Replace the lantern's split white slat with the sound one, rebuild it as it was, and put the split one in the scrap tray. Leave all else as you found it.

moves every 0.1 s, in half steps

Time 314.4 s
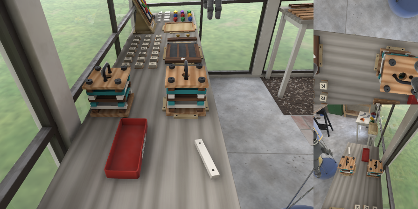C536 R556557496501600500499500400152t500408677i515590678m485590678e664456519

R503496497
B501502500
B502509500
B504517500
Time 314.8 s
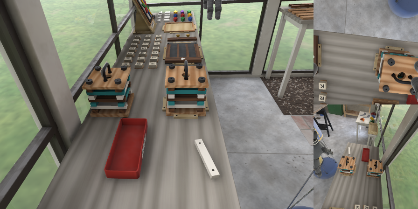C536 R555558494501600499499499400152t500408677i515590678m485590678e663456517

B507526500
B509534500
B511541500
B513547500
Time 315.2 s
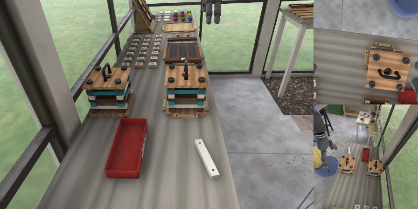C536 R551557477501600500499500400152t500408677i515590678m485590678e659456503

B515554500
B515558500
B516563501
R503496497 B517565501
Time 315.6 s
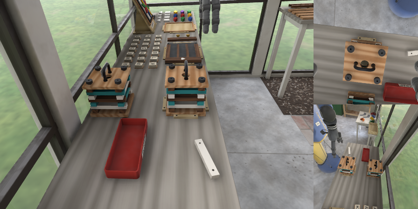C536 R543557451501600499499499400152t500408677i515590678m485590678e652456478

B518567500
B518567500
B518566500
B517564500
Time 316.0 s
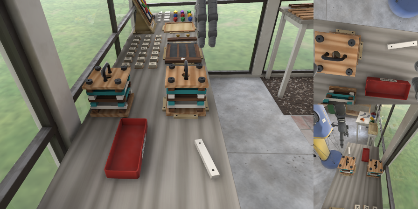C536 R535557422501600500499500400152t500408677i515590678m485590678e644456449

B516561501
B515557501
B514552500
B512546500
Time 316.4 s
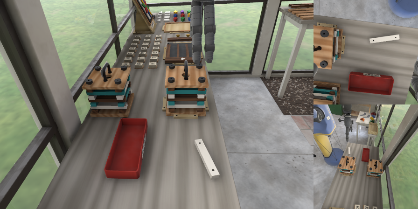C536 R528557398501600500499500400152t500408677i515590678m485590678e637456424

B510539500
B508530500
B506522500
B504514500
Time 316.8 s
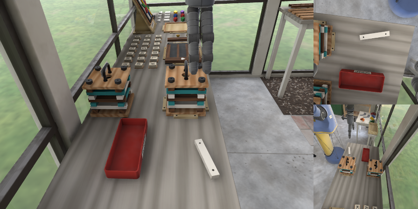C536 R525557386501600500499500400152t500408677i515590678m485590678e633456410

hold
hold
hold
hold
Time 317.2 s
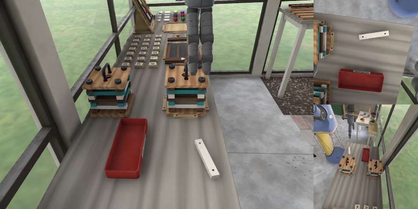C536 R525558386501600499499499400152t500408677i515590678m485590678e633456408

hold
E498500
E481500
E452500
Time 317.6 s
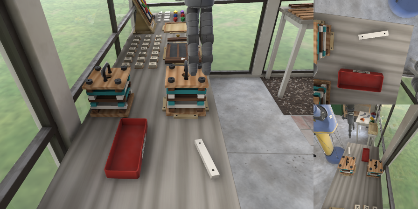C536 R525557385501600500499500400152t500408677i515590678m485590678e632456408

E420500
E398500
E393500
E409500
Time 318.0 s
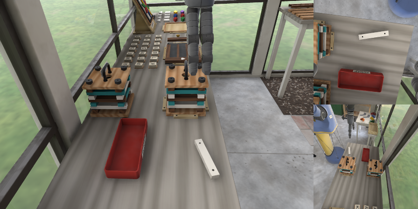C536 R525557385501600500499500400152t500408677i515590678m485590678e633456408

E441500
hold
hold
hold
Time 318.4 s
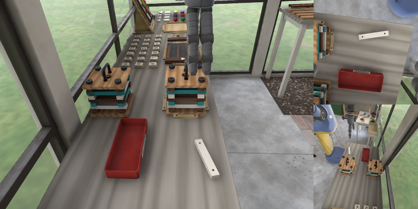C536 R525557385501600500499500400152t500408677i515590678m485590678e633456408

hold
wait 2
R504502508500512500500t500503500i500497500m500497500e503494495
R508506520500528500500t500512500i500489500m500489500e510490490
R513514538500550500500i500488500m500488500e513508509
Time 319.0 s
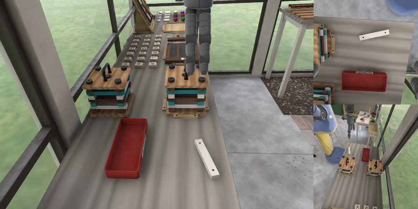C536 R525558387501600499489500401151t500412677i515586679m485586679e634454406

R515522556502570501500t500510499i500489499m500489499e515526527
R518530573502588501500t500508499i500490499m500490499e519518522
R520532581502598501500t500507500i500489500m500489500e519524525
R521532579500602500500t500506500i500488500m500488500e518516517
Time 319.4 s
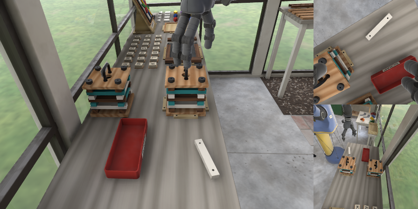C536 R529565403500600499432500427124t500425677i515571678m485571678e638459411

R522532578500600500500t500506500i500488500m500487500e516520518
R523530581503602499500t500507500i500488500m500488500e514530526
R520532581503600499500t500508500i500488500m500488500e510524521
R520534581502602501500t500508500i500488500m500488500e510528524
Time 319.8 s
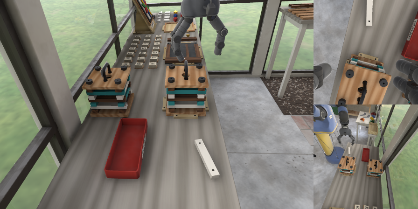C536 R533573421501600499400501495101t500433677i515557678m485557678e642463415

R521530580502600501500t500509500i500488500m500488500e510536531
R521528572503592499500t500509500i500488500m500488500e503520517
R518526563503582499500t500510500i500488500m500488500e498518513
R511516544502558501500t500510500i500488500m500488500e500522517
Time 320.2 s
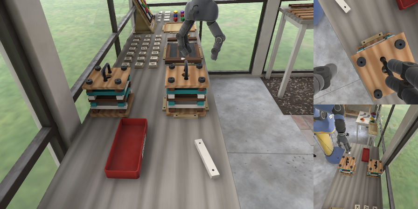C536 R537580437500600499421501561077t500444677i515543678m485543678e644468419

R509508526502536501500t500510500i500488500m500488500e500522517
R505500511502516501500t500512500i500488500m500488500
Rt500512500i500490500m500490500
Rt500512500i500495500m500495500
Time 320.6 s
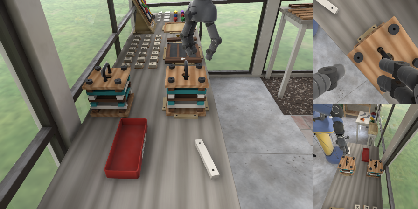C536 R537582441500600499432500573049t500457677i515529678m485529678e645470421

Rt500512500i500496500m500497500
R502498497t500512500
Rt500508498i500492498m500492498
R503496495t500503500i500499500m500499500
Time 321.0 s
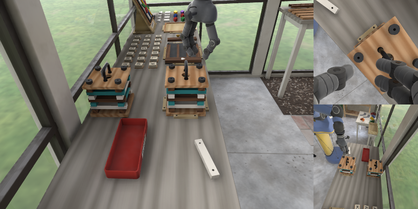C536 R537582441500600500432500573032t500471676i515525678m485525678e645470421

Rt500508498i500495499m500495499
R503494495t500517495i500489497m500489497
Rt500500501i500503501m500502501
Rt500495502
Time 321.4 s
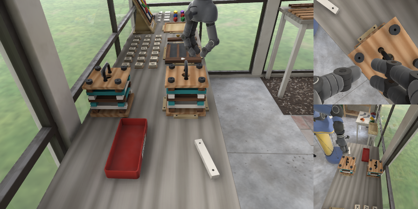C536 R538581441500600500431500573012t500482673i515517676m485517676e645470421

hold
hold
R505506496500502500500t500501500i500499500m500501500
R508520496500504500500t500501500i500499500
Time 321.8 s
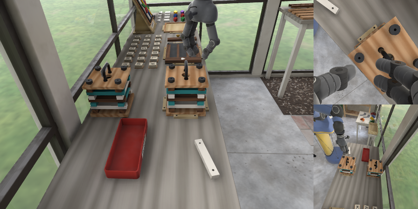C536 R538582441500600500432500573029t500474677i515525678m485525678e645470421

R512542493500506500500m500499500
R517558490500508500500
R518566488502508501500
R518562488502508501500e503538524
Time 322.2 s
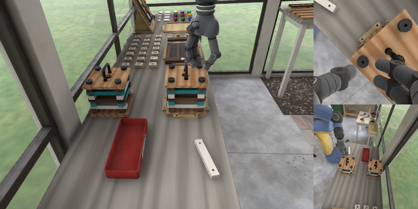C536 R541594439500600500436500577027t500474676i515524678m485524678e647478427

R515546488500508500500
R510526492
R505510496
hold
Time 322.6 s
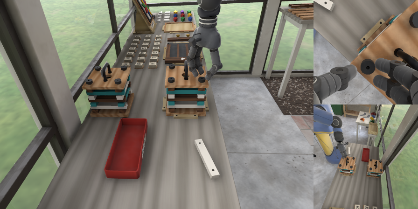C536 R543602438500600500439500579027t500474676i515524678m485524678e648482429

hold
R502496497
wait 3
R501494498
hold
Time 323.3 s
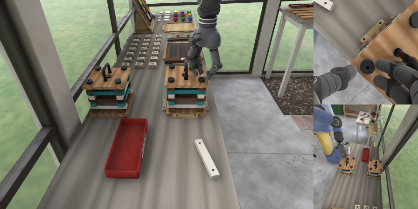C536 R542602438500600500439500579027t500474676i515524678m485524678e648481429

hold
hold
R504500498
R504504498
R504506498
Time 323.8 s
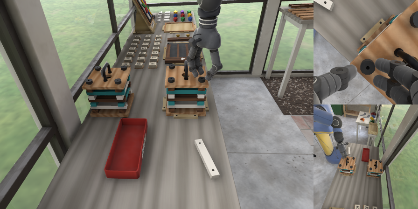C536 R543603438500600500439500579027t500474676i515524678m485524678e648482429

R504508498
R502508497
R501508498
R501506498
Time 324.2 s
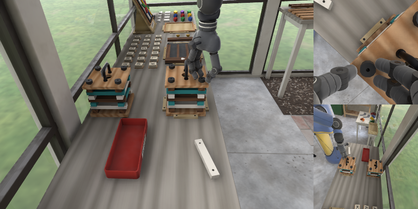C536 R543605438500600500439500579027t500474676i515524678m485524678e648483430

R504506498
R504506498
R501504498
R501504498
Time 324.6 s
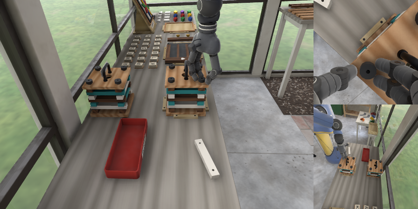C536 R543607438500600500439500579027t500475676i515524678m485524678e648484431

R502504497
R502496497
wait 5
R499494497
R497492498t500504500i500496500m500495500
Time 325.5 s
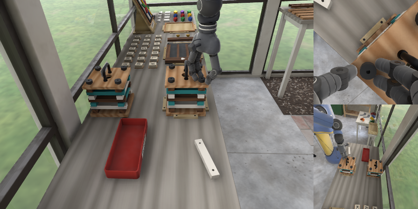C536 R543607438500600500439500579027t500475676i515524678m485524678e647484431

R497492498t500505500i500495500
Ri500495500m500495500
Rt500499500i500495500m500495500
Rt500503499i500498499m500497499
Rt500508497i500495498m500494497
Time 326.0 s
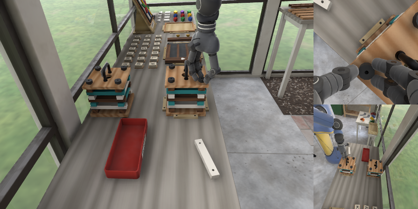C536 R542606438500600500439500579019t500478677i515519678m485519678e647484430

Rt500514495i500492497m500491496
Rt500514495i500491497m500490496
hold
Rt500509497i500495498m500493498
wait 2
R503496499501460498500
R503496499501418498500
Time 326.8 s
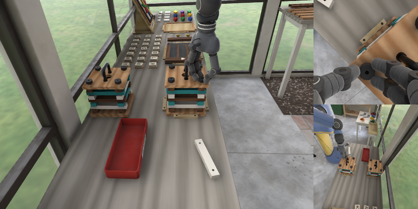C536 R542606438500600500429500571017t500479676i515518678m485519678e646483430

R501496498500402500500t500510496i500493497m500492497e486468481
R503496499500400500500t500512496m500491497
R503496499500402500500t500513495i500492497m500490496
R501496498500402500500e483470479
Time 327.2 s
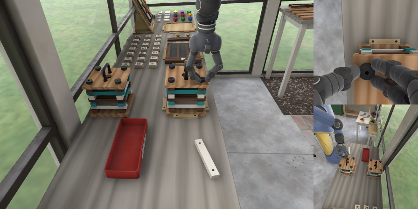C536 R542606438501600500400501504016t500479676i515518677m485519678e644475425

R501494498500400500500
R501494498500400500500
R498496499500402500500e480470477
R499496497500402500500
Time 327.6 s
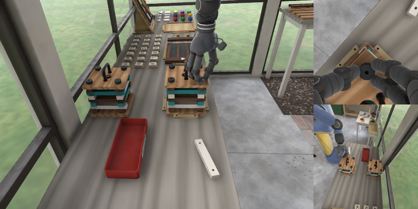C536 R542606439501600500424501435016t500479676i515518677m485518677e640467419

R499494497500400500500
R499496497499400502500e476472474
R501496498500400500500
R499494497502402501500
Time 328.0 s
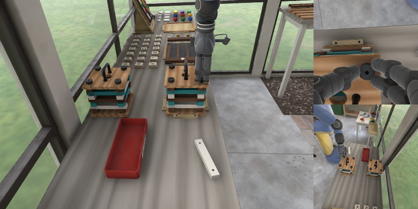C536 R542606439501600500490500400016t500479676i515518677m485518677e634459412

R501496496500402500500
R501496496500400500500e469474471
R501496496500400500500
R501496496500398500500
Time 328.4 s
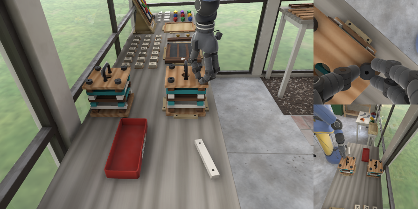C536 R542606439501600500561500421016t500479676i515518677m485518677e628453404

R501496496500398500500e464478468
R503494495500396500500
R503496495500398500500
R503496495500396500500e459484467
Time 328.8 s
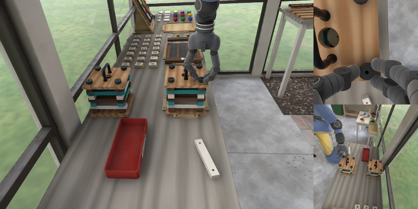C536 R541606439501600501599499487016t500479676i515518677m485518677e621447396

R503496495500398500500
R503496495500400500500
R503496495498404499500e476498489
R505496496498404499500e489506502
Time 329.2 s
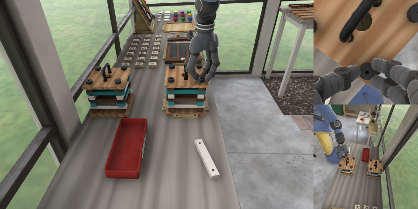C536 R541606438501600500581499559016t500480676i515518677m485519678e614443389

R504496498500404500500e496508509
R505496496500406500500t500507498i500496499m500495499e498508511
R504496498500406500500t500501500i500501500m500499500e498508511
R504496498500414500500t500498500i500502500m500501500e496508509
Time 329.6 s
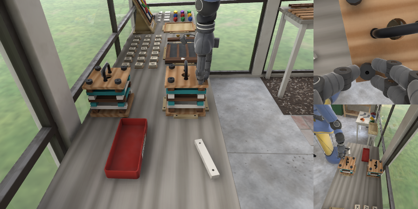C536 R542606438500600500522500598017t500479676i515519677m485519678e615443389

R504496498500450500500t500497500i500503500m500503500
R503498499500484500500t500497500i500503500m500503500
R501498498
R502496497500500500500
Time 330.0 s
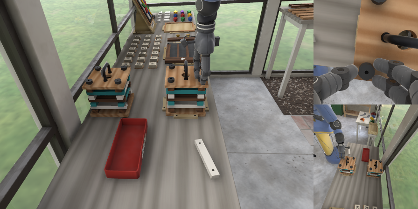C536 R542606438500600500499500600024t500476677i515522678m485522678e615443388

R502494497500510500500t500498500i500502500m500503500
R501490498500548500500i500502500
R501488498502584501500t500498500i500502500
R503486499502598501500i500502500
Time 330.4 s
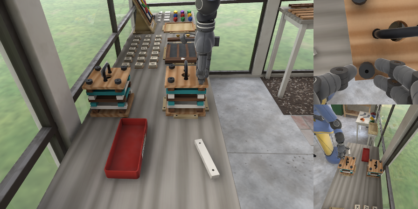C536 R542605438500600500533500594028t500474677i515524678m485525678e619444392

R501486498500600500500m500501500
R501490498500602500500
R499494497500602500500
R501496498500602500500
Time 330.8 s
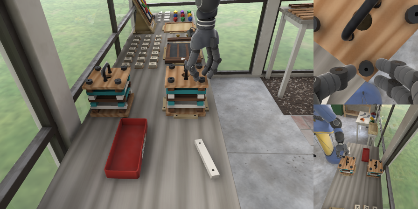C536 R542603438500600500589500545030t500473677i515525678m485525678e627449400

R501498498500600500500
R503498499500600500500e521536541
R503496499502602501500
R502496497502602501500
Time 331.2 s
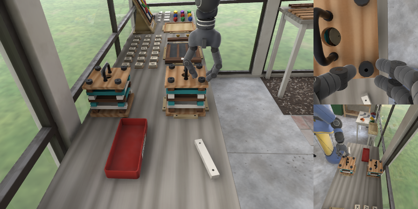C536 R542603439500600500595500470030t500473677i515525678m485526678e634456409

R502498497500600500500e516538537
R503498499500600500500
R501496498500602500500
R504498498500602500500
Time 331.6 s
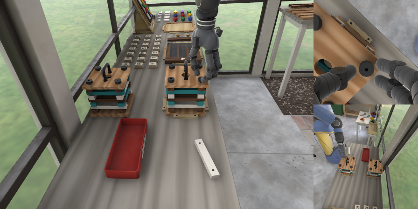C536 R542604439500600500548500412030t500473677i515525678m485526678e639464416

R504496498500600500500e512538532
R504496498500598500500
R502498497500596500500
R502498497500598500500e508540527
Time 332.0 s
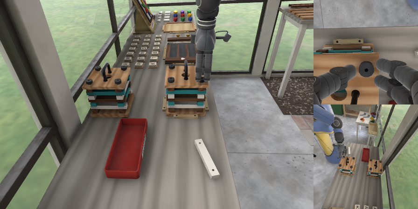C536 R542604438500600500475500403030t500473677i515525678m485526678e643472423

R504498498500596500500
R502496497500596500500
R502498497500598500500
R502502497500598500500e505540525
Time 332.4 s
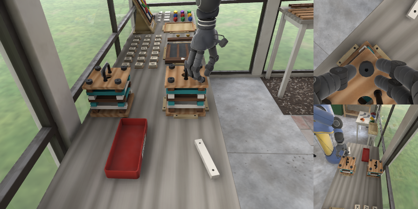C536 R542604438500600500416500446030t500473677i515525678m485526678e646480428

R502504497500596500500
R502504497500596500500t500502499m500498499
R502506497500596500500t500506498i500496499m500495498e501540523
R502506497500598500500t500505500i500493500m500495500
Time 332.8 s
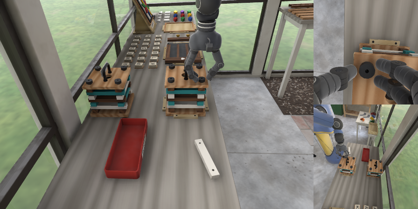C536 R542606438500600500401500516027t500475676i515525678m485524677e648488432

R502502497500596500500i500491501
R502498497502592501500t500497501i500497501m500497501
R502496497502560501500i500502500m500496500
R502496497500522500500m500495500
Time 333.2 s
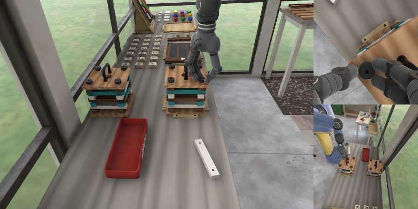C536 R542606438500600500429500571022t500475677i515520678m485520678e649494436

Rt500504499i500495499m500498499
R502498497500500500500t500510497i500490498m500495498
Rt500515495i500487496m500492496
R502496497500496500500t500510497i500490497m500493498
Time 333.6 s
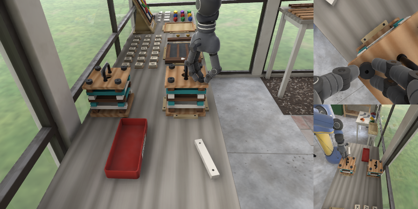C536 R542606438500600500430500572017t500479676i515518678m485518677e649495436

R502496497500462500500t500508497i500492497m500495498e495488494
R501496498500424500500i500491497
R502496497500406500500t500509497m500495498
R502496497500404500500t500510497i500490497m500493498e490472486
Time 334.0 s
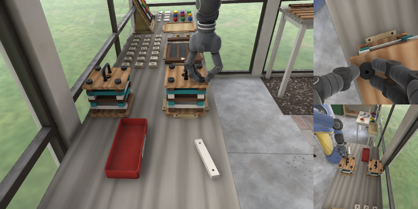C536 R542606438500600500405500532017t500479676i515518678m485517677e648490433

R501496498500404500500t500511496i500488496m500492497
R502496497500402500500
R502496497500402500500i500489496
R502496497500404500500e486468481
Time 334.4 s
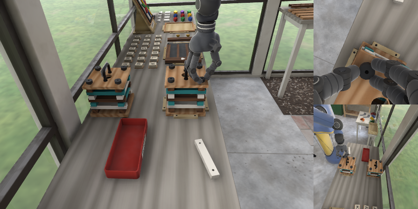C536 R542606439500600500408500460016t500479676i515518678m485517677e646483429

R502496497500404500500
R502496497502402501500
R502496497502404501500
R502496497500402500500e480470479
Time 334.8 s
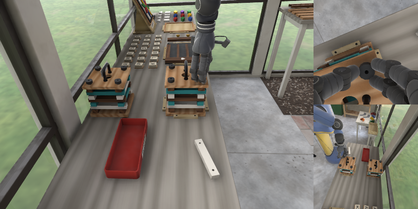C536 R542606439500600500459501409016t500479676i515518678m485517677e643475424

R502496497500402500500
R502496497500402500500
R502496497500400500500
R502496497500398500500e475468473
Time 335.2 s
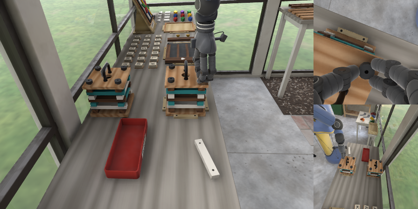C536 R541606439500600500532500405016t500478676i515518678m485516677e640467419

R502496497500398500500
R502496497500400500500
R502496497500398500500
R502496497500400500500e470472470
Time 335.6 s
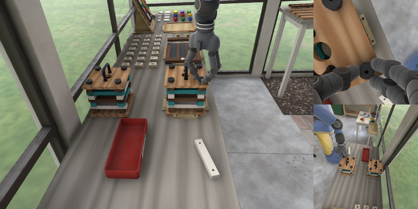C536 R541606438501600500589499455016t500479676i515518678m485516677e634459412

R502496497502400501500t500512495m500494498
R502496497502400501500
R502496497500398500500
R504496498500398500500e464476468
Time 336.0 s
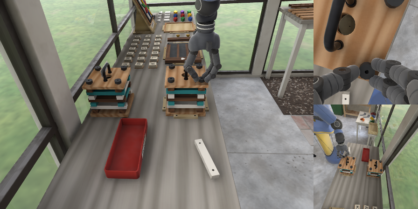C536 R541606438500600500596500529016t500479676i515518678m485517677e628452404

R502496497500398500500
R502496497500398500500
R501496498500400500500t500509497i500491497m500495498
R503496499500398500500t500503499i500496499m500498499
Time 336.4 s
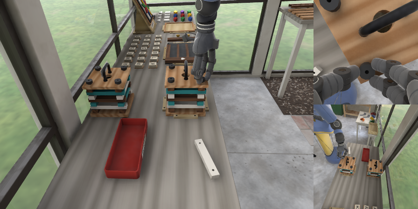C536 R542606438500600500548500588016t500479675i515518678m485517677e621446395

R502496497500400500500t500499500i500501500m500501500
R501496498500430500500t500498500i500502500m500502500
R501498498500470500500t500497500i500503500m500503500
hold
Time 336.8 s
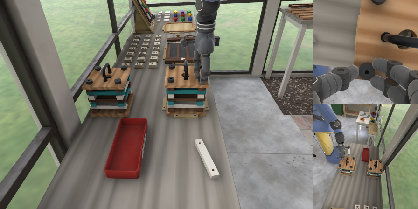C536 R542606438501600500499500600021t500477676i515520678m485519677e616443389

hold
R502490497499544502500m500501500e513512521
R502486497499586502500i500501500m500501500
R503486499500600500500t500501500
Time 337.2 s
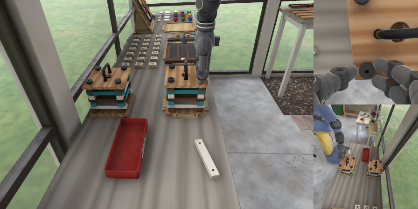C536 R542605438500600500530500595024t500475676i515522678m485521677e620444392

R501488498500602500500t500499500i500503500m500503500
R499490497500602500500i500503500
R501494498500602500500t500498501i500503500m500503501
R501496498500600500500m500502501e522532539
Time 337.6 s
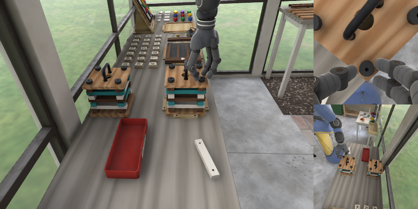C536 R542604438500600500588500547027t500474676i515525678m485524677e628450401

R501496498500602500500
R501496498500600500500m500501500
R503496499500602500500
R503498499500600500500
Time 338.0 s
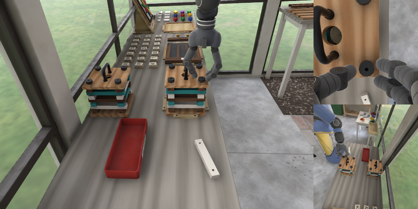C536 R541603438500600500596500472029t500473677i515525678m485525678e635456409

R502498497500600500500e512536535
R504498498500602500500
R504496498500602500500
R504498498500602500500
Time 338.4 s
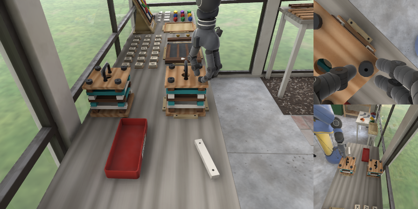C536 R542603438499600500549500413030t500473677i515526678m485525678e640464416

R503496499500600500500
R501496498498598499500e505538528
R502498497498596499500
R502498497500596500500
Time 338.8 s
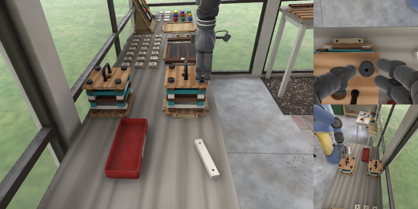C536 R542604439500600500476500403030t500473677i515526678m485525678e644472422

R504496498500596500500
R504496498500598500500e506536526
R502498497500598500500
R503502495500596500500
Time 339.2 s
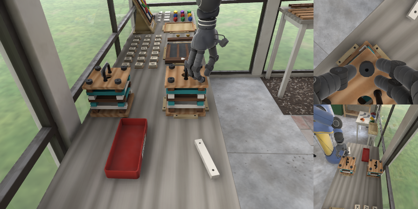C536 R542604438500600500417500444030t500473677i515526678m485525678e646479428

R502504497500596500500
R502506497499598502500t500502500i500498500m500499500e501542523
R502506497499598502500t500506499i500495499m500495499
R502504497500596500500t500505500i500494500m500495500
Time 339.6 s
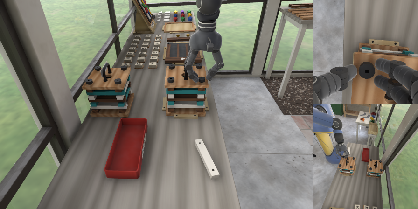C536 R542605438499600500401499514026t500475676i515524678m485524678e649488432

R501502496498596499500t500505500i500495500m500495500
R501500496500594500500t500499500i500496500m500496500e499534516
R502498497500564500500i500499500m500495500
Rt500502500i500499500m500499500
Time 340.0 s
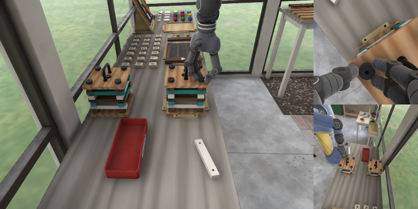C536 R542606438500600500429500570020t500477677i515519678m485519678e649494435

R502496497500504500500t500508498i500495499m500496499
Rt500512496i500492497m500494497
R503496499500498500500m500493497
R503496499500466500500t500511496i500491497m500492497
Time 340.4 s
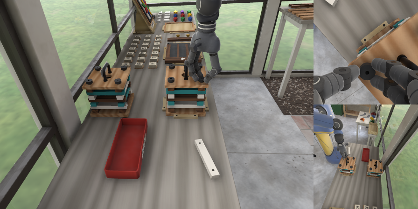C536 R542606438500600500430500571017t500479676i515518678m485518678e649494436

R503496499502428501500t500511496m500492497
R503494499502408501500t500513496i500490497m500491497
R503494499500402500500t500514495m500490497e488468485
R502496501501402498500i500489496
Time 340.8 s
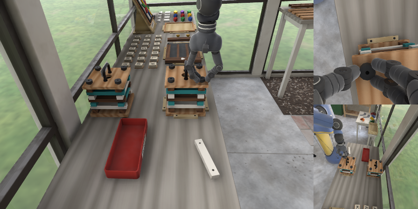C536 R542606438500600500401500516016t500479676i515518678m485518678e648489433

R500496500503402499500
R501496498502404501500
R501496498500404500500e488470482
R501496498500404500500
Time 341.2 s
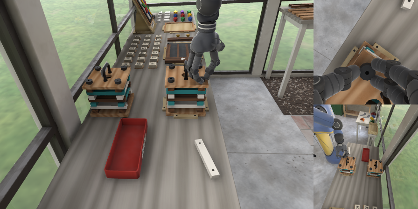C536 R542606439500600500416500446016t500479676i515518678m485518678e646481429

R499494497500402500500
R501496498500402500500
R499496497502404501500e481468478
R499494497502402501500
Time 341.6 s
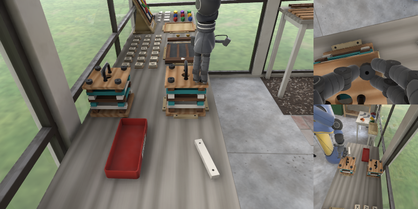C536 R542606439500600500475500403016t500479676i515518678m485518678e643473423

R499496497500402500500
R499496497500402500500
R501496496500400500500
R501496496502398501500e473468472
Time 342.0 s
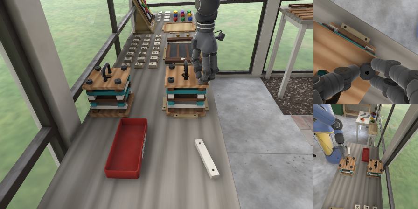C536 R542606439500600500547500412016t500479677i515518678m485518678e639466418

R501496496502398501500
R502496494500400500500
R501496496500400500500
R501496496500398500500
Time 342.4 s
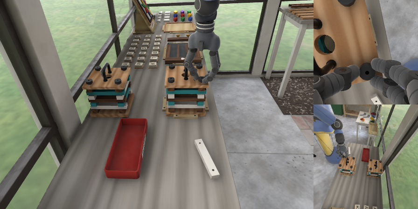C536 R541606439500600500595500470016t500479676i515518678m485518678e633458410

R503496495502400501500e469472467
R503496495502400501500
R503496495500398500500
R502496497500398500500
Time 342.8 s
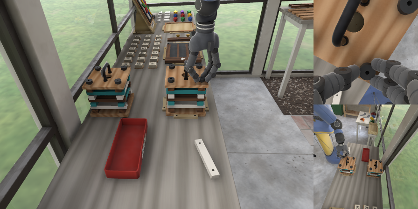C536 R541606438500600500589500545016t500480676i515518678m485518678e627451402

R502496497500400500500
R502496497500398500500t500512495i500492497m500492497
R504496498500400500500t500505498i500496499m500496499e459484467
R504496498500400500500t500499500i500501500m500501500
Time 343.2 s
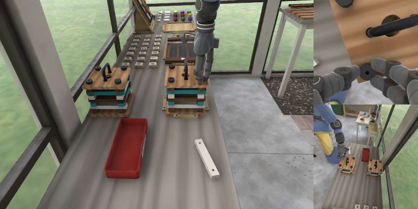C536 R542606438500600500533500594016t500479676i515518678m485519678e619445393

R504496498500424500500t500498500i500502500m500502500
R501496498499466502500t500497500i500503500m500503500
Rt500496500i500504500m500504500
Ri500503500
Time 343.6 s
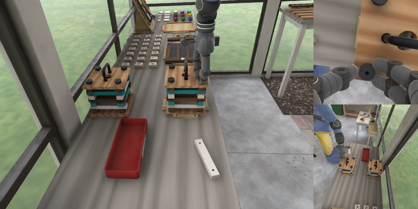C536 R542606438500600499499501600023t500476677i515521678m485522678e616443390

Rt500501500i500501500m500501500
R502494497502528501500t500499500i500503500m500503500
R502490497502568501500
R504486498500594500500t500498500
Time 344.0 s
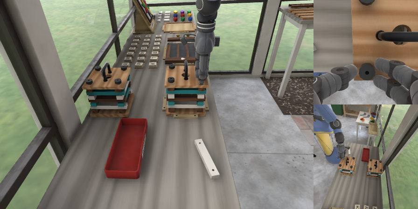C536 R542605438500600500523500597028t500474677i515524678m485525678e620444392

R501486498498600499500
R501488498500602500500t500499500e525526538
R499492497500602500500e524528540
R501496498500600500500e522532542
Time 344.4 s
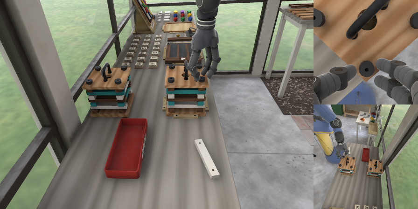C536 R541603438500600500584500554030t500473677i515525678m485526678e627449400

R501498498500602500500
R503498499500602500500
R503496499500600500500
R503496499500600500500
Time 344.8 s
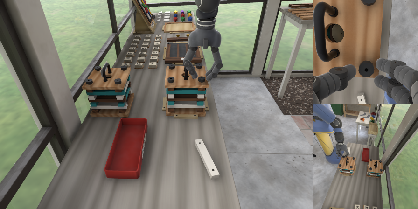C536 R542603438500600500598500480030t500473677i515526678m485526678e634456408

R501496498500600500500e517536536
R502498497500602500500
R502496497500600500500
R504498498500602500500
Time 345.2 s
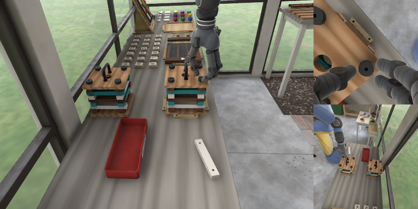C536 R542603438500600500556500417030t500473677i515526678m485526678e639463416

R503498499500600500500e510538531
R503496499500598500500
R504496498500598500500
R502496497500596500500
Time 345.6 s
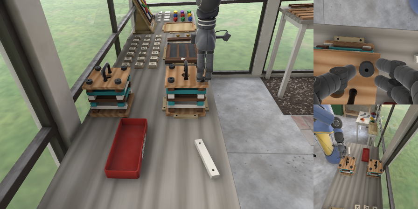C536 R542603439500600500484500401030t500473677i515526678m485526678e644471422

R502498497500596500500e506538526
R504498498500598500500
R502498497500598500500
R502500497499598502500
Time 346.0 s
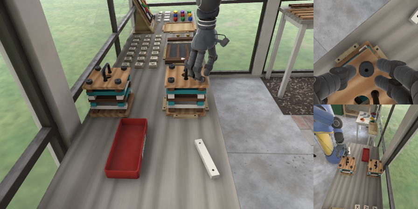C536 R542604438500600500422500438030t500473677i515526678m485526678e646479427

R502502497499596502500e505540525
R502504497500596500500t500501500i500499500m500499500
R502506497500596500500t500504499i500497499m500496499
R502508497500598500500t500503500i500496500m500496500
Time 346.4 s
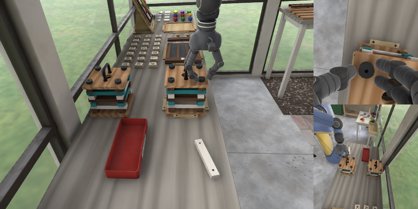C536 R542605438500600500400500507028t500474677i515525678m485525678e648487432

R502502497500596500500t500505500i500495500m500495500e499538519
R502498497499596502500t500504500i500496500m500496500
R501496496499578502500t500499500i500495500m500495500
R501498496500540500500t500499500i500499500m500495500
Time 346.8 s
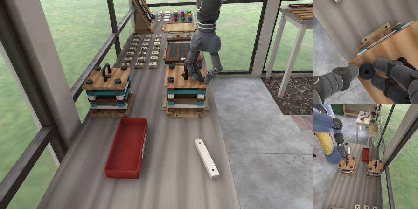C536 R542606438499600500427499568020t500477677i515520678m485520678e650495436

R502498497t500504498i500498499m500498499
Rt500510497i500495498m500495498
Rt500513496i500492497m500493497
R501496498500480500500t500509497i500494498m500494498e495494497
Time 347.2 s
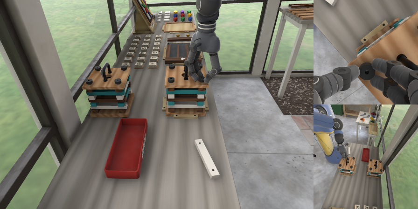C536 R542606438500600500430500572017t500479676i515519678m485519678e649495436

R501496498500442500500i500493498m500493498
R503496499500414500500m500494498
R503496499500404500500t500510497m500493498e492472487
R503496499500402500500t500512496i500491497m500491497
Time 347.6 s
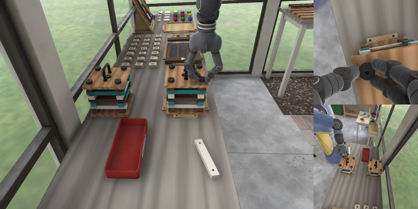C536 R542606438500600500403500523017t500479676i515519678m485518678e648489433

R501496498502404501500
R501496498502404501500
R501496498501404498500i500491497e484468482
R501496498501402498500
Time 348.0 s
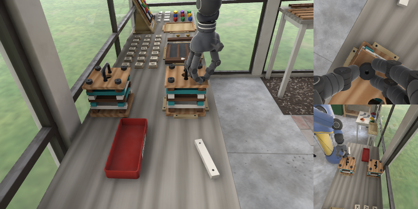C536 R542606439500600500412500452016t500479676i515518677m485518678e646482429

R501496498500404500500
R501496498500404500500e484472482
R501496498500402500500
R499496497502404501500
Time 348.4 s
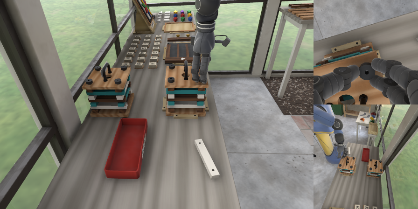C536 R542606439500600500468500405016t500479676i515518677m485518678e643474424

R501496498502404501500e481470478
R502496497500402500500
R501496496500400500500
R502496497500398500500
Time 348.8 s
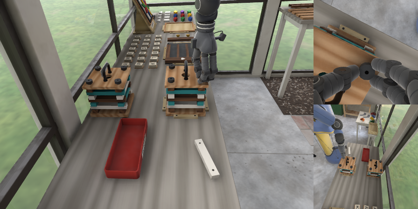C536 R541606439500600500540500409016t500479676i515518677m485517678e639466418

R502496497502398501500e473468472
R501496496502400501500
R502496497500400500500
R502496497500398500500
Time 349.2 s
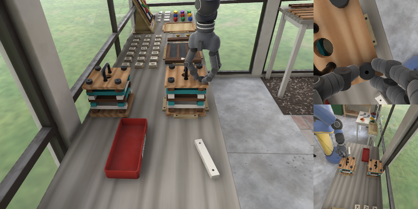C536 R541606438500600500593500462016t500479676i515518677m485517678e634459411

R502496497502398501500
R502496497502398501500e466474468
R502496497500398500500
R502496497500398500500
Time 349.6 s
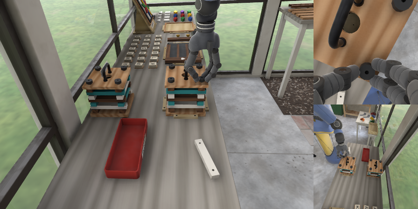C536 R541606438500600500592500538016t500479676i515518678m485518678e628451403

R501496498500400500500
R502496497502400501500
R502496497502400501500t500507497i500495498m500495498
R501496498500396500500t500501500i500499500m500499500e456484465
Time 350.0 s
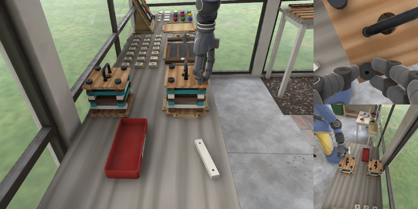C536 R542606438500600500540500592016t500479676i515519678m485518678e621446395

R501498498500412500500t500499500i500501500m500501500
R501496498500450500500t500497500i500503500m500502500
Rt500496500i500504500m500503500
hold
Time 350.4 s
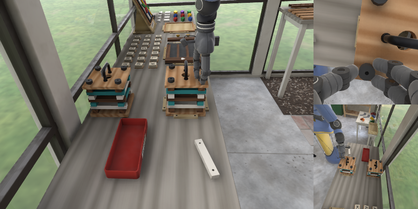C536 R542606438500600500499500600022t500476676i515521678m485521678e616443389

Rt500499500m500502500
R502494497500514500500t500499500i500502500m500504500
R502490497500552500500t500499500i500502500
R502488497499586502500i500502500
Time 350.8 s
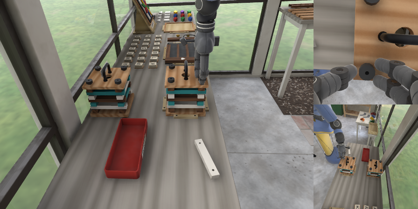C536 R542605438500600500517500599027t500474677i515524678m485524678e618444391

R501488498501598503500t500499500
R503488499500602500500
R501490498500602500500e522528539
R499494497500600500500e520530538
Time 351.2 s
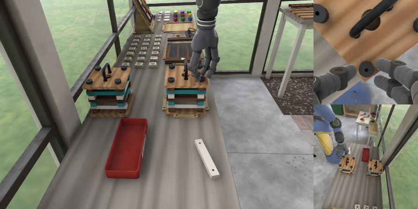C536 R542603438500600500580500560029t500473677i515525678m485525678e627448399

R499496497500600500500
R503496499500602500500
R503496499500602500500
R503498499500602500500
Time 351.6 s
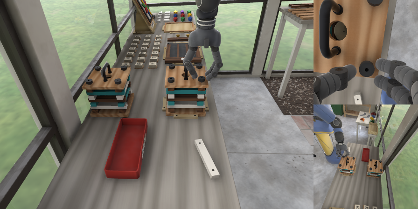C536 R541603438500600500599500487029t500473677i515525678m485525678e634455408

R501498498500600500500e516536537
R502496497500600500500
R502496497500602500500
R504498498499602502500
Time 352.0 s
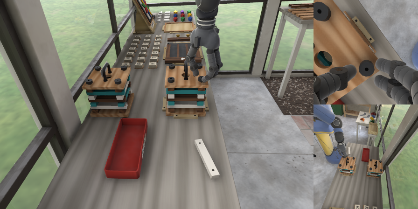C536 R541603438500600500562500422029t500473677i515525678m485525678e639463415

R504498498499600502500e514540533
R503496499500598500500
R502496497500598500500
R502498497498598499500
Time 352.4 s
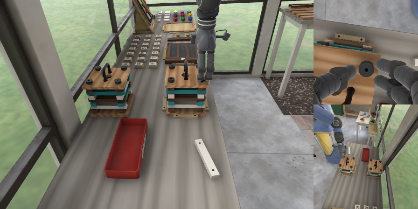C536 R542603439499600500491500400029t500473677i515525678m485525678e644471422

R504498498498598499500e505540528
R503496499500598500500
R502496497500596500500
R502498497500596500500e503538524
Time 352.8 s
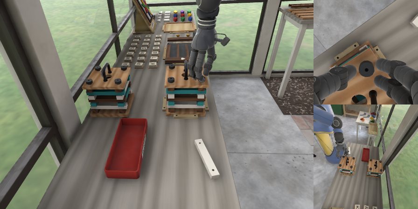C536 R542603438500600500426500432029t500473677i515525678m485525678e646479427

R502502497500596500500
R502506497500596500500t500501500i500499500m500499500
R502506497500596500500t500502500m500498500e503542524
R502506497499598502500t500507498i500495499m500495499
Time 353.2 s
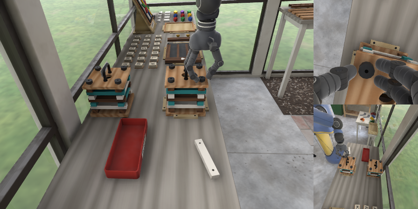C536 R542605438500600500400500499028t500474677i515525678m485525678e648487432

R502504497499596502500t500505500i500495500m500495500
R503502495500596500500t500504500m500495500e498536518
R501498496500590500500t500498501i500496501m500496501
R501496496500556500500i500501500m500495500
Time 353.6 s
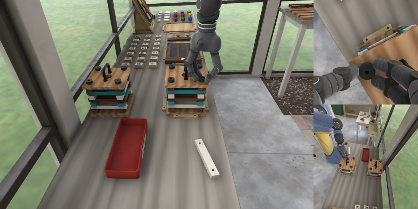C536 R542606438500600500424500565020t500477677i515520678m485520678e649494435

Rt500504499i500498499m500498499
R502498497500502500500t500511496i500494497m500494497
Rt500514495i500492497m500493496
R501496498500492500500t500509497i500494498m500494498
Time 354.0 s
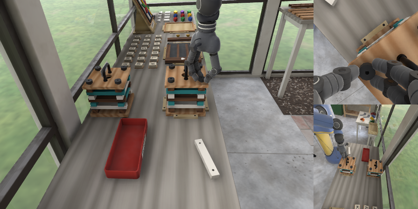C536 R542606438500600500430500572017t500479676i515519677m485518677e649495436

R501496498500460500500t500509497i500494498m500493498
R501496498500424500500t500510497i500493498
R501494498500406500500t500511496i500492498m500492497e491470484
R501494498502404501500t500512496m500491497
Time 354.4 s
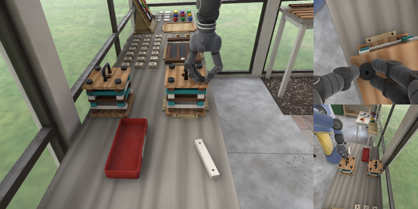C536 R542606438500600500405500531017t500479676i515519677m485517677e648490434

R501496498502404501500t500513495i500491497
R501496498500404500500
R501496498500404500500e485468483
R501496498502404501500
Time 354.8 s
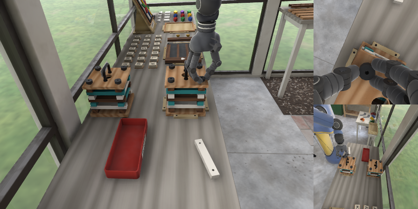C536 R542606439500600500408500460016t500479676i515518677m485517677e647483430

R501494496502402501500
R501496496500402500500
R502496497501400498500
R501496496502398501500e480466477
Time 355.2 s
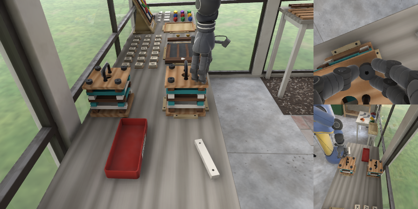C536 R542606439500600500460500408016t500479676i515518677m485517677e644475425

R501496496500398500500
R502496497500400500500
R502496497500400500500
R502496497502400501500
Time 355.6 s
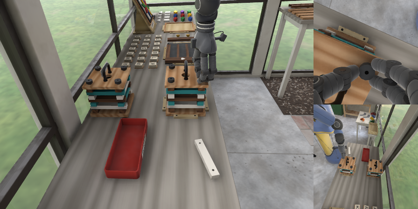C536 R541606439500600500535500406016t500479676i515518677m485517677e640467419

R502496497502402501500
R502494497500400500500e471468471
R502496497500402500500
R502496497500400500500
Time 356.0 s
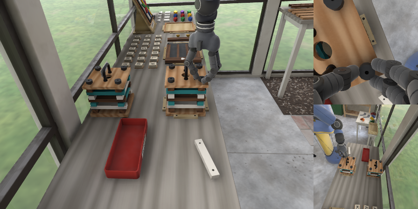C536 R541606438500600500589500455016t500479676i515518677m485517677e635459412

R502496497502400501500
R502496497502402501500
R502496497500400500500e465476469
R504496498500400500500
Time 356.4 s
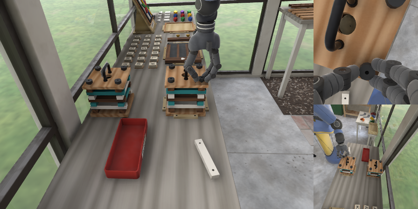C536 R541606438500600500595500530016t500479676i515518677m485517677e629452404

R502496497500402500500
R502496497500400500500
R502496497502396501500
R504496498502398501500e460482466
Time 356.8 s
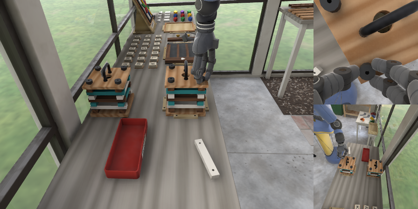C536 R542606438500600500548500588016t500479676i515518677m485517677e622447396

R501496498500400500500
R501496498500404500500
R501494498500436500500e485500494
R501492498
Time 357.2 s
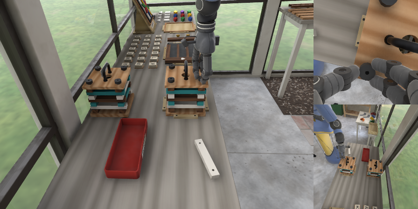C536 R542606438500600500485500599016t500479676i515518677m485517677e616443389

R501492498e509510518
Re506510516
R504496498500500500500
hold
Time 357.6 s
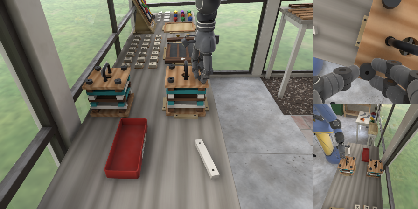C536 R542605438500600500483500599016t500479676i515518677m485517677e617443390

hold
R501484498e514510519
R501472496500506500500e535514531
R495462482499526502500e551522542
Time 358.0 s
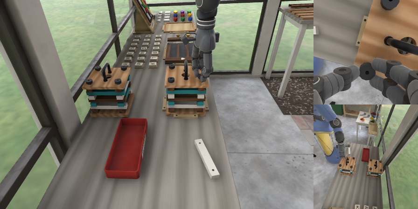C536 R542602438500600500485500599016t500479676i515518677m485517677e622444393

R491462467500546500500e558534557
R484472455500564500500e544542559
R480484448500574500500e518536544
R478494444500580500500e500530532
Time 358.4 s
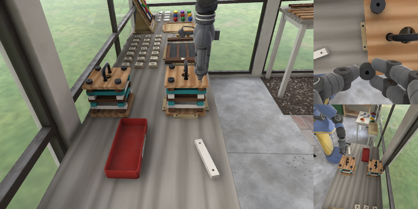C536 R538597429499600500529500596016t500479676i515518677m485517677e633450402

R477500441500584500500
R479510442498586499500
R479520445497584501500
R478528447499582502500
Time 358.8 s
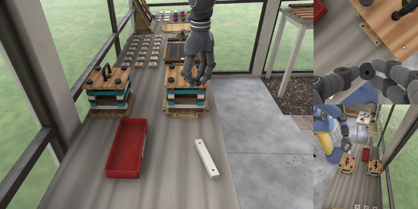C536 R533599417500600500581500559016t500479676i515518677m485517677e631457409

R478534444500582500500
R478540444500582500500
R478542444499582502500
R479542445499582502500e462544527
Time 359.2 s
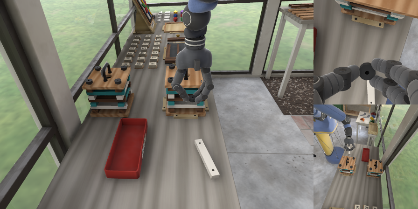C536 R527609406500600500600500501016t500479676i515518677m485517677e624466415

R481542446499582502500
R479540445499580502500
R479542445499582502500
R479542445499582502500
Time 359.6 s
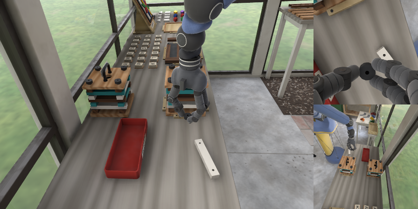C536 R523619394500600501581500442016t500479676i515518677m485517677e614474419

R479542445499582502500
R479542445499582502500e450554517
R478542447499580502500e448554516
R480544448497580501500
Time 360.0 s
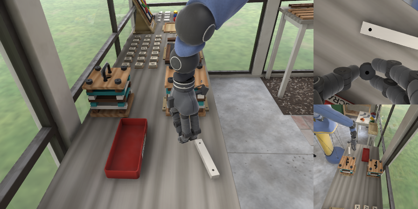C536 R518629382500600501533501405016t500479676i515518677m485517677e602483421

R484544453497568501500
R487546462499552502500
R493546478499530502500
R499546494
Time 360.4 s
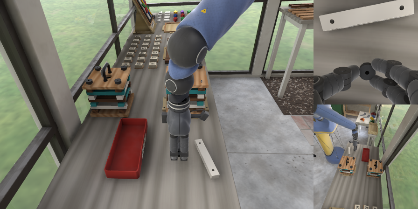C536 R514640375500600500493500400016t500479676i515518677m485517677e591490420

R503536499499502502500
R503524499t500510497i500493498m500494498
R504510498t500503499i500497499m500498499
R502500497t500499500i500501500m500501500
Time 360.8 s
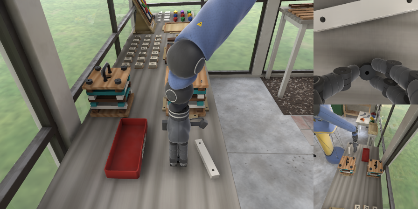C536 R514646375500600500492500400017t500479676i515518677m485517678e589493421

Rt500498500i500502500m500502500
Rt500497500i500504500m500503500
Rt500496500i500504500m500504500
Ri500504500m500504500
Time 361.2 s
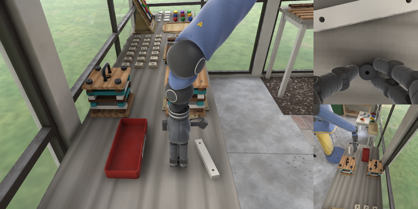C536 R514646375500600500492500400022t500477676i515522677m485520678e589493421

Rt500496500
Rm500501500
Rt500497500
hold
hold
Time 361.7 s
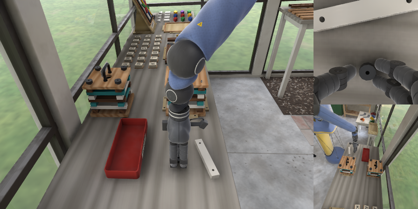C536 R514646375500600500492500400028t500473676i515524677m485523677e589493421

hold
R501484498
R501468498
R503446499t500501500m500502500
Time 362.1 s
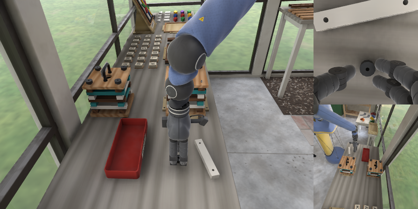C536 R514642375500600500493500400029t500472676i515524677m485523677e590491421

R507430504500504500500t500502501i500500501m500502501
R511424527500522500500t500501500i500499500m500499500
R519424554500544500500t500501501i500500501m500500501
R527426574501558498500t500503499i500497499m500497499
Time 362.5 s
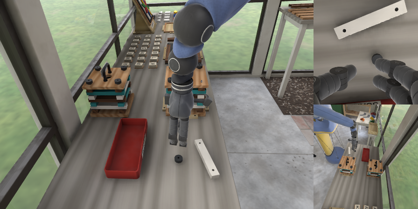C536 R517626383499600499471499404028t500474676i515524678m485523678e603488424

R529428585501566498500t500508498i500494498m500494498
R530426588501570498500t500501500i500501500m500501500
R530426588501570498500t500498501i500502501
R531426586501570498500
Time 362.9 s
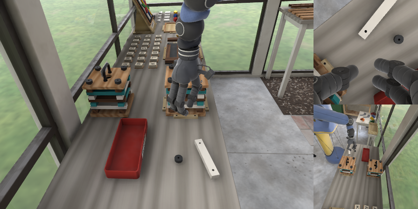C536 R523610403499600499427499432025t500476676i515523678m485523678e622490431

R533428587501570498500e558488503
R531428589501570498500e546434471
R530426588504570498500e538406451
R531426589504570498500e534430460
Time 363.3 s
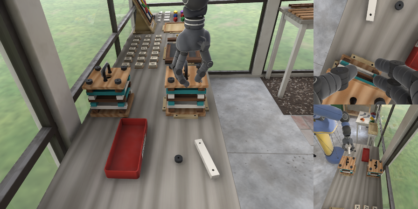C536 R529595422499600500402499478027t500475676i515524678m485524678e635480427

R534436593501574498500e533464479
R536454604500578500500e526472484
R537472610500582500500e519488494
R535484606503582499500e512504503
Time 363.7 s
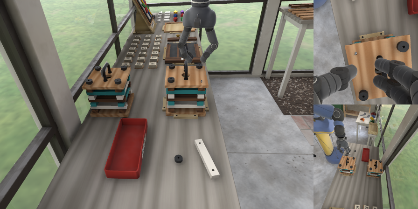C536 R537587445499600499407500538027t500475676i515524678m485524678e643473423

R535498598503580499500e502502501
R530508583503568499500e498510506
R524518565503552499500e498530521
R518542548502538501500e496546531
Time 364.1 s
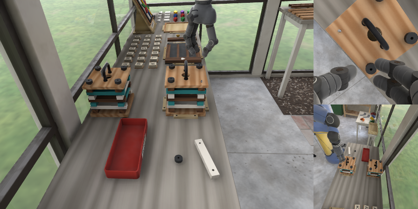C536 R542590463500600500435500576027t500475676i515524678m485524678e645476425

R514560536500530500500
R510554524501520498500
R505534513503512499500
R504512501
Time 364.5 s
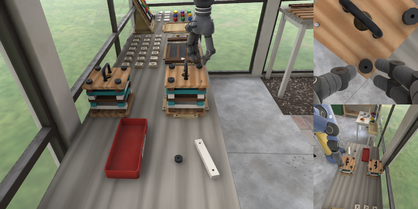C536 R544601468500600500446500584027t500475676i515524678m485524678e645484430

hold
hold
hold
hold
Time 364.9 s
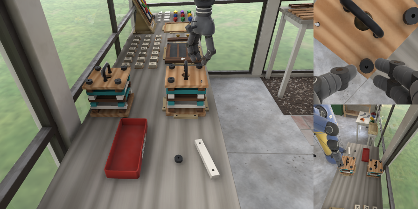C536 R544601468500600500446500584027t500475676i515524678m485524678e645484430

hold
R501506498500508500500
R501516496500518500500
R501522496500520500500
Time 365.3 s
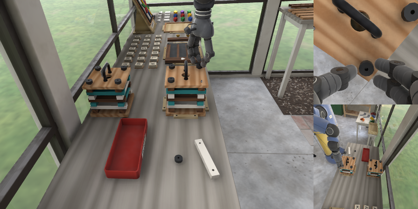C536 R544604468500600500453500589027t500475676i515524678m485524678e645486431

R502520497500518500500
R502510497500512500500
hold
hold
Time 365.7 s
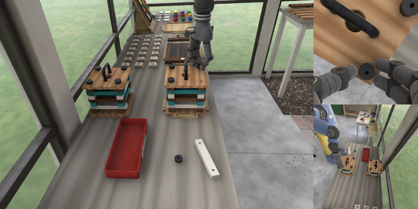C536 R544606468500600500460500592027t500475676i515524678m485524678e645489433

Rt500504500i500496500m500496500
R501496498t500505500i500495500m500495500
Ri500495500
Rt500499500i500495500m500495500
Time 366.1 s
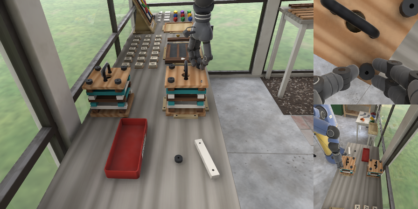C536 R544606468500600500460500592020t500477677i515519678m485520678e645489433

Rt500503499i500498499m500498499
Rt500509497i500496498m500495498
Rt500511496i500495497m500494497
Ri500495498
Rt500510497m500493498
Rt500510497i500495499m500492498
hold
Rt500512496i500494498m500491497
Rt500513495i500493497m500490496
R501496498502494501500i500492497
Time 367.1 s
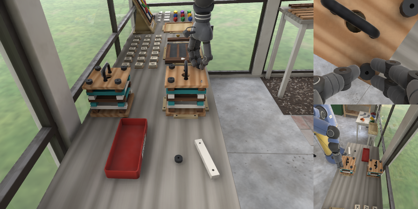C536 R544606468500600500459500591016t500479676i515517677m485519678e645489433

R503496499502458501500e490488493
R503496499500420500500i500493498
R503496499500402500500e477464480
R503496499502398501500
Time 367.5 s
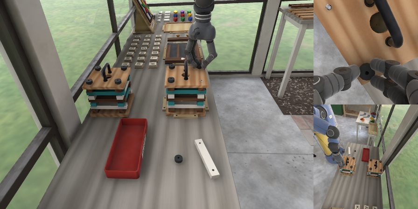C536 R544606468500600500415500553016t500479676i515516677m485519678e643483429

R502496501502398501500
R502496501500398500500e469466474
R500496500502396501500
R500496500502396501500
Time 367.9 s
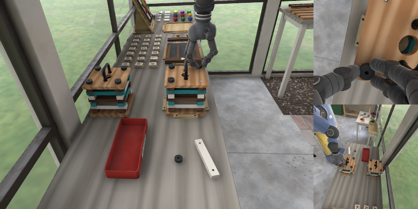C536 R544606468500600500402500479016t500479676i515516677m485519677e638474423

R500496500502394501500e461464471
R498496499502394501500
R497496498502396501500
R497496498500392500500
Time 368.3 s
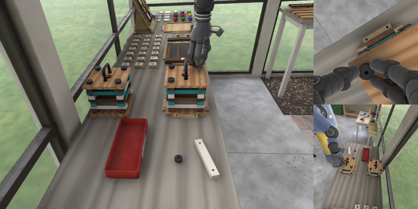C536 R544606469500600500447500415016t500478676i515516677m485518677e632465416

R497496498500390500500e450470466
R498496496502390501500
R496496495502390501500
R496496495500390500500e450480466
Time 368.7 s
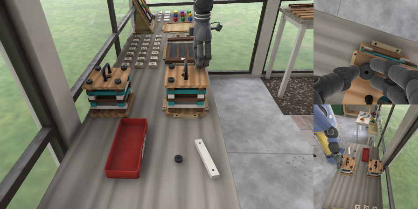C536 R544606469501600500526500404016t500479676i515516677m485518677e622457407

R496496495500390500500
R497498493499390502500
R497496493499390502500e446488469
R498496492500390500500
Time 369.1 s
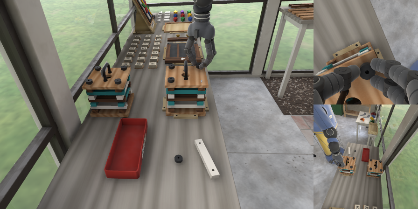C536 R544606469501600500589499454016t500479676i515517678m485518677e611452398

R497498491502388501500
R498498492499392502500
R500496493499396502500e459504482
R500498493500400500500e479508495
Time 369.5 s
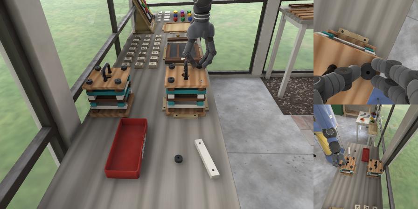C536 R543606468500600500595500531016t500481676i515518678m485520678e601449390

R502498494500402500500e493510507
R502498494499404502500e499510512
R503498495500404500500t500506498i500495498m500494498e499510512
R503498495500402500500t500499500i500500501m500499500e498510513
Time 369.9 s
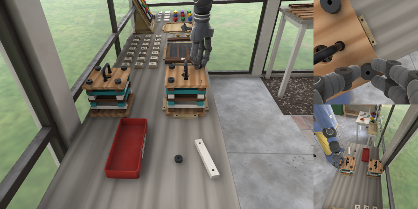C536 R544606468500600500550500587016t500481676i515518678m485521678e600449389

R502498497500412500500t500498500i500502500m500501500e498510513
R502498497500448500500t500497500i500503500m500502500
R499498497500482500500t500497500i500504500m500504500
Ri500503500m500503500
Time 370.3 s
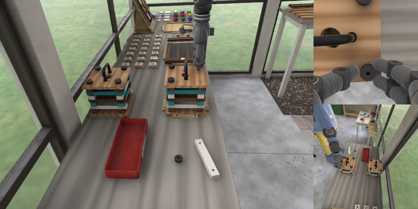C536 R543606468500600500519500598023t500477676i515522678m485524678e600449389

hold
R504496498499512502500t500498500i500502500m500502500
R504490498499552502500
R504486498500592500500
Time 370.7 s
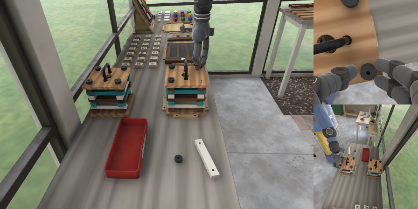C536 R544605468500600500545500589027t500475676i515524678m485526678e604449391

R503484499500608500500t500499500i500502500m500499500
R501486498500612500500t500499500
R501490498500610500500t500498500m500499500
R501494498500610500500
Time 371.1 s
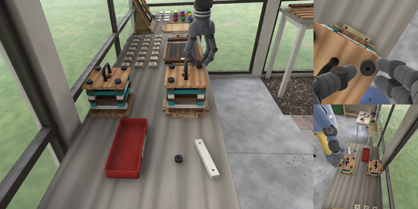C536 R544603468500600500597500525029t500474676i515525678m485525678e616451400

R500496500500610500500
R502496501500610500500
R503498499500608500500
R504498498500606500500
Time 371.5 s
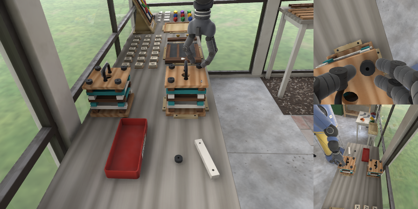C536 R543604468499600500584500445030t500473676i515525678m485525678e627458409

R504496498500606500500e524542540
R502496497500604500500
R502496497498604499500
R503498499498606499500
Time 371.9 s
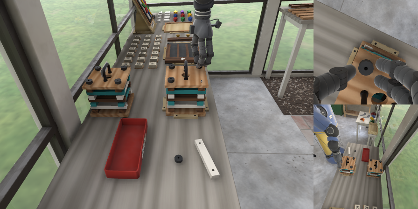C536 R544603468500600500519500402030t500473676i515525678m485525678e634466417

R503498499500606500500
R504498498500602500500e517546536
R505496496499600502500
R503496495500600500500
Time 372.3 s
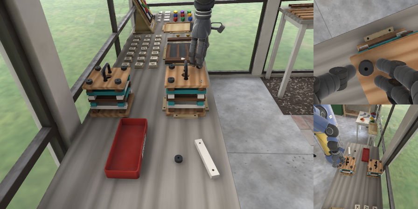C536 R544603468499600500444500417030t500473676i515525678m485525678e641475425

R502498497498600499500e507546529
R499498497498602499500
R502500497500602500500
R502502497500598500500
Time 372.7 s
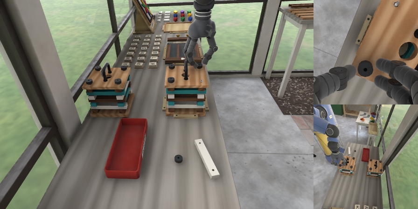C536 R544604468500600500402500479030t500473676i515525678m485525678e645485431

R505504496499596502500t500502500i500498500m500498500e505546525
R502506497500598500500i500497499
R502506497498596499500i500497500m500498500
R501504496499596502500t500504500i500495500m500495500
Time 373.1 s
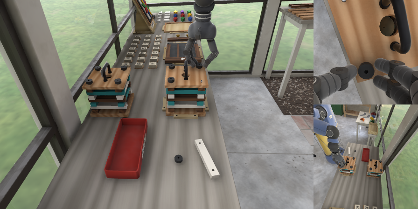C536 R544606468500600500414500551026t500475676i515523678m485524678e647494436

R501500496499596502500
R502496497500580500500t500504500i500495500m500495500e494530513
R501496498501546498500t500498500i500495500m500495500
Rt500503499i500498499m500498499
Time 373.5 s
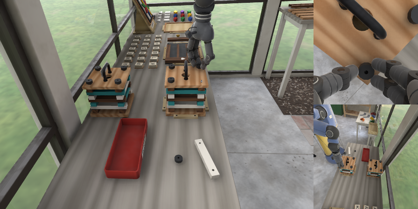C536 R544606468500600500446500584020t500476677i515518678m485519678e648500438

Rt500509497i500495498m500495498
Rt500514495i500493497m500492497
R504496498499484502500t500514495i500492497m500491497
R504496498500446500500i500492497m500490496
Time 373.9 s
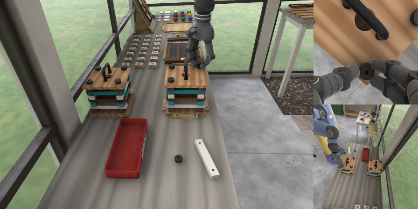C536 R544606468499600500438500578017t500479676i515517677m485518678e648500438

R503496499500416500500i500491497
R501496498500404500500
R501496498502404501500i500492497m500491497e484466484
R501494498502400501500
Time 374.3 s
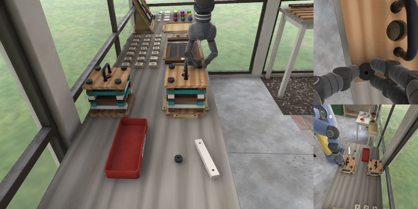C536 R544606468500600500402500518016t500479676i515517677m485518677e647493435

R501494498502400501500
R501496498502398501500
R501496498500398500500e477464480
R499494497500398500500
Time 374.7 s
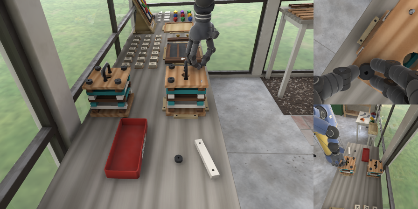C536 R544606468500600500417500444016t500478676i515516677m485518677e643484430

R499494497502400501500
R499496497502398501500
R499494497502398501500e469464474
R499496494502398501500
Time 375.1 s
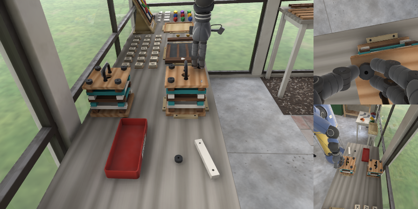C536 R544606469500600500479500402016t500478676i515516677m485517677e639474424

R499496494500396500500
R499494494500394500500
R499496494500392500500
R499496494501394503500e461468469
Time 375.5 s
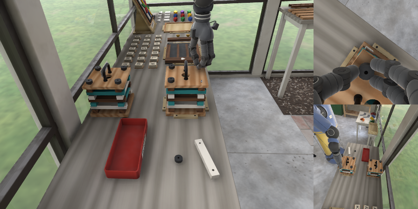C536 R544606469501600500555500417016t500478676i515517677m485517677e632466417

R499496494501394503500
R499496494502394501500
R499496494500392500500
R500496493500394500500
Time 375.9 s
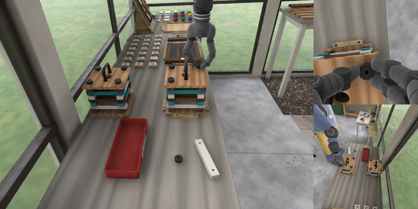C536 R544606469500600500598500482016t500479676i515517677m485518678e623457408

R502496494500394500500
R502496494500390500500
R502496494501388503500
R502496494501390503500
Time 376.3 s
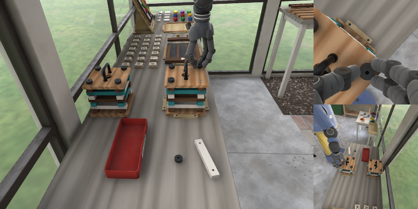C536 R544606468500600500579500561016t500480676i515518677m485519678e613452399

R503496495500388500500t500506498i500495499m500495498
R501496496500388500500t500499500i500499500m500499500
R501496496500416500500t500498500i500501500m500501500
R502498497499458502500t500497500i500503500m500502500
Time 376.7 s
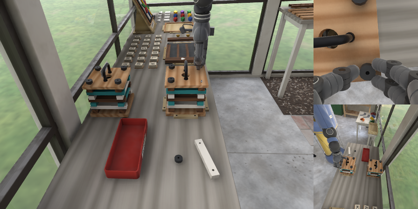C536 R544606468500600500521500598020t500478676i515520678m485521678e602449391

Rt500497500m500502500
R503498499t500499500
Ri500501500
hold
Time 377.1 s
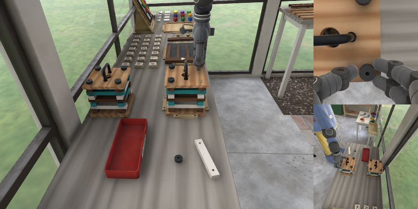C536 R544606468500600499520501598023t500476676i515521678m485522678e602449391

R502494497502508501500t500499500i500502500m500502500
R501490498502548501500m500502499
R501486498500590500500
R503486499498608499500t500499500i500502500m500501500
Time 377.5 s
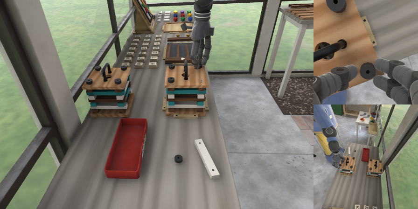C536 R544604468500600500561500579026t500475676i515523678m485524677e608449394

R503488499500610500500t500499500e540522541
R501490498500610500500t500498501i500502500m500501501e537526542
R499492497500612500500e538532547
R501496498500610500500e537536549
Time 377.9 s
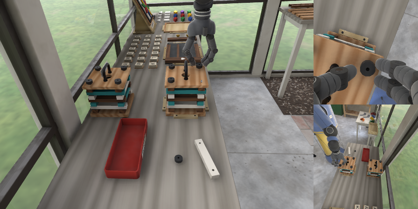C536 R543603468500600500600500507029t500474677i515525678m485525678e619453402

R503498499500610500500
R503498499500608500500
R502496497500608500500
R502496497500606500500
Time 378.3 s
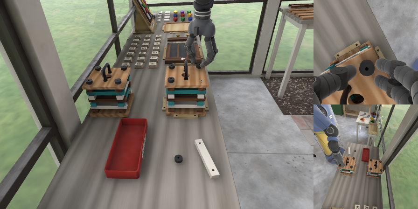C536 R543603468500600500572501431029t500473677i515525678m485525678e629460411

R504496498500606500500e522544542
R504496498497606501500
R503496499497606501500
R503498499500604500500e516548537
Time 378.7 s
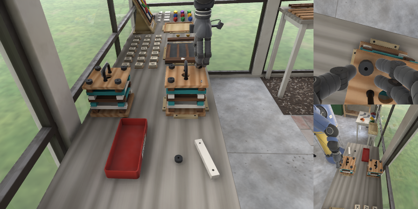C536 R544603469499600500501500400029t500473677i515525678m485525678e637469420

R502498497501602498500
R503496495500602500500
R502496497500600500500
R504498498498600499500e507546529
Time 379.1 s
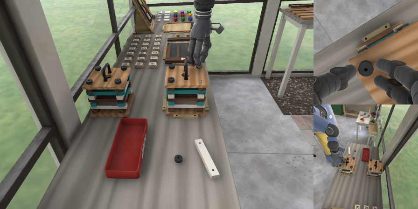C536 R544603468500600500431500428029t500473677i515525678m485525678e642478427

R502498497497602501500
R502500497500600500500
R502502497500600500500e504548527
R503506495500598500500t500502500i500498500m500498500
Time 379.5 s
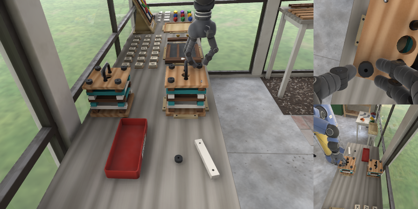C536 R544604468500600500400500496029t500473677i515525678m485525678e646487432

R502506497500598500500t500504499m500497499
R502506497500596500500t500501500m500499500
R502504497499596502500t500505500i500495500m500495500e499542519
R501500496499598502500
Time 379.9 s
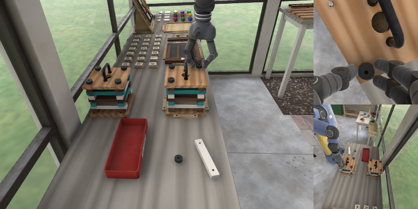C536 R544606468500600500424499564023t500477677i515522678m485522678e648496436

R501496496500584500500t500500499i500495500m500495500
R502496497500548500500t500498500i500495500m500495500
Rt500505498i500498499m500497499
Rt500511497i500495498m500494497
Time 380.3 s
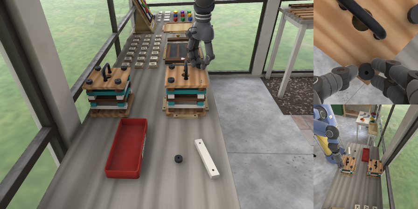C536 R544606468500600500446500584019t500477676i515518678m485519678e649501438

Rt500516495i500492497m500490496
R501496498500488500500i500491497
R501496498500450500500t500511496i500493497m500492497
R501496498500418500500
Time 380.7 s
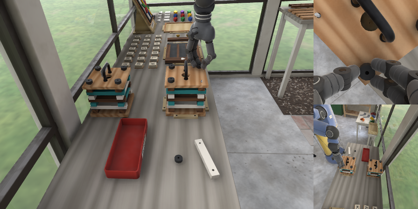C536 R544606468500600500427500569017t500479676i515518677m485519678e648499438

R501496498501404498500t500512496i500493497m500491497e483466486
R501494498503402499500t500514495i500492497m500490496
R501496498502402501500m500490497
R501496498500400500500
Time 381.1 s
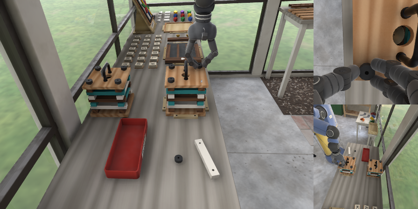C536 R544606468500600500400500501016t500479676i515517677m485518678e646491434

R501494498500398500500e477462480
R499494497500398500500
R499494497500398500500
R499496497500400500500
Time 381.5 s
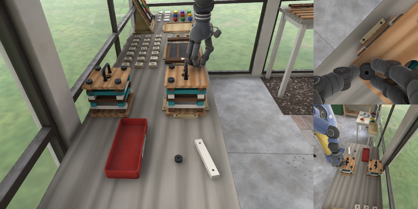C536 R544606469501600500428501431016t500479677i515517677m485518678e642482429

R499496497502400501500e474466478
R499494494499398502500
R499494494500396500500
R499496494500398500500
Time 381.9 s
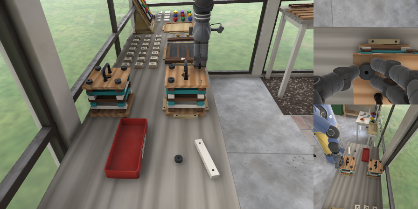C536 R544606469501600500497500400016t500479677i515517677m485517678e637473423

R499494494500396500500e467466470
R501496496499394502500
R499496494501394503500
R502496494502394501500e458468466
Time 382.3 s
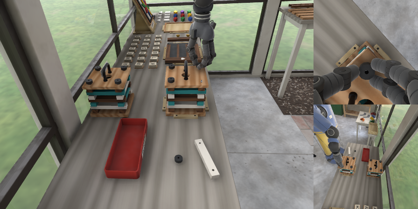C536 R544606469500600500569500428016t500479677i515518677m485517678e631464415

R502496494500394500500m500493497
R500496493500394500500
R501496496500394500500
R502496494500392500500
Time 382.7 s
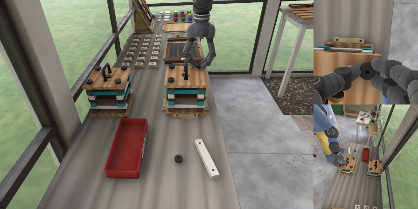C536 R543606468501600500600499501016t500480676i515519677m485518678e621456406

R502496494500392500500
R503496495499388502500
R502496497499388502500
R502496497502388501500t500507497i500494498m500495498
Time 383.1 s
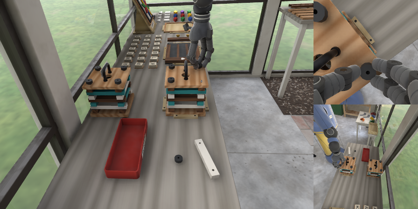C536 R544606468501600500566500575016t500480676i515519677m485519678e611451397

R502496497502388501500t500501500i500499500m500499500
R501496498500410500500t500498500i500501500m500501500
R501496498500454500500t500497500i500502500m500502500
Rt500496500i500504500m500503500
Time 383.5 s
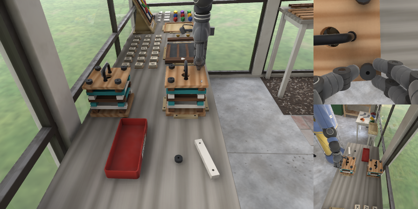C536 R544606468501600500519499598021t500478676i515521678m485521678e602449390

hold
Rt500498500i500502500m500502500
R501494498499522502500t500498500i500502500m500503500
R501488498499566502500t500498500
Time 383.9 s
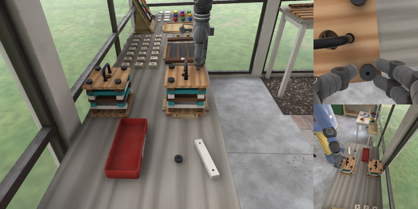C536 R544605468500600500532500595027t500475677i515524678m485524678e604449391

R503486499500600500500e539516539
R503486499500610500500i500501500e540518541
R501488498500612500500t500499500e542524545
R501492498500612500500e542530548
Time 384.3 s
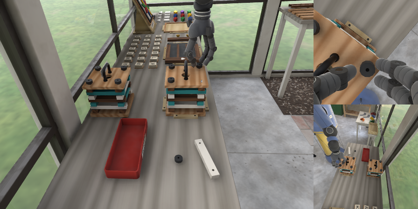C536 R544603468500600500592500539030t500473677i515525678m485526678e615451399

R501496498500610500500e540534549
R501496498500606500500
R501496498500606500500
R503496499500606500500
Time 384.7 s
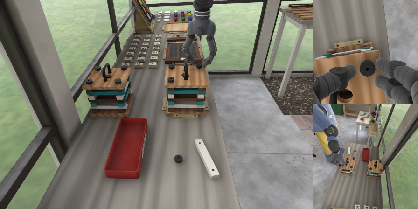C536 R543603468500600500592500460030t500473677i515525678m485526678e625457408

R504496498500606500500
R504498498500606500500
R504498498500606500500e521546541
R501496498500606500500
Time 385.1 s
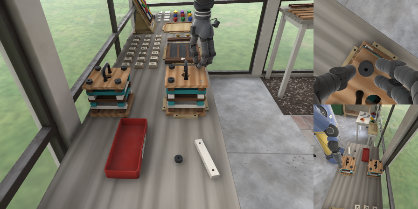C536 R544603468500600500534500406030t500473677i515525678m485526678e634465417

R501496498500606500500
R504496498498604499500
R504498498497602501500e515548535
R502498497500600500500
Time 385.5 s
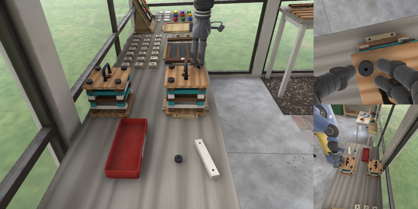C536 R544603469499600500457500410030t500473677i515525678m485526678e640474424

R502496497500602500500
R503498495500602500500
R504498498500602500500
R502500497498600499500e504546527
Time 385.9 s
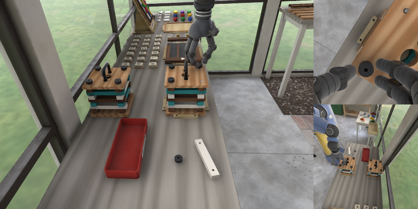C536 R544603468500600500406500465030t500473677i515525678m485526678e645484430

R502502497497598501500
R502506497500596500500t500501500m500499500
R502506497500596500500t500504499i500497500m500496499e501546523
R502506497500596500500t500504500i500496500m500495500
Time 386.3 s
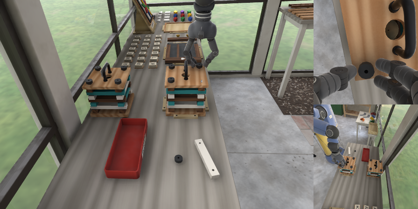C536 R544605468500600500407500537027t500475676i515524678m485524678e647493435

R501502496500598500500t500505500i500491500m500495500
R501498496500596500500t500504500i500496500m500496500
R502498497500574500500t500499500i500495500m500495500
R501498498500536500500t500501500i500499500m500499500
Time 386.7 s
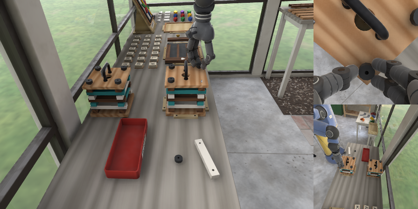C536 R544606468500600500445500584020t500477677i515518678m485519678e649501439

Rt500506498i500496499m500496499
R502496497t500513496i500493497m500493497
Ri500493497
R504496498500478500500t500509497i500494498m500494498e491492496
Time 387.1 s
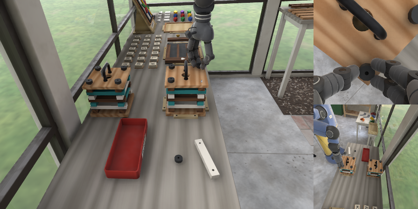C536 R544606468500600500444500583017t500479676i515517677m485519678e648502439

R503494499500438500500t500509497i500494498m500493498
R503494499500412500500t500510496i500493498
R503496499502404501500t500512495i500492497m500492497
R503496499502402501500t500514495i500491497m500491497e486466485
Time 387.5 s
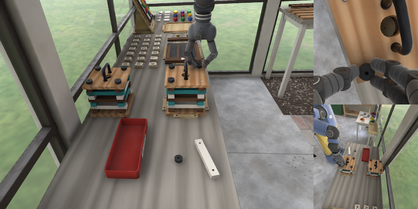C536 R544606468500600500405500532016t500479676i515517677m485518678e647495436

R501494498500402500500
R501494498500400500500
R501496498502398501500
R501494498502398501500e479464478
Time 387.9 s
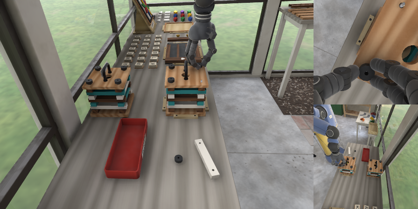C536 R544606468500600500409500458016t500479676i515516677m485518678e645487432

R501494498500400500500
R499496497500398500500
R499496497502398501500
R499494497502398501500e471462475
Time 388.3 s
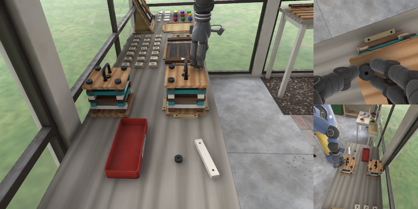C536 R544606469500600500464500407016t500479677i515516677m485518678e640477426

R499496497502398501500
R498496496500396500500
R498494496500394500500
R499496494502392501500
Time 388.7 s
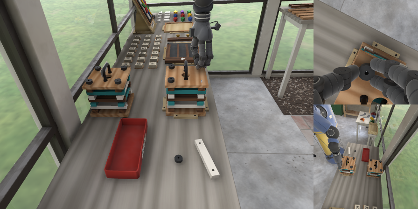C536 R544606469501600500541500409016t500479676i515516677m485518678e634468419

R499496494501392503500e462468467
R499494494500394500500
R499496494500394500500
R499496494501394503500
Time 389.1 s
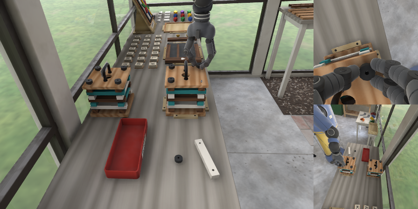C536 R544606469501600500594499467016t500480676i515517678m485518678e625460410

R502496494501394503500
R502496494500392500500
R500496493500390500500
R502496494502388501500
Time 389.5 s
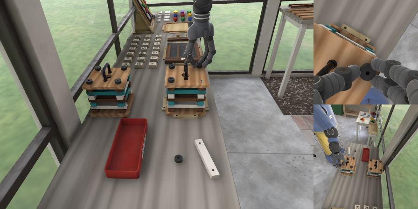C536 R543606468500600500588500547016t500480676i515518678m485519678e616453402

R503496495501386503500t500511496i500491497
R503496495500388500500t500505499i500496499m500495499
R502496497500390500500t500499500i500501500m500501500
R502496497500422500500t500498500i500502500m500502500
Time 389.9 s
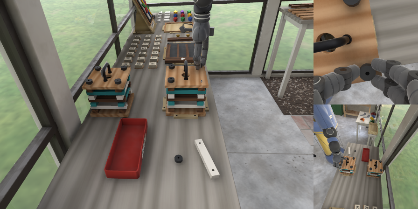C536 R544606468500600500526500596018t500479677i515519678m485520678e605449392

R502498497499468502500t500497500i500503500m500503500
Rt500496500i500504500m500504500
hold
hold
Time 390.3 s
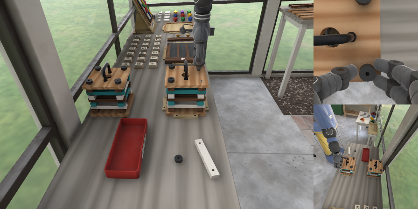C536 R544606468500600499519501598026t500475677i515522678m485524679e603449391

R501490498500548500500i500502500
R501484498500594500500t500499500i500503500m500501500
R503484499500612500500t500499500
R503486499500612500500e540522541
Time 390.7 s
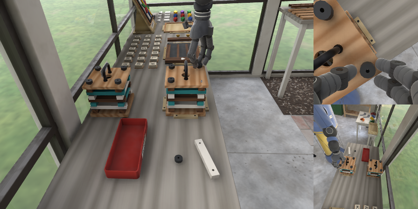C536 R544604468500600500576501565029t500474677i515525678m485525679e612450397

R501492498500612500500t500499500
R498494499500610500500
R501496498500610500500
R503498499500606500500
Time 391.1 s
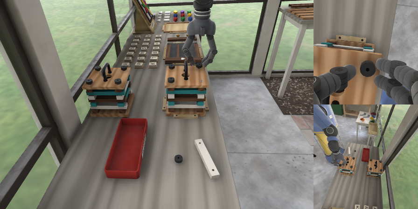C536 R543603468499600500599501486030t500473677i515526678m485525679e622455405

R503498499500606500500
R504496498500604500500
R502496497498604499500
R504496498498606499500e519544540
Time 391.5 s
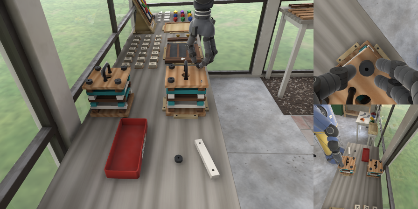C536 R543603468500600500559500419030t500473677i515526678m485525679e632463414

R503498499500606500500
R501496498500604500500
R504496498500604500500
R504498498500602500500e514544533
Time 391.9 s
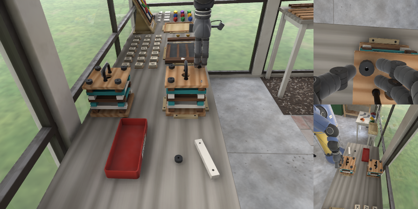C536 R544603469499600500483500402030t500473677i515526678m485525679e639472422

R503498495498602499500
R502496497498600499500
R502498497500602500500
R502498497500600500500
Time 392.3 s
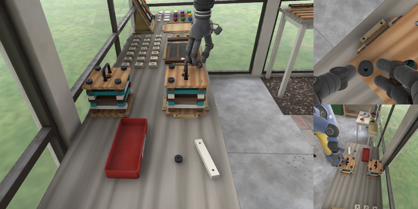C536 R544603468500600500419500441030t500473677i515526678m485525679e643481428

R505498496500600500500e506546526
R502502497500600500500
R502504497499596502500t500502500i500498500m500498500
R502506497499598502500t500503499i500498499m500497499
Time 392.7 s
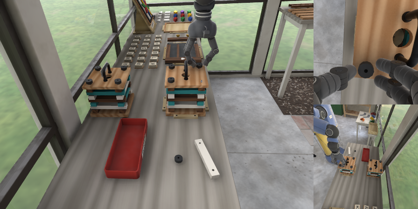C536 R544605468499600500401499513028t500474677i515525678m485525679e647491434

R502506497498596499500t500502500i500499500m500498500e498544521
R501504496498596499500t500505500i500495500m500494500
R501500496500596500500m500495500
R502498497500588500500t500501500i500495500m500494500
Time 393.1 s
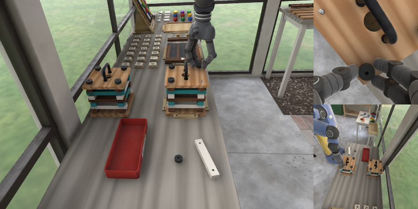C536 R544606468500600500434500576021t500477677i515521678m485520678e648499438

R501496498500552500500t500499500i500495500m500495500
R501498498500516500500t500502499i500499500m500499499
R502496497t500508497i500497498m500497498
Rt500513496i500495498m500494497
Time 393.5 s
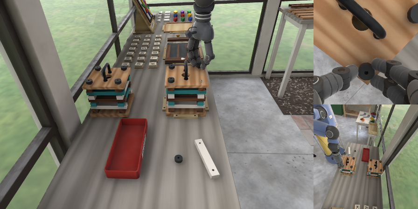C536 R544606468500600500446500584018t500478676i515519678m485519678e649502439

R502496497500490500500i500494498
R501496498500454500500t500510497m500493498e490484493
R501494498502418501500t500511496i500492497m500491497
R499494497502402501500t500513495i500491497m500491497
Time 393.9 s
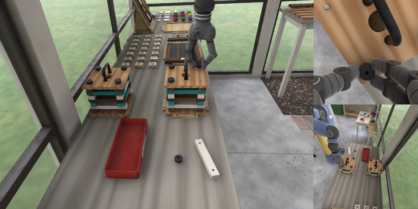C536 R544606468500600500417500555017t500479677i515518677m485518678e648498437

R501496498500398500500t500514495m500490497
R499496497500398500500e481466485
R499494497502400501500
R501496496502402501500
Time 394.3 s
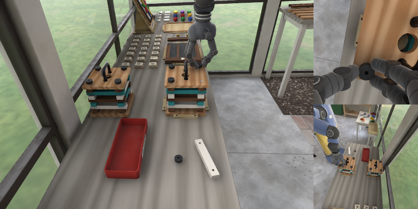C536 R544606468500600500402500482016t500479677i515517677m485517678e646490433

R501494496500400500500
R501494496500400500500e474462478
R501496496500400500500
R501494496502400501500
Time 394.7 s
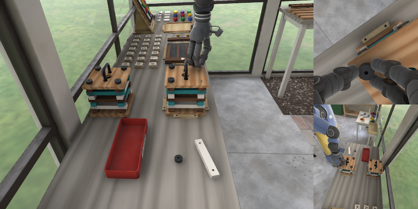C536 R544606468500600500442500419016t500478677i515517677m485517678e642480428

R501496496502400501500
R501496496500398500500
R502494494500396500500e466464472
R502496494500396500500
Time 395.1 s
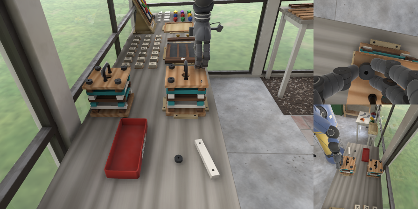C536 R544606468500600500515500401016t500478677i515517677m485517678e637471422

R502496494500396500500
R502496494502396501500
R502496494502396501500
R502496494500394500500e454470469
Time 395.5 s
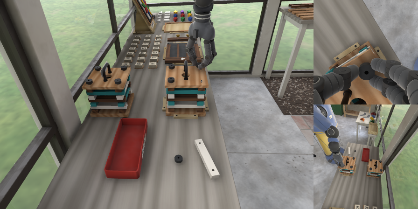C536 R544606468500600501581500442016t500479677i515517677m485517678e630463414

R501496496500392500500
R501496496500392500500
R502496497500390500500
R502496497500392500500
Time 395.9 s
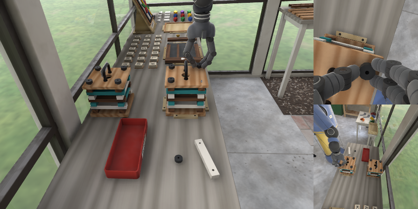C536 R544606468501600500598499521016t500480676i515518678m485517678e620455405

R502496497500392500500
R502496497500390500500
R504496498500390500500
R504496498499390502500
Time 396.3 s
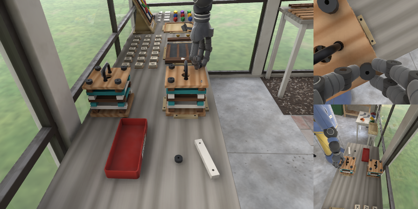C536 R544606468501600500550500586016t500480676i515519678m485518678e609450396

R501496498499390502500
R501494498502418501500
R501492498502462501500
hold
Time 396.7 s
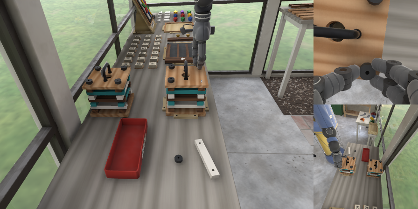C536 R544605468500600500504500600016t500480676i515519678m485518678e601448390

R501494498
Rt500508497i500494498m500493497
hold
R501498498500500500500
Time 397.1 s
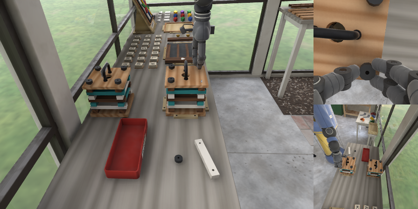C536 R544605468500600500504500600016t500479677i515519678m485518678e602448390

R501490498
R502478497e510504510
R499458487500512500500e532496510
R495438472499532502500e552488509
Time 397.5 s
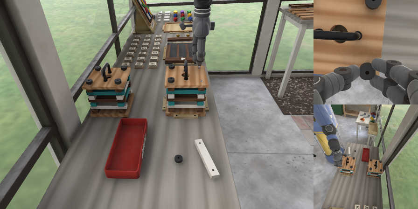C536 R543599466500600500511500599016t500479677i515519678m485518678e606447389

R487430452500554500500e559484506
R478436432500578500500t500510496i500493497
R471454422500590500500t500512495i500491497m500491497e546500517
R471474422498592499500t500513495m500490497e563528557
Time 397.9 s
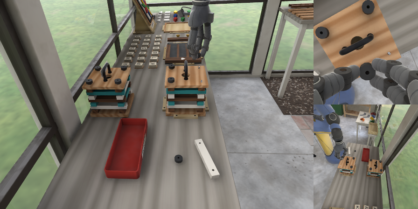C536 R538588452500600501565500576016t500480676i515519678m485518678e620442390

R472488428497590501500e571560594
R477496431497584501500i500490496e546562582
R477502431498582499500m500490496
R475514427498580499500
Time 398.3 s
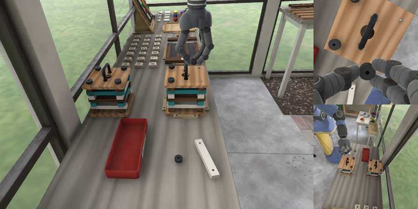C536 R532588437500600500597500522016t500480676i515518677m485518678e632452404

R475526427500582500500
R477540431500582500500
R477554434497580501500
R476564435497580501500
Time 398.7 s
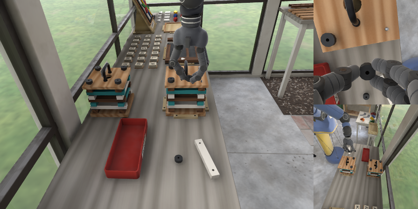C536 R526598423500600500593500462016t500480676i515518677m485518678e629461413

R476572435499580502500
R477578431499580502500
R477580431499578502500
R477584431499580502500e438564528
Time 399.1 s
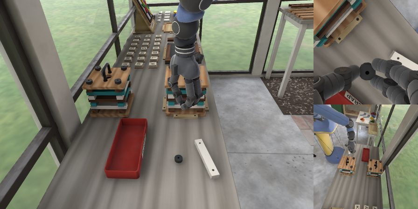C536 R520616408500600501555500416016t500480676i515518677m485518678e619475421

R476584433499582502500
R477582434499578502500
R481576443499568502500
R486566457499552502500
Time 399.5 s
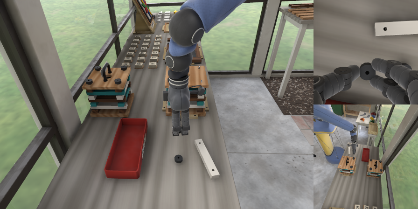C536 R515634395501600501503501400016t500480676i515518677m485518678e604486424

R492560473499530502500
R499552487499514502500
R501534496
R503522499t500509497i500493498m500493498
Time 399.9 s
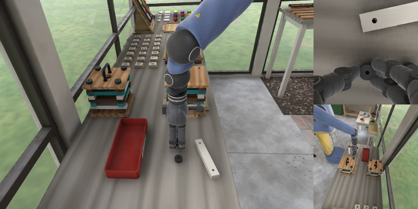C536 R515645393500600500492500400016t500480676i515518677m485518678e597493424

Rt500503499i500498499m500498499
R501500498t500499500i500501500m500501500
Rt500498500i500502500m500502500
Rt500497500i500504500m500503500
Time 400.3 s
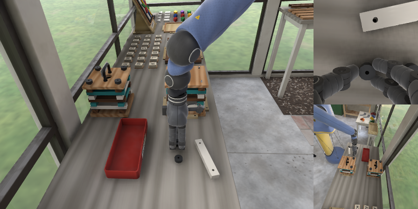C536 R515646393500600500493500400020t500478676i515520677m485519678e597494425

Rt500496500i500505500m500506500
Rt500495500i500506500m500507500
Rt500494500i500503500m500507500
Rt500495501i500502501m500506501
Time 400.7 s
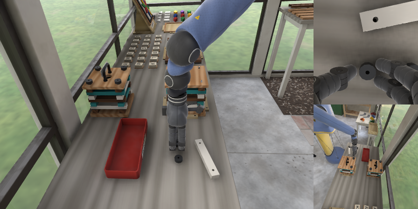C536 R515646393500600500493500400030t500473676i515525677m485525677e597494425

Rt500496501
Rt500498500
Rt500505498i500497499m500496499
Rt500511497i500494498m500492498
Rt500513496i500491497m500490497
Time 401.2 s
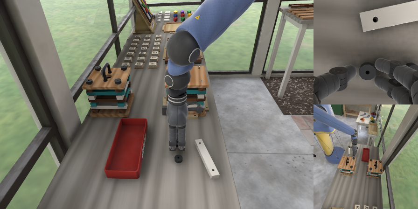C536 R515646393500600500493500400025t500476675i515523677m485524677e597494425

Rt500510497i500493498m500492498
Rt500493503i500505502m500505502
Rt500490503i500506502m500507502
Rt500490503i500506502m500508502
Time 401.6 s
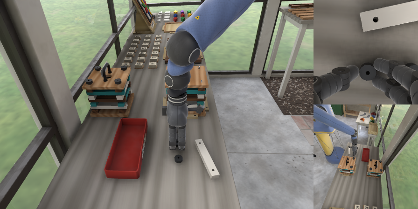C536 R515646393500600500493500400025t500476676i515523677m485523677e597494425

R502496497i500506502m500504501
R502486497m500501500
R503472499t500499500m500499500
R503450499t500502500i500499500
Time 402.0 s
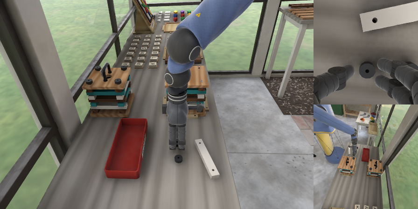C536 R515643393500600500493500400035t500470677i515528679m485527678e598492425

R503430502500504500500t500504499i500496499m500497500
R502418518500520500500t500505498i500494498m500497499
R502414540500538500500t500503500i500497499m500498500
R501412556500552500500t500505499i500495499m500497499
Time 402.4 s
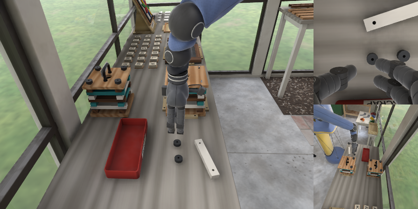C536 R515627398499600500478500402027t500474676i515524678m485524678e608487426

R501412563500560500500t500508497i500493498m500494498
R501412566501564498500t500499500i500501500m500501500
R502410569501566498500t500497501m500502501
R502412569501568498500
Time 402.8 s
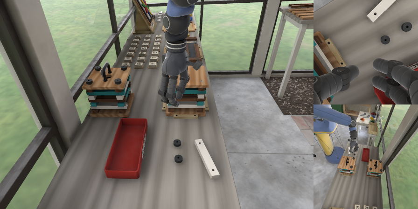C536 R514608413499600500436499423023t500476676i515522677m485523677e618485427

R503414574501570498500i500502501e519482494
R502424579501574498500e507462478
R500432585500582500500e498448467
R500444592500588500500e491464474
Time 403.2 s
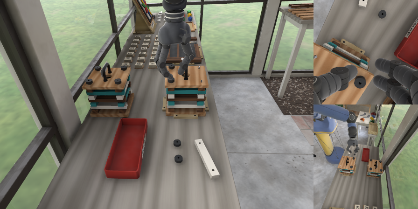C536 R514592430499600499405499470027t500475676i515524678m485524678e623477423

R502458600501592498500e485490490
R502478600501594498500e477500494
R501492598502590501500e474512502
R501500580502576501500e476520508
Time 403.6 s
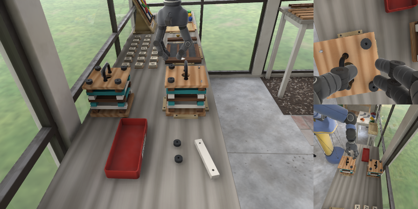C536 R514587452500600499408500538027t500475676i515524678m485524678e620476422

R502504562502562501500e473510501
R502514543503544499500e474512502
R501526530503530499500e479528513
R503544531502530501500e481544524
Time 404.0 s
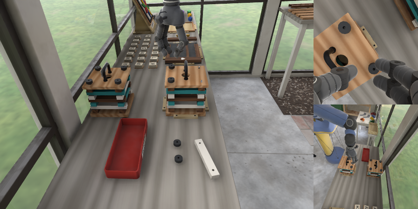C536 R514590464500600499428501569027t500475676i515524678m485524678e616478423

R502556536502534501500
R503546528502528501500
R502526516502516501500
R502506504
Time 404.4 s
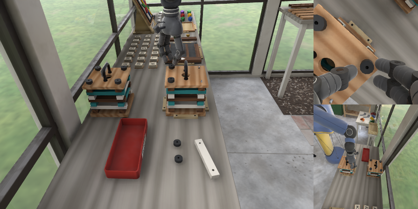C536 R514601470500600500443500582027t500475676i515524678m485524678e615486427

R502498497500502500500
hold
hold
R502508497500510500500
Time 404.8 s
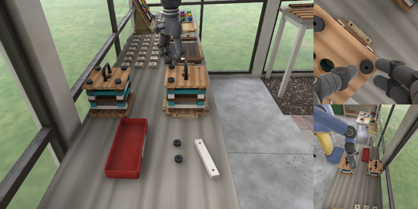C536 R514601470500600500444500583027t500475676i515524678m485524678e614486427

R502518497500520500500
R504522498502524501500
R504518498502524501500
R504508498500514500500
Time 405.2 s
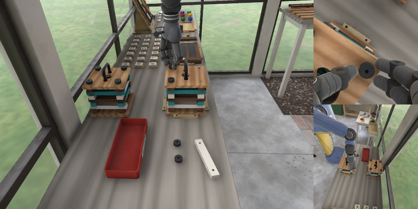C536 R514606470500600500458500591027t500475676i515524678m485524678e615490430

R502500497
hold
Rt500504500i500495500m500496500
Rm500495500
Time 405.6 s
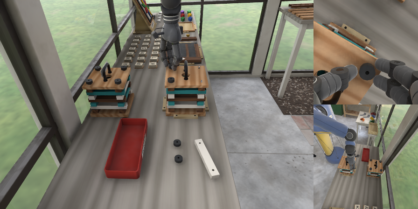C536 R514606470500600500460500592026t500475676i515524678m485523678e615491430

Rt500504500i500494500m500495500
Rt500501500i500494500m500495500
Rt500504499i500497499m500497499
Rt500508497i500495498m500494498
Rt500512495i500493496m500492496
hold
Rt500510497i500494498m500492498
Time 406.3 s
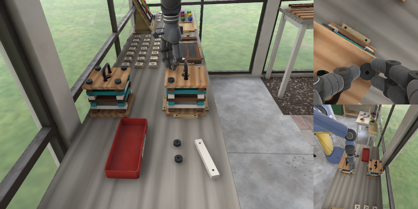C536 R514606470500600500460500592017t500480676i515518677m485519678e615491430

Rt500509497
hold
R503496499500494500500m500492497
R503496499500458500500
R504496498502418501500t500511497i500493498m500492497
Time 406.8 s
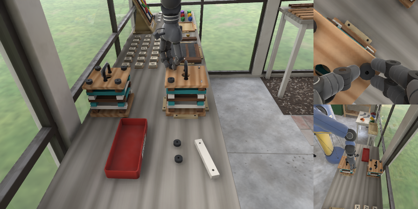C536 R514606470500600500441500581017t500479676i515517678m485519678e614490429

R504496498502398501500t500512496i500492497m500491497e480468477
R503494499500394500500t500514495i500491497m500490496
R503496499500394500500
R502496501502396501500i500492497
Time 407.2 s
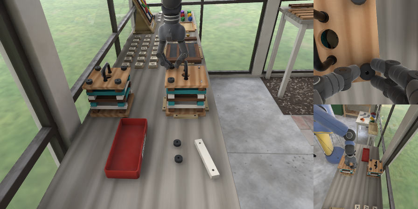C536 R515606471500600500401500514016t500479676i515517678m485519678e611481423

R502494501502394501500e468468469
R500496500500392500500
R500496500502390501500
R497496501502388501500e463472465
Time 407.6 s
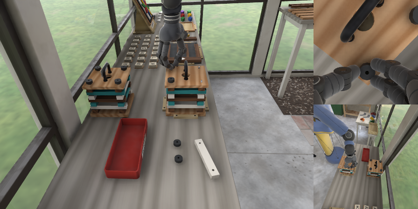C536 R515606471500600500423500437016t500479676i515517678m485519678e606473416

R497496501502388501500
R497496498502388501500
R497496498502386501500e454480461
R497496498500384500500
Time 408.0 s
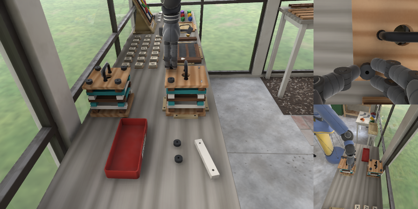C536 R514606471500600500498500400016t500480676i515517678m485519678e598465406

R495496497500384500500
R496496495502386501500
R499496494501384503500
R497496493499384502500e450500464
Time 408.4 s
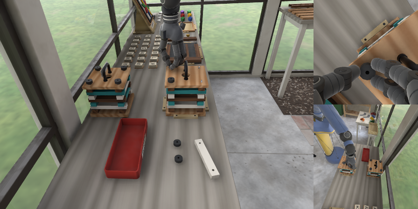C536 R514606472500600500575500434016t500480676i515518678m485519678e589461397

R497496493500388500500
R498496492502396501500
R500496493502402501500e476510493
R500496493500404500500e493512510
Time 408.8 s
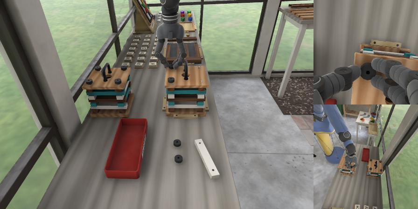C536 R513606471500600501600500506016t500481676i515518678m485520678e581459389

R502496494500404500500e497514515
R502496494500404500500e497512512
R502496494500406500500e497512512
R503496495500406500500t500508497i500493498m500492498e497514512
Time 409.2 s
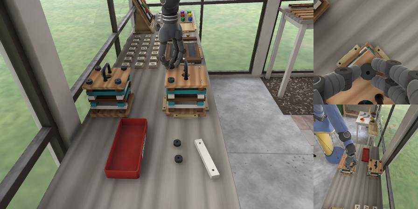C536 R514606470500600500570500571016t500481676i515518678m485520678e581459389

R503496495500404500500t500502499i500498499m500497499e497514512
R503496495500406500500t500499500i500501500m500501500e497514512
R502498497500434500500t500498500i500502500m500502500
R502498497500474500500t500497500i500503500m500503500e495514511
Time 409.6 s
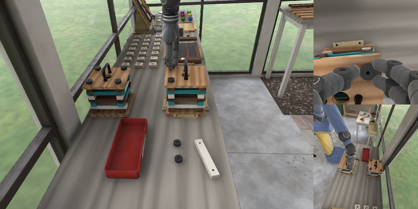C536 R514606470500600500521500598020t500479676i515520678m485522678e581459388

R501496498500494500500t500497500i500503500m500503500
Rt500497500i500503500
R502496497500502500500t500499500i500501500
R502492497500534500500t500497500i500503500m500501500
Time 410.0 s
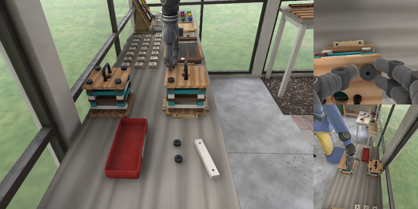C536 R514606470500600500524500597025t500476676i515523678m485525678e582459389

R501486498499580502500
R503484499499606502500
R503486499500610500500
R501490498500610500500
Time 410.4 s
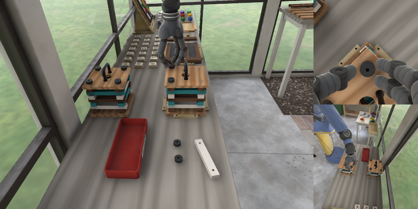C536 R514604470499600500585501552029t500474676i515525678m485525678e591460396

R501494498500610500500
R501496498500612500500
R500496500500612500500
R503496499498610499500
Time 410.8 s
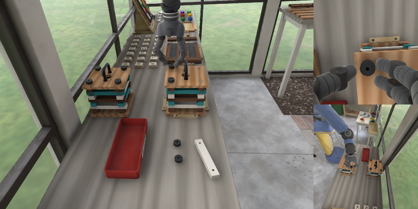C536 R514604471499600500595501470029t500474676i515525678m485525678e600465406

R503496499498610499500
R503496499500610500500
R503496499500612500500
R504496498500610500500
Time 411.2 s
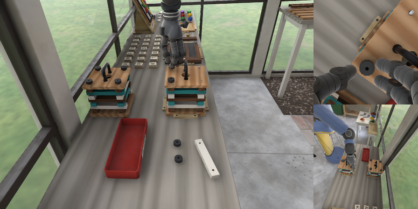C536 R514603471499600500541500409029t500474676i515525678m485525678e607472415

R504498498498610499500
R502498497498608499500
R502496497500606500500
R504496498500606500500
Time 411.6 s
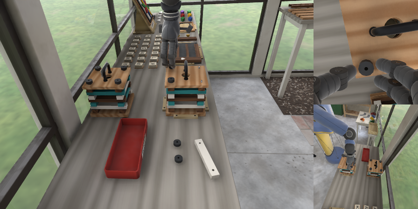C536 R514604471499600500460500408029t500473676i515525678m485525678e612481423

R504496498497606501500
R502498497497604501500
R502498497500602500500
R503500495500602500500
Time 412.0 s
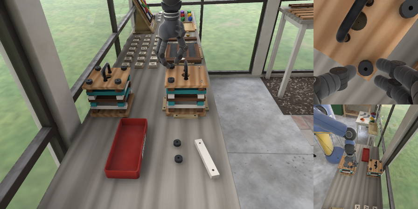C536 R514604471499600500407499463029t500473676i515525678m485525678e616490429

R503502495498600499500e493536517
R502504497498602499500i500499500m500499500
R502506497500598500500t500503499i500496499m500496499
R502508497500598500500t500503500i500496500m500496500
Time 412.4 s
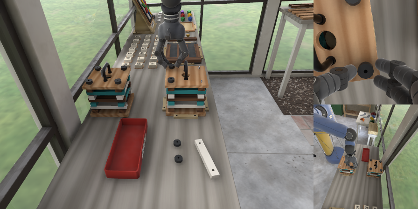C536 R514606471500600500407500538026t500475676i515524678m485523678e617498433

R502504497499596502500t500509501i500495500m500495500
R502498497499596502500t500503501i500496500m500496500
R502496497499576502500t500498500i500495500m500495500
R499496497500536500500i500495500m500495500
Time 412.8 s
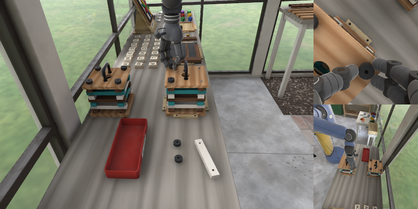C536 R514606471499600500446500584021t500476677i515519678m485519678e618504436

Rt500509497i500497499m500497499
R502496497500500500500t500515496i500495497m500494497
Rt500512497i500497498m500496498
R502496497500478500500t500509498e485484490
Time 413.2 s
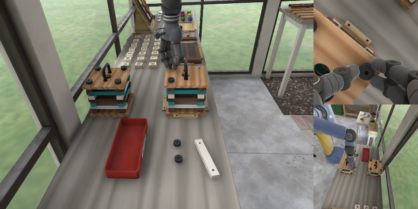C536 R514606470500600500445500583017t500478677i515518677m485519678e618504436

R501496498500438500500i500496499m500494498
R501494498502410501500t500511496i500494498m500492497
R501494498502400501500t500512496i500493498m500491497
R501494498502398501500t500514495m500491497
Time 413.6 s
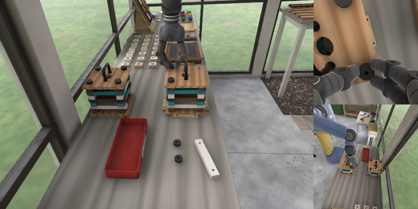C536 R514606470500600500405500532016t500478677i515517677m485518678e617497433

R501494498502396501500t500515494i500492497m500490496
R499494497502396501500i500493497e477466477
R498494499503398499500
R499494497502398501500
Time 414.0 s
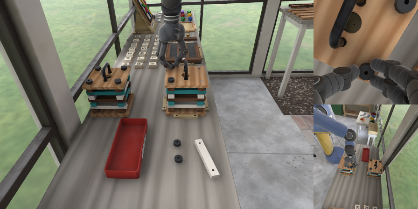C536 R514606471500600500409500457016t500479677i515516677m485518677e614489428

R499494497500396500500
R499494497500392500500
R498494496502392501500
R499494494502392501500
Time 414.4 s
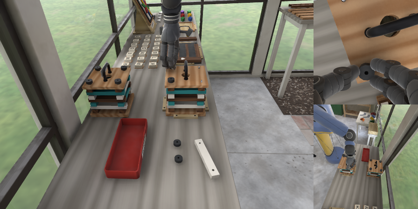C536 R514606471500600500467500405016t500479677i515516677m485518677e611481423

R499494494502390501500
R499494494500388500500e464466464
R499494494500390500500
R499494494502388501500
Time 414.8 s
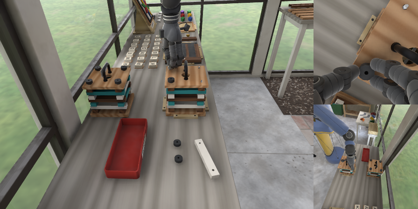C536 R514606471501600500548500412016t500479677i515517677m485518677e605472415

R500494493501386503500
R500494493500386500500
R500494493500386500500
R500494493500386500500
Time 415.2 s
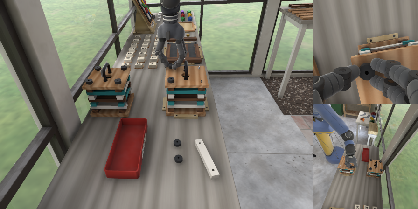C536 R514606471500600500598500479016t500479676i515517677m485518677e598465406

R502496494502388501500
R502494494502388501500
R503494495500386500500
R503496495500388500500
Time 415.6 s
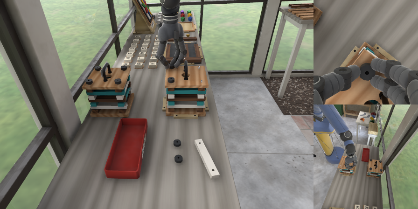C536 R514606471500600500581500559016t500480676i515517677m485519677e589461396

R503496495500390500500t500508497i500496499m500494498
R502494497500400500500t500501500i500499500m500499500
R504496498500412500500t500498500i500501500m500501500e470512491
R504496498499446502500t500497500i500503500m500502500
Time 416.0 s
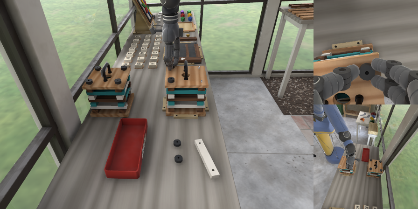C536 R514606470500600500523500597019t500478677i515519677m485520678e582459389

R503496499499480502500t500497500i500504500m500503500
Rt500498500
Rt500498500m500502500
Rt500499500
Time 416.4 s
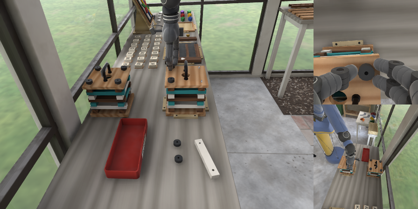C536 R514606471500600500520500598025t500475677i515522677m485523678e582459389

R502496497500508500500t500498500i500502500m500502500
R502492497500548500500i500503500m500502500
R501486498500590500500m500502500
R501484498500606500500
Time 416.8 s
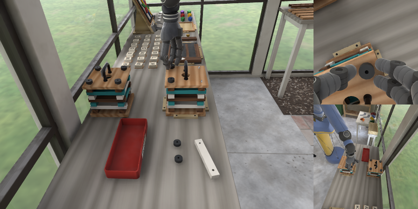C536 R514605471500600500561500579029t500473677i515525678m485525678e586459392

R502486497500612500500m500501500
R501490498500612500500
R501494498500612500500
R501496498500610500500
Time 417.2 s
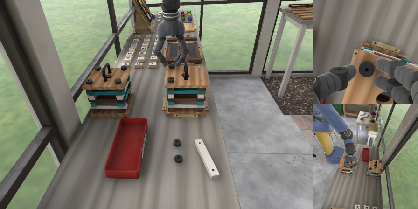C536 R514604471500600500600500506029t500473677i515525678m485525678e595462401

R501496498500612500500
R501496498500610500500
R501496498500610500500
R504496498500610500500
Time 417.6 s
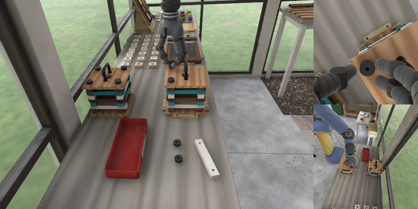C536 R514604471500600500571500429029t500473677i515525678m485525678e603468411

R504496498500610500500
R502496497500610500500
R502496497498612499500
R504498498498608499500
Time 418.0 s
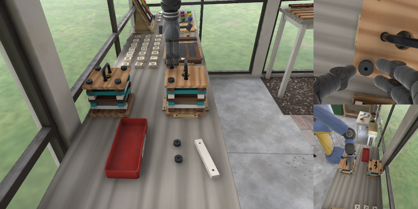C536 R514603471500600500494500400029t500473677i515525678m485525678e610477420

R504498498500606500500
R504496498500606500500
R502496497500604500500
R502498497500604500500
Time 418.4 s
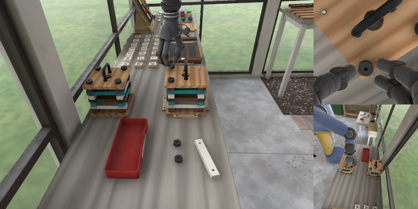C536 R514604471500600500424500435029t500473677i515525678m485525678e614486427

R503498495500602500500
R503500495499602502500
R502504497499600502500
R504506498498598499500t500501500m500499500
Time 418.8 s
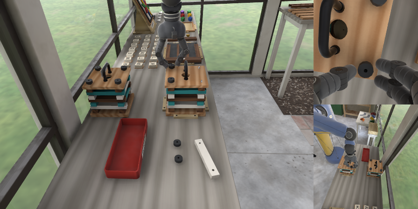C536 R514605471500600500400500507029t500473677i515525678m485525678e617495432

R502506497498598499500t500506498i500497499m500496499
R501504496500596500500t500505500i500495501m500494500
R502502497500596500500t500505500i500491501m500495500
R502498497499594502500t500498501i500497501m500496501
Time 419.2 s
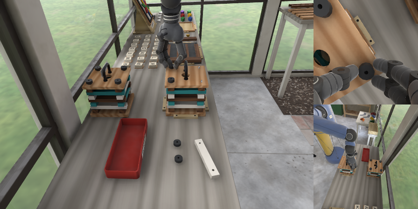C536 R514606470500600500431500572020t500477677i515520678m485520678e617501435

R502498497499562502500t500498500i500495500m500496500
R501496498500524500500t500502499i500498499m500499499
R502496497t500509497i500494498m500496498
Rt500511497i500494498m500495498
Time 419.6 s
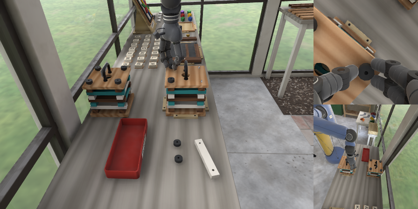C536 R514606470500600500446500584018t500477676i515517678m485519678e618504436

Ri500494498m500494498
Rt500509497i500493498m500493498
R501496498500486500500t500509497e487486491
R501496498500448500500
R502494497502414501500
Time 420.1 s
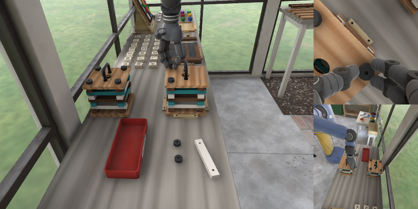C536 R514606470500600500432500573017t500478676i515517678m485518678e617500435

R503494499502402501500t500511496i500492497e487472484
R503494499500400500500t500513495i500491496m500492497
R501496498500398500500t500514495i500490496m500491497
R501494498502398501500
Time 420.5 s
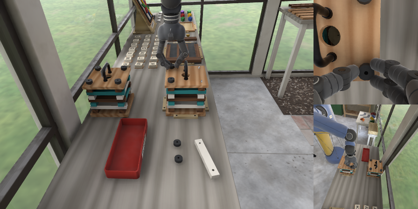C536 R514606471500600500400500506017t500478676i515516677m485518677e615493431

R501494498502400501500i500491497m500492497
R500494500502398501500
R500494500500398500500
R500494500502394501500
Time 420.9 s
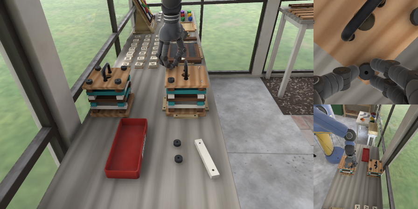C536 R514606471500600500424500435016t500478676i515516678m485518677e613486426

R498496499502394501500e470464470
R499496497502394501500
R498494496502394501500
R497494498502392501500
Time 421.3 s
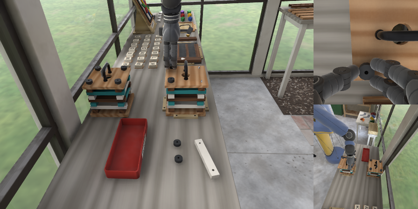C536 R514606471500600500495500400016t500478676i515517678m485518677e608477419

R498494496502388501500
R498494496502388501500
R498496496502388501500
R499496494502388501500
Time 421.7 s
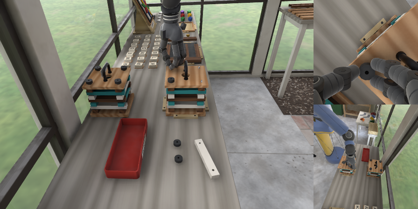C536 R514606471500600500571500430016t500479676i515517678m485518677e602469411

R499494494500388500500
R499496494500388500500t500512495i500489496
R499496494502388501500
R502496494502388501500
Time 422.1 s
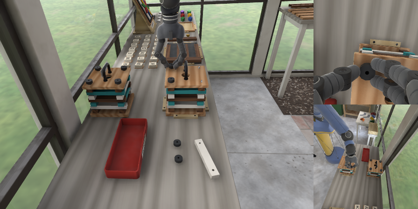C536 R514606471501600500600499507016t500479676i515518678m485519677e594463401

R502496494500388500500
R501496496500388500500
R501496496499390502500t500508497i500492497m500494498
R502496497499398502500t500502500i500498500m500498500
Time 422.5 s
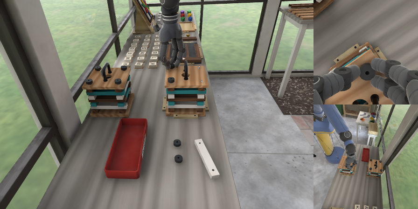C536 R514606470501600500561499579016t500480676i515518678m485519678e584459392

R502496497500406500500t500499500i500501500m500501500e473510489
R502496497500438500500t500498500i500502500m500502500
R501498498499478502500t500496499i500503499m500503499
Ri500503500
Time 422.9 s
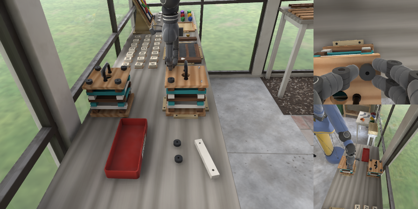C536 R514606470500600500519500598022t500477676i515520678m485522678e581459389

Rt500498500
R502496497500504500500i500502500m500502500
R502492497500538500500
R504486498500582500500i500501500
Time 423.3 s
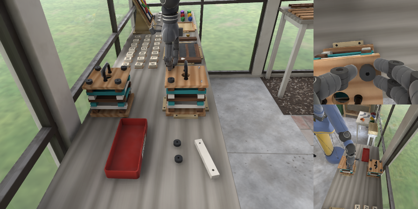C536 R514606470500600500530500595026t500475676i515522678m485524677e583459390

R503484499500606500500t500499500i500503500
R501484498502612501500
R501490498502612501500
R501494498500612500500m500501501
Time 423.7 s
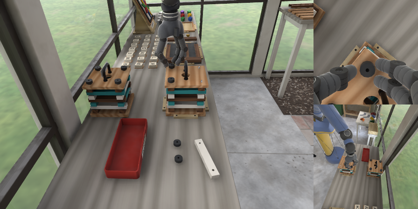C536 R514603471500600500591500542028t500474676i515525678m485524677e593460398

R501496498500610500500t500499501
R501496498500610500500
R503496499499612502500t500499500
R503496499499610502500
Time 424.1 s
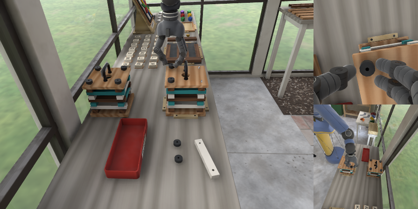C536 R514603471500600500592500460030t500473677i515525678m485526678e602466408

R504496498500612500500
R502496497498610499500
R502496497498610499500
R503498499500612500500
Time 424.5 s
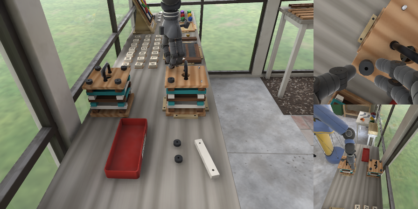C536 R514603471500600500530500405030t500473676i515525678m485526678e608474417

R504498498500610500500
R504496498500606500500
R502496497498604499500
R502496497498602499500
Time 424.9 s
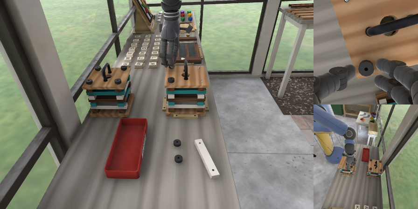C536 R514603471500600500451500413030t500473676i515525678m485526678e613483425

R503498495500602500500
R502498497500602500500
R504500498499600502500
R502502497500602500500
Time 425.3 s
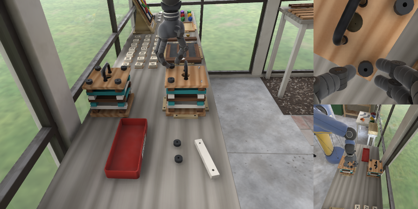C536 R514604471499600500404500472030t500473676i515525678m485526678e616492431

R503504495500600500500m500499500
R503506495500598500500t500503499i500497499m500496499
R502506497499598502500t500503500i500496500m500496500
R502504497499598502500t500510500i500495500m500495500
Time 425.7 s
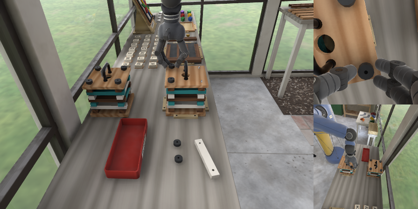C536 R514606470500600500411500546026t500475676i515523678m485523678e618500434

R502498497500596500500m500495500
R502496497500572500500t500498500i500495500m500495500
R499496497499534502500i500495500m500495500
Rt500503499i500499500m500499500
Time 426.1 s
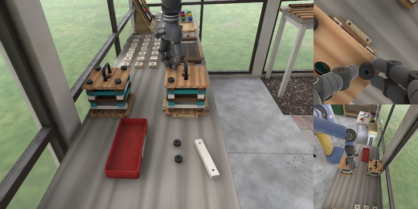C536 R514606470500600500446500584021t500476677i515519678m485519679e618504436

Rt500510498i500497499m500496498
Rt500515496i500495497m500493496
R502496497500478500500t500511497i500495498m500493497e483482489
R501496498501438498500t500511496i500494497m500491497
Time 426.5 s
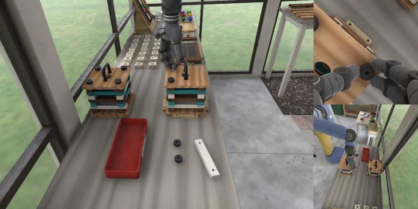C536 R514606470500600500440500580017t500479677i515518677m485518677e618502435

R499494497503410499500t500512495i500492497m500491497
R501496498502400501500t500514495m500489497
R501494498500398500500
R499494497500398500500
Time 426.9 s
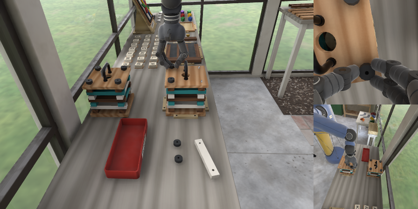C536 R514606471500600500403500523016t500479676i515518677m485518678e616495432

R499494497500396500500m500490496
R501496496502396501500e480468479
R501494496502398501500
R501494496500396500500
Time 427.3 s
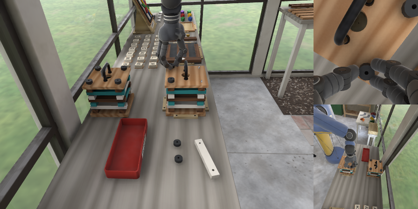C536 R514606471500600501415500448016t500478677i515517677m485517678e614487427

R499496494500394500500
R499494494500392500500
R499494494500392500500
R499496494500390500500e469466467
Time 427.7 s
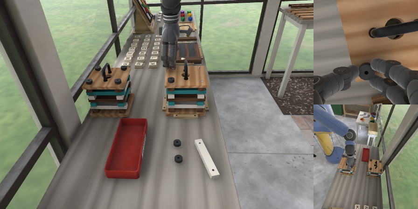C536 R514606471501600500478500402016t500478677i515517677m485517677e609479421

R502494494502390501500t500516494m500492497
R502494494500388500500
R502496494500388500500
R500496493499388502500
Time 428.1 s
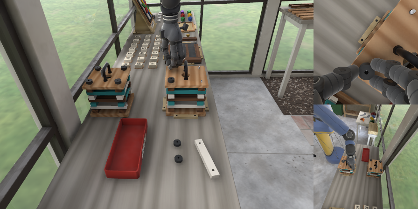C536 R514606471501600501558500418016t500479677i515517677m485517677e603470412

R502494494500386500500
R502496494500386500500
R502496494500386500500
R503496495500388500500
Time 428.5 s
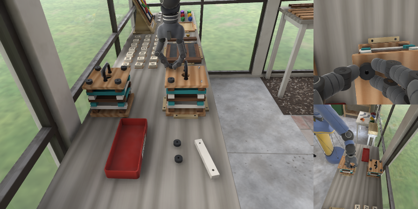C536 R514606471501600500599499490016t500479677i515518677m485517677e596464403

R503496495502388501500
R503496495500386500500
R503496495500386500500
R502496497500392500500t500508497i500495498m500495498
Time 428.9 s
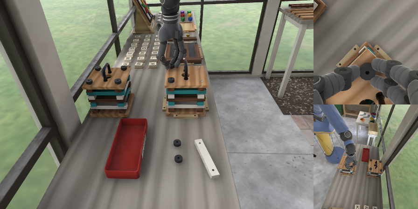C536 R514606470500600500573499568016t500480676i515519677m485518678e587460394

R504496498500398500500t500501500i500499500m500499500
R503496499500412500500t500498500i500501500m500501500e472512491
R501496498499446502500t500497500i500502500m500502500
Rt500496500i500504500m500503500
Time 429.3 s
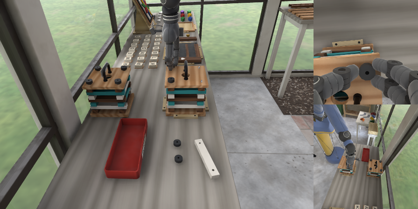C536 R514606470500600500520500598020t500477677i515520678m485520678e582459389

hold
Rt500498500i500502500m500502500
R502494497500508500500t500498500i500502500m500503500
R502490497500548500500i500502500
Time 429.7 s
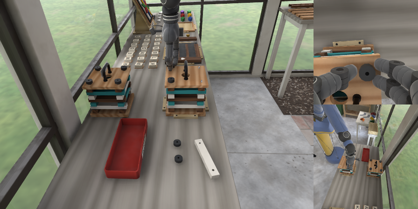C536 R514606470500600500521500598026t500474677i515523678m485523678e582459389

R501486498500590500500
R503484499500608500500
R503486499500612500500i500501500m500501500
R501490498500610500500
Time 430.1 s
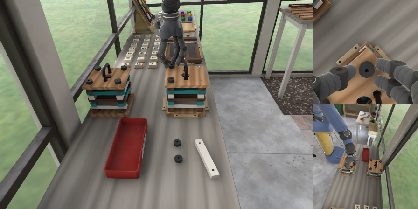C536 R514604471500600500582500557029t500473677i515525678m485525678e591460397

R499494497500610500500
R499496497500610500500
R501496498500610500500
R504496498500610500500
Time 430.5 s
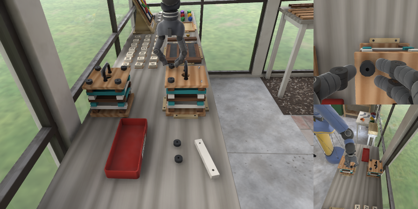C536 R514603471500600500597500475030t500473677i515525678m485525678e600465406

R504496498500610500500
R504496498500612500500
R503498499500610500500
R501496498500612500500
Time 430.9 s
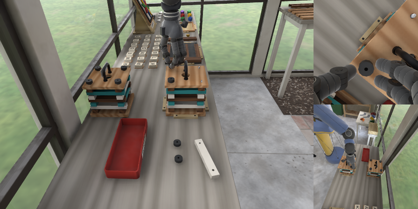C536 R514603471499600500546501411030t500473677i515525678m485525678e607472416

R502496497498612499500
R504498498498608499500
R504498498500606500500
R504496498500604500500
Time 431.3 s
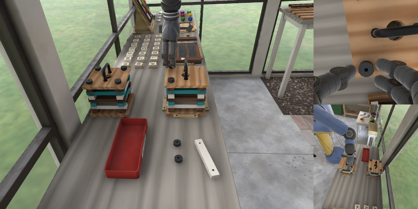C536 R514604471500600500465500406030t500473677i515525678m485525678e612482424

R503496495500602500500
R503498495500602500500
R502498497500600500500
R502500497499598502500
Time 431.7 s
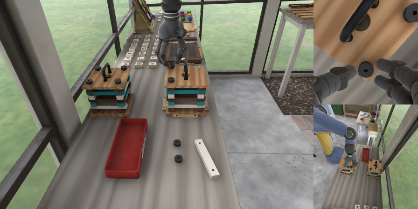C536 R514604471500600501410500457030t500473677i515525678m485525678e615490429

R502504497499598502500
R504506498500598500500t500502500m500499500
R502506497498598499500t500505498i500497499m500496499
R501504496499596502500t500505500i500496500m500495500
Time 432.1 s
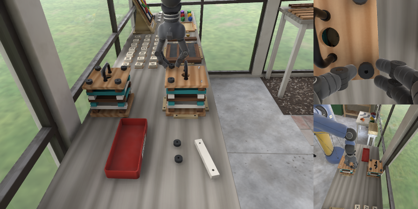C536 R514605471500600500405500530027t500475677i515525678m485525678e617498433

R502502497499596502500t500505500i500491500m500495500
R502498497500596500500t500499501i500497501m500496501
R502496497500570500500t500498500i500496500m500495500
R501496496500530500500t500502499i500501500m500499500
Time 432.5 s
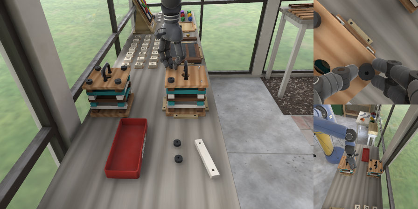C536 R514606470500600500443500582021t500476677i515519678m485520679e618503436

Rt500509498i500496499m500496498
R502496497500500500500t500513496i500493498m500493497
Rt500508498i500495499m500495498
R503496499500474500500t500506498i500497499e488482489
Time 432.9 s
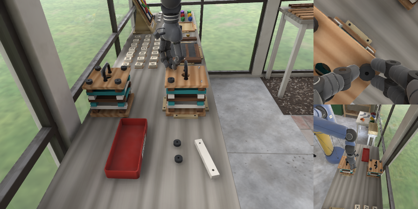C536 R514606470500600500444500583017t500479677i515517678m485519678e618504436

R503496499500434500500t500508498i500496499m500494498
R503494499502408501500t500510496i500495498m500493497
R503496499502398501500t500511496i500494498m500492497
R503496499500398500500t500513495i500493497m500491497
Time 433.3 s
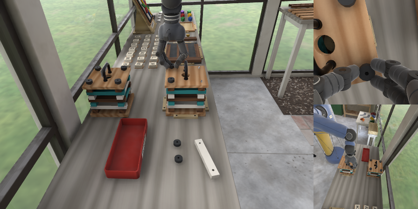C536 R514606470500600500404500529016t500479676i515517677m485519678e617497433

R502496501501400498500t500513495e479466478
R500496500502400501500
R500494500502398501500m500491497
R500494500500396500500
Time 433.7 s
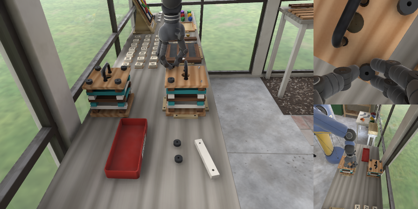C536 R515606471500600500411500454016t500479676i515517677m485518678e615489429

R498496499500396500500
R498494499502396501500
R498494499502394501500
R497496498502390501500e466464465
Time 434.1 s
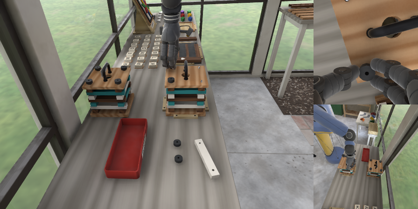C536 R514606471500600500471500404016t500479676i515517677m485518678e611481423

R497494498502390501500
R498494496502390501500
R496496495502390501500
R496494495500388500500
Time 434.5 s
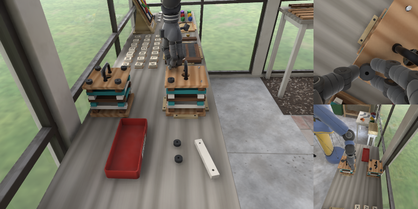C536 R514606471500600500551500414016t500479676i515517677m485518678e605472414

R497494493500386500500
R497496493502384501500
R500494493502382501500
R500496493502384501500
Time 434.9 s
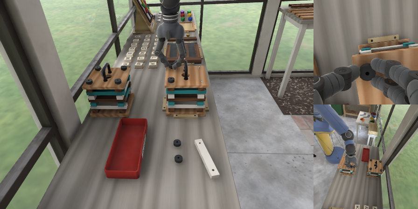C536 R514606471500600500599500484016t500480676i515517677m485519678e597465405

R500496493500384500500
R502496494500384500500
R502496494500384500500
R502496494500384500500
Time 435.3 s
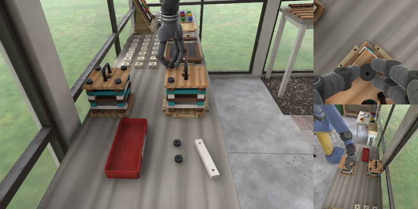C536 R514606470501600500575499566016t500480676i515517677m485520678e588460395

R503496495500386500500
R503496495500394500500e467508485
R502496497500404500500e488510504
R504494498499434502500
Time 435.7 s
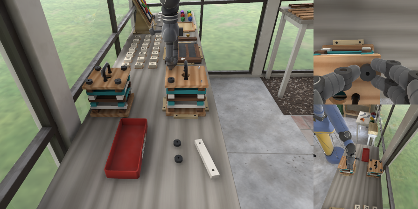C536 R514606470500600500510499600016t500480676i515517677m485520678e582459389

R504492498499472502500e506512516
R502492497e508512517
Rt500509496i500494498m500491497e500512514
R501494498t500507497i500495498m500492497
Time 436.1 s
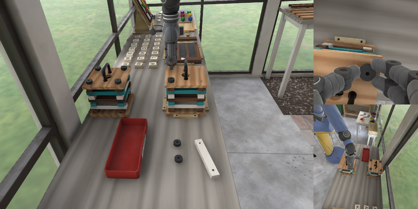C536 R514605470500600500503500600016t500480676i515517677m485520678e584458390

hold
Rt500508497
Ri500496499m500493498
hold
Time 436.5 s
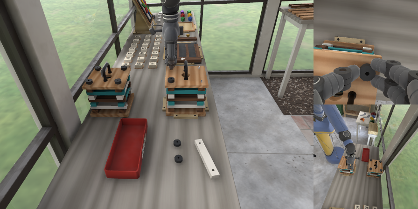C536 R514605470500600500503500600016t500480676i515517677m485519678e583459390

hold
R504496498
hold
hold
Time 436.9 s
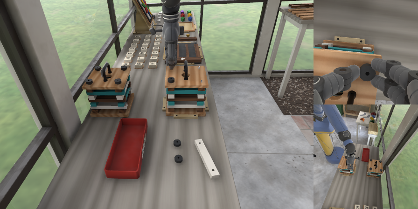C536 R514605470500600500503500600016t500480676i515518677m485520678e584458390

R501484498e502510511
R501468496500504500500e514502512
R499450480500522500500e534492514
R497438462500542500500e551484518
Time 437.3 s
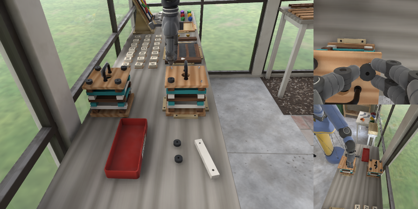C536 R514598468500600500515500599016t500480676i515518677m485520678e589456391

R493442439500568500500t500509497i500494498m500492497e549484514
R488454424500588500500t500510497i500493498m500491497e538490511
R486474418500596500500t500511496i500492498m500490497
R484488417498596499500t500512495i500492497m500489496
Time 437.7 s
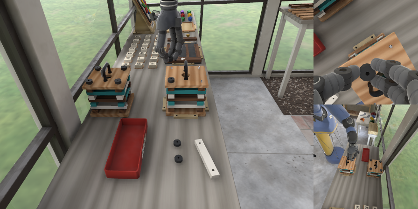C536 R511590452499600501572500569016t500480676i515517677m485520678e601451392

R486502421498594499500
R488510422500592500500
R488516422499592502500
R487518423499590502500
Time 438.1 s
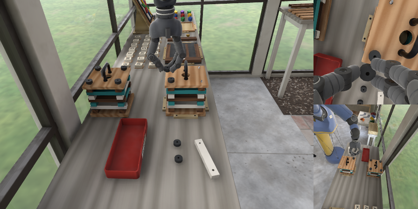C536 R507593435499600501600501506015t500480676i515517677m485520678e606454398

R490528426497586501500
R489540427497584501500
R488552429498584499500
R487566431500584500500
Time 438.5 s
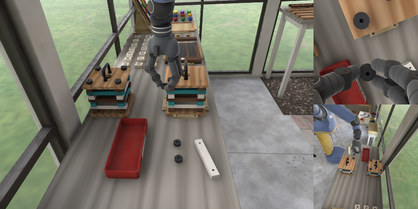C536 R504604419500600501583500445015t500480676i515517677m485520678e605463407

R488576432499580502500
R490582433499580502500
R491584431499580502500
R488584432499580502500
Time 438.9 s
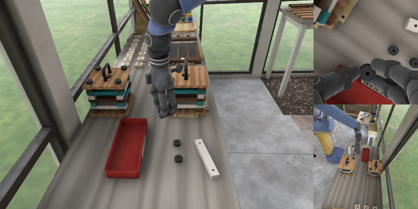C536 R502623405500600501537501407015t500480676i515517677m485520678e598476414

R491582436499576502500
R493574447499562502500
R495566461499546502500
R499556477499526502500
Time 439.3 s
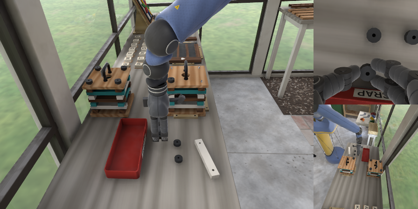C536 R500639395501600501495501400015t500480676i515517677m485520678e588488417

R500548490499510502500
R502534497
R501518498499500502500t500507498i500495499m500493498
R501504498t500501500i500499500m500499500
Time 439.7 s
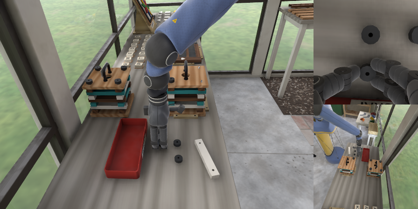C536 R500646394500600500493500400016t500480676i515517677m485519678e585493418

Rt500499500i500501500m500502500
Rt500498500i500503500m500503500
Rt500497499i500504500m500504500
Rt500497499i500505500m500504500
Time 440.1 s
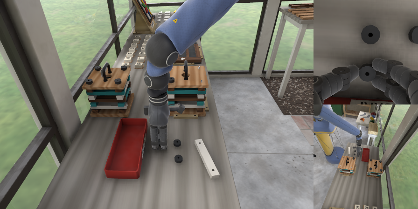C536 R500646394500600500493500400021t500477676i515520677m485521677e585493418

Rt500496500m500505501
Ri500504500m500505501
Rm500505501
Rm500506501
hold
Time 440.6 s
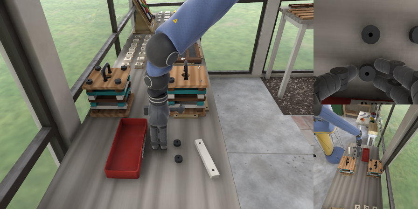C536 R499646394500600500493500400027t500475676i515523677m485524677e585493418

Ri500501501m500505502
hold
R502492497
R502480497t500501500
R503460499500502500500
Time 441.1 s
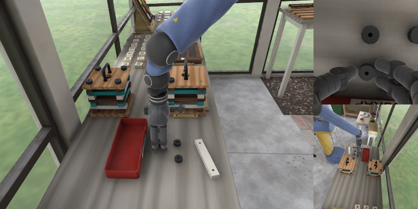C536 R500645394500600500493500400029t500474676i515524678m485528679e586492418

R503436499500504500500t500500501m500498499
R508420510500518500500m500497499
R514412533500550500500t500503499i500496499m500494498
R518412556500580500500t500501500i500499500m500498500
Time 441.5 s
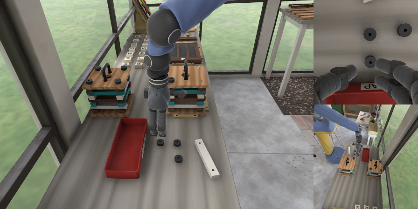C536 R501629398499600500474500403027t500475676i515524678m485526678e595487420

R519414568500596500500t500499500i500500501m500499500
R521414572501604498500t500498501i500502501
R524412572499606497500
R523416569499604497500
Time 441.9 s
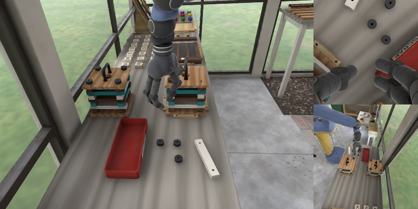C536 R505611413499600500415499447027t500474677i515524678m485525678e609488426

R522420571501606498500e531476497
R520434570501602498500e520456482
R519458561501592498500e513468485
R517488557501584498500e509504504
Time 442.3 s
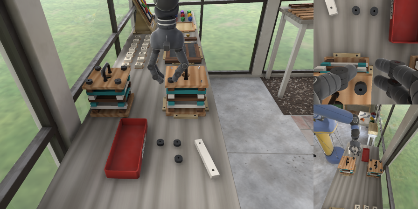C536 R509598428500600499402500520028t500474677i515524678m485525678e616482425

R517510557502580501500e504512508
R517516553502574501500e501508506
R512510535500554500500e498512506
R508502517500532500500e494516508
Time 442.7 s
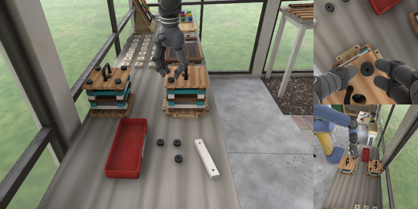C536 R512601440500600499425500566028t500474677i515524678m485525678e618484427

R504500505
R503498499503502499500
hold
hold
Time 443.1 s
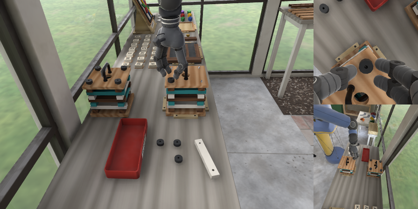C536 R512601441500600500429500571028t500474677i515524678m485525678e618484427

R502496497
hold
R501496496
hold
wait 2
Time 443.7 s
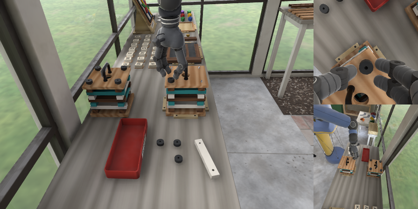C536 R512601440500600501429500571028t500474677i515524678m485525678e618484427

R502506497499508502500
R504516498499516502500
R504520498500520500500
R502518497500518500500
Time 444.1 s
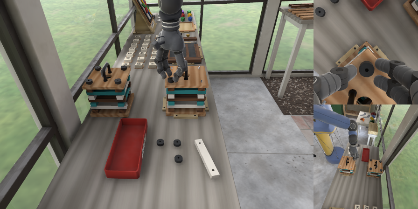C536 R512604440500600500437500577028t500474677i515524678m485525678e618487429

R502510497500510500500
hold
hold
Rt500504500i500495500m500496500
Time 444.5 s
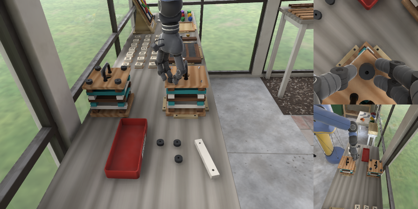C536 R512606440500600500440500580028t500474677i515524678m485525678e618489429

Rt500505500i500494500m500495500
Rt500505500m500495500
Rt500505500i500494500m500495500
Rt500503499i500498499m500498499
Rt500508497i500494498m500495498
Rt500512495i500491496m500491497
Rt500514494i500490496m500490496
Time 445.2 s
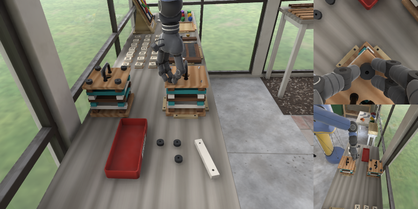C536 R512606440500600500440500580016t500480676i515518678m485519678e618489429

Ri500489496m500489497
hold
Rt500513495
Rm500490496
hold
R502496497500494500500
R502496497502458501500
R503496499502420501500
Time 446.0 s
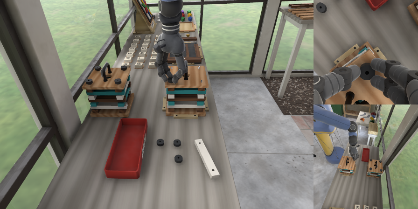C536 R512606440500600500424500565016t500480676i515517678m485519678e618487429

R503496499500404500500
R503496499500400500500
R503496499502400501500e482468476
R500496500502400501500
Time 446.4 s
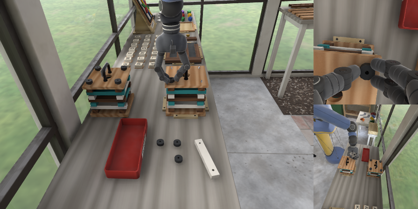C536 R512606441500600500400500495016t500480676i515517678m485519677e617480424

R500496500500402500500
R500496500500400500500
R500496500502400501500e475466469
R498496499502400501500
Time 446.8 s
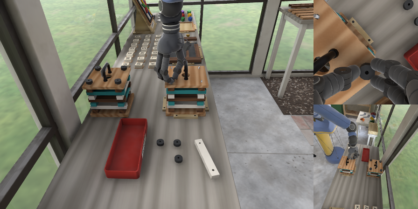C536 R512606441500600500431500428016t500479676i515517678m485519677e613472417

R498496499502398501500
R497496498502396501500
R497496498502396501500e467470463
R498496496500396500500
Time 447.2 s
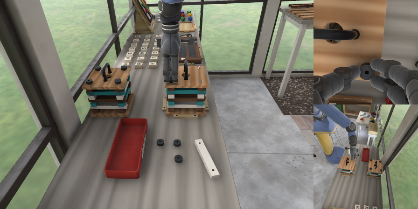C536 R512606441500600500502500400016t500479676i515517678m485519677e608464409

R498496496500394500500
R498496496502394501500
R497496493502394501500
R497496493500392500500e458480455
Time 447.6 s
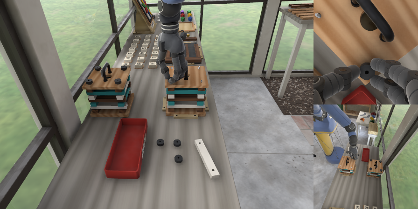C536 R512606441500600500574500432016t500480676i515517678m485519677e602457400

R497496493500390500500
R498496492500392500500
R500496493500396500500
R500496493500402500500e477498484
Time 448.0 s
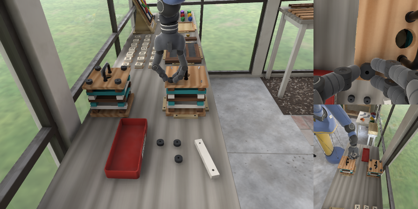C536 R511606441501600501600499506016t500480676i515518678m485519677e593452388

R501496491499404502500e491506503
R503498492499404502500e496510509
R503496492500404500500e496510509
R503496492500404500500e495510511
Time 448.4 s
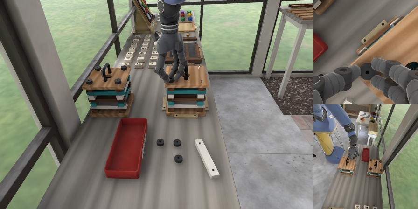C536 R511606441500600500570500571016t500481676i515518678m485520677e593451387

R502498494500406500500t500511496i500491497m500491497e495510511
R503498495500404500500t500504499i500496499m500496499e496512509
R503496495500404500500t500499500i500501500m500500499e496512509
R503496495500422500500t500498500i500502500m500502500e496510509
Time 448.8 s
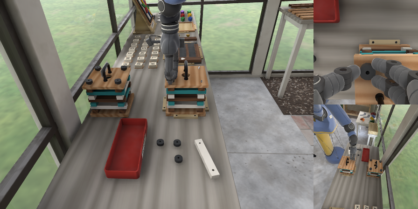C536 R512606440500600500507500600018t500479676i515519678m485521678e594451388

R502498497500462500500t500497500i500503500m500503500
R502498497500490500500t500496500i500503500m500503500
hold
hold
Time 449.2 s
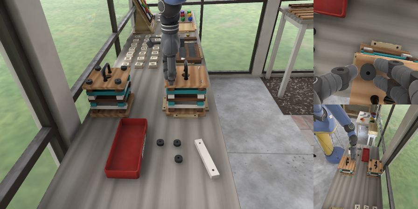C536 R512606440500600500497500600026t500475676i515523679m485524678e594451388

hold
Ri500502499m500499500
R503496499t500499500m500500501
hold
R503496499i500501500
hold
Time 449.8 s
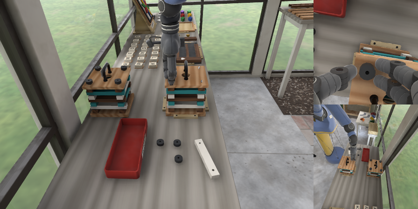C536 R512606440500600500497500600028t500474676i515524678m485524678e594451388

hold
R502492497500546500500t500499500i500501500m500501499
R501486498500594500500
R503484499500608500500t500499500
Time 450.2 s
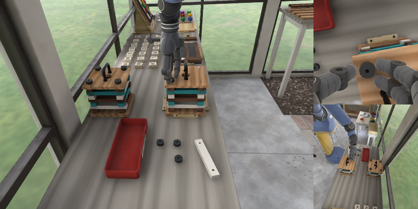C536 R512604440500600500541500591029t500474676i515525678m485525678e598452392

R501486498500606500500m500501500
R499490497500606500500
R498494499500606500500
R500496500500604500500
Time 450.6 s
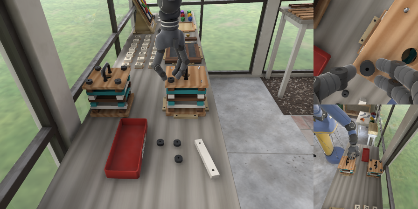C536 R511603441500600500594500533030t500473676i515525678m485525678e605458402

R503498499500606500500
R504498498500606500500
R502496497500606500500
R501496498500604500500
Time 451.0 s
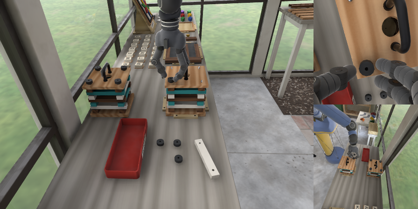C536 R511603441500600500589500455030t500473676i515525678m485525678e611466412

R503498499500602500500
R503498499500600500500
R503496499500600500500
R502496497500602500500
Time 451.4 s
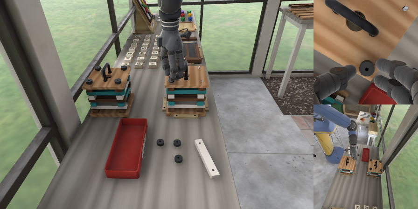C536 R512603441500600500532500405030t500473676i515525678m485525678e615474420

R502496497500600500500
R504498498500600500500
R504498498500602500500
R504496498499600502500
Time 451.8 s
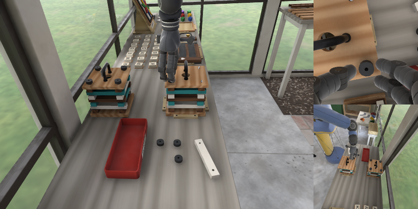C536 R512604441500600501457500410030t500473676i515525678m485525678e617483426

R502496497499598502500
R502498497500598500500
R502500497498598499500
R503504495498598499500
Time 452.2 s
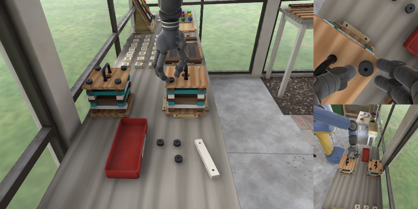C536 R512604441500600500407500463030t500473676i515525678m485525678e619490430

R502506497500598500500t500501500
R502506497500596500500t500504499i500497500m500497500
R502504497499594502500t500505500i500496500m500496500
R502502497499596502500i500490500m500490500
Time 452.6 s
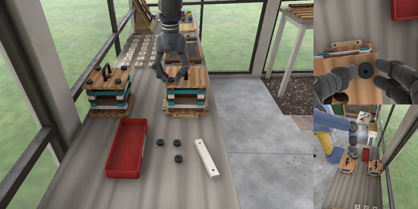C536 R512606441500600500406500535024t500476676i515523678m485523678e620497434

R503500495500598500500t500499500i500496500m500496500
R501498496500570500500t500498500i500496500m500496500
R502496497500530500500t500503499
Rt500509497i500495498m500495498
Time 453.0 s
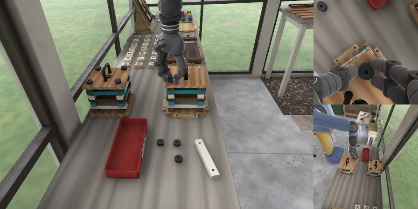C536 R512606441500600500428500570020t500476676i515518678m485519678e620501435

R502496497t500514496i500492497m500491497
Rt500510497i500494497m500493497
R501496498502478501500i500494498e490470486
R501496498502440501500e490452476
R501494498500416500500
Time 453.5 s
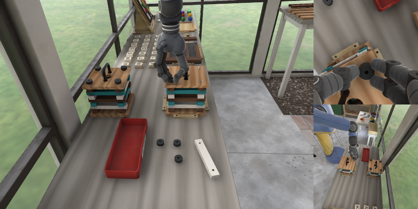C536 R512606440500600501415500553017t500478676i515517677m485518677e619495433

R501494498500408500500t500511497i500493498m500493498
R501496498500406500500t500512496i500491497m500491497
R501496498502402501500t500513495
R501494498502402501500
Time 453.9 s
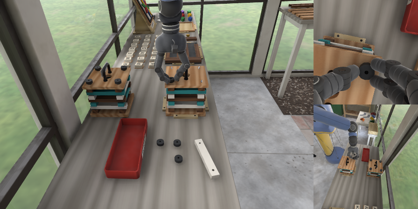C536 R512606441500600500401500485016t500478676i515517677m485518677e618488429

R501496498500402500500
R499496497500400500500
R499494497502398501500e481464475
R499494497502398501500
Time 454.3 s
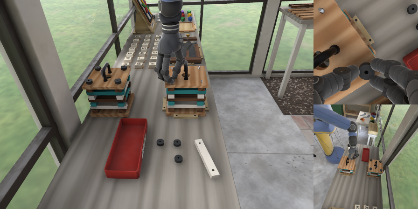C536 R512606441500600500439500421016t500478676i515517677m485517677e616481424

R499496497500400500500
R499496497500408500500e485488487
R501496496502414501500
R501496496502412501500
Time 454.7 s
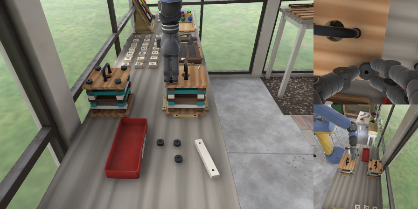C536 R512606441500600500506500400016t500478676i515517677m485517677e614474419

R501496496500408500500
R501496496500402500500
R501496496500396500500
R501496496500396500500
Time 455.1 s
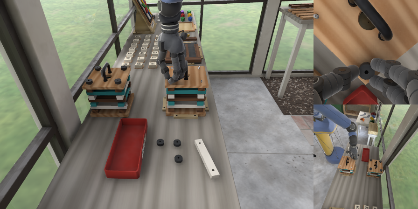C536 R512606441500600500572500430016t500478676i515517677m485517677e610467412

R501496496502394501500
R501496496502394501500
R501496496500392500500
R502496497500394500500
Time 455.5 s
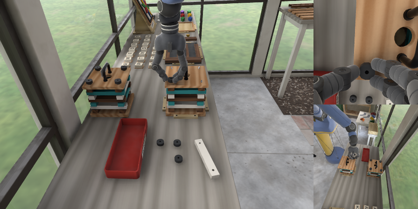C536 R511606441500600500600500504016t500479676i515518678m485518677e604459403

R502496497502396501500
R502496497502394501500
R502496497500394500500e455482455
R502496497500394500500t500510496i500491497m500492497
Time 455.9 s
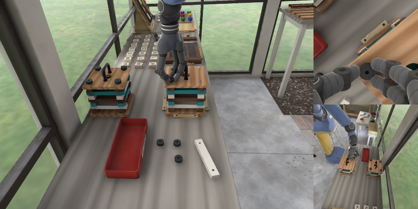C536 R512606441500600500567500575016t500479676i515518678m485518677e597453393

R502496497500398500500t500505499i500496499m500496499e467494470
R502496497500404500500t500499500i500501500m500501500e483504493
R503496499500422500500t500498500i500502500m500502500e494508505
R503496499500458500500t500497500i500503500m500503500
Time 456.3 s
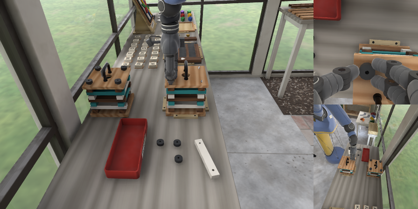C536 R512606440500600500503500600020t500477676i515519678m485520678e593451388

Ri500503500
Rt500498500
Rt500499500i500503500m500502500
R502494497502518501500t500498500i500503500m500503500
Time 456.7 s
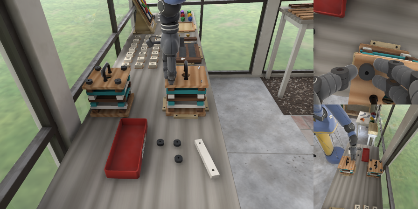C536 R512606440500600500497500600025t500475676i515522678m485522678e593451387

R502490497502560501500i500503500m500503500
R501486498499596502500
R500486500499608502500
R503488499500606500500t500499500i500501500m500501500
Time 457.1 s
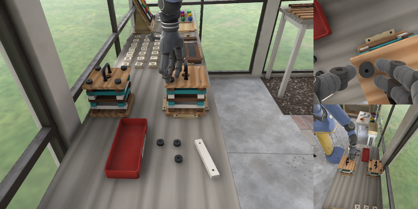C536 R512604441500600500555500583029t500474676i515525678m485525678e600454395

R501492498500606500500
R499494497500604500500
R501496498500604500500
R503498499500606500500
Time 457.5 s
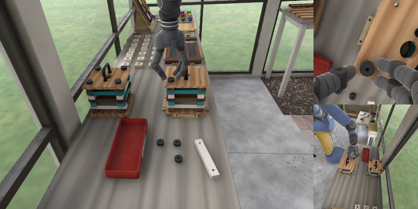C536 R511603441500600500598500517030t500473676i515526678m485525678e607460405

R504498498499606502500
R502496497499606502500
R504496498500604500500
R501498498500602500500
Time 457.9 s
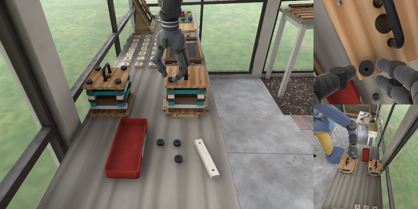C536 R512603441499600500581501442030t500473676i515526678m485525678e613468414

R501496498500602500500
R504496498498600499500
R504496498500602500500
R504498498500602500500
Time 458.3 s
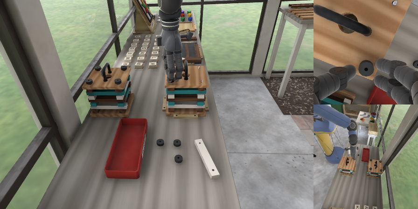C536 R512603441500600500517500401030t500473676i515526678m485525678e616477422

R502496497500600500500
R502496497499598502500
R502498497499600502500
R504498498498600499500
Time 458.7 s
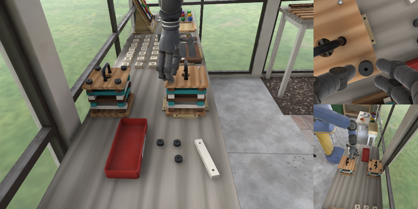C536 R512603441499600500444500417030t500473676i515526678m485525678e619485428

R502498497500598500500
R502500497500598500500
R505504496500598500500
R502506497499596502500t500501500i500499500m500499500
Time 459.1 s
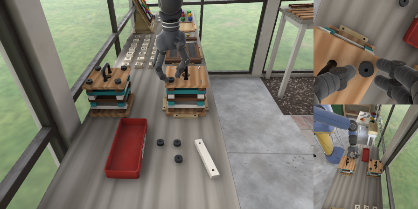C536 R512604441500600501403500477030t500473676i515526678m485526678e619492431

R501508496499596502500t500505499i500496499m500496499
R502506497500596500500t500507500i500493500m500493500
R502500497500596500500t500501500i500499500m500499500
R502496497499592502500t500503499i500497499m500497499
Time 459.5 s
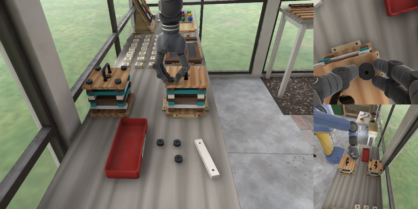C536 R512606441500600501412500548022t500477676i515521678m485521678e620499434

R502496497499560502500t500508497i500495498m500495498
R502498497500522500500t500511495i500492497m500492497
Rt500510496
Rt500511496i500492498m500493498
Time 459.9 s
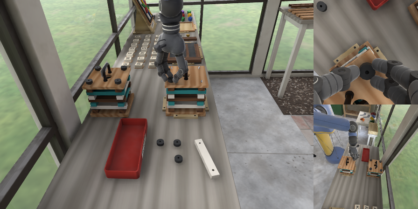C536 R512606440500600500429500570017t500479675i515519676m485518676e620501435

R501496498500494500500i500493498e493494496
R501496498500466500500e489462480
R501494498500430500500
R501494498500412500500
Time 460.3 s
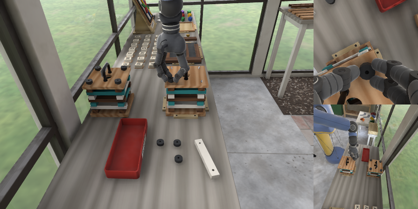C536 R512606440500600500413500550017t500479675i515518677m485518676e619494432

R501496498500404500500
R501496498502402501500
R501496498502402501500e488468482
R501494498500402500500
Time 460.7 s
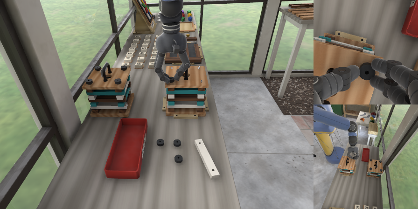C536 R512606441500600500402500479017t500479675i515518677m485518676e618488429

R499494497500402500500
R499496497502400501500
R501496498502398501500
R499494497500398500500
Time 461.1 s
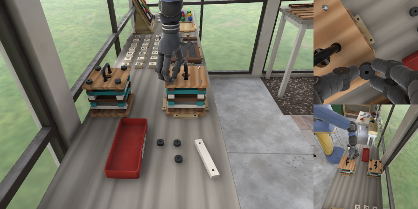C536 R512606441500600500443500418016t500479675i515518677m485517676e616480424

R499496497501400498500
R501496496502410501500e484484484
R501496496502414501500
R502496497500412500500
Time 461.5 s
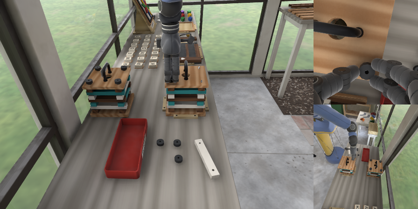C536 R512606441500600500511500401016t500479675i515518677m485517676e614474419

R501496496500406500500
R501496496500400500500
R501494496502396501500
R501496496502394501500
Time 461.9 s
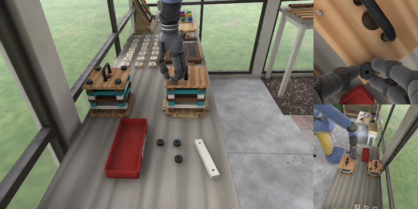C536 R511606441500600500576500435016t500479675i515518677m485517676e610466412

R501496496500396500500
R502496497501394498500
R502496497502392501500
R503496495502394501500
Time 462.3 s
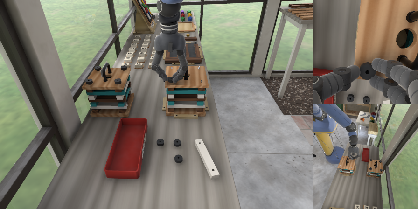C536 R511606441500600500600500509016t500480675i515519677m485518676e604459402

R502496497500394500500
R502496497500396500500
R502496497500394500500i500491497e458482455
R504496498502394501500t500507498i500494498m500495499
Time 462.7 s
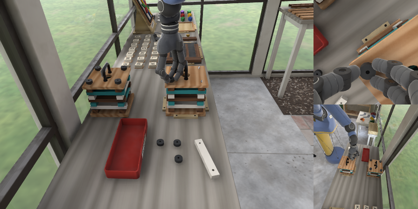C536 R512606440500600500562500579016t500480675i515519677m485518677e596453392

R502496497502400501500t500503499i500498499m500498499e472496476
R501496498500404500500t500499500i500501500m500501500e488506499
R503498499500432500500t500498500i500502500m500502500e493510510
R503498499500470500500
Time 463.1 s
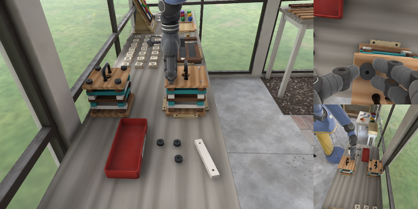C536 R512606440500600500500500600020t500478675i515520677m485519677e594451388

R501496498
hold
hold
R502494497500530500500t500499500i500501500m500501500
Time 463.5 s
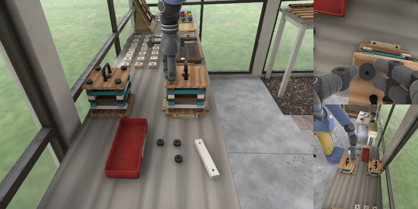C536 R512606440500600500497500600022t500477675i515521677m485521677e593451388

R501488498500576500500t500499499m500501499
R501484498499602502500
R501486498499606502500t500499500i500502500m500502500
R501488498500608500500t500498501m500503501
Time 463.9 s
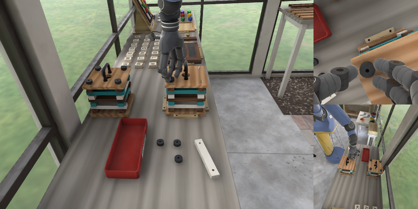C536 R512604440499600500560501580024t500476675i515522677m485522676e601454396

R501494498500608500500t500498502i500503501
R501496498500604500500t500498501m500502501
R503496499500604500500
R503496499500606500500t500499500m500501501
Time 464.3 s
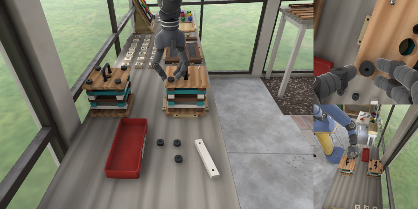C536 R511603441500600500599500512028t500474676i515525678m485525677e608461406

R502496497500606500500
R502498497500604500500
R504498498500602500500
R503498499500602500500
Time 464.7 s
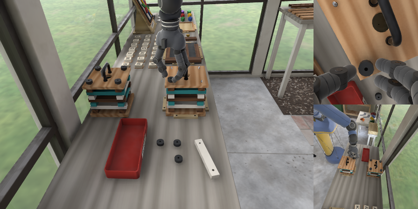C536 R512603441500600500578501437029t500473676i515525678m485525678e613469415

R503496499500602500500
R503496499500600500500
R502496497499600502500
R502498497499600502500
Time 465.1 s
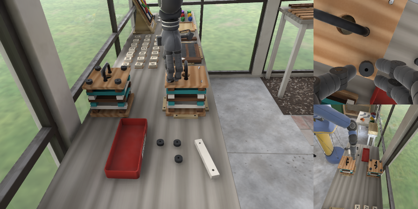C536 R512603441499600500511501401029t500473676i515525678m485525678e617478423

R504496498498600499500
R504496498498602499500
R502498497500600500500
R503498495500598500500
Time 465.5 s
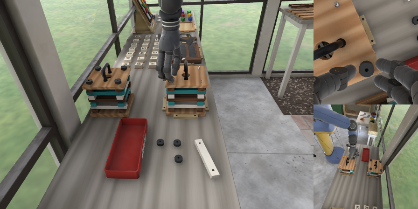C536 R512604441500600500439500420029t500473676i515525678m485525678e619486428

R502498497500598500500
R502502497499598502500
R502506497499596502500t500502500i500498500m500498500
R505508496500596500500m500497499
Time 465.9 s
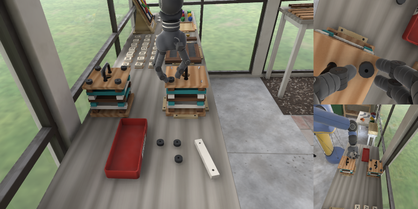C536 R512605441499600500401499483029t500474676i515525678m485525678e620494432

R502506497500596500500t500501500m500498500
R501502496499596502500t500504500i500495500m500495500
R502498497499596502500
R502496497500584500500t500504500i500495500m500495500
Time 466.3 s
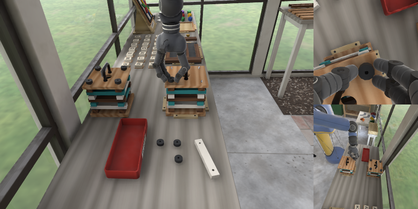C536 R512606441499600500415499553022t500477676i515521678m485521678e621500435

R502498497500548500500t500499500i500495500m500495500
Rt500503499i500498499m500498499
Rt500508497i500495498m500495498
Rt500513496i500493497m500492497
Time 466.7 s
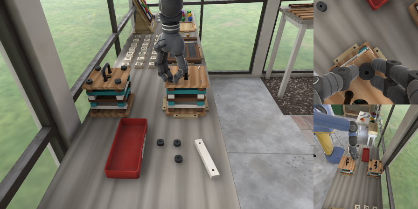C536 R512606440500600500428499570017t500479676i515518678m485518678e620501436

R502496497500500500500t500509497i500495498m500494498
Rt500509497i500494498m500493498
R501496498500472500500e490468483
R503496499500436500500e488450475
R503494499500416500500t500510497i500494498
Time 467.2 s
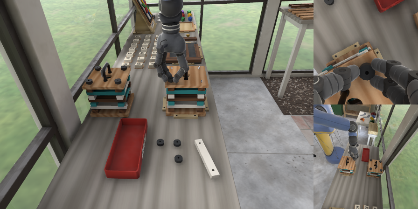C536 R512606440500600500414500552017t500479676i515518677m485518678e619494432

R503496499500408500500t500511496i500492498m500492497
R503496499502404501500t500512495i500491497m500490496
R501496498502404501500
R501494498501402498500
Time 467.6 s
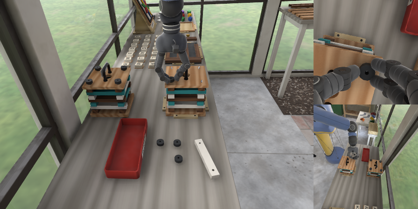C536 R512606441499600500401500483016t500479676i515517677m485518678e619488429

R501494498501400498500m500491497
R501496498500400500500
R501494498500400500500
R501494498502398501500e480464472
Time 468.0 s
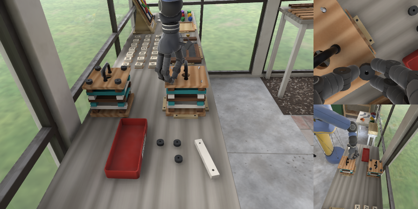C536 R512606441500600500441500420016t500479676i515517677m485518678e616481424

R499496497502402501500
R499494497500408500500e484486484
R499496497500414500500
R499496497502412501500
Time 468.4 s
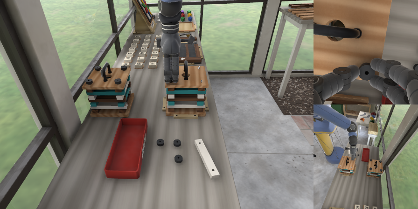C536 R512606441500600500507500400016t500479676i515517677m485517678e614475419

R501494496502406501500
R501494496500402500500
R501496496500396500500
R501496496502394501500
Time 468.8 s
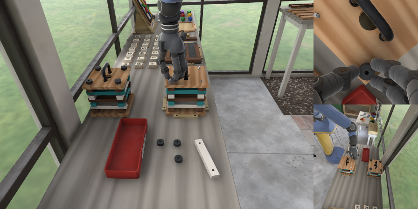C536 R512606441500600500573499431016t500479676i515517677m485517678e610467412

R501494496502394501500
R501496496502396501500
R502496494502394501500
R502496494500392500500
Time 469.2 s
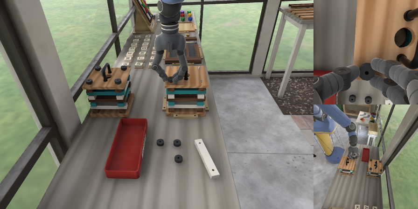C536 R512606441500600500600500505016t500479676i515517677m485518678e604459403

R503496495500394500500
R503496495500394500500e460478456
R503496495500394500500
R503496495500394500500t500510496i500493497m500492497
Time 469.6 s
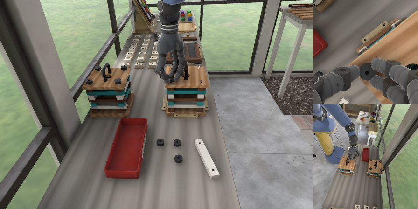C536 R512606441501600500565500576016t500479676i515518677m485518678e596453392

R502496497502398501500t500504499i500497499m500497499e472496476
R502496497500404500500t500499500i500501500m500501500e487504498
R504496498499424502500t500498500i500502500m500501500e494508508
R503496499499462502500t500497500i500503500m500502500
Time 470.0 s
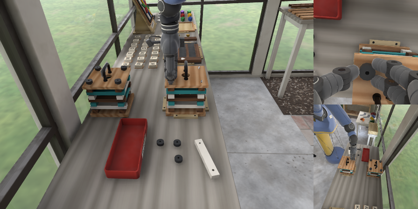C536 R512606440500600500501500600019t500478676i515519678m485520678e594451388

Rt500497500m500502500
hold
Rt500499500
R502494497500522500500i500501500m500502500
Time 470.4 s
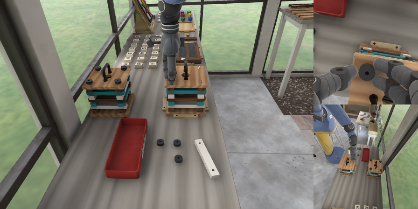C536 R512606440500600500497500600024t500475676i515522678m485521678e594451387

R502490497500566500500t500501500
R503486499500598500500
R503486499500606500500t500499500i500503500m500502500
R501488498500608500500m500502500
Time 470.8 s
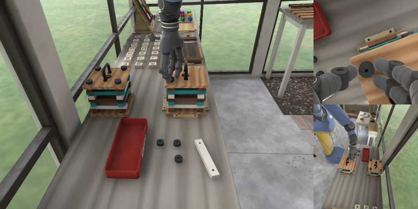C536 R512604440500600500557500582025t500475676i515523678m485523678e600454395

R501492498500606500500m500502500
R501494498500606500500t500499500
R501496498500606500500i500501500
R501498498500606500500
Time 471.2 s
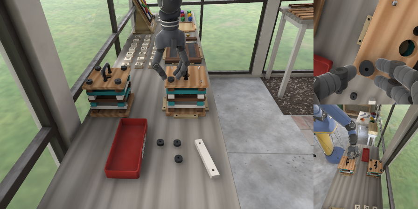C536 R512603441500600500599500516029t500474676i515525678m485525678e607460405

R501498498500606500500
R501496498500604500500t500499501
R503496499500602500500
R504496498500602500500
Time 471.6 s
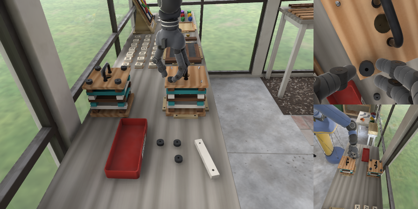C536 R512603441500600500580500440030t500473677i515525678m485525678e612469414

R504498498500600500500
R504498498500602500500
R503496499500602500500
R502496497500602500500
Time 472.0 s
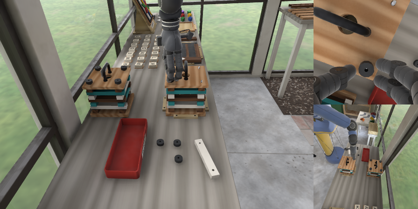C536 R512603441500600500515500401030t500473677i515525678m485525678e616477422

R502496497500600500500
R502498497499600502500
R502498497499598502500
R504498498498598499500
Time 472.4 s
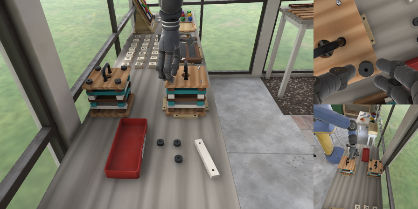C536 R512604441499600500442500418030t500473677i515525678m485525678e619486428

R502498497498598499500
R501500496500596500500
R503504495500596500500t500502500m500499500
R505506496500598500500t500503499i500499500m500498500
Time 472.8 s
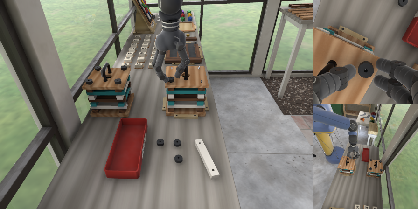C536 R512604441500600500402500479030t500473677i515525678m485525678e619493432

R502506497500596500500t500507498i500495499m500495499
R502504497500596500500t500506500i500492500m500495500
R502502497499596502500i500496500m500495500
R502498497499590502500t500498501i500496501m500496501
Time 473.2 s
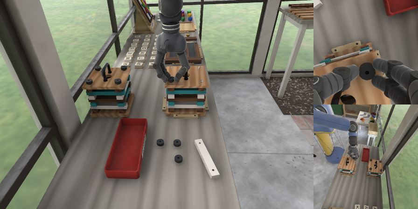C536 R512606441500600500413500550020t500478677i515520678m485520678e620499435

R501498498500556500500i500501500m500495500
R501496496500520500500t500506498i500497499m500497499
R502496497t500512496i500494497m500494497
Rt500510497i500495498m500496497
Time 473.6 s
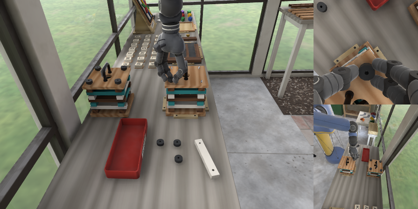C536 R512606441500600500429500570018t500478677i515519677m485519678e620501435

R502496497500492500500t500510496i500494498m500493497e492490494
R501494498500460500500e487458479
R501494498502426501500t500509497
R501494498502410501500t500510497i500494498
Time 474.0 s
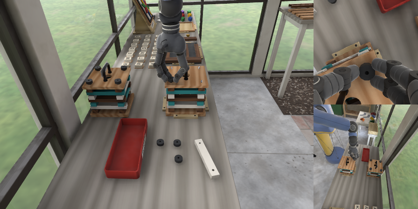C536 R512606441500600500412500547017t500479676i515518677m485518678e619494432

R503494499500406500500t500511496i500493498m500492497
R503494499500404500500t500513495i500492497m500491497
R501494498502402501500t500513495i500491497
R501494498502402501500e484466477
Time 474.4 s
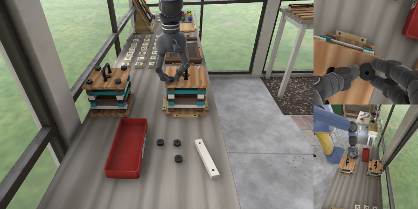C536 R512606441500600500403500476016t500479676i515518677m485518677e619488429

R501494498500400500500
R501494498501400498500
R501494498502400501500
R499494497502400501500
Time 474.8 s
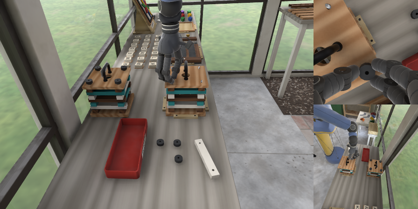C536 R512606441500600500446500416016t500479676i515518677m485518677e616479423

R501494498500402500500
R499494497500408500500e483486486
R501494496502416501500
R501496496502414501500
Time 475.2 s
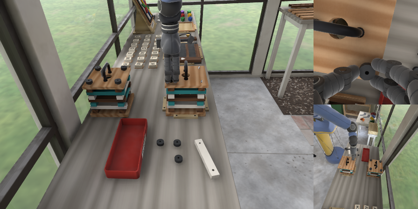C536 R512606441500600500513500401016t500479676i515518677m485518678e614474419

R501494496500406500500
R501494496500398500500
R501494496502396501500
R501494496502396501500
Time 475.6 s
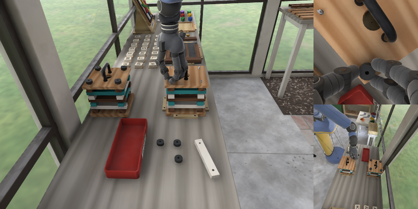C536 R511606441500600500577500436016t500479676i515518677m485518678e609466412

R501494496500396500500
R501494496500394500500
R501496496502394501500
R503496495502394501500e463474455
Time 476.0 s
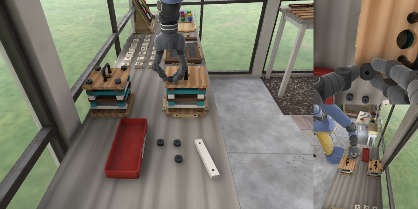C536 R511606441500600500599500511016t500480676i515519677m485518678e603459402

R504496498500392500500
R502496497500390500500
R502496497500394500500
R504496498500400500500
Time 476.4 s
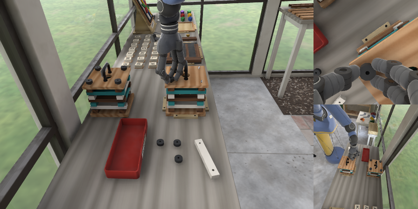C536 R511606440501600500560500580016t500480676i515519677m485519678e595452391

R504496498500404500500e478498485
R502496497500406500500e493506503
R504496498499408502500e497510508
R503494499499436502500e501510513
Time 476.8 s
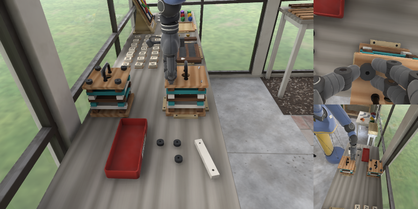C536 R512606440500600500493500600016t500480676i515519677m485519678e594451388

R501490498500474500500e505512521
hold
Rt500511496m500492497
R502496497t500508497i500493498m500494498
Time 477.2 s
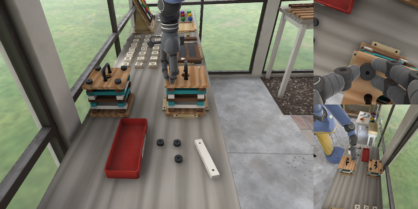C536 R512605440500600500481500598016t500480676i515519677m485519678e595451389

hold
hold
R502486497e506510516
R502474497502502501500e521510526
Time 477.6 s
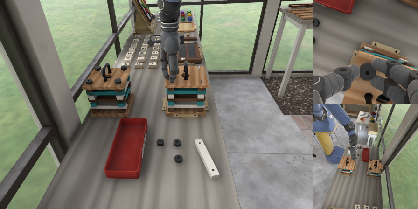C536 R512603440500600500481500598017t500480676i515519678m485519678e596451390

R502464489500514500500e534514535
R500458478500530500500e542520545
R496466463500554500500t500510497i500492497m500493498e548542569
R492478448500576500500t500511496i500490496m500492497e548568590
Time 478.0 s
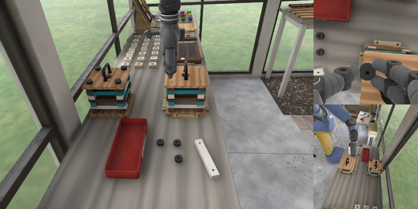C536 R511596434499600500512500599017t500480676i515519678m485519678e608455400

R492490441500586500500t500512495i500489496m500491497e529570578
R490498440498588499500e505548547
R489506437498588499500e489538531
R489518437500588500500
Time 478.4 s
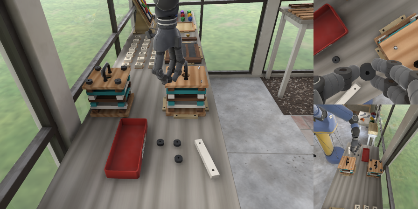C536 R508597422500600500571500570016t500480676i515518677m485519678e613465412

R492530441500584500500
R494536445498582499500
R493542447497580501500
R492542448499578502500
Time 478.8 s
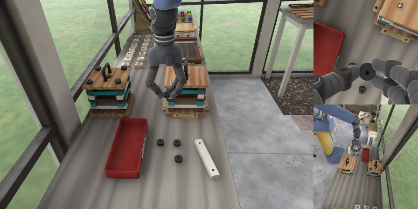C536 R506606410500600500599500515016t500480676i515519677m485519678e609474417

R493540449499576502500e472530510
R493538449499574502500e469528506
R494540445500576500500e468538512
R491544446499580502500
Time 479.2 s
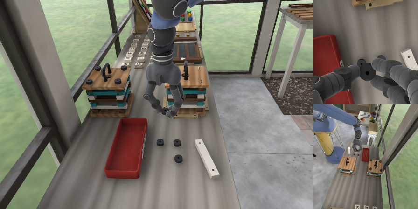C536 R504616399500600501591500459016t500480676i515519677m485519678e602480419

R491546446499582502500
R492544444499582502500
R492544444499582502500
R492544444499582502500
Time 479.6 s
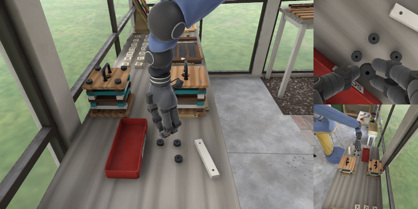C536 R502627387500600501550501413016t500480676i515518677m485519678e594488420

R491544446497580501500
R492546448497576501500
R494550452499568502500
R497552469499544502500
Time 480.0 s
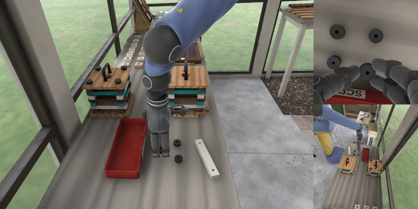C536 R500638377500600500499500400016t500480676i515519677m485519678e585495419

R500550486499522502500
R502538494
R502522497t500509497i500492497m500493498
R501508498500500500500t500503499i500497499m500498499
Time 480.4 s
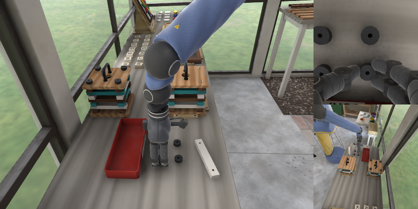C536 R500646376500600500493500400016t500480676i515519677m485519678e581499419

Rt500499500i500501500m500501500
Rt500498500i500502500m500502500
Rt500497500i500504500m500503500
Rt500496500i500504500m500504500
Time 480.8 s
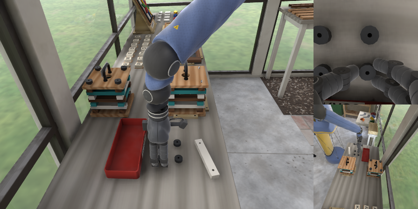C536 R499646376500600500492500400021t500478676i515522677m485521678e580499419

Rt500496500m500504500
Rt500496500i500502500m500504500
R504498498i500502500m500504500
Rt500497500
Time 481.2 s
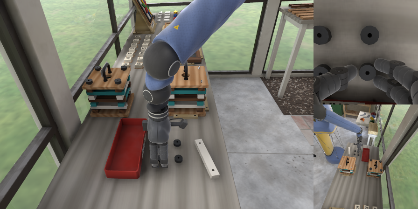C536 R500646376500600500493500400027t500475676i515523677m485524677e580499419

Rt500498501m500503501
Rt500498501m500502501
Rt500500501m500500501
R501496498t500505499i500496500m500496500
R501486498t500509498i500494499m500494499
R503470499t500507498i500495499
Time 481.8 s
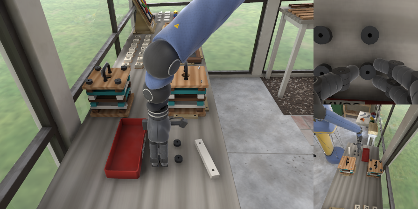C536 R499644376500600500493500400020t500479675i515521677m485522677e581499419

R503448499t500495501i500504501m500503500e518488505
R505432503500496500500t500493502m500504501e525480505
R511426522500484500500t500493502m500504501e541476511
R521428548501472498500t500498501m500501501e554478517
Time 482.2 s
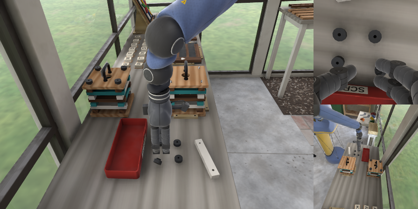C536 R501630380500600500501500400030t500473677i515525678m485525678e588494421

R527428567501462498500i500500501e565482522
R531428579503454499500t500501500
R533428583503452499500i500499500
R533428583501452498500
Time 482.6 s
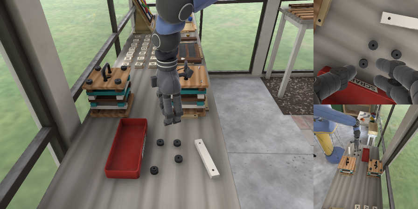C536 R507615397499600500534500406029t500473677i515525678m485525678e605490426

R532428585501450498500
R534426586503450499500
R534426586504450498500e549466495
R535428584504450498500e540440474
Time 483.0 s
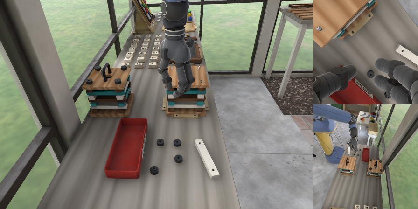C536 R514600416499600499567500426028t500474677i515524678m485525678e619485427

R532426585503450499500e536438469
R535428584503452499500
R536438590503450499500
R537448595501446498500
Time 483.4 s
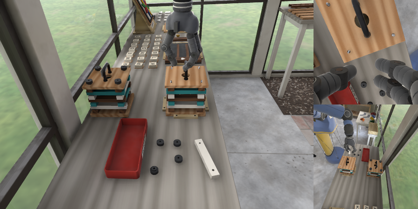C536 R521586436499600499590501457028t500474677i515524678m485525678e629474422

R535468594502444497500
R534488588504446498500
R527510564503460499500
R519526540502476501500
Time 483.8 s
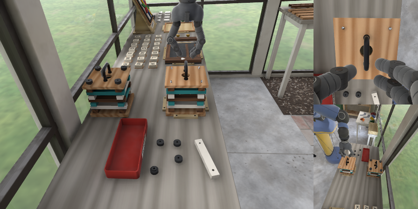C536 R528586453500600499599500490028t500474677i515524678m485525678e632470420

R509540518502490501500
R503548502
R501542498503500499500
R501530498t500505500i500496500m500495500
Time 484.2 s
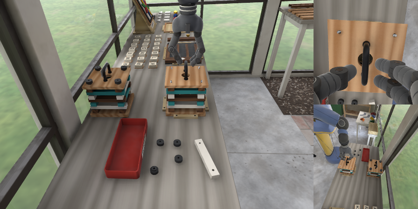C536 R528596454500600500600500492028t500474677i515524678m485525678e631474423

R502512497i500495500m500494500
R503502495t500505500i500495500
Rt500505500i500495500m500494500
Rt500505500i500495500m500494500
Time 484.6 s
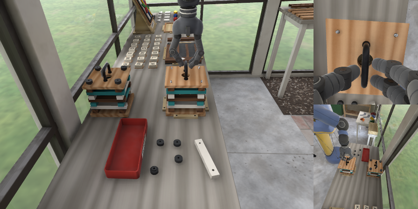C536 R528597454500600500600500492015t500480677i515518678m485518678e631475424

Rt500505500i500495500m500494500
Rt500505500i500495500m500494500
Rt500501500i500495500m500499500
Rt500501499i500499499m500498499
Rt500511495i500492497m500490496
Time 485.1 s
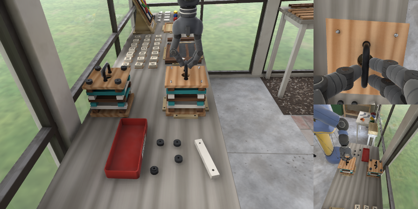C536 R528597454500600500600500492009t500483677i515514678m485514679e631475424

Rt500522490i500485493m500482492
Rt500529485i500479490m500477489
Rm500477489
Ri500479490
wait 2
R504488498
R502478497
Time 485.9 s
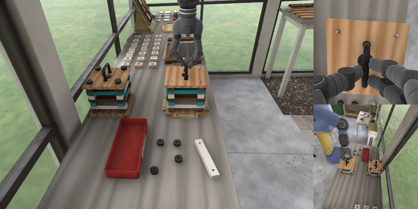C536 R528597454500600500600500492005t500485676i515513678m485513678e631475423

R502468497
R502466497
R501466498
R501474498
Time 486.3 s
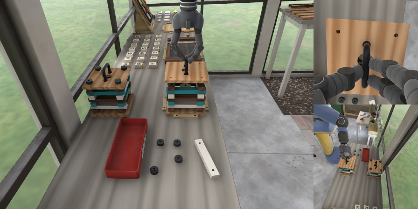C536 R528591454500600500600500492005t500485676i515513678m485513678e632472421

R501484498
hold
hold
hold
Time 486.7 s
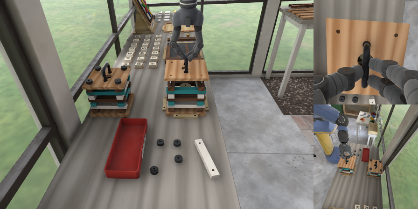C536 R528590454500600500600500492005t500485676i515513678m485513678e632471421

R497490508
R489486524
R475482548
R464480570
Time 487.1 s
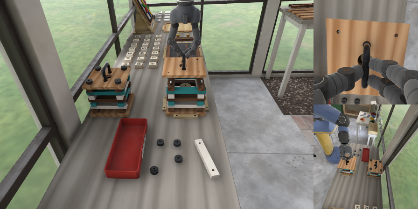C536 R525588460500600500600500492005t500485676i515513678m485513678e627471420

R455484583
R454490589e411536503
R457492589
R460494584
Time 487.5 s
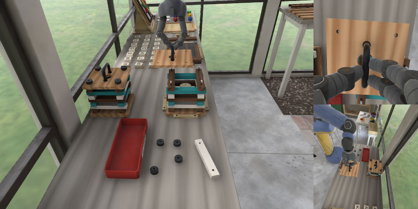C536 R515587480501600499600499492005t500485676i515513678m485513678e609476418

R461494580e395532480
R460496577502498501500e394534471
R461498572e397542474
R472508556e426552491
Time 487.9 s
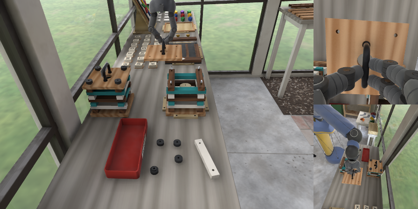C536 R505587497501600499600499493005t500485676i515513678m485513678e587481412

R483522539
R493544524
R497562512
R497586508
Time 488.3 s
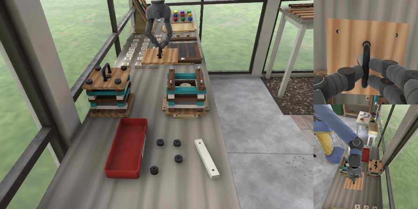C536 R502597504501600499600499493005t500485676i515513678m485513678e581490414

R496604509
R496612509
R496606509
R499588504
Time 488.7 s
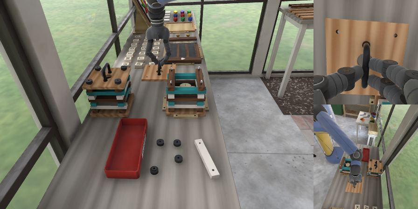C536 R501622507501600500600499493005t500485676i515513678m485513678e578504419

R502564501
R504540498
R502524497t500519492i500485494m500483493
Rt500506498i500495498m500495498
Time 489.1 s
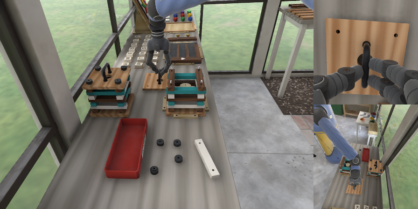C536 R501633508500600500600500493005t500485676i515513678m485513678e577510422

R502498497t500499500i500501500m500501500
Rt500498500i500502500m500502500
Rt500497500i500503500m500503500
Rt500496500i500504500m500505500
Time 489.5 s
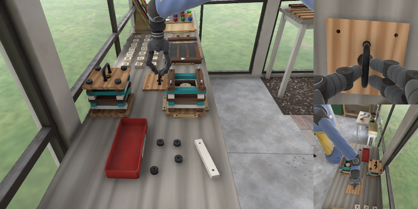C536 R501633508500600500600500493011t500482677i515515678m485516679e577510422

Rt500491500i500508500m500509500
Rt500494500m500507500
hold
hold
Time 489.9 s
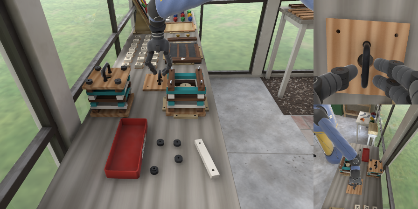C536 R500633508500600500600500493025t500475677i515523678m485523679e577510422

hold
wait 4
R503494495
hold
R502496497
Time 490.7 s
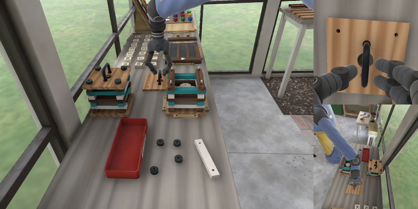C536 R501633507500600500600500493026t500475677i515523678m485524679e578510422

hold
hold
R502486497
R502474497
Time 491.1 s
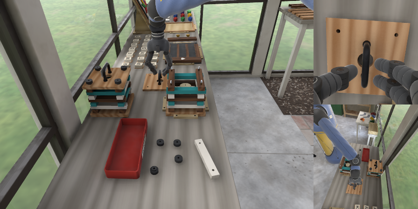C536 R500633507500600500600500493026t500475677i515523678m485524679e577510422

R503454495
R506434495e495494494
R513422485t500494500i500506500m500506500e509482497
R526426469
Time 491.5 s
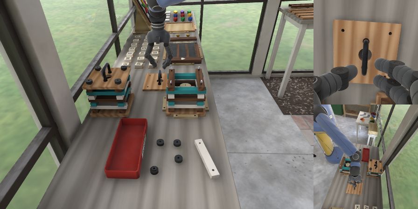C536 R501621506500600500600500493027t500474677i515524678m485524679e581503421

R535428459
R540432452
R542436449
R544440445
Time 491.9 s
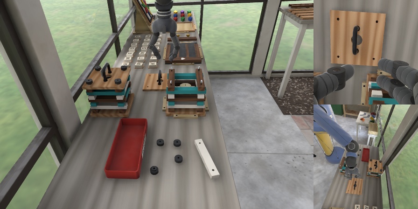C536 R509607496499600501600501493037t500469677i515529678m485529679e594488420

R547444442
R548448440
R552460434e554452488
R559470427498502499500e561454488
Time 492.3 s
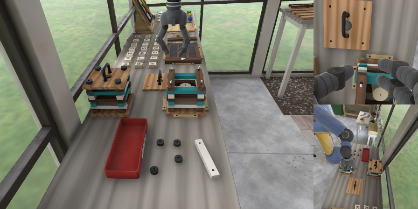C536 R519597484499600501600501493037t500469677i515529678m485529679e610475418

R564480423
R566488417
R567496415
R567504415
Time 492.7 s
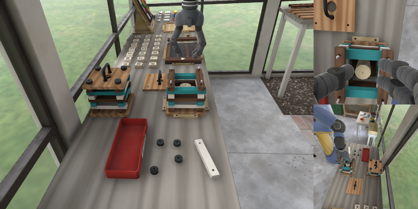C536 R533594466499600501600501492037t500469677i515529678m485529679e630467417

R561514421
R548526440
R527538463
R511546483
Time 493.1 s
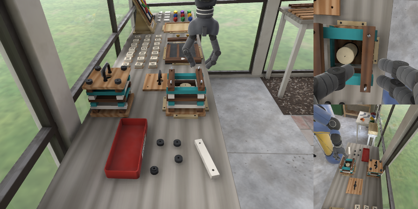C536 R543600454499600501600501492038t500469677i515529678m485529679e641467419

R503550495
R504552498
R502544497
R502534497
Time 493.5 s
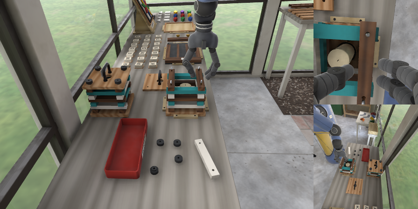C536 R543612453500600500600500492038t500469677i515529678m485529679e639473423

R502520497t500508500i500492500m500491499
R502508497t500502499i500498499m500497499
Rt500511497i500492498m500490497
Rt500505500i500495500m500495500
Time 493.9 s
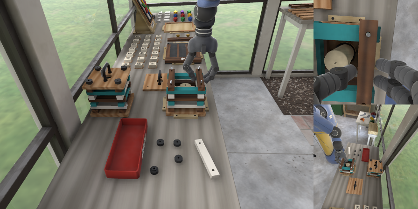C536 R543615453500600500600500492028t500474676i515525677m485524677e639475424

Rt500503501i500497501m500496501
Rt500500501i500500501m500500501
Rt500512495i500492497m500491497
Rt500522490i500484494m500484493
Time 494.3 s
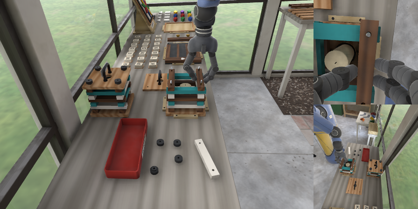C536 R543615453500600500600500492023t500477676i515522678m485522678e639475424

Rt500526487i500481492m500480491
Rt500526488i500479492m500478491
hold
hold
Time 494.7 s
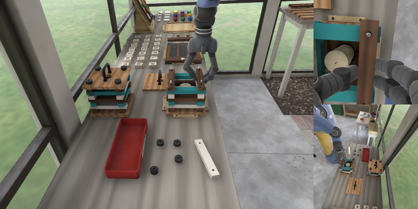C536 R543615453500600500600500492020t500479675i515521677m485521677e639475424

R503488499
R503478499
R502468497
R502462497
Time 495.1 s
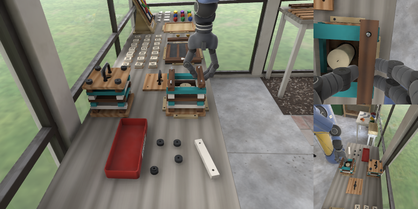C536 R543610453500600500600500492020t500479675i515521677m485521677e639473423

R502460497
R501462498
R501468498
R502476497
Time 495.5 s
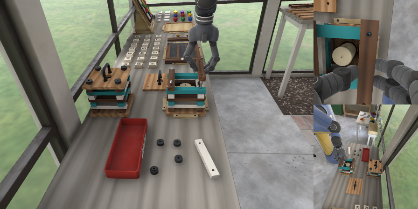C536 R543604453500600500600500492020t500479675i515521677m485521677e641469421

R502484497
hold
hold
hold
hold
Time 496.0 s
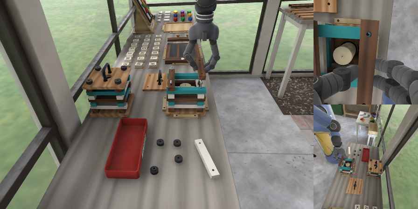C536 R543603453500600500600500492020t500479675i515521677m485521677e641469420

R506492509
R509488523
R513482545
R519480568
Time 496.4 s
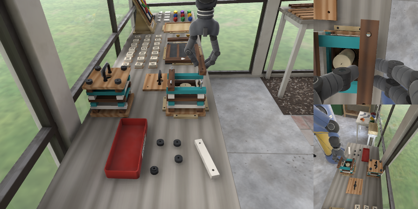C536 R545600461500600500600500492020t500479675i515521677m485521677e641468420

R523484588
R525490599
R526494605
R525496602
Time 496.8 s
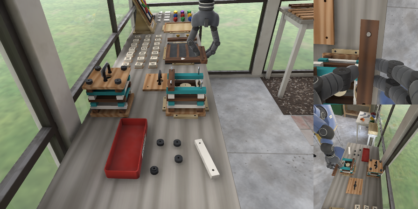C536 R550599483500600499600500492020t500479675i515521677m485521677e638470421

R521498587
R519504568
R513516545
R510532528
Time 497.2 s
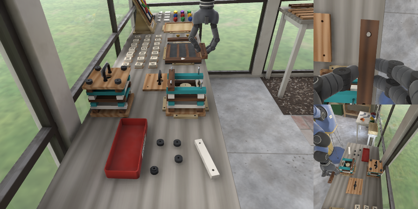C536 R553602497500600499600500492020t500479675i515521677m485521677e633474423

R506556519
R505576513
R505592511
R505602513
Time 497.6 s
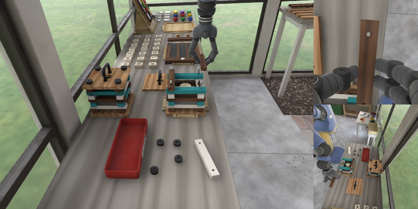C536 R554621501500600499600500492020t500479675i515521677m485521677e631484429

R504602512
R505598511
R504580505
R503560502
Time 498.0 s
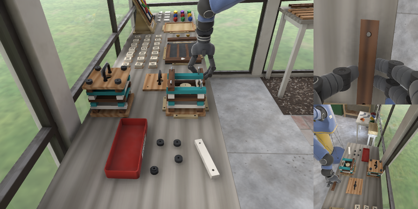C536 R554641503500600499600500492020t500479675i515521677m485521677e629497435

R503538499
R502522497t500519493i500484495m500483494
Rt500507498i500495498m500494498
Rt500499500i500501500m500501500
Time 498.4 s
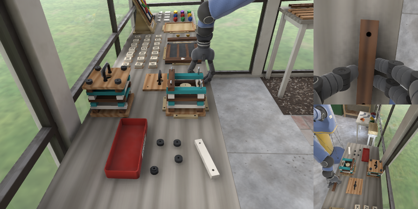C536 R554646503500600500600500492021t500478676i515522677m485521678e628501437

Rt500498500i500502500m500502500
Rt500497500i500503500m500503500
Rt500497500i500504500m500504500
Rt500494500i500505500m500506500
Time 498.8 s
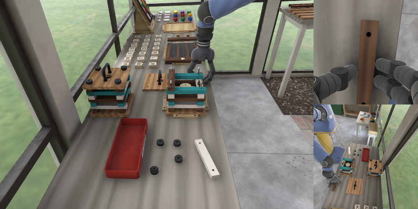C536 R554646503500600500600500492028t500474676i515525678m485525678e628501437

hold
Ri500503500
hold
Rt500499500
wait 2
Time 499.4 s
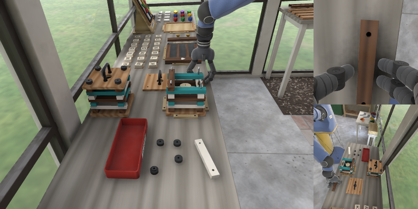C536 R554646503500600500600500492037t500469676i515529678m485529678e628501437

R502484497t500500501
R502468497
R502444497
R499426494
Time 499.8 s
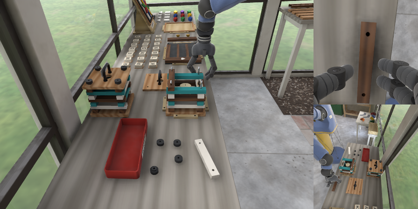C536 R554638504500600500600500492037t500469677i515529678m485529678e629497435

R488412482500498500500e494466484
R478408468
R470404458
R465404455
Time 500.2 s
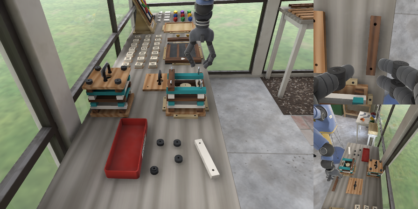C536 R548618497500600500600500493037t500470677i515529678m485529678e630485430

R465404455
R465404455
R470416458
R473434465
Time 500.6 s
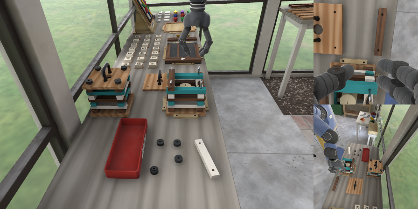C536 R541599488500600500600500493037t500470677i515529678m485529678e628474422

R477458470
R476478467
R465486455
R449488436
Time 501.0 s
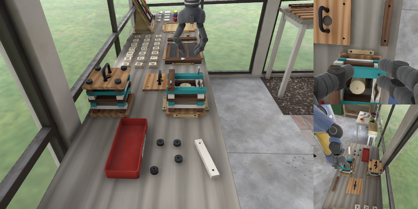C536 R533595480500600500600500493037t500470677i515529678m485529678e625470419

R437492421
R432494415500502500500
R435500417
R440510425
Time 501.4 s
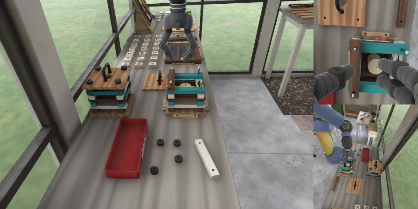C536 R519595462501600501600500492037t500470677i515529678m485529678e617468416

R456524444
R473534462
R488540482
R499544494
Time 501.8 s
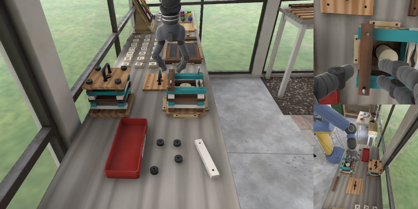C536 R513604456501600500600499492037t500470677i515529678m485529678e611471417

R501546498
R504546498
R504538498e491536520
R501526498
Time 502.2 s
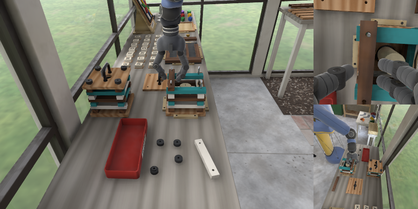C536 R513614456500600500600500492037t500470677i515529678m485529678e610477420

R502512497
hold
hold
Rt500505500i500497501m500497501
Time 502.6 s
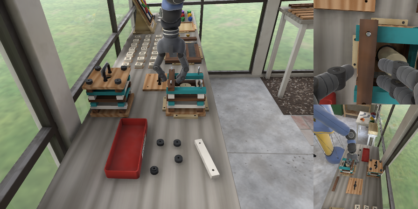C536 R513615455500600500600500492037t500470677i515529678m485529678e610478421

Rt500511500i500489501m500489501
Rt500507498i500495499m500495499
Rt500503500i500497500m500497500
Rt500505498i500495498m500495498
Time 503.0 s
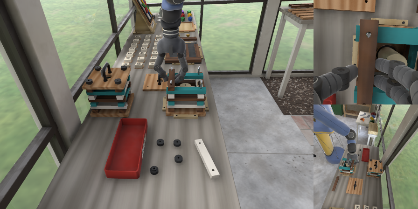C536 R513615455500600500600500492025t500476676i515524678m485524678e610479421

Rt500516495i500487496m500487496
Rt500525489i500479492m500479492
Rt500528487i500477491m500477491
hold
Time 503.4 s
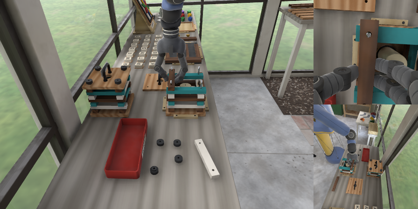C536 R513615455500600500600500492020t500479676i515521678m485522678e610479421

hold
R501486498
R501476498
R504468498
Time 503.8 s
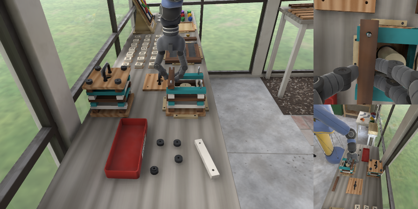C536 R513612456500600500600500492020t500479676i515521678m485521678e611477420

R504464498
R502462497
R502464497
R502468497
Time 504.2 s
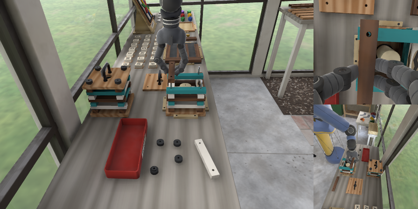C536 R513605456500600500600500492020t500479676i515521678m485521678e612474418

R502474497
R501484498
R501492498
hold
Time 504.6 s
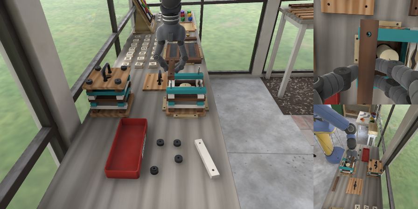C536 R513603456500600500600500492020t500479676i515521678m485521678e612472417

hold
R507492507
R514486522
R525482546
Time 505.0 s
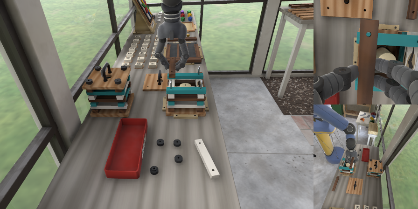C536 R515601459500600500600500492020t500479676i515521678m485521678e613472417

R536480568
R545486586
R550492594
R549496599
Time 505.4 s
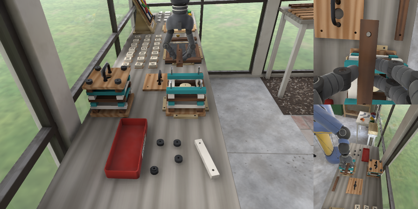C536 R524600479500600499600500492020t500479676i515521678m485521678e616473419

R547498597503498499500
R545500586503498499500
R538502572
R527510550
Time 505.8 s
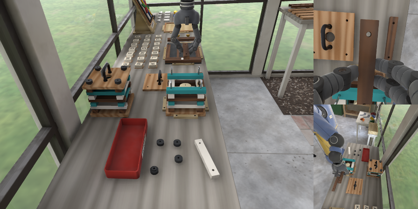C536 R533601497500600500600500493020t500479676i515521678m485521678e615477421

R515522527
R512546515
R509570511
R509592511
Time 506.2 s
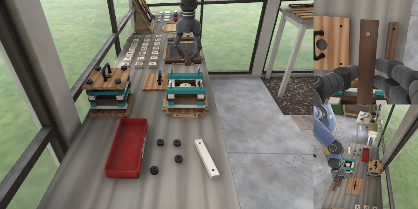C536 R535614501500600500600500493020t500479676i515521678m485521678e614483425

R508604513e487580540
R507604512
R508602510
R507582504
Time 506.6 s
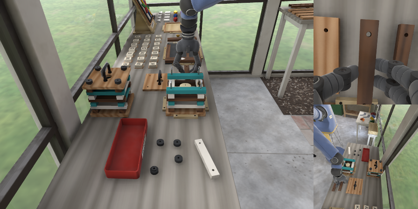C536 R536637505501600500600499493020t500479676i515521678m485521678e612498432

R506562502
R503540499
R504524498t500520492i500483494m500483494
Rt500507497i500494498m500494498
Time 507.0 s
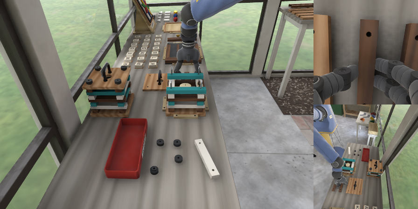C536 R537646505500600500600500493020t500479676i515521678m485521678e611504434

Rt500499500i500501500m500501500
Rt500498500i500502500m500502500
Rt500497500i500503500m500503500
Rt500497500i500504500m500504500
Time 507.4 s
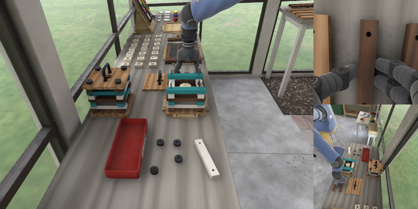C536 R536646505500600500600500493026t500476676i515524678m485524678e611504435

R501494498t500493500i500506500m500506500
hold
Ri500503500m500503500
R502496497
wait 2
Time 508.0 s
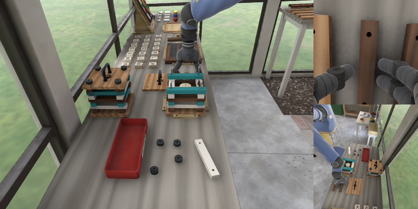C536 R536646505500600500600500493038t500469676i515529678m485529678e611504435

R502484497
R502468497
R502442494500502500500
R502422489500504500500
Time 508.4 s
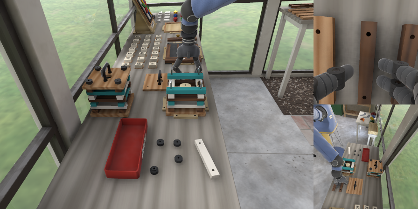C536 R536640505500600500600500492038t500469676i515529678m485529678e612501433

R500404478500512500500
R499398466498522499500
R496396459498528499500
R497396454498528499500
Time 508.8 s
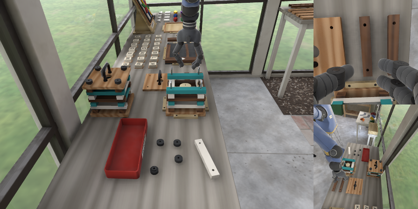C536 R535619499500600500598500478038t500469676i515529678m485529678e618488429

R496398456498528499500e514464483
R496410459498526499500
R498430464498522499500
R498452467498522499500
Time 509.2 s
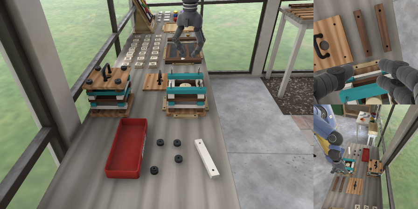C536 R534600490500600500592501460038t500469676i515529678m485529678e624479425

R495472458498528499500
R494484441498540499500
R491488417500556500500
R489488398500568500500
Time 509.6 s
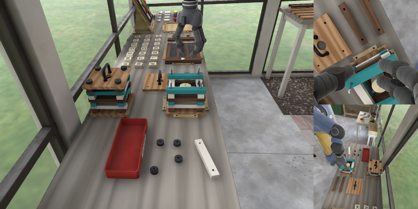C536 R532596478500600501575501433038t500469676i515529678m485529678e629479426

R486488392497572501500
R486492389497574501500
R487496394498572499500
R488502397498570499500
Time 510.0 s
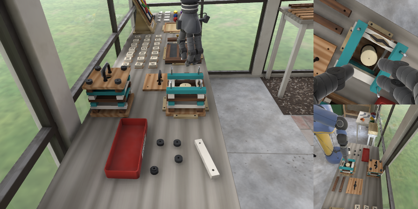C536 R529595455500600501529501404038t500469676i515529678m485529678e635483429

R487514412497560501500e489510505
R493526432497546501500e484500499
R498536460497528501500e485512504
R500546483497512501500
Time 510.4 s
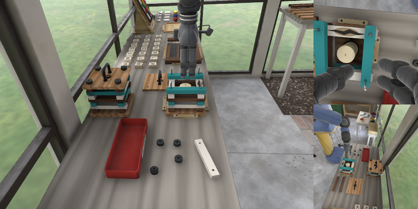C536 R527600440500600501494501400038t500469676i515529678m485529678e633484429

R501550496
R501550498
R504548498
R504546498
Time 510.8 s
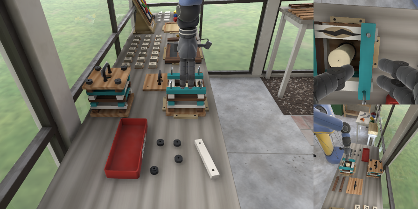C536 R527612440500600500492500400038t500469676i515529678m485529678e632490432

R502540497
R501530498t500502500i500498500m500498500
R501514498t500510500i500489500m500489500
R502502497t500505500i500496500m500496500
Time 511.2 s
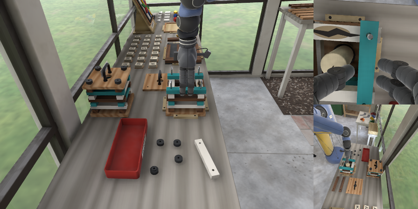C536 R527619440500600500493500400033t500472676i515527678m485527678e630494434

Rt500508498i500493498m500493498
Rt500503500i500496500m500496500
Rt500507499i500494499m500494499
Rt500516494i500487496m500487496
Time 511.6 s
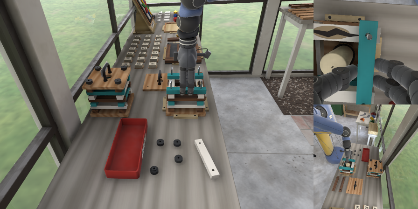C536 R527619440500600500493500400022t500477676i515522678m485522678e631494434

Rt500526488i500480492m500480492
Rt500526487i500479491m500479491
Rt500526488i500478492m500478492
hold
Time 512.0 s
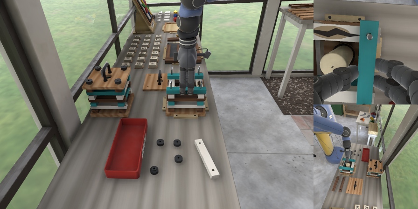C536 R527619440500600500493500400020t500479675i515521678m485521678e630494434

hold
R502486497i500478491m500478491
R502476497
R502468497
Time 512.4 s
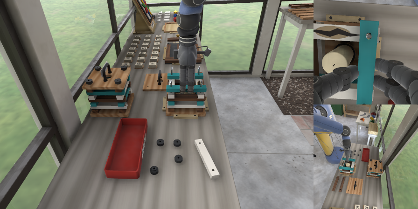C536 R527616439500600500493500400020t500479675i515521678m485521678e631493434

R503462499
R503460499
R502460497
R502462497
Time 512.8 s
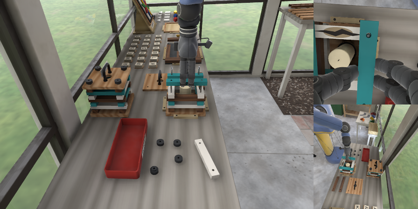C536 R527609439500600500493500400020t500479675i515521678m485521678e632489432

R501462498
R501466498
R504474498
R504484498
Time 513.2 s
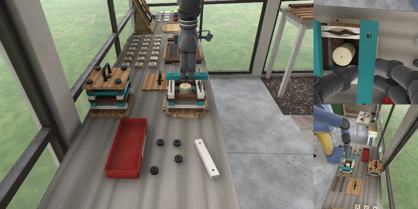C536 R527603440500600500493500400020t500479675i515521678m485521678e633486430

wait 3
R501496498
hold
hold
R501498498
hold
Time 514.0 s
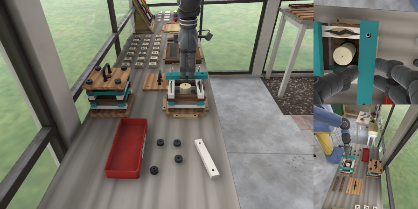C536 R527603440500600500493500400020t500479675i515521678m485521678e633486430

hold
hold
R500490486
R497486472
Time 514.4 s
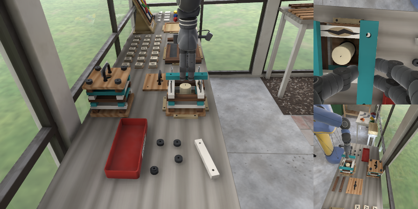C536 R526602438500600500493500400020t500479675i515521678m485521678e633485430

R492478448
R486478425
R483492411
R485512405
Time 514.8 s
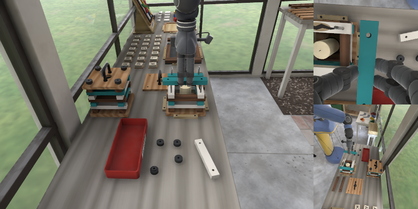C536 R523600422500600501493501400020t500479675i515521678m485521678e630482428

R483534404
R481546403
R483552401
R483552401
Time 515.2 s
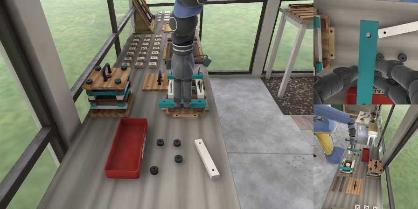C536 R519611401500600501493501400020t500479675i515521678m485521678e619483426

R483554401
R481554403
R481552403
R483554401
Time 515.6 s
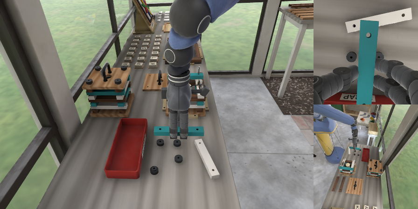C536 R514623380501600501492501400019t500479675i515521678m485521678e603484422

R481554403
R482552406
R484552414
R488550432
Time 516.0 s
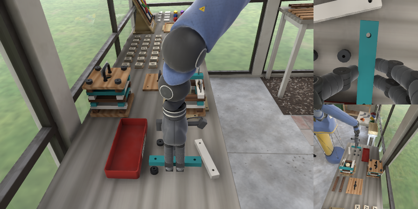C536 R510636361501600501492501400019t500479675i515521678m485521678e584485413

R494548459
R498548482
R502538494
R501524498t500519493i500483494m500483494
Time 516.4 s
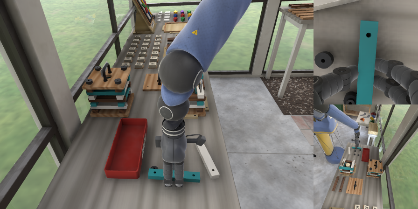C536 R509645357500600500492500400019t500479675i515521678m485521677e576490411

Rt500507498i500494498m500494499
Rt500499500i500501500m500501500
Rt500498499i500503500m500503500
R503500499t500497500i500504500m500504500
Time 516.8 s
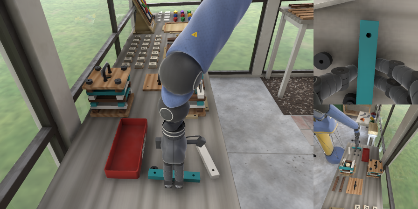C536 R509646357500600500492500400024t500476676i515523677m485523678e575490411

Rt500496500i500505500m500505500
Rt500493501i500508501m500508501
Ri500508501m500508501
Rt500495501i500508501m500507501
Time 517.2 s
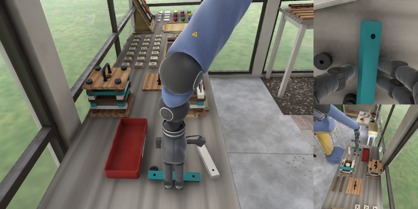C536 R510646357500600500492500400036t500470676i515528678m485528678e576490411

R501498498m500506501
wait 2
Ri500501500m500501500
Rt500504499i500498500m500497500
Rt500509498i500494499m500493499
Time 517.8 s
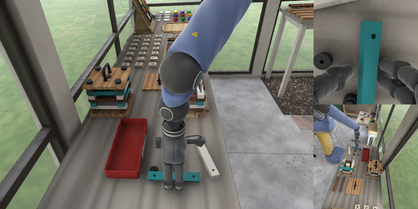C536 R509646357500600500492500400038t500470676i515531678m485530678e576490411

R502498497t500513496i500490498m500490498
R502496494t500497501i500499501m500500501
R500494486i500503501m500504501
R501492484t500490503m500506501
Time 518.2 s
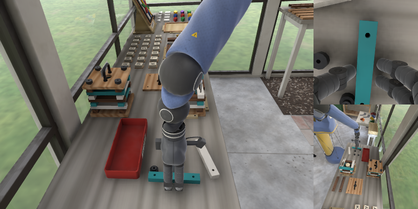C536 R509645355500600500492500400035t500471676i515528678m485528678e575490410

R501494491t500496501m500503500
Rt500499500
hold
R503496492
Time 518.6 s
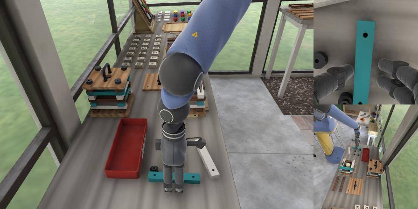C536 R509645355500600500492500400038t500469677i515530678m485530678e574490410

R501496484
hold
R501498498
R502498504
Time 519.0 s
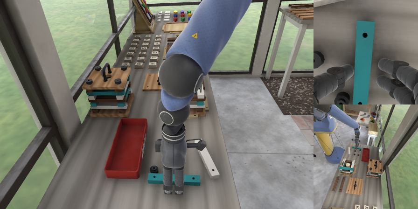C536 R509645353500600500492500400038t500469677i515530678m485530678e573489409

hold
hold
hold
R501484498
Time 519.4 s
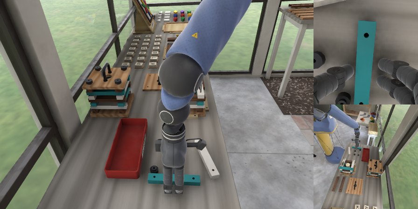C536 R509645354500600500492500400038t500469677i515530678m485530678e574490409

R503468499
R504450498
R503436502
R506432526
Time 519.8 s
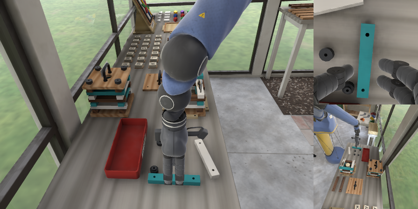C536 R509634355500600500492500400038t500469677i515530678m485530678e579485410

R511438551
R514442575
R517442589
R518442594
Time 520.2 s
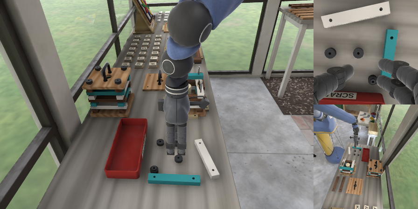C536 R512621372499600499493499400038t500469677i515530678m485530678e596482417

R520442596
R519442597
R520442596
R519440597
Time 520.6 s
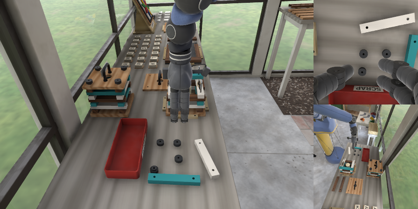C536 R516609394499600499493499400038t500469677i515530678m485530678e613482424

R518442594
R520444596
R520446598
R519454600
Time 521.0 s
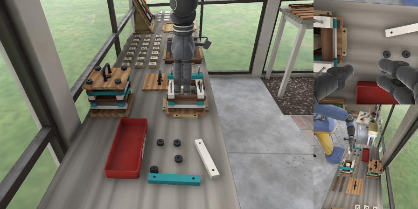C536 R520598415499600499493499400038t500469677i515530678m485530678e626481426

R520464603e522482493
R521476608e513472485
R521484608e505482489
R521490611e503498499
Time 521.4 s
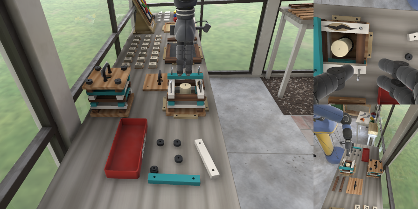C536 R524594439500600499493499400038t500469677i515530678m485530678e631477425

R521494611
R521500608
R520508603
R518518584
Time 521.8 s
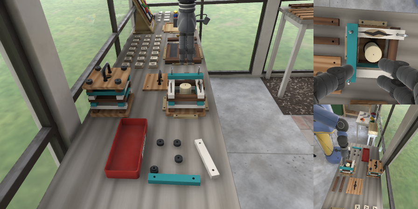C536 R528596463500600499493499400038t500469677i515530678m485530678e631479426

R513528559
R508538532
R504544512
R503548502
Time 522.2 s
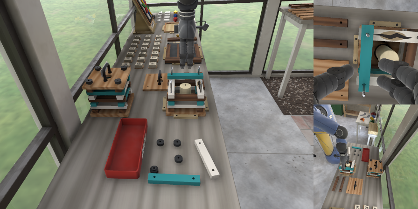C536 R529605470500600499493499400038t500469677i515530678m485530678e629483429

R502548497
R502548497
R502546497
R501538498
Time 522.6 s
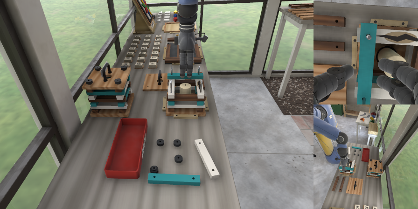C536 R529616470500600500493500400038t500469677i515530678m485530678e628490432

R501526498
R502514497
hold
hold
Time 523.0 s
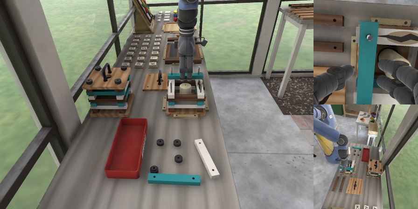C536 R529619470500600500493500400038t500469677i515530678m485530678e628492433

Rt500504500i500496500m500496500
Rt500512500i500488500m500488500
Rt500507498i500495499m500495499
Rt500502500i500498500m500498500
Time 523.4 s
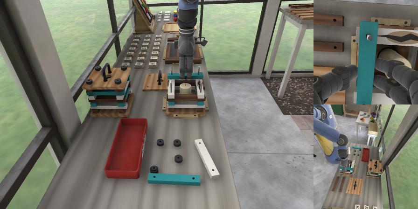C536 R529619470500600500493500400024t500476676i515523678m485523678e628492433

Rt500503499i500497499m500497499
Rt500514496i500488497m500488497
Rt500525490i500480493m500480493
Rt500528487i500478491m500478491
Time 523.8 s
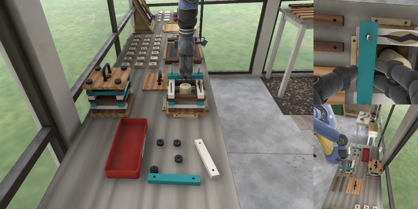C536 R529619470500600500493500400020t500479676i515521678m485521677e628492433

Ri500479492m500479492
hold
Ri500478492
Rt500526488
hold
R502494497
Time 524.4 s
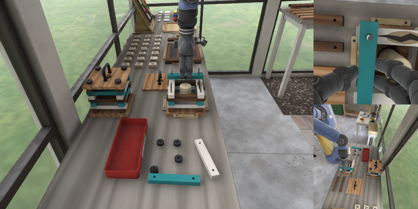C536 R529619470500600500493500400020t500479676i515521678m485521677e628492433

R502486497
R504476498
R504468498
R502464497
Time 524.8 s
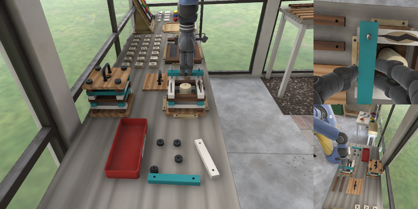C536 R529615470500600500493500400020t500479676i515521678m485521677e628490432

R502462497
R502460497
R501460498
R502462497
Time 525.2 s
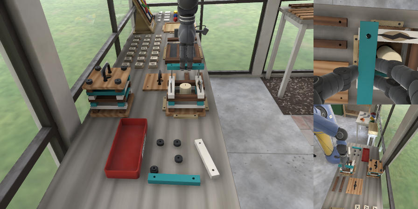C536 R529607470500600500493500400020t500479676i515521678m485521677e629486430

R502466497
R504472498
hold
hold
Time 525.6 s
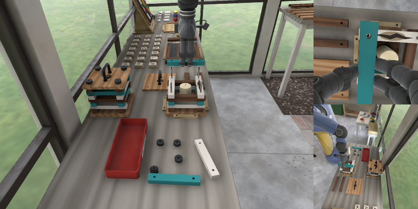C536 R529603470500600500493500400020t500479676i515521678m485521677e629483429

R501496498
hold
R502494494
R501492484
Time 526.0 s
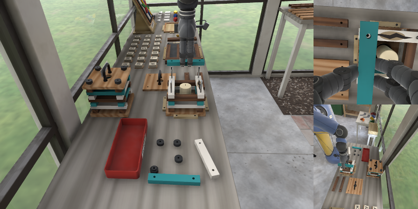C536 R529603469500600500493500400020t500479676i515521678m485521677e629483428

R497486472
R491482446
R485480419
R482484398
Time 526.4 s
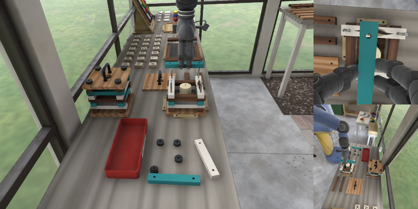C536 R526600456500600501493501400020t500479676i515521678m485521677e630481427

R482490388e488492492
R480496387
R478498386
R482500398
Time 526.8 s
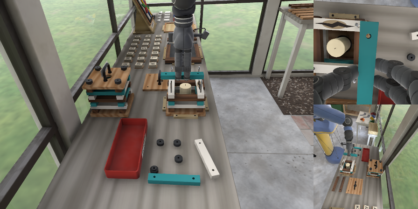C536 R522599431500600501493501400020t500479676i515521678m485521677e628478425

R486504413
R490510440
R494520459
R496546471
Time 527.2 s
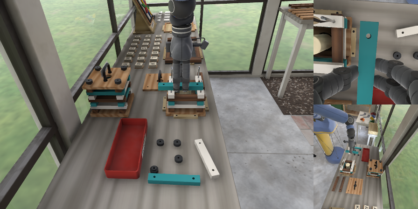C536 R519604419500600501493501400020t500479676i515521678m485521677e624479425

R496572473
R495592475
R495604475
R497608476
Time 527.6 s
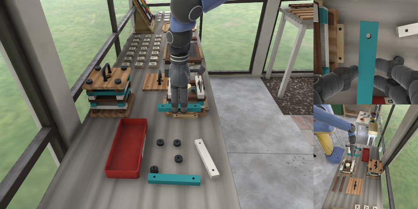C536 R518625414501600500493500400020t500479676i515521678m485521677e616488428

R499602480
R501588484
R501568488
R502542494
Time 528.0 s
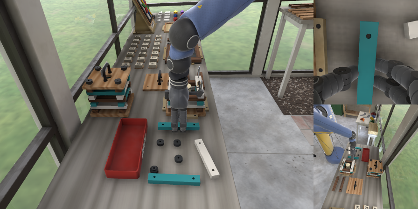C536 R518644411501600500492500400020t500479676i515521678m485521677e609497431

R502524497t500520492i500483494m500484494
Rt500507497i500494498m500494498
Rt500499500i500501500m500501500
R501496498t500498500i500502500m500502500
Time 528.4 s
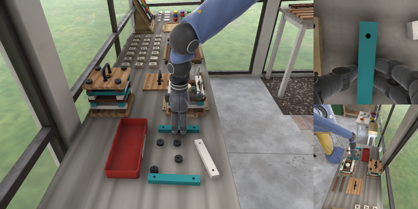C536 R518646411500600500492500400023t500477676i515522678m485522678e608499431

Rt500497500i500504500m500503500
Rt500497500i500504500m500504500
Rt500494500i500507500m500506500
Ri500505500
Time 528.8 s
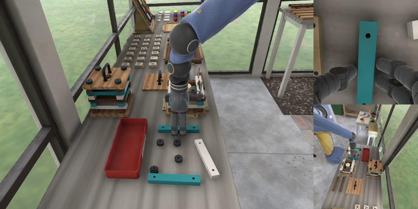C536 R517646411500600500493500400033t500472676i515527678m485527678e608499431

hold
Rt500498500
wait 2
R501484498
R503468499
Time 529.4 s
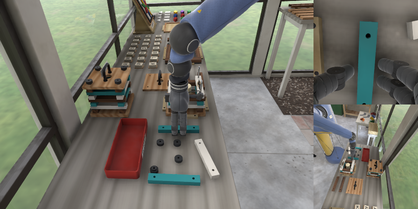C536 R517645411500600500492500400038t500469676i515529678m485530678e608498431

R504444498500498500500
R504422501500496500500
R507402507500492500500
R509394511501490498500
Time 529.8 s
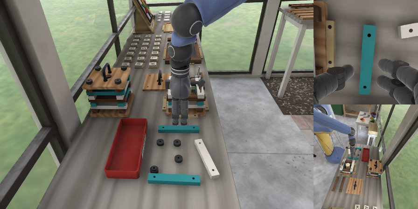C536 R518630412499600500496500400038t500469676i515529678m485530678e615492430

R512388515501486498500e532444478
R512390518501482498500e533444476
R516398526501476498500e533450476
R522416535501466498500e531456480
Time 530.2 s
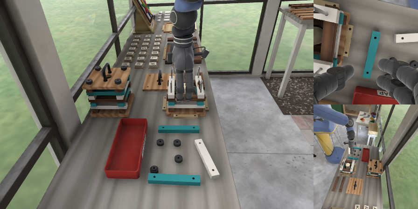C536 R521607417499600500510500401038t500469676i515529678m485530678e624480425

R532440553501450498500e533466484
R538458572501436498500e533472486
R544472581501428498500e532474485
R546478582501424498500
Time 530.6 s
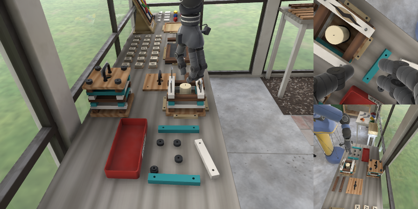C536 R528597432500600500553500415038t500469676i515529678m485530678e633472422

R547482580503422499500
R546484582503422499500
R544488581503424499500
R542498577502428501500
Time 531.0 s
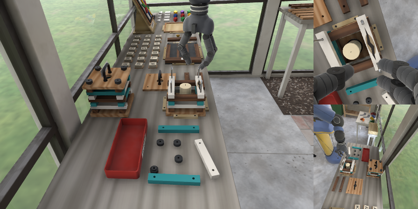C536 R538594450500600500591500459038t500469676i515529678m485530678e638466417

R539510567502438501500
R526524544503458499500
R514534522503478499500
R505540506
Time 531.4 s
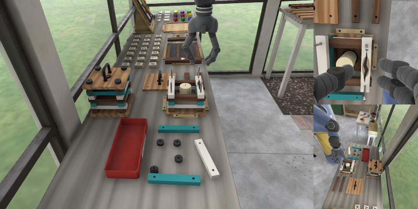C536 R543600461500600500600500491038t500469676i515529678m485530678e638466417

R503540499500498500500
R502542497
R502542497
R502542497
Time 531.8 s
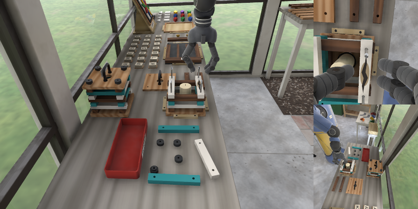C536 R544610462500600499600500493038t500469676i515529678m485530678e637471421

R502542497
R502542497
R501540498
R501534498
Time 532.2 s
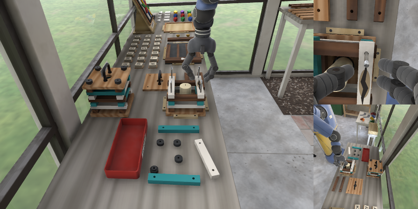C536 R544620461500600499600500492038t500469676i515529678m485530678e635476425

R501526498t500504500i500496500m500496500
R502510497t500511500i500489500m500489500
Rt500504500i500497500m500497500
Rt500507498i500494498m500494498
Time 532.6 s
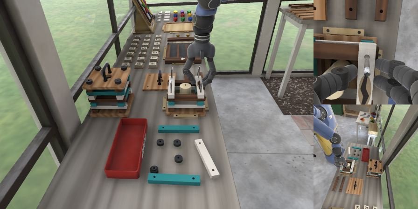C536 R544624461500600500600500492024t500476676i515523678m485523678e635478426

Rt500516494i500487496m500487496
Rt500526488i500479492m500479492
Rt500526489i500479493m500479493
hold
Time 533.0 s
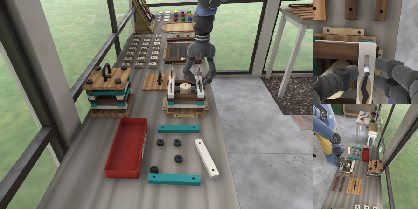C536 R544624461500600500600500492020t500479675i515521677m485521677e635479426

hold
Rt500524489
Ri500479492
hold
R501492498
R501486498
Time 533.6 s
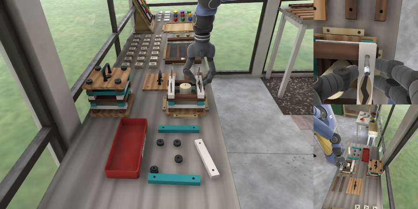C536 R543623461500600500600500492020t500479675i515521677m485521677e635478426

R502484497
R504484498
R503484499
R501484498
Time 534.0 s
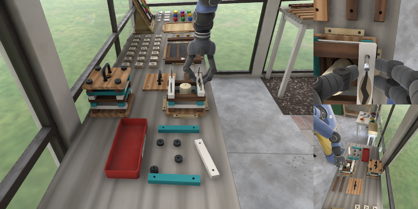C536 R544621461500600500600500492020t500479675i515521677m485521677e635477425

R501484498
R502484497
R502486497
R501486498
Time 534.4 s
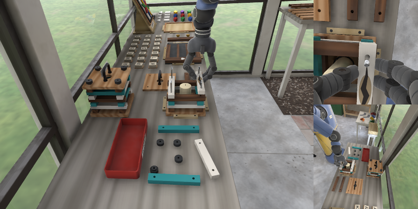C536 R544618461500600500600500492020t500479675i515521677m485521677e636475424

R501486498
R502486497
R504484498
R504484498
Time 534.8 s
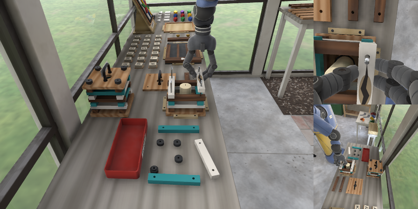C536 R544616461500600500600500492020t500479675i515521677m485521677e636474423

R502484497
R502484497
R501484498
R501486498
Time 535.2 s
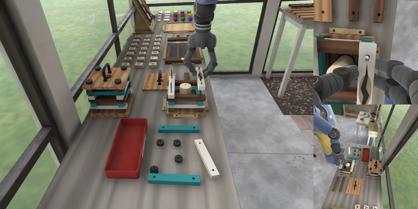C536 R543613461500600500600500492020t500479675i515521677m485521677e636473422

R502486497
R504486498
R503484499
R501484498
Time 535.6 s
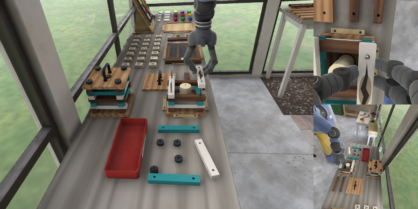C536 R544611462500600500600500492020t500479675i515521677m485521677e637472422

R502484497m500479492
R502484497
R502484497
R502486497
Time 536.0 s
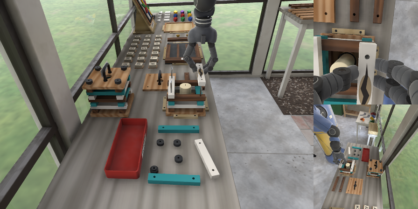C536 R544608461500600500600500492020t500479675i515521677m485521677e637470421

R501486498
R501484498
R502484497
R504484498
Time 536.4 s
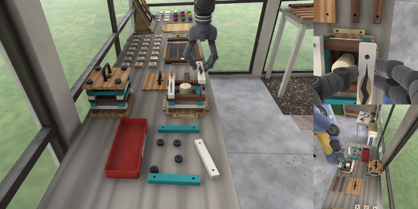C536 R543606461500600500600500492020t500479675i515521677m485521677e638469420

R504486498
R501486498
R501486498
R502486497
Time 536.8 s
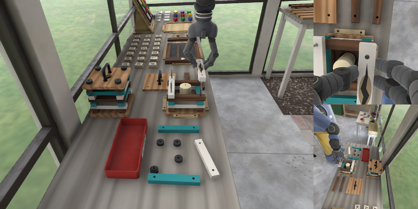C536 R543603462500600500600500492020t500479675i515521677m485521677e638468419

hold
hold
hold
R492492490
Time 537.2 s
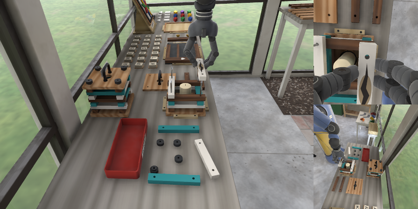C536 R544603461500600500600500492020t500479675i515521677m485521677e638467419

R479488478
R460482459
R442480443
R428484432500498500500
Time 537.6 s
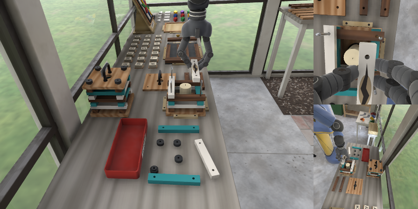C536 R535600454500600500600500492020t500479675i515521677m485521677e632466417

R421490424t500523490m500479491e430498486
R416494421e426500484
R416496421502498501500e425506486
R414496420e424508484
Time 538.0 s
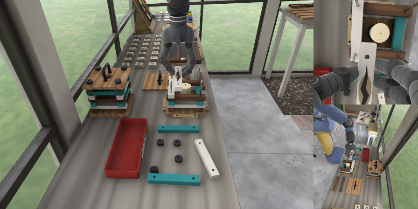C536 R516599437501600501600499494020t500479675i515521677m485521677e617464412

R417500422e423510482
R417510422e420516482
R419524423499498502500e417522483
R423540428
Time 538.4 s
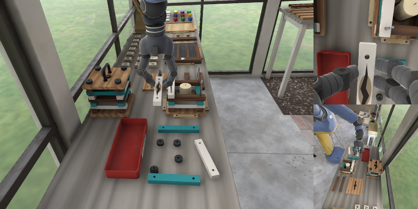C536 R498602420501600501600499494020t500479675i515521677m485521677e599466407

R428554432e422556508
R431560434498498503500e424566512
R433564438e420556494
R440556442e424548484
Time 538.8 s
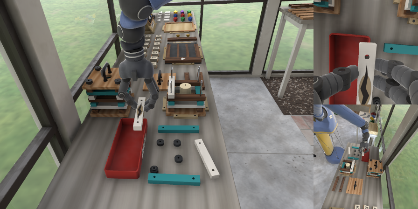C536 R481616406501600500600499495020t500479675i515521677m485521677e581476405

R448548448e438558499
R463534463e457554507
R480520479e472534503
R492504490e484516502
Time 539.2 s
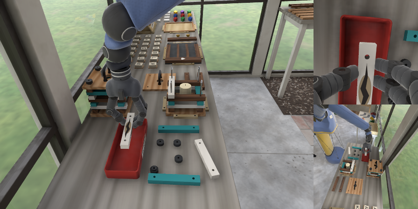C536 R472625398500600500600500495020t500479675i515521677m485521677e572484404

Re492510502
hold
hold
R498508499
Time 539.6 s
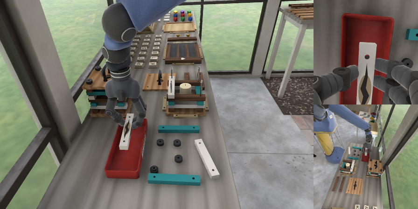C536 R472625398500600500600500495020t500479675i515521677m485521677e572484404

R497524498500502500500
R494548498503504499500
R492562497504504501500
R498558496504502501500
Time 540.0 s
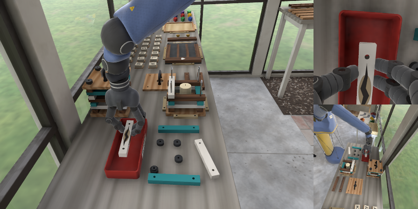C536 R470635398500600502600500493020t500479675i515521677m485521677e566489403

R501546498504502501500
R502530497504500501500
R502518497t500518493i500484494m500484494
R502506497t500506498i500495498m500494498
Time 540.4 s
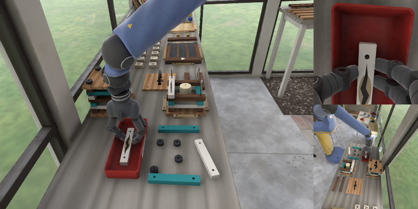C536 R470643398501600505600500493020t500479675i515521677m485521677e562493402

Rt500499500i500501500m500501500
R503494499t500498500i500502500m500502500
R503492499t500498500i500503500m500503500
R502490497
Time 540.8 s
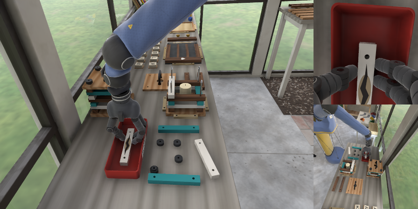C536 R470643398500600504600500493025t500476676i515523677m485523677e563493402

R502490497i500501500
hold
Rt500499500i500501500m500501500
Rt500498500
Rm500501500
R501494498m500501500
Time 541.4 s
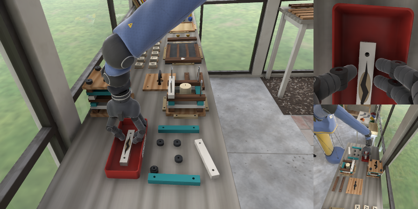C536 R470643398500600504600500493029t500474676i515525678m485525677e563492402

R501484498m500502500
R504470498
R504452498t500499501i500501501m500501501e509490501
R508442496
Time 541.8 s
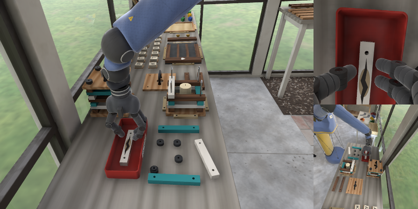C536 R470637398500600504600500493030t500473676i515525678m485526678e565490402

R530450491500498500500
R555466487500494500500t500495500i500504500m500504500
R582482483498490499500
R601492476498488499500
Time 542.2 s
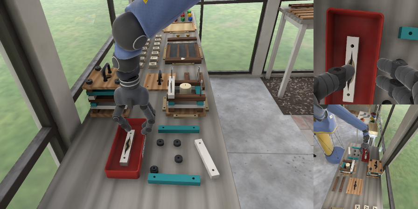C536 R481630395500600504600500498037t500469677i515529678m485529678e576484407

R609498475498488499500
R612502474498486499500
R607504474497486498500e569508544
R607506474498486496500e567514543
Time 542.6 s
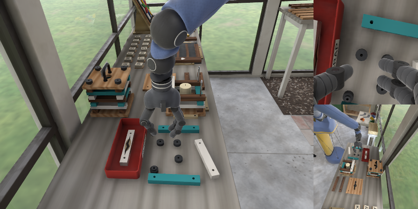C536 R505630390499600502600501508040t500468676i515530678m485531678e593482416

R609508475498488496500e570514540
R607508474498488499500
R598506477498488499500
R586506481498490496500
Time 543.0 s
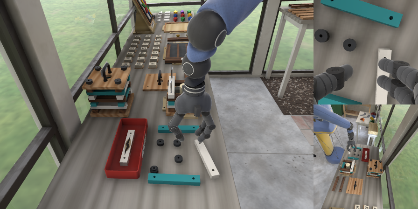C536 R528632384499600501598501517040t500468676i515530678m485531678e610485425

R561504486499492497500
R536502490
R516498494498498499500
hold
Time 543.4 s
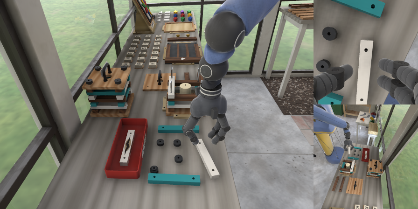C536 R537633382499600500598501521040t500468676i515530678m485531678e616486427

hold
R498512499501502498500
R498526499501504498500
R498540499500504500500
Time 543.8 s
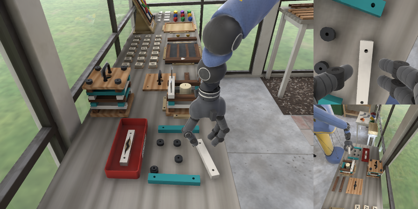C536 R536636383501600500598499520040t500468676i515530678m485531678e614487427

R498546499
R501540498
R501528498
R501514498
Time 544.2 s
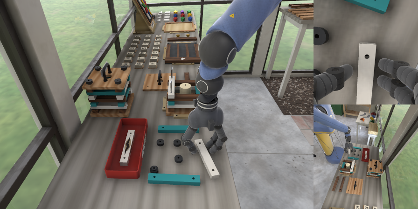C536 R536646383500600500598500519040t500468676i515530678m485531678e609492429

hold
Rt500508500i500492500m500492500
Rt500512500i500488500m500489500
Rm500488500
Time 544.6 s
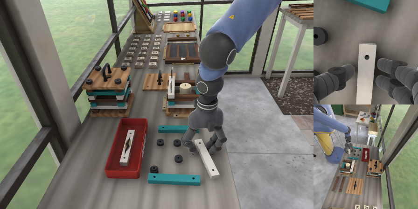C536 R536646383500600500598500519030t500473677i515525678m485526678e609493429

Rt500506499i500496499m500496499
Rt500516494i500489496m500489496
Rt500526488i500481492m500482492
R504502498t500527487i500479492m500480492
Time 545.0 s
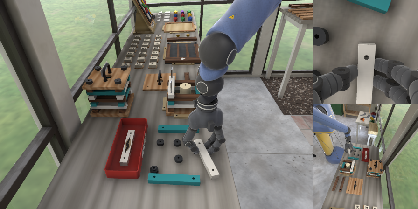C536 R536646383500600500598500519020t500478676i515521677m485521677e609493429

Rt500526488i500479492m500479492
hold
hold
R504486498
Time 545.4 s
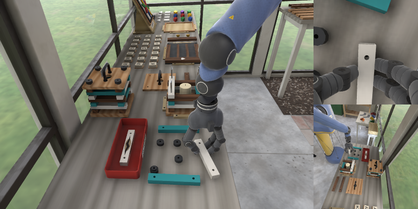C536 R536646383500600500598500519020t500479675i515521677m485521677e609493429

R504470501
R505444513500502500500
R507424529500504500500e553466497
R513416545500506500500e561450488
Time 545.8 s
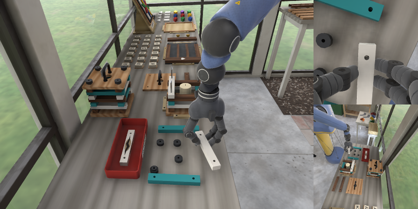C536 R537636386500600500598500518020t500479675i515521677m485521677e617488428

R514414558501506498500
R514414565501506498500
R515412571501508498500
R517410574501508498500
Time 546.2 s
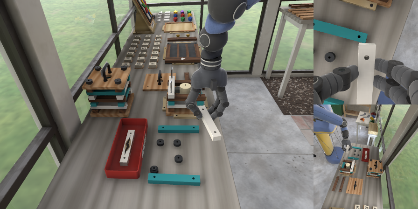C536 R539617400500600500599500513020t500479675i515521677m485521677e633478426

R517410574501508498500
R517422582503508499500
R520436596503510499500
R521460604500512500500e530488491
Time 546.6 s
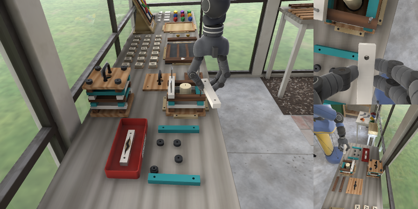C536 R543601419500600500600500506020t500479675i515521677m485521677e646472423

R522482609501512498500e518498498
R524494611503510499500e509506504
R523498612503512499500
R523504605503512499500
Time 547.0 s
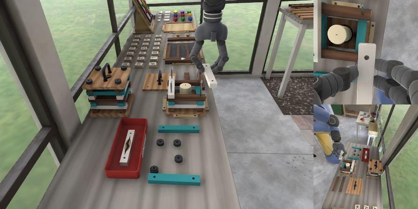C536 R548599444500600499600500497020t500479675i515521677m485521677e650472423

R522512592503510499500
R516514569503506499500
R510512543503504499500
R505506518
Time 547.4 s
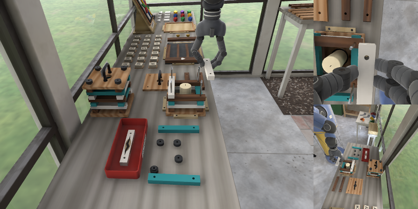C536 R551602460500600500600500492020t500479675i515521677m485521677e649475424

hold
R502496497
hold
hold
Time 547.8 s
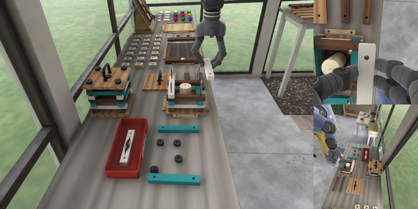C536 R551603461500600500600500491020t500479675i515521677m485521677e649475425

R491498499
R477500499
R468502500
R467502499
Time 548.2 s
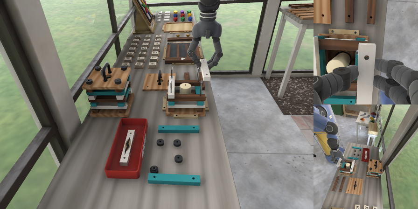C536 R546603461501600500600499492020t500479675i515521677m485521677e645476425

R478500500
R494498498
hold
R502494497
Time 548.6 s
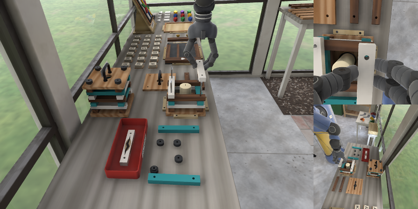C536 R544604462501600500600499491020t500479675i515521677m485521677e642477426

hold
R501500498
R502504497
R502506497
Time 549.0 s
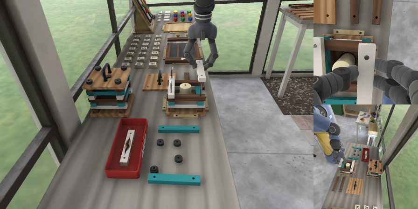C536 R543605462501600500600499491020t500479675i515521677m485521677e642477426

R502506497
R502508497
R501508498
R501504498
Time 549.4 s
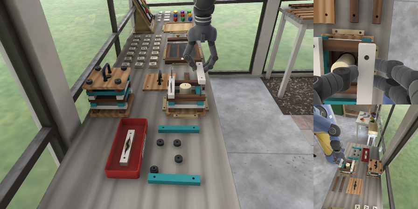C536 R543607461501600500600500491020t500479675i515521677m485521677e642478427

hold
hold
hold
hold
R502506497
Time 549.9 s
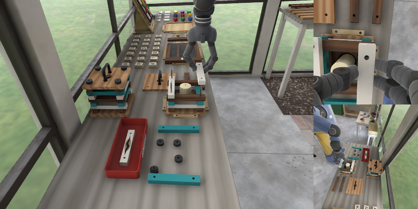C536 R543608461500600501600500491020t500479675i515521677m485521677e642478427

R502516497
R503526499
R503530499
R502530497
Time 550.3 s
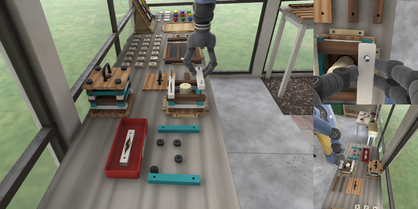C536 R543614462501600500600499491020t500479675i515521677m485521677e641482429

R502530497
R502532497
R502530497
R501524498
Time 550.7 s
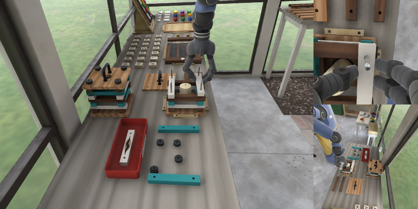C536 R543622461501600500600499491020t500479675i515521677m485521677e640486431

R501518498t500519492i500484494m500484494
R502508497t500507498i500494499m500494499
Rt500499500i500501500m500501500
Rt500498500i500502500m500502500
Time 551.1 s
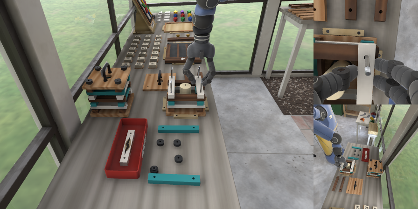C536 R543624461501600500600500491023t500477676i515522678m485522678e639487432

Rt500497500i500503500m500503500
Ri500503500m500503500
hold
Ri500503500
Rt500498500m500501500
Ri500502500m500502500
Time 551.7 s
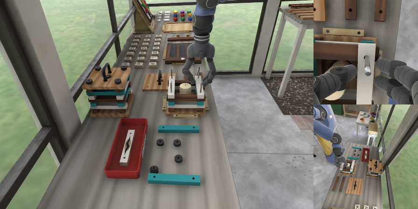C536 R543624461500600500600500491030t500473676i515526678m485526678e639487432

Rt500497500
hold
hold
R501484498
R501466498t500500501
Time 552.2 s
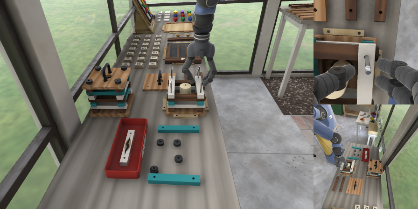C536 R543622462500600500600500491033t500471676i515527678m485527678e639487431

R502438497
R503418495
R504408498
R501410496500502500500
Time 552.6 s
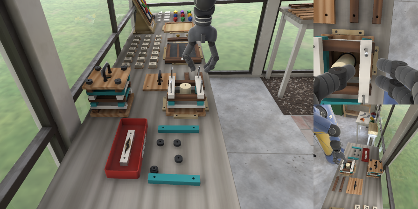C536 R543605461500600501600500491033t500471677i515527678m485527678e642478427

R493426478498516499500
R485450458498534499500t500497500i500504501m500503501
R473472436500556500500
R465490420500570500500i500503500
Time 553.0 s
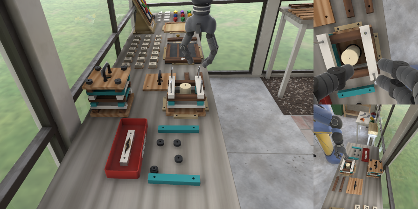C536 R539596451500600501592500460038t500469677i515530678m485529678e643475424

R461498411499576502500
R461504411499576502500
R463508412497576501500
R465510413497576501500
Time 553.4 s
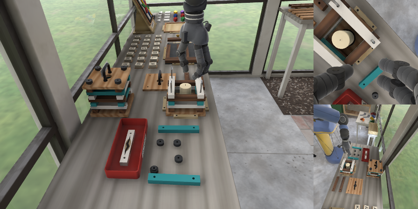C536 R530597432500600500555500416039t500468677i515530678m485530678e637481428

R465510416497574501500
R471510429499562502500e458498494
R478514447499546502500e462482484
R485526461499532502500e471502497
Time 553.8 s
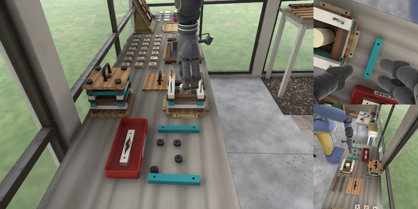C536 R524601418500600501515501401039t500468677i515530678m485530678e629480427

R491548474497522501500
R492576480497518501500
R492596480499518502500
R493600478499518502500
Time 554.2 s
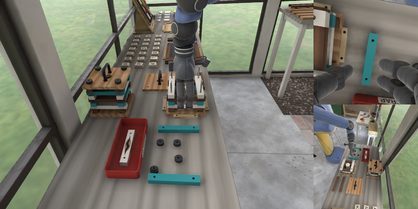C536 R521619414501600500501500400039t500468677i515530678m485530678e622488430

R495592479499514502500
R497566486501510503500
R500540490501506503500
R502516494
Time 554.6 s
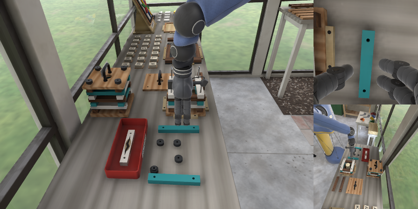C536 R520633411500600500494500400039t500468677i515530678m485530678e616496432

hold
hold
R494510498
R488526499500502500500
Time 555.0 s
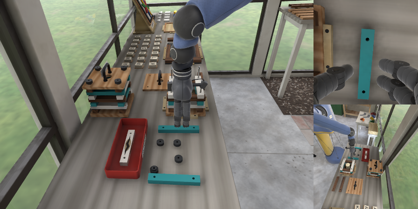C536 R519635411500600500494500400039t500468677i515530678m485530678e615497432

R488540499
R491546499
R497540498
R501530498
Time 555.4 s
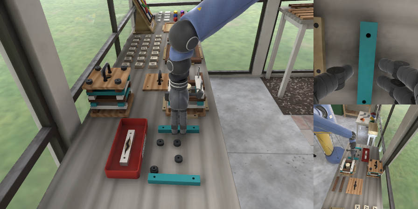C536 R517645411500600500493500400039t500468677i515530678m485530678e609500432

R501514498
hold
Rm500501500
Rt500505500i500496500m500495500
Rt500512500i500489500m500488500
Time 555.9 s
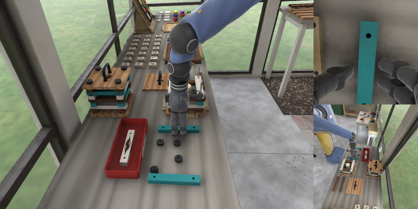C536 R517646411500600500493500400039t500469677i515530678m485530678e609501433

Ri500489500
Rt500507498i500496499m500495499
Rt500516493i500489496m500488495
Rt500526488i500482493m500481492
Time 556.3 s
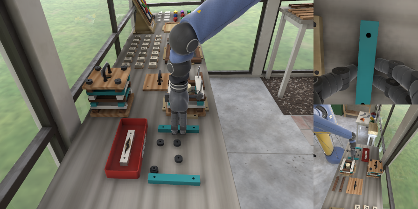C536 R517646412500600500493500400022t500477676i515522677m485521678e608501433

Rt500527487i500479492m500479491
Rt500526488m500479492
hold
hold
R504484498
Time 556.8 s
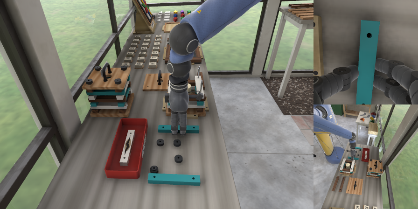C536 R517646411500600499493499400020t500479675i515521677m485521677e609502433

R504466498
R503438502
R505414506
R507394512
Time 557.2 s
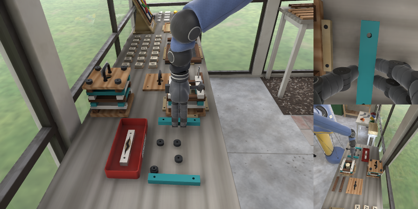C536 R518634412499600499493499400020t500479675i515521677m485521677e614497432

R507384514
R508380520
R509386523
R508406524
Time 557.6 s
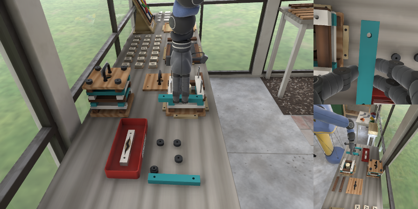C536 R519610417499600499493499400020t500479675i515521677m485521677e623487429

R508428527
R511458534
R514478543
R520488567
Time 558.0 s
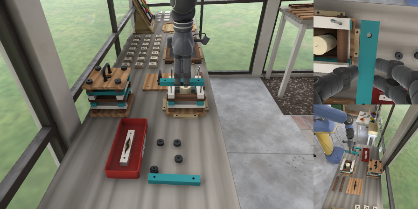C536 R521600425500600499493499400020t500479675i515521677m485521677e628483428

R526492590500498500500
R530496602
R531498608500500500500
R529506600
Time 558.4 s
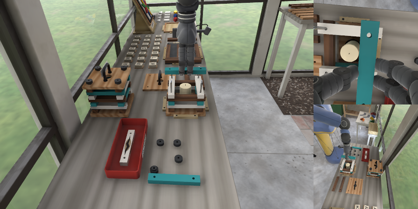C536 R527599447499600498494498400020t500479675i515521677m485521677e633485430

R526512586
R520512560
R512508535
R505502513
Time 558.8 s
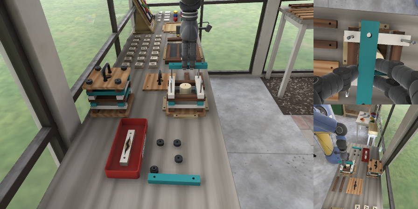C536 R531603462500600498494498400020t500479675i515521677m485521677e634488431

hold
R502496497
hold
hold
hold
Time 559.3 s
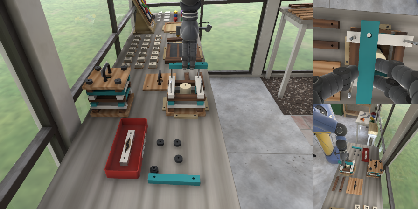C536 R531603462500600499494499400020t500479675i515521677m485521677e634488431

R499498512
R495502525
R492504533
R493504532
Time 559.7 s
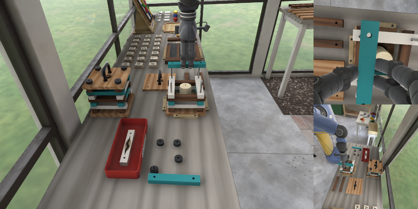C536 R529604467500600498494498400020t500479675i515521677m485521677e631488431

R499500516
hold
Rt500525489i500479491m500478491
hold
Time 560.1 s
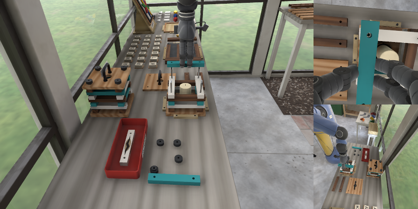C536 R529604470500600499494499400020t500479675i515521677m485521677e630489432

hold
hold
R501498498
R501502498500498500500
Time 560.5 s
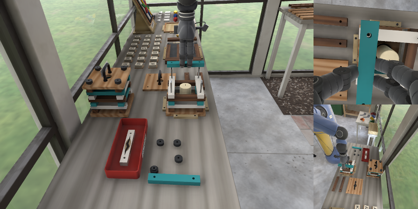C536 R529605470500600499494499400020t500479675i515521677m485521677e630489432

R501506498
R502508497
R502508497
R502508497
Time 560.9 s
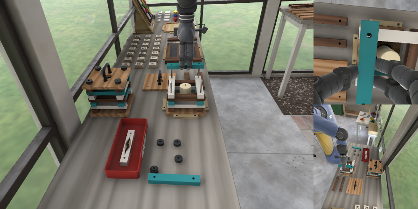C536 R529607470500600499495499400020t500479675i515521677m485521677e630490432

R504504498
hold
hold
hold
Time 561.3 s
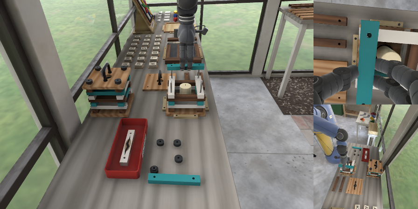C536 R529608470500600499495499400020t500479675i515521677m485521677e630490432

R501504498
R501514498
R502524497
R502526497
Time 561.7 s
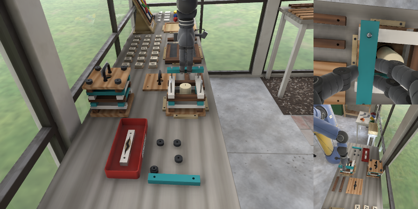C536 R529612470500600499495499400020t500479675i515521677m485521677e629492433

R501528498
R501526498
R502522497
R502518497t500519493i500484494m500483494
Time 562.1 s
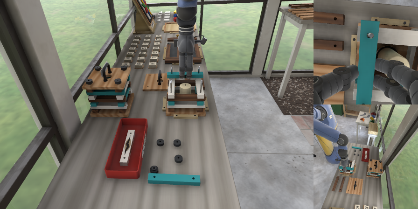C536 R529619470500600498495498400020t500479675i515521677m485521677e629496435

Rt500506498i500494498m500494498
Rt500499500i500501500m500501500
R502498497t500498500i500502500m500502500
Rt500498499i500503500m500504500
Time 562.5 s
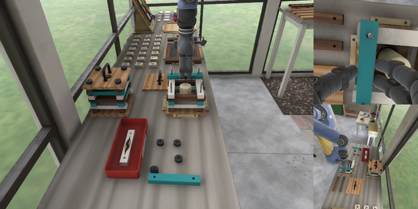C536 R529619469500600499495499400024t500476676i515523677m485523678e629497435

Rt500498500i500503500
hold
Rt500498500m500502500
Rt500498500i500501500m500502500
Rt500497501i500502501
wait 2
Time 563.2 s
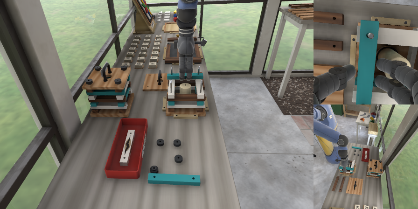C536 R529620470500600499495499400032t500472677i515527678m485527678e629497435

R503484499m500501500
R503466499
R502442497
R503422495
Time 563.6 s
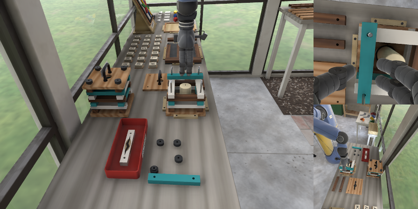C536 R529611470500600499495499400033t500471677i515527678m485527678e630493434

R502418489e495460479
R499426480t500497500i500504500m500503501e493462478
R495446451
R490462418500502500500t500497500i500503500m500503500
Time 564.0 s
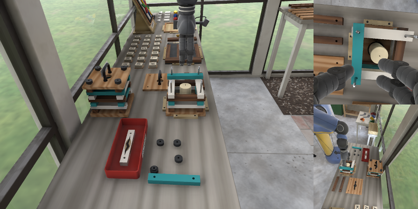C536 R527597462499600499495499400038t500469677i515530678m485529678e631484429

R488482397
R487492387
R487498385
R485502386
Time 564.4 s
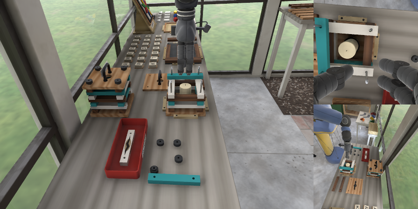C536 R524596438499600500494500400040t500468677i515530678m485531678e632482428

R485506383498502499500
R485512386
R486522389
R486534392
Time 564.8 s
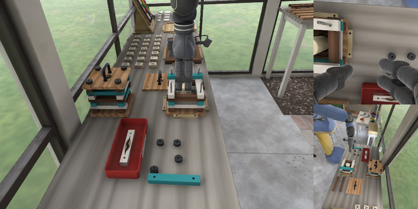C536 R521600414500600500493500400040t500468677i515530678m485531678e626481427

R486544396
R486550399499502502500
R486554399
R488554397
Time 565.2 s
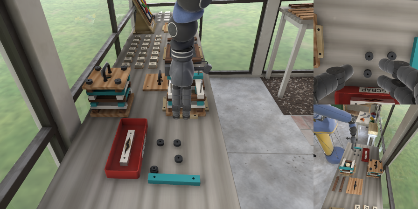C536 R517612392500600501492501400040t500468677i515530678m485531678e615482425

R486554399
R486554399
R486556399
R487552402
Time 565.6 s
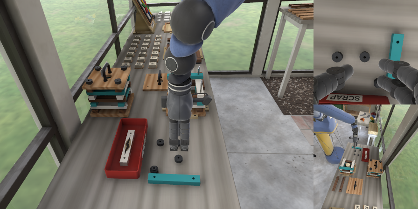C536 R514624370500600501492501400040t500468677i515530678m485531678e598482419

R488548407497502501500
R491540421
R494530445
R496518466
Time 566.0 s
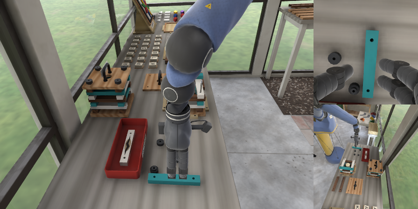C536 R512632356501600501491501400040t500468677i515530678m485531678e583483411

R500506483
R500500493499500502500
hold
hold
R496510499
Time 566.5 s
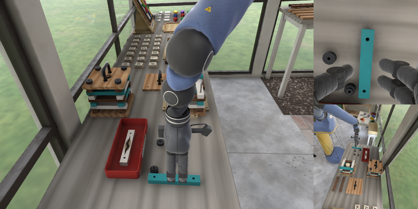C536 R512633354500600500491500400040t500468677i515530678m485531678e582484411

R491524499
R490538500
R491546499
R497540498
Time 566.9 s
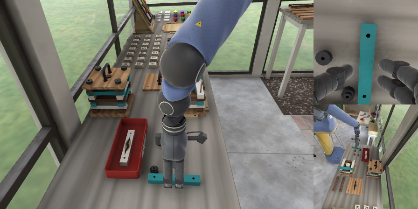C536 R509641355500600500491500400040t500468677i515530678m485531678e576488410

R501530498
R504514498
hold
hold
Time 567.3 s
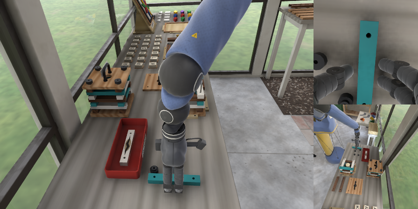C536 R509646355500600500491500400040t500468677i515530678m485531678e574490410

Rt500504500i500496500m500496500
Rt500512500i500488500m500489500
Rt500512500m500489500
Rt500505498i500496499m500497499
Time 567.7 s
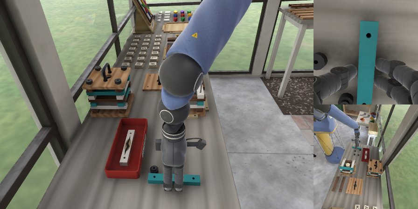C536 R509646355500600500491500400024t500476677i515522678m485523678e574490410

Rt500515494i500489496m500489496
Rt500525489i500482493m500482493
R501498498t500527488i500479492m500479492
hold
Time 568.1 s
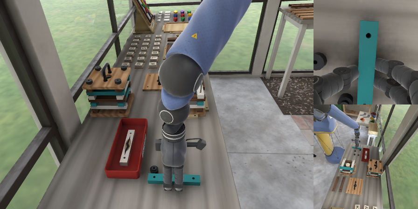C536 R509646355500600500491500400020t500479675i515521677m485522677e574490410

Ri500479492
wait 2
R501484498
R503470499
R504452508
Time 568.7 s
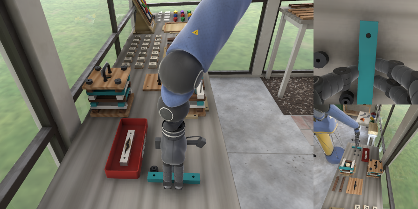C536 R509643355500600500491500400020t500479675i515521677m485522677e576489410

R509442523
R515438549
R522438575
R525440592
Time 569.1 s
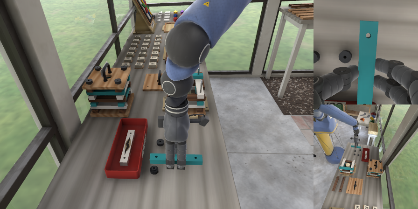C536 R512631365499600499491499400020t500479675i515521677m485522677e590485416

R525442595
R525442595
R525442595
R526444593501500498500
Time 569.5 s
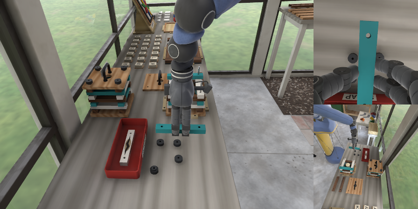C536 R517619386499600499491499400020t500479675i515521677m485522677e610485425

R525444595
R525444595
R527442596
R527448596
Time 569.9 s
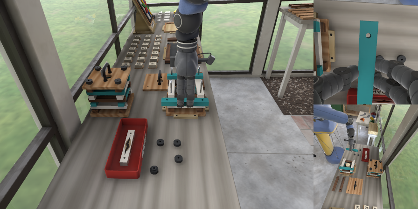C536 R522607407499600498491498400020t500479675i515521677m485522677e626485429

R527456596
R524474593
R523492583501500498500e516480491
R516500559e505476486
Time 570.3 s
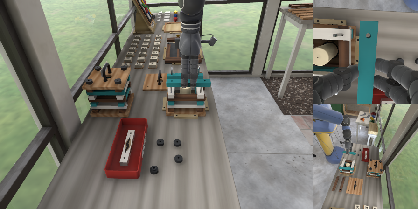C536 R527602427500600497491497400020t500479675i515521677m485522677e634483429

R511500534e501492496
R507500514
hold
hold
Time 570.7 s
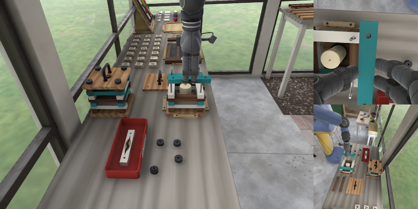C536 R529603432500600498491498400020t500479675i515521677m485522677e634482428

R502496497502500501500
hold
R502496501
R498500513
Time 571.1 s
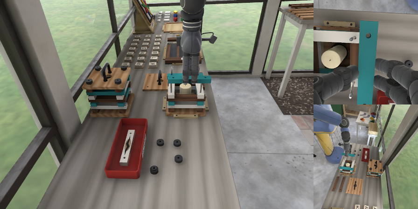C536 R529603433500600499491499400020t500479675i515521677m485522677e635482428

R495502525
R494504530
R495502528
R498500518
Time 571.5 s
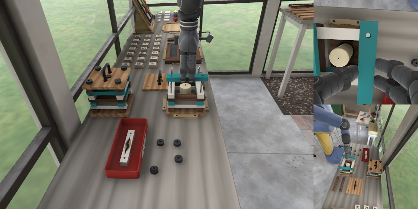C536 R527604439500600498491498400020t500479675i515521677m485522677e633483429

hold
hold
hold
hold
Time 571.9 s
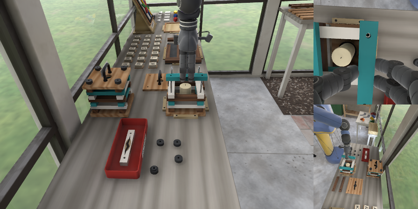C536 R527604440500600499491499400020t500479675i515521677m485522677e632483429

R501500498
R501504496
R502508497
R502508497500498500500
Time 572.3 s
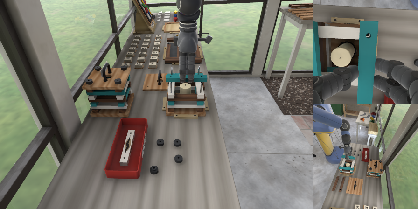C536 R527606440500600499491499400020t500479675i515521677m485522677e632483429

R502508497
R502506497
hold
hold
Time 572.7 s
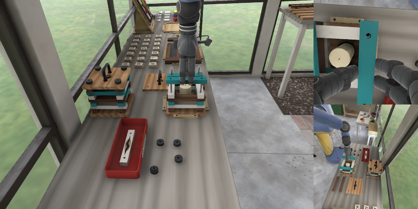C536 R527608440500600499492499400020t500479675i515521677m485522677e632484429

hold
hold
R501506498
R501516498
R503524499
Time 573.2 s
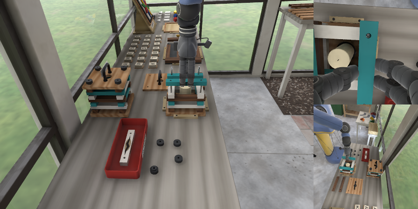C536 R527610440500600498492498400020t500479675i515521677m485522677e631485430

R504528498t500524489i500478491m500479492
R502528497
R501526498
R501522498
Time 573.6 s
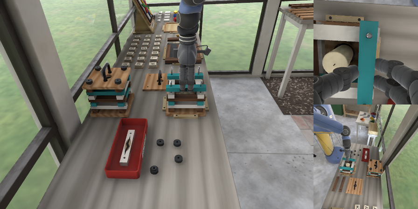C536 R527617440500600498492498400020t500479675i515521677m485521677e630489432

R502518497t500519492i500484494m500484494
R502508497t500506498i500494498m500494498
Rt500499500i500501500m500501500
Rt500498500i500502500m500502500
Rt500497500i500503500m500503500
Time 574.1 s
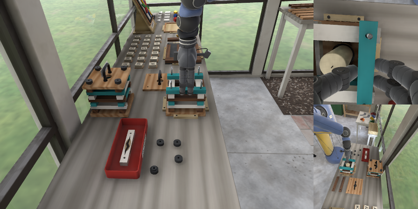C536 R527619440500600499492498400024t500476676i515523677m485523677e630491433

Ri500503500m500503500
hold
Rt500498500i500502500
Rt500497500i500502500
Rm500501501
Rt500498501
Ri500501501m500501501
Rm500501500
hold
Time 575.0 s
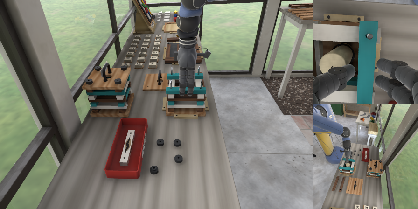C536 R527619440500600499492499400033t500471677i515528678m485527678e630491433

R502484497
R502468497
R502442497
R503424499
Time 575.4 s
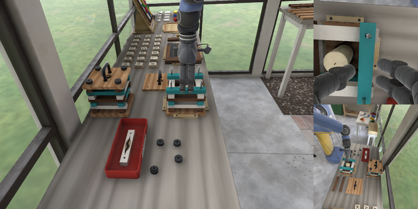C536 R527613440500600499492499400034t500471677i515528678m485528678e631488431

R502418504500496500500
R504424515500488500500t500497500i500503500m500503500
R509444547500468500500
R514466579501448498500e484466477
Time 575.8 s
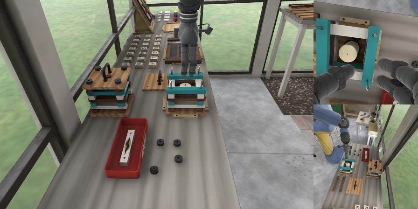C536 R528598445499600498505499400037t500469677i515529678m485529678e633479426

R516486601501434498500e474472478
R516496608502426501500e468482483
R518502609502424501500
R521504608503424502500
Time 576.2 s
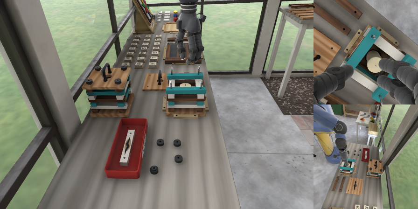C536 R531597468500600498555498416039t500468677i515530678m485530678e627473422

R519514604503428502500
R518530602503430502500
R514554589504438501500
R513576574504450501500
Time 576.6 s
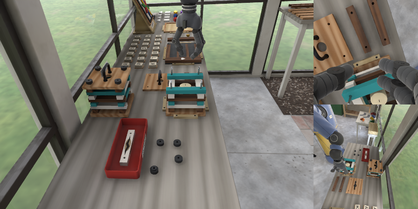C536 R534604491501600498589499455040t500468677i515531678m485530678e617476421

R512592561503458502500
R512598554502462501500
R510588546502468501500
R509578537503472502500
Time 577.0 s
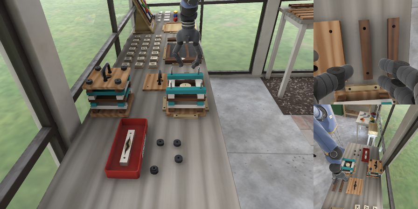C536 R536625504501600498598499482040t500468677i515531678m485530678e608488426

R508554524503480502500
R507532512502488501500
R502512504
R503502499
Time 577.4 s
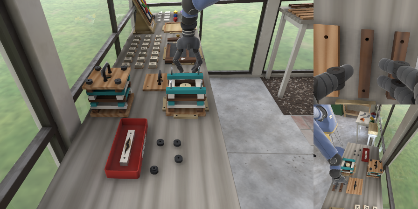C536 R537633508501600499600499493040t500468677i515531678m485530678e606493428

hold
hold
R501510491
R500526486502500501500
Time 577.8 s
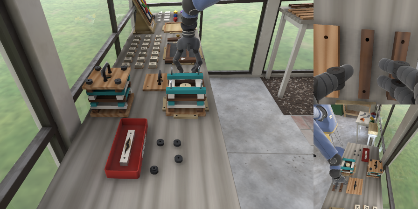C536 R537634508501600500600499493040t500468677i515531678m485530678e606494428

R500538486
R502544487
R503542492
R502530497
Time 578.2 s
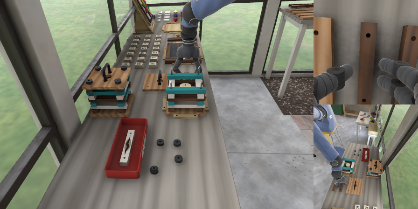C536 R537644506500600500600500493040t500468677i515531678m485530678e606498430

R502512497
hold
R502500497
Rt500505500i500496500m500496500
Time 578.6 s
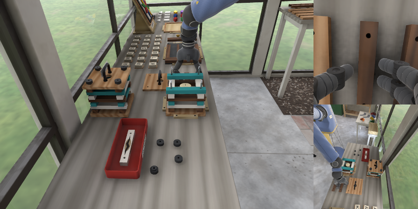C536 R537646505500600500600500493039t500468677i515530678m485530678e605500431

Rt500512500i500488500m500488500
hold
Rt500506498i500495499m500496499
Rt500516494i500488496m500489496
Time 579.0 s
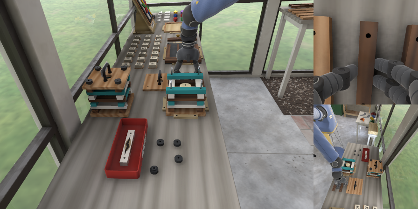C536 R536646506500600500600500493023t500476677i515522679m485522678e605500431

Rt500526487i500481492m500481492
Rt500527487i500479492m500479492
Rt500526488i500479492m500479492
hold
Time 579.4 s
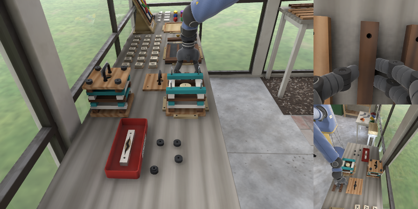C536 R536646506500600500600500493020t500479675i515522677m485522677e605500431

Ri500478492
hold
R502496497
R502484497
R502466497
R502436494
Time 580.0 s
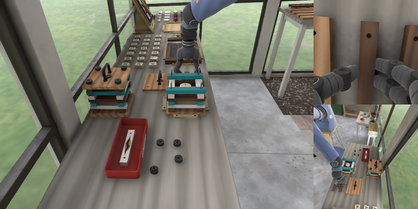C536 R537644505500600500600500493020t500479675i515522678m485522677e606498430

R501410488
R497392483
R496384481
R495382479
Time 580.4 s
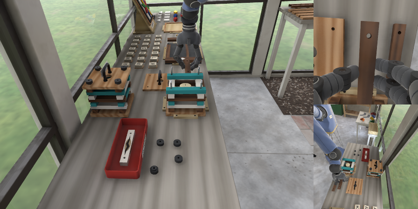C536 R536622503500600501600500493020t500479675i515522678m485522677e609484424

R495386479
R496404481
R498428482
R493458471e496492492
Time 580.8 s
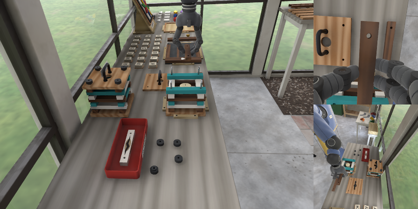C536 R534602499500600501600500493020t500479675i515522678m485522677e611472417

R488480453
R479492428
R470492405
R466492390
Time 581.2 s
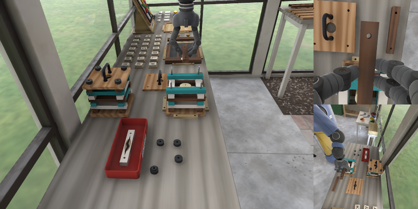C536 R529600485500600501600500493020t500479675i515522678m485522677e614468414

R465496387
R469504397498500499500
R473512412
R481514439
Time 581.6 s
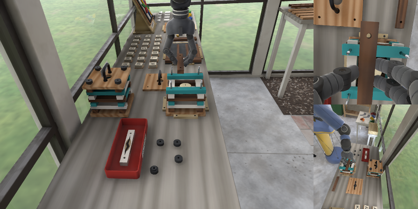C536 R522601462501600501600499493020t500479675i515522678m485522677e613464411

R490510462
R498502482
hold
hold
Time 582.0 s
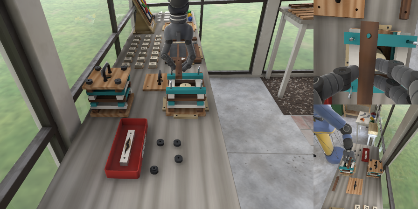C536 R521603458501600500600499493020t500479675i515522678m485522677e613464411

hold
R487500494
R471502490
R465502488
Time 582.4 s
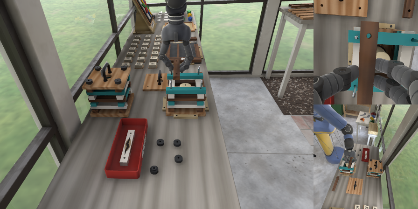C536 R517603457501600500600499493020t500479675i515522678m485522677e610465410

R471502490
R485498494
R497496498
hold
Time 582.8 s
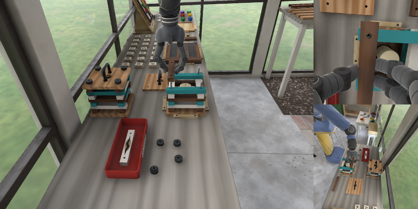C536 R513604456501600500600499493020t500479675i515522678m485522677e606466410

hold
hold
R502500497
R502506497
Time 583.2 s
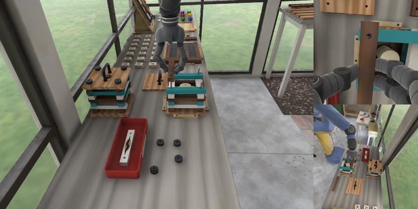C536 R513604456501600500600499493020t500479675i515522678m485522677e606466410

R501508498
R501506498
R502506497
R502506497
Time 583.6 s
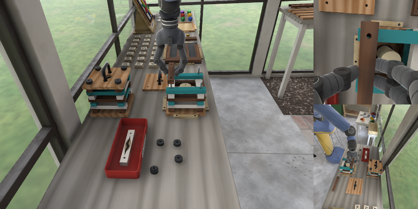C536 R513607456501600500600499493020t500479675i515522678m485522677e606467411

Rt500524490i500478491m500478492
R501498498
hold
R502496497
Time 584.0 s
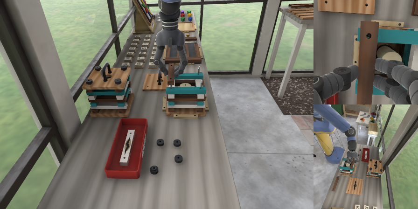C536 R513608456501600500600499493020t500479676i515521677m485521677e605468411

hold
hold
R501504498
R501512498
R501520498
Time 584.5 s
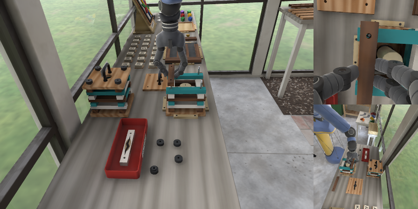C536 R513609456501600500600499493020t500479676i515521677m485521677e605468412

R503522499
R503520499
R502514497t500519492i500483494m500484494
R502506497t500507498i500494498m500494498
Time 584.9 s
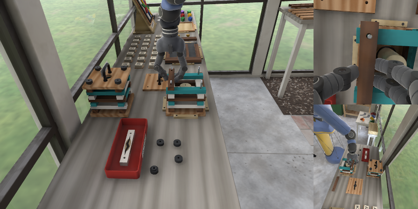C536 R513615456501600500600499493020t500479676i515521677m485521677e604471413

Rt500499500i500501500m500501500
Rt500498500i500502500m500502500
Rt500497500i500503500m500503500
Rt500497500i500504500m500503500
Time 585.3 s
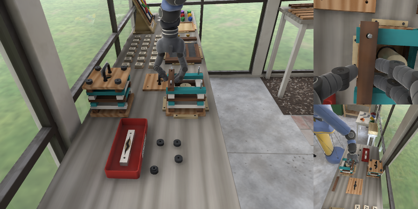C536 R513615456501600500600499493025t500476676i515524678m485524678e604471413

Ri500503500m500503500
R502496497t500497500
hold
Rt500498500i500501500m500501500
hold
Rt500499500
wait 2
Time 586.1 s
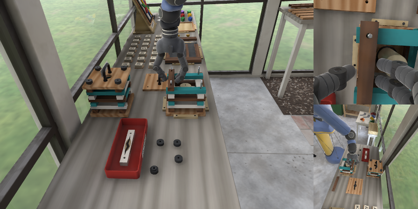C536 R513615456501600500600499493033t500472676i515527678m485527678e604471413

R502484497
R502466497
R502442497
R504426501t500497500i500503500m500504500
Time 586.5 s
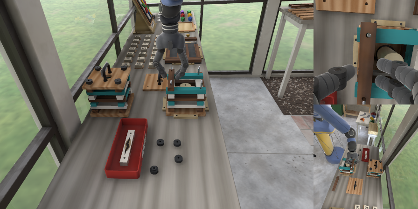C536 R513609456501600500600499493033t500471676i515527678m485527678e606468411

R517428514
R531442533t500497500
R552466559501502498500
R565484578
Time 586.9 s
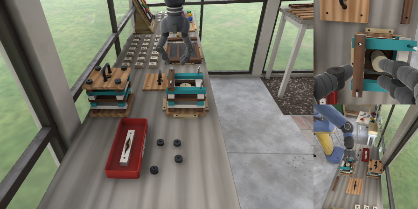C536 R519597464501600501600499492040t500468676i515530678m485531678e611463409

R574498584
R575506585500500500500
R570522582
R566540577
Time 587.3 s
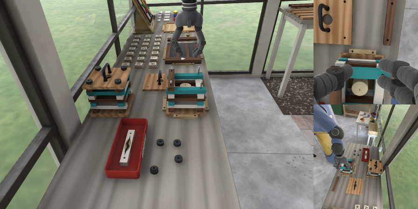C536 R535599483501600500600499492040t500468676i515530678m485531678e618466414

R559562567
R552578559502502501500
R548586554
R544584549
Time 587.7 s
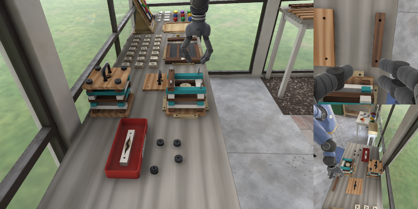C536 R546616497500600499600500491040t500468676i515530678m485531678e621477423

R542576545
R536566536
R526546525
R517528514
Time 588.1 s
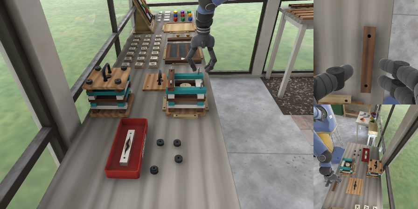C536 R554631505500600500600500491040t500468676i515530678m485531678e621487429

R508508506
hold
hold
hold
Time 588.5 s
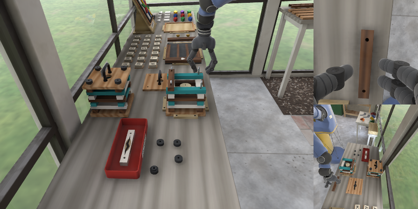C536 R555633507500600500600500491040t500468676i515530678m485531678e622488430

R501510491
R500526486
R500540486
R501546488
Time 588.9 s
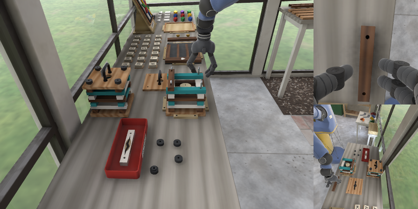C536 R554639505500600500600500491040t500468676i515530678m485531678e621491431

R502540494
R502530497
R502514497
hold
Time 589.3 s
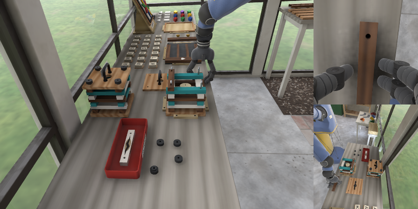C536 R554646504500600500600500491040t500468676i515530678m485531678e621495433

hold
Rt500504500i500496500m500497500
Rt500511500i500489500m500489500
Rt500511500i500489500
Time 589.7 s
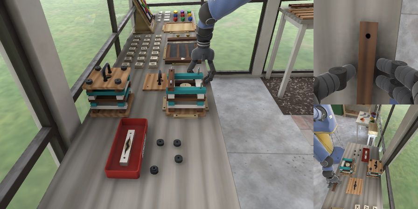C536 R554646504500600500600500491028t500474676i515525678m485526678e621495433

Rt500503500i500499500m500494500
Rt500509497i500493498m500494498
Rt500519492i500485495m500487495
Rt500528487i500478492m500481492
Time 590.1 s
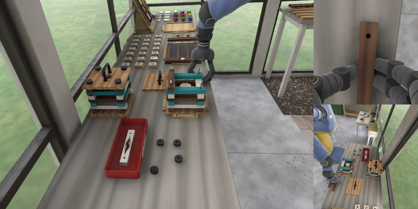C536 R554646504500600500600500491021t500478676i515521678m485522677e621495433

Rt500526488i500480492
Rt500526488i500478492m500480492
hold
hold
R502484497
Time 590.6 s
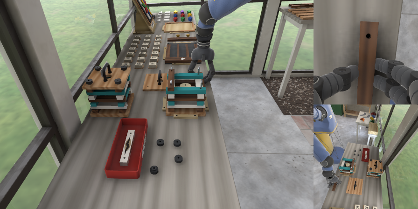C536 R554646504500600500600500491020t500479675i515521678m485521677e621495433

R502466497
R502438494
R502414489
R501396484
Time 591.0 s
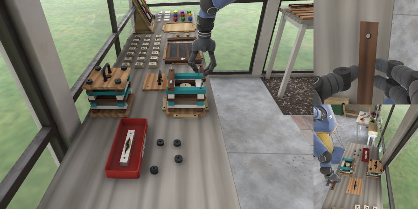C536 R554632503500600501600500491020t500479675i515521678m485521677e623487429

R502386479
R499384480
R499388480
R501408481
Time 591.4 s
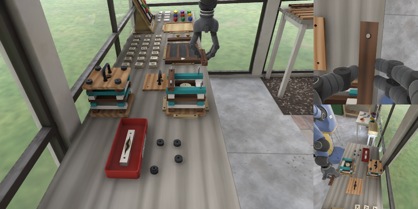C536 R554608499500600501600500491020t500479675i515521678m485521677e626472421

R501428481
R502456472
R500476457
R497488430e516490494
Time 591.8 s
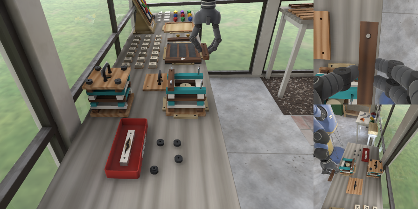C536 R553600491500600501600500491020t500479675i515521678m485521677e629465415

R494492406
R493494389
R494496385
R493504393498498499500
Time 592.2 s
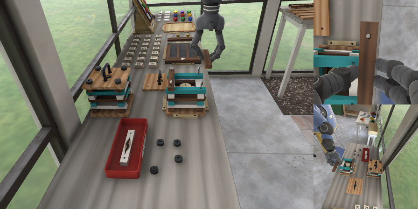C536 R552600468500600501600500491020t500479675i515521678m485521677e637459411

R492512408
R495514436
R498510460
R502502482
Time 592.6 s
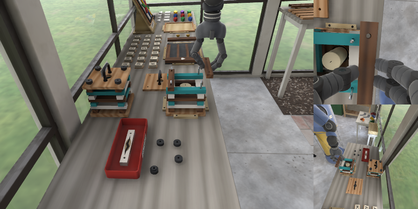C536 R550603456501600501600499492020t500479675i515521678m485521677e638458410

hold
hold
hold
R487500494
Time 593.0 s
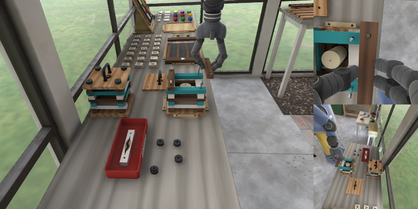C536 R550603455501600500600499492020t500479675i515521678m485521677e639458410

R472502491
R465502488
R469502489501500498500
R483500493
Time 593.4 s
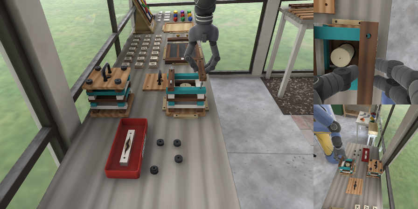C536 R543604454502600501600498492020t500479675i515521678m485521677e632459411

hold
R502494497
hold
hold
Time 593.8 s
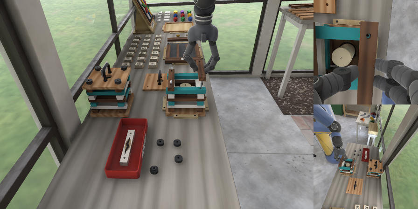C536 R543604454501600501600499492020t500479675i515521678m485521677e632459411

hold
R501500498
R501504498
R501506498t500525489i500478491
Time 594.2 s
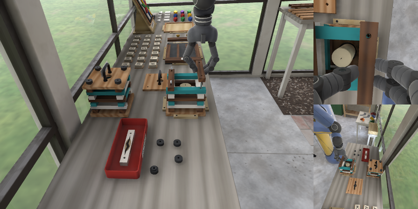C536 R542605454502600501600499492020t500479675i515521678m485521677e631460411

R502506497
R502506497
R502508497
R501506498
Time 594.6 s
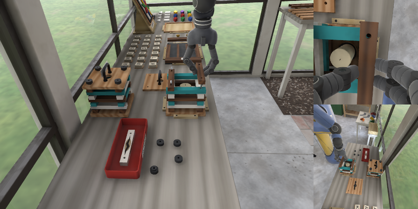C536 R543607454502600501600499492020t500479675i515521678m485521677e631461412

hold
hold
hold
R502502497
R504510498
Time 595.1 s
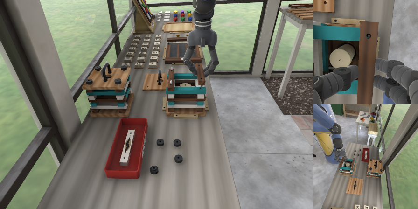C536 R543609453501600501600499492020t500479675i515521678m485522677e631461413

R503520499
R501524498
R502520497
R502514497t500519492i500483493m500484494
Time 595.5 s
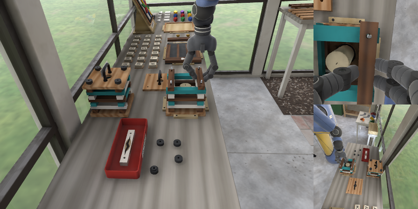C536 R543614454502600500600498492020t500479675i515521678m485522677e630464415

R502506497t500506498i500494498m500495498
Rt500499500i500501500m500501500
Rt500498500i500502500m500502500
Rt500497500i500503500m500503500
Ri500503500m500503500
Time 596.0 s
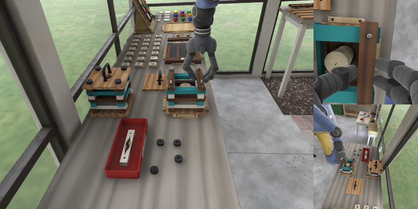C536 R543615453501600501600499492025t500476676i515524678m485524677e629465415

Rt500498500
Rt500498500i500502500
Rt500497500i500502500
Rm500501500
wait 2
Rt500499501
R501494498m500501501
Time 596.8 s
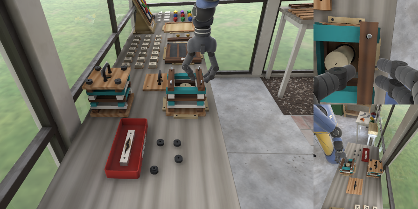C536 R543615454501600501600499492033t500472676i515527678m485527678e629465415

R501484498
R504470498
R504446498
R501430498
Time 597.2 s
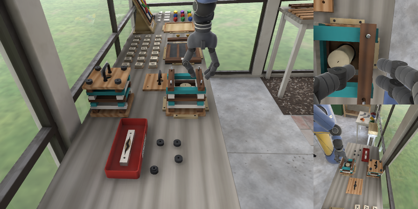C536 R543609454501600501600499492034t500471677i515527678m485528678e631461413

R489430512
R476444532t500502500m500498500
R459466557t500501500i500499500m500499500
R444482578499498502500
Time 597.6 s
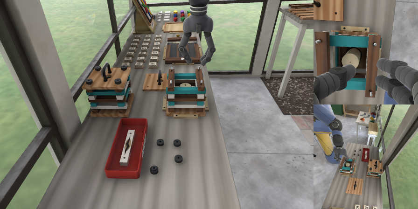C536 R537597461501600501600499492032t500472677i515527678m485527678e626459409

R439494587
R437502585
R438510584
R439518582
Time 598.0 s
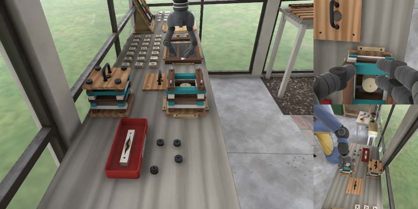C536 R523598481501600499600499493032t500472677i515526678m485527678e608468412

R447530575
R451540568
R456548565
R458550558502500504500
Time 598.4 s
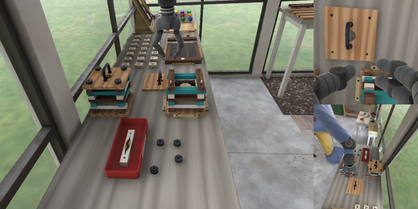C536 R511607497502600499600498493032t500472677i515526678m485527678e590482415

R460552555
R462548552
R466544547e442590511
R476532532e457570507
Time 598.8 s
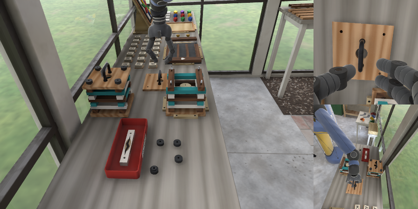C536 R502618509501600499600499493032t500472677i515526678m485527678e577499417

R488518518
R497504505
R501496498501500503500
hold
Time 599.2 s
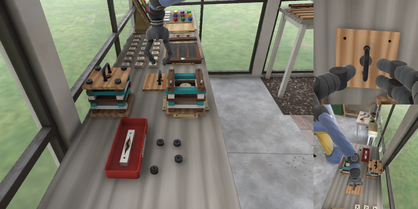C536 R500621512500600500600500493032t500472677i515526678m485527678e575503418

hold
hold
R502498497
R502508489
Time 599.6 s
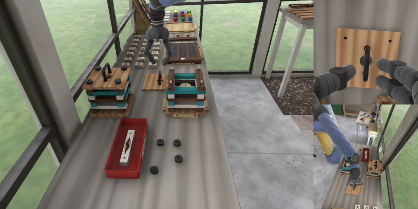C536 R500621512500600500600500493032t500472677i515526678m485527678e575504418

R502520482
R501534481
R501544481
R503542488
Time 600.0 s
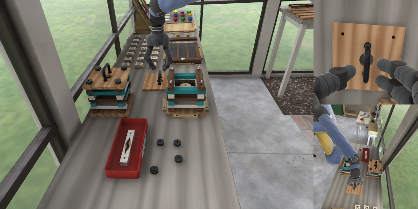C536 R500629509500600500600500493032t500472677i515526678m485527678e575505419

R503530495
R502514497
hold
hold
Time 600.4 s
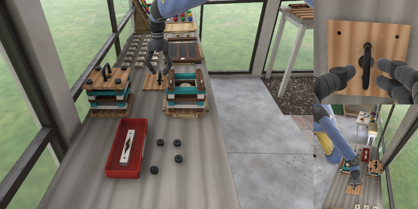C536 R500634508500600500600500493032t500472677i515526678m485527678e575507419

Rt500505500i500496500m500495500
Ri500495500m500494500
Rt500506500
Rt500506500i500495500m500494500
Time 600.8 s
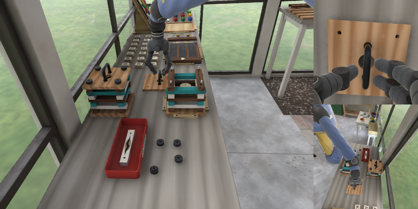C536 R500633508500600500600500493023t500477677i515522678m485522678e575507419

Rt500505500i500495500m500494500
Rt500505500m500494500
Rt500505500i500495500m500494500
Rt500505500i500495500m500497500
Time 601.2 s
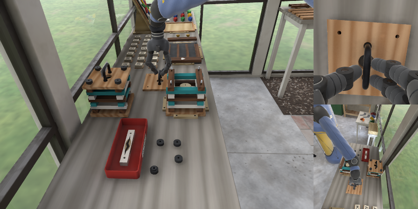C536 R500633508500600500600500493011t500483677i515517678m485517679e575507419

Rt500505500i500495500m500499499
Rt500502499i500499500m500497499
Rt500511495i500492497m500489496
Rt500521489i500484493m500481492
Rt500528484i500478489m500476489
Rt500527485i500479490
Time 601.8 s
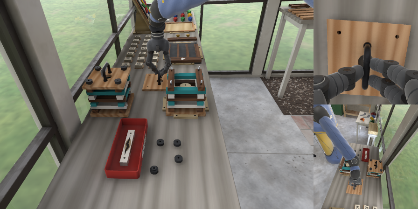C536 R500634508500600500600500493005t500486676i515514678m485514678e575507419

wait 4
R502492497
hold
hold
hold
R503482495
R503466495
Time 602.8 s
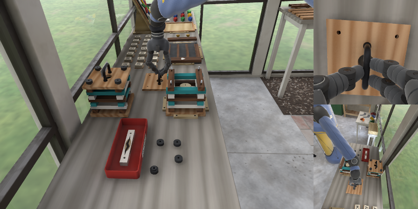C536 R500633508500600500600500493005t500486676i515514678m485514678e576506419

R504438493
R507414493
R509396487
R510388482
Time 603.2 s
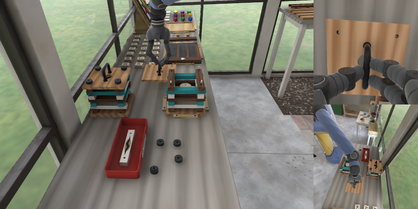C536 R501617507499600500600501493005t500486676i515514678m485514678e579496416

R511384481
R511386481
R512400479
R511416476
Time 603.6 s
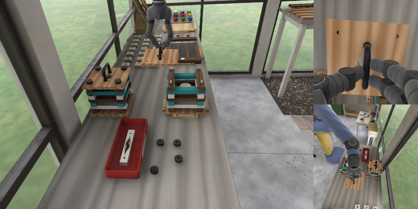C536 R503594503499600500600501493005t500486676i515514678m485514678e582482410

R517444471
R522470457e518478495
R535486437
R543490418
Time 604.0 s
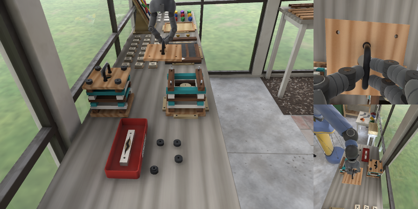C536 R508587494499600500600501493005t500486676i515514678m485514678e591471407

R551492404
R554492399
R553496401
R552500402e570486514
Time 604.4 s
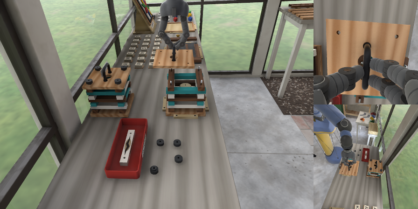C536 R518586473499600501600501493005t500486676i515514678m485514678e608458404

R547502409e577508533
R541504422e566516535
R528502444e533510520
R516500465
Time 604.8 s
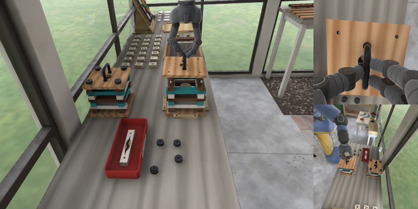C536 R527588456499600500600501493005t500486676i515514678m485514678e625458408

R508498481
hold
hold
R503494499
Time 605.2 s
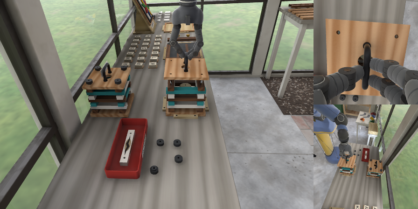C536 R528588454500600500600500493005t500486676i515514678m485514678e625458408

hold
hold
R502500497
R502506497
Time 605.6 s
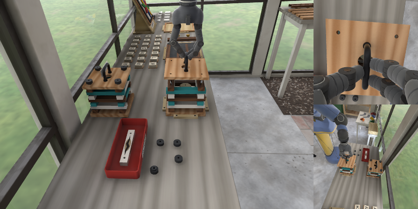C536 R528589454500600500600500493005t500486676i515514678m485514678e625458409

R504508498
R504506498
R504502498
hold
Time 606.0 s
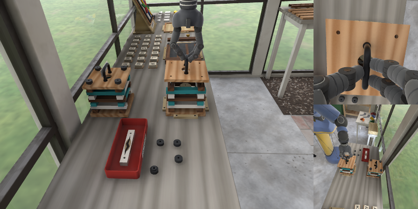C536 R528591454500600500600500493005t500486676i515514678m485514678e625459410

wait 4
R501496498i500478490
hold
hold
hold
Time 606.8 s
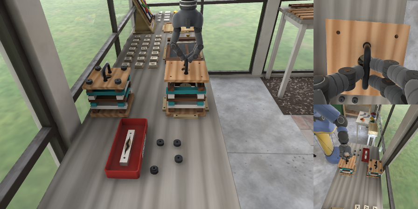C536 R528591455500600500600500493005t500486676i515514678m485514678e625459410

R504498498
R503502499
R503504499
R501506498
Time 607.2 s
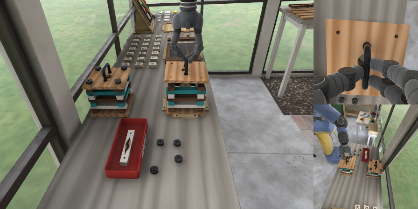C536 R528592455500600500600500493005t500486676i515514678m485514678e625460410

R502506497
R502506497
R502502497
R502498497
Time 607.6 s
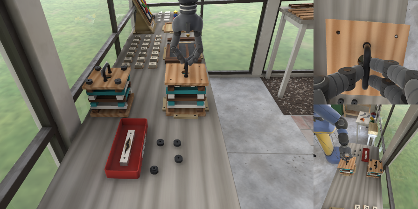C536 R528595455500600500600500493005t500486676i515514678m485514678e625461411

hold
hold
R502500497
R501504498
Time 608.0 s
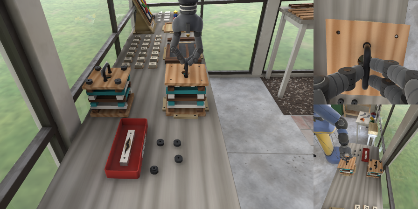C536 R528595455500600500600500493005t500486676i515514678m485514678e625461411

R501506498
R501508498t500520491i500483493m500482493
Rt500507497i500494498m500494498
Rt500499500i500501500m500501500
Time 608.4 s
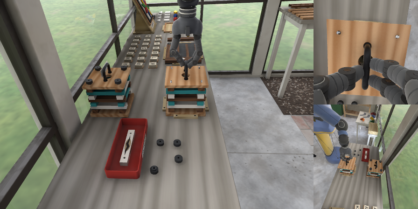C536 R528598455500600500600500493006t500486676i515515678m485515678e624462412

Rt500498500i500502500m500502500
Rt500497500i500503500m500503500
Rt500497500i500504500m500504500
Rt500493500i500507500m500506500
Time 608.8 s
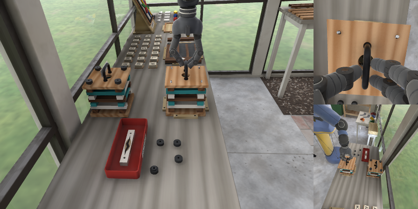C536 R528597455500600500600500493013t500482677i515518678m485518678e624462412

Ri500505500
Ri500503500
hold
hold
hold
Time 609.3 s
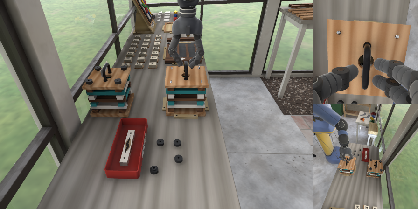C536 R528598455500600500600500493024t500476677i515522678m485523679e624462412

R504482498
R504466498
R503448495
R500440490500504500500t500496500i500504500m500504499
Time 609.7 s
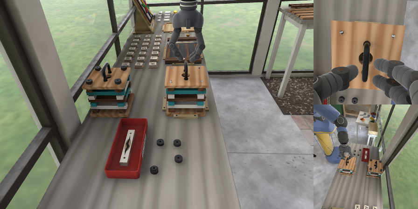C536 R528590454499600500600501493024t500476677i515523678m485523679e625459410

R488450468500522500500
R474472442500540500500
R465498420500558500500m500502500
R459518407500570500500t500499500
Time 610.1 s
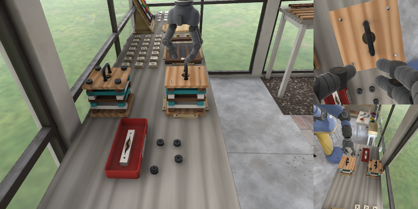C536 R521586441499600501591501459031t500473677i515526678m485526678e625458409

R457536403498570499500
R457552403498570499500
R461564411499566502500
R464572418499560502500
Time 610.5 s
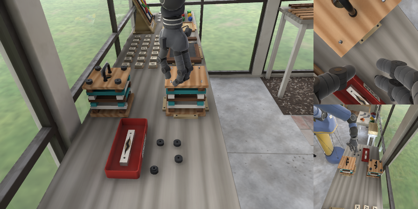C536 R512599421500600501559501419032t500472677i515526678m485526678e617467415

R468582423497556501500
R470588427499552502500
R471590429499550502500
R471588432498550503500
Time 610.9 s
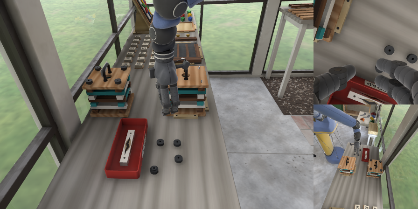C536 R505619405501600501523501403032t500472677i515526678m485526678e604479419

R473584436498546503500
R476574443499542502500
R483552457499530502500
R489530473499518502500
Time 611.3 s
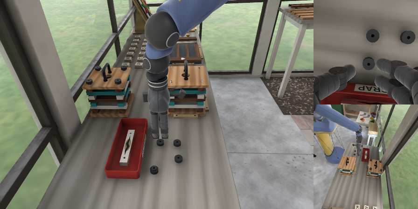C536 R500634395501600501496501400032t500472677i515526678m485526678e591487419

R497512486499510502500
hold
R503496499499500502500
hold
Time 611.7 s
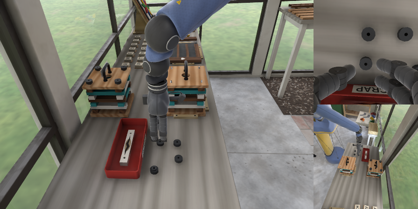C536 R500635394500600500493500400032t500472677i515526678m485526678e590489419

hold
hold
R501508498
R501522498
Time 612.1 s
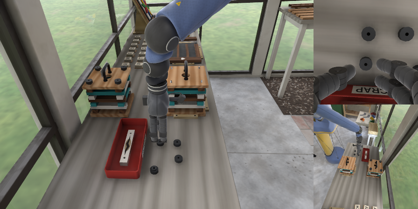C536 R499636394500600500493500400032t500472677i515526678m485526678e590489419

R501534498
R501540498
R501536498
R501526498
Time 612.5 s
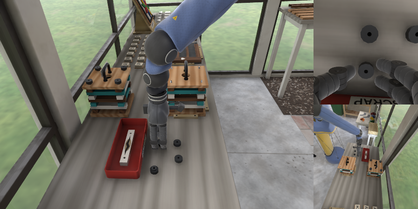C536 R499645394500600500493500400032t500472677i515526678m485526678e586493419

R501512498
hold
Rt500504500i500496500m500497500
Rt500511500i500489500m500489500
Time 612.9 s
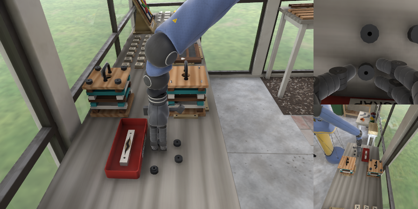C536 R499646394500600500493500400029t500473677i515525678m485525678e585494419

Rt500505498i500497499m500497499
Rt500510497i500492498m500493498
Rt500513495i500490497m500491497
hold
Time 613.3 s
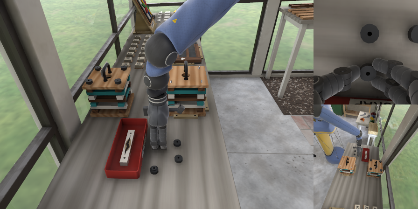C536 R499646394500600500493500400017t500481675i515520677m485520677e585494419

Ri500490497
Rm500490497
hold
R502494497
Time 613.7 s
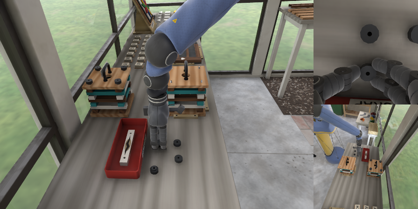C536 R499646394500600500493500400016t500480675i515519677m485519677e585494419

R502484497
R503470499500498500500
R505448511500484500500
R508428524502466501500
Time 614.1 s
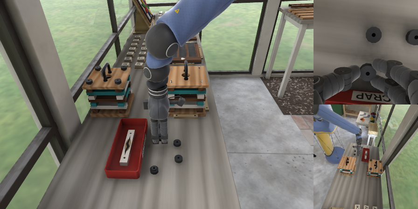C536 R500638396500600500502500400016t500480675i515519677m485519677e589491419

R512416539502444501500
R516410554501428498500
R516412562501420498500
R517412564501418498500
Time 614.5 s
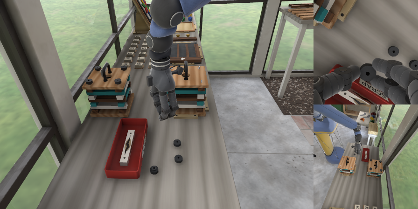C536 R503620408499600500554500416016t500480675i515519677m485519677e599480418

R518414563501418498500
R516414562503418499500e523440462
R516420562503416499500
R517426560503416499500
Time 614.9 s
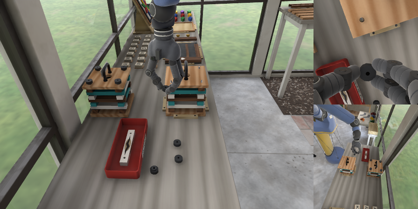C536 R506602422500600500593500463016t500480675i515519677m485519677e607466410

R518438563501416498500
R517448564501414498500
R516458566503414499500
R519464568503410499500
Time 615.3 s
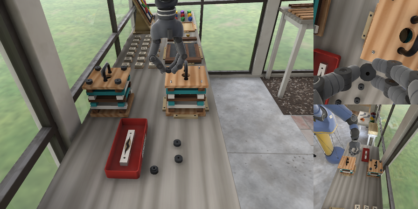C536 R509592437500600500596500527016t500480675i515519677m485519677e609456402

R519468568502408501500
R519474568502410501500
R519482568503408499500
R519488568503408499500
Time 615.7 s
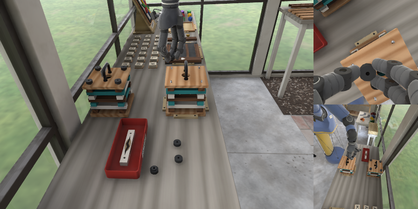C536 R513588453500600500556500583016t500480675i515519677m485519677e605451394

R518496566501412498500
R517508557500422500500e474522514
R514522551502432501500e480530525
R516542547502436501500e470534523
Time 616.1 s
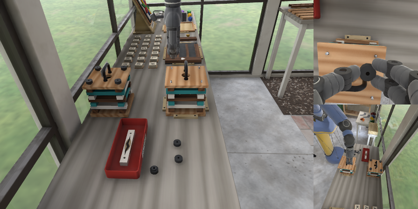C536 R516592466500600500502500600016t500480675i515519677m485519677e600453394

R512550542502442501500
R509540530502458501500
R508522517502476501500
R505506503502490501500
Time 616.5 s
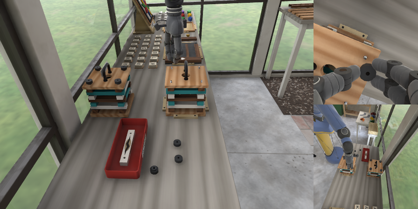C536 R517600472500600500474500597016t500480675i515519677m485519677e595457396

R504498498
hold
R501496498500500500500
hold
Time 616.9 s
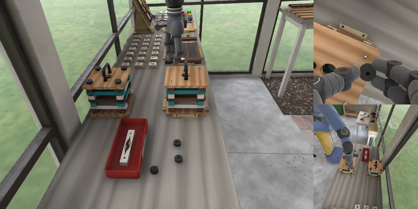C536 R518600472500600500474500597016t500480675i515519677m485519677e595458396

R499498497
R496504492t500510497m500490496
R491510489
R487512487
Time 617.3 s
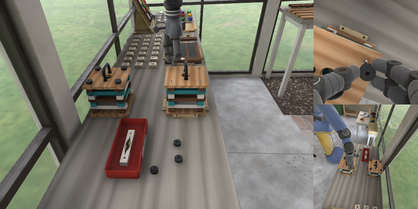C536 R516602471500600500474500597016t500480676i515519677m485519677e593458396

R486510488
R494504491
R501498496
hold
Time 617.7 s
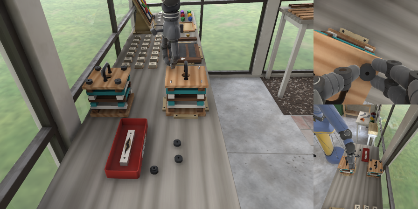C536 R514604470500600500474500597016t500480676i515519677m485519677e592459396

hold
R501498498
R501502498
R502504497
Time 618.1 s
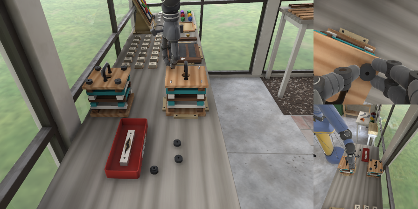C536 R514605470500600500474500597016t500480676i515519677m485519677e592460397

R502504497
R502504497
R502504497
R501504498
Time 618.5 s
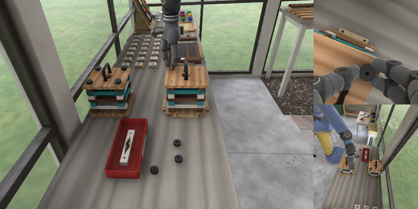C536 R514606470500600500474500597016t500480676i515518677m485519677e591460397

hold
Ri500493498
hold
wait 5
R501496496500548500500
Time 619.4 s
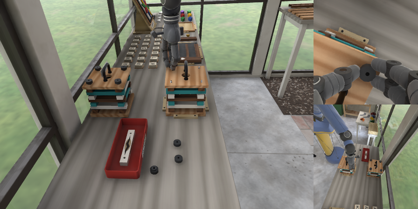C536 R514606470500600500479500598016t500480676i515518677m485519677e591461397

R499498497500596500500
R499498497499612502500
R499496497499614502500
R499496497499616502500
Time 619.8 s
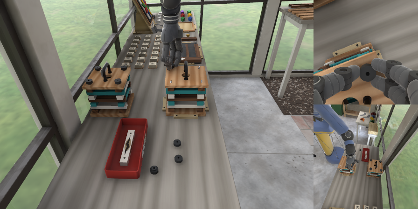C536 R514606470500600500559500581016t500480676i515518677m485519677e599465406

R499498497500618500500
R501498498500614500500e521552551
R502498497500614500500
R502498497497614501500
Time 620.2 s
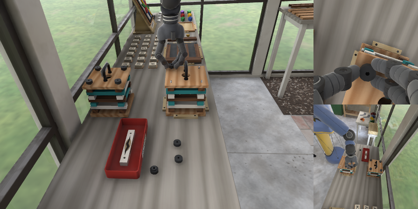C536 R513607471500600501600500507016t500480676i515518677m485519677e606473416

R502496497497612501500
R502496497500610500500
R503496495500612500500
R503496495499608502500
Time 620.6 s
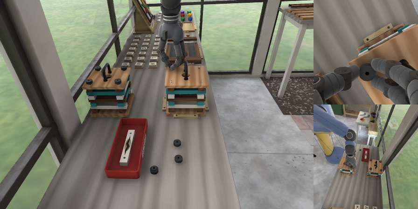C536 R514607471500600501572501431016t500480676i515518677m485519677e611482423

R503498495497606501500
R503498495498606499500
R503496495500606500500
R503496495499606502500t500512495i500495498
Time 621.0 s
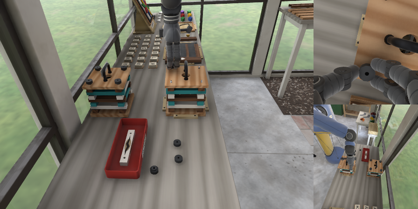C536 R514607471500600501501501400016t500479676i515517677m485518677e615491429

R503498495499602502500
R503498495497602501500
R502496494497600501500
R502496494498600499500
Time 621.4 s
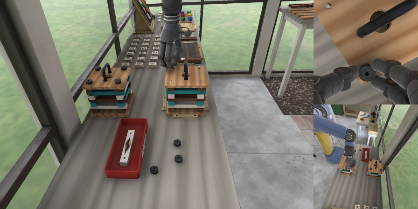C536 R515607471500600500432500427016t500479676i515517677m485518677e617498434

R502496494500600500500
R502496494500598500500
R503496495499596502500
R501496496499598502500
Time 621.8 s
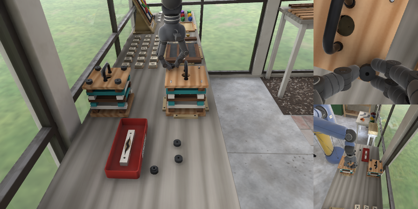C536 R515607471500600500400500491016t500480676i515518677m485519677e618504436

R501496496499598502500t500508497i500496499m500493498
R501496496500596500500t500503499i500499500m500498499
R501496496500596500500t500499500i500501500m500501500
R501498496500570500500t500498500i500502500m500502500
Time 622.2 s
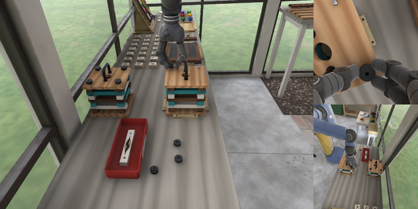C536 R514607470500600500419500558018t500478676i515518677m485520677e619508438

R502498497499532502500t500497500i500503500m500503500
hold
R504496498500500500500
Ri500501500
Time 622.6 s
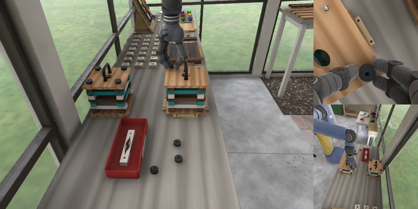C536 R514607470500600500423500564023t500476676i515521677m485523677e619509438

R502492497500476500500t500498500i500503500m500502500e488484492
R504490498500442500500i500504500e490480490
R504486498500422500500t500498500i500504501m500502501
R504486498500412500500
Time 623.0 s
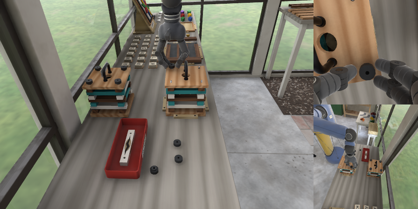C536 R515605470500600500403500525028t500474676i515525678m485525677e618505437

R501486498502406501500m500501501
R501490498502404501500
R503492499501404498500
R503496499501406498500
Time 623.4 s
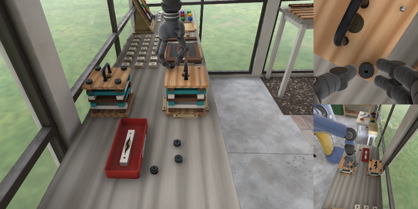C536 R515604471501600500411500454029t500474676i515525678m485525678e617499434

R501496498500402500500
R503496499502400501500
R501494498502400501500
R501494498500400500500
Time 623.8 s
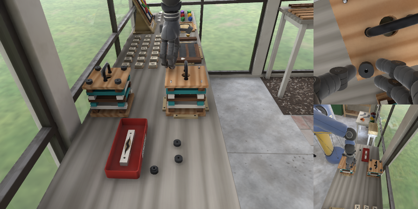C536 R514604471500600500467500406029t500474676i515525678m485525678e616492430

R499496497500398500500
R499496497502396501500
R502494497502396501500
R502494497500396500500
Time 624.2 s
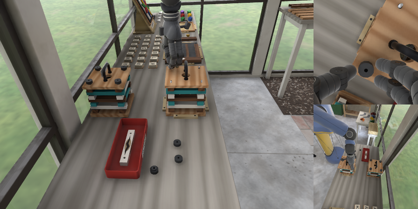C536 R514604471500600500544500410029t500473676i515525678m485525678e613484425

R502494497500396500500
R501496498502396501500
R502496497502394501500e475478476
R502496497500392500500
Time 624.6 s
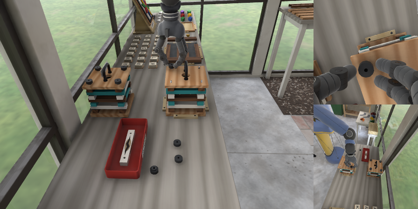C536 R514604471500600500595500469029t500473676i515525678m485525678e608476418

R501496496500390500500
R501498496502390501500
R502500497502390501500
R504502498500390500500t500501500i500498500m500498500
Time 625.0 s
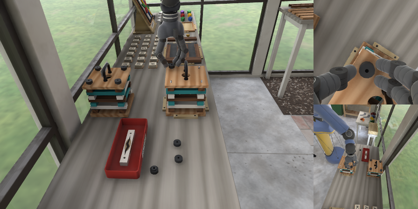C536 R514605471501600500586499550029t500473676i515525678m485525678e602468410

R504504498500390500500t500502499i500498499
R502506497500392500500t500500501i500499500m500499500
R502504497500392500500t500504500i500495500m500495500
R504498498499392502500t500505501m500495500
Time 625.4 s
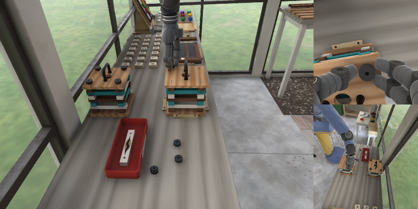C536 R514606470501600500521500598024t500476677i515522678m485522678e593463400

R504494498501424503500t500505500i500495500m500495500
R504494498502468501500t500501500i500495500m500495500
R504496498500494500500t500503498i500498499m500497499
Rt500508497i500495498m500494498
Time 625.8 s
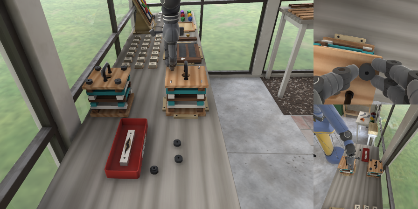C536 R514606470500600500497500600019t500478677i515519678m485519678e590461397

Rt500511496i500494497m500493497
R502496497500536500500t500510497e513518528
R501496498500582500500
R503496499499608502500t500510497i500493498m500492497
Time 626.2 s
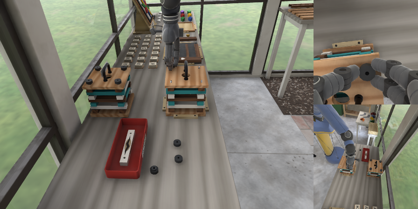C536 R514606470500600500536500593017t500479676i515518677m485519678e594462401

R501496498500616500500t500511496m500490497
R501494498500616500500t500513495i500492497m500490496
R502496497500614500500
R504496498500614500500i500492497
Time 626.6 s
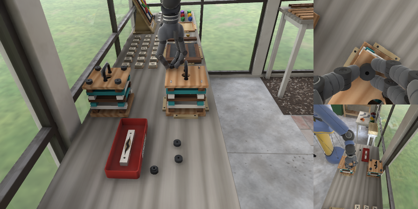C536 R514606471500600500595500532016t500479676i515518677m485518678e603469411

R504496498500610500500
R502494497500610500500
R502494497500608500500
R502496497500608500500
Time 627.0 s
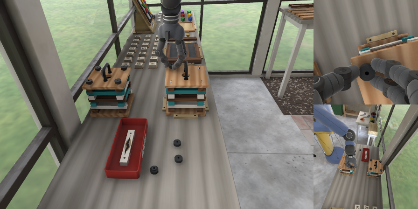C536 R514606471500600500587500451016t500479676i515517677m485518678e609477419

R503494495500604500500
R503494495498604499500
R502496497497604501500
R502496497499604502500
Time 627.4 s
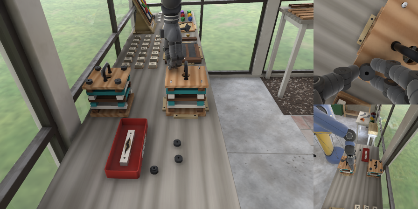C536 R514607471500600500526500404016t500479676i515517677m485518678e613486426

R503494495500602500500
R503494495500600500500
R501496496500598500500
R501494496500598500500
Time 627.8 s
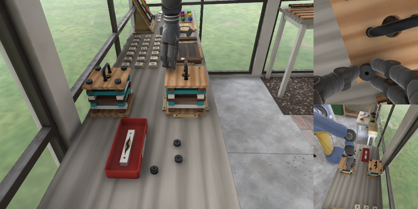C536 R515607471500600501452500412016t500479676i515517677m485518678e616494431

R501494496497600501500
R501496496499598502500
R502496497500598500500
R501494496500598500500
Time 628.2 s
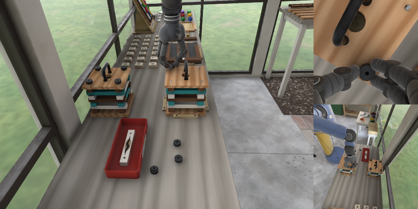C536 R515607471500600500405500469016t500479676i515517677m485518678e618500435

R501496496499598502500
R501494496499594502500
R501494498500594500500
R502496497500596500500t500507497i500496499m500494498
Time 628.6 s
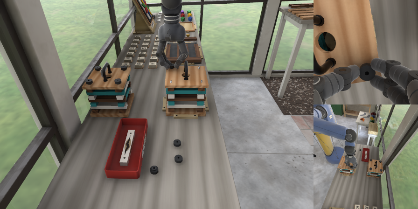C536 R514607470500600500408500540016t500479676i515517677m485518678e618505437

R501494496499594502500t500501500i500499500m500499500
R501494498499588502500t500499500i500501500m500501500
R501496498500556500500t500498500i500503500m500503500
R502496497t500497500i500504500m500504500
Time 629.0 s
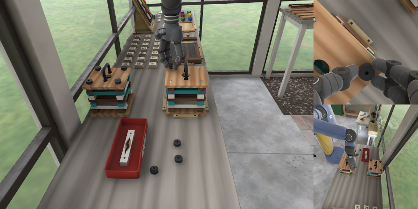C536 R514606470500600500440500580021t500477677i515519678m485521678e619509438

hold
hold
R504492498500460500500t500498500i500503500m500502500
R504488498500420500500i500503500m500502500
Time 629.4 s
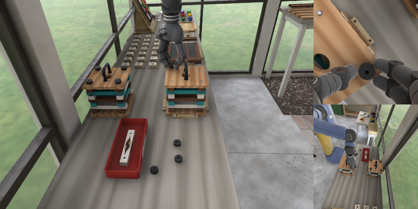C536 R514606471500600500425500566026t500474677i515523678m485524678e619508438

R502484497500406500500i500503500m500502500
R503486499502404501500
R503488499502404501500m500501500
R503492499500402500500
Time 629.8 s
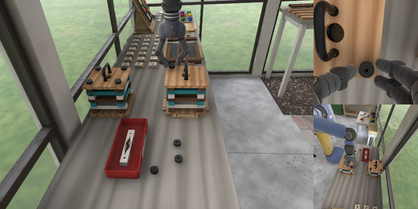C536 R514604471500600500400500499029t500473677i515525678m485525678e618502436

R501494498501402498500i500501500e481470482
R502496497503402499500
R502496497502400501500
R503496499500402500500
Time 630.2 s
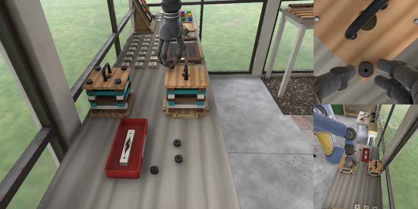C536 R514604471500600500428500431030t500473677i515526678m485525678e617495432

R503496499500400500500
R501494498502400501500
R502494497502398501500
R502494497500396500500
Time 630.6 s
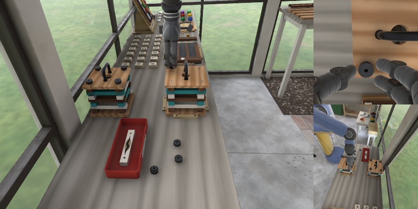C536 R514604471500600500497500400030t500473677i515526678m485525678e615488428

R501496498500396500500
R499496497502396501500
R501496496502392501500
R502494497502392501500
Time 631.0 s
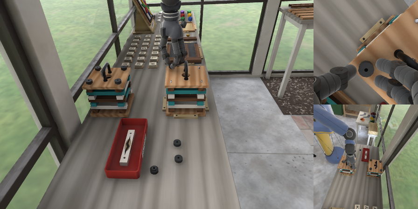C536 R514604471500600500570500429030t500473677i515526678m485525678e611479422

R502496497502392501500
R502496497502392501500
R502496497502390501500
R502498497500388500500
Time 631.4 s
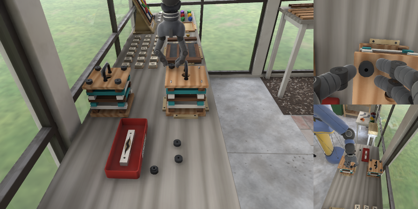C536 R514604471500600500600500504030t500473677i515526678m485525678e606471414

R502500497500386500500
R502504497502388501500t500502500i500499500m500498500
R502506497502384501500t500503499
R502506497502384501500t500501500i500500501m500499500
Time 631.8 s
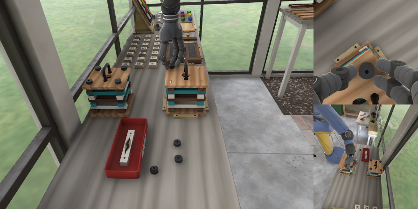C536 R514606470500600500561500579027t500475676i515525678m485524678e597464404

R502502497500386500500t500505500i500492500m500495500
R504498498500388500500i500490500m500495500
R504496498502420501500t500505500i500494500m500495500
R504496498501468503500t500499500i500495500m500499500
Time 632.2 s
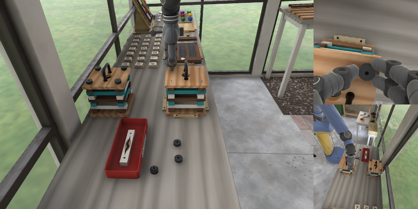C536 R514606470500600500497500600019t500478677i515519679m485520678e589460395

R504496498499494502500t500505498i500498499m500497499
Rt500510496i500493497m500493497
R502496497500502500500t500512496m500492497
R502496497500536500500t500509497i500495498m500495498
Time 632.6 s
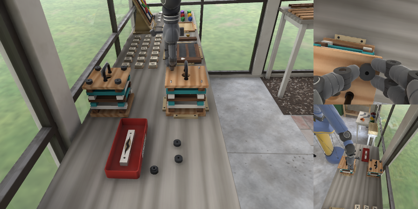C536 R514606470500600500501500600017t500479676i515518678m485519678e589460396

R501496498500582500500t500509497i500494498m500494498
R501496498500608500500t500510496i500493497m500493498
R503496499500616500500t500511496i500492497m500492498
R503494499500614500500t500513495i500491496m500491497
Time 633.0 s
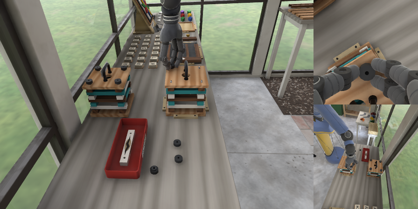C536 R514606471500600500573500569017t500479676i515518678m485519678e596464403

R501494498500614500500
R501496498500614500500
R502494497499614502500i500491497
R504494498499612502500
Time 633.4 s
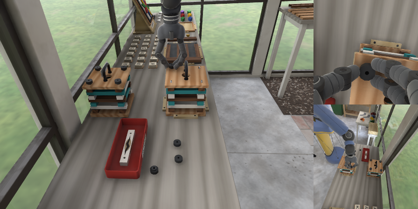C536 R514606471499600500599501489016t500479676i515518677m485519678e605471413

R504494498500612500500
R502494497498610499500
R502494497498610499500
R502494497500606500500
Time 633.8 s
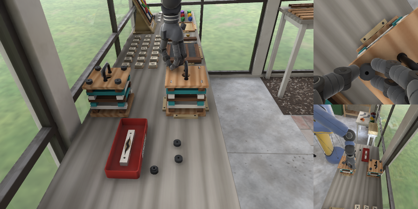C536 R514607471500600500558500419016t500479676i515518678m485519678e610479422

R502496497500604500500
R502494497500604500500
R502494497500604500500
R502494497500602500500
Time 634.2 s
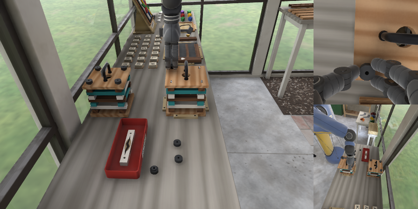C536 R514607471500600500483500401016t500479676i515518678m485519678e614488428

R502494497499602502500
R502496497499600502500
R502494497498600499500
R502494497498600499500
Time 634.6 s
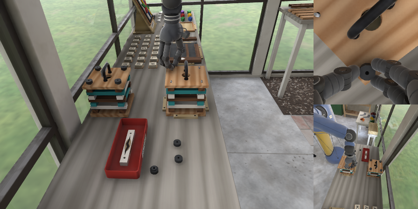C536 R515607471500600500419500441016t500479676i515518678m485519678e617496433

R501496496500598500500
R502496497500598500500
R502494497500598500500
R502496497500598500500
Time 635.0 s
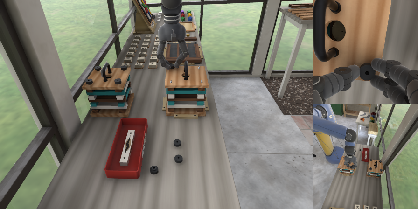C536 R515607471500600500401500511016t500480676i515518678m485519678e618502435

R502494497500598500500t500511496i500492497m500493497
R502494497500596500500t500505498i500497499m500497499
R502496497499594502500t500499500i500501500m500501500
R502494497499576502500t500498500i500502500m500502500
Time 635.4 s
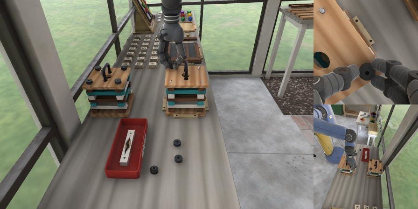C536 R514607470500600500433500574019t500478677i515519678m485520678e619507437

R502496497500540500500t500497500i500503500m500503500
Rt500497500i500503500m500503500
R502496497i500503500
Ri500503500
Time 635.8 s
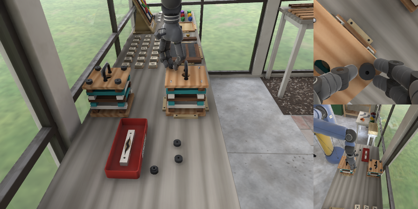C536 R514606470500600500441500580025t500475677i515522678m485523678e618508438

R504494498500480500500t500498500i500503500m500502500
R503490499500444500500m500502500e488480489
R501486498502416501500i500502500
R502484497502406501500
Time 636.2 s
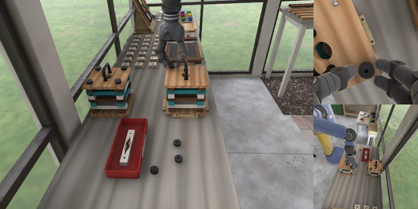C536 R514605471500600500411500545029t500473677i515525678m485525678e618504436

R504488498500404500500
R503490499501404498500
R503492499501404498500
R504494498500400500500
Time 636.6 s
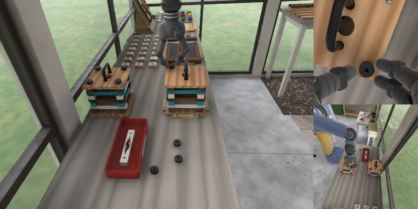C536 R514604471501600500404500473030t500473677i515526678m485525678e617497433

R501496498502400501500
R501496498502402501500
R501494498500400500500
R502496497500400500500
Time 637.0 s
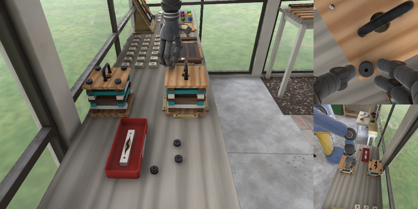C536 R514604471500600500448500414030t500473677i515526678m485525678e615490429

R501496498502400501500
R501496498502396501500
R502494497500396500500
R502494497500396500500
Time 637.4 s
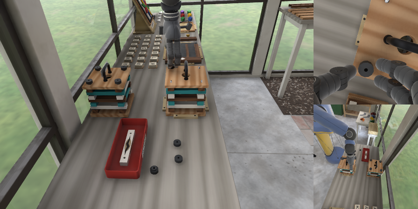C536 R514604471500600500524499403030t500473677i515526678m485525678e612482424

R501496498502396501500
R502496497502392501500
R502496497502392501500
R502496497502392501500
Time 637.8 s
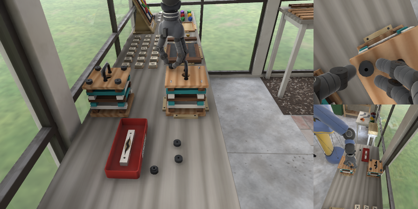C536 R514604471500600500588500452030t500473677i515526678m485525678e608474417

R502496497500392500500
R501496496500390500500
R501498496502386501500
R502502497502386501500
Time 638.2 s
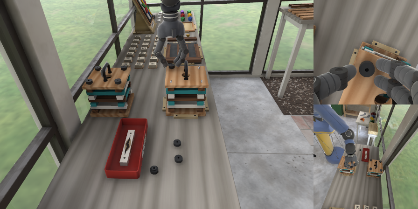C536 R514604471500600500594500534030t500473677i515526678m485525678e601466408

R504504498502386501500t500501500
R504506498500384500500t500504499i500497499m500497499
R502506497500386500500t500504500i500496500m500496500
R502500497500386500500t500505500i500490500m500495500
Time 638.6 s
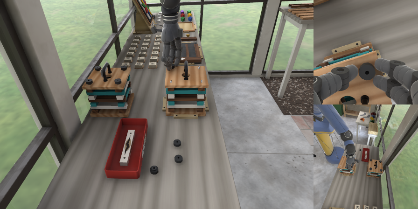C536 R514606470501600500535500594024t500477676i515523678m485523678e591461398

R504496498502398501500t500504500i500496500
R504496498502438501500t500504500i500495500m500496500
R504496498t500501500i500499500m500500501
R503496499499498502500t500505498i500495499m500497499
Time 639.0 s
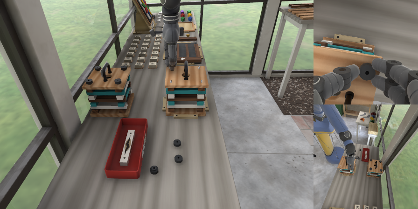C536 R514606470500600501497499600019t500478677i515519678m485521679e586459393

Rt500509497i500493498m500494498
Rt500510496i500493497m500493497
R502496497500512500500t500511496i500493497m500493497
R502496497500554500500
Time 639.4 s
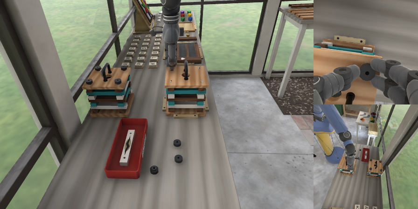C536 R514606470500600500506500600017t500479676i515517677m485520677e587460394

R501496498500596500500t500511496i500493497m500492497
R503496499500612500500t500511496i500492498
R503494499500614500500t500513495i500491497m500490497
R502494497500614500500
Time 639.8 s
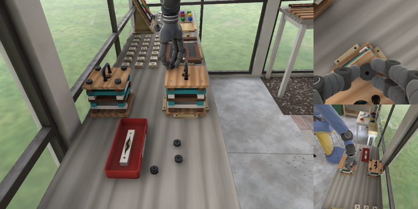C536 R514606471500600500579500562016t500480676i515517678m485519677e595463402

R502494497500614500500
R502494497499612502500
R502494497499612502500
R504494498500612500500
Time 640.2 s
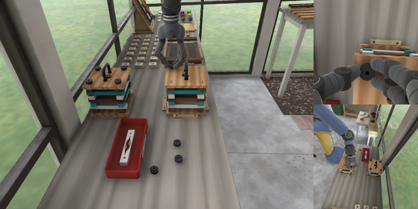C536 R514606471499600500598501481016t500479676i515517678m485519677e604470412

R502496497500610500500
R502494497500608500500
R502494497498608499500
R502496497498606499500
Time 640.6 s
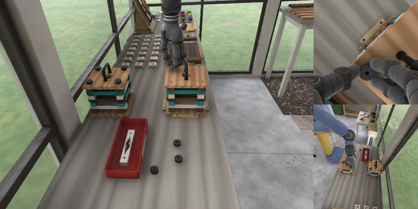C536 R514606471500600500552500415016t500479676i515517677m485519678e609478420

R501494496500606500500
R501494496500606500500
R502496497499606502500
R502496497500602500500
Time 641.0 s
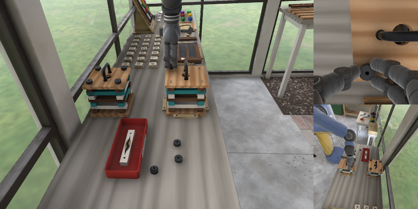C536 R515607471500600500475500403016t500480676i515517677m485519678e614487427

R501494496500600500500
R501494496500600500500
R502496497500600500500
R502494497500600500500
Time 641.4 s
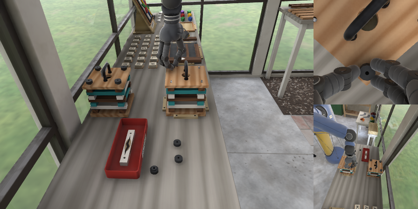C536 R515607471500600500415500447016t500480676i515517677m485519678e616495432

R502494497499600502500
R501496498499598502500
R501494498500600500500
R499494497500596500500
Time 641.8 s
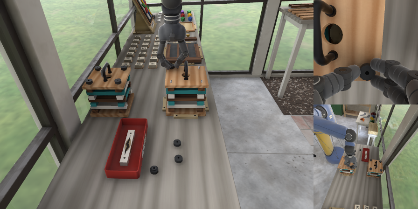C536 R515607470500600500402500519016t500480676i515517678m485519678e618502435

R499496497500596500500t500509497i500494498m500494498
R501494498500596500500t500502500i500499500m500499500
R502494497500592500500t500499500i500501500m500501500
R502496497500562500500t500498500i500502500m500502500
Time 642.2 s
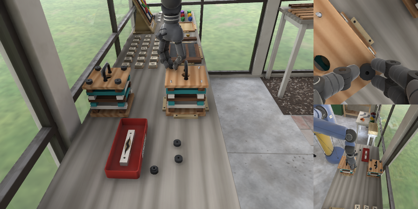C536 R514606470500600500436500577019t500478677i515518678m485521678e618506437

R504496498500524500500t500497499i500504499m500503499
Rt500497500m500503500
Rt500498500i500503500
R501496498502498501500t500498500i500503500m500502500
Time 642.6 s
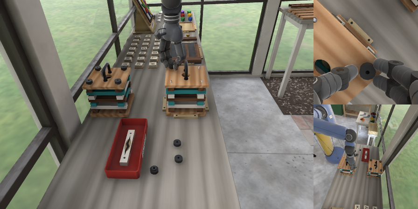C536 R515606471500600500440500580025t500475677i515522677m485523678e618507437

R501492498502468501500t500498500i500505501m500502500e488484492
R502488497500428500500
R502484497500408500500i500502500
R504488498500406500500
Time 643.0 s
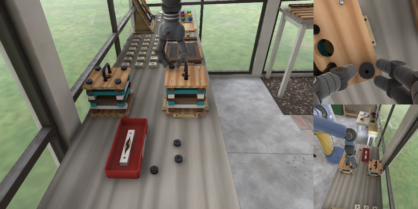C536 R514605471500600500408500538029t500474677i515525678m485525678e618502435

R503488499500406500500
R503492499503404499500
R503494499502400501500
R504494498500400500500
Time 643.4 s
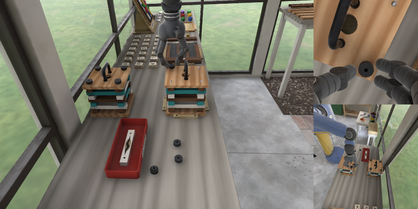C536 R515604471500600500406500466029t500473677i515525678m485525678e617495432

R504496498500400500500
R501496498502400501500
R501496498502398501500
R499494497503396499500
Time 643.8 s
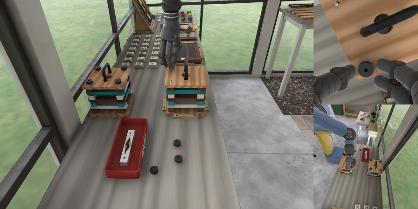C536 R514604471500600500457500410029t500473677i515525678m485525678e615488428

R499494497501396498500
R499494497500396500500
R501496498500394500500
R504496498502394501500
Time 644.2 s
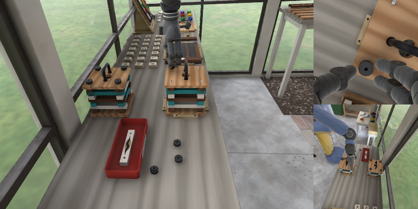C536 R514604471501600500535500406029t500473677i515525678m485525678e610479422

R502496497502390501500
R502496497500392500500e464468464
R501496496500390500500
R501496496502388501500
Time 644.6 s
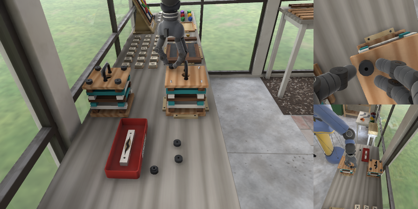C536 R514604471501600500593499464029t500473677i515525678m485525678e604470413

R502496497502386501500
R504496498502386501500
R502500497500384500500
R502504497500386500500t500501500i500498500m500498500
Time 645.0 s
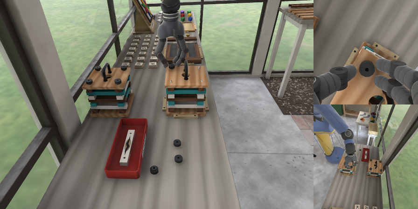C536 R514604471500600500588500548029t500473677i515525678m485525678e597463404

R502506497500386500500t500503499i500499500
R502506497502384501500t500502500m500499500
R502502497502384501500t500505500i500496500m500496500
R504498498500390500500m500496500
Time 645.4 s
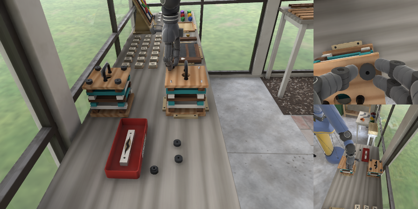C536 R514606470500600501520499598023t500477676i515523678m485522678e588460394

R504496498500424500500t500504500m500496500
Rt500501500i500496500m500501500
R504496498499496502500t500499500i500496500m500501500
Ri500496500
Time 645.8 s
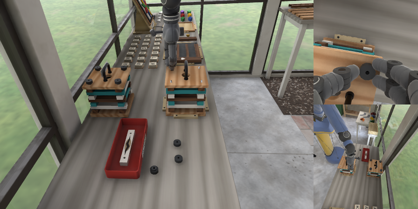C536 R514606470500600500497500600020t500478677i515519678m485522678e584459391

R501496498500504500500t500504499i500499499m500497499
R501496498500540500500t500508498i500497499m500494499
R501496498500586500500t500507498
R501496498500608500500t500507497i500496498m500494498
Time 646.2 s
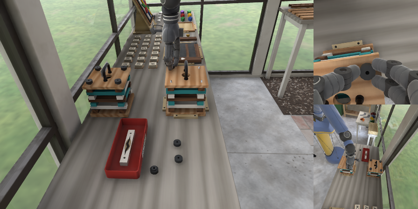C536 R514606471500600500539500592018t500480676i515519678m485521678e588460394

R501496498500612500500t500508497i500494498m500493498
R501496498500614500500t500509496i500493497m500492497
R501496498499616502500t500511496m500492497
R501496498499616502500t500512496i500492497m500491497
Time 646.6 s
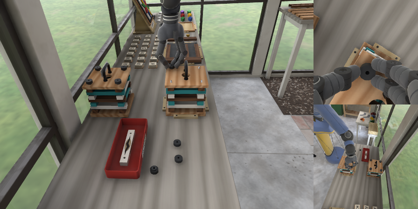C536 R514606471499600500596501530017t500480676i515518677m485520678e597464404

R503494499500614500500
R503496499500614500500
R502496497500614500500t500512495m500491497
R504496498500612500500
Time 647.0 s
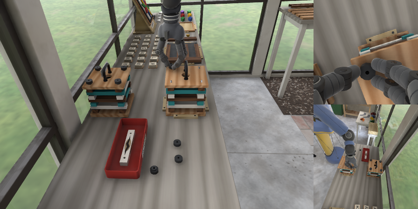C536 R514606472499600500584501446016t500480676i515518677m485520678e605471414

R504496498498610499500
R504496498498608499500
R504496498500610500500
R504494498500610500500
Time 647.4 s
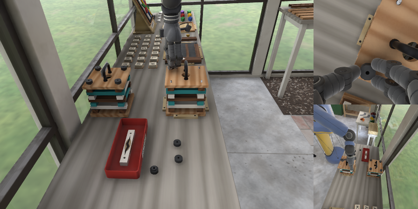C536 R514606472500600500517500401016t500480676i515518677m485520678e611480422

R504496498500604500500
R502496497500604500500
R502496497499604502500
R502496497499604502500
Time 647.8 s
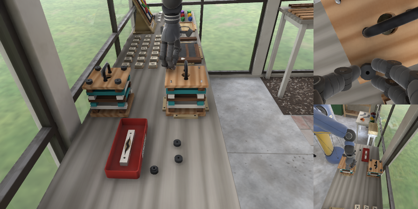C536 R515606471499600500442500419016t500481676i515518677m485520678e615489429

R502494497498602499500
R502496497498600499500m500489496
R502496497500600500500
R502496497500600500500
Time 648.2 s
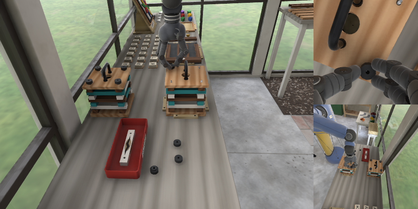C536 R515606471500600500402500481016t500481676i515518677m485519677e617497433

R502496497500600500500
R501496496500598500500
R501498498500588500500
R503498499500566500500i500496499
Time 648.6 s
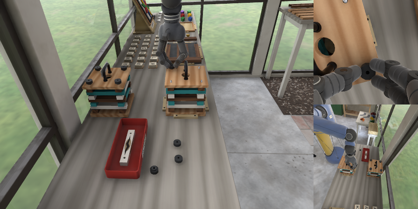C536 R515606470500600500412500548014t500481675i515515676m485520678e618502436

R503500499502544501500
R504496498500494500500
hold
Rt500507498i500497500
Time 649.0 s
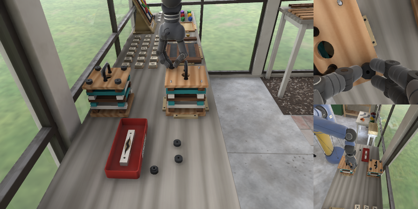C536 R515605470500600499413501550013t500482675i515516677m485520678e618503436

Rt500502500i500500501m500493498
R503500499t500500501i500501500m500494498
R504496498500500500500
Ri500501500
Rt500503499
R502498497i500499500
Rm500495499
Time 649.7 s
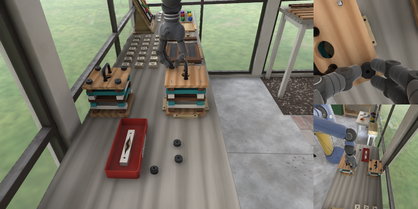C536 R515605470500600499413501550014t500482676i515517677m485519678e618503436

Rt500501500m500498500
Rt500499500i500501500m500501500
Rt500498500i500502500m500502500
Rt500496500i500504500m500503500
Rt500496500i500505500m500504500
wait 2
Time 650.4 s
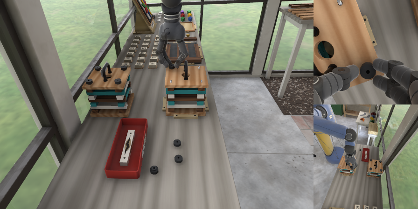C536 R515606470500600499413501550023t500477676i515521677m485524678e618503436

Rt500498500m500499500
Rt500498500i500501501m500499500
Ri500502501
Rm500500501
hold
Rm500501500
R502488497
R502478497e490484490
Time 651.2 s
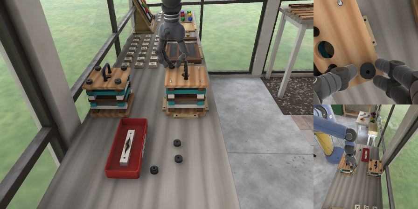C536 R515605470500600499413501550026t500475676i515524678m485524678e618502436

R503456495502498501500e486456478
R503432492502494501500t500497500i500502500m500502500e483430464
R502424475500484500500i500503500e484416455
R503428453500470500500m500502500e489410449
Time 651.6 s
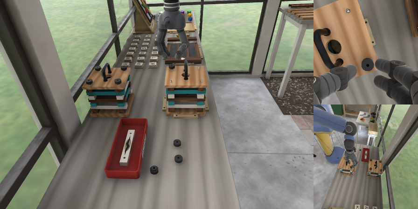C536 R515593468500600500410500544029t500473676i515525678m485525678e617487428

R503450442500458500500e493420449
R504474437500452500500e498448464
R502492422500442500500
R502500405500430500500
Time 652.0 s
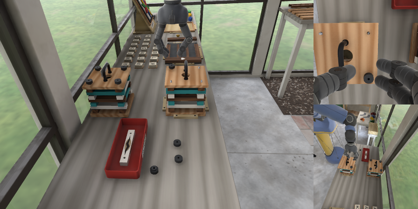C536 R515587454500600500400500508032t500472676i515526678m485526678e619473420

R504510394500424500500e507488493
R504518391498422499500e503498499
R502536397498426499500e493502500
R501554406498432499500e484506502
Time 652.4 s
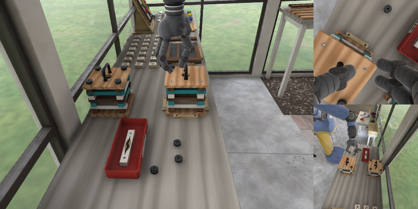C536 R515591431500600501412501453032t500472676i515526678m485526678e621470418

R501568413499436502500e478514504
R501574421499442502500
R503580425497446501500
R503582427497448501500
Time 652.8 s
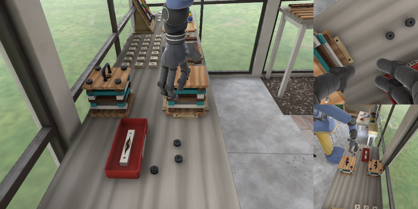C536 R515608414501600501442501418032t500472676i515526678m485526678e615472418

R502584429499448502500
R501584431499450502500
R501576435500454500500
R502568443500460500500
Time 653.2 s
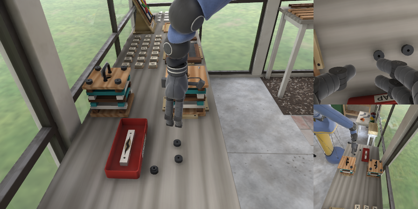C536 R515627399501600501476501403032t500472676i515526678m485526678e603476417

R503548456499470502500
R504530473499480502500
R503514485499490502500
hold
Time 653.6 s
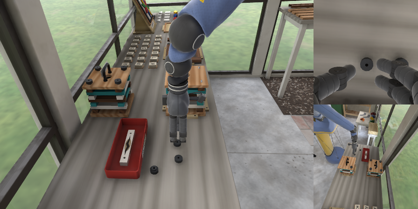C536 R515635393501600501493501400032t500472676i515526678m485526678e598478416

R501496498499500502500
hold
hold
hold
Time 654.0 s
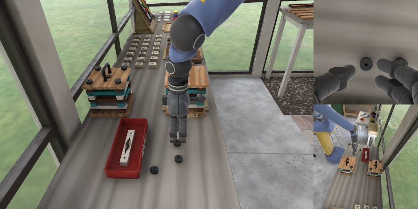C536 R515635393500600500493500400032t500472676i515526678m485526678e598479417

R501508498
R501522498
R500534500e474522502
R498540499
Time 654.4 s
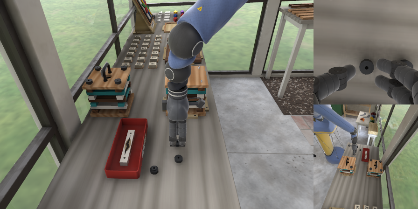C536 R515641393500600500493500400032t500472676i515526678m485526678e595481417

R501536498
R502526497
R502512497
hold
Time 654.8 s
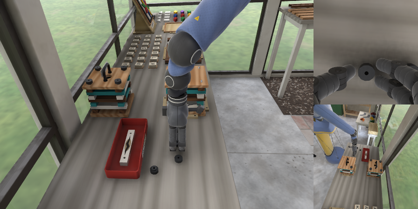C536 R515646393500600500493500400031t500472676i515526677m485526677e592484417

Rt500507501i500493501m500493501
Rt500501500i500500501m500499500
Rt500507498i500495499m500495499
Rt500513496i500490497m500491497
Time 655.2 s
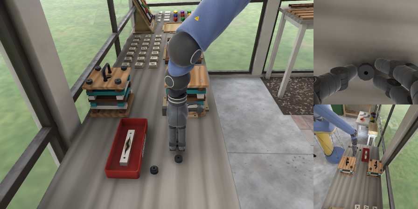C536 R515646392500600500493500400024t500476676i515523677m485522677e592484417

Rt500515495i500488497m500489497
hold
Rt500509497
Ri500491498
R504500501
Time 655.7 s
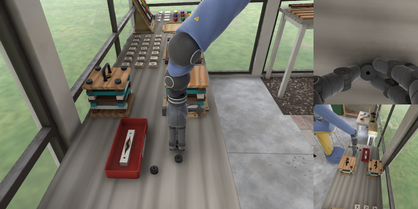C536 R515646392500600500493500400016t500481675i515520677m485519677e592485417

R504492501
R504480501
R505458503502494501500
R508434510502482501500
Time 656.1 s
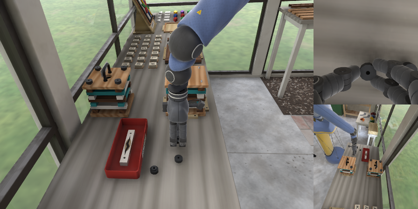C536 R515641394500600500497500400016t500480675i515520677m485519677e595482417

R515416527500462500500
R523410547501440498500e553444483
R528412558501426498500e551438474
R529414561501420498500
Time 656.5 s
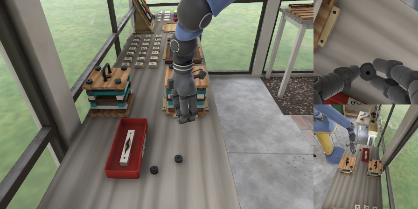C536 R520622404499600500543500410016t500480675i515520677m485519677e608470414

R529414563501418498500
R529412563501418498500
R529412563503416499500e534440453
R531420562503418499500
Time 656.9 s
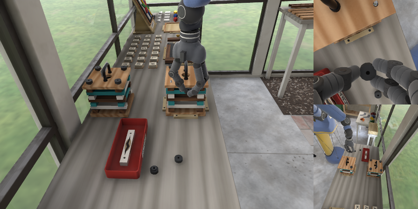C536 R526604419499600500588501452016t500480675i515520677m485519677e620456405

R529426563501418498500
R531438565501416498500
R530446566503416499500
R529456563503416499500e491470460
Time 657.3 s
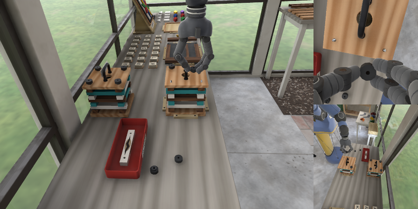C536 R532591434500600500599501513016t500480675i515520677m485519677e625446396

R531464565501414498500t500510497i500490497m500493498e481474463
R531476565501414498500
R530494566503414499500
R533512569503412499500e470510501
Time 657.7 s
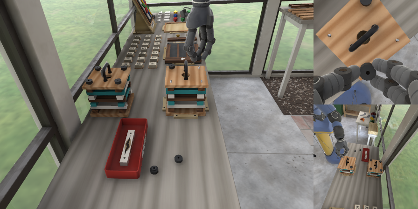C536 R539588449500600500570500572016t500480675i515520677m485518677e622441388

R532526570500410500500
R532536570500410500500
R532540567503414499500
R530538559503422499500
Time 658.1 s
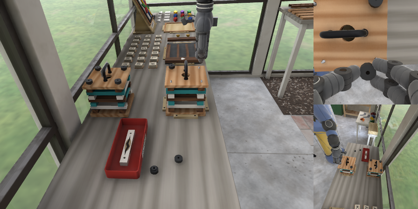C536 R545597464501600500511500599016t500480675i515520677m485518677e614444390

R522528542502440501500
R514514526502462501500
R509504511502482501500
hold
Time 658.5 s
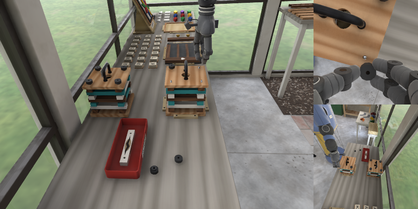C536 R548600470500600500486500599016t500480675i515520677m485518677e609447391

hold
R501496498500500500500
R501496498
R501498496
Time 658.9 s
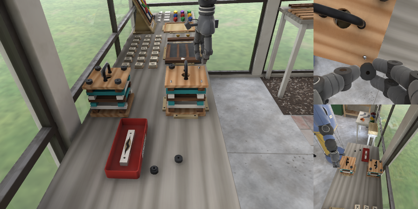C536 R548600470500600500486500599016t500480675i515520677m485518677e609447391

R497502493
R491508492
R487512491
R485512490
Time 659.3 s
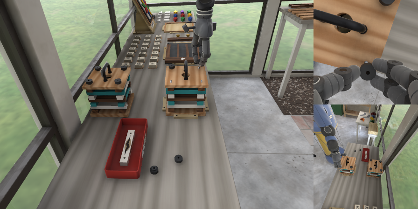C536 R545603468500600500486500599016t500480675i515520677m485518677e608448392

R491506492
hold
hold
hold
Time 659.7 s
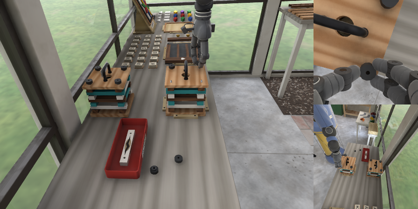C536 R544604468500600500486500599016t500480675i515520677m485518677e607448392

hold
R501498498
R502502497
R502504497
R502506497
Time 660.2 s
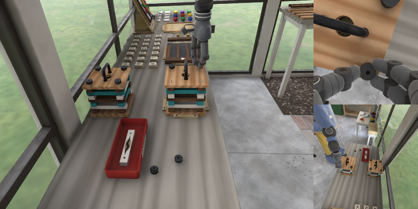C536 R544605468500600500486500599016t500480675i515520677m485518677e606449393

R502506497
R504506498
R501504498
hold
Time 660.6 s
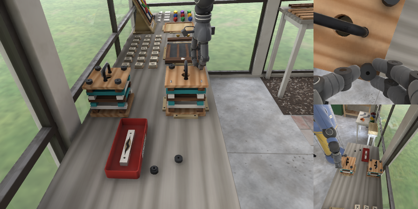C536 R545606468500600500486500599016t500480675i515519677m485519677e606450393

hold
R501496498
hold
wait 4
R499498497500546500500
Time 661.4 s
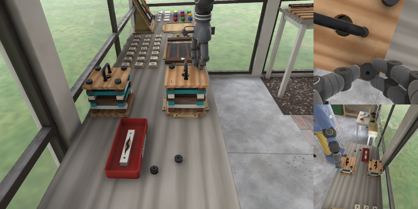C536 R544606468500600500490500600016t500480676i515519677m485518677e606450393

R499498497500592500500
R499498497499608502500
R500498500499610502500
R500496500500610500500
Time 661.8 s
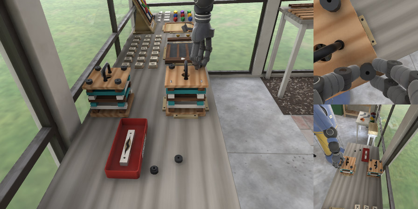C536 R544606468500600500565500576016t500480676i515519677m485518677e616453402

R500496500500612500500
R501498498500610500500
R503498499500610500500
R503498499500608500500
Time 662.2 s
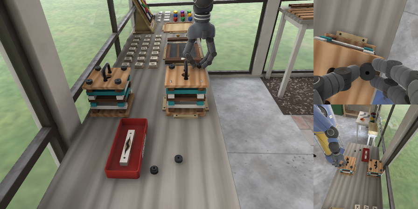C536 R543606468500600500600500502016t500480676i515519677m485518677e626460411

R504496501500608500500
R506496499500608500500
R506498499500606500500t500512495m500495499
R506498499500604500500
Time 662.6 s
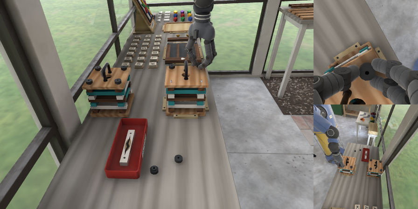C536 R544606469500600500570501429016t500479676i515518677m485518677e635469419

R506496499500606500500
R507496497498606499500
R507498497498604499500e515548532
R507498497500602500500
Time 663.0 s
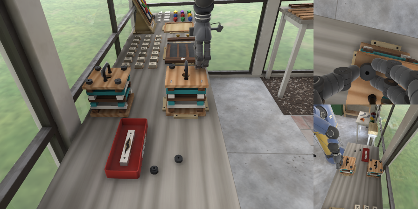C536 R544606469500600500499500400016t500480676i515519677m485518677e641478426

R507498497500602500500
R505496496500602500500
R505498496500600500500e505544525
R505498496500598500500
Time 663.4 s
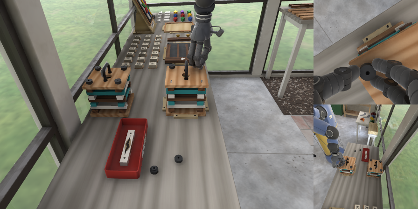C536 R545606469500600500430500429016t500480675i515519677m485518678e645487432

R506496495500600500500
R503498495500600500500
R503496495498598499500m500493498
R503496495498598499500
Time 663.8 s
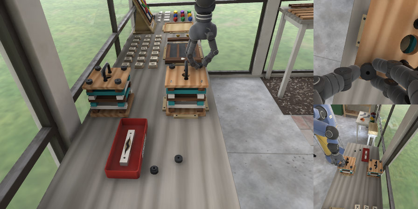C536 R545606469500600500400500497016t500481675i515520677m485519678e648496436

R502498494500596500500t500510496e499536516
R502496494500592500500t500505499i500495499m500497499
R501498496500588500500t500499500i500501500m500501500
R501498496500582500500t500498500i500502500m500502500e492506502
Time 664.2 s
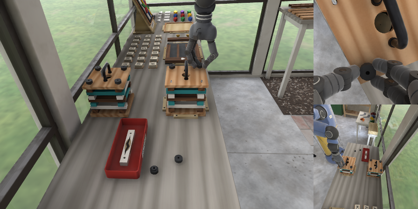C536 R545607468500600500421500561018t500479676i515520678m485519678e649503439

R502498497500554500500t500497500i500503500m500503500e488482492
R502496497i500503500m500503500
hold
hold
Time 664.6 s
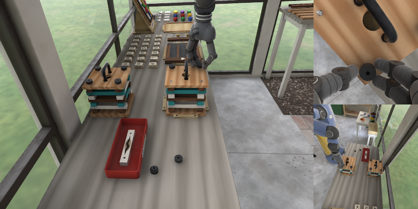C536 R545607468500600500432500573024t500477676i515523678m485522678e649500438

Rm500502500
Rt500499500
R502494497500482500500t500497500i500502500m500503500
R501490498500442500500
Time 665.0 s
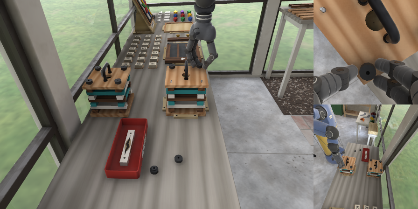C536 R545606468500600500424500565027t500475676i515524678m485525678e649499438

R503486499502412501500
R501484498502402501500e487462484
R502486497500402500500e482460480
R503490499500402500500e481464482
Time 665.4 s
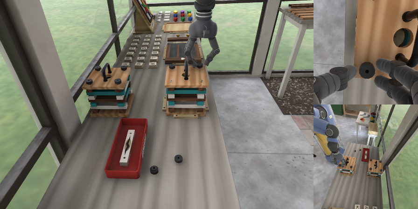C536 R545604468500600500400500496029t500474676i515525678m485526678e647490434

R503494499500400500500
R501494498500400500500
R501496498502402501500
R501496498502402501500
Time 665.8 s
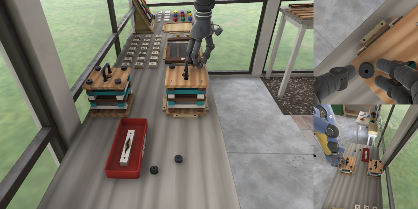C536 R545604468500600500430500429029t500474676i515525678m485526678e644482429

R500494500502400501500e471464475
R503496499500396500500
R501496498500396500500
R501496498502398501500
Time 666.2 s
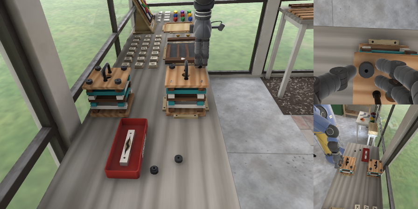C536 R544604469500600500500500400029t500474676i515525678m485526678e639473423

R501496498502396501500
R502496497500398500500e461466471
R499494497500396500500
R499494497502394501500
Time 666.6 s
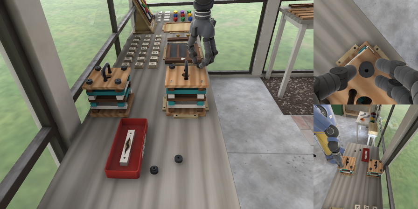C536 R544604469501600500571499430029t500474676i515525678m485526678e631464415

R502496497502392501500
R502496497500392500500
R502496497500394500500
R502498497500390500500
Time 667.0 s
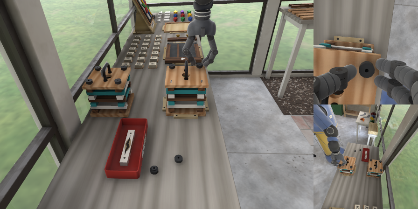C536 R544604469501600500600499505029t500474676i515525678m485526678e623456407

R502500497502392501500
R502502497501392503500
R502504497500392500500e444492469
R504504498500390500500t500503499i500497499m500497499
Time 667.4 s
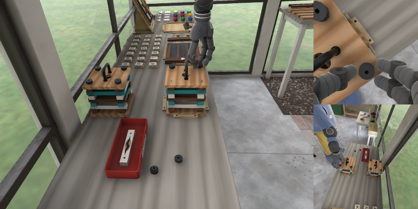C536 R544605468500600500564500577029t500474676i515525678m485526678e613451398

R502504497500392500500t500504500i500496500m500495500
R504502498500400500500i500497500m500497500
R504498498500404500500t500502500i500498500m500498500
R504496498500434500500t500507497i500495498m500495498
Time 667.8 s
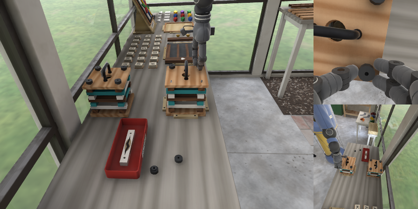C536 R544606468501600500495500600023t500477676i515522677m485522678e601449390

R504496498502474501500t500511496i500491497m500491497
Rt500511496
R503496499499500502500t500511497m500492498
Ri500495499
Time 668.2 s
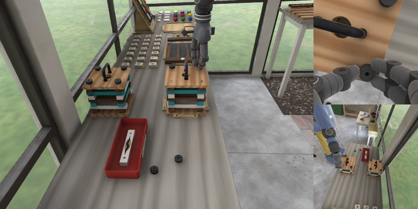C536 R544606468500600500489500599017t500479675i515517676m485519677e600449389

R503496499500502500500
R503496499500534500500t500511496
R501496498500580500500
R503496499500604500500t500512496i500494499m500491498
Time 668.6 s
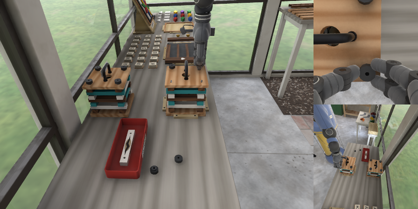C536 R544606468500600500528500596016t500479675i515517676m485519677e604449392

R503496499500610500500
R503496499500610500500
R501496498500612500500
R501496498500612500500
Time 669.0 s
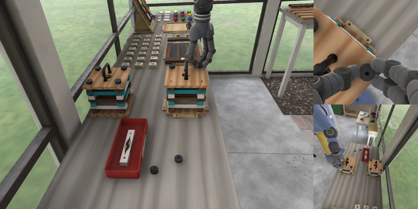C536 R544606469500600500590500544016t500479676i515517677m485519678e616453401

R503496499500608500500
R504496498500608500500
R504498498500610500500
R502496497500608500500
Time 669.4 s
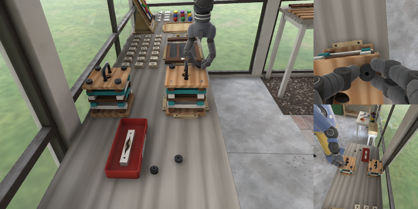C536 R544606469500600500593500464016t500479676i515517677m485519678e626460411

R502496497500608500500
R502496497500604500500
R502496497500604500500
R502496497500604500500
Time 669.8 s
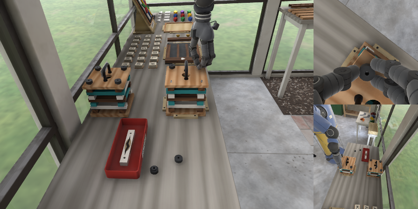C536 R544606469500600500538500408016t500479676i515517677m485519678e635468419

R502496497500604500500
R502496497499604502500e518546534
R502496497500602500500
R502496497500600500500
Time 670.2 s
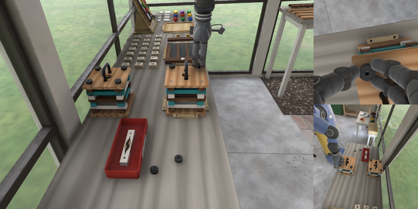C536 R545606469500600500462500408016t500480676i515517677m485519678e641477426

R501498498500598500500
R501496498500600500500
R501496498500600500500
R501496498500598500500e506544523
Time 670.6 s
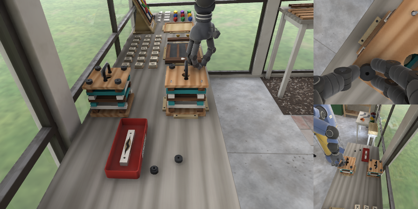C536 R545606468500600500409500459016t500480676i515517677m485519678e645487432

R501496498500600500500
R501498498500600500500
R501496498500600500500
R501496498500600500500t500506498i500496499m500495498e500538517
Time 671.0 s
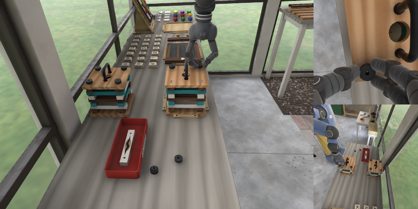C536 R545606468500600500406500533016t500480676i515517677m485519678e648496436

R503498499500598500500t500501500i500499500m500499500
R503496499500588500500t500499500i500501500m500501500
R503498499500554500500t500497500i500503500m500503500
R503498499500520500500t500497500i500504500m500504500
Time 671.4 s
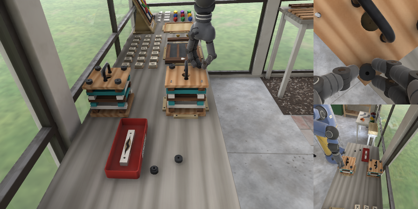C536 R544606468500600500434500576021t500477676i515519678m485522678e649502439

hold
Ri500502500
R503494499501492498500t500499500i500502500m500502500
R503490499503460499500
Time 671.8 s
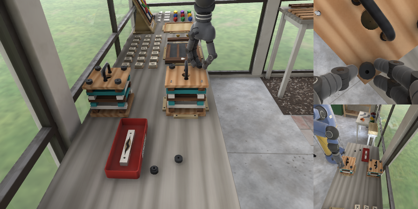C536 R545606468500600500430500572026t500475676i515523678m485525678e649502439

R502488497502424501500
R502486497500406500500t500499500i500502500e488464485
R503488499500402500500t500498500e481460482
R501488498500402500500i500502500
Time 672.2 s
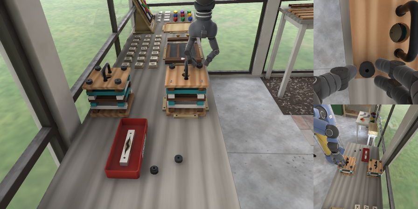C536 R545604468500600500400500509028t500474676i515524678m485525678e648493435

R501492498500402500500
R503494499500400500500
R501496498502400501500
R501496498502400501500e479466481
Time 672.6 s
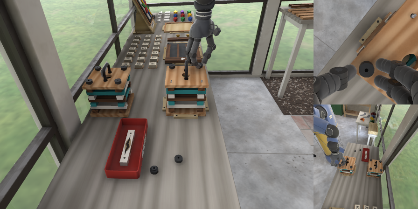C536 R544604469500600500421500439029t500473676i515525678m485525678e645485431

R501496498500400500500
R501496498500400500500
R501496498502400501500
R501494498502398501500e472464474
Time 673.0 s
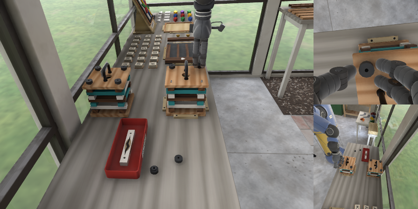C536 R544604469500600500486500401029t500473676i515525678m485525678e641476425

R501494496500398500500
R501496496500396500500
R502496497502396501500
R501496498502398501500
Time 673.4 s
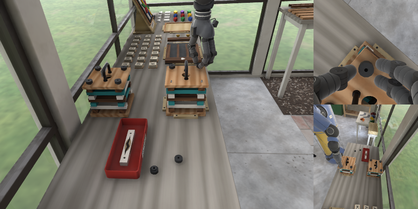C536 R544604469500600500561500421029t500473676i515525678m485525678e635467418

R501496498500398500500
R502496497500394500500e455470467
R501496496502394501500
R501496496502392501500
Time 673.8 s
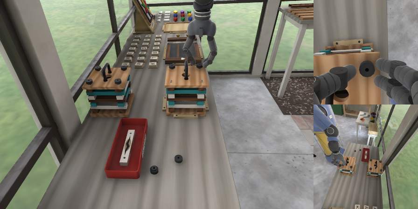C536 R544604468500600501599500488030t500473676i515525678m485525678e626458409

R502496497500392500500
R504500498500390500500
R502504497500390500500
R502506497500390500500t500502500i500499500m500498500
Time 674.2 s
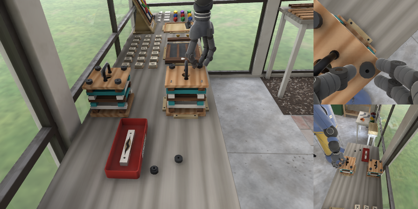C536 R544605468501600500575499566029t500473676i515525678m485525678e616453401

R504506498500394500500t500506498i500496499m500495498
R504504498500392500500t500505500i500493500m500494500
R504498498500392500500t500504500i500496500
R504496498500408500500t500499501i500496501m500497501
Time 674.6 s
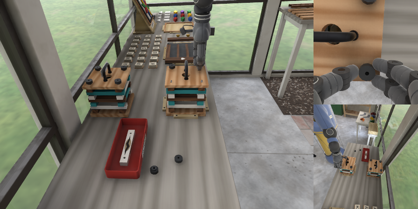C536 R544606468501600500504500600021t500477676i515520678m485521678e605450393

R504496498501452503500t500498500i500496500m500501500
R502496497501486503500t500501500i500499500m500499500
Rt500506498i500497498m500495498
Rt500511496i500494497m500491497
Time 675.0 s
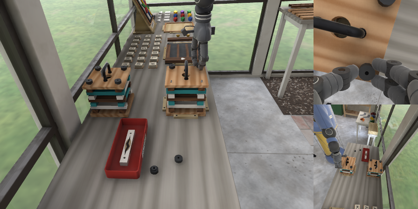C536 R544606468500600500490500600019t500478676i515519678m485520678e603449390

R501496498500518500500t500510497
R501496498500560500500t500508497
R501496498500596500500
R501496498499608502500t500509497i500494498m500492497
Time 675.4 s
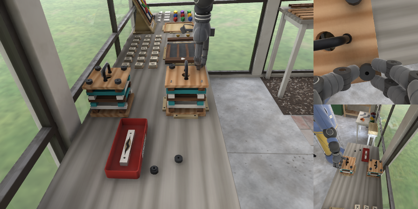C536 R544606468500600500541500591017t500479676i515518677m485519678e608450395

R501496498499608502500t500511497i500492498m500490497
R501496498500608500500t500512495i500491497
R501496498500610500500
R501496498500610500500t500512495i500492497
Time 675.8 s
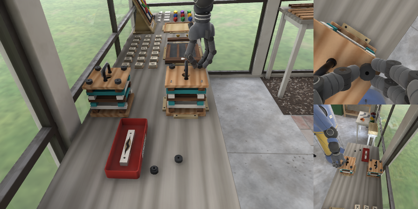C536 R544606469500600500595500532016t500479676i515518677m485519678e620455404

R501494498500608500500m500490496
R501496498500610500500e528538544
R503496499500608500500
R502494497500608500500
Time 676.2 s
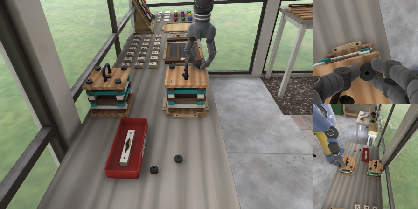C536 R544606469500600500588500452016t500479676i515518677m485519678e628462413

R504494498500604500500
R504496498500604500500
R502494497500604500500
R504494498500606500500e520548535
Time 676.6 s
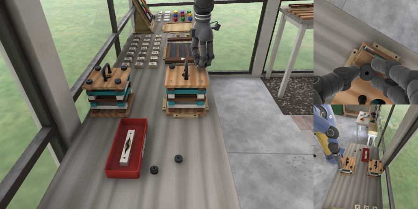C536 R544606469500600500527500404016t500479676i515518677m485519678e636471421

R502494497500604500500
R502494497500604500500
R502496497500602500500
R504496498500600500500e511546529
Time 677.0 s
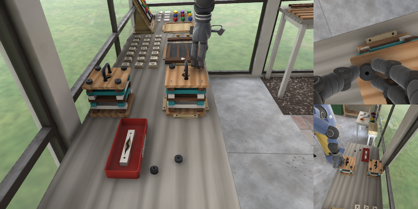C536 R545607469500600500451500413016t500479676i515518677m485519678e642480428

R502494497500600500500
R502496497500600500500
R502494497500600500500
R502494497500600500500e505542521
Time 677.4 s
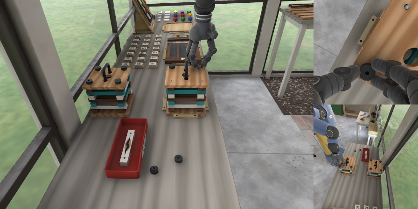C536 R545607468500600500404500471016t500479676i515518677m485519678e646490433

R502496497500598500500
R502494497500600500500
R502494497500600500500t500509497i500494498m500492498
R503496499500598500500t500503499i500498499m500497499
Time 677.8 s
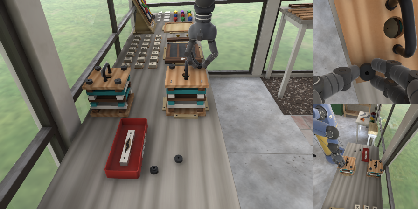C536 R545607468500600500410500544017t500479676i515518677m485519678e648498437

R501494498500596500500t500499500i500501500m500501500e498532513
R504496498500572500500t500498500i500502500m500502500
R504496498500530500500t500497500i500503500m500503500
hold
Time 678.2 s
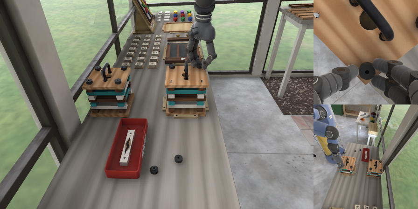C536 R545606468500600500435500576022t500476676i515521678m485521678e649502439

hold
R501496498500494500500t500501500
R501492498500460500500t500500499i500501500m500502500
R502488497502424501500t500499500i500503500
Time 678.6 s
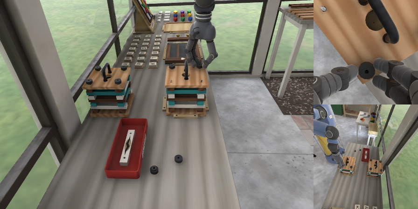C536 R545606468500600500421500561024t500476676i515522678m485523678e649501438

R502486497502408501500t500498500m500502500
R504486498501404498500t500498501i500503500m500502500
R503488499501404498500e482462483
R501492498500402500500e485464483
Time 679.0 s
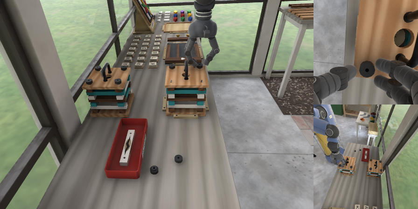C536 R545604469501600500400501493029t500474677i515525678m485525678e647492435

R501494498500400500500t500499500e484468484
R503496499500400500500
R501496498500400500500
R501496498500398500500e479466478
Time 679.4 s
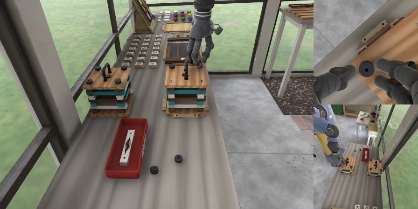C536 R544604469501600500432500426030t500473677i515525678m485525678e644484430

R502496497500400500500
R501494498502400501500
R501496498502400501500
R501496498500398500500e469464474
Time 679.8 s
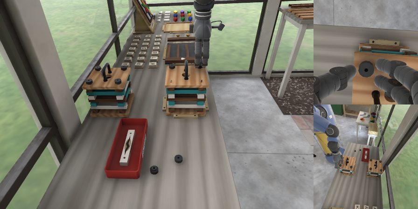C536 R544604469500600500503500400030t500473677i515525678m485525678e640475425

R501496498500396500500
R499496497500396500500
R501496496500396500500
R502496497502394501500
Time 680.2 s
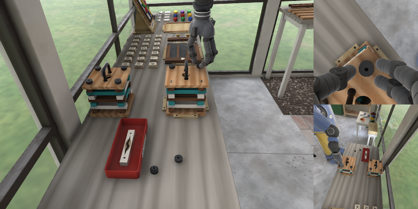C536 R544604469501600500574499432030t500473677i515525678m485525678e633466417

R502494497502396501500
R502494497500394500500e458470466
R502496497500392500500
R502498497500390500500
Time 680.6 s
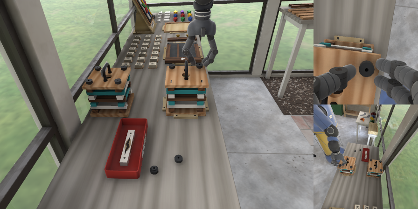C536 R544604468501600500600499508030t500473677i515525678m485525678e625457408

R502500497500392500500
R502504497500392500500
R502506497499392502500t500501500m500499500
R502506497499392502500t500505499i500497500m500496499
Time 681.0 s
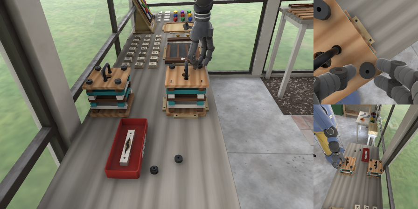C536 R544606468500600500562500578029t500473676i515525678m485525678e615452400

R504502498500390500500t500506500i500494500m500495500
R504500498502392501500i500491500m500495500
R502496497502406501500t500504500i500496500m500496500
R504496498500446500500t500499500i500496500m500495500
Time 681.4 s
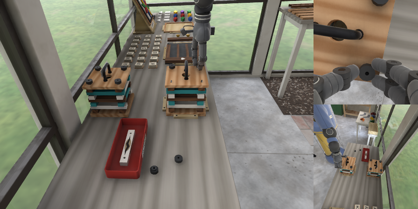C536 R544606468500600501493499600019t500478677i515519678m485521678e604449392

Rt500503499i500499499m500498499
Rt500508497i500495498m500495498
Rt500514495i500492497m500492497
R502496497500514500500m500492497
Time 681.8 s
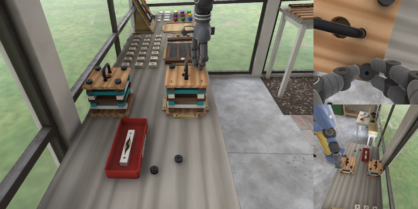C536 R544606468500600500492500600017t500479676i515517677m485519678e603449392

R501496498500556500500
R501496498502594501500t500508497i500495499m500494498
R503496499501608503500t500509497
R503494499499608502500t500511496i500494498m500492497
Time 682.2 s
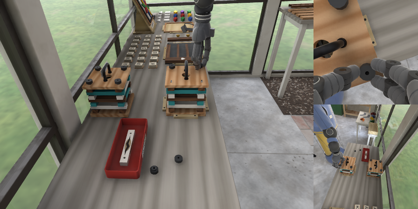C536 R544606468499600500557500582017t500479676i515517677m485519678e612451398

R501496498500610500500t500513495i500492497m500491497
R501496498500610500500
R502494497500610500500i500492497m500490497
R504494498500610500500e530538545
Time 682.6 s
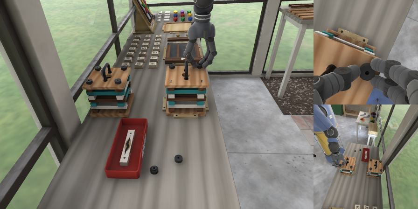C536 R544606469500600500599500513016t500479676i515517677m485519677e623457407

R504494498500608500500
R504494498499608502500
R503496495499608502500
R503496495500606500500
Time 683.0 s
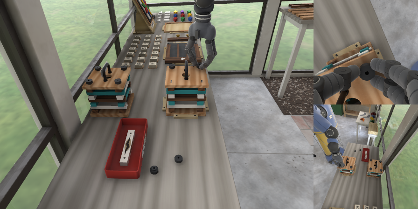C536 R544606469499600500577501436016t500479676i515517677m485518678e632465416

R502494497498606499500
R502494497500602500500e515546535
R502496497500602500500
R502494497500606500500
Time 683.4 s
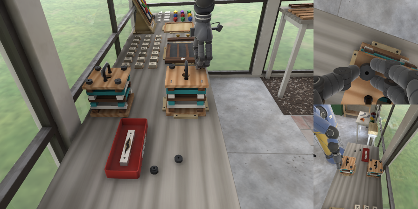C536 R545606469500600500509500400016t500479676i515516677m485519678e639474423

R502494497500604500500
R502496497499602502500e511546529
R502496497499602502500
R502494497500600500500
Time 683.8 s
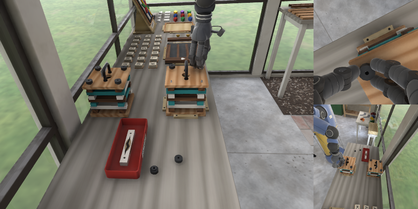C536 R545607469500600500436500423016t500479676i515516677m485519678e644483429

R501494498500598500500
R501496498500598500500
R501494498500600500500
R502496497500602500500e501542520
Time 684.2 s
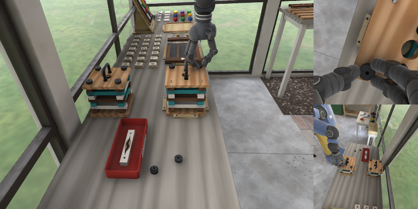C536 R545606468500600500401500487016t500479676i515517677m485519678e647492435

R502496497499600502500
R502494497499598502500t500511496i500494498m500492497
R502494497500596500500t500504499i500498499m500497499
R501496498500598500500t500499500i500501500m500501500
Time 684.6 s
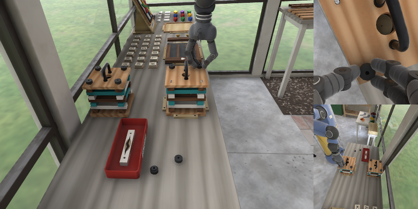C536 R544606468500600500419499558017t500479676i515518677m485519678e649501438

R503496499500574500500t500498500i500502500m500502500e495526511
R503496499500534500500t500497500i500503500m500503500
R504496498t500497500i500503500m500503500
hold
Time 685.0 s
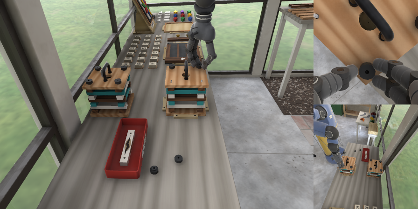C536 R544606468500600500435500576024t500475677i515521678m485522678e650503439

R504496498500500500500t500499500
hold
R501494498500478500500t500499500i500502500m500501500
R501490498500440500500i500502500
R502486497501414498500m500502500
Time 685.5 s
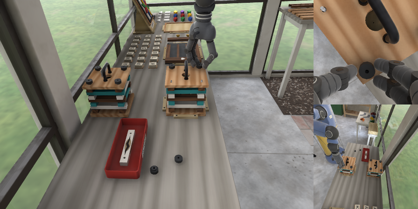C536 R545606469500600500421500561027t500474677i515523678m485524678e649501439

R502486497500406500500i500502500
R504488498500404500500t500499500e487464484
R503490499500404500500
R501492498502402501500i500501500
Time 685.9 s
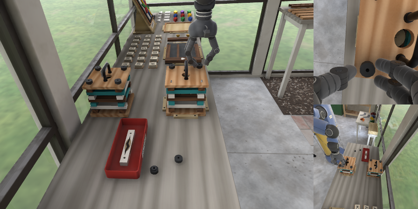C536 R545604468500600500400500493029t500473677i515525678m485525678e647492434

R501496498502400501500
R503496499500402500500
R501496498500400500500e476466481
R501494498500400500500
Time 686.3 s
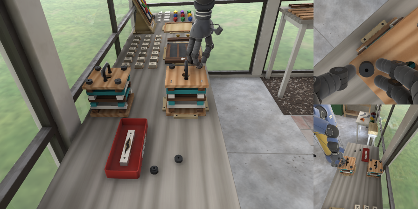C536 R544604469500600500433500426030t500473677i515525678m485525678e644484430

R502496497500402500500
R501496498502398501500
R501496498502396501500e472462474
R501494498502396501500
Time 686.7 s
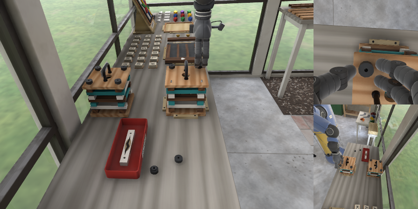C536 R544604469500600500503500400030t500473677i515525678m485525678e640474424

R502494497500396500500
R501496496500396500500
R501498498502396501500
R502496497502396501500
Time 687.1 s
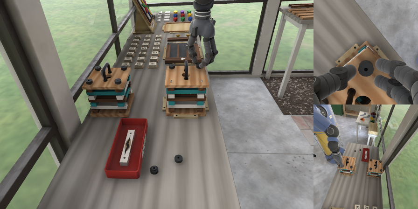C536 R544604469500600500574500432030t500473677i515525678m485525678e633466417

R502494497500396500500
R502496497500390500500
R501498496500392500500e453474466
R502498497502390501500
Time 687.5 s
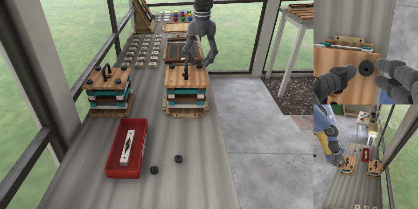C536 R544604469501600500600499507030t500473677i515525678m485525678e625458408

R502500497500392500500
R504504498500392500500t500502500i500498500m500498500
R504506498499390502500t500504499m500497499
R502506497499390502500t500503500m500497500
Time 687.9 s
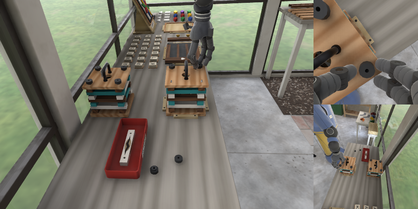C536 R544605468501600500562500578027t500475677i515524678m485524678e615452400

R502502497502392501500t500505500i500496500m500495500
R502498497502394501500i500496500
R504496498500424500500t500505500i500496500m500495500
R504496498t500499500i500496500m500501500
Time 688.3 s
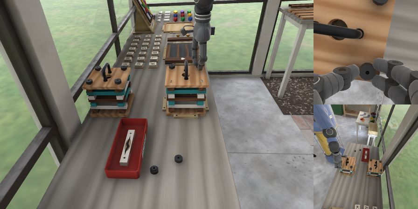C536 R544606468500600500494500600020t500478677i515521678m485520678e605449392

R503498499500494500500t500501499i500501500m500499499
Rt500506498i500496499m500495499
R502496497500502500500t500511497i500495498m500492498
R501496496500534500500t500508498i500496499m500495499
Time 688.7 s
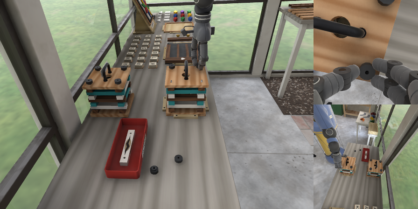C536 R544606468500600500491500600018t500479677i515520678m485519678e604449392

R501496498499578502500m500495498
R500496500501604503500t500508497i500494498m500493497
R500496500500610500500t500510496i500493498m500491497
R501496498500608500500t500512495i500492497m500490497
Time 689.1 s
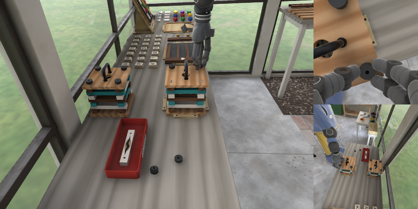C536 R544606468500600500557500582017t500480677i515519678m485519678e614452400

R501496498500610500500t500513495i500491497
R503494499500610500500
R503494499500610500500m500490496
R503496499500608500500
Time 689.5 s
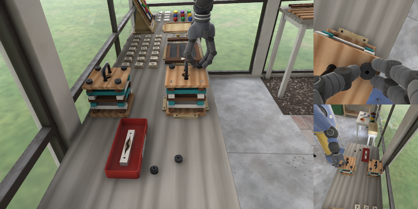C536 R544606469500600500599500513016t500480676i515519678m485519678e625459409

R503496499500608500500
R503494499500610500500e525542541
R504494498500608500500
R504494498500606500500
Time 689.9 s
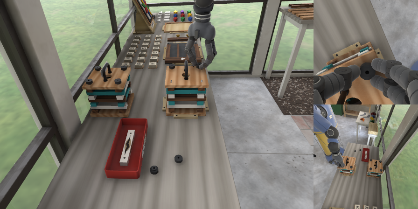C536 R544606469500600500577500437016t500480677i515519678m485519678e633466418

R504496498500606500500
R506496499500604500500
R504494498498604499500
R504494498498604499500e513546531
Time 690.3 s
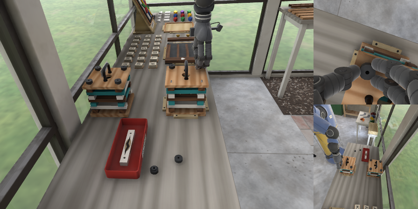C536 R544606469500600500509500400016t500480677i515519678m485519678e640476425

R504494498500602500500
R505494496500600500500
R505494496500600500500
R505496496500600500500
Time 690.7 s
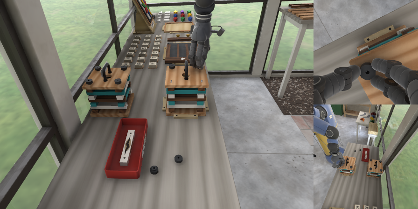C536 R545606469500600500437500422016t500480676i515519678m485519678e645485431

R502496497499600502500e506544523
R502494497499600502500t500508497i500495498m500492498
R503494495500600500500t500509497m500493498
R502496497498598499500
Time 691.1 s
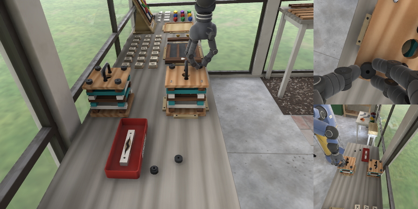C536 R545606469500600500401500487016t500480676i515519678m485519678e648494435

R502496497498598499500t500510496i500493497m500491497
R501498498500598500500t500512495m500489496
R501498498500596500500t500512495i500493498m500488496e500536514
R504496498500488500500i500494498
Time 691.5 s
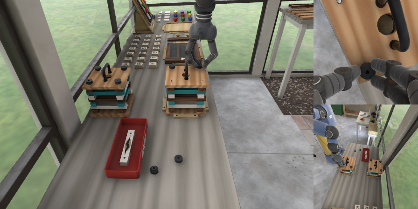C536 R545606468500600500417500556015t500480676i515518677m485518678e649502439

hold
R502498497
hold
Ri500491497m500492497
Rt500509497i500492498m500494498
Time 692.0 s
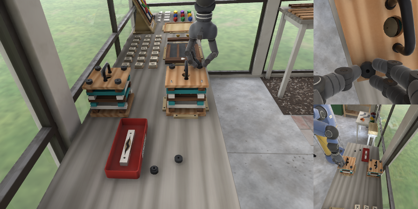C536 R545606468500600500407500537016t500480676i515520678m485518678e649499438

Rt500503499i500497499m500498499
Rt500499500i500501500m500501500
Rt500498500i500502500m500502500
Rt500497500i500503500m500503500
Rt500497500i500503500m500503500
hold
Ri500501500
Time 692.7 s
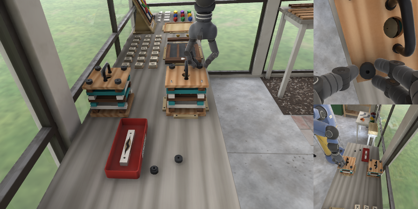C536 R545606468500600500407500536023t500477676i515524678m485522678e649499438

Ri500499500m500501500
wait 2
R502484497
R502468497m500499500e491472489
R502444494500498500500m500501500e485432468
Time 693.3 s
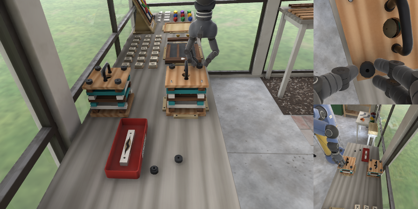C536 R545603468500600500407500536023t500476676i515522677m485522678e649496436

R499426487500494500500t500496500i500503500m500504500e478404451
R492420468500484500500i500504500e474392439
R486430449500474500500e479416449
R482456434500464500500e487454469
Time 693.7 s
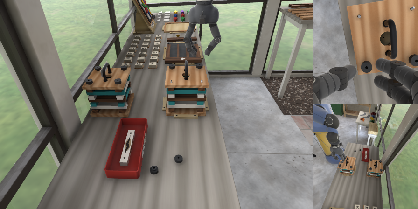C536 R543588462500600500403500525030t500473676i515526678m485526678e645474424

R478482425499456502500e490478483
R474496410499448502500
R472502399500444500500
R469516392500442500500e474506502
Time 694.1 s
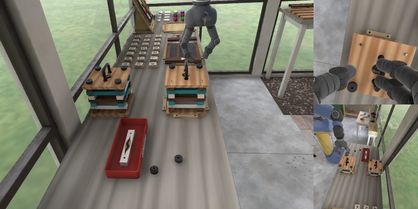C536 R537587443500600501401500487031t500473676i515526678m485526678e642468420

R470532398499444502500e471518511
R473548404497446501500e463520511
R474556410497448501500
R473562412499450502500
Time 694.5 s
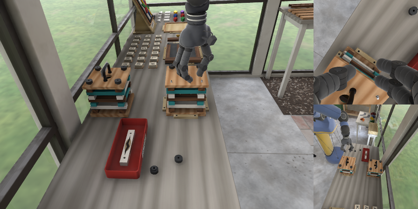C536 R531597422501600500415501448031t500473676i515526678m485526678e634470420

R474560414499452502500
R476562411499452502500
R476562414499452502500
R475564415499452502500e428512492
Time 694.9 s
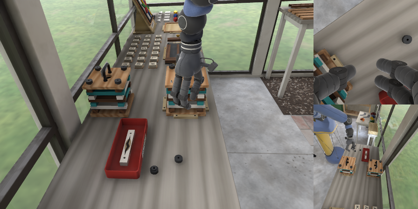C536 R525611403500600501439501421031t500473676i515526678m485526678e621472420

R474564414499452502500e420512487
R475564413499452502500
R475562415499454502500
R478556422499458502500
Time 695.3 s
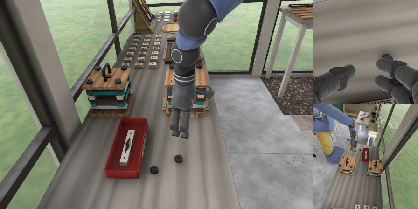C536 R519626385501600501472501404031t500473676i515526678m485526678e602474415

R480548433499462502500
R488534453499474502500
R493518471499484502500
R499506487
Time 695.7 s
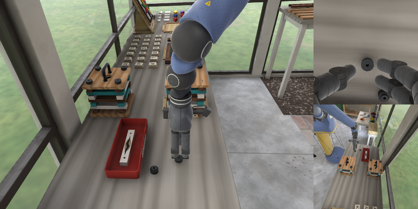C536 R515634374500600501493501400031t500473676i515526678m485526678e591475410

hold
hold
hold
hold
hold
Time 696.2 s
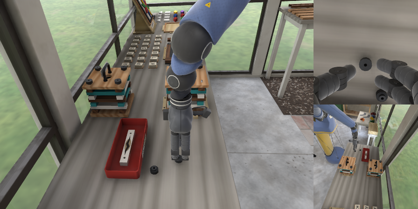C536 R515635374500600500493500400031t500473676i515526678m485526678e591476411

R499496497
hold
R501496498
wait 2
R501508498
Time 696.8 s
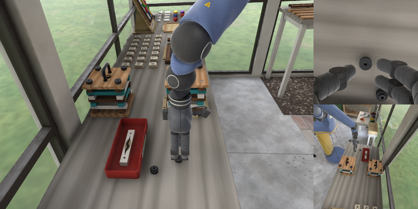C536 R515635374500600500493500400031t500473676i515526678m485526678e590476410

R501522498
R501534498
R501542498
R501536498
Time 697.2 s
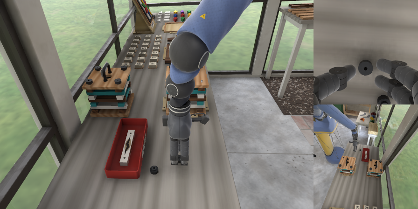C536 R515642374500600500493500400031t500473676i515526678m485526678e586480411

R501524498
R504512498
hold
R503498499i500500501
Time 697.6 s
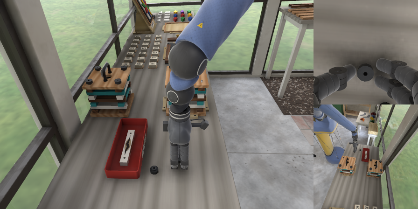C536 R515646374500600500493500400031t500472676i515526677m485526678e584482412

Rt500503501i500497501m500497501
Rt500510500i500489500m500489500
Rt500504499i500497499m500497499
Rt500510497i500492498m500492498
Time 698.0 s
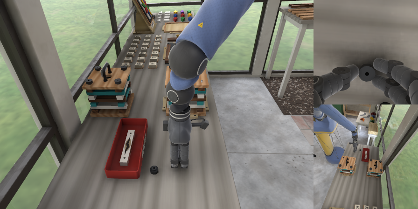C536 R515646374500600500493500400020t500478677i515520678m485521678e585482412

Rt500513495i500491497m500490496
Rt500511496i500493498m500490497
Rt500510497i500493498m500489497
hold
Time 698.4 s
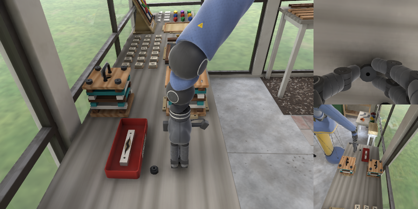C536 R515646374500600500493500400017t500480675i515518677m485521677e585482412

Rt500511497i500492498m500489497
R501496498t500511496m500489497
R501486498
R503472499500498500500
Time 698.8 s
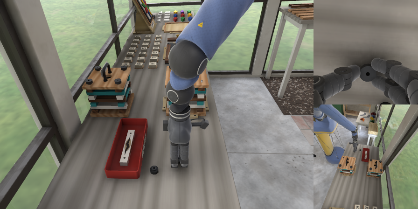C536 R515645374500600500493500400017t500480676i515518677m485521678e585482412

R505452506500488500500
R512438515500474500500e537466496
R517436531500450500500e547460495
R525442546501430498500
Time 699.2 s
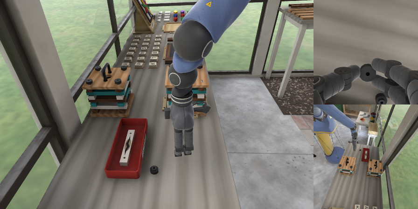C536 R517634378500600500515500401017t500480676i515518677m485521678e594474411

R527446552501420498500
R526448554501418498500
R526450554503418499500e547462488
R527450552503418499500e544460482
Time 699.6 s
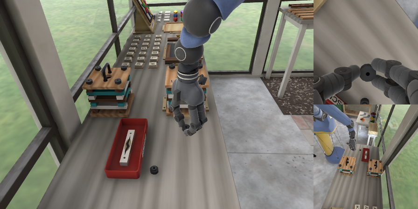C536 R522623390500600500569500427017t500480676i515518677m485521678e607465410

R529448554501416498500e543458479
R529448553501416498500e539460478
R528448555503416499500e534460475
R526450554500416500500e531462473
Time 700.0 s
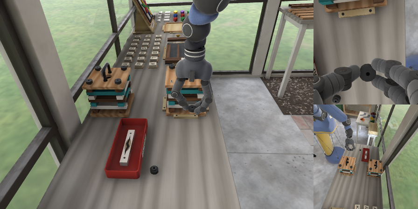C536 R528612403500600500599500483017t500480676i515518677m485521678e617455404

R527450552501418498500
R527450552503418499500i500492496
R527452552502418501500
R528458555500416500500
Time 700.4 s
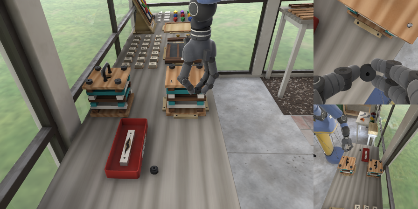C536 R534602415499600500590501544016t500480676i515518677m485521678e624447397

R529468556501414498500e498474467
R529476556503414499500e488478468
R529490556503414499500e484486477
R528500555501414498500e482498490
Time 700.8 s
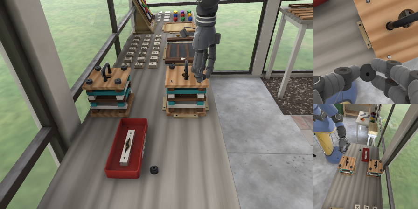C536 R540598428500600500545500590016t500480676i515518676m485521678e624441389

R527506552501418498500e500516522
R527510550500426500500e526534551
R520508538502444501500e531538557
R514504522503466499500e523534545
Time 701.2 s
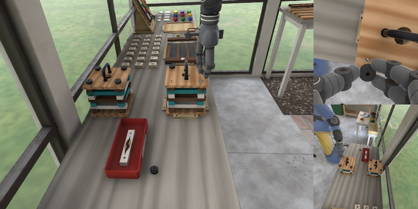C536 R545600439500600500492500600016t500480676i515518676m485521678e629445396

R507500504501482498500e508522527
Re497512512
hold
hold
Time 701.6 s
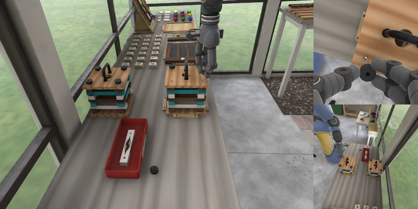C536 R545600439500600500484500599016t500480676i515518676m485521678e631447399

R503496499
hold
R499500497
R493506493e495518521
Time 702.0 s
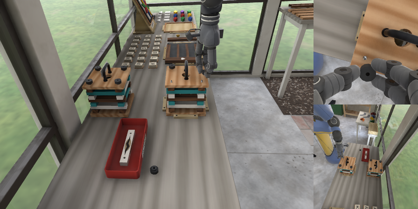C536 R545601440500600500484500599016t500480676i515518676m485521678e631448399

R487510491e496528531
R487512491e495530533
R490510490e494526527
hold
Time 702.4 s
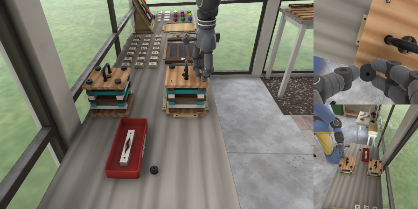C536 R542604438501600500484500599016t500480676i515518676m485521678e631452404

hold
R502496497
hold
hold
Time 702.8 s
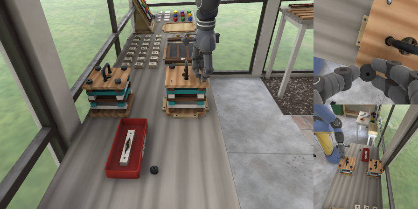C536 R542604438501600500484500599016t500480676i515518676m485521678e631452404

hold
R501500498
R501502498
R502504497
R502506497
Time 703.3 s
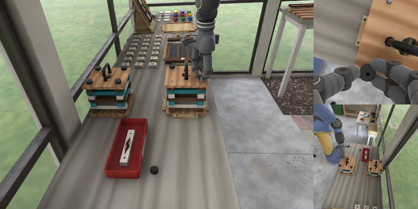C536 R542605438501600500484500599016t500480676i515518676m485521678e630453405

R501506498
R501504498
R501502498
R501496498
R501496498
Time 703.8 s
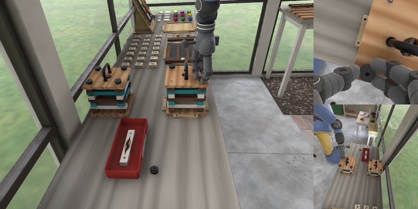C536 R542606438501600500484500599016t500480676i515517676m485520678e630454405

hold
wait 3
R501496498499542502500
R499496497499584502500
R500498500500598500500
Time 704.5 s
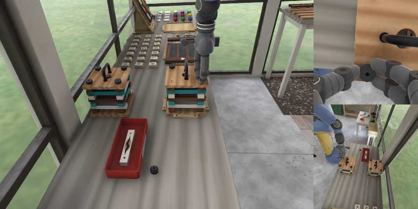C536 R542606438500600499515501599016t500480676i515517676m485520678e633457409

R501498498500600500500
R501498498502598501500
R501496498500598500500
R501496498500600500500
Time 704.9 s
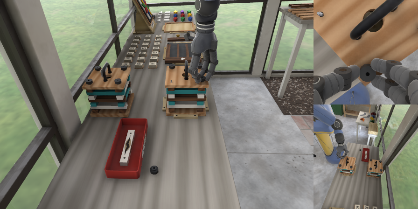C536 R541606438500600500579500562016t500480676i515517676m485520678e638464416

R501498498500600500500
R501496498500602500500
R502496497500600500500
R502498497500600500500
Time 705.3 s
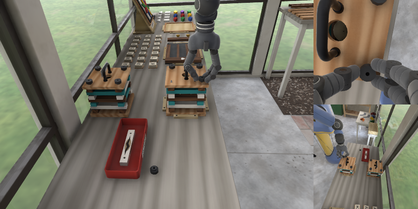C536 R541606439500600500600500490016t500480676i515517676m485520678e642472423

R502496497500600500500
R504496498500598500500
R502498497500600500500
R502498497500602500500e509538523
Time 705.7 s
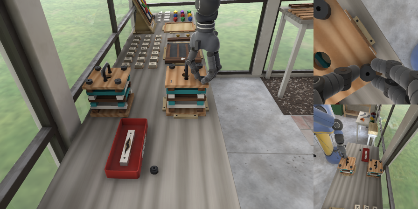C536 R542606439500600500566500425016t500480676i515517676m485520678e645481428

R503498495500600500500
R503496495500596500500
R502496497500596500500
R502496497500596500500i500494498m500489496
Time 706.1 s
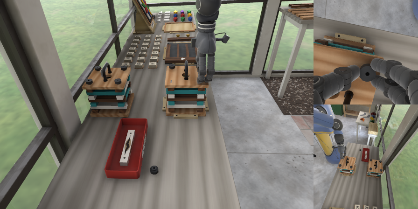C536 R542606439500600500497500400016t500480676i515517676m485520678e648488432

R502498497500596500500
R502498497500596500500
R502496497500596500500
R502496497499596502500e503530514
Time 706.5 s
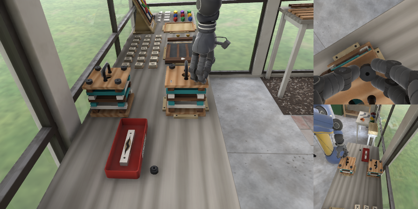C536 R542606439500600500431500427016t500480676i515517676m485520678e649496436

R502498497499592502500
R502496497500588500500e496498499
R501496498500588500500e490486493
R499496497500590500500
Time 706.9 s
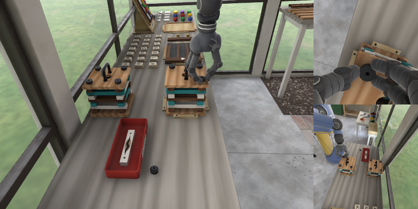C536 R542606438500600500401500487016t500480676i515517676m485519678e650496436

R501498498500594500500t500511496m500490496
R501498498499592502500t500505498i500497499m500495498e496498499
R501496498499588502500t500499500i500501500m500501500e496482492
R501496498500582500500t500499500i500502500m500502500
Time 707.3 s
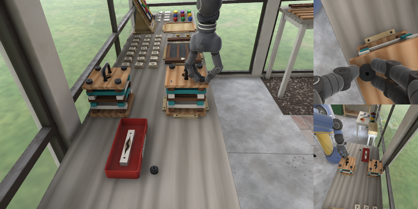C536 R542606438500600500415500553018t500478676i515517676m485520678e649496436

R501498498500554500500t500498500i500503500m500503500
Rt500498500i500503500
hold
hold
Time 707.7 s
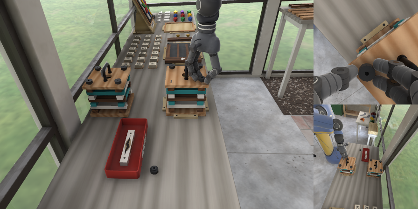C536 R542607438500600500430500572023t500476676i515521676m485523678e650498437

hold
Rt500499500i500501501m500501500
R501494498500482500500t500498500i500503501m500502500
R503490499500444500500i500504501
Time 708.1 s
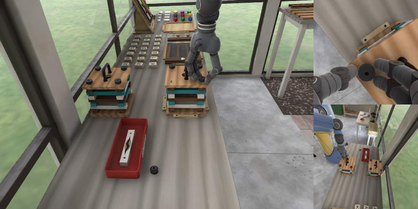C536 R542606438500600500423500563026t500475676i515523677m485524678e649497437

R504486498502416501500t500498500i500503501e497470486
R504486498502406501500m500501500
R502488497500404500500
R501490498500402500500
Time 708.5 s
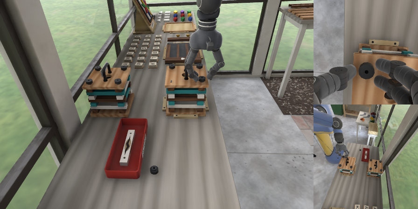C536 R542604438500600500400500497029t500473676i515525678m485525678e649490433

R502494501503404499500
R502496501502404501500e488468482
R501496498500404500500
R501494498500404500500
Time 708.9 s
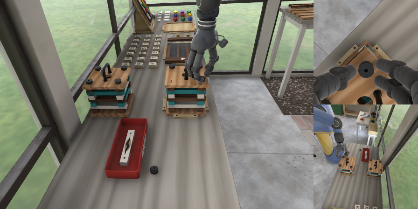C536 R542604439500600500427500431029t500473676i515525678m485525678e647482429

R501496498502404501500
R501496498502402501500
R501496498500402500500e480468479
R501496498500402500500
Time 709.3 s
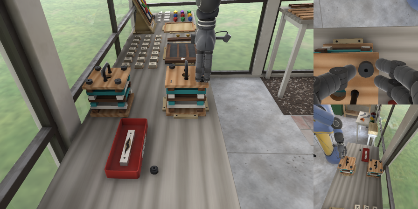C536 R542604439500600499494499400029t500473676i515525678m485525678e644475424

R501496498502402501500
R501496498502402501500
R501496498502400501500
R502496497502400501500e475468473
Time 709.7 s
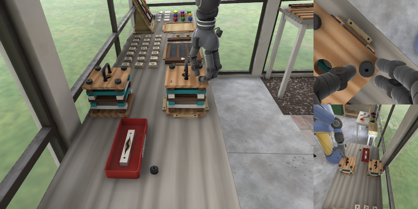C536 R542604439500600500564500423029t500473676i515525678m485525678e641467419

R502496497503398499500
R501494496502402501500
R502496497500402500500
R504498498500402500500
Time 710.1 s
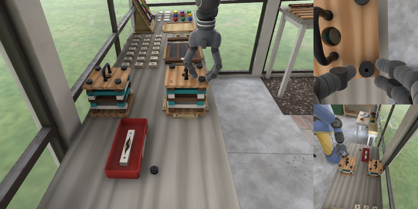C536 R542604439500600500599500489029t500473676i515525678m485525678e636459412

R502498497500402500500
R502498497500402500500
R501500496502398501500e464476468
R502504497502400501500t500501500i500499500m500499500
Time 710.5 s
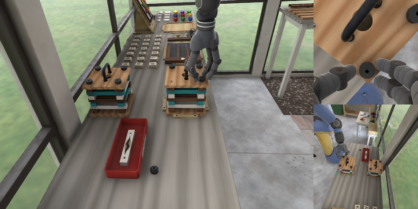C536 R542605438500600500580500560029t500473676i515525678m485525678e630452404

R502504497500400500500t500502500i500498500
R504504498500398500500t500501500i500499500m500500501
R504504498502396501500t500504500i500495500m500492500
R504500498502396501500t500504500m500496500
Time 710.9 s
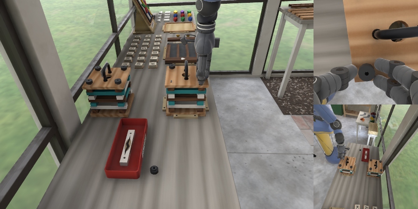C536 R542606438500600500514500599024t500476676i515522678m485522678e622447396

R502496497500412500500t500504500i500495500m500494500
R502496497500454500500t500499500i500495500m500499500
R501496498500486500500t500501500i500499500
R503496499t500506498i500496499m500495498
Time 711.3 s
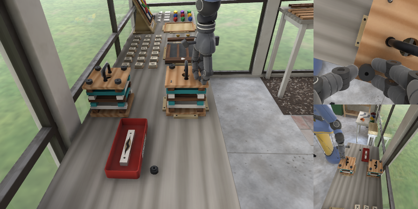C536 R542606438500600500484500599020t500477677i515519678m485520678e618445392

Rt500512496i500493497m500492497
R502496497500516500500t500507497i500496498m500495498
R501496498499558502500
R501496498499590502500t500507497i500496498m500494498e525526538
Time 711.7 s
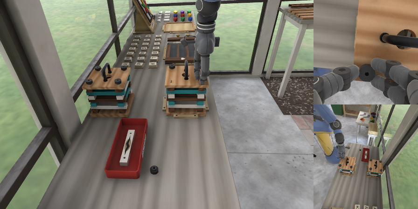C536 R542606438500600500513500599017t500478676i515518677m485519678e621446395

R503496499500600500500t500509497i500494498m500493497
R501494498500600500500t500511496i500493497m500491497
R499494497500600500500t500512496i500492497m500491497
R501494498500600500500
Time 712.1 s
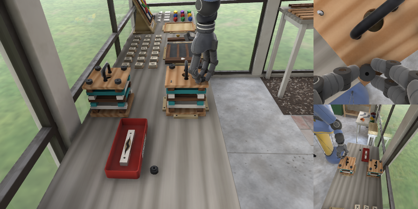C536 R541606438500600500578500563016t500479676i515517677m485519678e628451403

R501496498500600500500m500490497
R501494498500598500500
R501494498500598500500
R501496498500600500500e519536537
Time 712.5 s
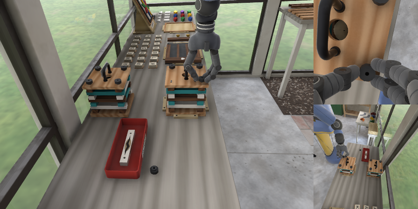C536 R541606439500600500600500492016t500479676i515517677m485519678e634458411

R502496497499600502500
R504494498500598500500
R503494499500600500500
R501496498500600500500e512538532
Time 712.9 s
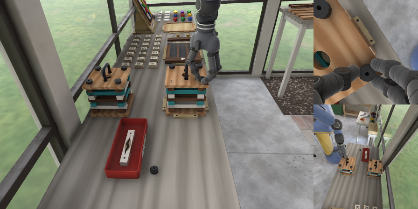C536 R542606439500600500567500426016t500480676i515517677m485519678e640466418

R502494497500600500500
R502494497500600500500
R503496499500600500500
R503494499499598502500e509540526
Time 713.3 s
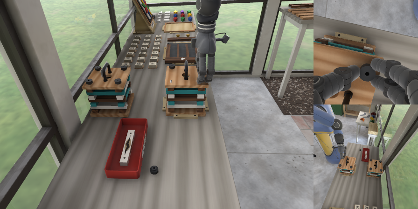C536 R542607439500600500497500400016t500480676i515517677m485519678e644474424

R501496498499600502500
R501494498500600500500
R503494499500598500500
R501496498500596500500
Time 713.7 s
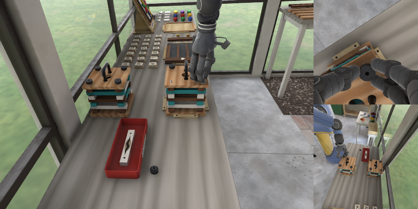C536 R542606439499600500430500429016t500480676i515517677m485519678e647482429

R501496498500596500500e501534520
R501494498500596500500
R501494498500596500500
R503496499499596502500
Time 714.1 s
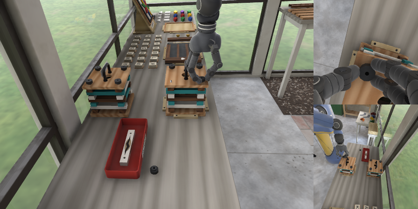C536 R542607438500600500400500493016t500480676i515517677m485519678e648490433

R503496499499596502500e502532516
R503496499500596500500t500506498i500496499m500495498
R501496498498596499500t500500501i500499500m500500501
R501496498500586500500t500499500i500502500m500502500
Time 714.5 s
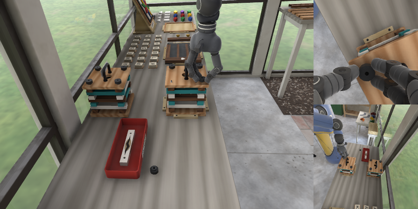C536 R542606438500600500420500561018t500478677i515518677m485520678e650496436

R501496498500552500500t500498500i500503500m500503500
Rt500497499i500504499m500503499
R501496498500502500500i500503500m500503500
hold
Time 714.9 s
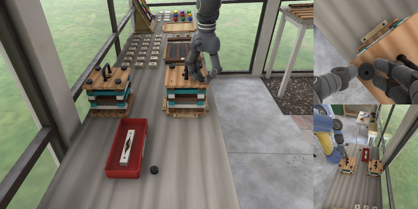C536 R542606438500600500430500572025t500475676i515522677m485523678e650498437

R502496497500490500500t500498500i500503501m500503500
R502492497502456501500
R503488499502422501500i500503500e496472488
R503486499500406500500i500502500
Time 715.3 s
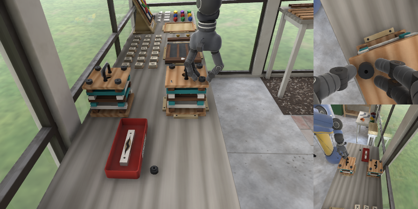C536 R542605439500600500408500538029t500474676i515524678m485525678e650495436

R502486497500404500500
R503488499502406501500
R503492499502404501500
R501496498501404498500e485468483
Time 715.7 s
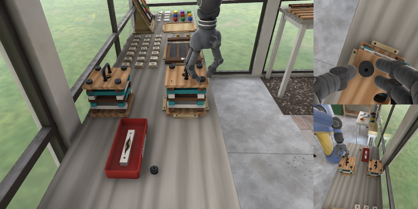C536 R542604439499600500406499467029t500474676i515525678m485525678e649488432

R501496498501404498500
R501496498500404500500
R502496497500404500500
R501496498502402501500e485468480
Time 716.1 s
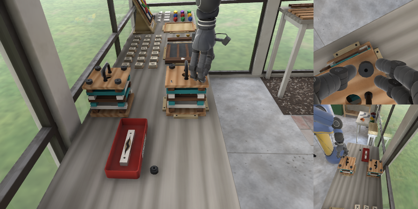C536 R542604439500600500452500412029t500474676i515525678m485525678e646480428

R501496498502400501500
R501496498502400501500
R499496497500400500500
R499496497500400500500
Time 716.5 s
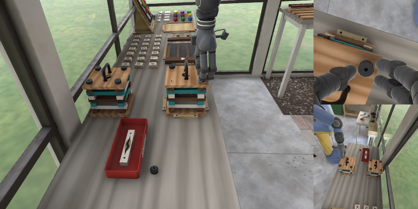C536 R542604439500600500525500403029t500474676i515525678m485525678e643472423

R501496498502400501500e478468475
R502496497502400501500
R502494497502402501500
R502496497500400500500
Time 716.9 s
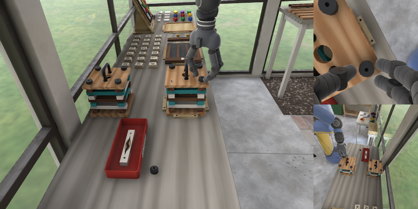C536 R542604439500600500585500447029t500474676i515525678m485525678e639464416

R501496498500400500500
R501498498500402500500e471472471
R501498496502400501500
R502496494502400501500
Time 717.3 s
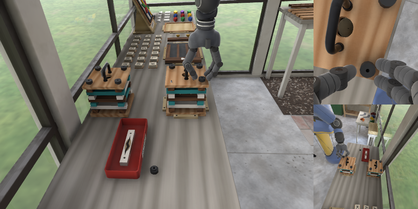C536 R541604439500600500598500521029t500474676i515525678m485525678e634456409

R505498496500402500500
R504502498500402500500
R503506499502400501500t500501500m500499500
R501506498502398501500t500505499i500497499m500496499
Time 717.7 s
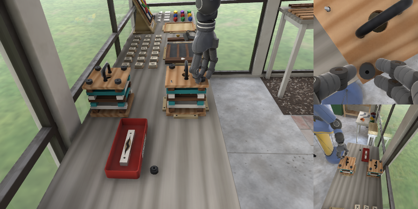C536 R542605438500600500556500583029t500474676i515525678m485525678e628451402

R502504497500396500500t500506500i500494500m500494500
R502500497500398500500t500501500i500499500m500499500e455482467
R504498498500404500500t500503499i500497499m500497499
R502494497500440500500t500508497i500495498m500494498
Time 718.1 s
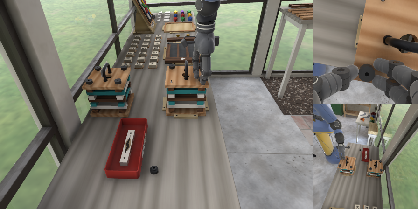C536 R542606438500600500488500599021t500477676i515521677m485522677e619445393

R504496498500478500500t500512495i500492497m500491497
Rt500510496i500493498
Rt500511497i500494499m500491498
R501496498502508501500m500491497
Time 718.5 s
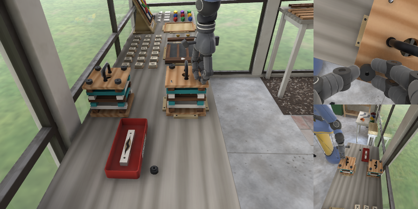C536 R542606438500600500484500599017t500479675i515517676m485520677e618445392

R501496498502544501500
R501496498499580502500t500511496
R500496500499598502500t500512496i500494498m500489497
R500496500500600500500
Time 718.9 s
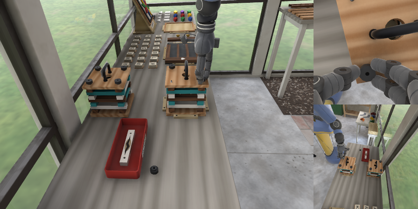C536 R541606438499600500542500591017t500480676i515517676m485521678e624448398

R501496498500600500500
R501496498500600500500
R501496498500598500500
R501496498499600502500
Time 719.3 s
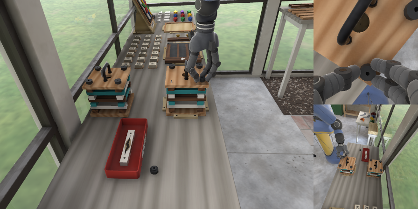C536 R541606439500600500593500537016t500480676i515517677m485521678e631455407

R501496498499600502500e519538540
R502496497500600500500
R502498497500600500500
R502496497499600502500
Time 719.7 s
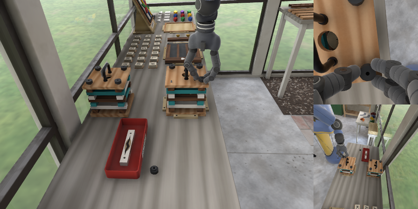C536 R541606439500600500593501463016t500480676i515517677m485520678e637462414

R502496497499600502500
R502498497498600499500e510538531
R502496497498598499500
R502496497500600500500
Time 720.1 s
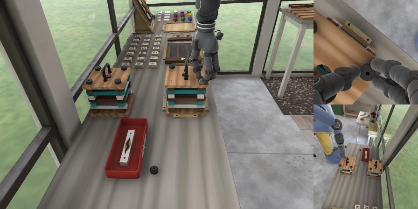C536 R542606439500600500542500409016t500480676i515517677m485520678e641469421

R502496497500600500500
R502496497500600500500
R501498498500600500500e508540527
R501496498499598502500
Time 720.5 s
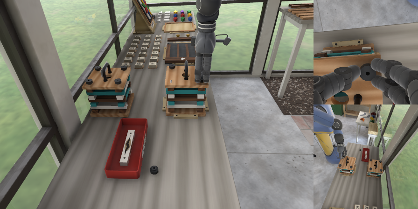C536 R542606439500600500468500405016t500480676i515518677m485520678e645478427

R501496498500600500500
R501496498500598500500
R501496498500596500500e504534519
R501496498500596500500
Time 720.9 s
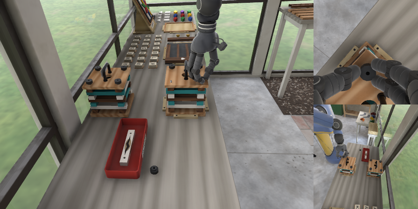C536 R542606439500600500413500452016t500480676i515518677m485520678e648486431

R501496498500596500500
R501496498500596500500
R500496500500594500500e502532516
R500496500502596501500t500508497i500495498m500492497
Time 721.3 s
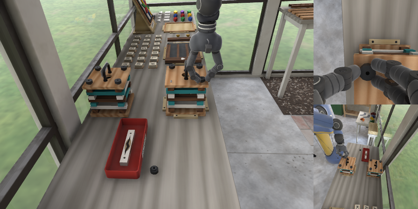C536 R542606438500600500402500522016t500480676i515517677m485520678e649493435

R500496500502598501500t500502499i500499499m500498499
R501498498500596500500t500499500i500501500m500501500
R501498498500568500500t500498500i500503500m500503500
R501496498500528500500t500498499i500504500m500504500
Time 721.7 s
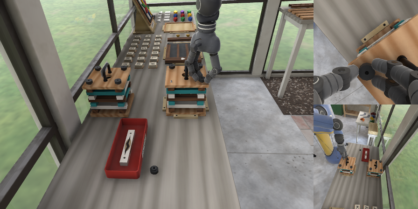C536 R542606438500600500430500572021t500477677i515519677m485521678e650499438

hold
Rt500499500
R501496498502498501500t500498500i500502500m500502500
R501494498502470501500e498490496
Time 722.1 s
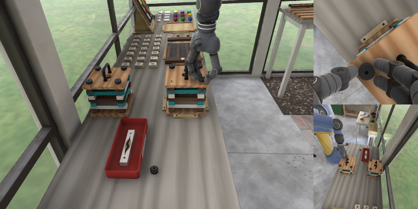C536 R542606438500600500428499570026t500475676i515522676m485525678e650499438

R504490498500432500500t500498500i500502501
R504486498500410500500
R503486499500404500500i500502501
R501488498500404500500e491468484
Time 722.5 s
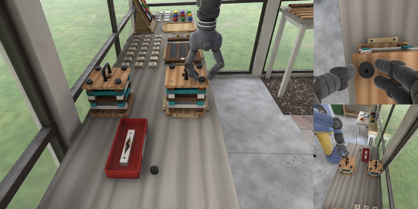C536 R542604438500600500400500510028t500474676i515524677m485525678e649493435

R501492498501404498500t500499501i500502501e490466483
R501494498502404501500e491470484
R501496498502404501500
R503496499500406500500
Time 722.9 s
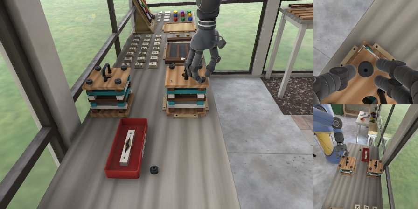C536 R542604439500600500419500441030t500473677i515525678m485525678e648484431

R503496499500404500500
R499496497500402500500
R499496497502402501500e483468479
R501496498502400501500
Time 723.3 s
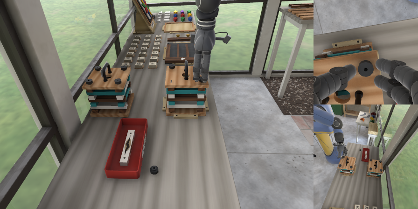C536 R542604439500600500480500402030t500473677i515525678m485525678e645477426

R502494497502400501500
R501496498500402500500
R501496498501400498500
R501496498502400501500
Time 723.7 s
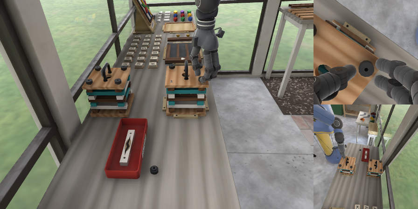C536 R542604439500600500553500415030t500473677i515525678m485525678e642469421

R501496496502400501500e481468475
R502496497502402501500
R502496497500402500500
R502496497500400500500
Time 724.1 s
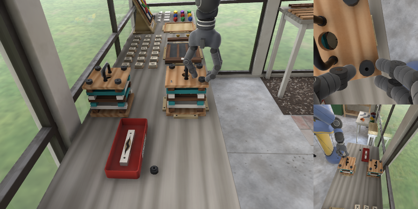C536 R541604439500600500597500475030t500473677i515525678m485525678e638462414

R502496497500400500500
R502498497500402500500e470472470
R502498497502400501500
R502502497502400501500
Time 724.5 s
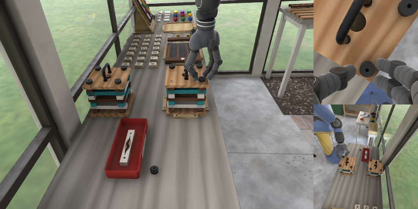C536 R541604438500600500587500549030t500473677i515525678m485525678e632454406

R502504497500400500500t500501500i500499500
R504506498500402500500t500505498i500497499m500497499
R501504498502402501500t500504500i500497500m500497500
R504502498502400501500t500505500i500495500m500491500
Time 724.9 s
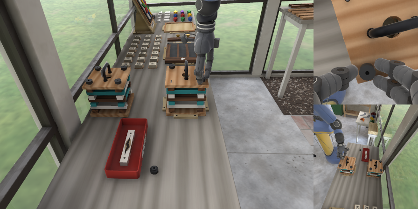C536 R541606438500600500530500595024t500477676i515523678m485523678e625449400

R502498497500400500500m500496501
R504498498500420500500t500505500i500495500m500500501
R501496498500460500500t500499500i500495500m500502500
Rt500503499i500498500m500496499
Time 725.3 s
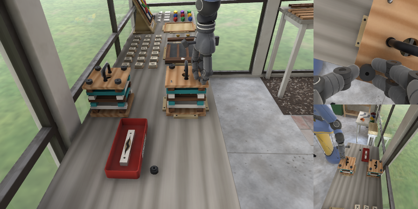C536 R542606438500600500484500599020t500478677i515518678m485522679e620445394

Rt500508497i500496498m500491497
Rt500511496i500495498m500489497
R502496497502500501500i500496498m500491497
R502496497502504501500i500496498
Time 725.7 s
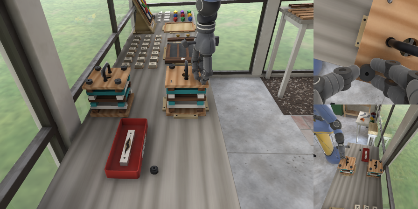C536 R542606438500600500484499599016t500479676i515517677m485520678e620445394

R501496498500538500500
R501496498499578502500m500491497
R501496498499596502500t500510497i500496499m500490497e525528541
R501494498499598502500t500511496i500495499m500489497
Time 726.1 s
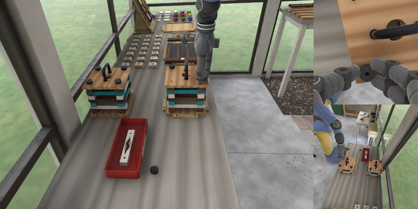C536 R541606438499600500540500591016t500480676i515517677m485520678e625449399

R501496498500600500500t500513495i500493498m500488496
R501496498500600500500m500487496
R501496498500600500500t500513495
R502496497499600502500
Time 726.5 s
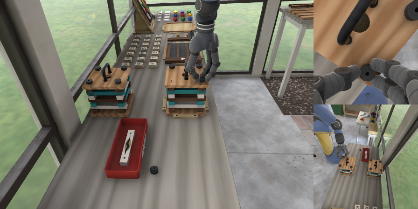C536 R541606439500600501592500539016t500480676i515516677m485520678e631455407

R502496497499598502500
R502496497499600502500e517538536
R502496497498600499500
R502496497498600499500
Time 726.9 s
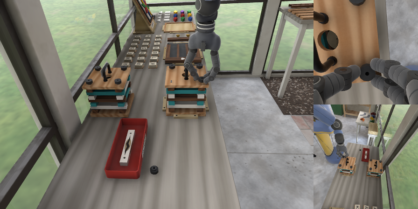C536 R542606439500600500593500464015t500480676i515516677m485520678e637462414

R502496497500600500500
R502496497502598501500
R502496497499598502500
R502496497499600502500e513540531
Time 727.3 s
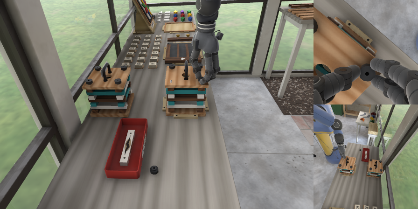C536 R542606439499600500544500410015t500480676i515516677m485520678e642471421

R502496497500602500500
R502496497500600500500
R501496498499598502500
R501496498500600500500
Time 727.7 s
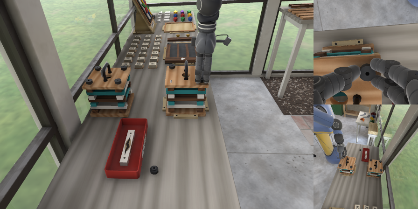C536 R542606439499600500470500405015t500480676i515516677m485520679e646479427

R501496498500600500500e503536521
R499496497500598500500
R501496498500596500500
R501496498500596500500
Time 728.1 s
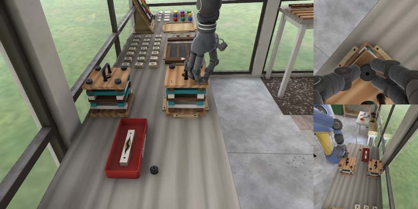C536 R542606438500600500413500450015t500480676i515516677m485520679e648486432

R500494500500596500500
R501496498500596500500e502532516
R501496498502594501500
R501496498502594501500t500510496i500495498m500490496
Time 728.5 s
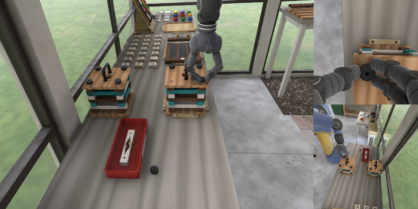C536 R542606438500600500402500520015t500480676i515516677m485520679e649493435

R500496500499596502500t500503499i500498500m500496499
R500496500499596502500t500499500i500501500m500501500
R501496498500570500500t500498500i500503500m500502500
R501496498501532498500t500498500i500504500m500504500
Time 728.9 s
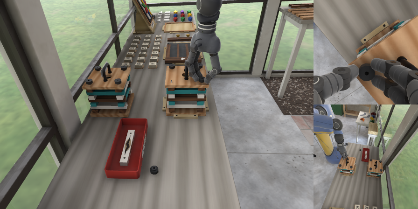C536 R542606438499600500430500571020t500477677i515518678m485521679e650500438

Rt500497500i500505500m500505500e493498500
R502496497500500500500i500504500m500504500
R504496498t500500499i500501500m500501500
R503494499500474500500t500498500i500503500m500502500
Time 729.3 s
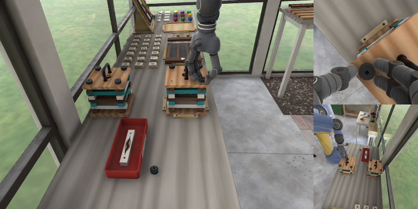C536 R542606438500600500429500570026t500475676i515522678m485525679e650499438

R501490498500436500500m500501500
R501486498500412500500i500503500
R501486498502404501500m500500499e496466485
R504488498502404501500
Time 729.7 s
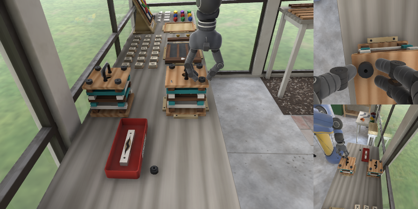C536 R542604438500600500401500512029t500473677i515525678m485526678e649493435

R504490498500404500500
R501494498500404500500
R500496500501404498500
R501496498503406499500e487470484
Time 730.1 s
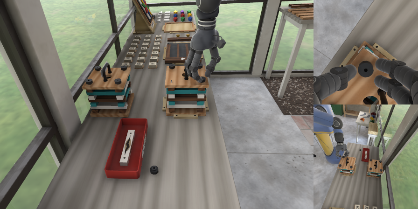C536 R542604439500600500418500443029t500473677i515525678m485526678e648486431

R501496498502404501500
R503496499500402500500
R503496499500402500500e485470480
R499496497500402500500
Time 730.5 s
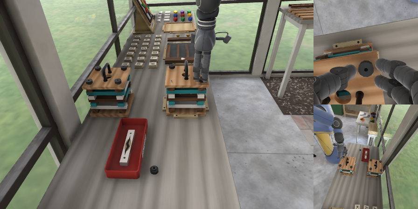C536 R542604439500600500479500402029t500473677i515525678m485526678e646478427

R499496497502400501500
R501496498502402501500
R501494498500402500500
R501496498500402500500e477468477
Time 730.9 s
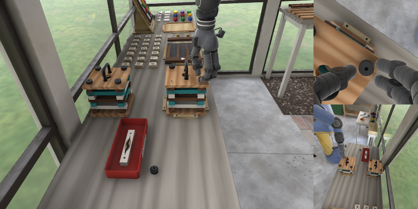C536 R542604439500600500551500414029t500473677i515525678m485526678e643471421

R502496497502400501500
R502496497502400501500
R502496497500402500500
R502496497500400500500
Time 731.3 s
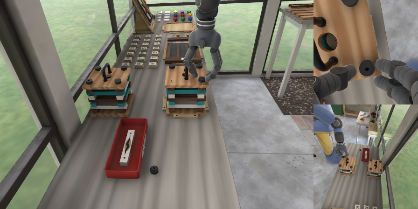C536 R541604439500600500596500473029t500473677i515525678m485526678e638462415

R502496497502400501500
R502498497502400501500e470472470
R501498496500402500500
R502502497500402500500
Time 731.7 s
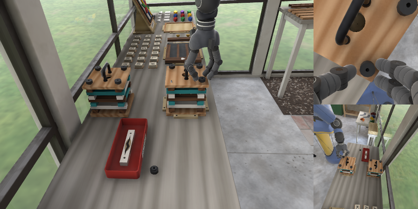C536 R541604438500600500589500546029t500473677i515525678m485526678e633455407

R502504497502400501500t500502500i500499500m500498500
R504506498502400501500t500504499i500498500
R502504497500402500500t500502500
R504502498500400500500t500505500i500496500m500496500
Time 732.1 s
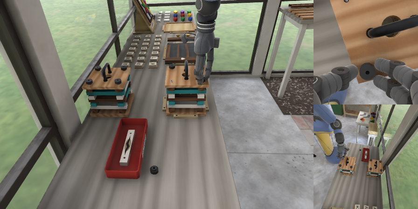C536 R542606438500600500532500595025t500476676i515523678m485524678e626450401

R504498498500400500500i500496500m500496500
R504496498502416501500t500505500i500496500m500496500
R501496498502456501500t500499500i500496500m500501500
R503496499500488500500i500496501m500501500
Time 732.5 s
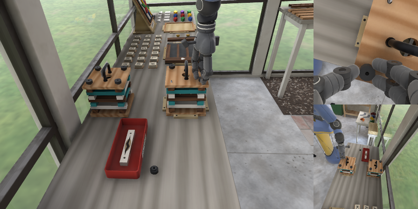C536 R542606438500600500484500599020t500478677i515519678m485522678e621446395

Rt500503499i500501500m500498500
Rt500509497i500497498m500494498
Rt500511497i500496498m500493498
R502496497500502500500t500511496i500495498m500493498
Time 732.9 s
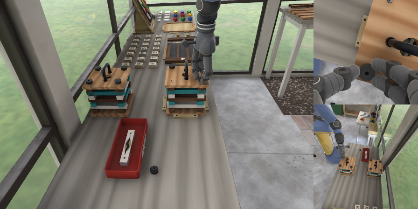C536 R542606438500600500484500599018t500479677i515518677m485521678e621446395

R501496498500534500500t500512496i500494498m500492498
R501496498500574500500t500511496
R500496500499596502500e524528540
R500496500499600502500t500511496i500493498m500491497
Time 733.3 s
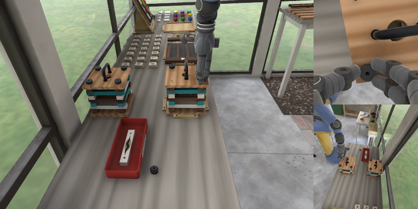C536 R541606438500600499539501592017t500480676i515518677m485521678e625449400

R501496498500602500500t500513495i500492497m500489496
R501496498500598500500
R501496498500600500500
R502496497500600500500
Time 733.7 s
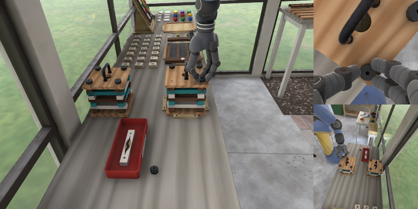C536 R541606439500600500592500540016t500480676i515518677m485521678e632455408

R502496497500600500500
R502496497500600500500
R502496497500600500500
R502496497499600502500e515538532
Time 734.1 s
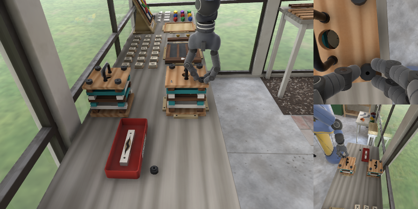C536 R541606439500600500594500467016t500480676i515518677m485520678e637463415

R502496497499600502500
R502496497500600500500
R502496497498598499500
R502496497500600500500
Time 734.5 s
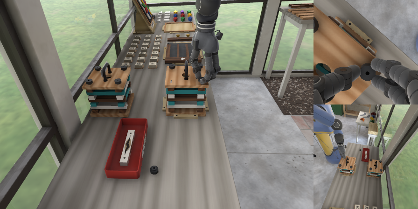C536 R542606439500600500545500411016t500480676i515518677m485520678e642471422

R502496497500600500500
R502494497499600502500
R502496497499600502500e509540526
R502496497500600500500
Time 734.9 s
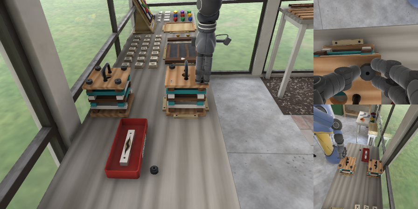C536 R542606439499600500471500404016t500480676i515518677m485521678e646479427

R499494497500600500500
R499496497500598500500
R501496498499596502500
R501496498499596502500e504536519
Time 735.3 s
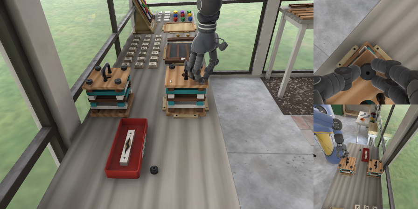C536 R542606439499600500414499449016t500480676i515517677m485520678e648487432

R501494498500596500500
R499496497500596500500
R500496500500596500500
R500496500500594500500
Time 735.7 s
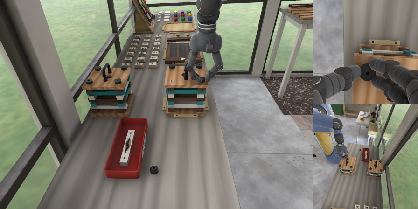C536 R542606438500600500402500518015t500481676i515515676m485521678e649494435

R500496500500572500500i500495499m500489496
R503498499500484500500
hold
hold
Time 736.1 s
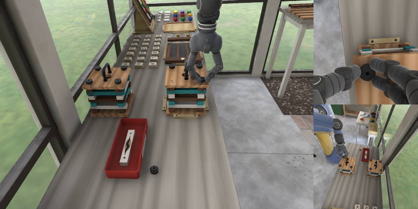C536 R542606438500600500402500520015t500481676i515516677m485520678e649496436

hold
hold
R501496498500500500500
hold
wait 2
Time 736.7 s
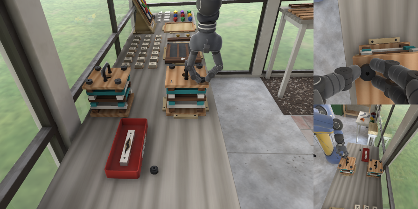C536 R542606438500600499402500521015t500481676i515516677m485520678e649496436

R502496497500500500500
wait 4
Rt500506498i500498499m500495498
Rt500499500i500501500m500501500
Rt500498500i500502500m500502500
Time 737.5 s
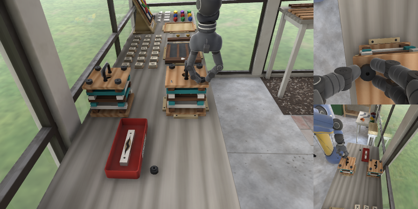C536 R543606438500600499402501521017t500480676i515517677m485522678e649495436

Rt500497500i500503500m500503500
Rt500497500i500504500m500503500
hold
Rt500498500i500503500
Rt500498500i500503500m500499500
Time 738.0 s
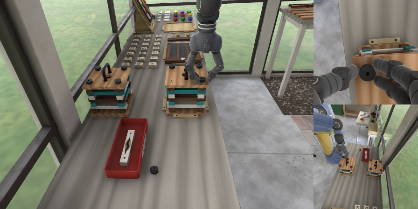C536 R542606438500600499402501521025t500476677i515521677m485525678e649495436

hold
Ri500502501
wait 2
Ri500501500
hold
R504498498502498501500
hold
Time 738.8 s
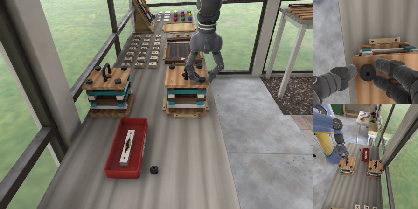C536 R543606438500600500402500520027t500475677i515524678m485524678e650495436

hold
R501494498
R501482498e495476489
R501466498500498500500e492444473
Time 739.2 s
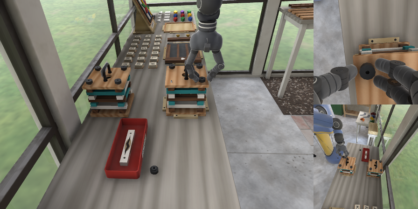C536 R543604438500600500402500520027t500475677i515524678m485524678e649493435

R499446494e489416456
R496434488500496500500t500497500i500502500m500502500e491422456
R486452471500484500500e484456474
R470482451499472502500e471484490
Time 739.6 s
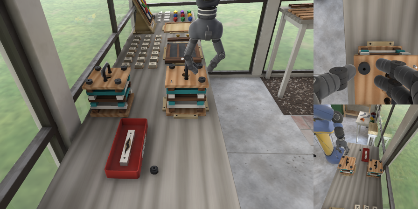C536 R540594434500600500401500511031t500472677i515526678m485525678e647477426

R456510434500460500500
R445528417500452500500m500501500
R444540409500448500500
R444546409499448502500
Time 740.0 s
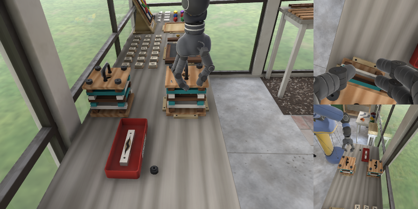C536 R528602416501600501403501475032t500472677i515526678m485526678e633475424

R447548411499450502500
R446550412499450502500e415504483
R446552412499450502500e411502478
R446552412499450502500e408506476
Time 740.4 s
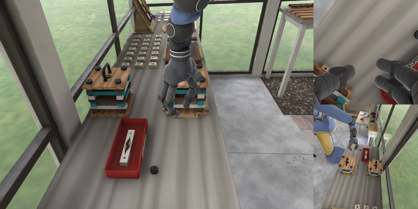C536 R516614397501600501419502441032t500472677i515526678m485527678e613474419

R444552411498450503500e406508470
R445552414498450503500
R445550414499450502500
R446548415499450502500
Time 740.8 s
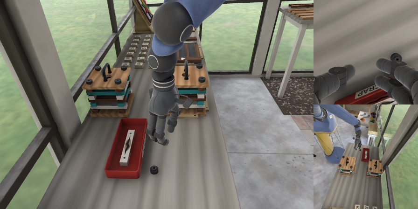C536 R503626378501600501447501415032t500472677i515526678m485527678e591474409

R450546420498454503500e419542484
R458540430498460503500e436550495
R471528454498472503500e456544501
R483516469501482503500e473542511
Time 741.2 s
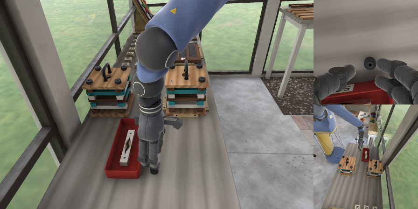C536 R495634366501600500471501404032t500472677i515526678m485527678e575481405

R492504483501492503500e490530515
R499498494499498502500
hold
hold
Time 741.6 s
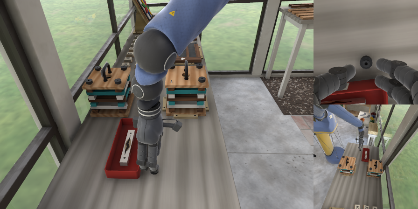C536 R494635365500600500474500404032t500472677i515526678m485527678e574484406

R501510498
R501522498
R501534498
R501540498
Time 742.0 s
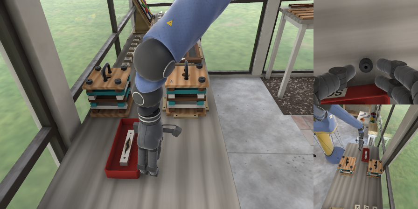C536 R494641365500600500473500404032t500472677i515526678m485527678e572487406

R501536498
R504526498
R504510498
hold
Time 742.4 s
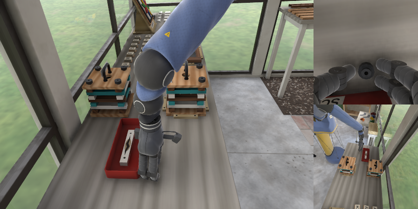C536 R494646365500600500473500404032t500472677i515526678m485526678e570490406

R501500498
R501500498t500504500i500496500m500496500
Rt500511500i500490500m500489500
Rt500505499i500496499m500497499
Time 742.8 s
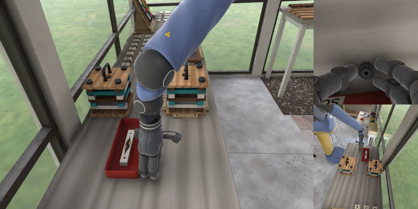C536 R494646365500600500473500404021t500477677i515521678m485521678e569490406

Rt500510497i500492498m500493498
Rt500514495i500490497m500490497
Rm500490497
Rt500511496m500490497
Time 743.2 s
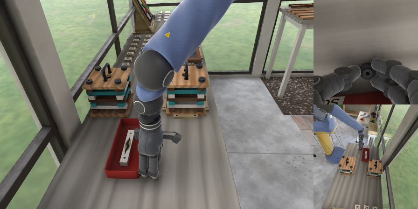C536 R494646365500600500473500404016t500481676i515518677m485519677e569490406

Rt500511496i500491497
Rm500490497
R502496497
R502486497
R504472498
R512458496497506498500
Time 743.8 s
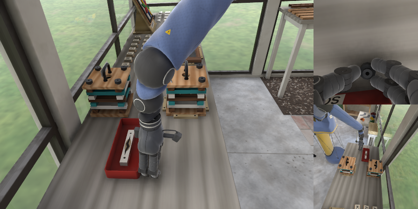C536 R494644365500600500473500404015t500480676i515518677m485519677e571489406

R524454492493512496500
R543468486488522489500
R558486482482532483500
R571496481479538478500
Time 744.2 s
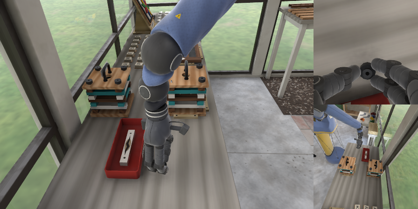C536 R503637362506599491458494409015t500480676i515518677m485519677e579489412

R578496478478540475500
R579496476479540474500
R577498475480540472500
R576498477481538470500
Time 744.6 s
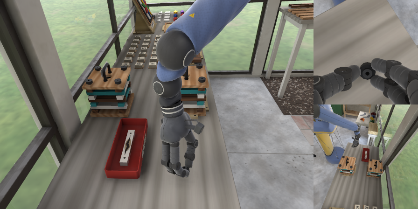C536 R520637357519594472432492427015t500480676i515518677m485519677e590498424

R570498480483534469500
R549502485476524467500
R530506491469514467500
R513510499462506467500
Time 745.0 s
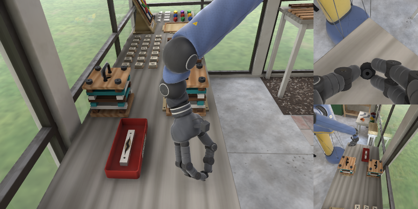C536 R531637353532582452418499442015t500480676i515518677m485519677e595507430

R504512501458502469500
R502512501456502468500
R501512503457500471500
R499512502459500472500
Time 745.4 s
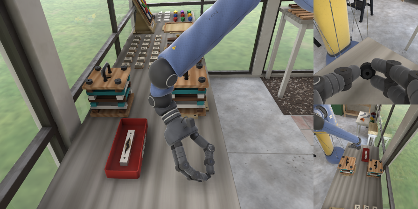C536 R532639354548553430418500443015t500480676i515518677m485519677e584517428

R500512500462500474500
R501514498470500480500
R501514498480500487500
R504512498488500492500
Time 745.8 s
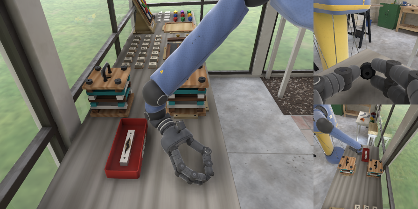C536 R531642354554528421418500443015t500480676i515518677m485519677e572525423

R504512498493500496500
R504506498497500498500
hold
Rm500489496
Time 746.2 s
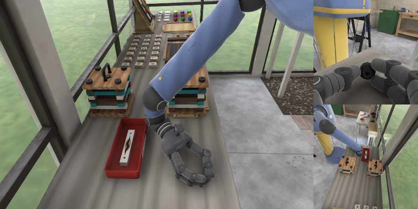C536 R532644354555524420418500443015t500480676i515518677m485519677e570527422

R501498498
R501498498t500508497i500494498m500492497
Rt500503499i500498499m500497499
Rt500499500i500501500m500501500
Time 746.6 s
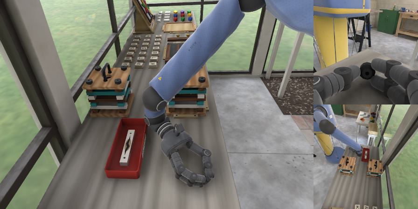C536 R532644354555525420418500443017t500479676i515518677m485519677e570527422

Rt500498500i500502500m500503500
Rt500497500i500503500m500504500
Rt500496500i500504500m500504500
Rt500493500i500509500m500508500
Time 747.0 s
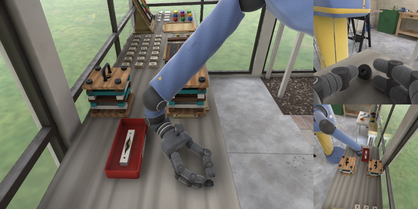C536 R532644354555525420418500443025t500476676i515522677m485523678e570527422

Rt500494500m500506500
hold
Rt500498500
hold
Ri500500501
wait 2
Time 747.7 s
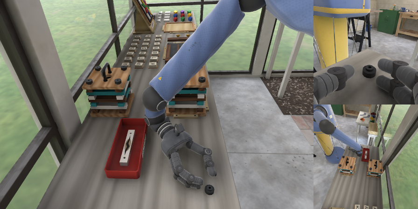C536 R532644354555525420418500443036t500470676i515529678m485528678e570527422

R502486497503502502500
R502476497508502506500
R503472495518500512500
R504472491528500519500e543454515
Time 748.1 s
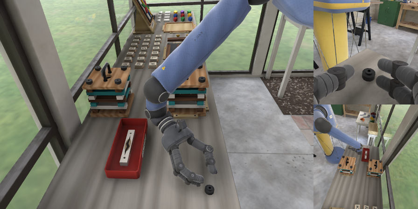C536 R532640353552536423417500444036t500470676i515529678m485528678e575524425

R507474486536500525500e555448518
R510476485545500530500t500502501i500498500m500498501
R510480482548500533500t500502500i500497499m500499500
R511482481550500534500i500498499
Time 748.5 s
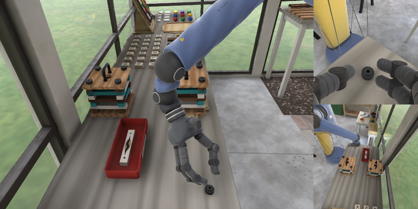C536 R533637350540569440417500444033t500472677i515527678m485527678e590513430

R511484481551500535500i500499500m500499500
R511486481551500535500
R510488478550500534500
R510490478550500534500
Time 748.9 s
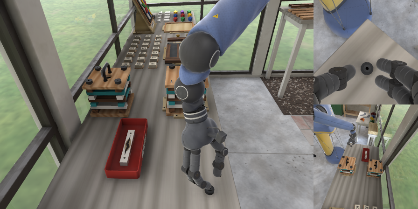C536 R535636347519594472417500444032t500472676i515527678m485527678e597502429

R511492481546500531500
R511492483540500527500
R507494486528500519500
R504496491518500512500
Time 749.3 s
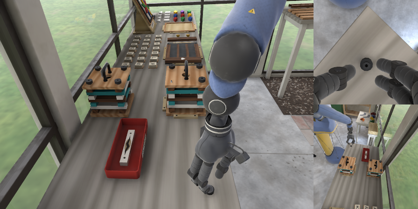C536 R536635345501600497417500444032t500472676i515527678m485527678e591489420

R503496495
hold
R503498499500500500500
hold
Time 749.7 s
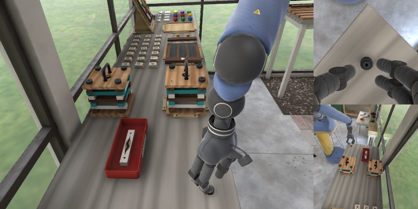C536 R536635345500600500417500444032t500472676i515527678m485527678e589488418

hold
R499508497
R500520500
R500534500
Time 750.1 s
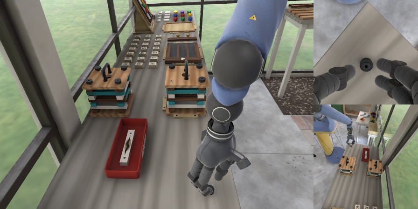C536 R536638345500600500417500444032t500472676i515527678m485527678e587489417

R500540500
R500536500502498501500
R501526498
R502514497500500500500
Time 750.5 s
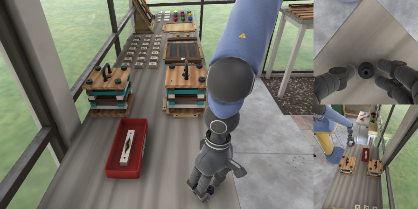C536 R535646345500600500417500444032t500472676i515526678m485526678e582492416

hold
Rt500507500i500493500m500493500
Rt500501500i500499500m500499500
Rt500506499i500495499m500495499
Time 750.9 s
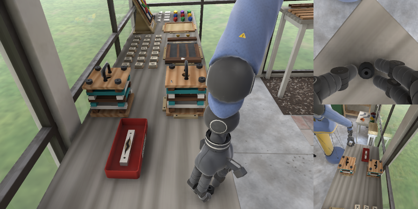C536 R535646345500600500417500444026t500475676i515523678m485523678e582493417

Rt500511496i500491497m500491497
Rt500514496i500490497m500490497
hold
Ri500492498m500493498
Rm500492498
hold
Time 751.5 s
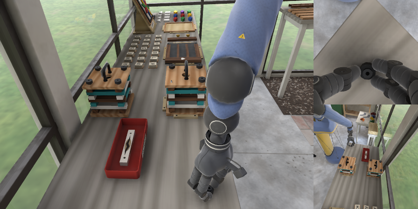C536 R535646345500600500417500444016t500480675i515519677m485519677e582493417

R502494497t500509497i500492498
R502482497
R502464504e530496516
R503444517
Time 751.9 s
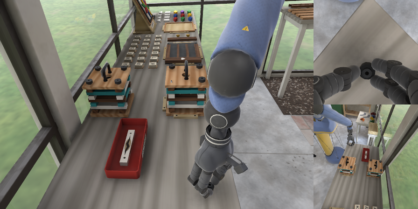C536 R535641346500600500417500444016t500480675i515519677m485519677e585492418

R505436539
R506438569
R506442591
R506444598
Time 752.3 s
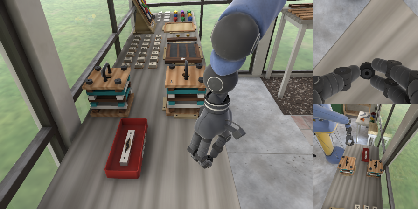C536 R536628362500600499417499444016t500480675i515519677m485519677e605492427

R504448597
R503446599e585532536
R506446598
R507448597
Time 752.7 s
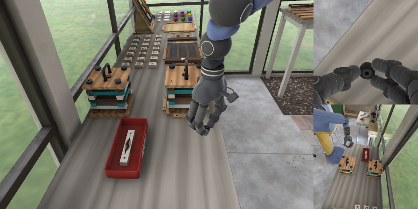C536 R537617384500600499418499443016t500480675i515518677m485518677e625499436

R506446598t500511496i500492498
R505448595e550498505
R505448595e543440479
R506448594e537410463
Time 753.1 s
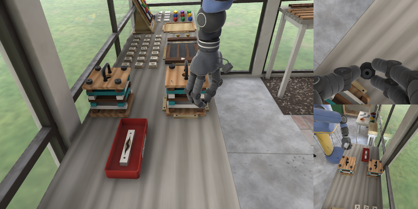C536 R537607406500600499418499443016t500480675i515519677m485519677e638497436

R505444595e534436472
R506454598e527476489
R507462611e521488495
R507476607e506464480
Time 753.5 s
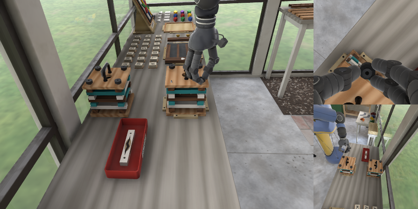C536 R538598428500600499418499443016t500480675i515519677m485519677e645487432

R504486597e495458475
R503492570e492478487
R504498541
R504500522
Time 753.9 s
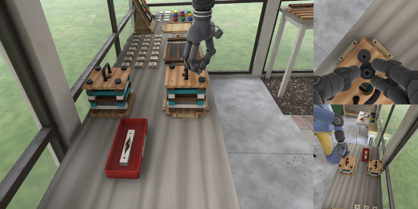C536 R539597442500600499417500444016t500480675i515519677m485519677e645481429

R503500507
hold
hold
hold
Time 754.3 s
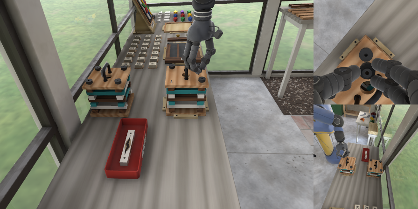C536 R539598443500600500417500444016t500480675i515519677m485519677e645481429

Ri500491497m500492498
R503500495
R511506488
R517512482
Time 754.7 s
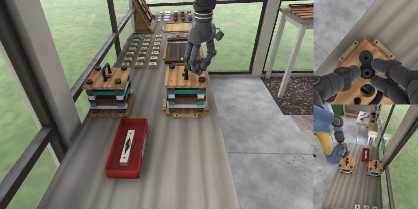C536 R540599441500600500418500443016t500480675i515518677m485519677e646482429

R518514481
R517512482
R511506488
hold
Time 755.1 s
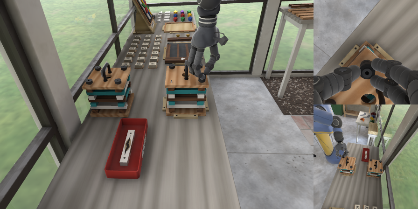C536 R543602439500600500418500443016t500480675i515518677m485519677e648483430

hold
hold
R503498499
R503500499
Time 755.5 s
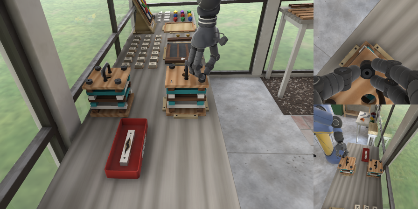C536 R543602439500600500418500443016t500480675i515518677m485519677e648484430

R501502498
R501502498
R502500497
R504500498
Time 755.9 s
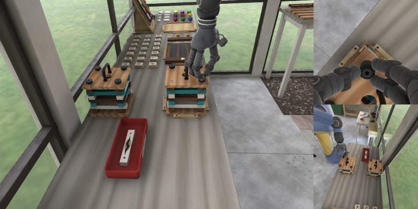C536 R543603439500600500418500443016t500480675i515518677m485519677e648484430

hold
hold
Rt500510497
Rt500504499i500496499m500497499
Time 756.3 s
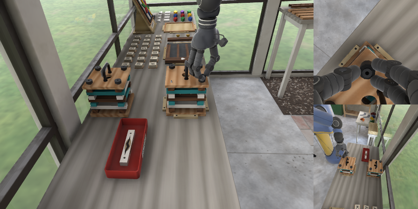C536 R543603439500600500418500443016t500480675i515518677m485519677e648484431

Rt500499500i500501500m500501500
Rt500498500i500502500m500502500
Rt500497500i500503500m500503500
Rt500497500i500503500m500503500
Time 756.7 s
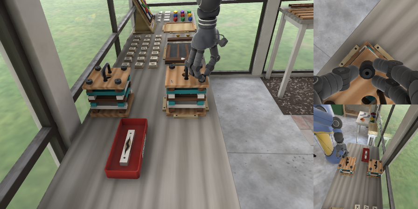C536 R543603439500600500418500443021t500477676i515521678m485521677e648484431

hold
Ri500503500m500503500
Rt500498500
R501502496i500502500m500502500
R501510496t500498501
R501510498
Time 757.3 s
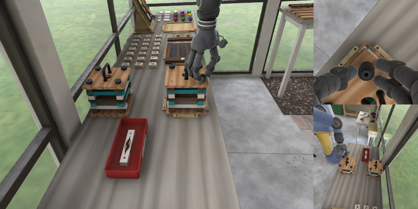C536 R542605439500600500418500443028t500474676i515525678m485525678e648485431

hold
Ri500501500
hold
R502496497t500502500i500499500m500499500
Rt500505500i500490500m500491500
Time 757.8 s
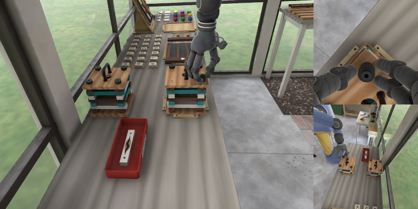C536 R542605439500600500418500443028t500474677i515525678m485524678e648486431

Rt500505500
Rt500505500i500496500m500496500
Rt500501500
Rt500506498i500497499m500496499
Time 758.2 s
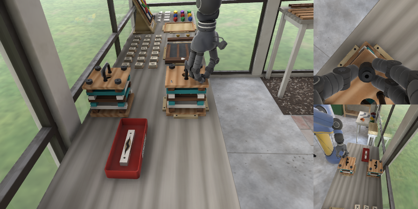C536 R542605439500600500418500443020t500478677i515519678m485520678e648486431

Rt500511496i500492497m500492497
Rt500513494i500489496m500489496
Rt500512495
Rt500510497i500492498m500491497
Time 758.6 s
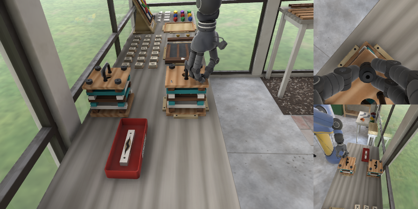C536 R542605439500600500418500443016t500480676i515518677m485519678e648486431

Rt500508497i500493498
hold
Rt500508497
hold
R502488497
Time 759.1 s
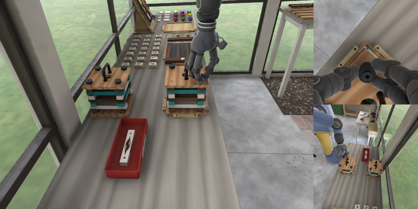C536 R542605439500600500418500443016t500479676i515517678m485519678e648486431

R502476497
R502468497
R502468497
R501478498
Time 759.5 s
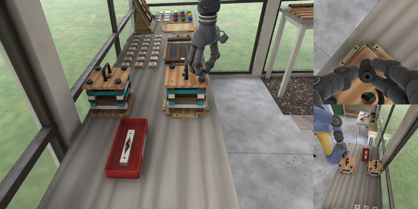C536 R542599439500600500417500444016t500479676i515517678m485519678e649483430

R501488498
hold
hold
R502498487
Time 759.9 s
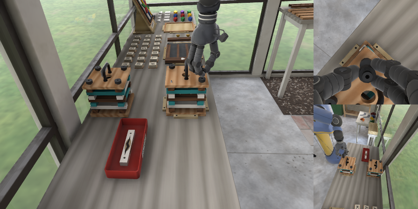C536 R542599439500600500417500444016t500479676i515517678m485519678e649482429

R500496468
R497496444
R493498421e487500501
R491502402
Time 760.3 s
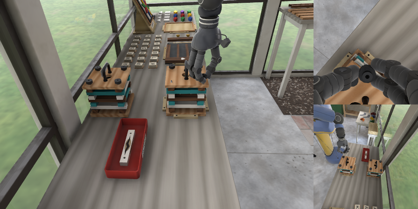C536 R541599425500600501417501444016t500479676i515517678m485519678e647482429

R491506392t500509497
R489520391496500499500t500510496i500492497m500490496
R488536397492500497500t500512496i500491497m500489496
R489550403492500497500
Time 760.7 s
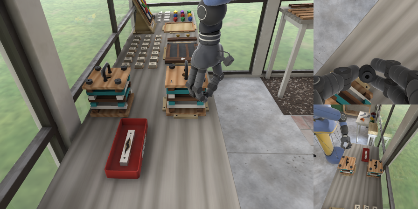C536 R538605402502600498417501443016t500479676i515517678m485519678e639483430

R487556404491502496500i500491497
R489558406491500496500e436522502
R489558406491500496500
R489558403491500496500
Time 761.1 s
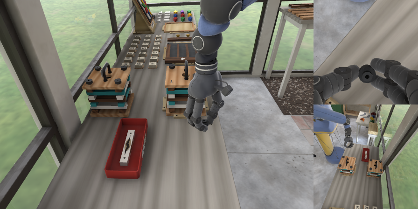C536 R536619382506600493417501444016t500479676i515517678m485519678e624486429

R489556406489500495500
R488552414482500490500
R488550422471500485500
R489542434461500479500
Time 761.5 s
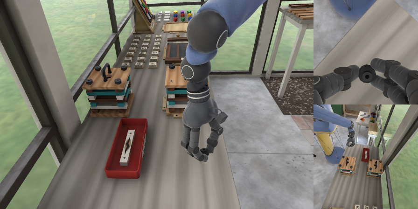C536 R533630363516596478417501444016t500479676i515517678m485519678e607491427

R490536447456502472500
R489530459454502471500
R491526467455500474500
R493520481455500474500
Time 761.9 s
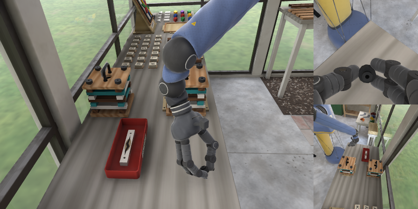C536 R532637354535579450418501443016t500479676i515517678m485519678e594501427

R496516492454502471500
R497516501455502470500
R498516503454500471500
R498514503458500474500
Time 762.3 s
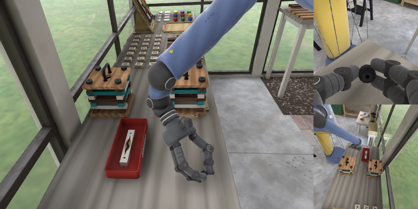C536 R531640354549549428418500443016t500479676i515517678m485519678e582513426

R501516503462502474500
R502514501470502480500
R501512498479500488500
R501512498487500494500t500508497i500494498m500492497
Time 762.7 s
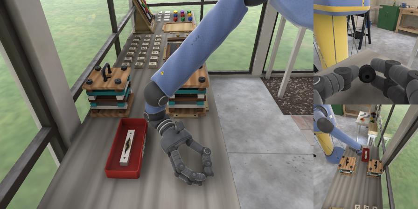C536 R531643354554527421417500443016t500479676i515517678m485519678e572524423

R503512499493502496500
R503506499497502498500
hold
hold
Rt500507498i500496499m500494498
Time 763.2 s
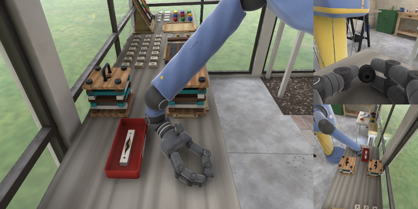C536 R531644354554524420417500444016t500479676i515517678m485519677e571527423

Rt500502499i500499499m500498499
Rt500499500i500501500m500501500
Rt500498500i500502500m500502500
Rt500497500i500503500m500503500
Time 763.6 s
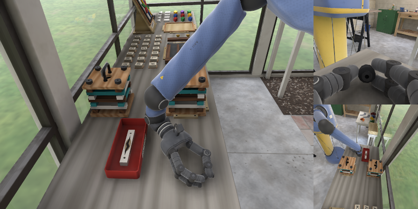C536 R531644354554525420417500444020t500477677i515518678m485520678e571527423

Rt500496500i500504500m500504500
R502498497t500493500i500510500m500508500
hold
hold
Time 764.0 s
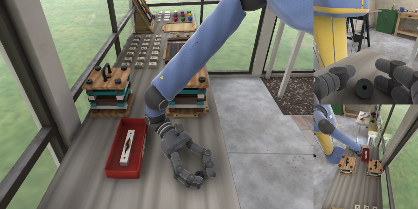C536 R531644354554525420417500444033t500471677i515526678m485527678e571527423

hold
hold
hold
R501486498503500502500
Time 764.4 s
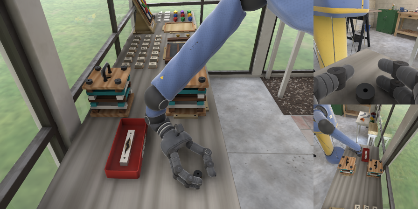C536 R531644354554525420417500444037t500470677i515529678m485529678e571527423

R503474499509498508500
R503470499516496518500
R501470498523494530500t500502500i500497500m500498500
R500474500527492538500t500504499i500498500e547448513
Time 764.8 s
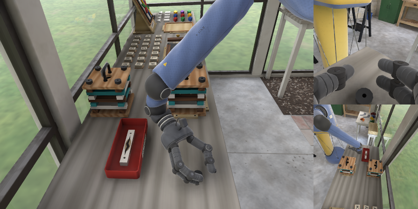C536 R531640354551540424419495442036t500470677i515529678m485529678e577517424

R502478501530488545500t500502500i500498500e557460519
R501480503535484548500t500504499i500497500m500497500e556454514
R499480502537480549500t500500501i500499500m500499500
R500484500540478549500
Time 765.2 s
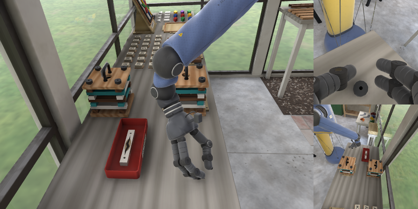C536 R530637355538573444430483431030t500473676i515526678m485526678e591507428

R500486500541476547500
R500486500542474545500t500499500
R500490500542474541500
R500492500541474535500
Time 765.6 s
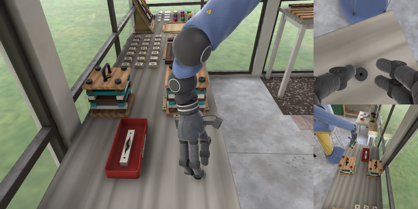C536 R529635357517595475450487415031t500472677i515526678m485526678e597494425

R501492498539476531500
R501492498529482525500
R501494498520488516500
hold
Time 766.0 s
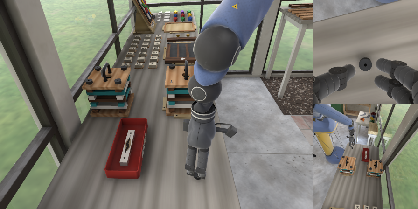C536 R529634358501600499464499407032t500472677i515526678m485526678e594484418

R501498498503498502500
hold
R502496497
hold
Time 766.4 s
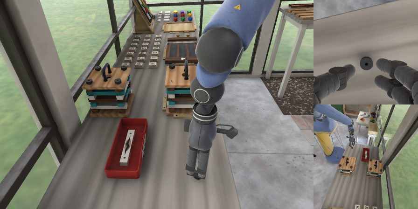C536 R529635358500600500465500406032t500472677i515526678m485526678e593484417

hold
R501510498
R498522499
R498534499
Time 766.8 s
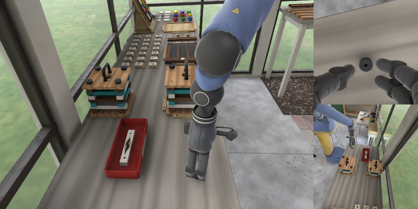C536 R528637357500600500465500406032t500472677i515526678m485526678e591485417

R501542498
R501536498
R502524497
R504512498
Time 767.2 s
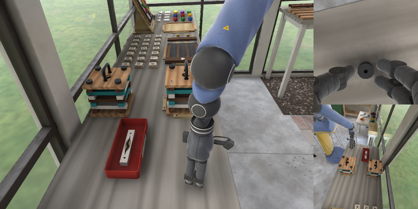C536 R528645358500600500465500406032t500472677i515526678m485526678e587489417

hold
Rt500504500i500497500m500497500
Rt500511500i500489500m500490500
Rt500505499i500497500m500497500
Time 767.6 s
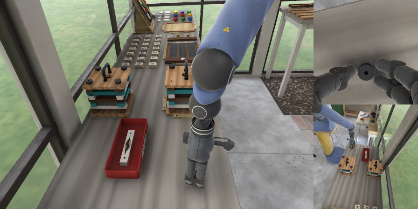C536 R528646358500600500465500406026t500474677i515523678m485523678e586489417

Rt500511497i500493498m500493498
Rt500513495i500491497m500491497
Ri500491497
Ri500491497m500491497
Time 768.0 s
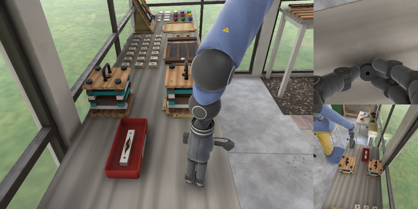C536 R528646358500600500465500406017t500480675i515520677m485519677e586489417

Ri500491497m500491497
hold
R501496498
R501484498
R503468499500498500500
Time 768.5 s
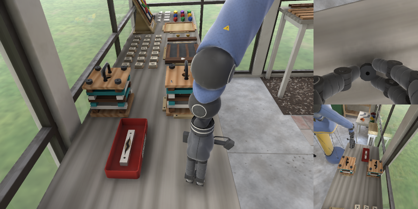C536 R528644358500600500465500406017t500480675i515519677m485519677e587489417

R500450510500484500500
R499438523500468500500
R496442541500448500500e548468501
R495450554501430498500e544466499
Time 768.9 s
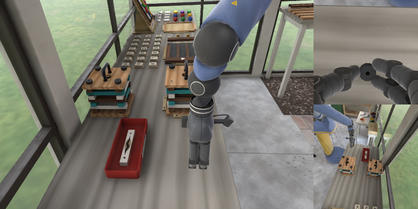C536 R527632365500600499495499400017t500480675i515519677m485519677e597482418

R492456558503424499500e542476502
R491458559503422499500e541480504
R493460560501422498500e536480500
R494458559501422498500
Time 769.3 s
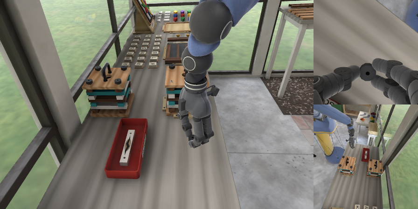C536 R525624378500600499552499415017t500480675i515519677m485519677e607477419

R492458558502422501500
R492460558502422501500
R493458560503420499500
R491458559503422499500
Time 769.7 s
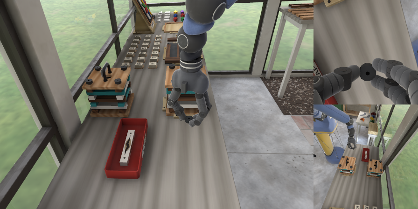C536 R523615392500600499591500459017t500480675i515519677m485519677e614471417

R491458559503422499500
R493458560502420501500e510466475
R493456560502418501500e506464473
R493456560503418499500
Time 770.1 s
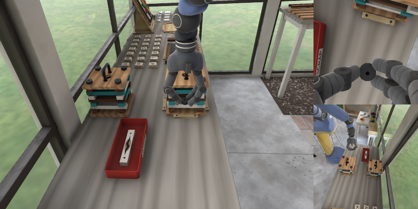C536 R521607406500600500598500518017t500480675i515519677m485519677e617463411

R493458560503418499500
R492458562500418500500
R493456563500416500500
R492454565503414499500
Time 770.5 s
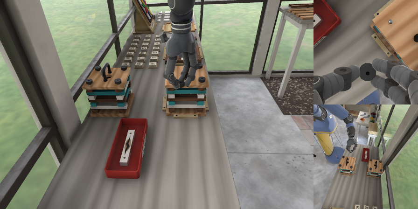C536 R519598420500600500568500573017t500480675i515519677m485519677e617455404

R492456565503414499500
R492460562502416501500
R492470558502422501500e483502496
R495484550500434500500e494530530
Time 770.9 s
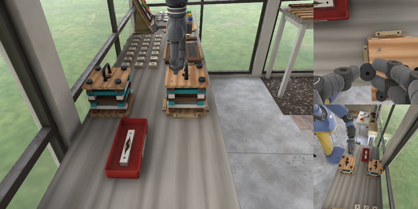C536 R517591434500600500514500599017t500480675i515519677m485519677e614450398

R497514544500442500500e490546544
R496540541503448499500e473540533
R496542527503462499500e467528516
R498530513502476501500
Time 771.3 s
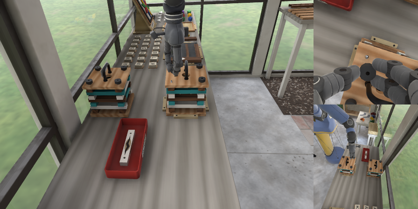C536 R515599442500600500480500598017t500480675i515519677m485519677e611457404

R502512504502488501500
R504500501
hold
hold
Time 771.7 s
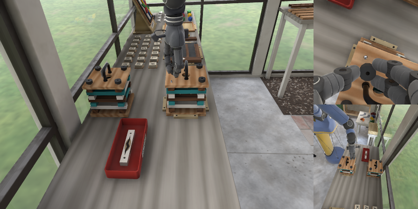C536 R516600442500600500477500597017t500480675i515519677m485519677e610458404

R495504494
R488510489
R486512488
R490512490
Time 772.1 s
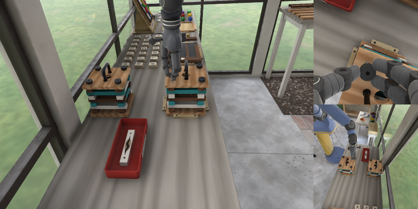C536 R513603441500600501477500597017t500480675i515519677m485519677e608459404

R496506492
hold
hold
hold
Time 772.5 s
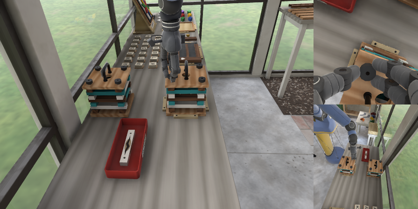C536 R512604440500600501477499597017t500480675i515519677m485519677e607460405

hold
R501500498
R501504498
R502506497
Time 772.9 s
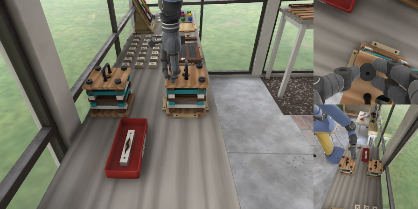C536 R512605440500600500477500597017t500480675i515519677m485519677e607460405

R502504497
R502504497
R501504498
R501504498
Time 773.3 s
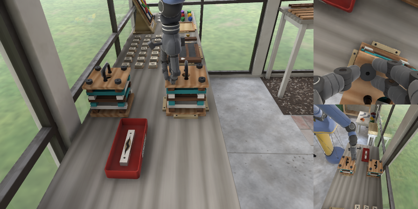C536 R512606440500600501477500597016t500480676i515519677m485519677e606461406

hold
R502496497
hold
hold
Rt500510497m500490497
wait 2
R499498497499544502500
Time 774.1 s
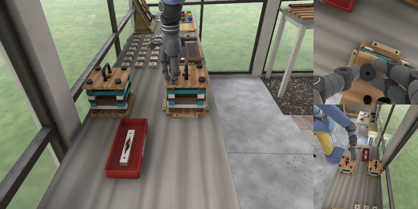C536 R512606440500600501481499598016t500480676i515519677m485519677e606461406

R499498497499588502500
R501498498499604502500
R499498497498606499500
R499498497498604499500
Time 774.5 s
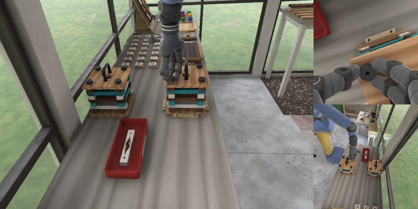C536 R512606441500600500555500583016t500480676i515519677m485519677e610468413

R499498497500604500500
R501498498500604500500
R501498498500602500500
R501498498500600500500
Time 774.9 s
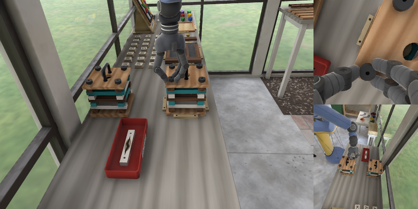C536 R512606441500600500598500520016t500480676i515519677m485519677e614476420

R504498498500600500500e510550536
R504498498500600500500
R504498498500600500500
R504498498500602500500
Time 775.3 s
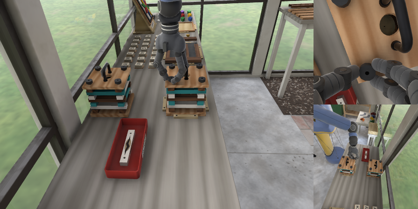C536 R512606441500600500585500448016t500479676i515519677m485518677e617485427

R504498498500600500500
R504498498500600500500
R504498498500600500500
R505498496500598500500
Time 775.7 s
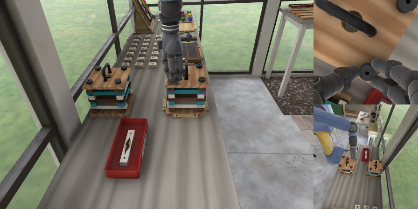C536 R512607442500600500525500403016t500479676i515518677m485518677e619492431

R505498496500596500500
R505498496500594500500
R505498496497596501500
R505498496497596501500
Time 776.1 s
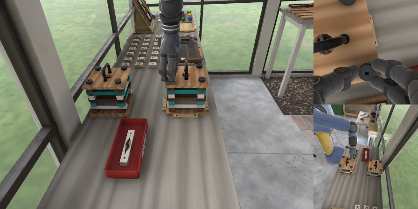C536 R512607442500600500455499411016t500479676i515518677m485518677e620498434

R503498495500596500500
R503498495500596500500
R503498495500594500500e495532511
R503498495498594499500
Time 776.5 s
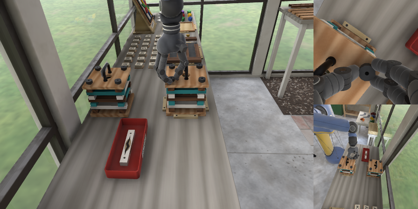C536 R513607441500600500407500463016t500479676i515518677m485518677e621503437

R503498495498592499500e494500498
R502498494500590500500e496490495
R502496494500586500500t500509497i500494499m500493498
R503498495499584502500t500504499i500498500m500497499
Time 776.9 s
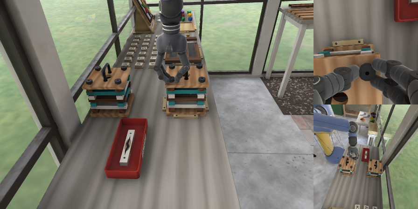C536 R513607441500600500404500529017t500479676i515519677m485518677e620503436

R502498497499586502500t500499500i500501500m500501500
R501498496500574500500t500498500i500502500m500502500e492488494
R501498496500540500500t500497500i500503500m500503500
R501494496500514500500t500497500
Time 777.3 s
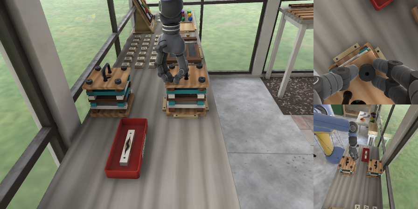C536 R512607440500600500425500566022t500477677i515521677m485521678e620502436

hold
hold
R503492499500460500500t500499500m500501500e492456480
R504488498502422501500t500498500i500502500m500502500e490440472
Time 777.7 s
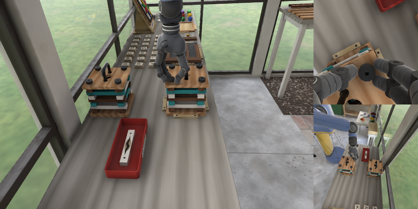C536 R512606441500600500414501550025t500475677i515522678m485522678e620498434

R502482497502410501500m500503500
R503486499500406500500i500503500
R502490501500406500500
R503494499500404500500
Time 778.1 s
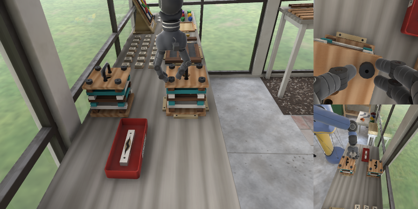C536 R513604441500600500402500481029t500473677i515525678m485525678e619489430

R501494498502402501500
R501494498502402501500
R503494499500400500500
R501494498500402500500
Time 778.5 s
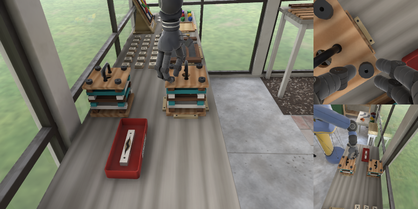C536 R513604441500600500441500419030t500473677i515525678m485525678e618483426

R501496498502400501500
R501496498502404501500e481468475
R501496498500410500500e484480482
R501496498500416500500
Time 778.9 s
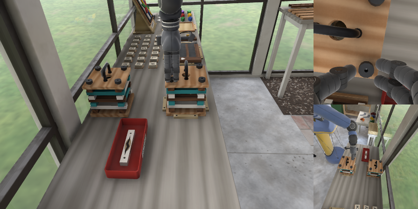C536 R512604441500600500508500400030t500473677i515525678m485525678e615475420

R501498498500414500500
R501494496502406501500
R502494497502398501500
R502496497500398500500
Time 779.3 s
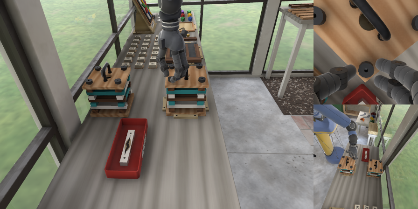C536 R512604441500600500572500431030t500473677i515525678m485525678e612468414

R501496498500398500500
R502496497500398500500
R502496497502398501500
R502496497501396503500
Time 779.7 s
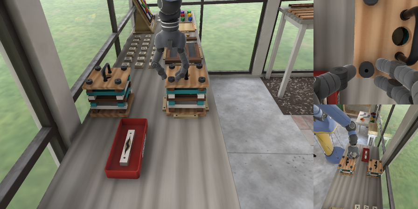C536 R512604441500600500600500502030t500473677i515525678m485525678e607461406

R502496497500392500500
R502500497500392500500
R501504496500394500500t500501500
R502506497502392501500t500502499
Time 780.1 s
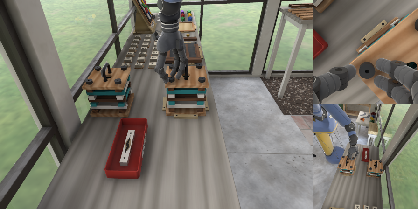C536 R512605441501600500567500574029t500473677i515525678m485525678e600455396

R504506498502392501500t500506498i500496499m500496499
R504502498500394500500t500505500i500493500m500493500
R504498498500400500500i500491501m500491501e472500484
R504496498500414500500t500499501i500502501m500502501e491506503
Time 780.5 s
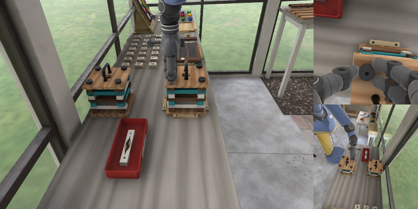C536 R512606441500600500496500600020t500477677i515519678m485520678e593451388

R506498499499450502500t500503498i500501499m500500499
Rt500509496i500497497m500498497
R501496498500498500500t500511495i500493497m500493497
hold
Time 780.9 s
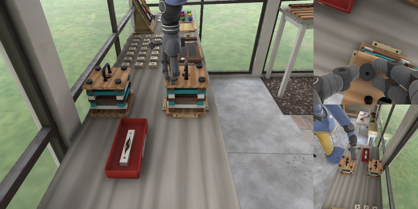C536 R512606441500600500480500598018t500479675i515519676m485519676e593451388

R501494498t500511496i500494498m500493498
R501494498500512500500
R501494498500552500500
R500494500500590500500
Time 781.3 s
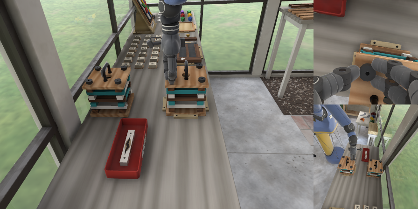C536 R512606441500600500507500600017t500479675i515519676m485519677e595452390

R500494500500608500500m500493498
R501494498500610500500
R501494498500610500500
R503494499500610500500
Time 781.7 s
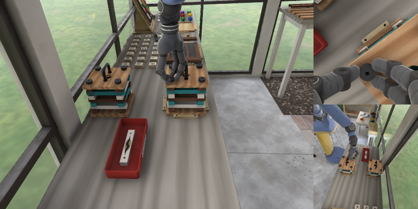C536 R512607441500600499578500562017t500480675i515519676m485519677e603458401

R503494499500608500500
R503494499500606500500
R503494499500604500500
R503494499500604500500
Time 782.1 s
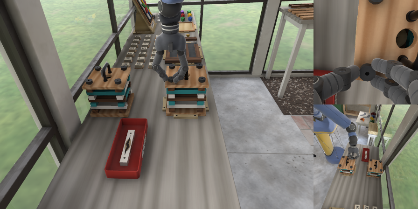C536 R512607441500600500599500487017t500479675i515518676m485519677e609465411

R503494499500604500500
R504494498500602500500
R504494498500604500500
R504494498500602500500
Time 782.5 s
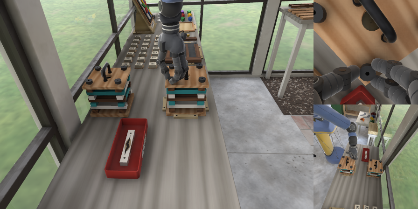C536 R512607442500600500561500421017t500480675i515518676m485519677e614474419

R504494498500600500500
R504494498500600500500
R504494498498600499500
R504494498498600499500
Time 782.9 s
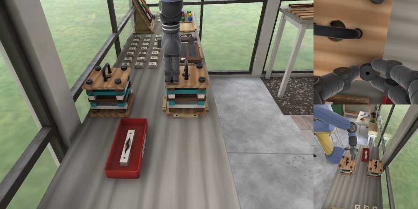C536 R512607442500600499489499401017t500480675i515519676m485519677e617482426

R502494497500600500500
R502494497500600500500t500511496m500492497
R502494497500598500500
R502496497500600500500
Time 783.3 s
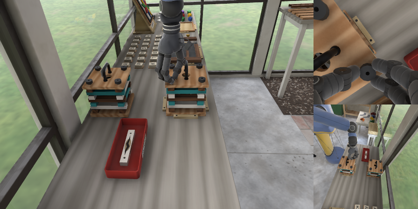C536 R513607442500600500424500435016t500480675i515519676m485519677e619490431

R502494497500596500500
R503494495500596500500
R502494497500596500500
R502494497500596500500
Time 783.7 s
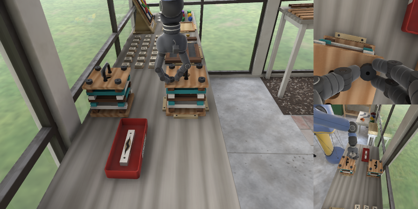C536 R513607441500600500400500503016t500480675i515519676m485519677e620497434

R501494496500596500500t500507498i500496499m500494498
R502494497500594500500t500502500i500499500m500499500
R502496497499592502500t500499500i500501500m500501500
R502496497499564502500t500498500i500502500m500502500
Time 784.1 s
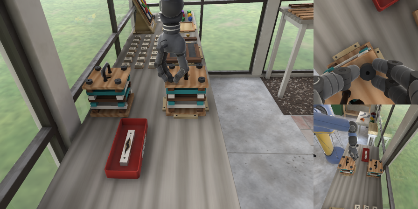C536 R513607441499600500425500566019t500479676i515520677m485521677e621502436

R503496499500524500500t500499499
hold
R502496497m500501500
R502496497500496500500t500499500i500501500m500502500
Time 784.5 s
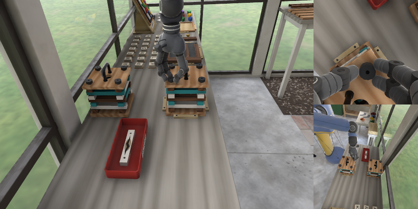C536 R513606441500600500428500569022t500477675i515522677m485522677e621502436

R502494497500468500500t500499500i500501499e490466483
R502488497500432500500m500501500e488448475
R502482497502412501500e490458479
R503486499502406501500t500499500i500500501m500501500
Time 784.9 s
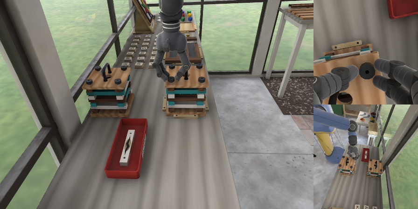C536 R513605441500600500403500525024t500476675i515523676m485523677e620493432

R504490501500406500500t500498500i500502501
R503492499500402500500t500497501i500502502m500502501
R501494498500402500500i500502501
R501494498502402501500
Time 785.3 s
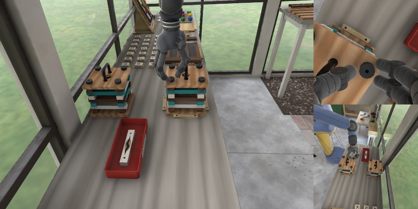C536 R513604441500600499412500453028t500474676i515525678m485525678e619487428

R501494498502400501500i500501500m500501500
R501494498500402500500
R501496498500400500500
R501496498502402501500
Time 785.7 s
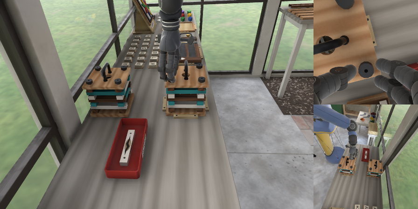C536 R512604441500600499469499405029t500474676i515525678m485525678e617479423

R502496497502408501500
R502496497502414501500e484484484
R501496498500414500500
R501496498500408500500
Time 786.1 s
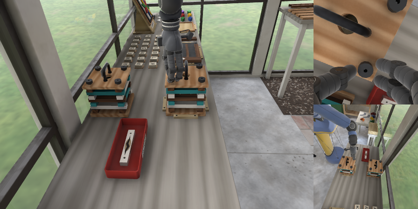C536 R512604441500600499535499406029t500474676i515525678m485526678e614473419

R499496497502402501500
R502496494502398501500
R502496497502396501500
R502496497500396500500
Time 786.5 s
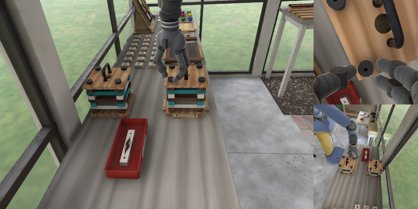C536 R512604441500600500591500459029t500474676i515525678m485526678e610465411

R502496497500396500500
R502496497502396501500
R502496497502392501500
R502500497500392500500
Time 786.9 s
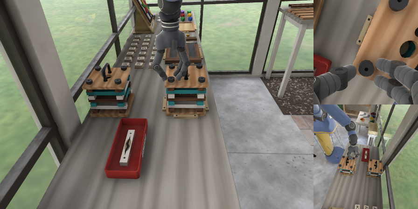C536 R512604441500600500593500538029t500474676i515526678m485526678e605458402

R502504497500392500500
R504506498500392500500t500501500i500499500m500499500
R504504498500392500500t500505499i500496499m500496499
R502502497501394503500t500504500i500494500m500494500
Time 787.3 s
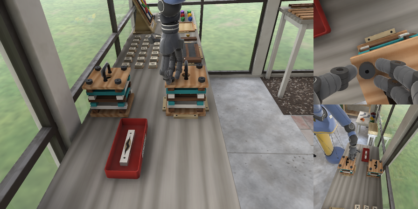C536 R512606441501600500535500594025t500476676i515524678m485524678e596453392

R502500497501398503500t500504500m500496500e471496478
R504498498500408500500t500503501m500496501e483506496
R503496499500442500500t500504500i500501500m500499500
Rt500501500i500499500
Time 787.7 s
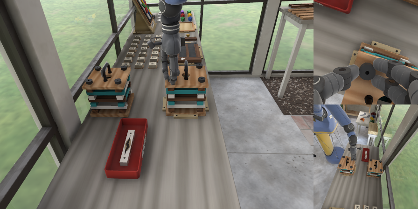C536 R512606441500600500481500598020t500478677i515521678m485520678e593451388

R502496497t500505498i500495499m500496499
Rt500510496i500491497m500492497
R502496497500506500500t500513494i500489496m500490496
R501496498500542500500t500508497i500494498m500493498
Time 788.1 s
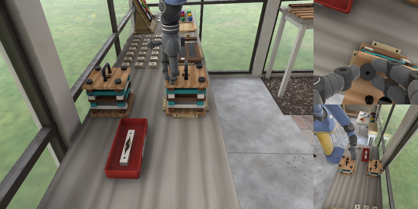C536 R512606441500600500487500599017t500480676i515519677m485519678e594451388

R501496498500584500500t500508497i500493498m500493498
R501496498500606500500t500509497m500492498
R500496500500608500500t500511496i500492497m500491497
R500496500500608500500t500513495i500491497m500490496
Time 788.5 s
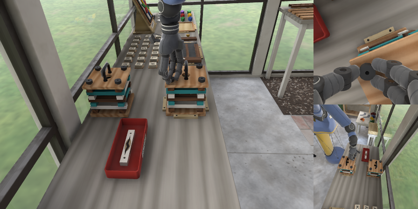C536 R512606441500600500560500580017t500480676i515519677m485519678e600455397

R501496498500608500500
R501494498500608500500m500491497
R502494501500608500500
R503496499500606500500
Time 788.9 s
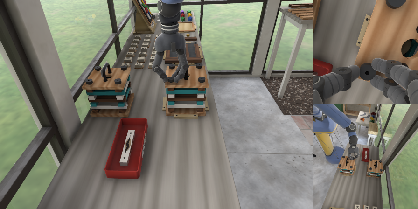C536 R512606441500600500599500511016t500480676i515518677m485519678e607463407

R503496499500604500500
R503496499500604500500
R504496501500602500500
R504494501500604500500
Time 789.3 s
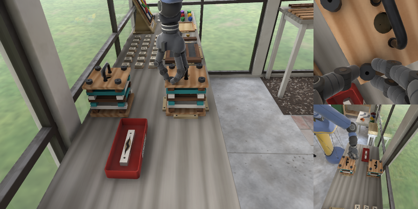C536 R512606442500600500577500437016t500480676i515518677m485519678e612471416

R504494501500602500500
R506496499500600500500
R506496499500600500500
R506496499500600500500
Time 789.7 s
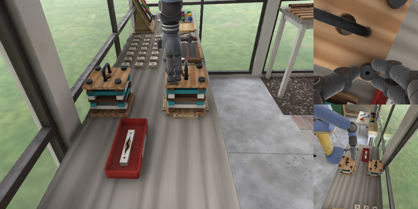C536 R512606442500600500512500401016t500480676i515519677m485519678e616480424

R504496498500598500500
R505496496500600500500
R505494496500600500500
R505496496498600499500
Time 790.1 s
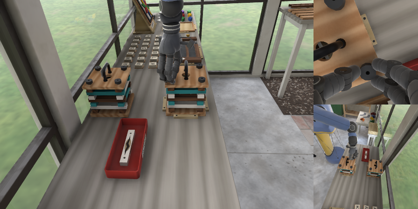C536 R513606442500600500440500420016t500480676i515519678m485519678e619488429

R505496496498600499500
R505494496500598500500m500489496
R503496495500596500500
R503496495500596500500
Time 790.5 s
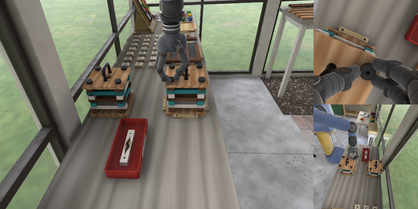C536 R513607441500600500402500481016t500481676i515519678m485519678e620495433

R502496497500594500500
R502496497500596500500t500509497i500492498m500492497
R502496497500596500500t500503499i500497499m500497499
R501496496500596500500t500499500i500501500m500501500
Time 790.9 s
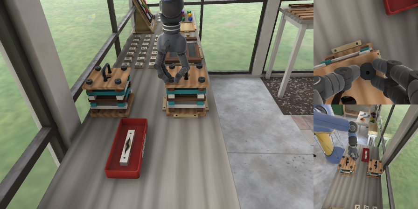C536 R513607441500600500414500551017t500480676i515520678m485520678e621500435

R502496497500570500500t500498500i500502500m500502500
R502496497500532500500t500497500i500503500m500504500
R502496497500508500500i500503500
hold
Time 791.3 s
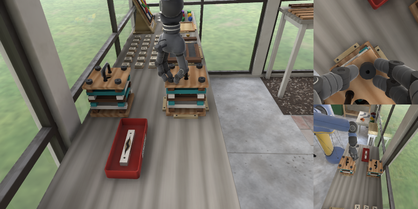C536 R513606441500600500428500570024t500477676i515523678m485523678e621502436

Rt500500499i500501500m500501500
R501494498500474500500t500498500i500502500m500502500e492472487
R501490498500438500500t500497500e491452477
R502484497502414501500e492458480
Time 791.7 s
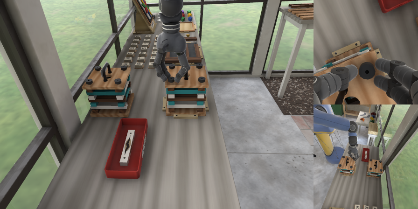C536 R513606441500600500411500545028t500475676i515525678m485525678e620496433

R504484498500408500500
R504486501500406500500
R502492501500402500500
R501494498502402501500t500499500
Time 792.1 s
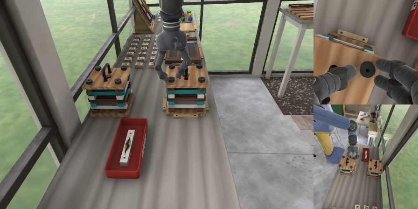C536 R513604441500600500403500474029t500474676i515525678m485525678e619489430

R499494497502400501500
R501494498500400500500
R503496499500400500500
R501496498500400500500
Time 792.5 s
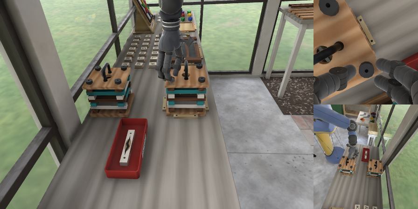C536 R513604441500600500448500415030t500473676i515525678m485525678e618482425

R501496498502402501500e479466471
R501496498502406501500e481472475
R501494498502414501500e486488488
R501496498500416500500
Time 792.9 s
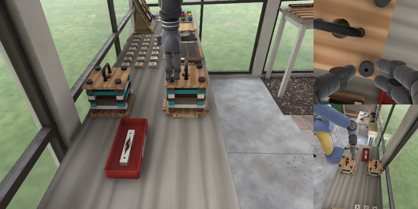C536 R512604441500600500515500401030t500473676i515525678m485525678e615475420

R502498497500408500500
R501496496502402501500
R501494496502398501500
R501494498500396500500
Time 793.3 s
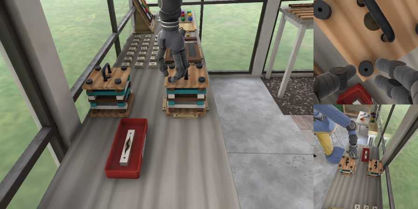C536 R512604441500600500578500438030t500473676i515525678m485525678e612468413

R501496498500396500500
R502498497502396501500
R502496497502396501500
R503496495500392500500
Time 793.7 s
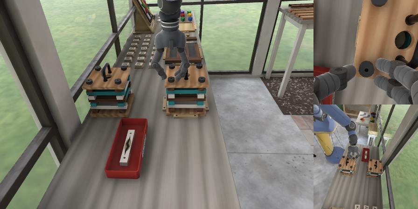C536 R512604441500600500599500514030t500473676i515525678m485525678e606460405

R503498495500390500500
R502502497500392500500
R503504499500394500500i500499500
R503506499502390501500t500504499i500496499m500497499
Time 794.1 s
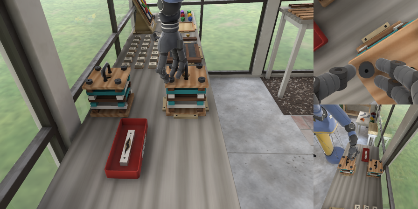C536 R512605441501600500557500582030t500473676i515525678m485525678e599454395

R502506497502392501500t500504500i500495500m500495500
R503500495500398500500t500510500i500495500e466496475
R504498498500404500500t500503501i500496501m500496501e483504493
R503496499499434502500t500504500i500495500m500495500
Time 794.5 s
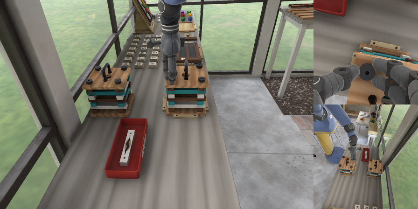C536 R512606441500600500487500599020t500478677i515520678m485521678e593451388

R504498501500472500500t500501500i500499500m500499500e494510508
R504498498500494500500t500507497i500496498m500496498
Rt500513495i500493497m500493497
R504496498500502500500t500515494i500491496m500491496
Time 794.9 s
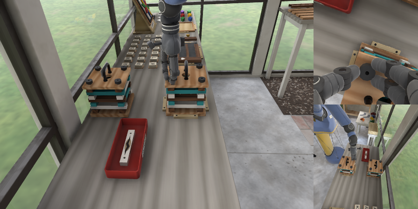C536 R512606441500600500481500598017t500479676i515518678m485519678e594451388

R503494499500534500500m500491497
R501494498500578500500
R503494499500604500500
R503494499500612500500
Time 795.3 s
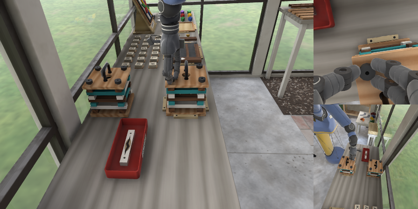C536 R512606441500600500539500592016t500480676i515517677m485519678e598454394

R503492499500610500500
R501494498500610500500
R501494498500608500500
R503492499500606500500
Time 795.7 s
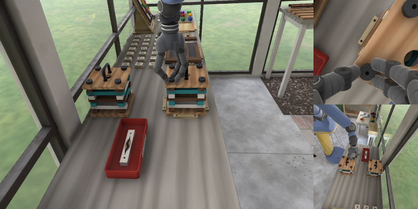C536 R512606441500600499594500534016t500480676i515517677m485519678e606461405

R504494498500604500500
R502494497500606500500
R502494497500604500500
R502494497500604500500
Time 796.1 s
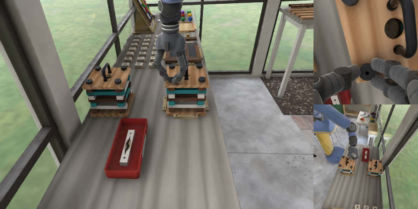C536 R512606442500600500590500457016t500480676i515517677m485519678e611469414

R504492498500604500500
R502492497500602500500
R502494497500600500500
R502494497500600500500
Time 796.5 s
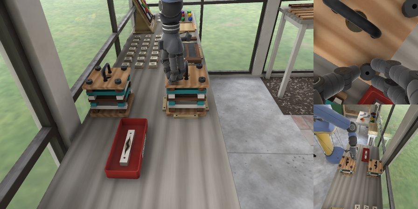C536 R512606442500600500534500406016t500480676i515517677m485519678e616477422

R502492497500600500500
R502494497500600500500
R499494497500598500500
R499492497500598500500i500493498m500490496
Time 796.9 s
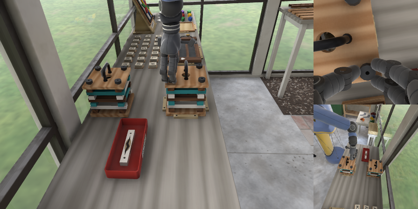C536 R512606442500600500460500408016t500480676i515518677m485520678e618485428

R502494497499600502500
R502494497499600502500
R502494497500598500500
R502494497500596500500
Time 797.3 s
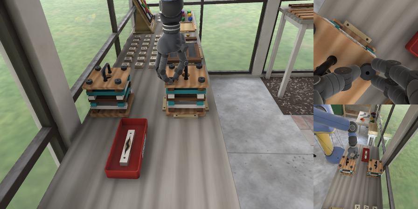C536 R513606441500600500408500460016t500480676i515518678m485520678e620493432

R501494498500598500500
R501494498500596500500
R501494498500594500500t500511496i500493498m500491497
R501494498500596500500t500505498i500497499m500496499
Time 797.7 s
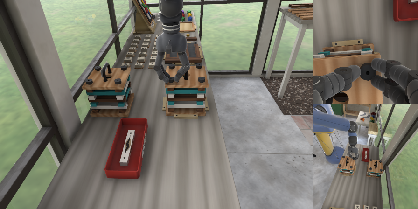C536 R512606441500600500405500531016t500480676i515518678m485520678e620498434

R501494498499596502500t500499500i500501500m500501500
R501494498500576500500t500498500i500502500m500502500
R503496499500540500500t500497500i500503500m500503500
R502496497t500497500i500503500m500504500
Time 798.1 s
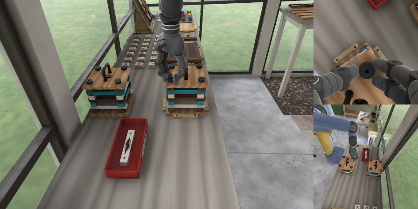C536 R512606441500600500429500570022t500477676i515521678m485522678e620502436

Rm500502500
Ri500502500
R502496497500482500500t500498500i500503500m500501500e491476489
R501490498500446500500e489452478
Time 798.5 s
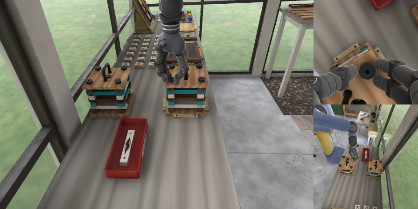C536 R512606441500600500421500561027t500475677i515524678m485524678e620500435

R503484499502418501500m500502500e491454477
R504486498502408501500t500499500e492470483
R504488498500404500500
R503490499500404500500
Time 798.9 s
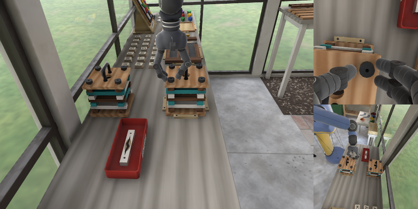C536 R513604441500600500400500496029t500473677i515525678m485525678e619490430

R502494501502402501500
R501494498502400501500
R501494498501400498500
R501494498501400498500
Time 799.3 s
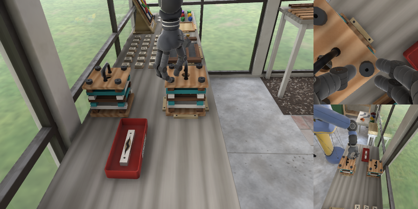C536 R512603441501600500430500428029t500473677i515525678m485526678e618483426

R499496497500402500500
R501496498502402501500
R504496498502406501500
R502496497500412500500e487486487
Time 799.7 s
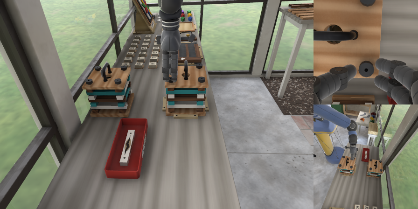C536 R512603441500600500496500400030t500473677i515525678m485526678e616476421

R499496497500416500500
R501498498500410500500
R502496497500402500500
R502494497502398501500
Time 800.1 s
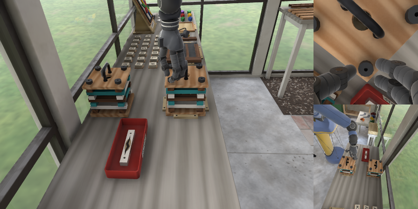C536 R512604441500600500562500421030t500473677i515525678m485526678e613470416

R502494497502396501500
R502496497500396500500
R501496496500398500500
R499496497502396501500
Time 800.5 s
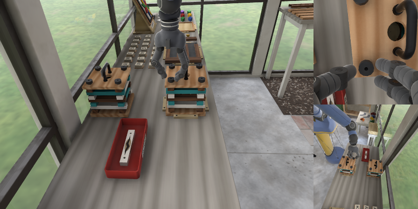C536 R512604441500600500599500489030t500473677i515525678m485526678e608462407

R502496497502394501500
R505498496500392500500
R504502498500390500500
R502504497500392500500
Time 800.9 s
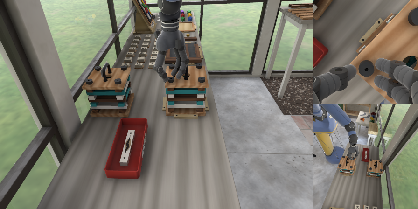C536 R512604441500600500575500566030t500473677i515525678m485526678e602455398

R502506497500392500500t500504499i500497499m500497499
R502506497502394501500t500503500i500496500m500497500
R504502498502396501500t500505500i500495500m500490500
R504498498500402500500t500504500i500496500m500496500e478502490
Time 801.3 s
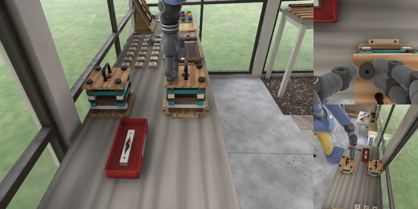C536 R512606441500600501505499600021t500477676i515521678m485520678e594451388

R504496498500426500500t500504500i500495500m500496500e493510510
R503496499500466500500t500499500i500495500m500501500
Rt500503499i500498499m500498499
Rt500508497i500496498m500494498
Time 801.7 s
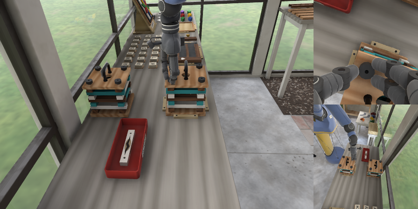C536 R512606441500600500481500598019t500478677i515519678m485519678e593451388

hold
R502496497499526502500t500510497i500495498m500493498
R501496498499568502500i500494498m500493498
R501496498500598500500t500510497i500493498m500492498
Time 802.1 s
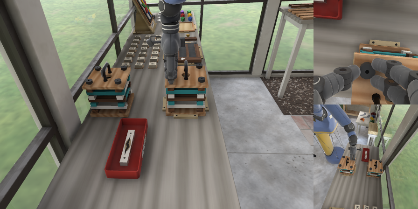C536 R512606441500600500515500599017t500480676i515519678m485519678e596452391

R501496498500608500500t500511496i500492497m500491497
R501496498500610500500t500512495i500491497m500490497
R501496498500610500500
R503496499500608500500t500513495m500490497
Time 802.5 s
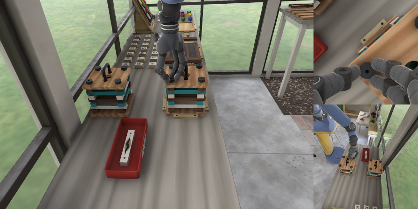C536 R512606441500600500583500556016t500480676i515518678m485518678e603458402

R503496499500606500500i500490497
R503496499500604500500
R503496499500604500500
R504496498500604500500
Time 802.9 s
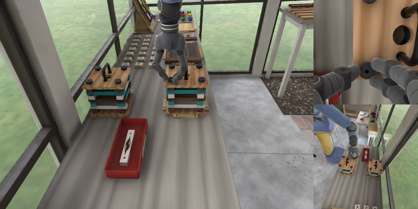C536 R511606441500600500598500479015t500480676i515518678m485517678e610466412

R504496498500604500500
R504496498500604500500
R504496498500602500500
R504496498500600500500
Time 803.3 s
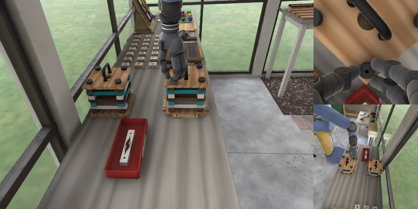C536 R512606441500600500554500416015t500479676i515518678m485517678e614475420

R504496498500600500500
R504496498500600500500
R505496496498600499500
R505496496498600499500
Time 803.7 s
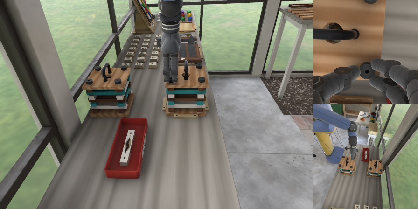C536 R512606442500600500481500402015t500480676i515518678m485517678e617483426

R502496497500598500500
R502496497500598500500
R503496495499600502500
R502496497499600502500
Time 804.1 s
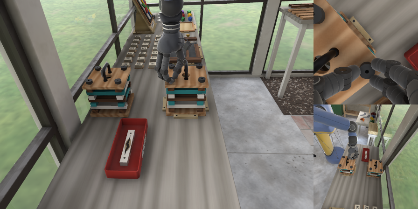C536 R512606441500600500419500441015t500480676i515518678m485517678e619491431

R502496497500596500500
R502496497500596500500
R501496496500596500500t500511496i500493497m500492497
R501498496499596502500t500513495i500492497m500491497
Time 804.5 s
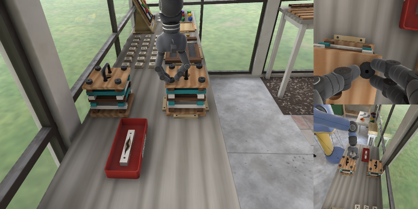C536 R512606441500600500401500510015t500480676i515517677m485518678e620497434

R502498497499596502500
R501498498500596500500i500494498m500489496
R503500499500584500500i500496498
R501502498500548500500t500508498i500499500m500493498
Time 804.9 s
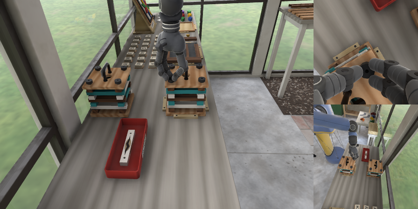C536 R512605441500600500426500567007t500485674i515514676m485516677e620501436

Rt500501500i500501500m500498499
R503504499500502500500t500498502i500502501m500499500
hold
R501496498t500499501i500500501m500497500
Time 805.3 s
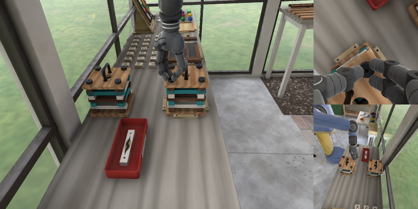C536 R512605441500600500428500570008t500485675i515515677m485516678e620501436

Rm500497499
R502500497t500501500i500498500m500497499
Rt500502500m500497499
Rt500503499i500498499m500497499
R502496497500500500500t500503499i500497499m500496499
Rt500504499m500495499
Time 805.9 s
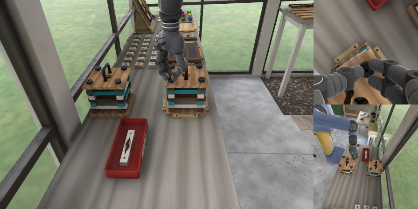C536 R512604441500600500429500570006t500486675i515514677m485515677e620501435

Rt500504499i500496499
Rt500504499m500494498
R502496497500500500500t500503499
Rt500504498i500495498m500493497
Rt500505498
Ri500494498m500492497
Rt500506498
Rt500501499i500498498m500496498
Rt500493501i500505500m500504499
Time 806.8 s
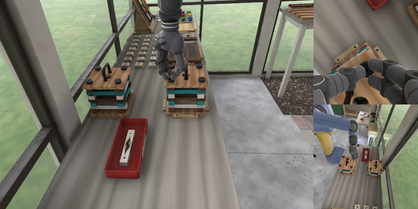C536 R512604441500600500429500570003t500488674i515513677m485514678e620500435

Rt500487502i500510500m500509500
Rt500486503i500511502m500510501
Rt500490502
Rt500496501i500503501
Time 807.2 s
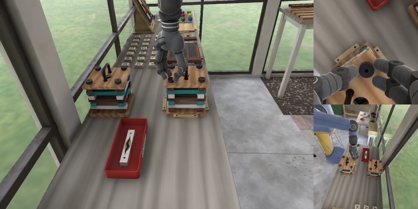C536 R512604441500600500429500570025t500475676i515523678m485523678e620500435

Rt500499500m500501500
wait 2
R504492498e497496498
R506482499502498501500e498482492
R502456497502494501500e497448476
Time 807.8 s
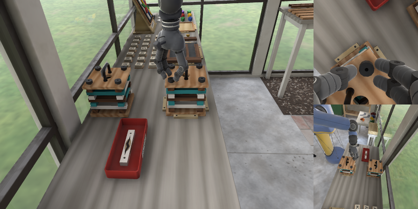C536 R512603441500600500428500570027t500474676i515524678m485524678e620498434

R499430494500490500500t500496500i500505500m500504500e491420460
R491406484500474500500t500491500i500509500m500509500e484418453
R481400478500456500500e478430454
R476412474500448500500e472440456
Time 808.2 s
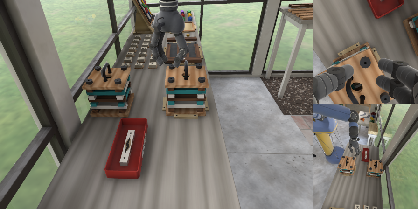C536 R510585438500600500416500554041t500467677i515531678m485530678e619481425

R475428473500446500500e469446457
R480450479500458500500e473452458
R490468486500474500500e480458462
R498482492e487476477
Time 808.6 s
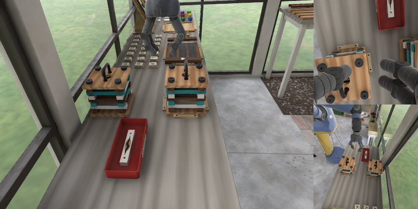C536 R505574434500600500403500525045t500465676i515533678m485533678e615469415

R502492497
hold
hold
hold
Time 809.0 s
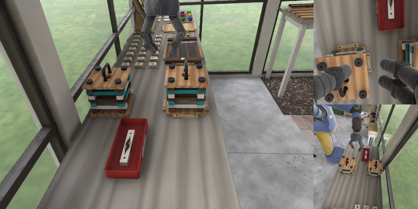C536 R505573434500600500403500525045t500465676i515533678m485533678e614467414

hold
hold
hold
hold
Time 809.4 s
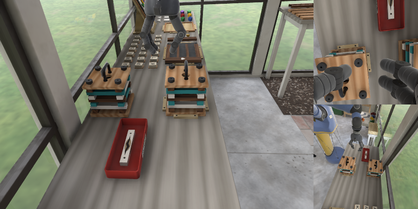C536 R505573434500600500403500525045t500465676i515533678m485533678e614467414

hold
hold
hold
hold
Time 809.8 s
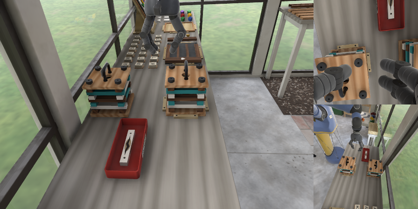C536 R505573434500600500403500525045t500465676i515533678m485533678e614467414

hold
hold
hold
hold
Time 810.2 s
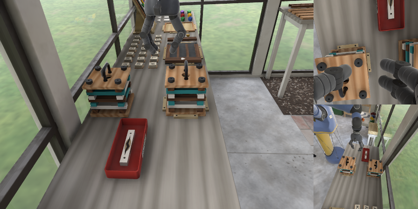C536 R505573434500600500403500525045t500465676i515533678m485533678e614467414

done
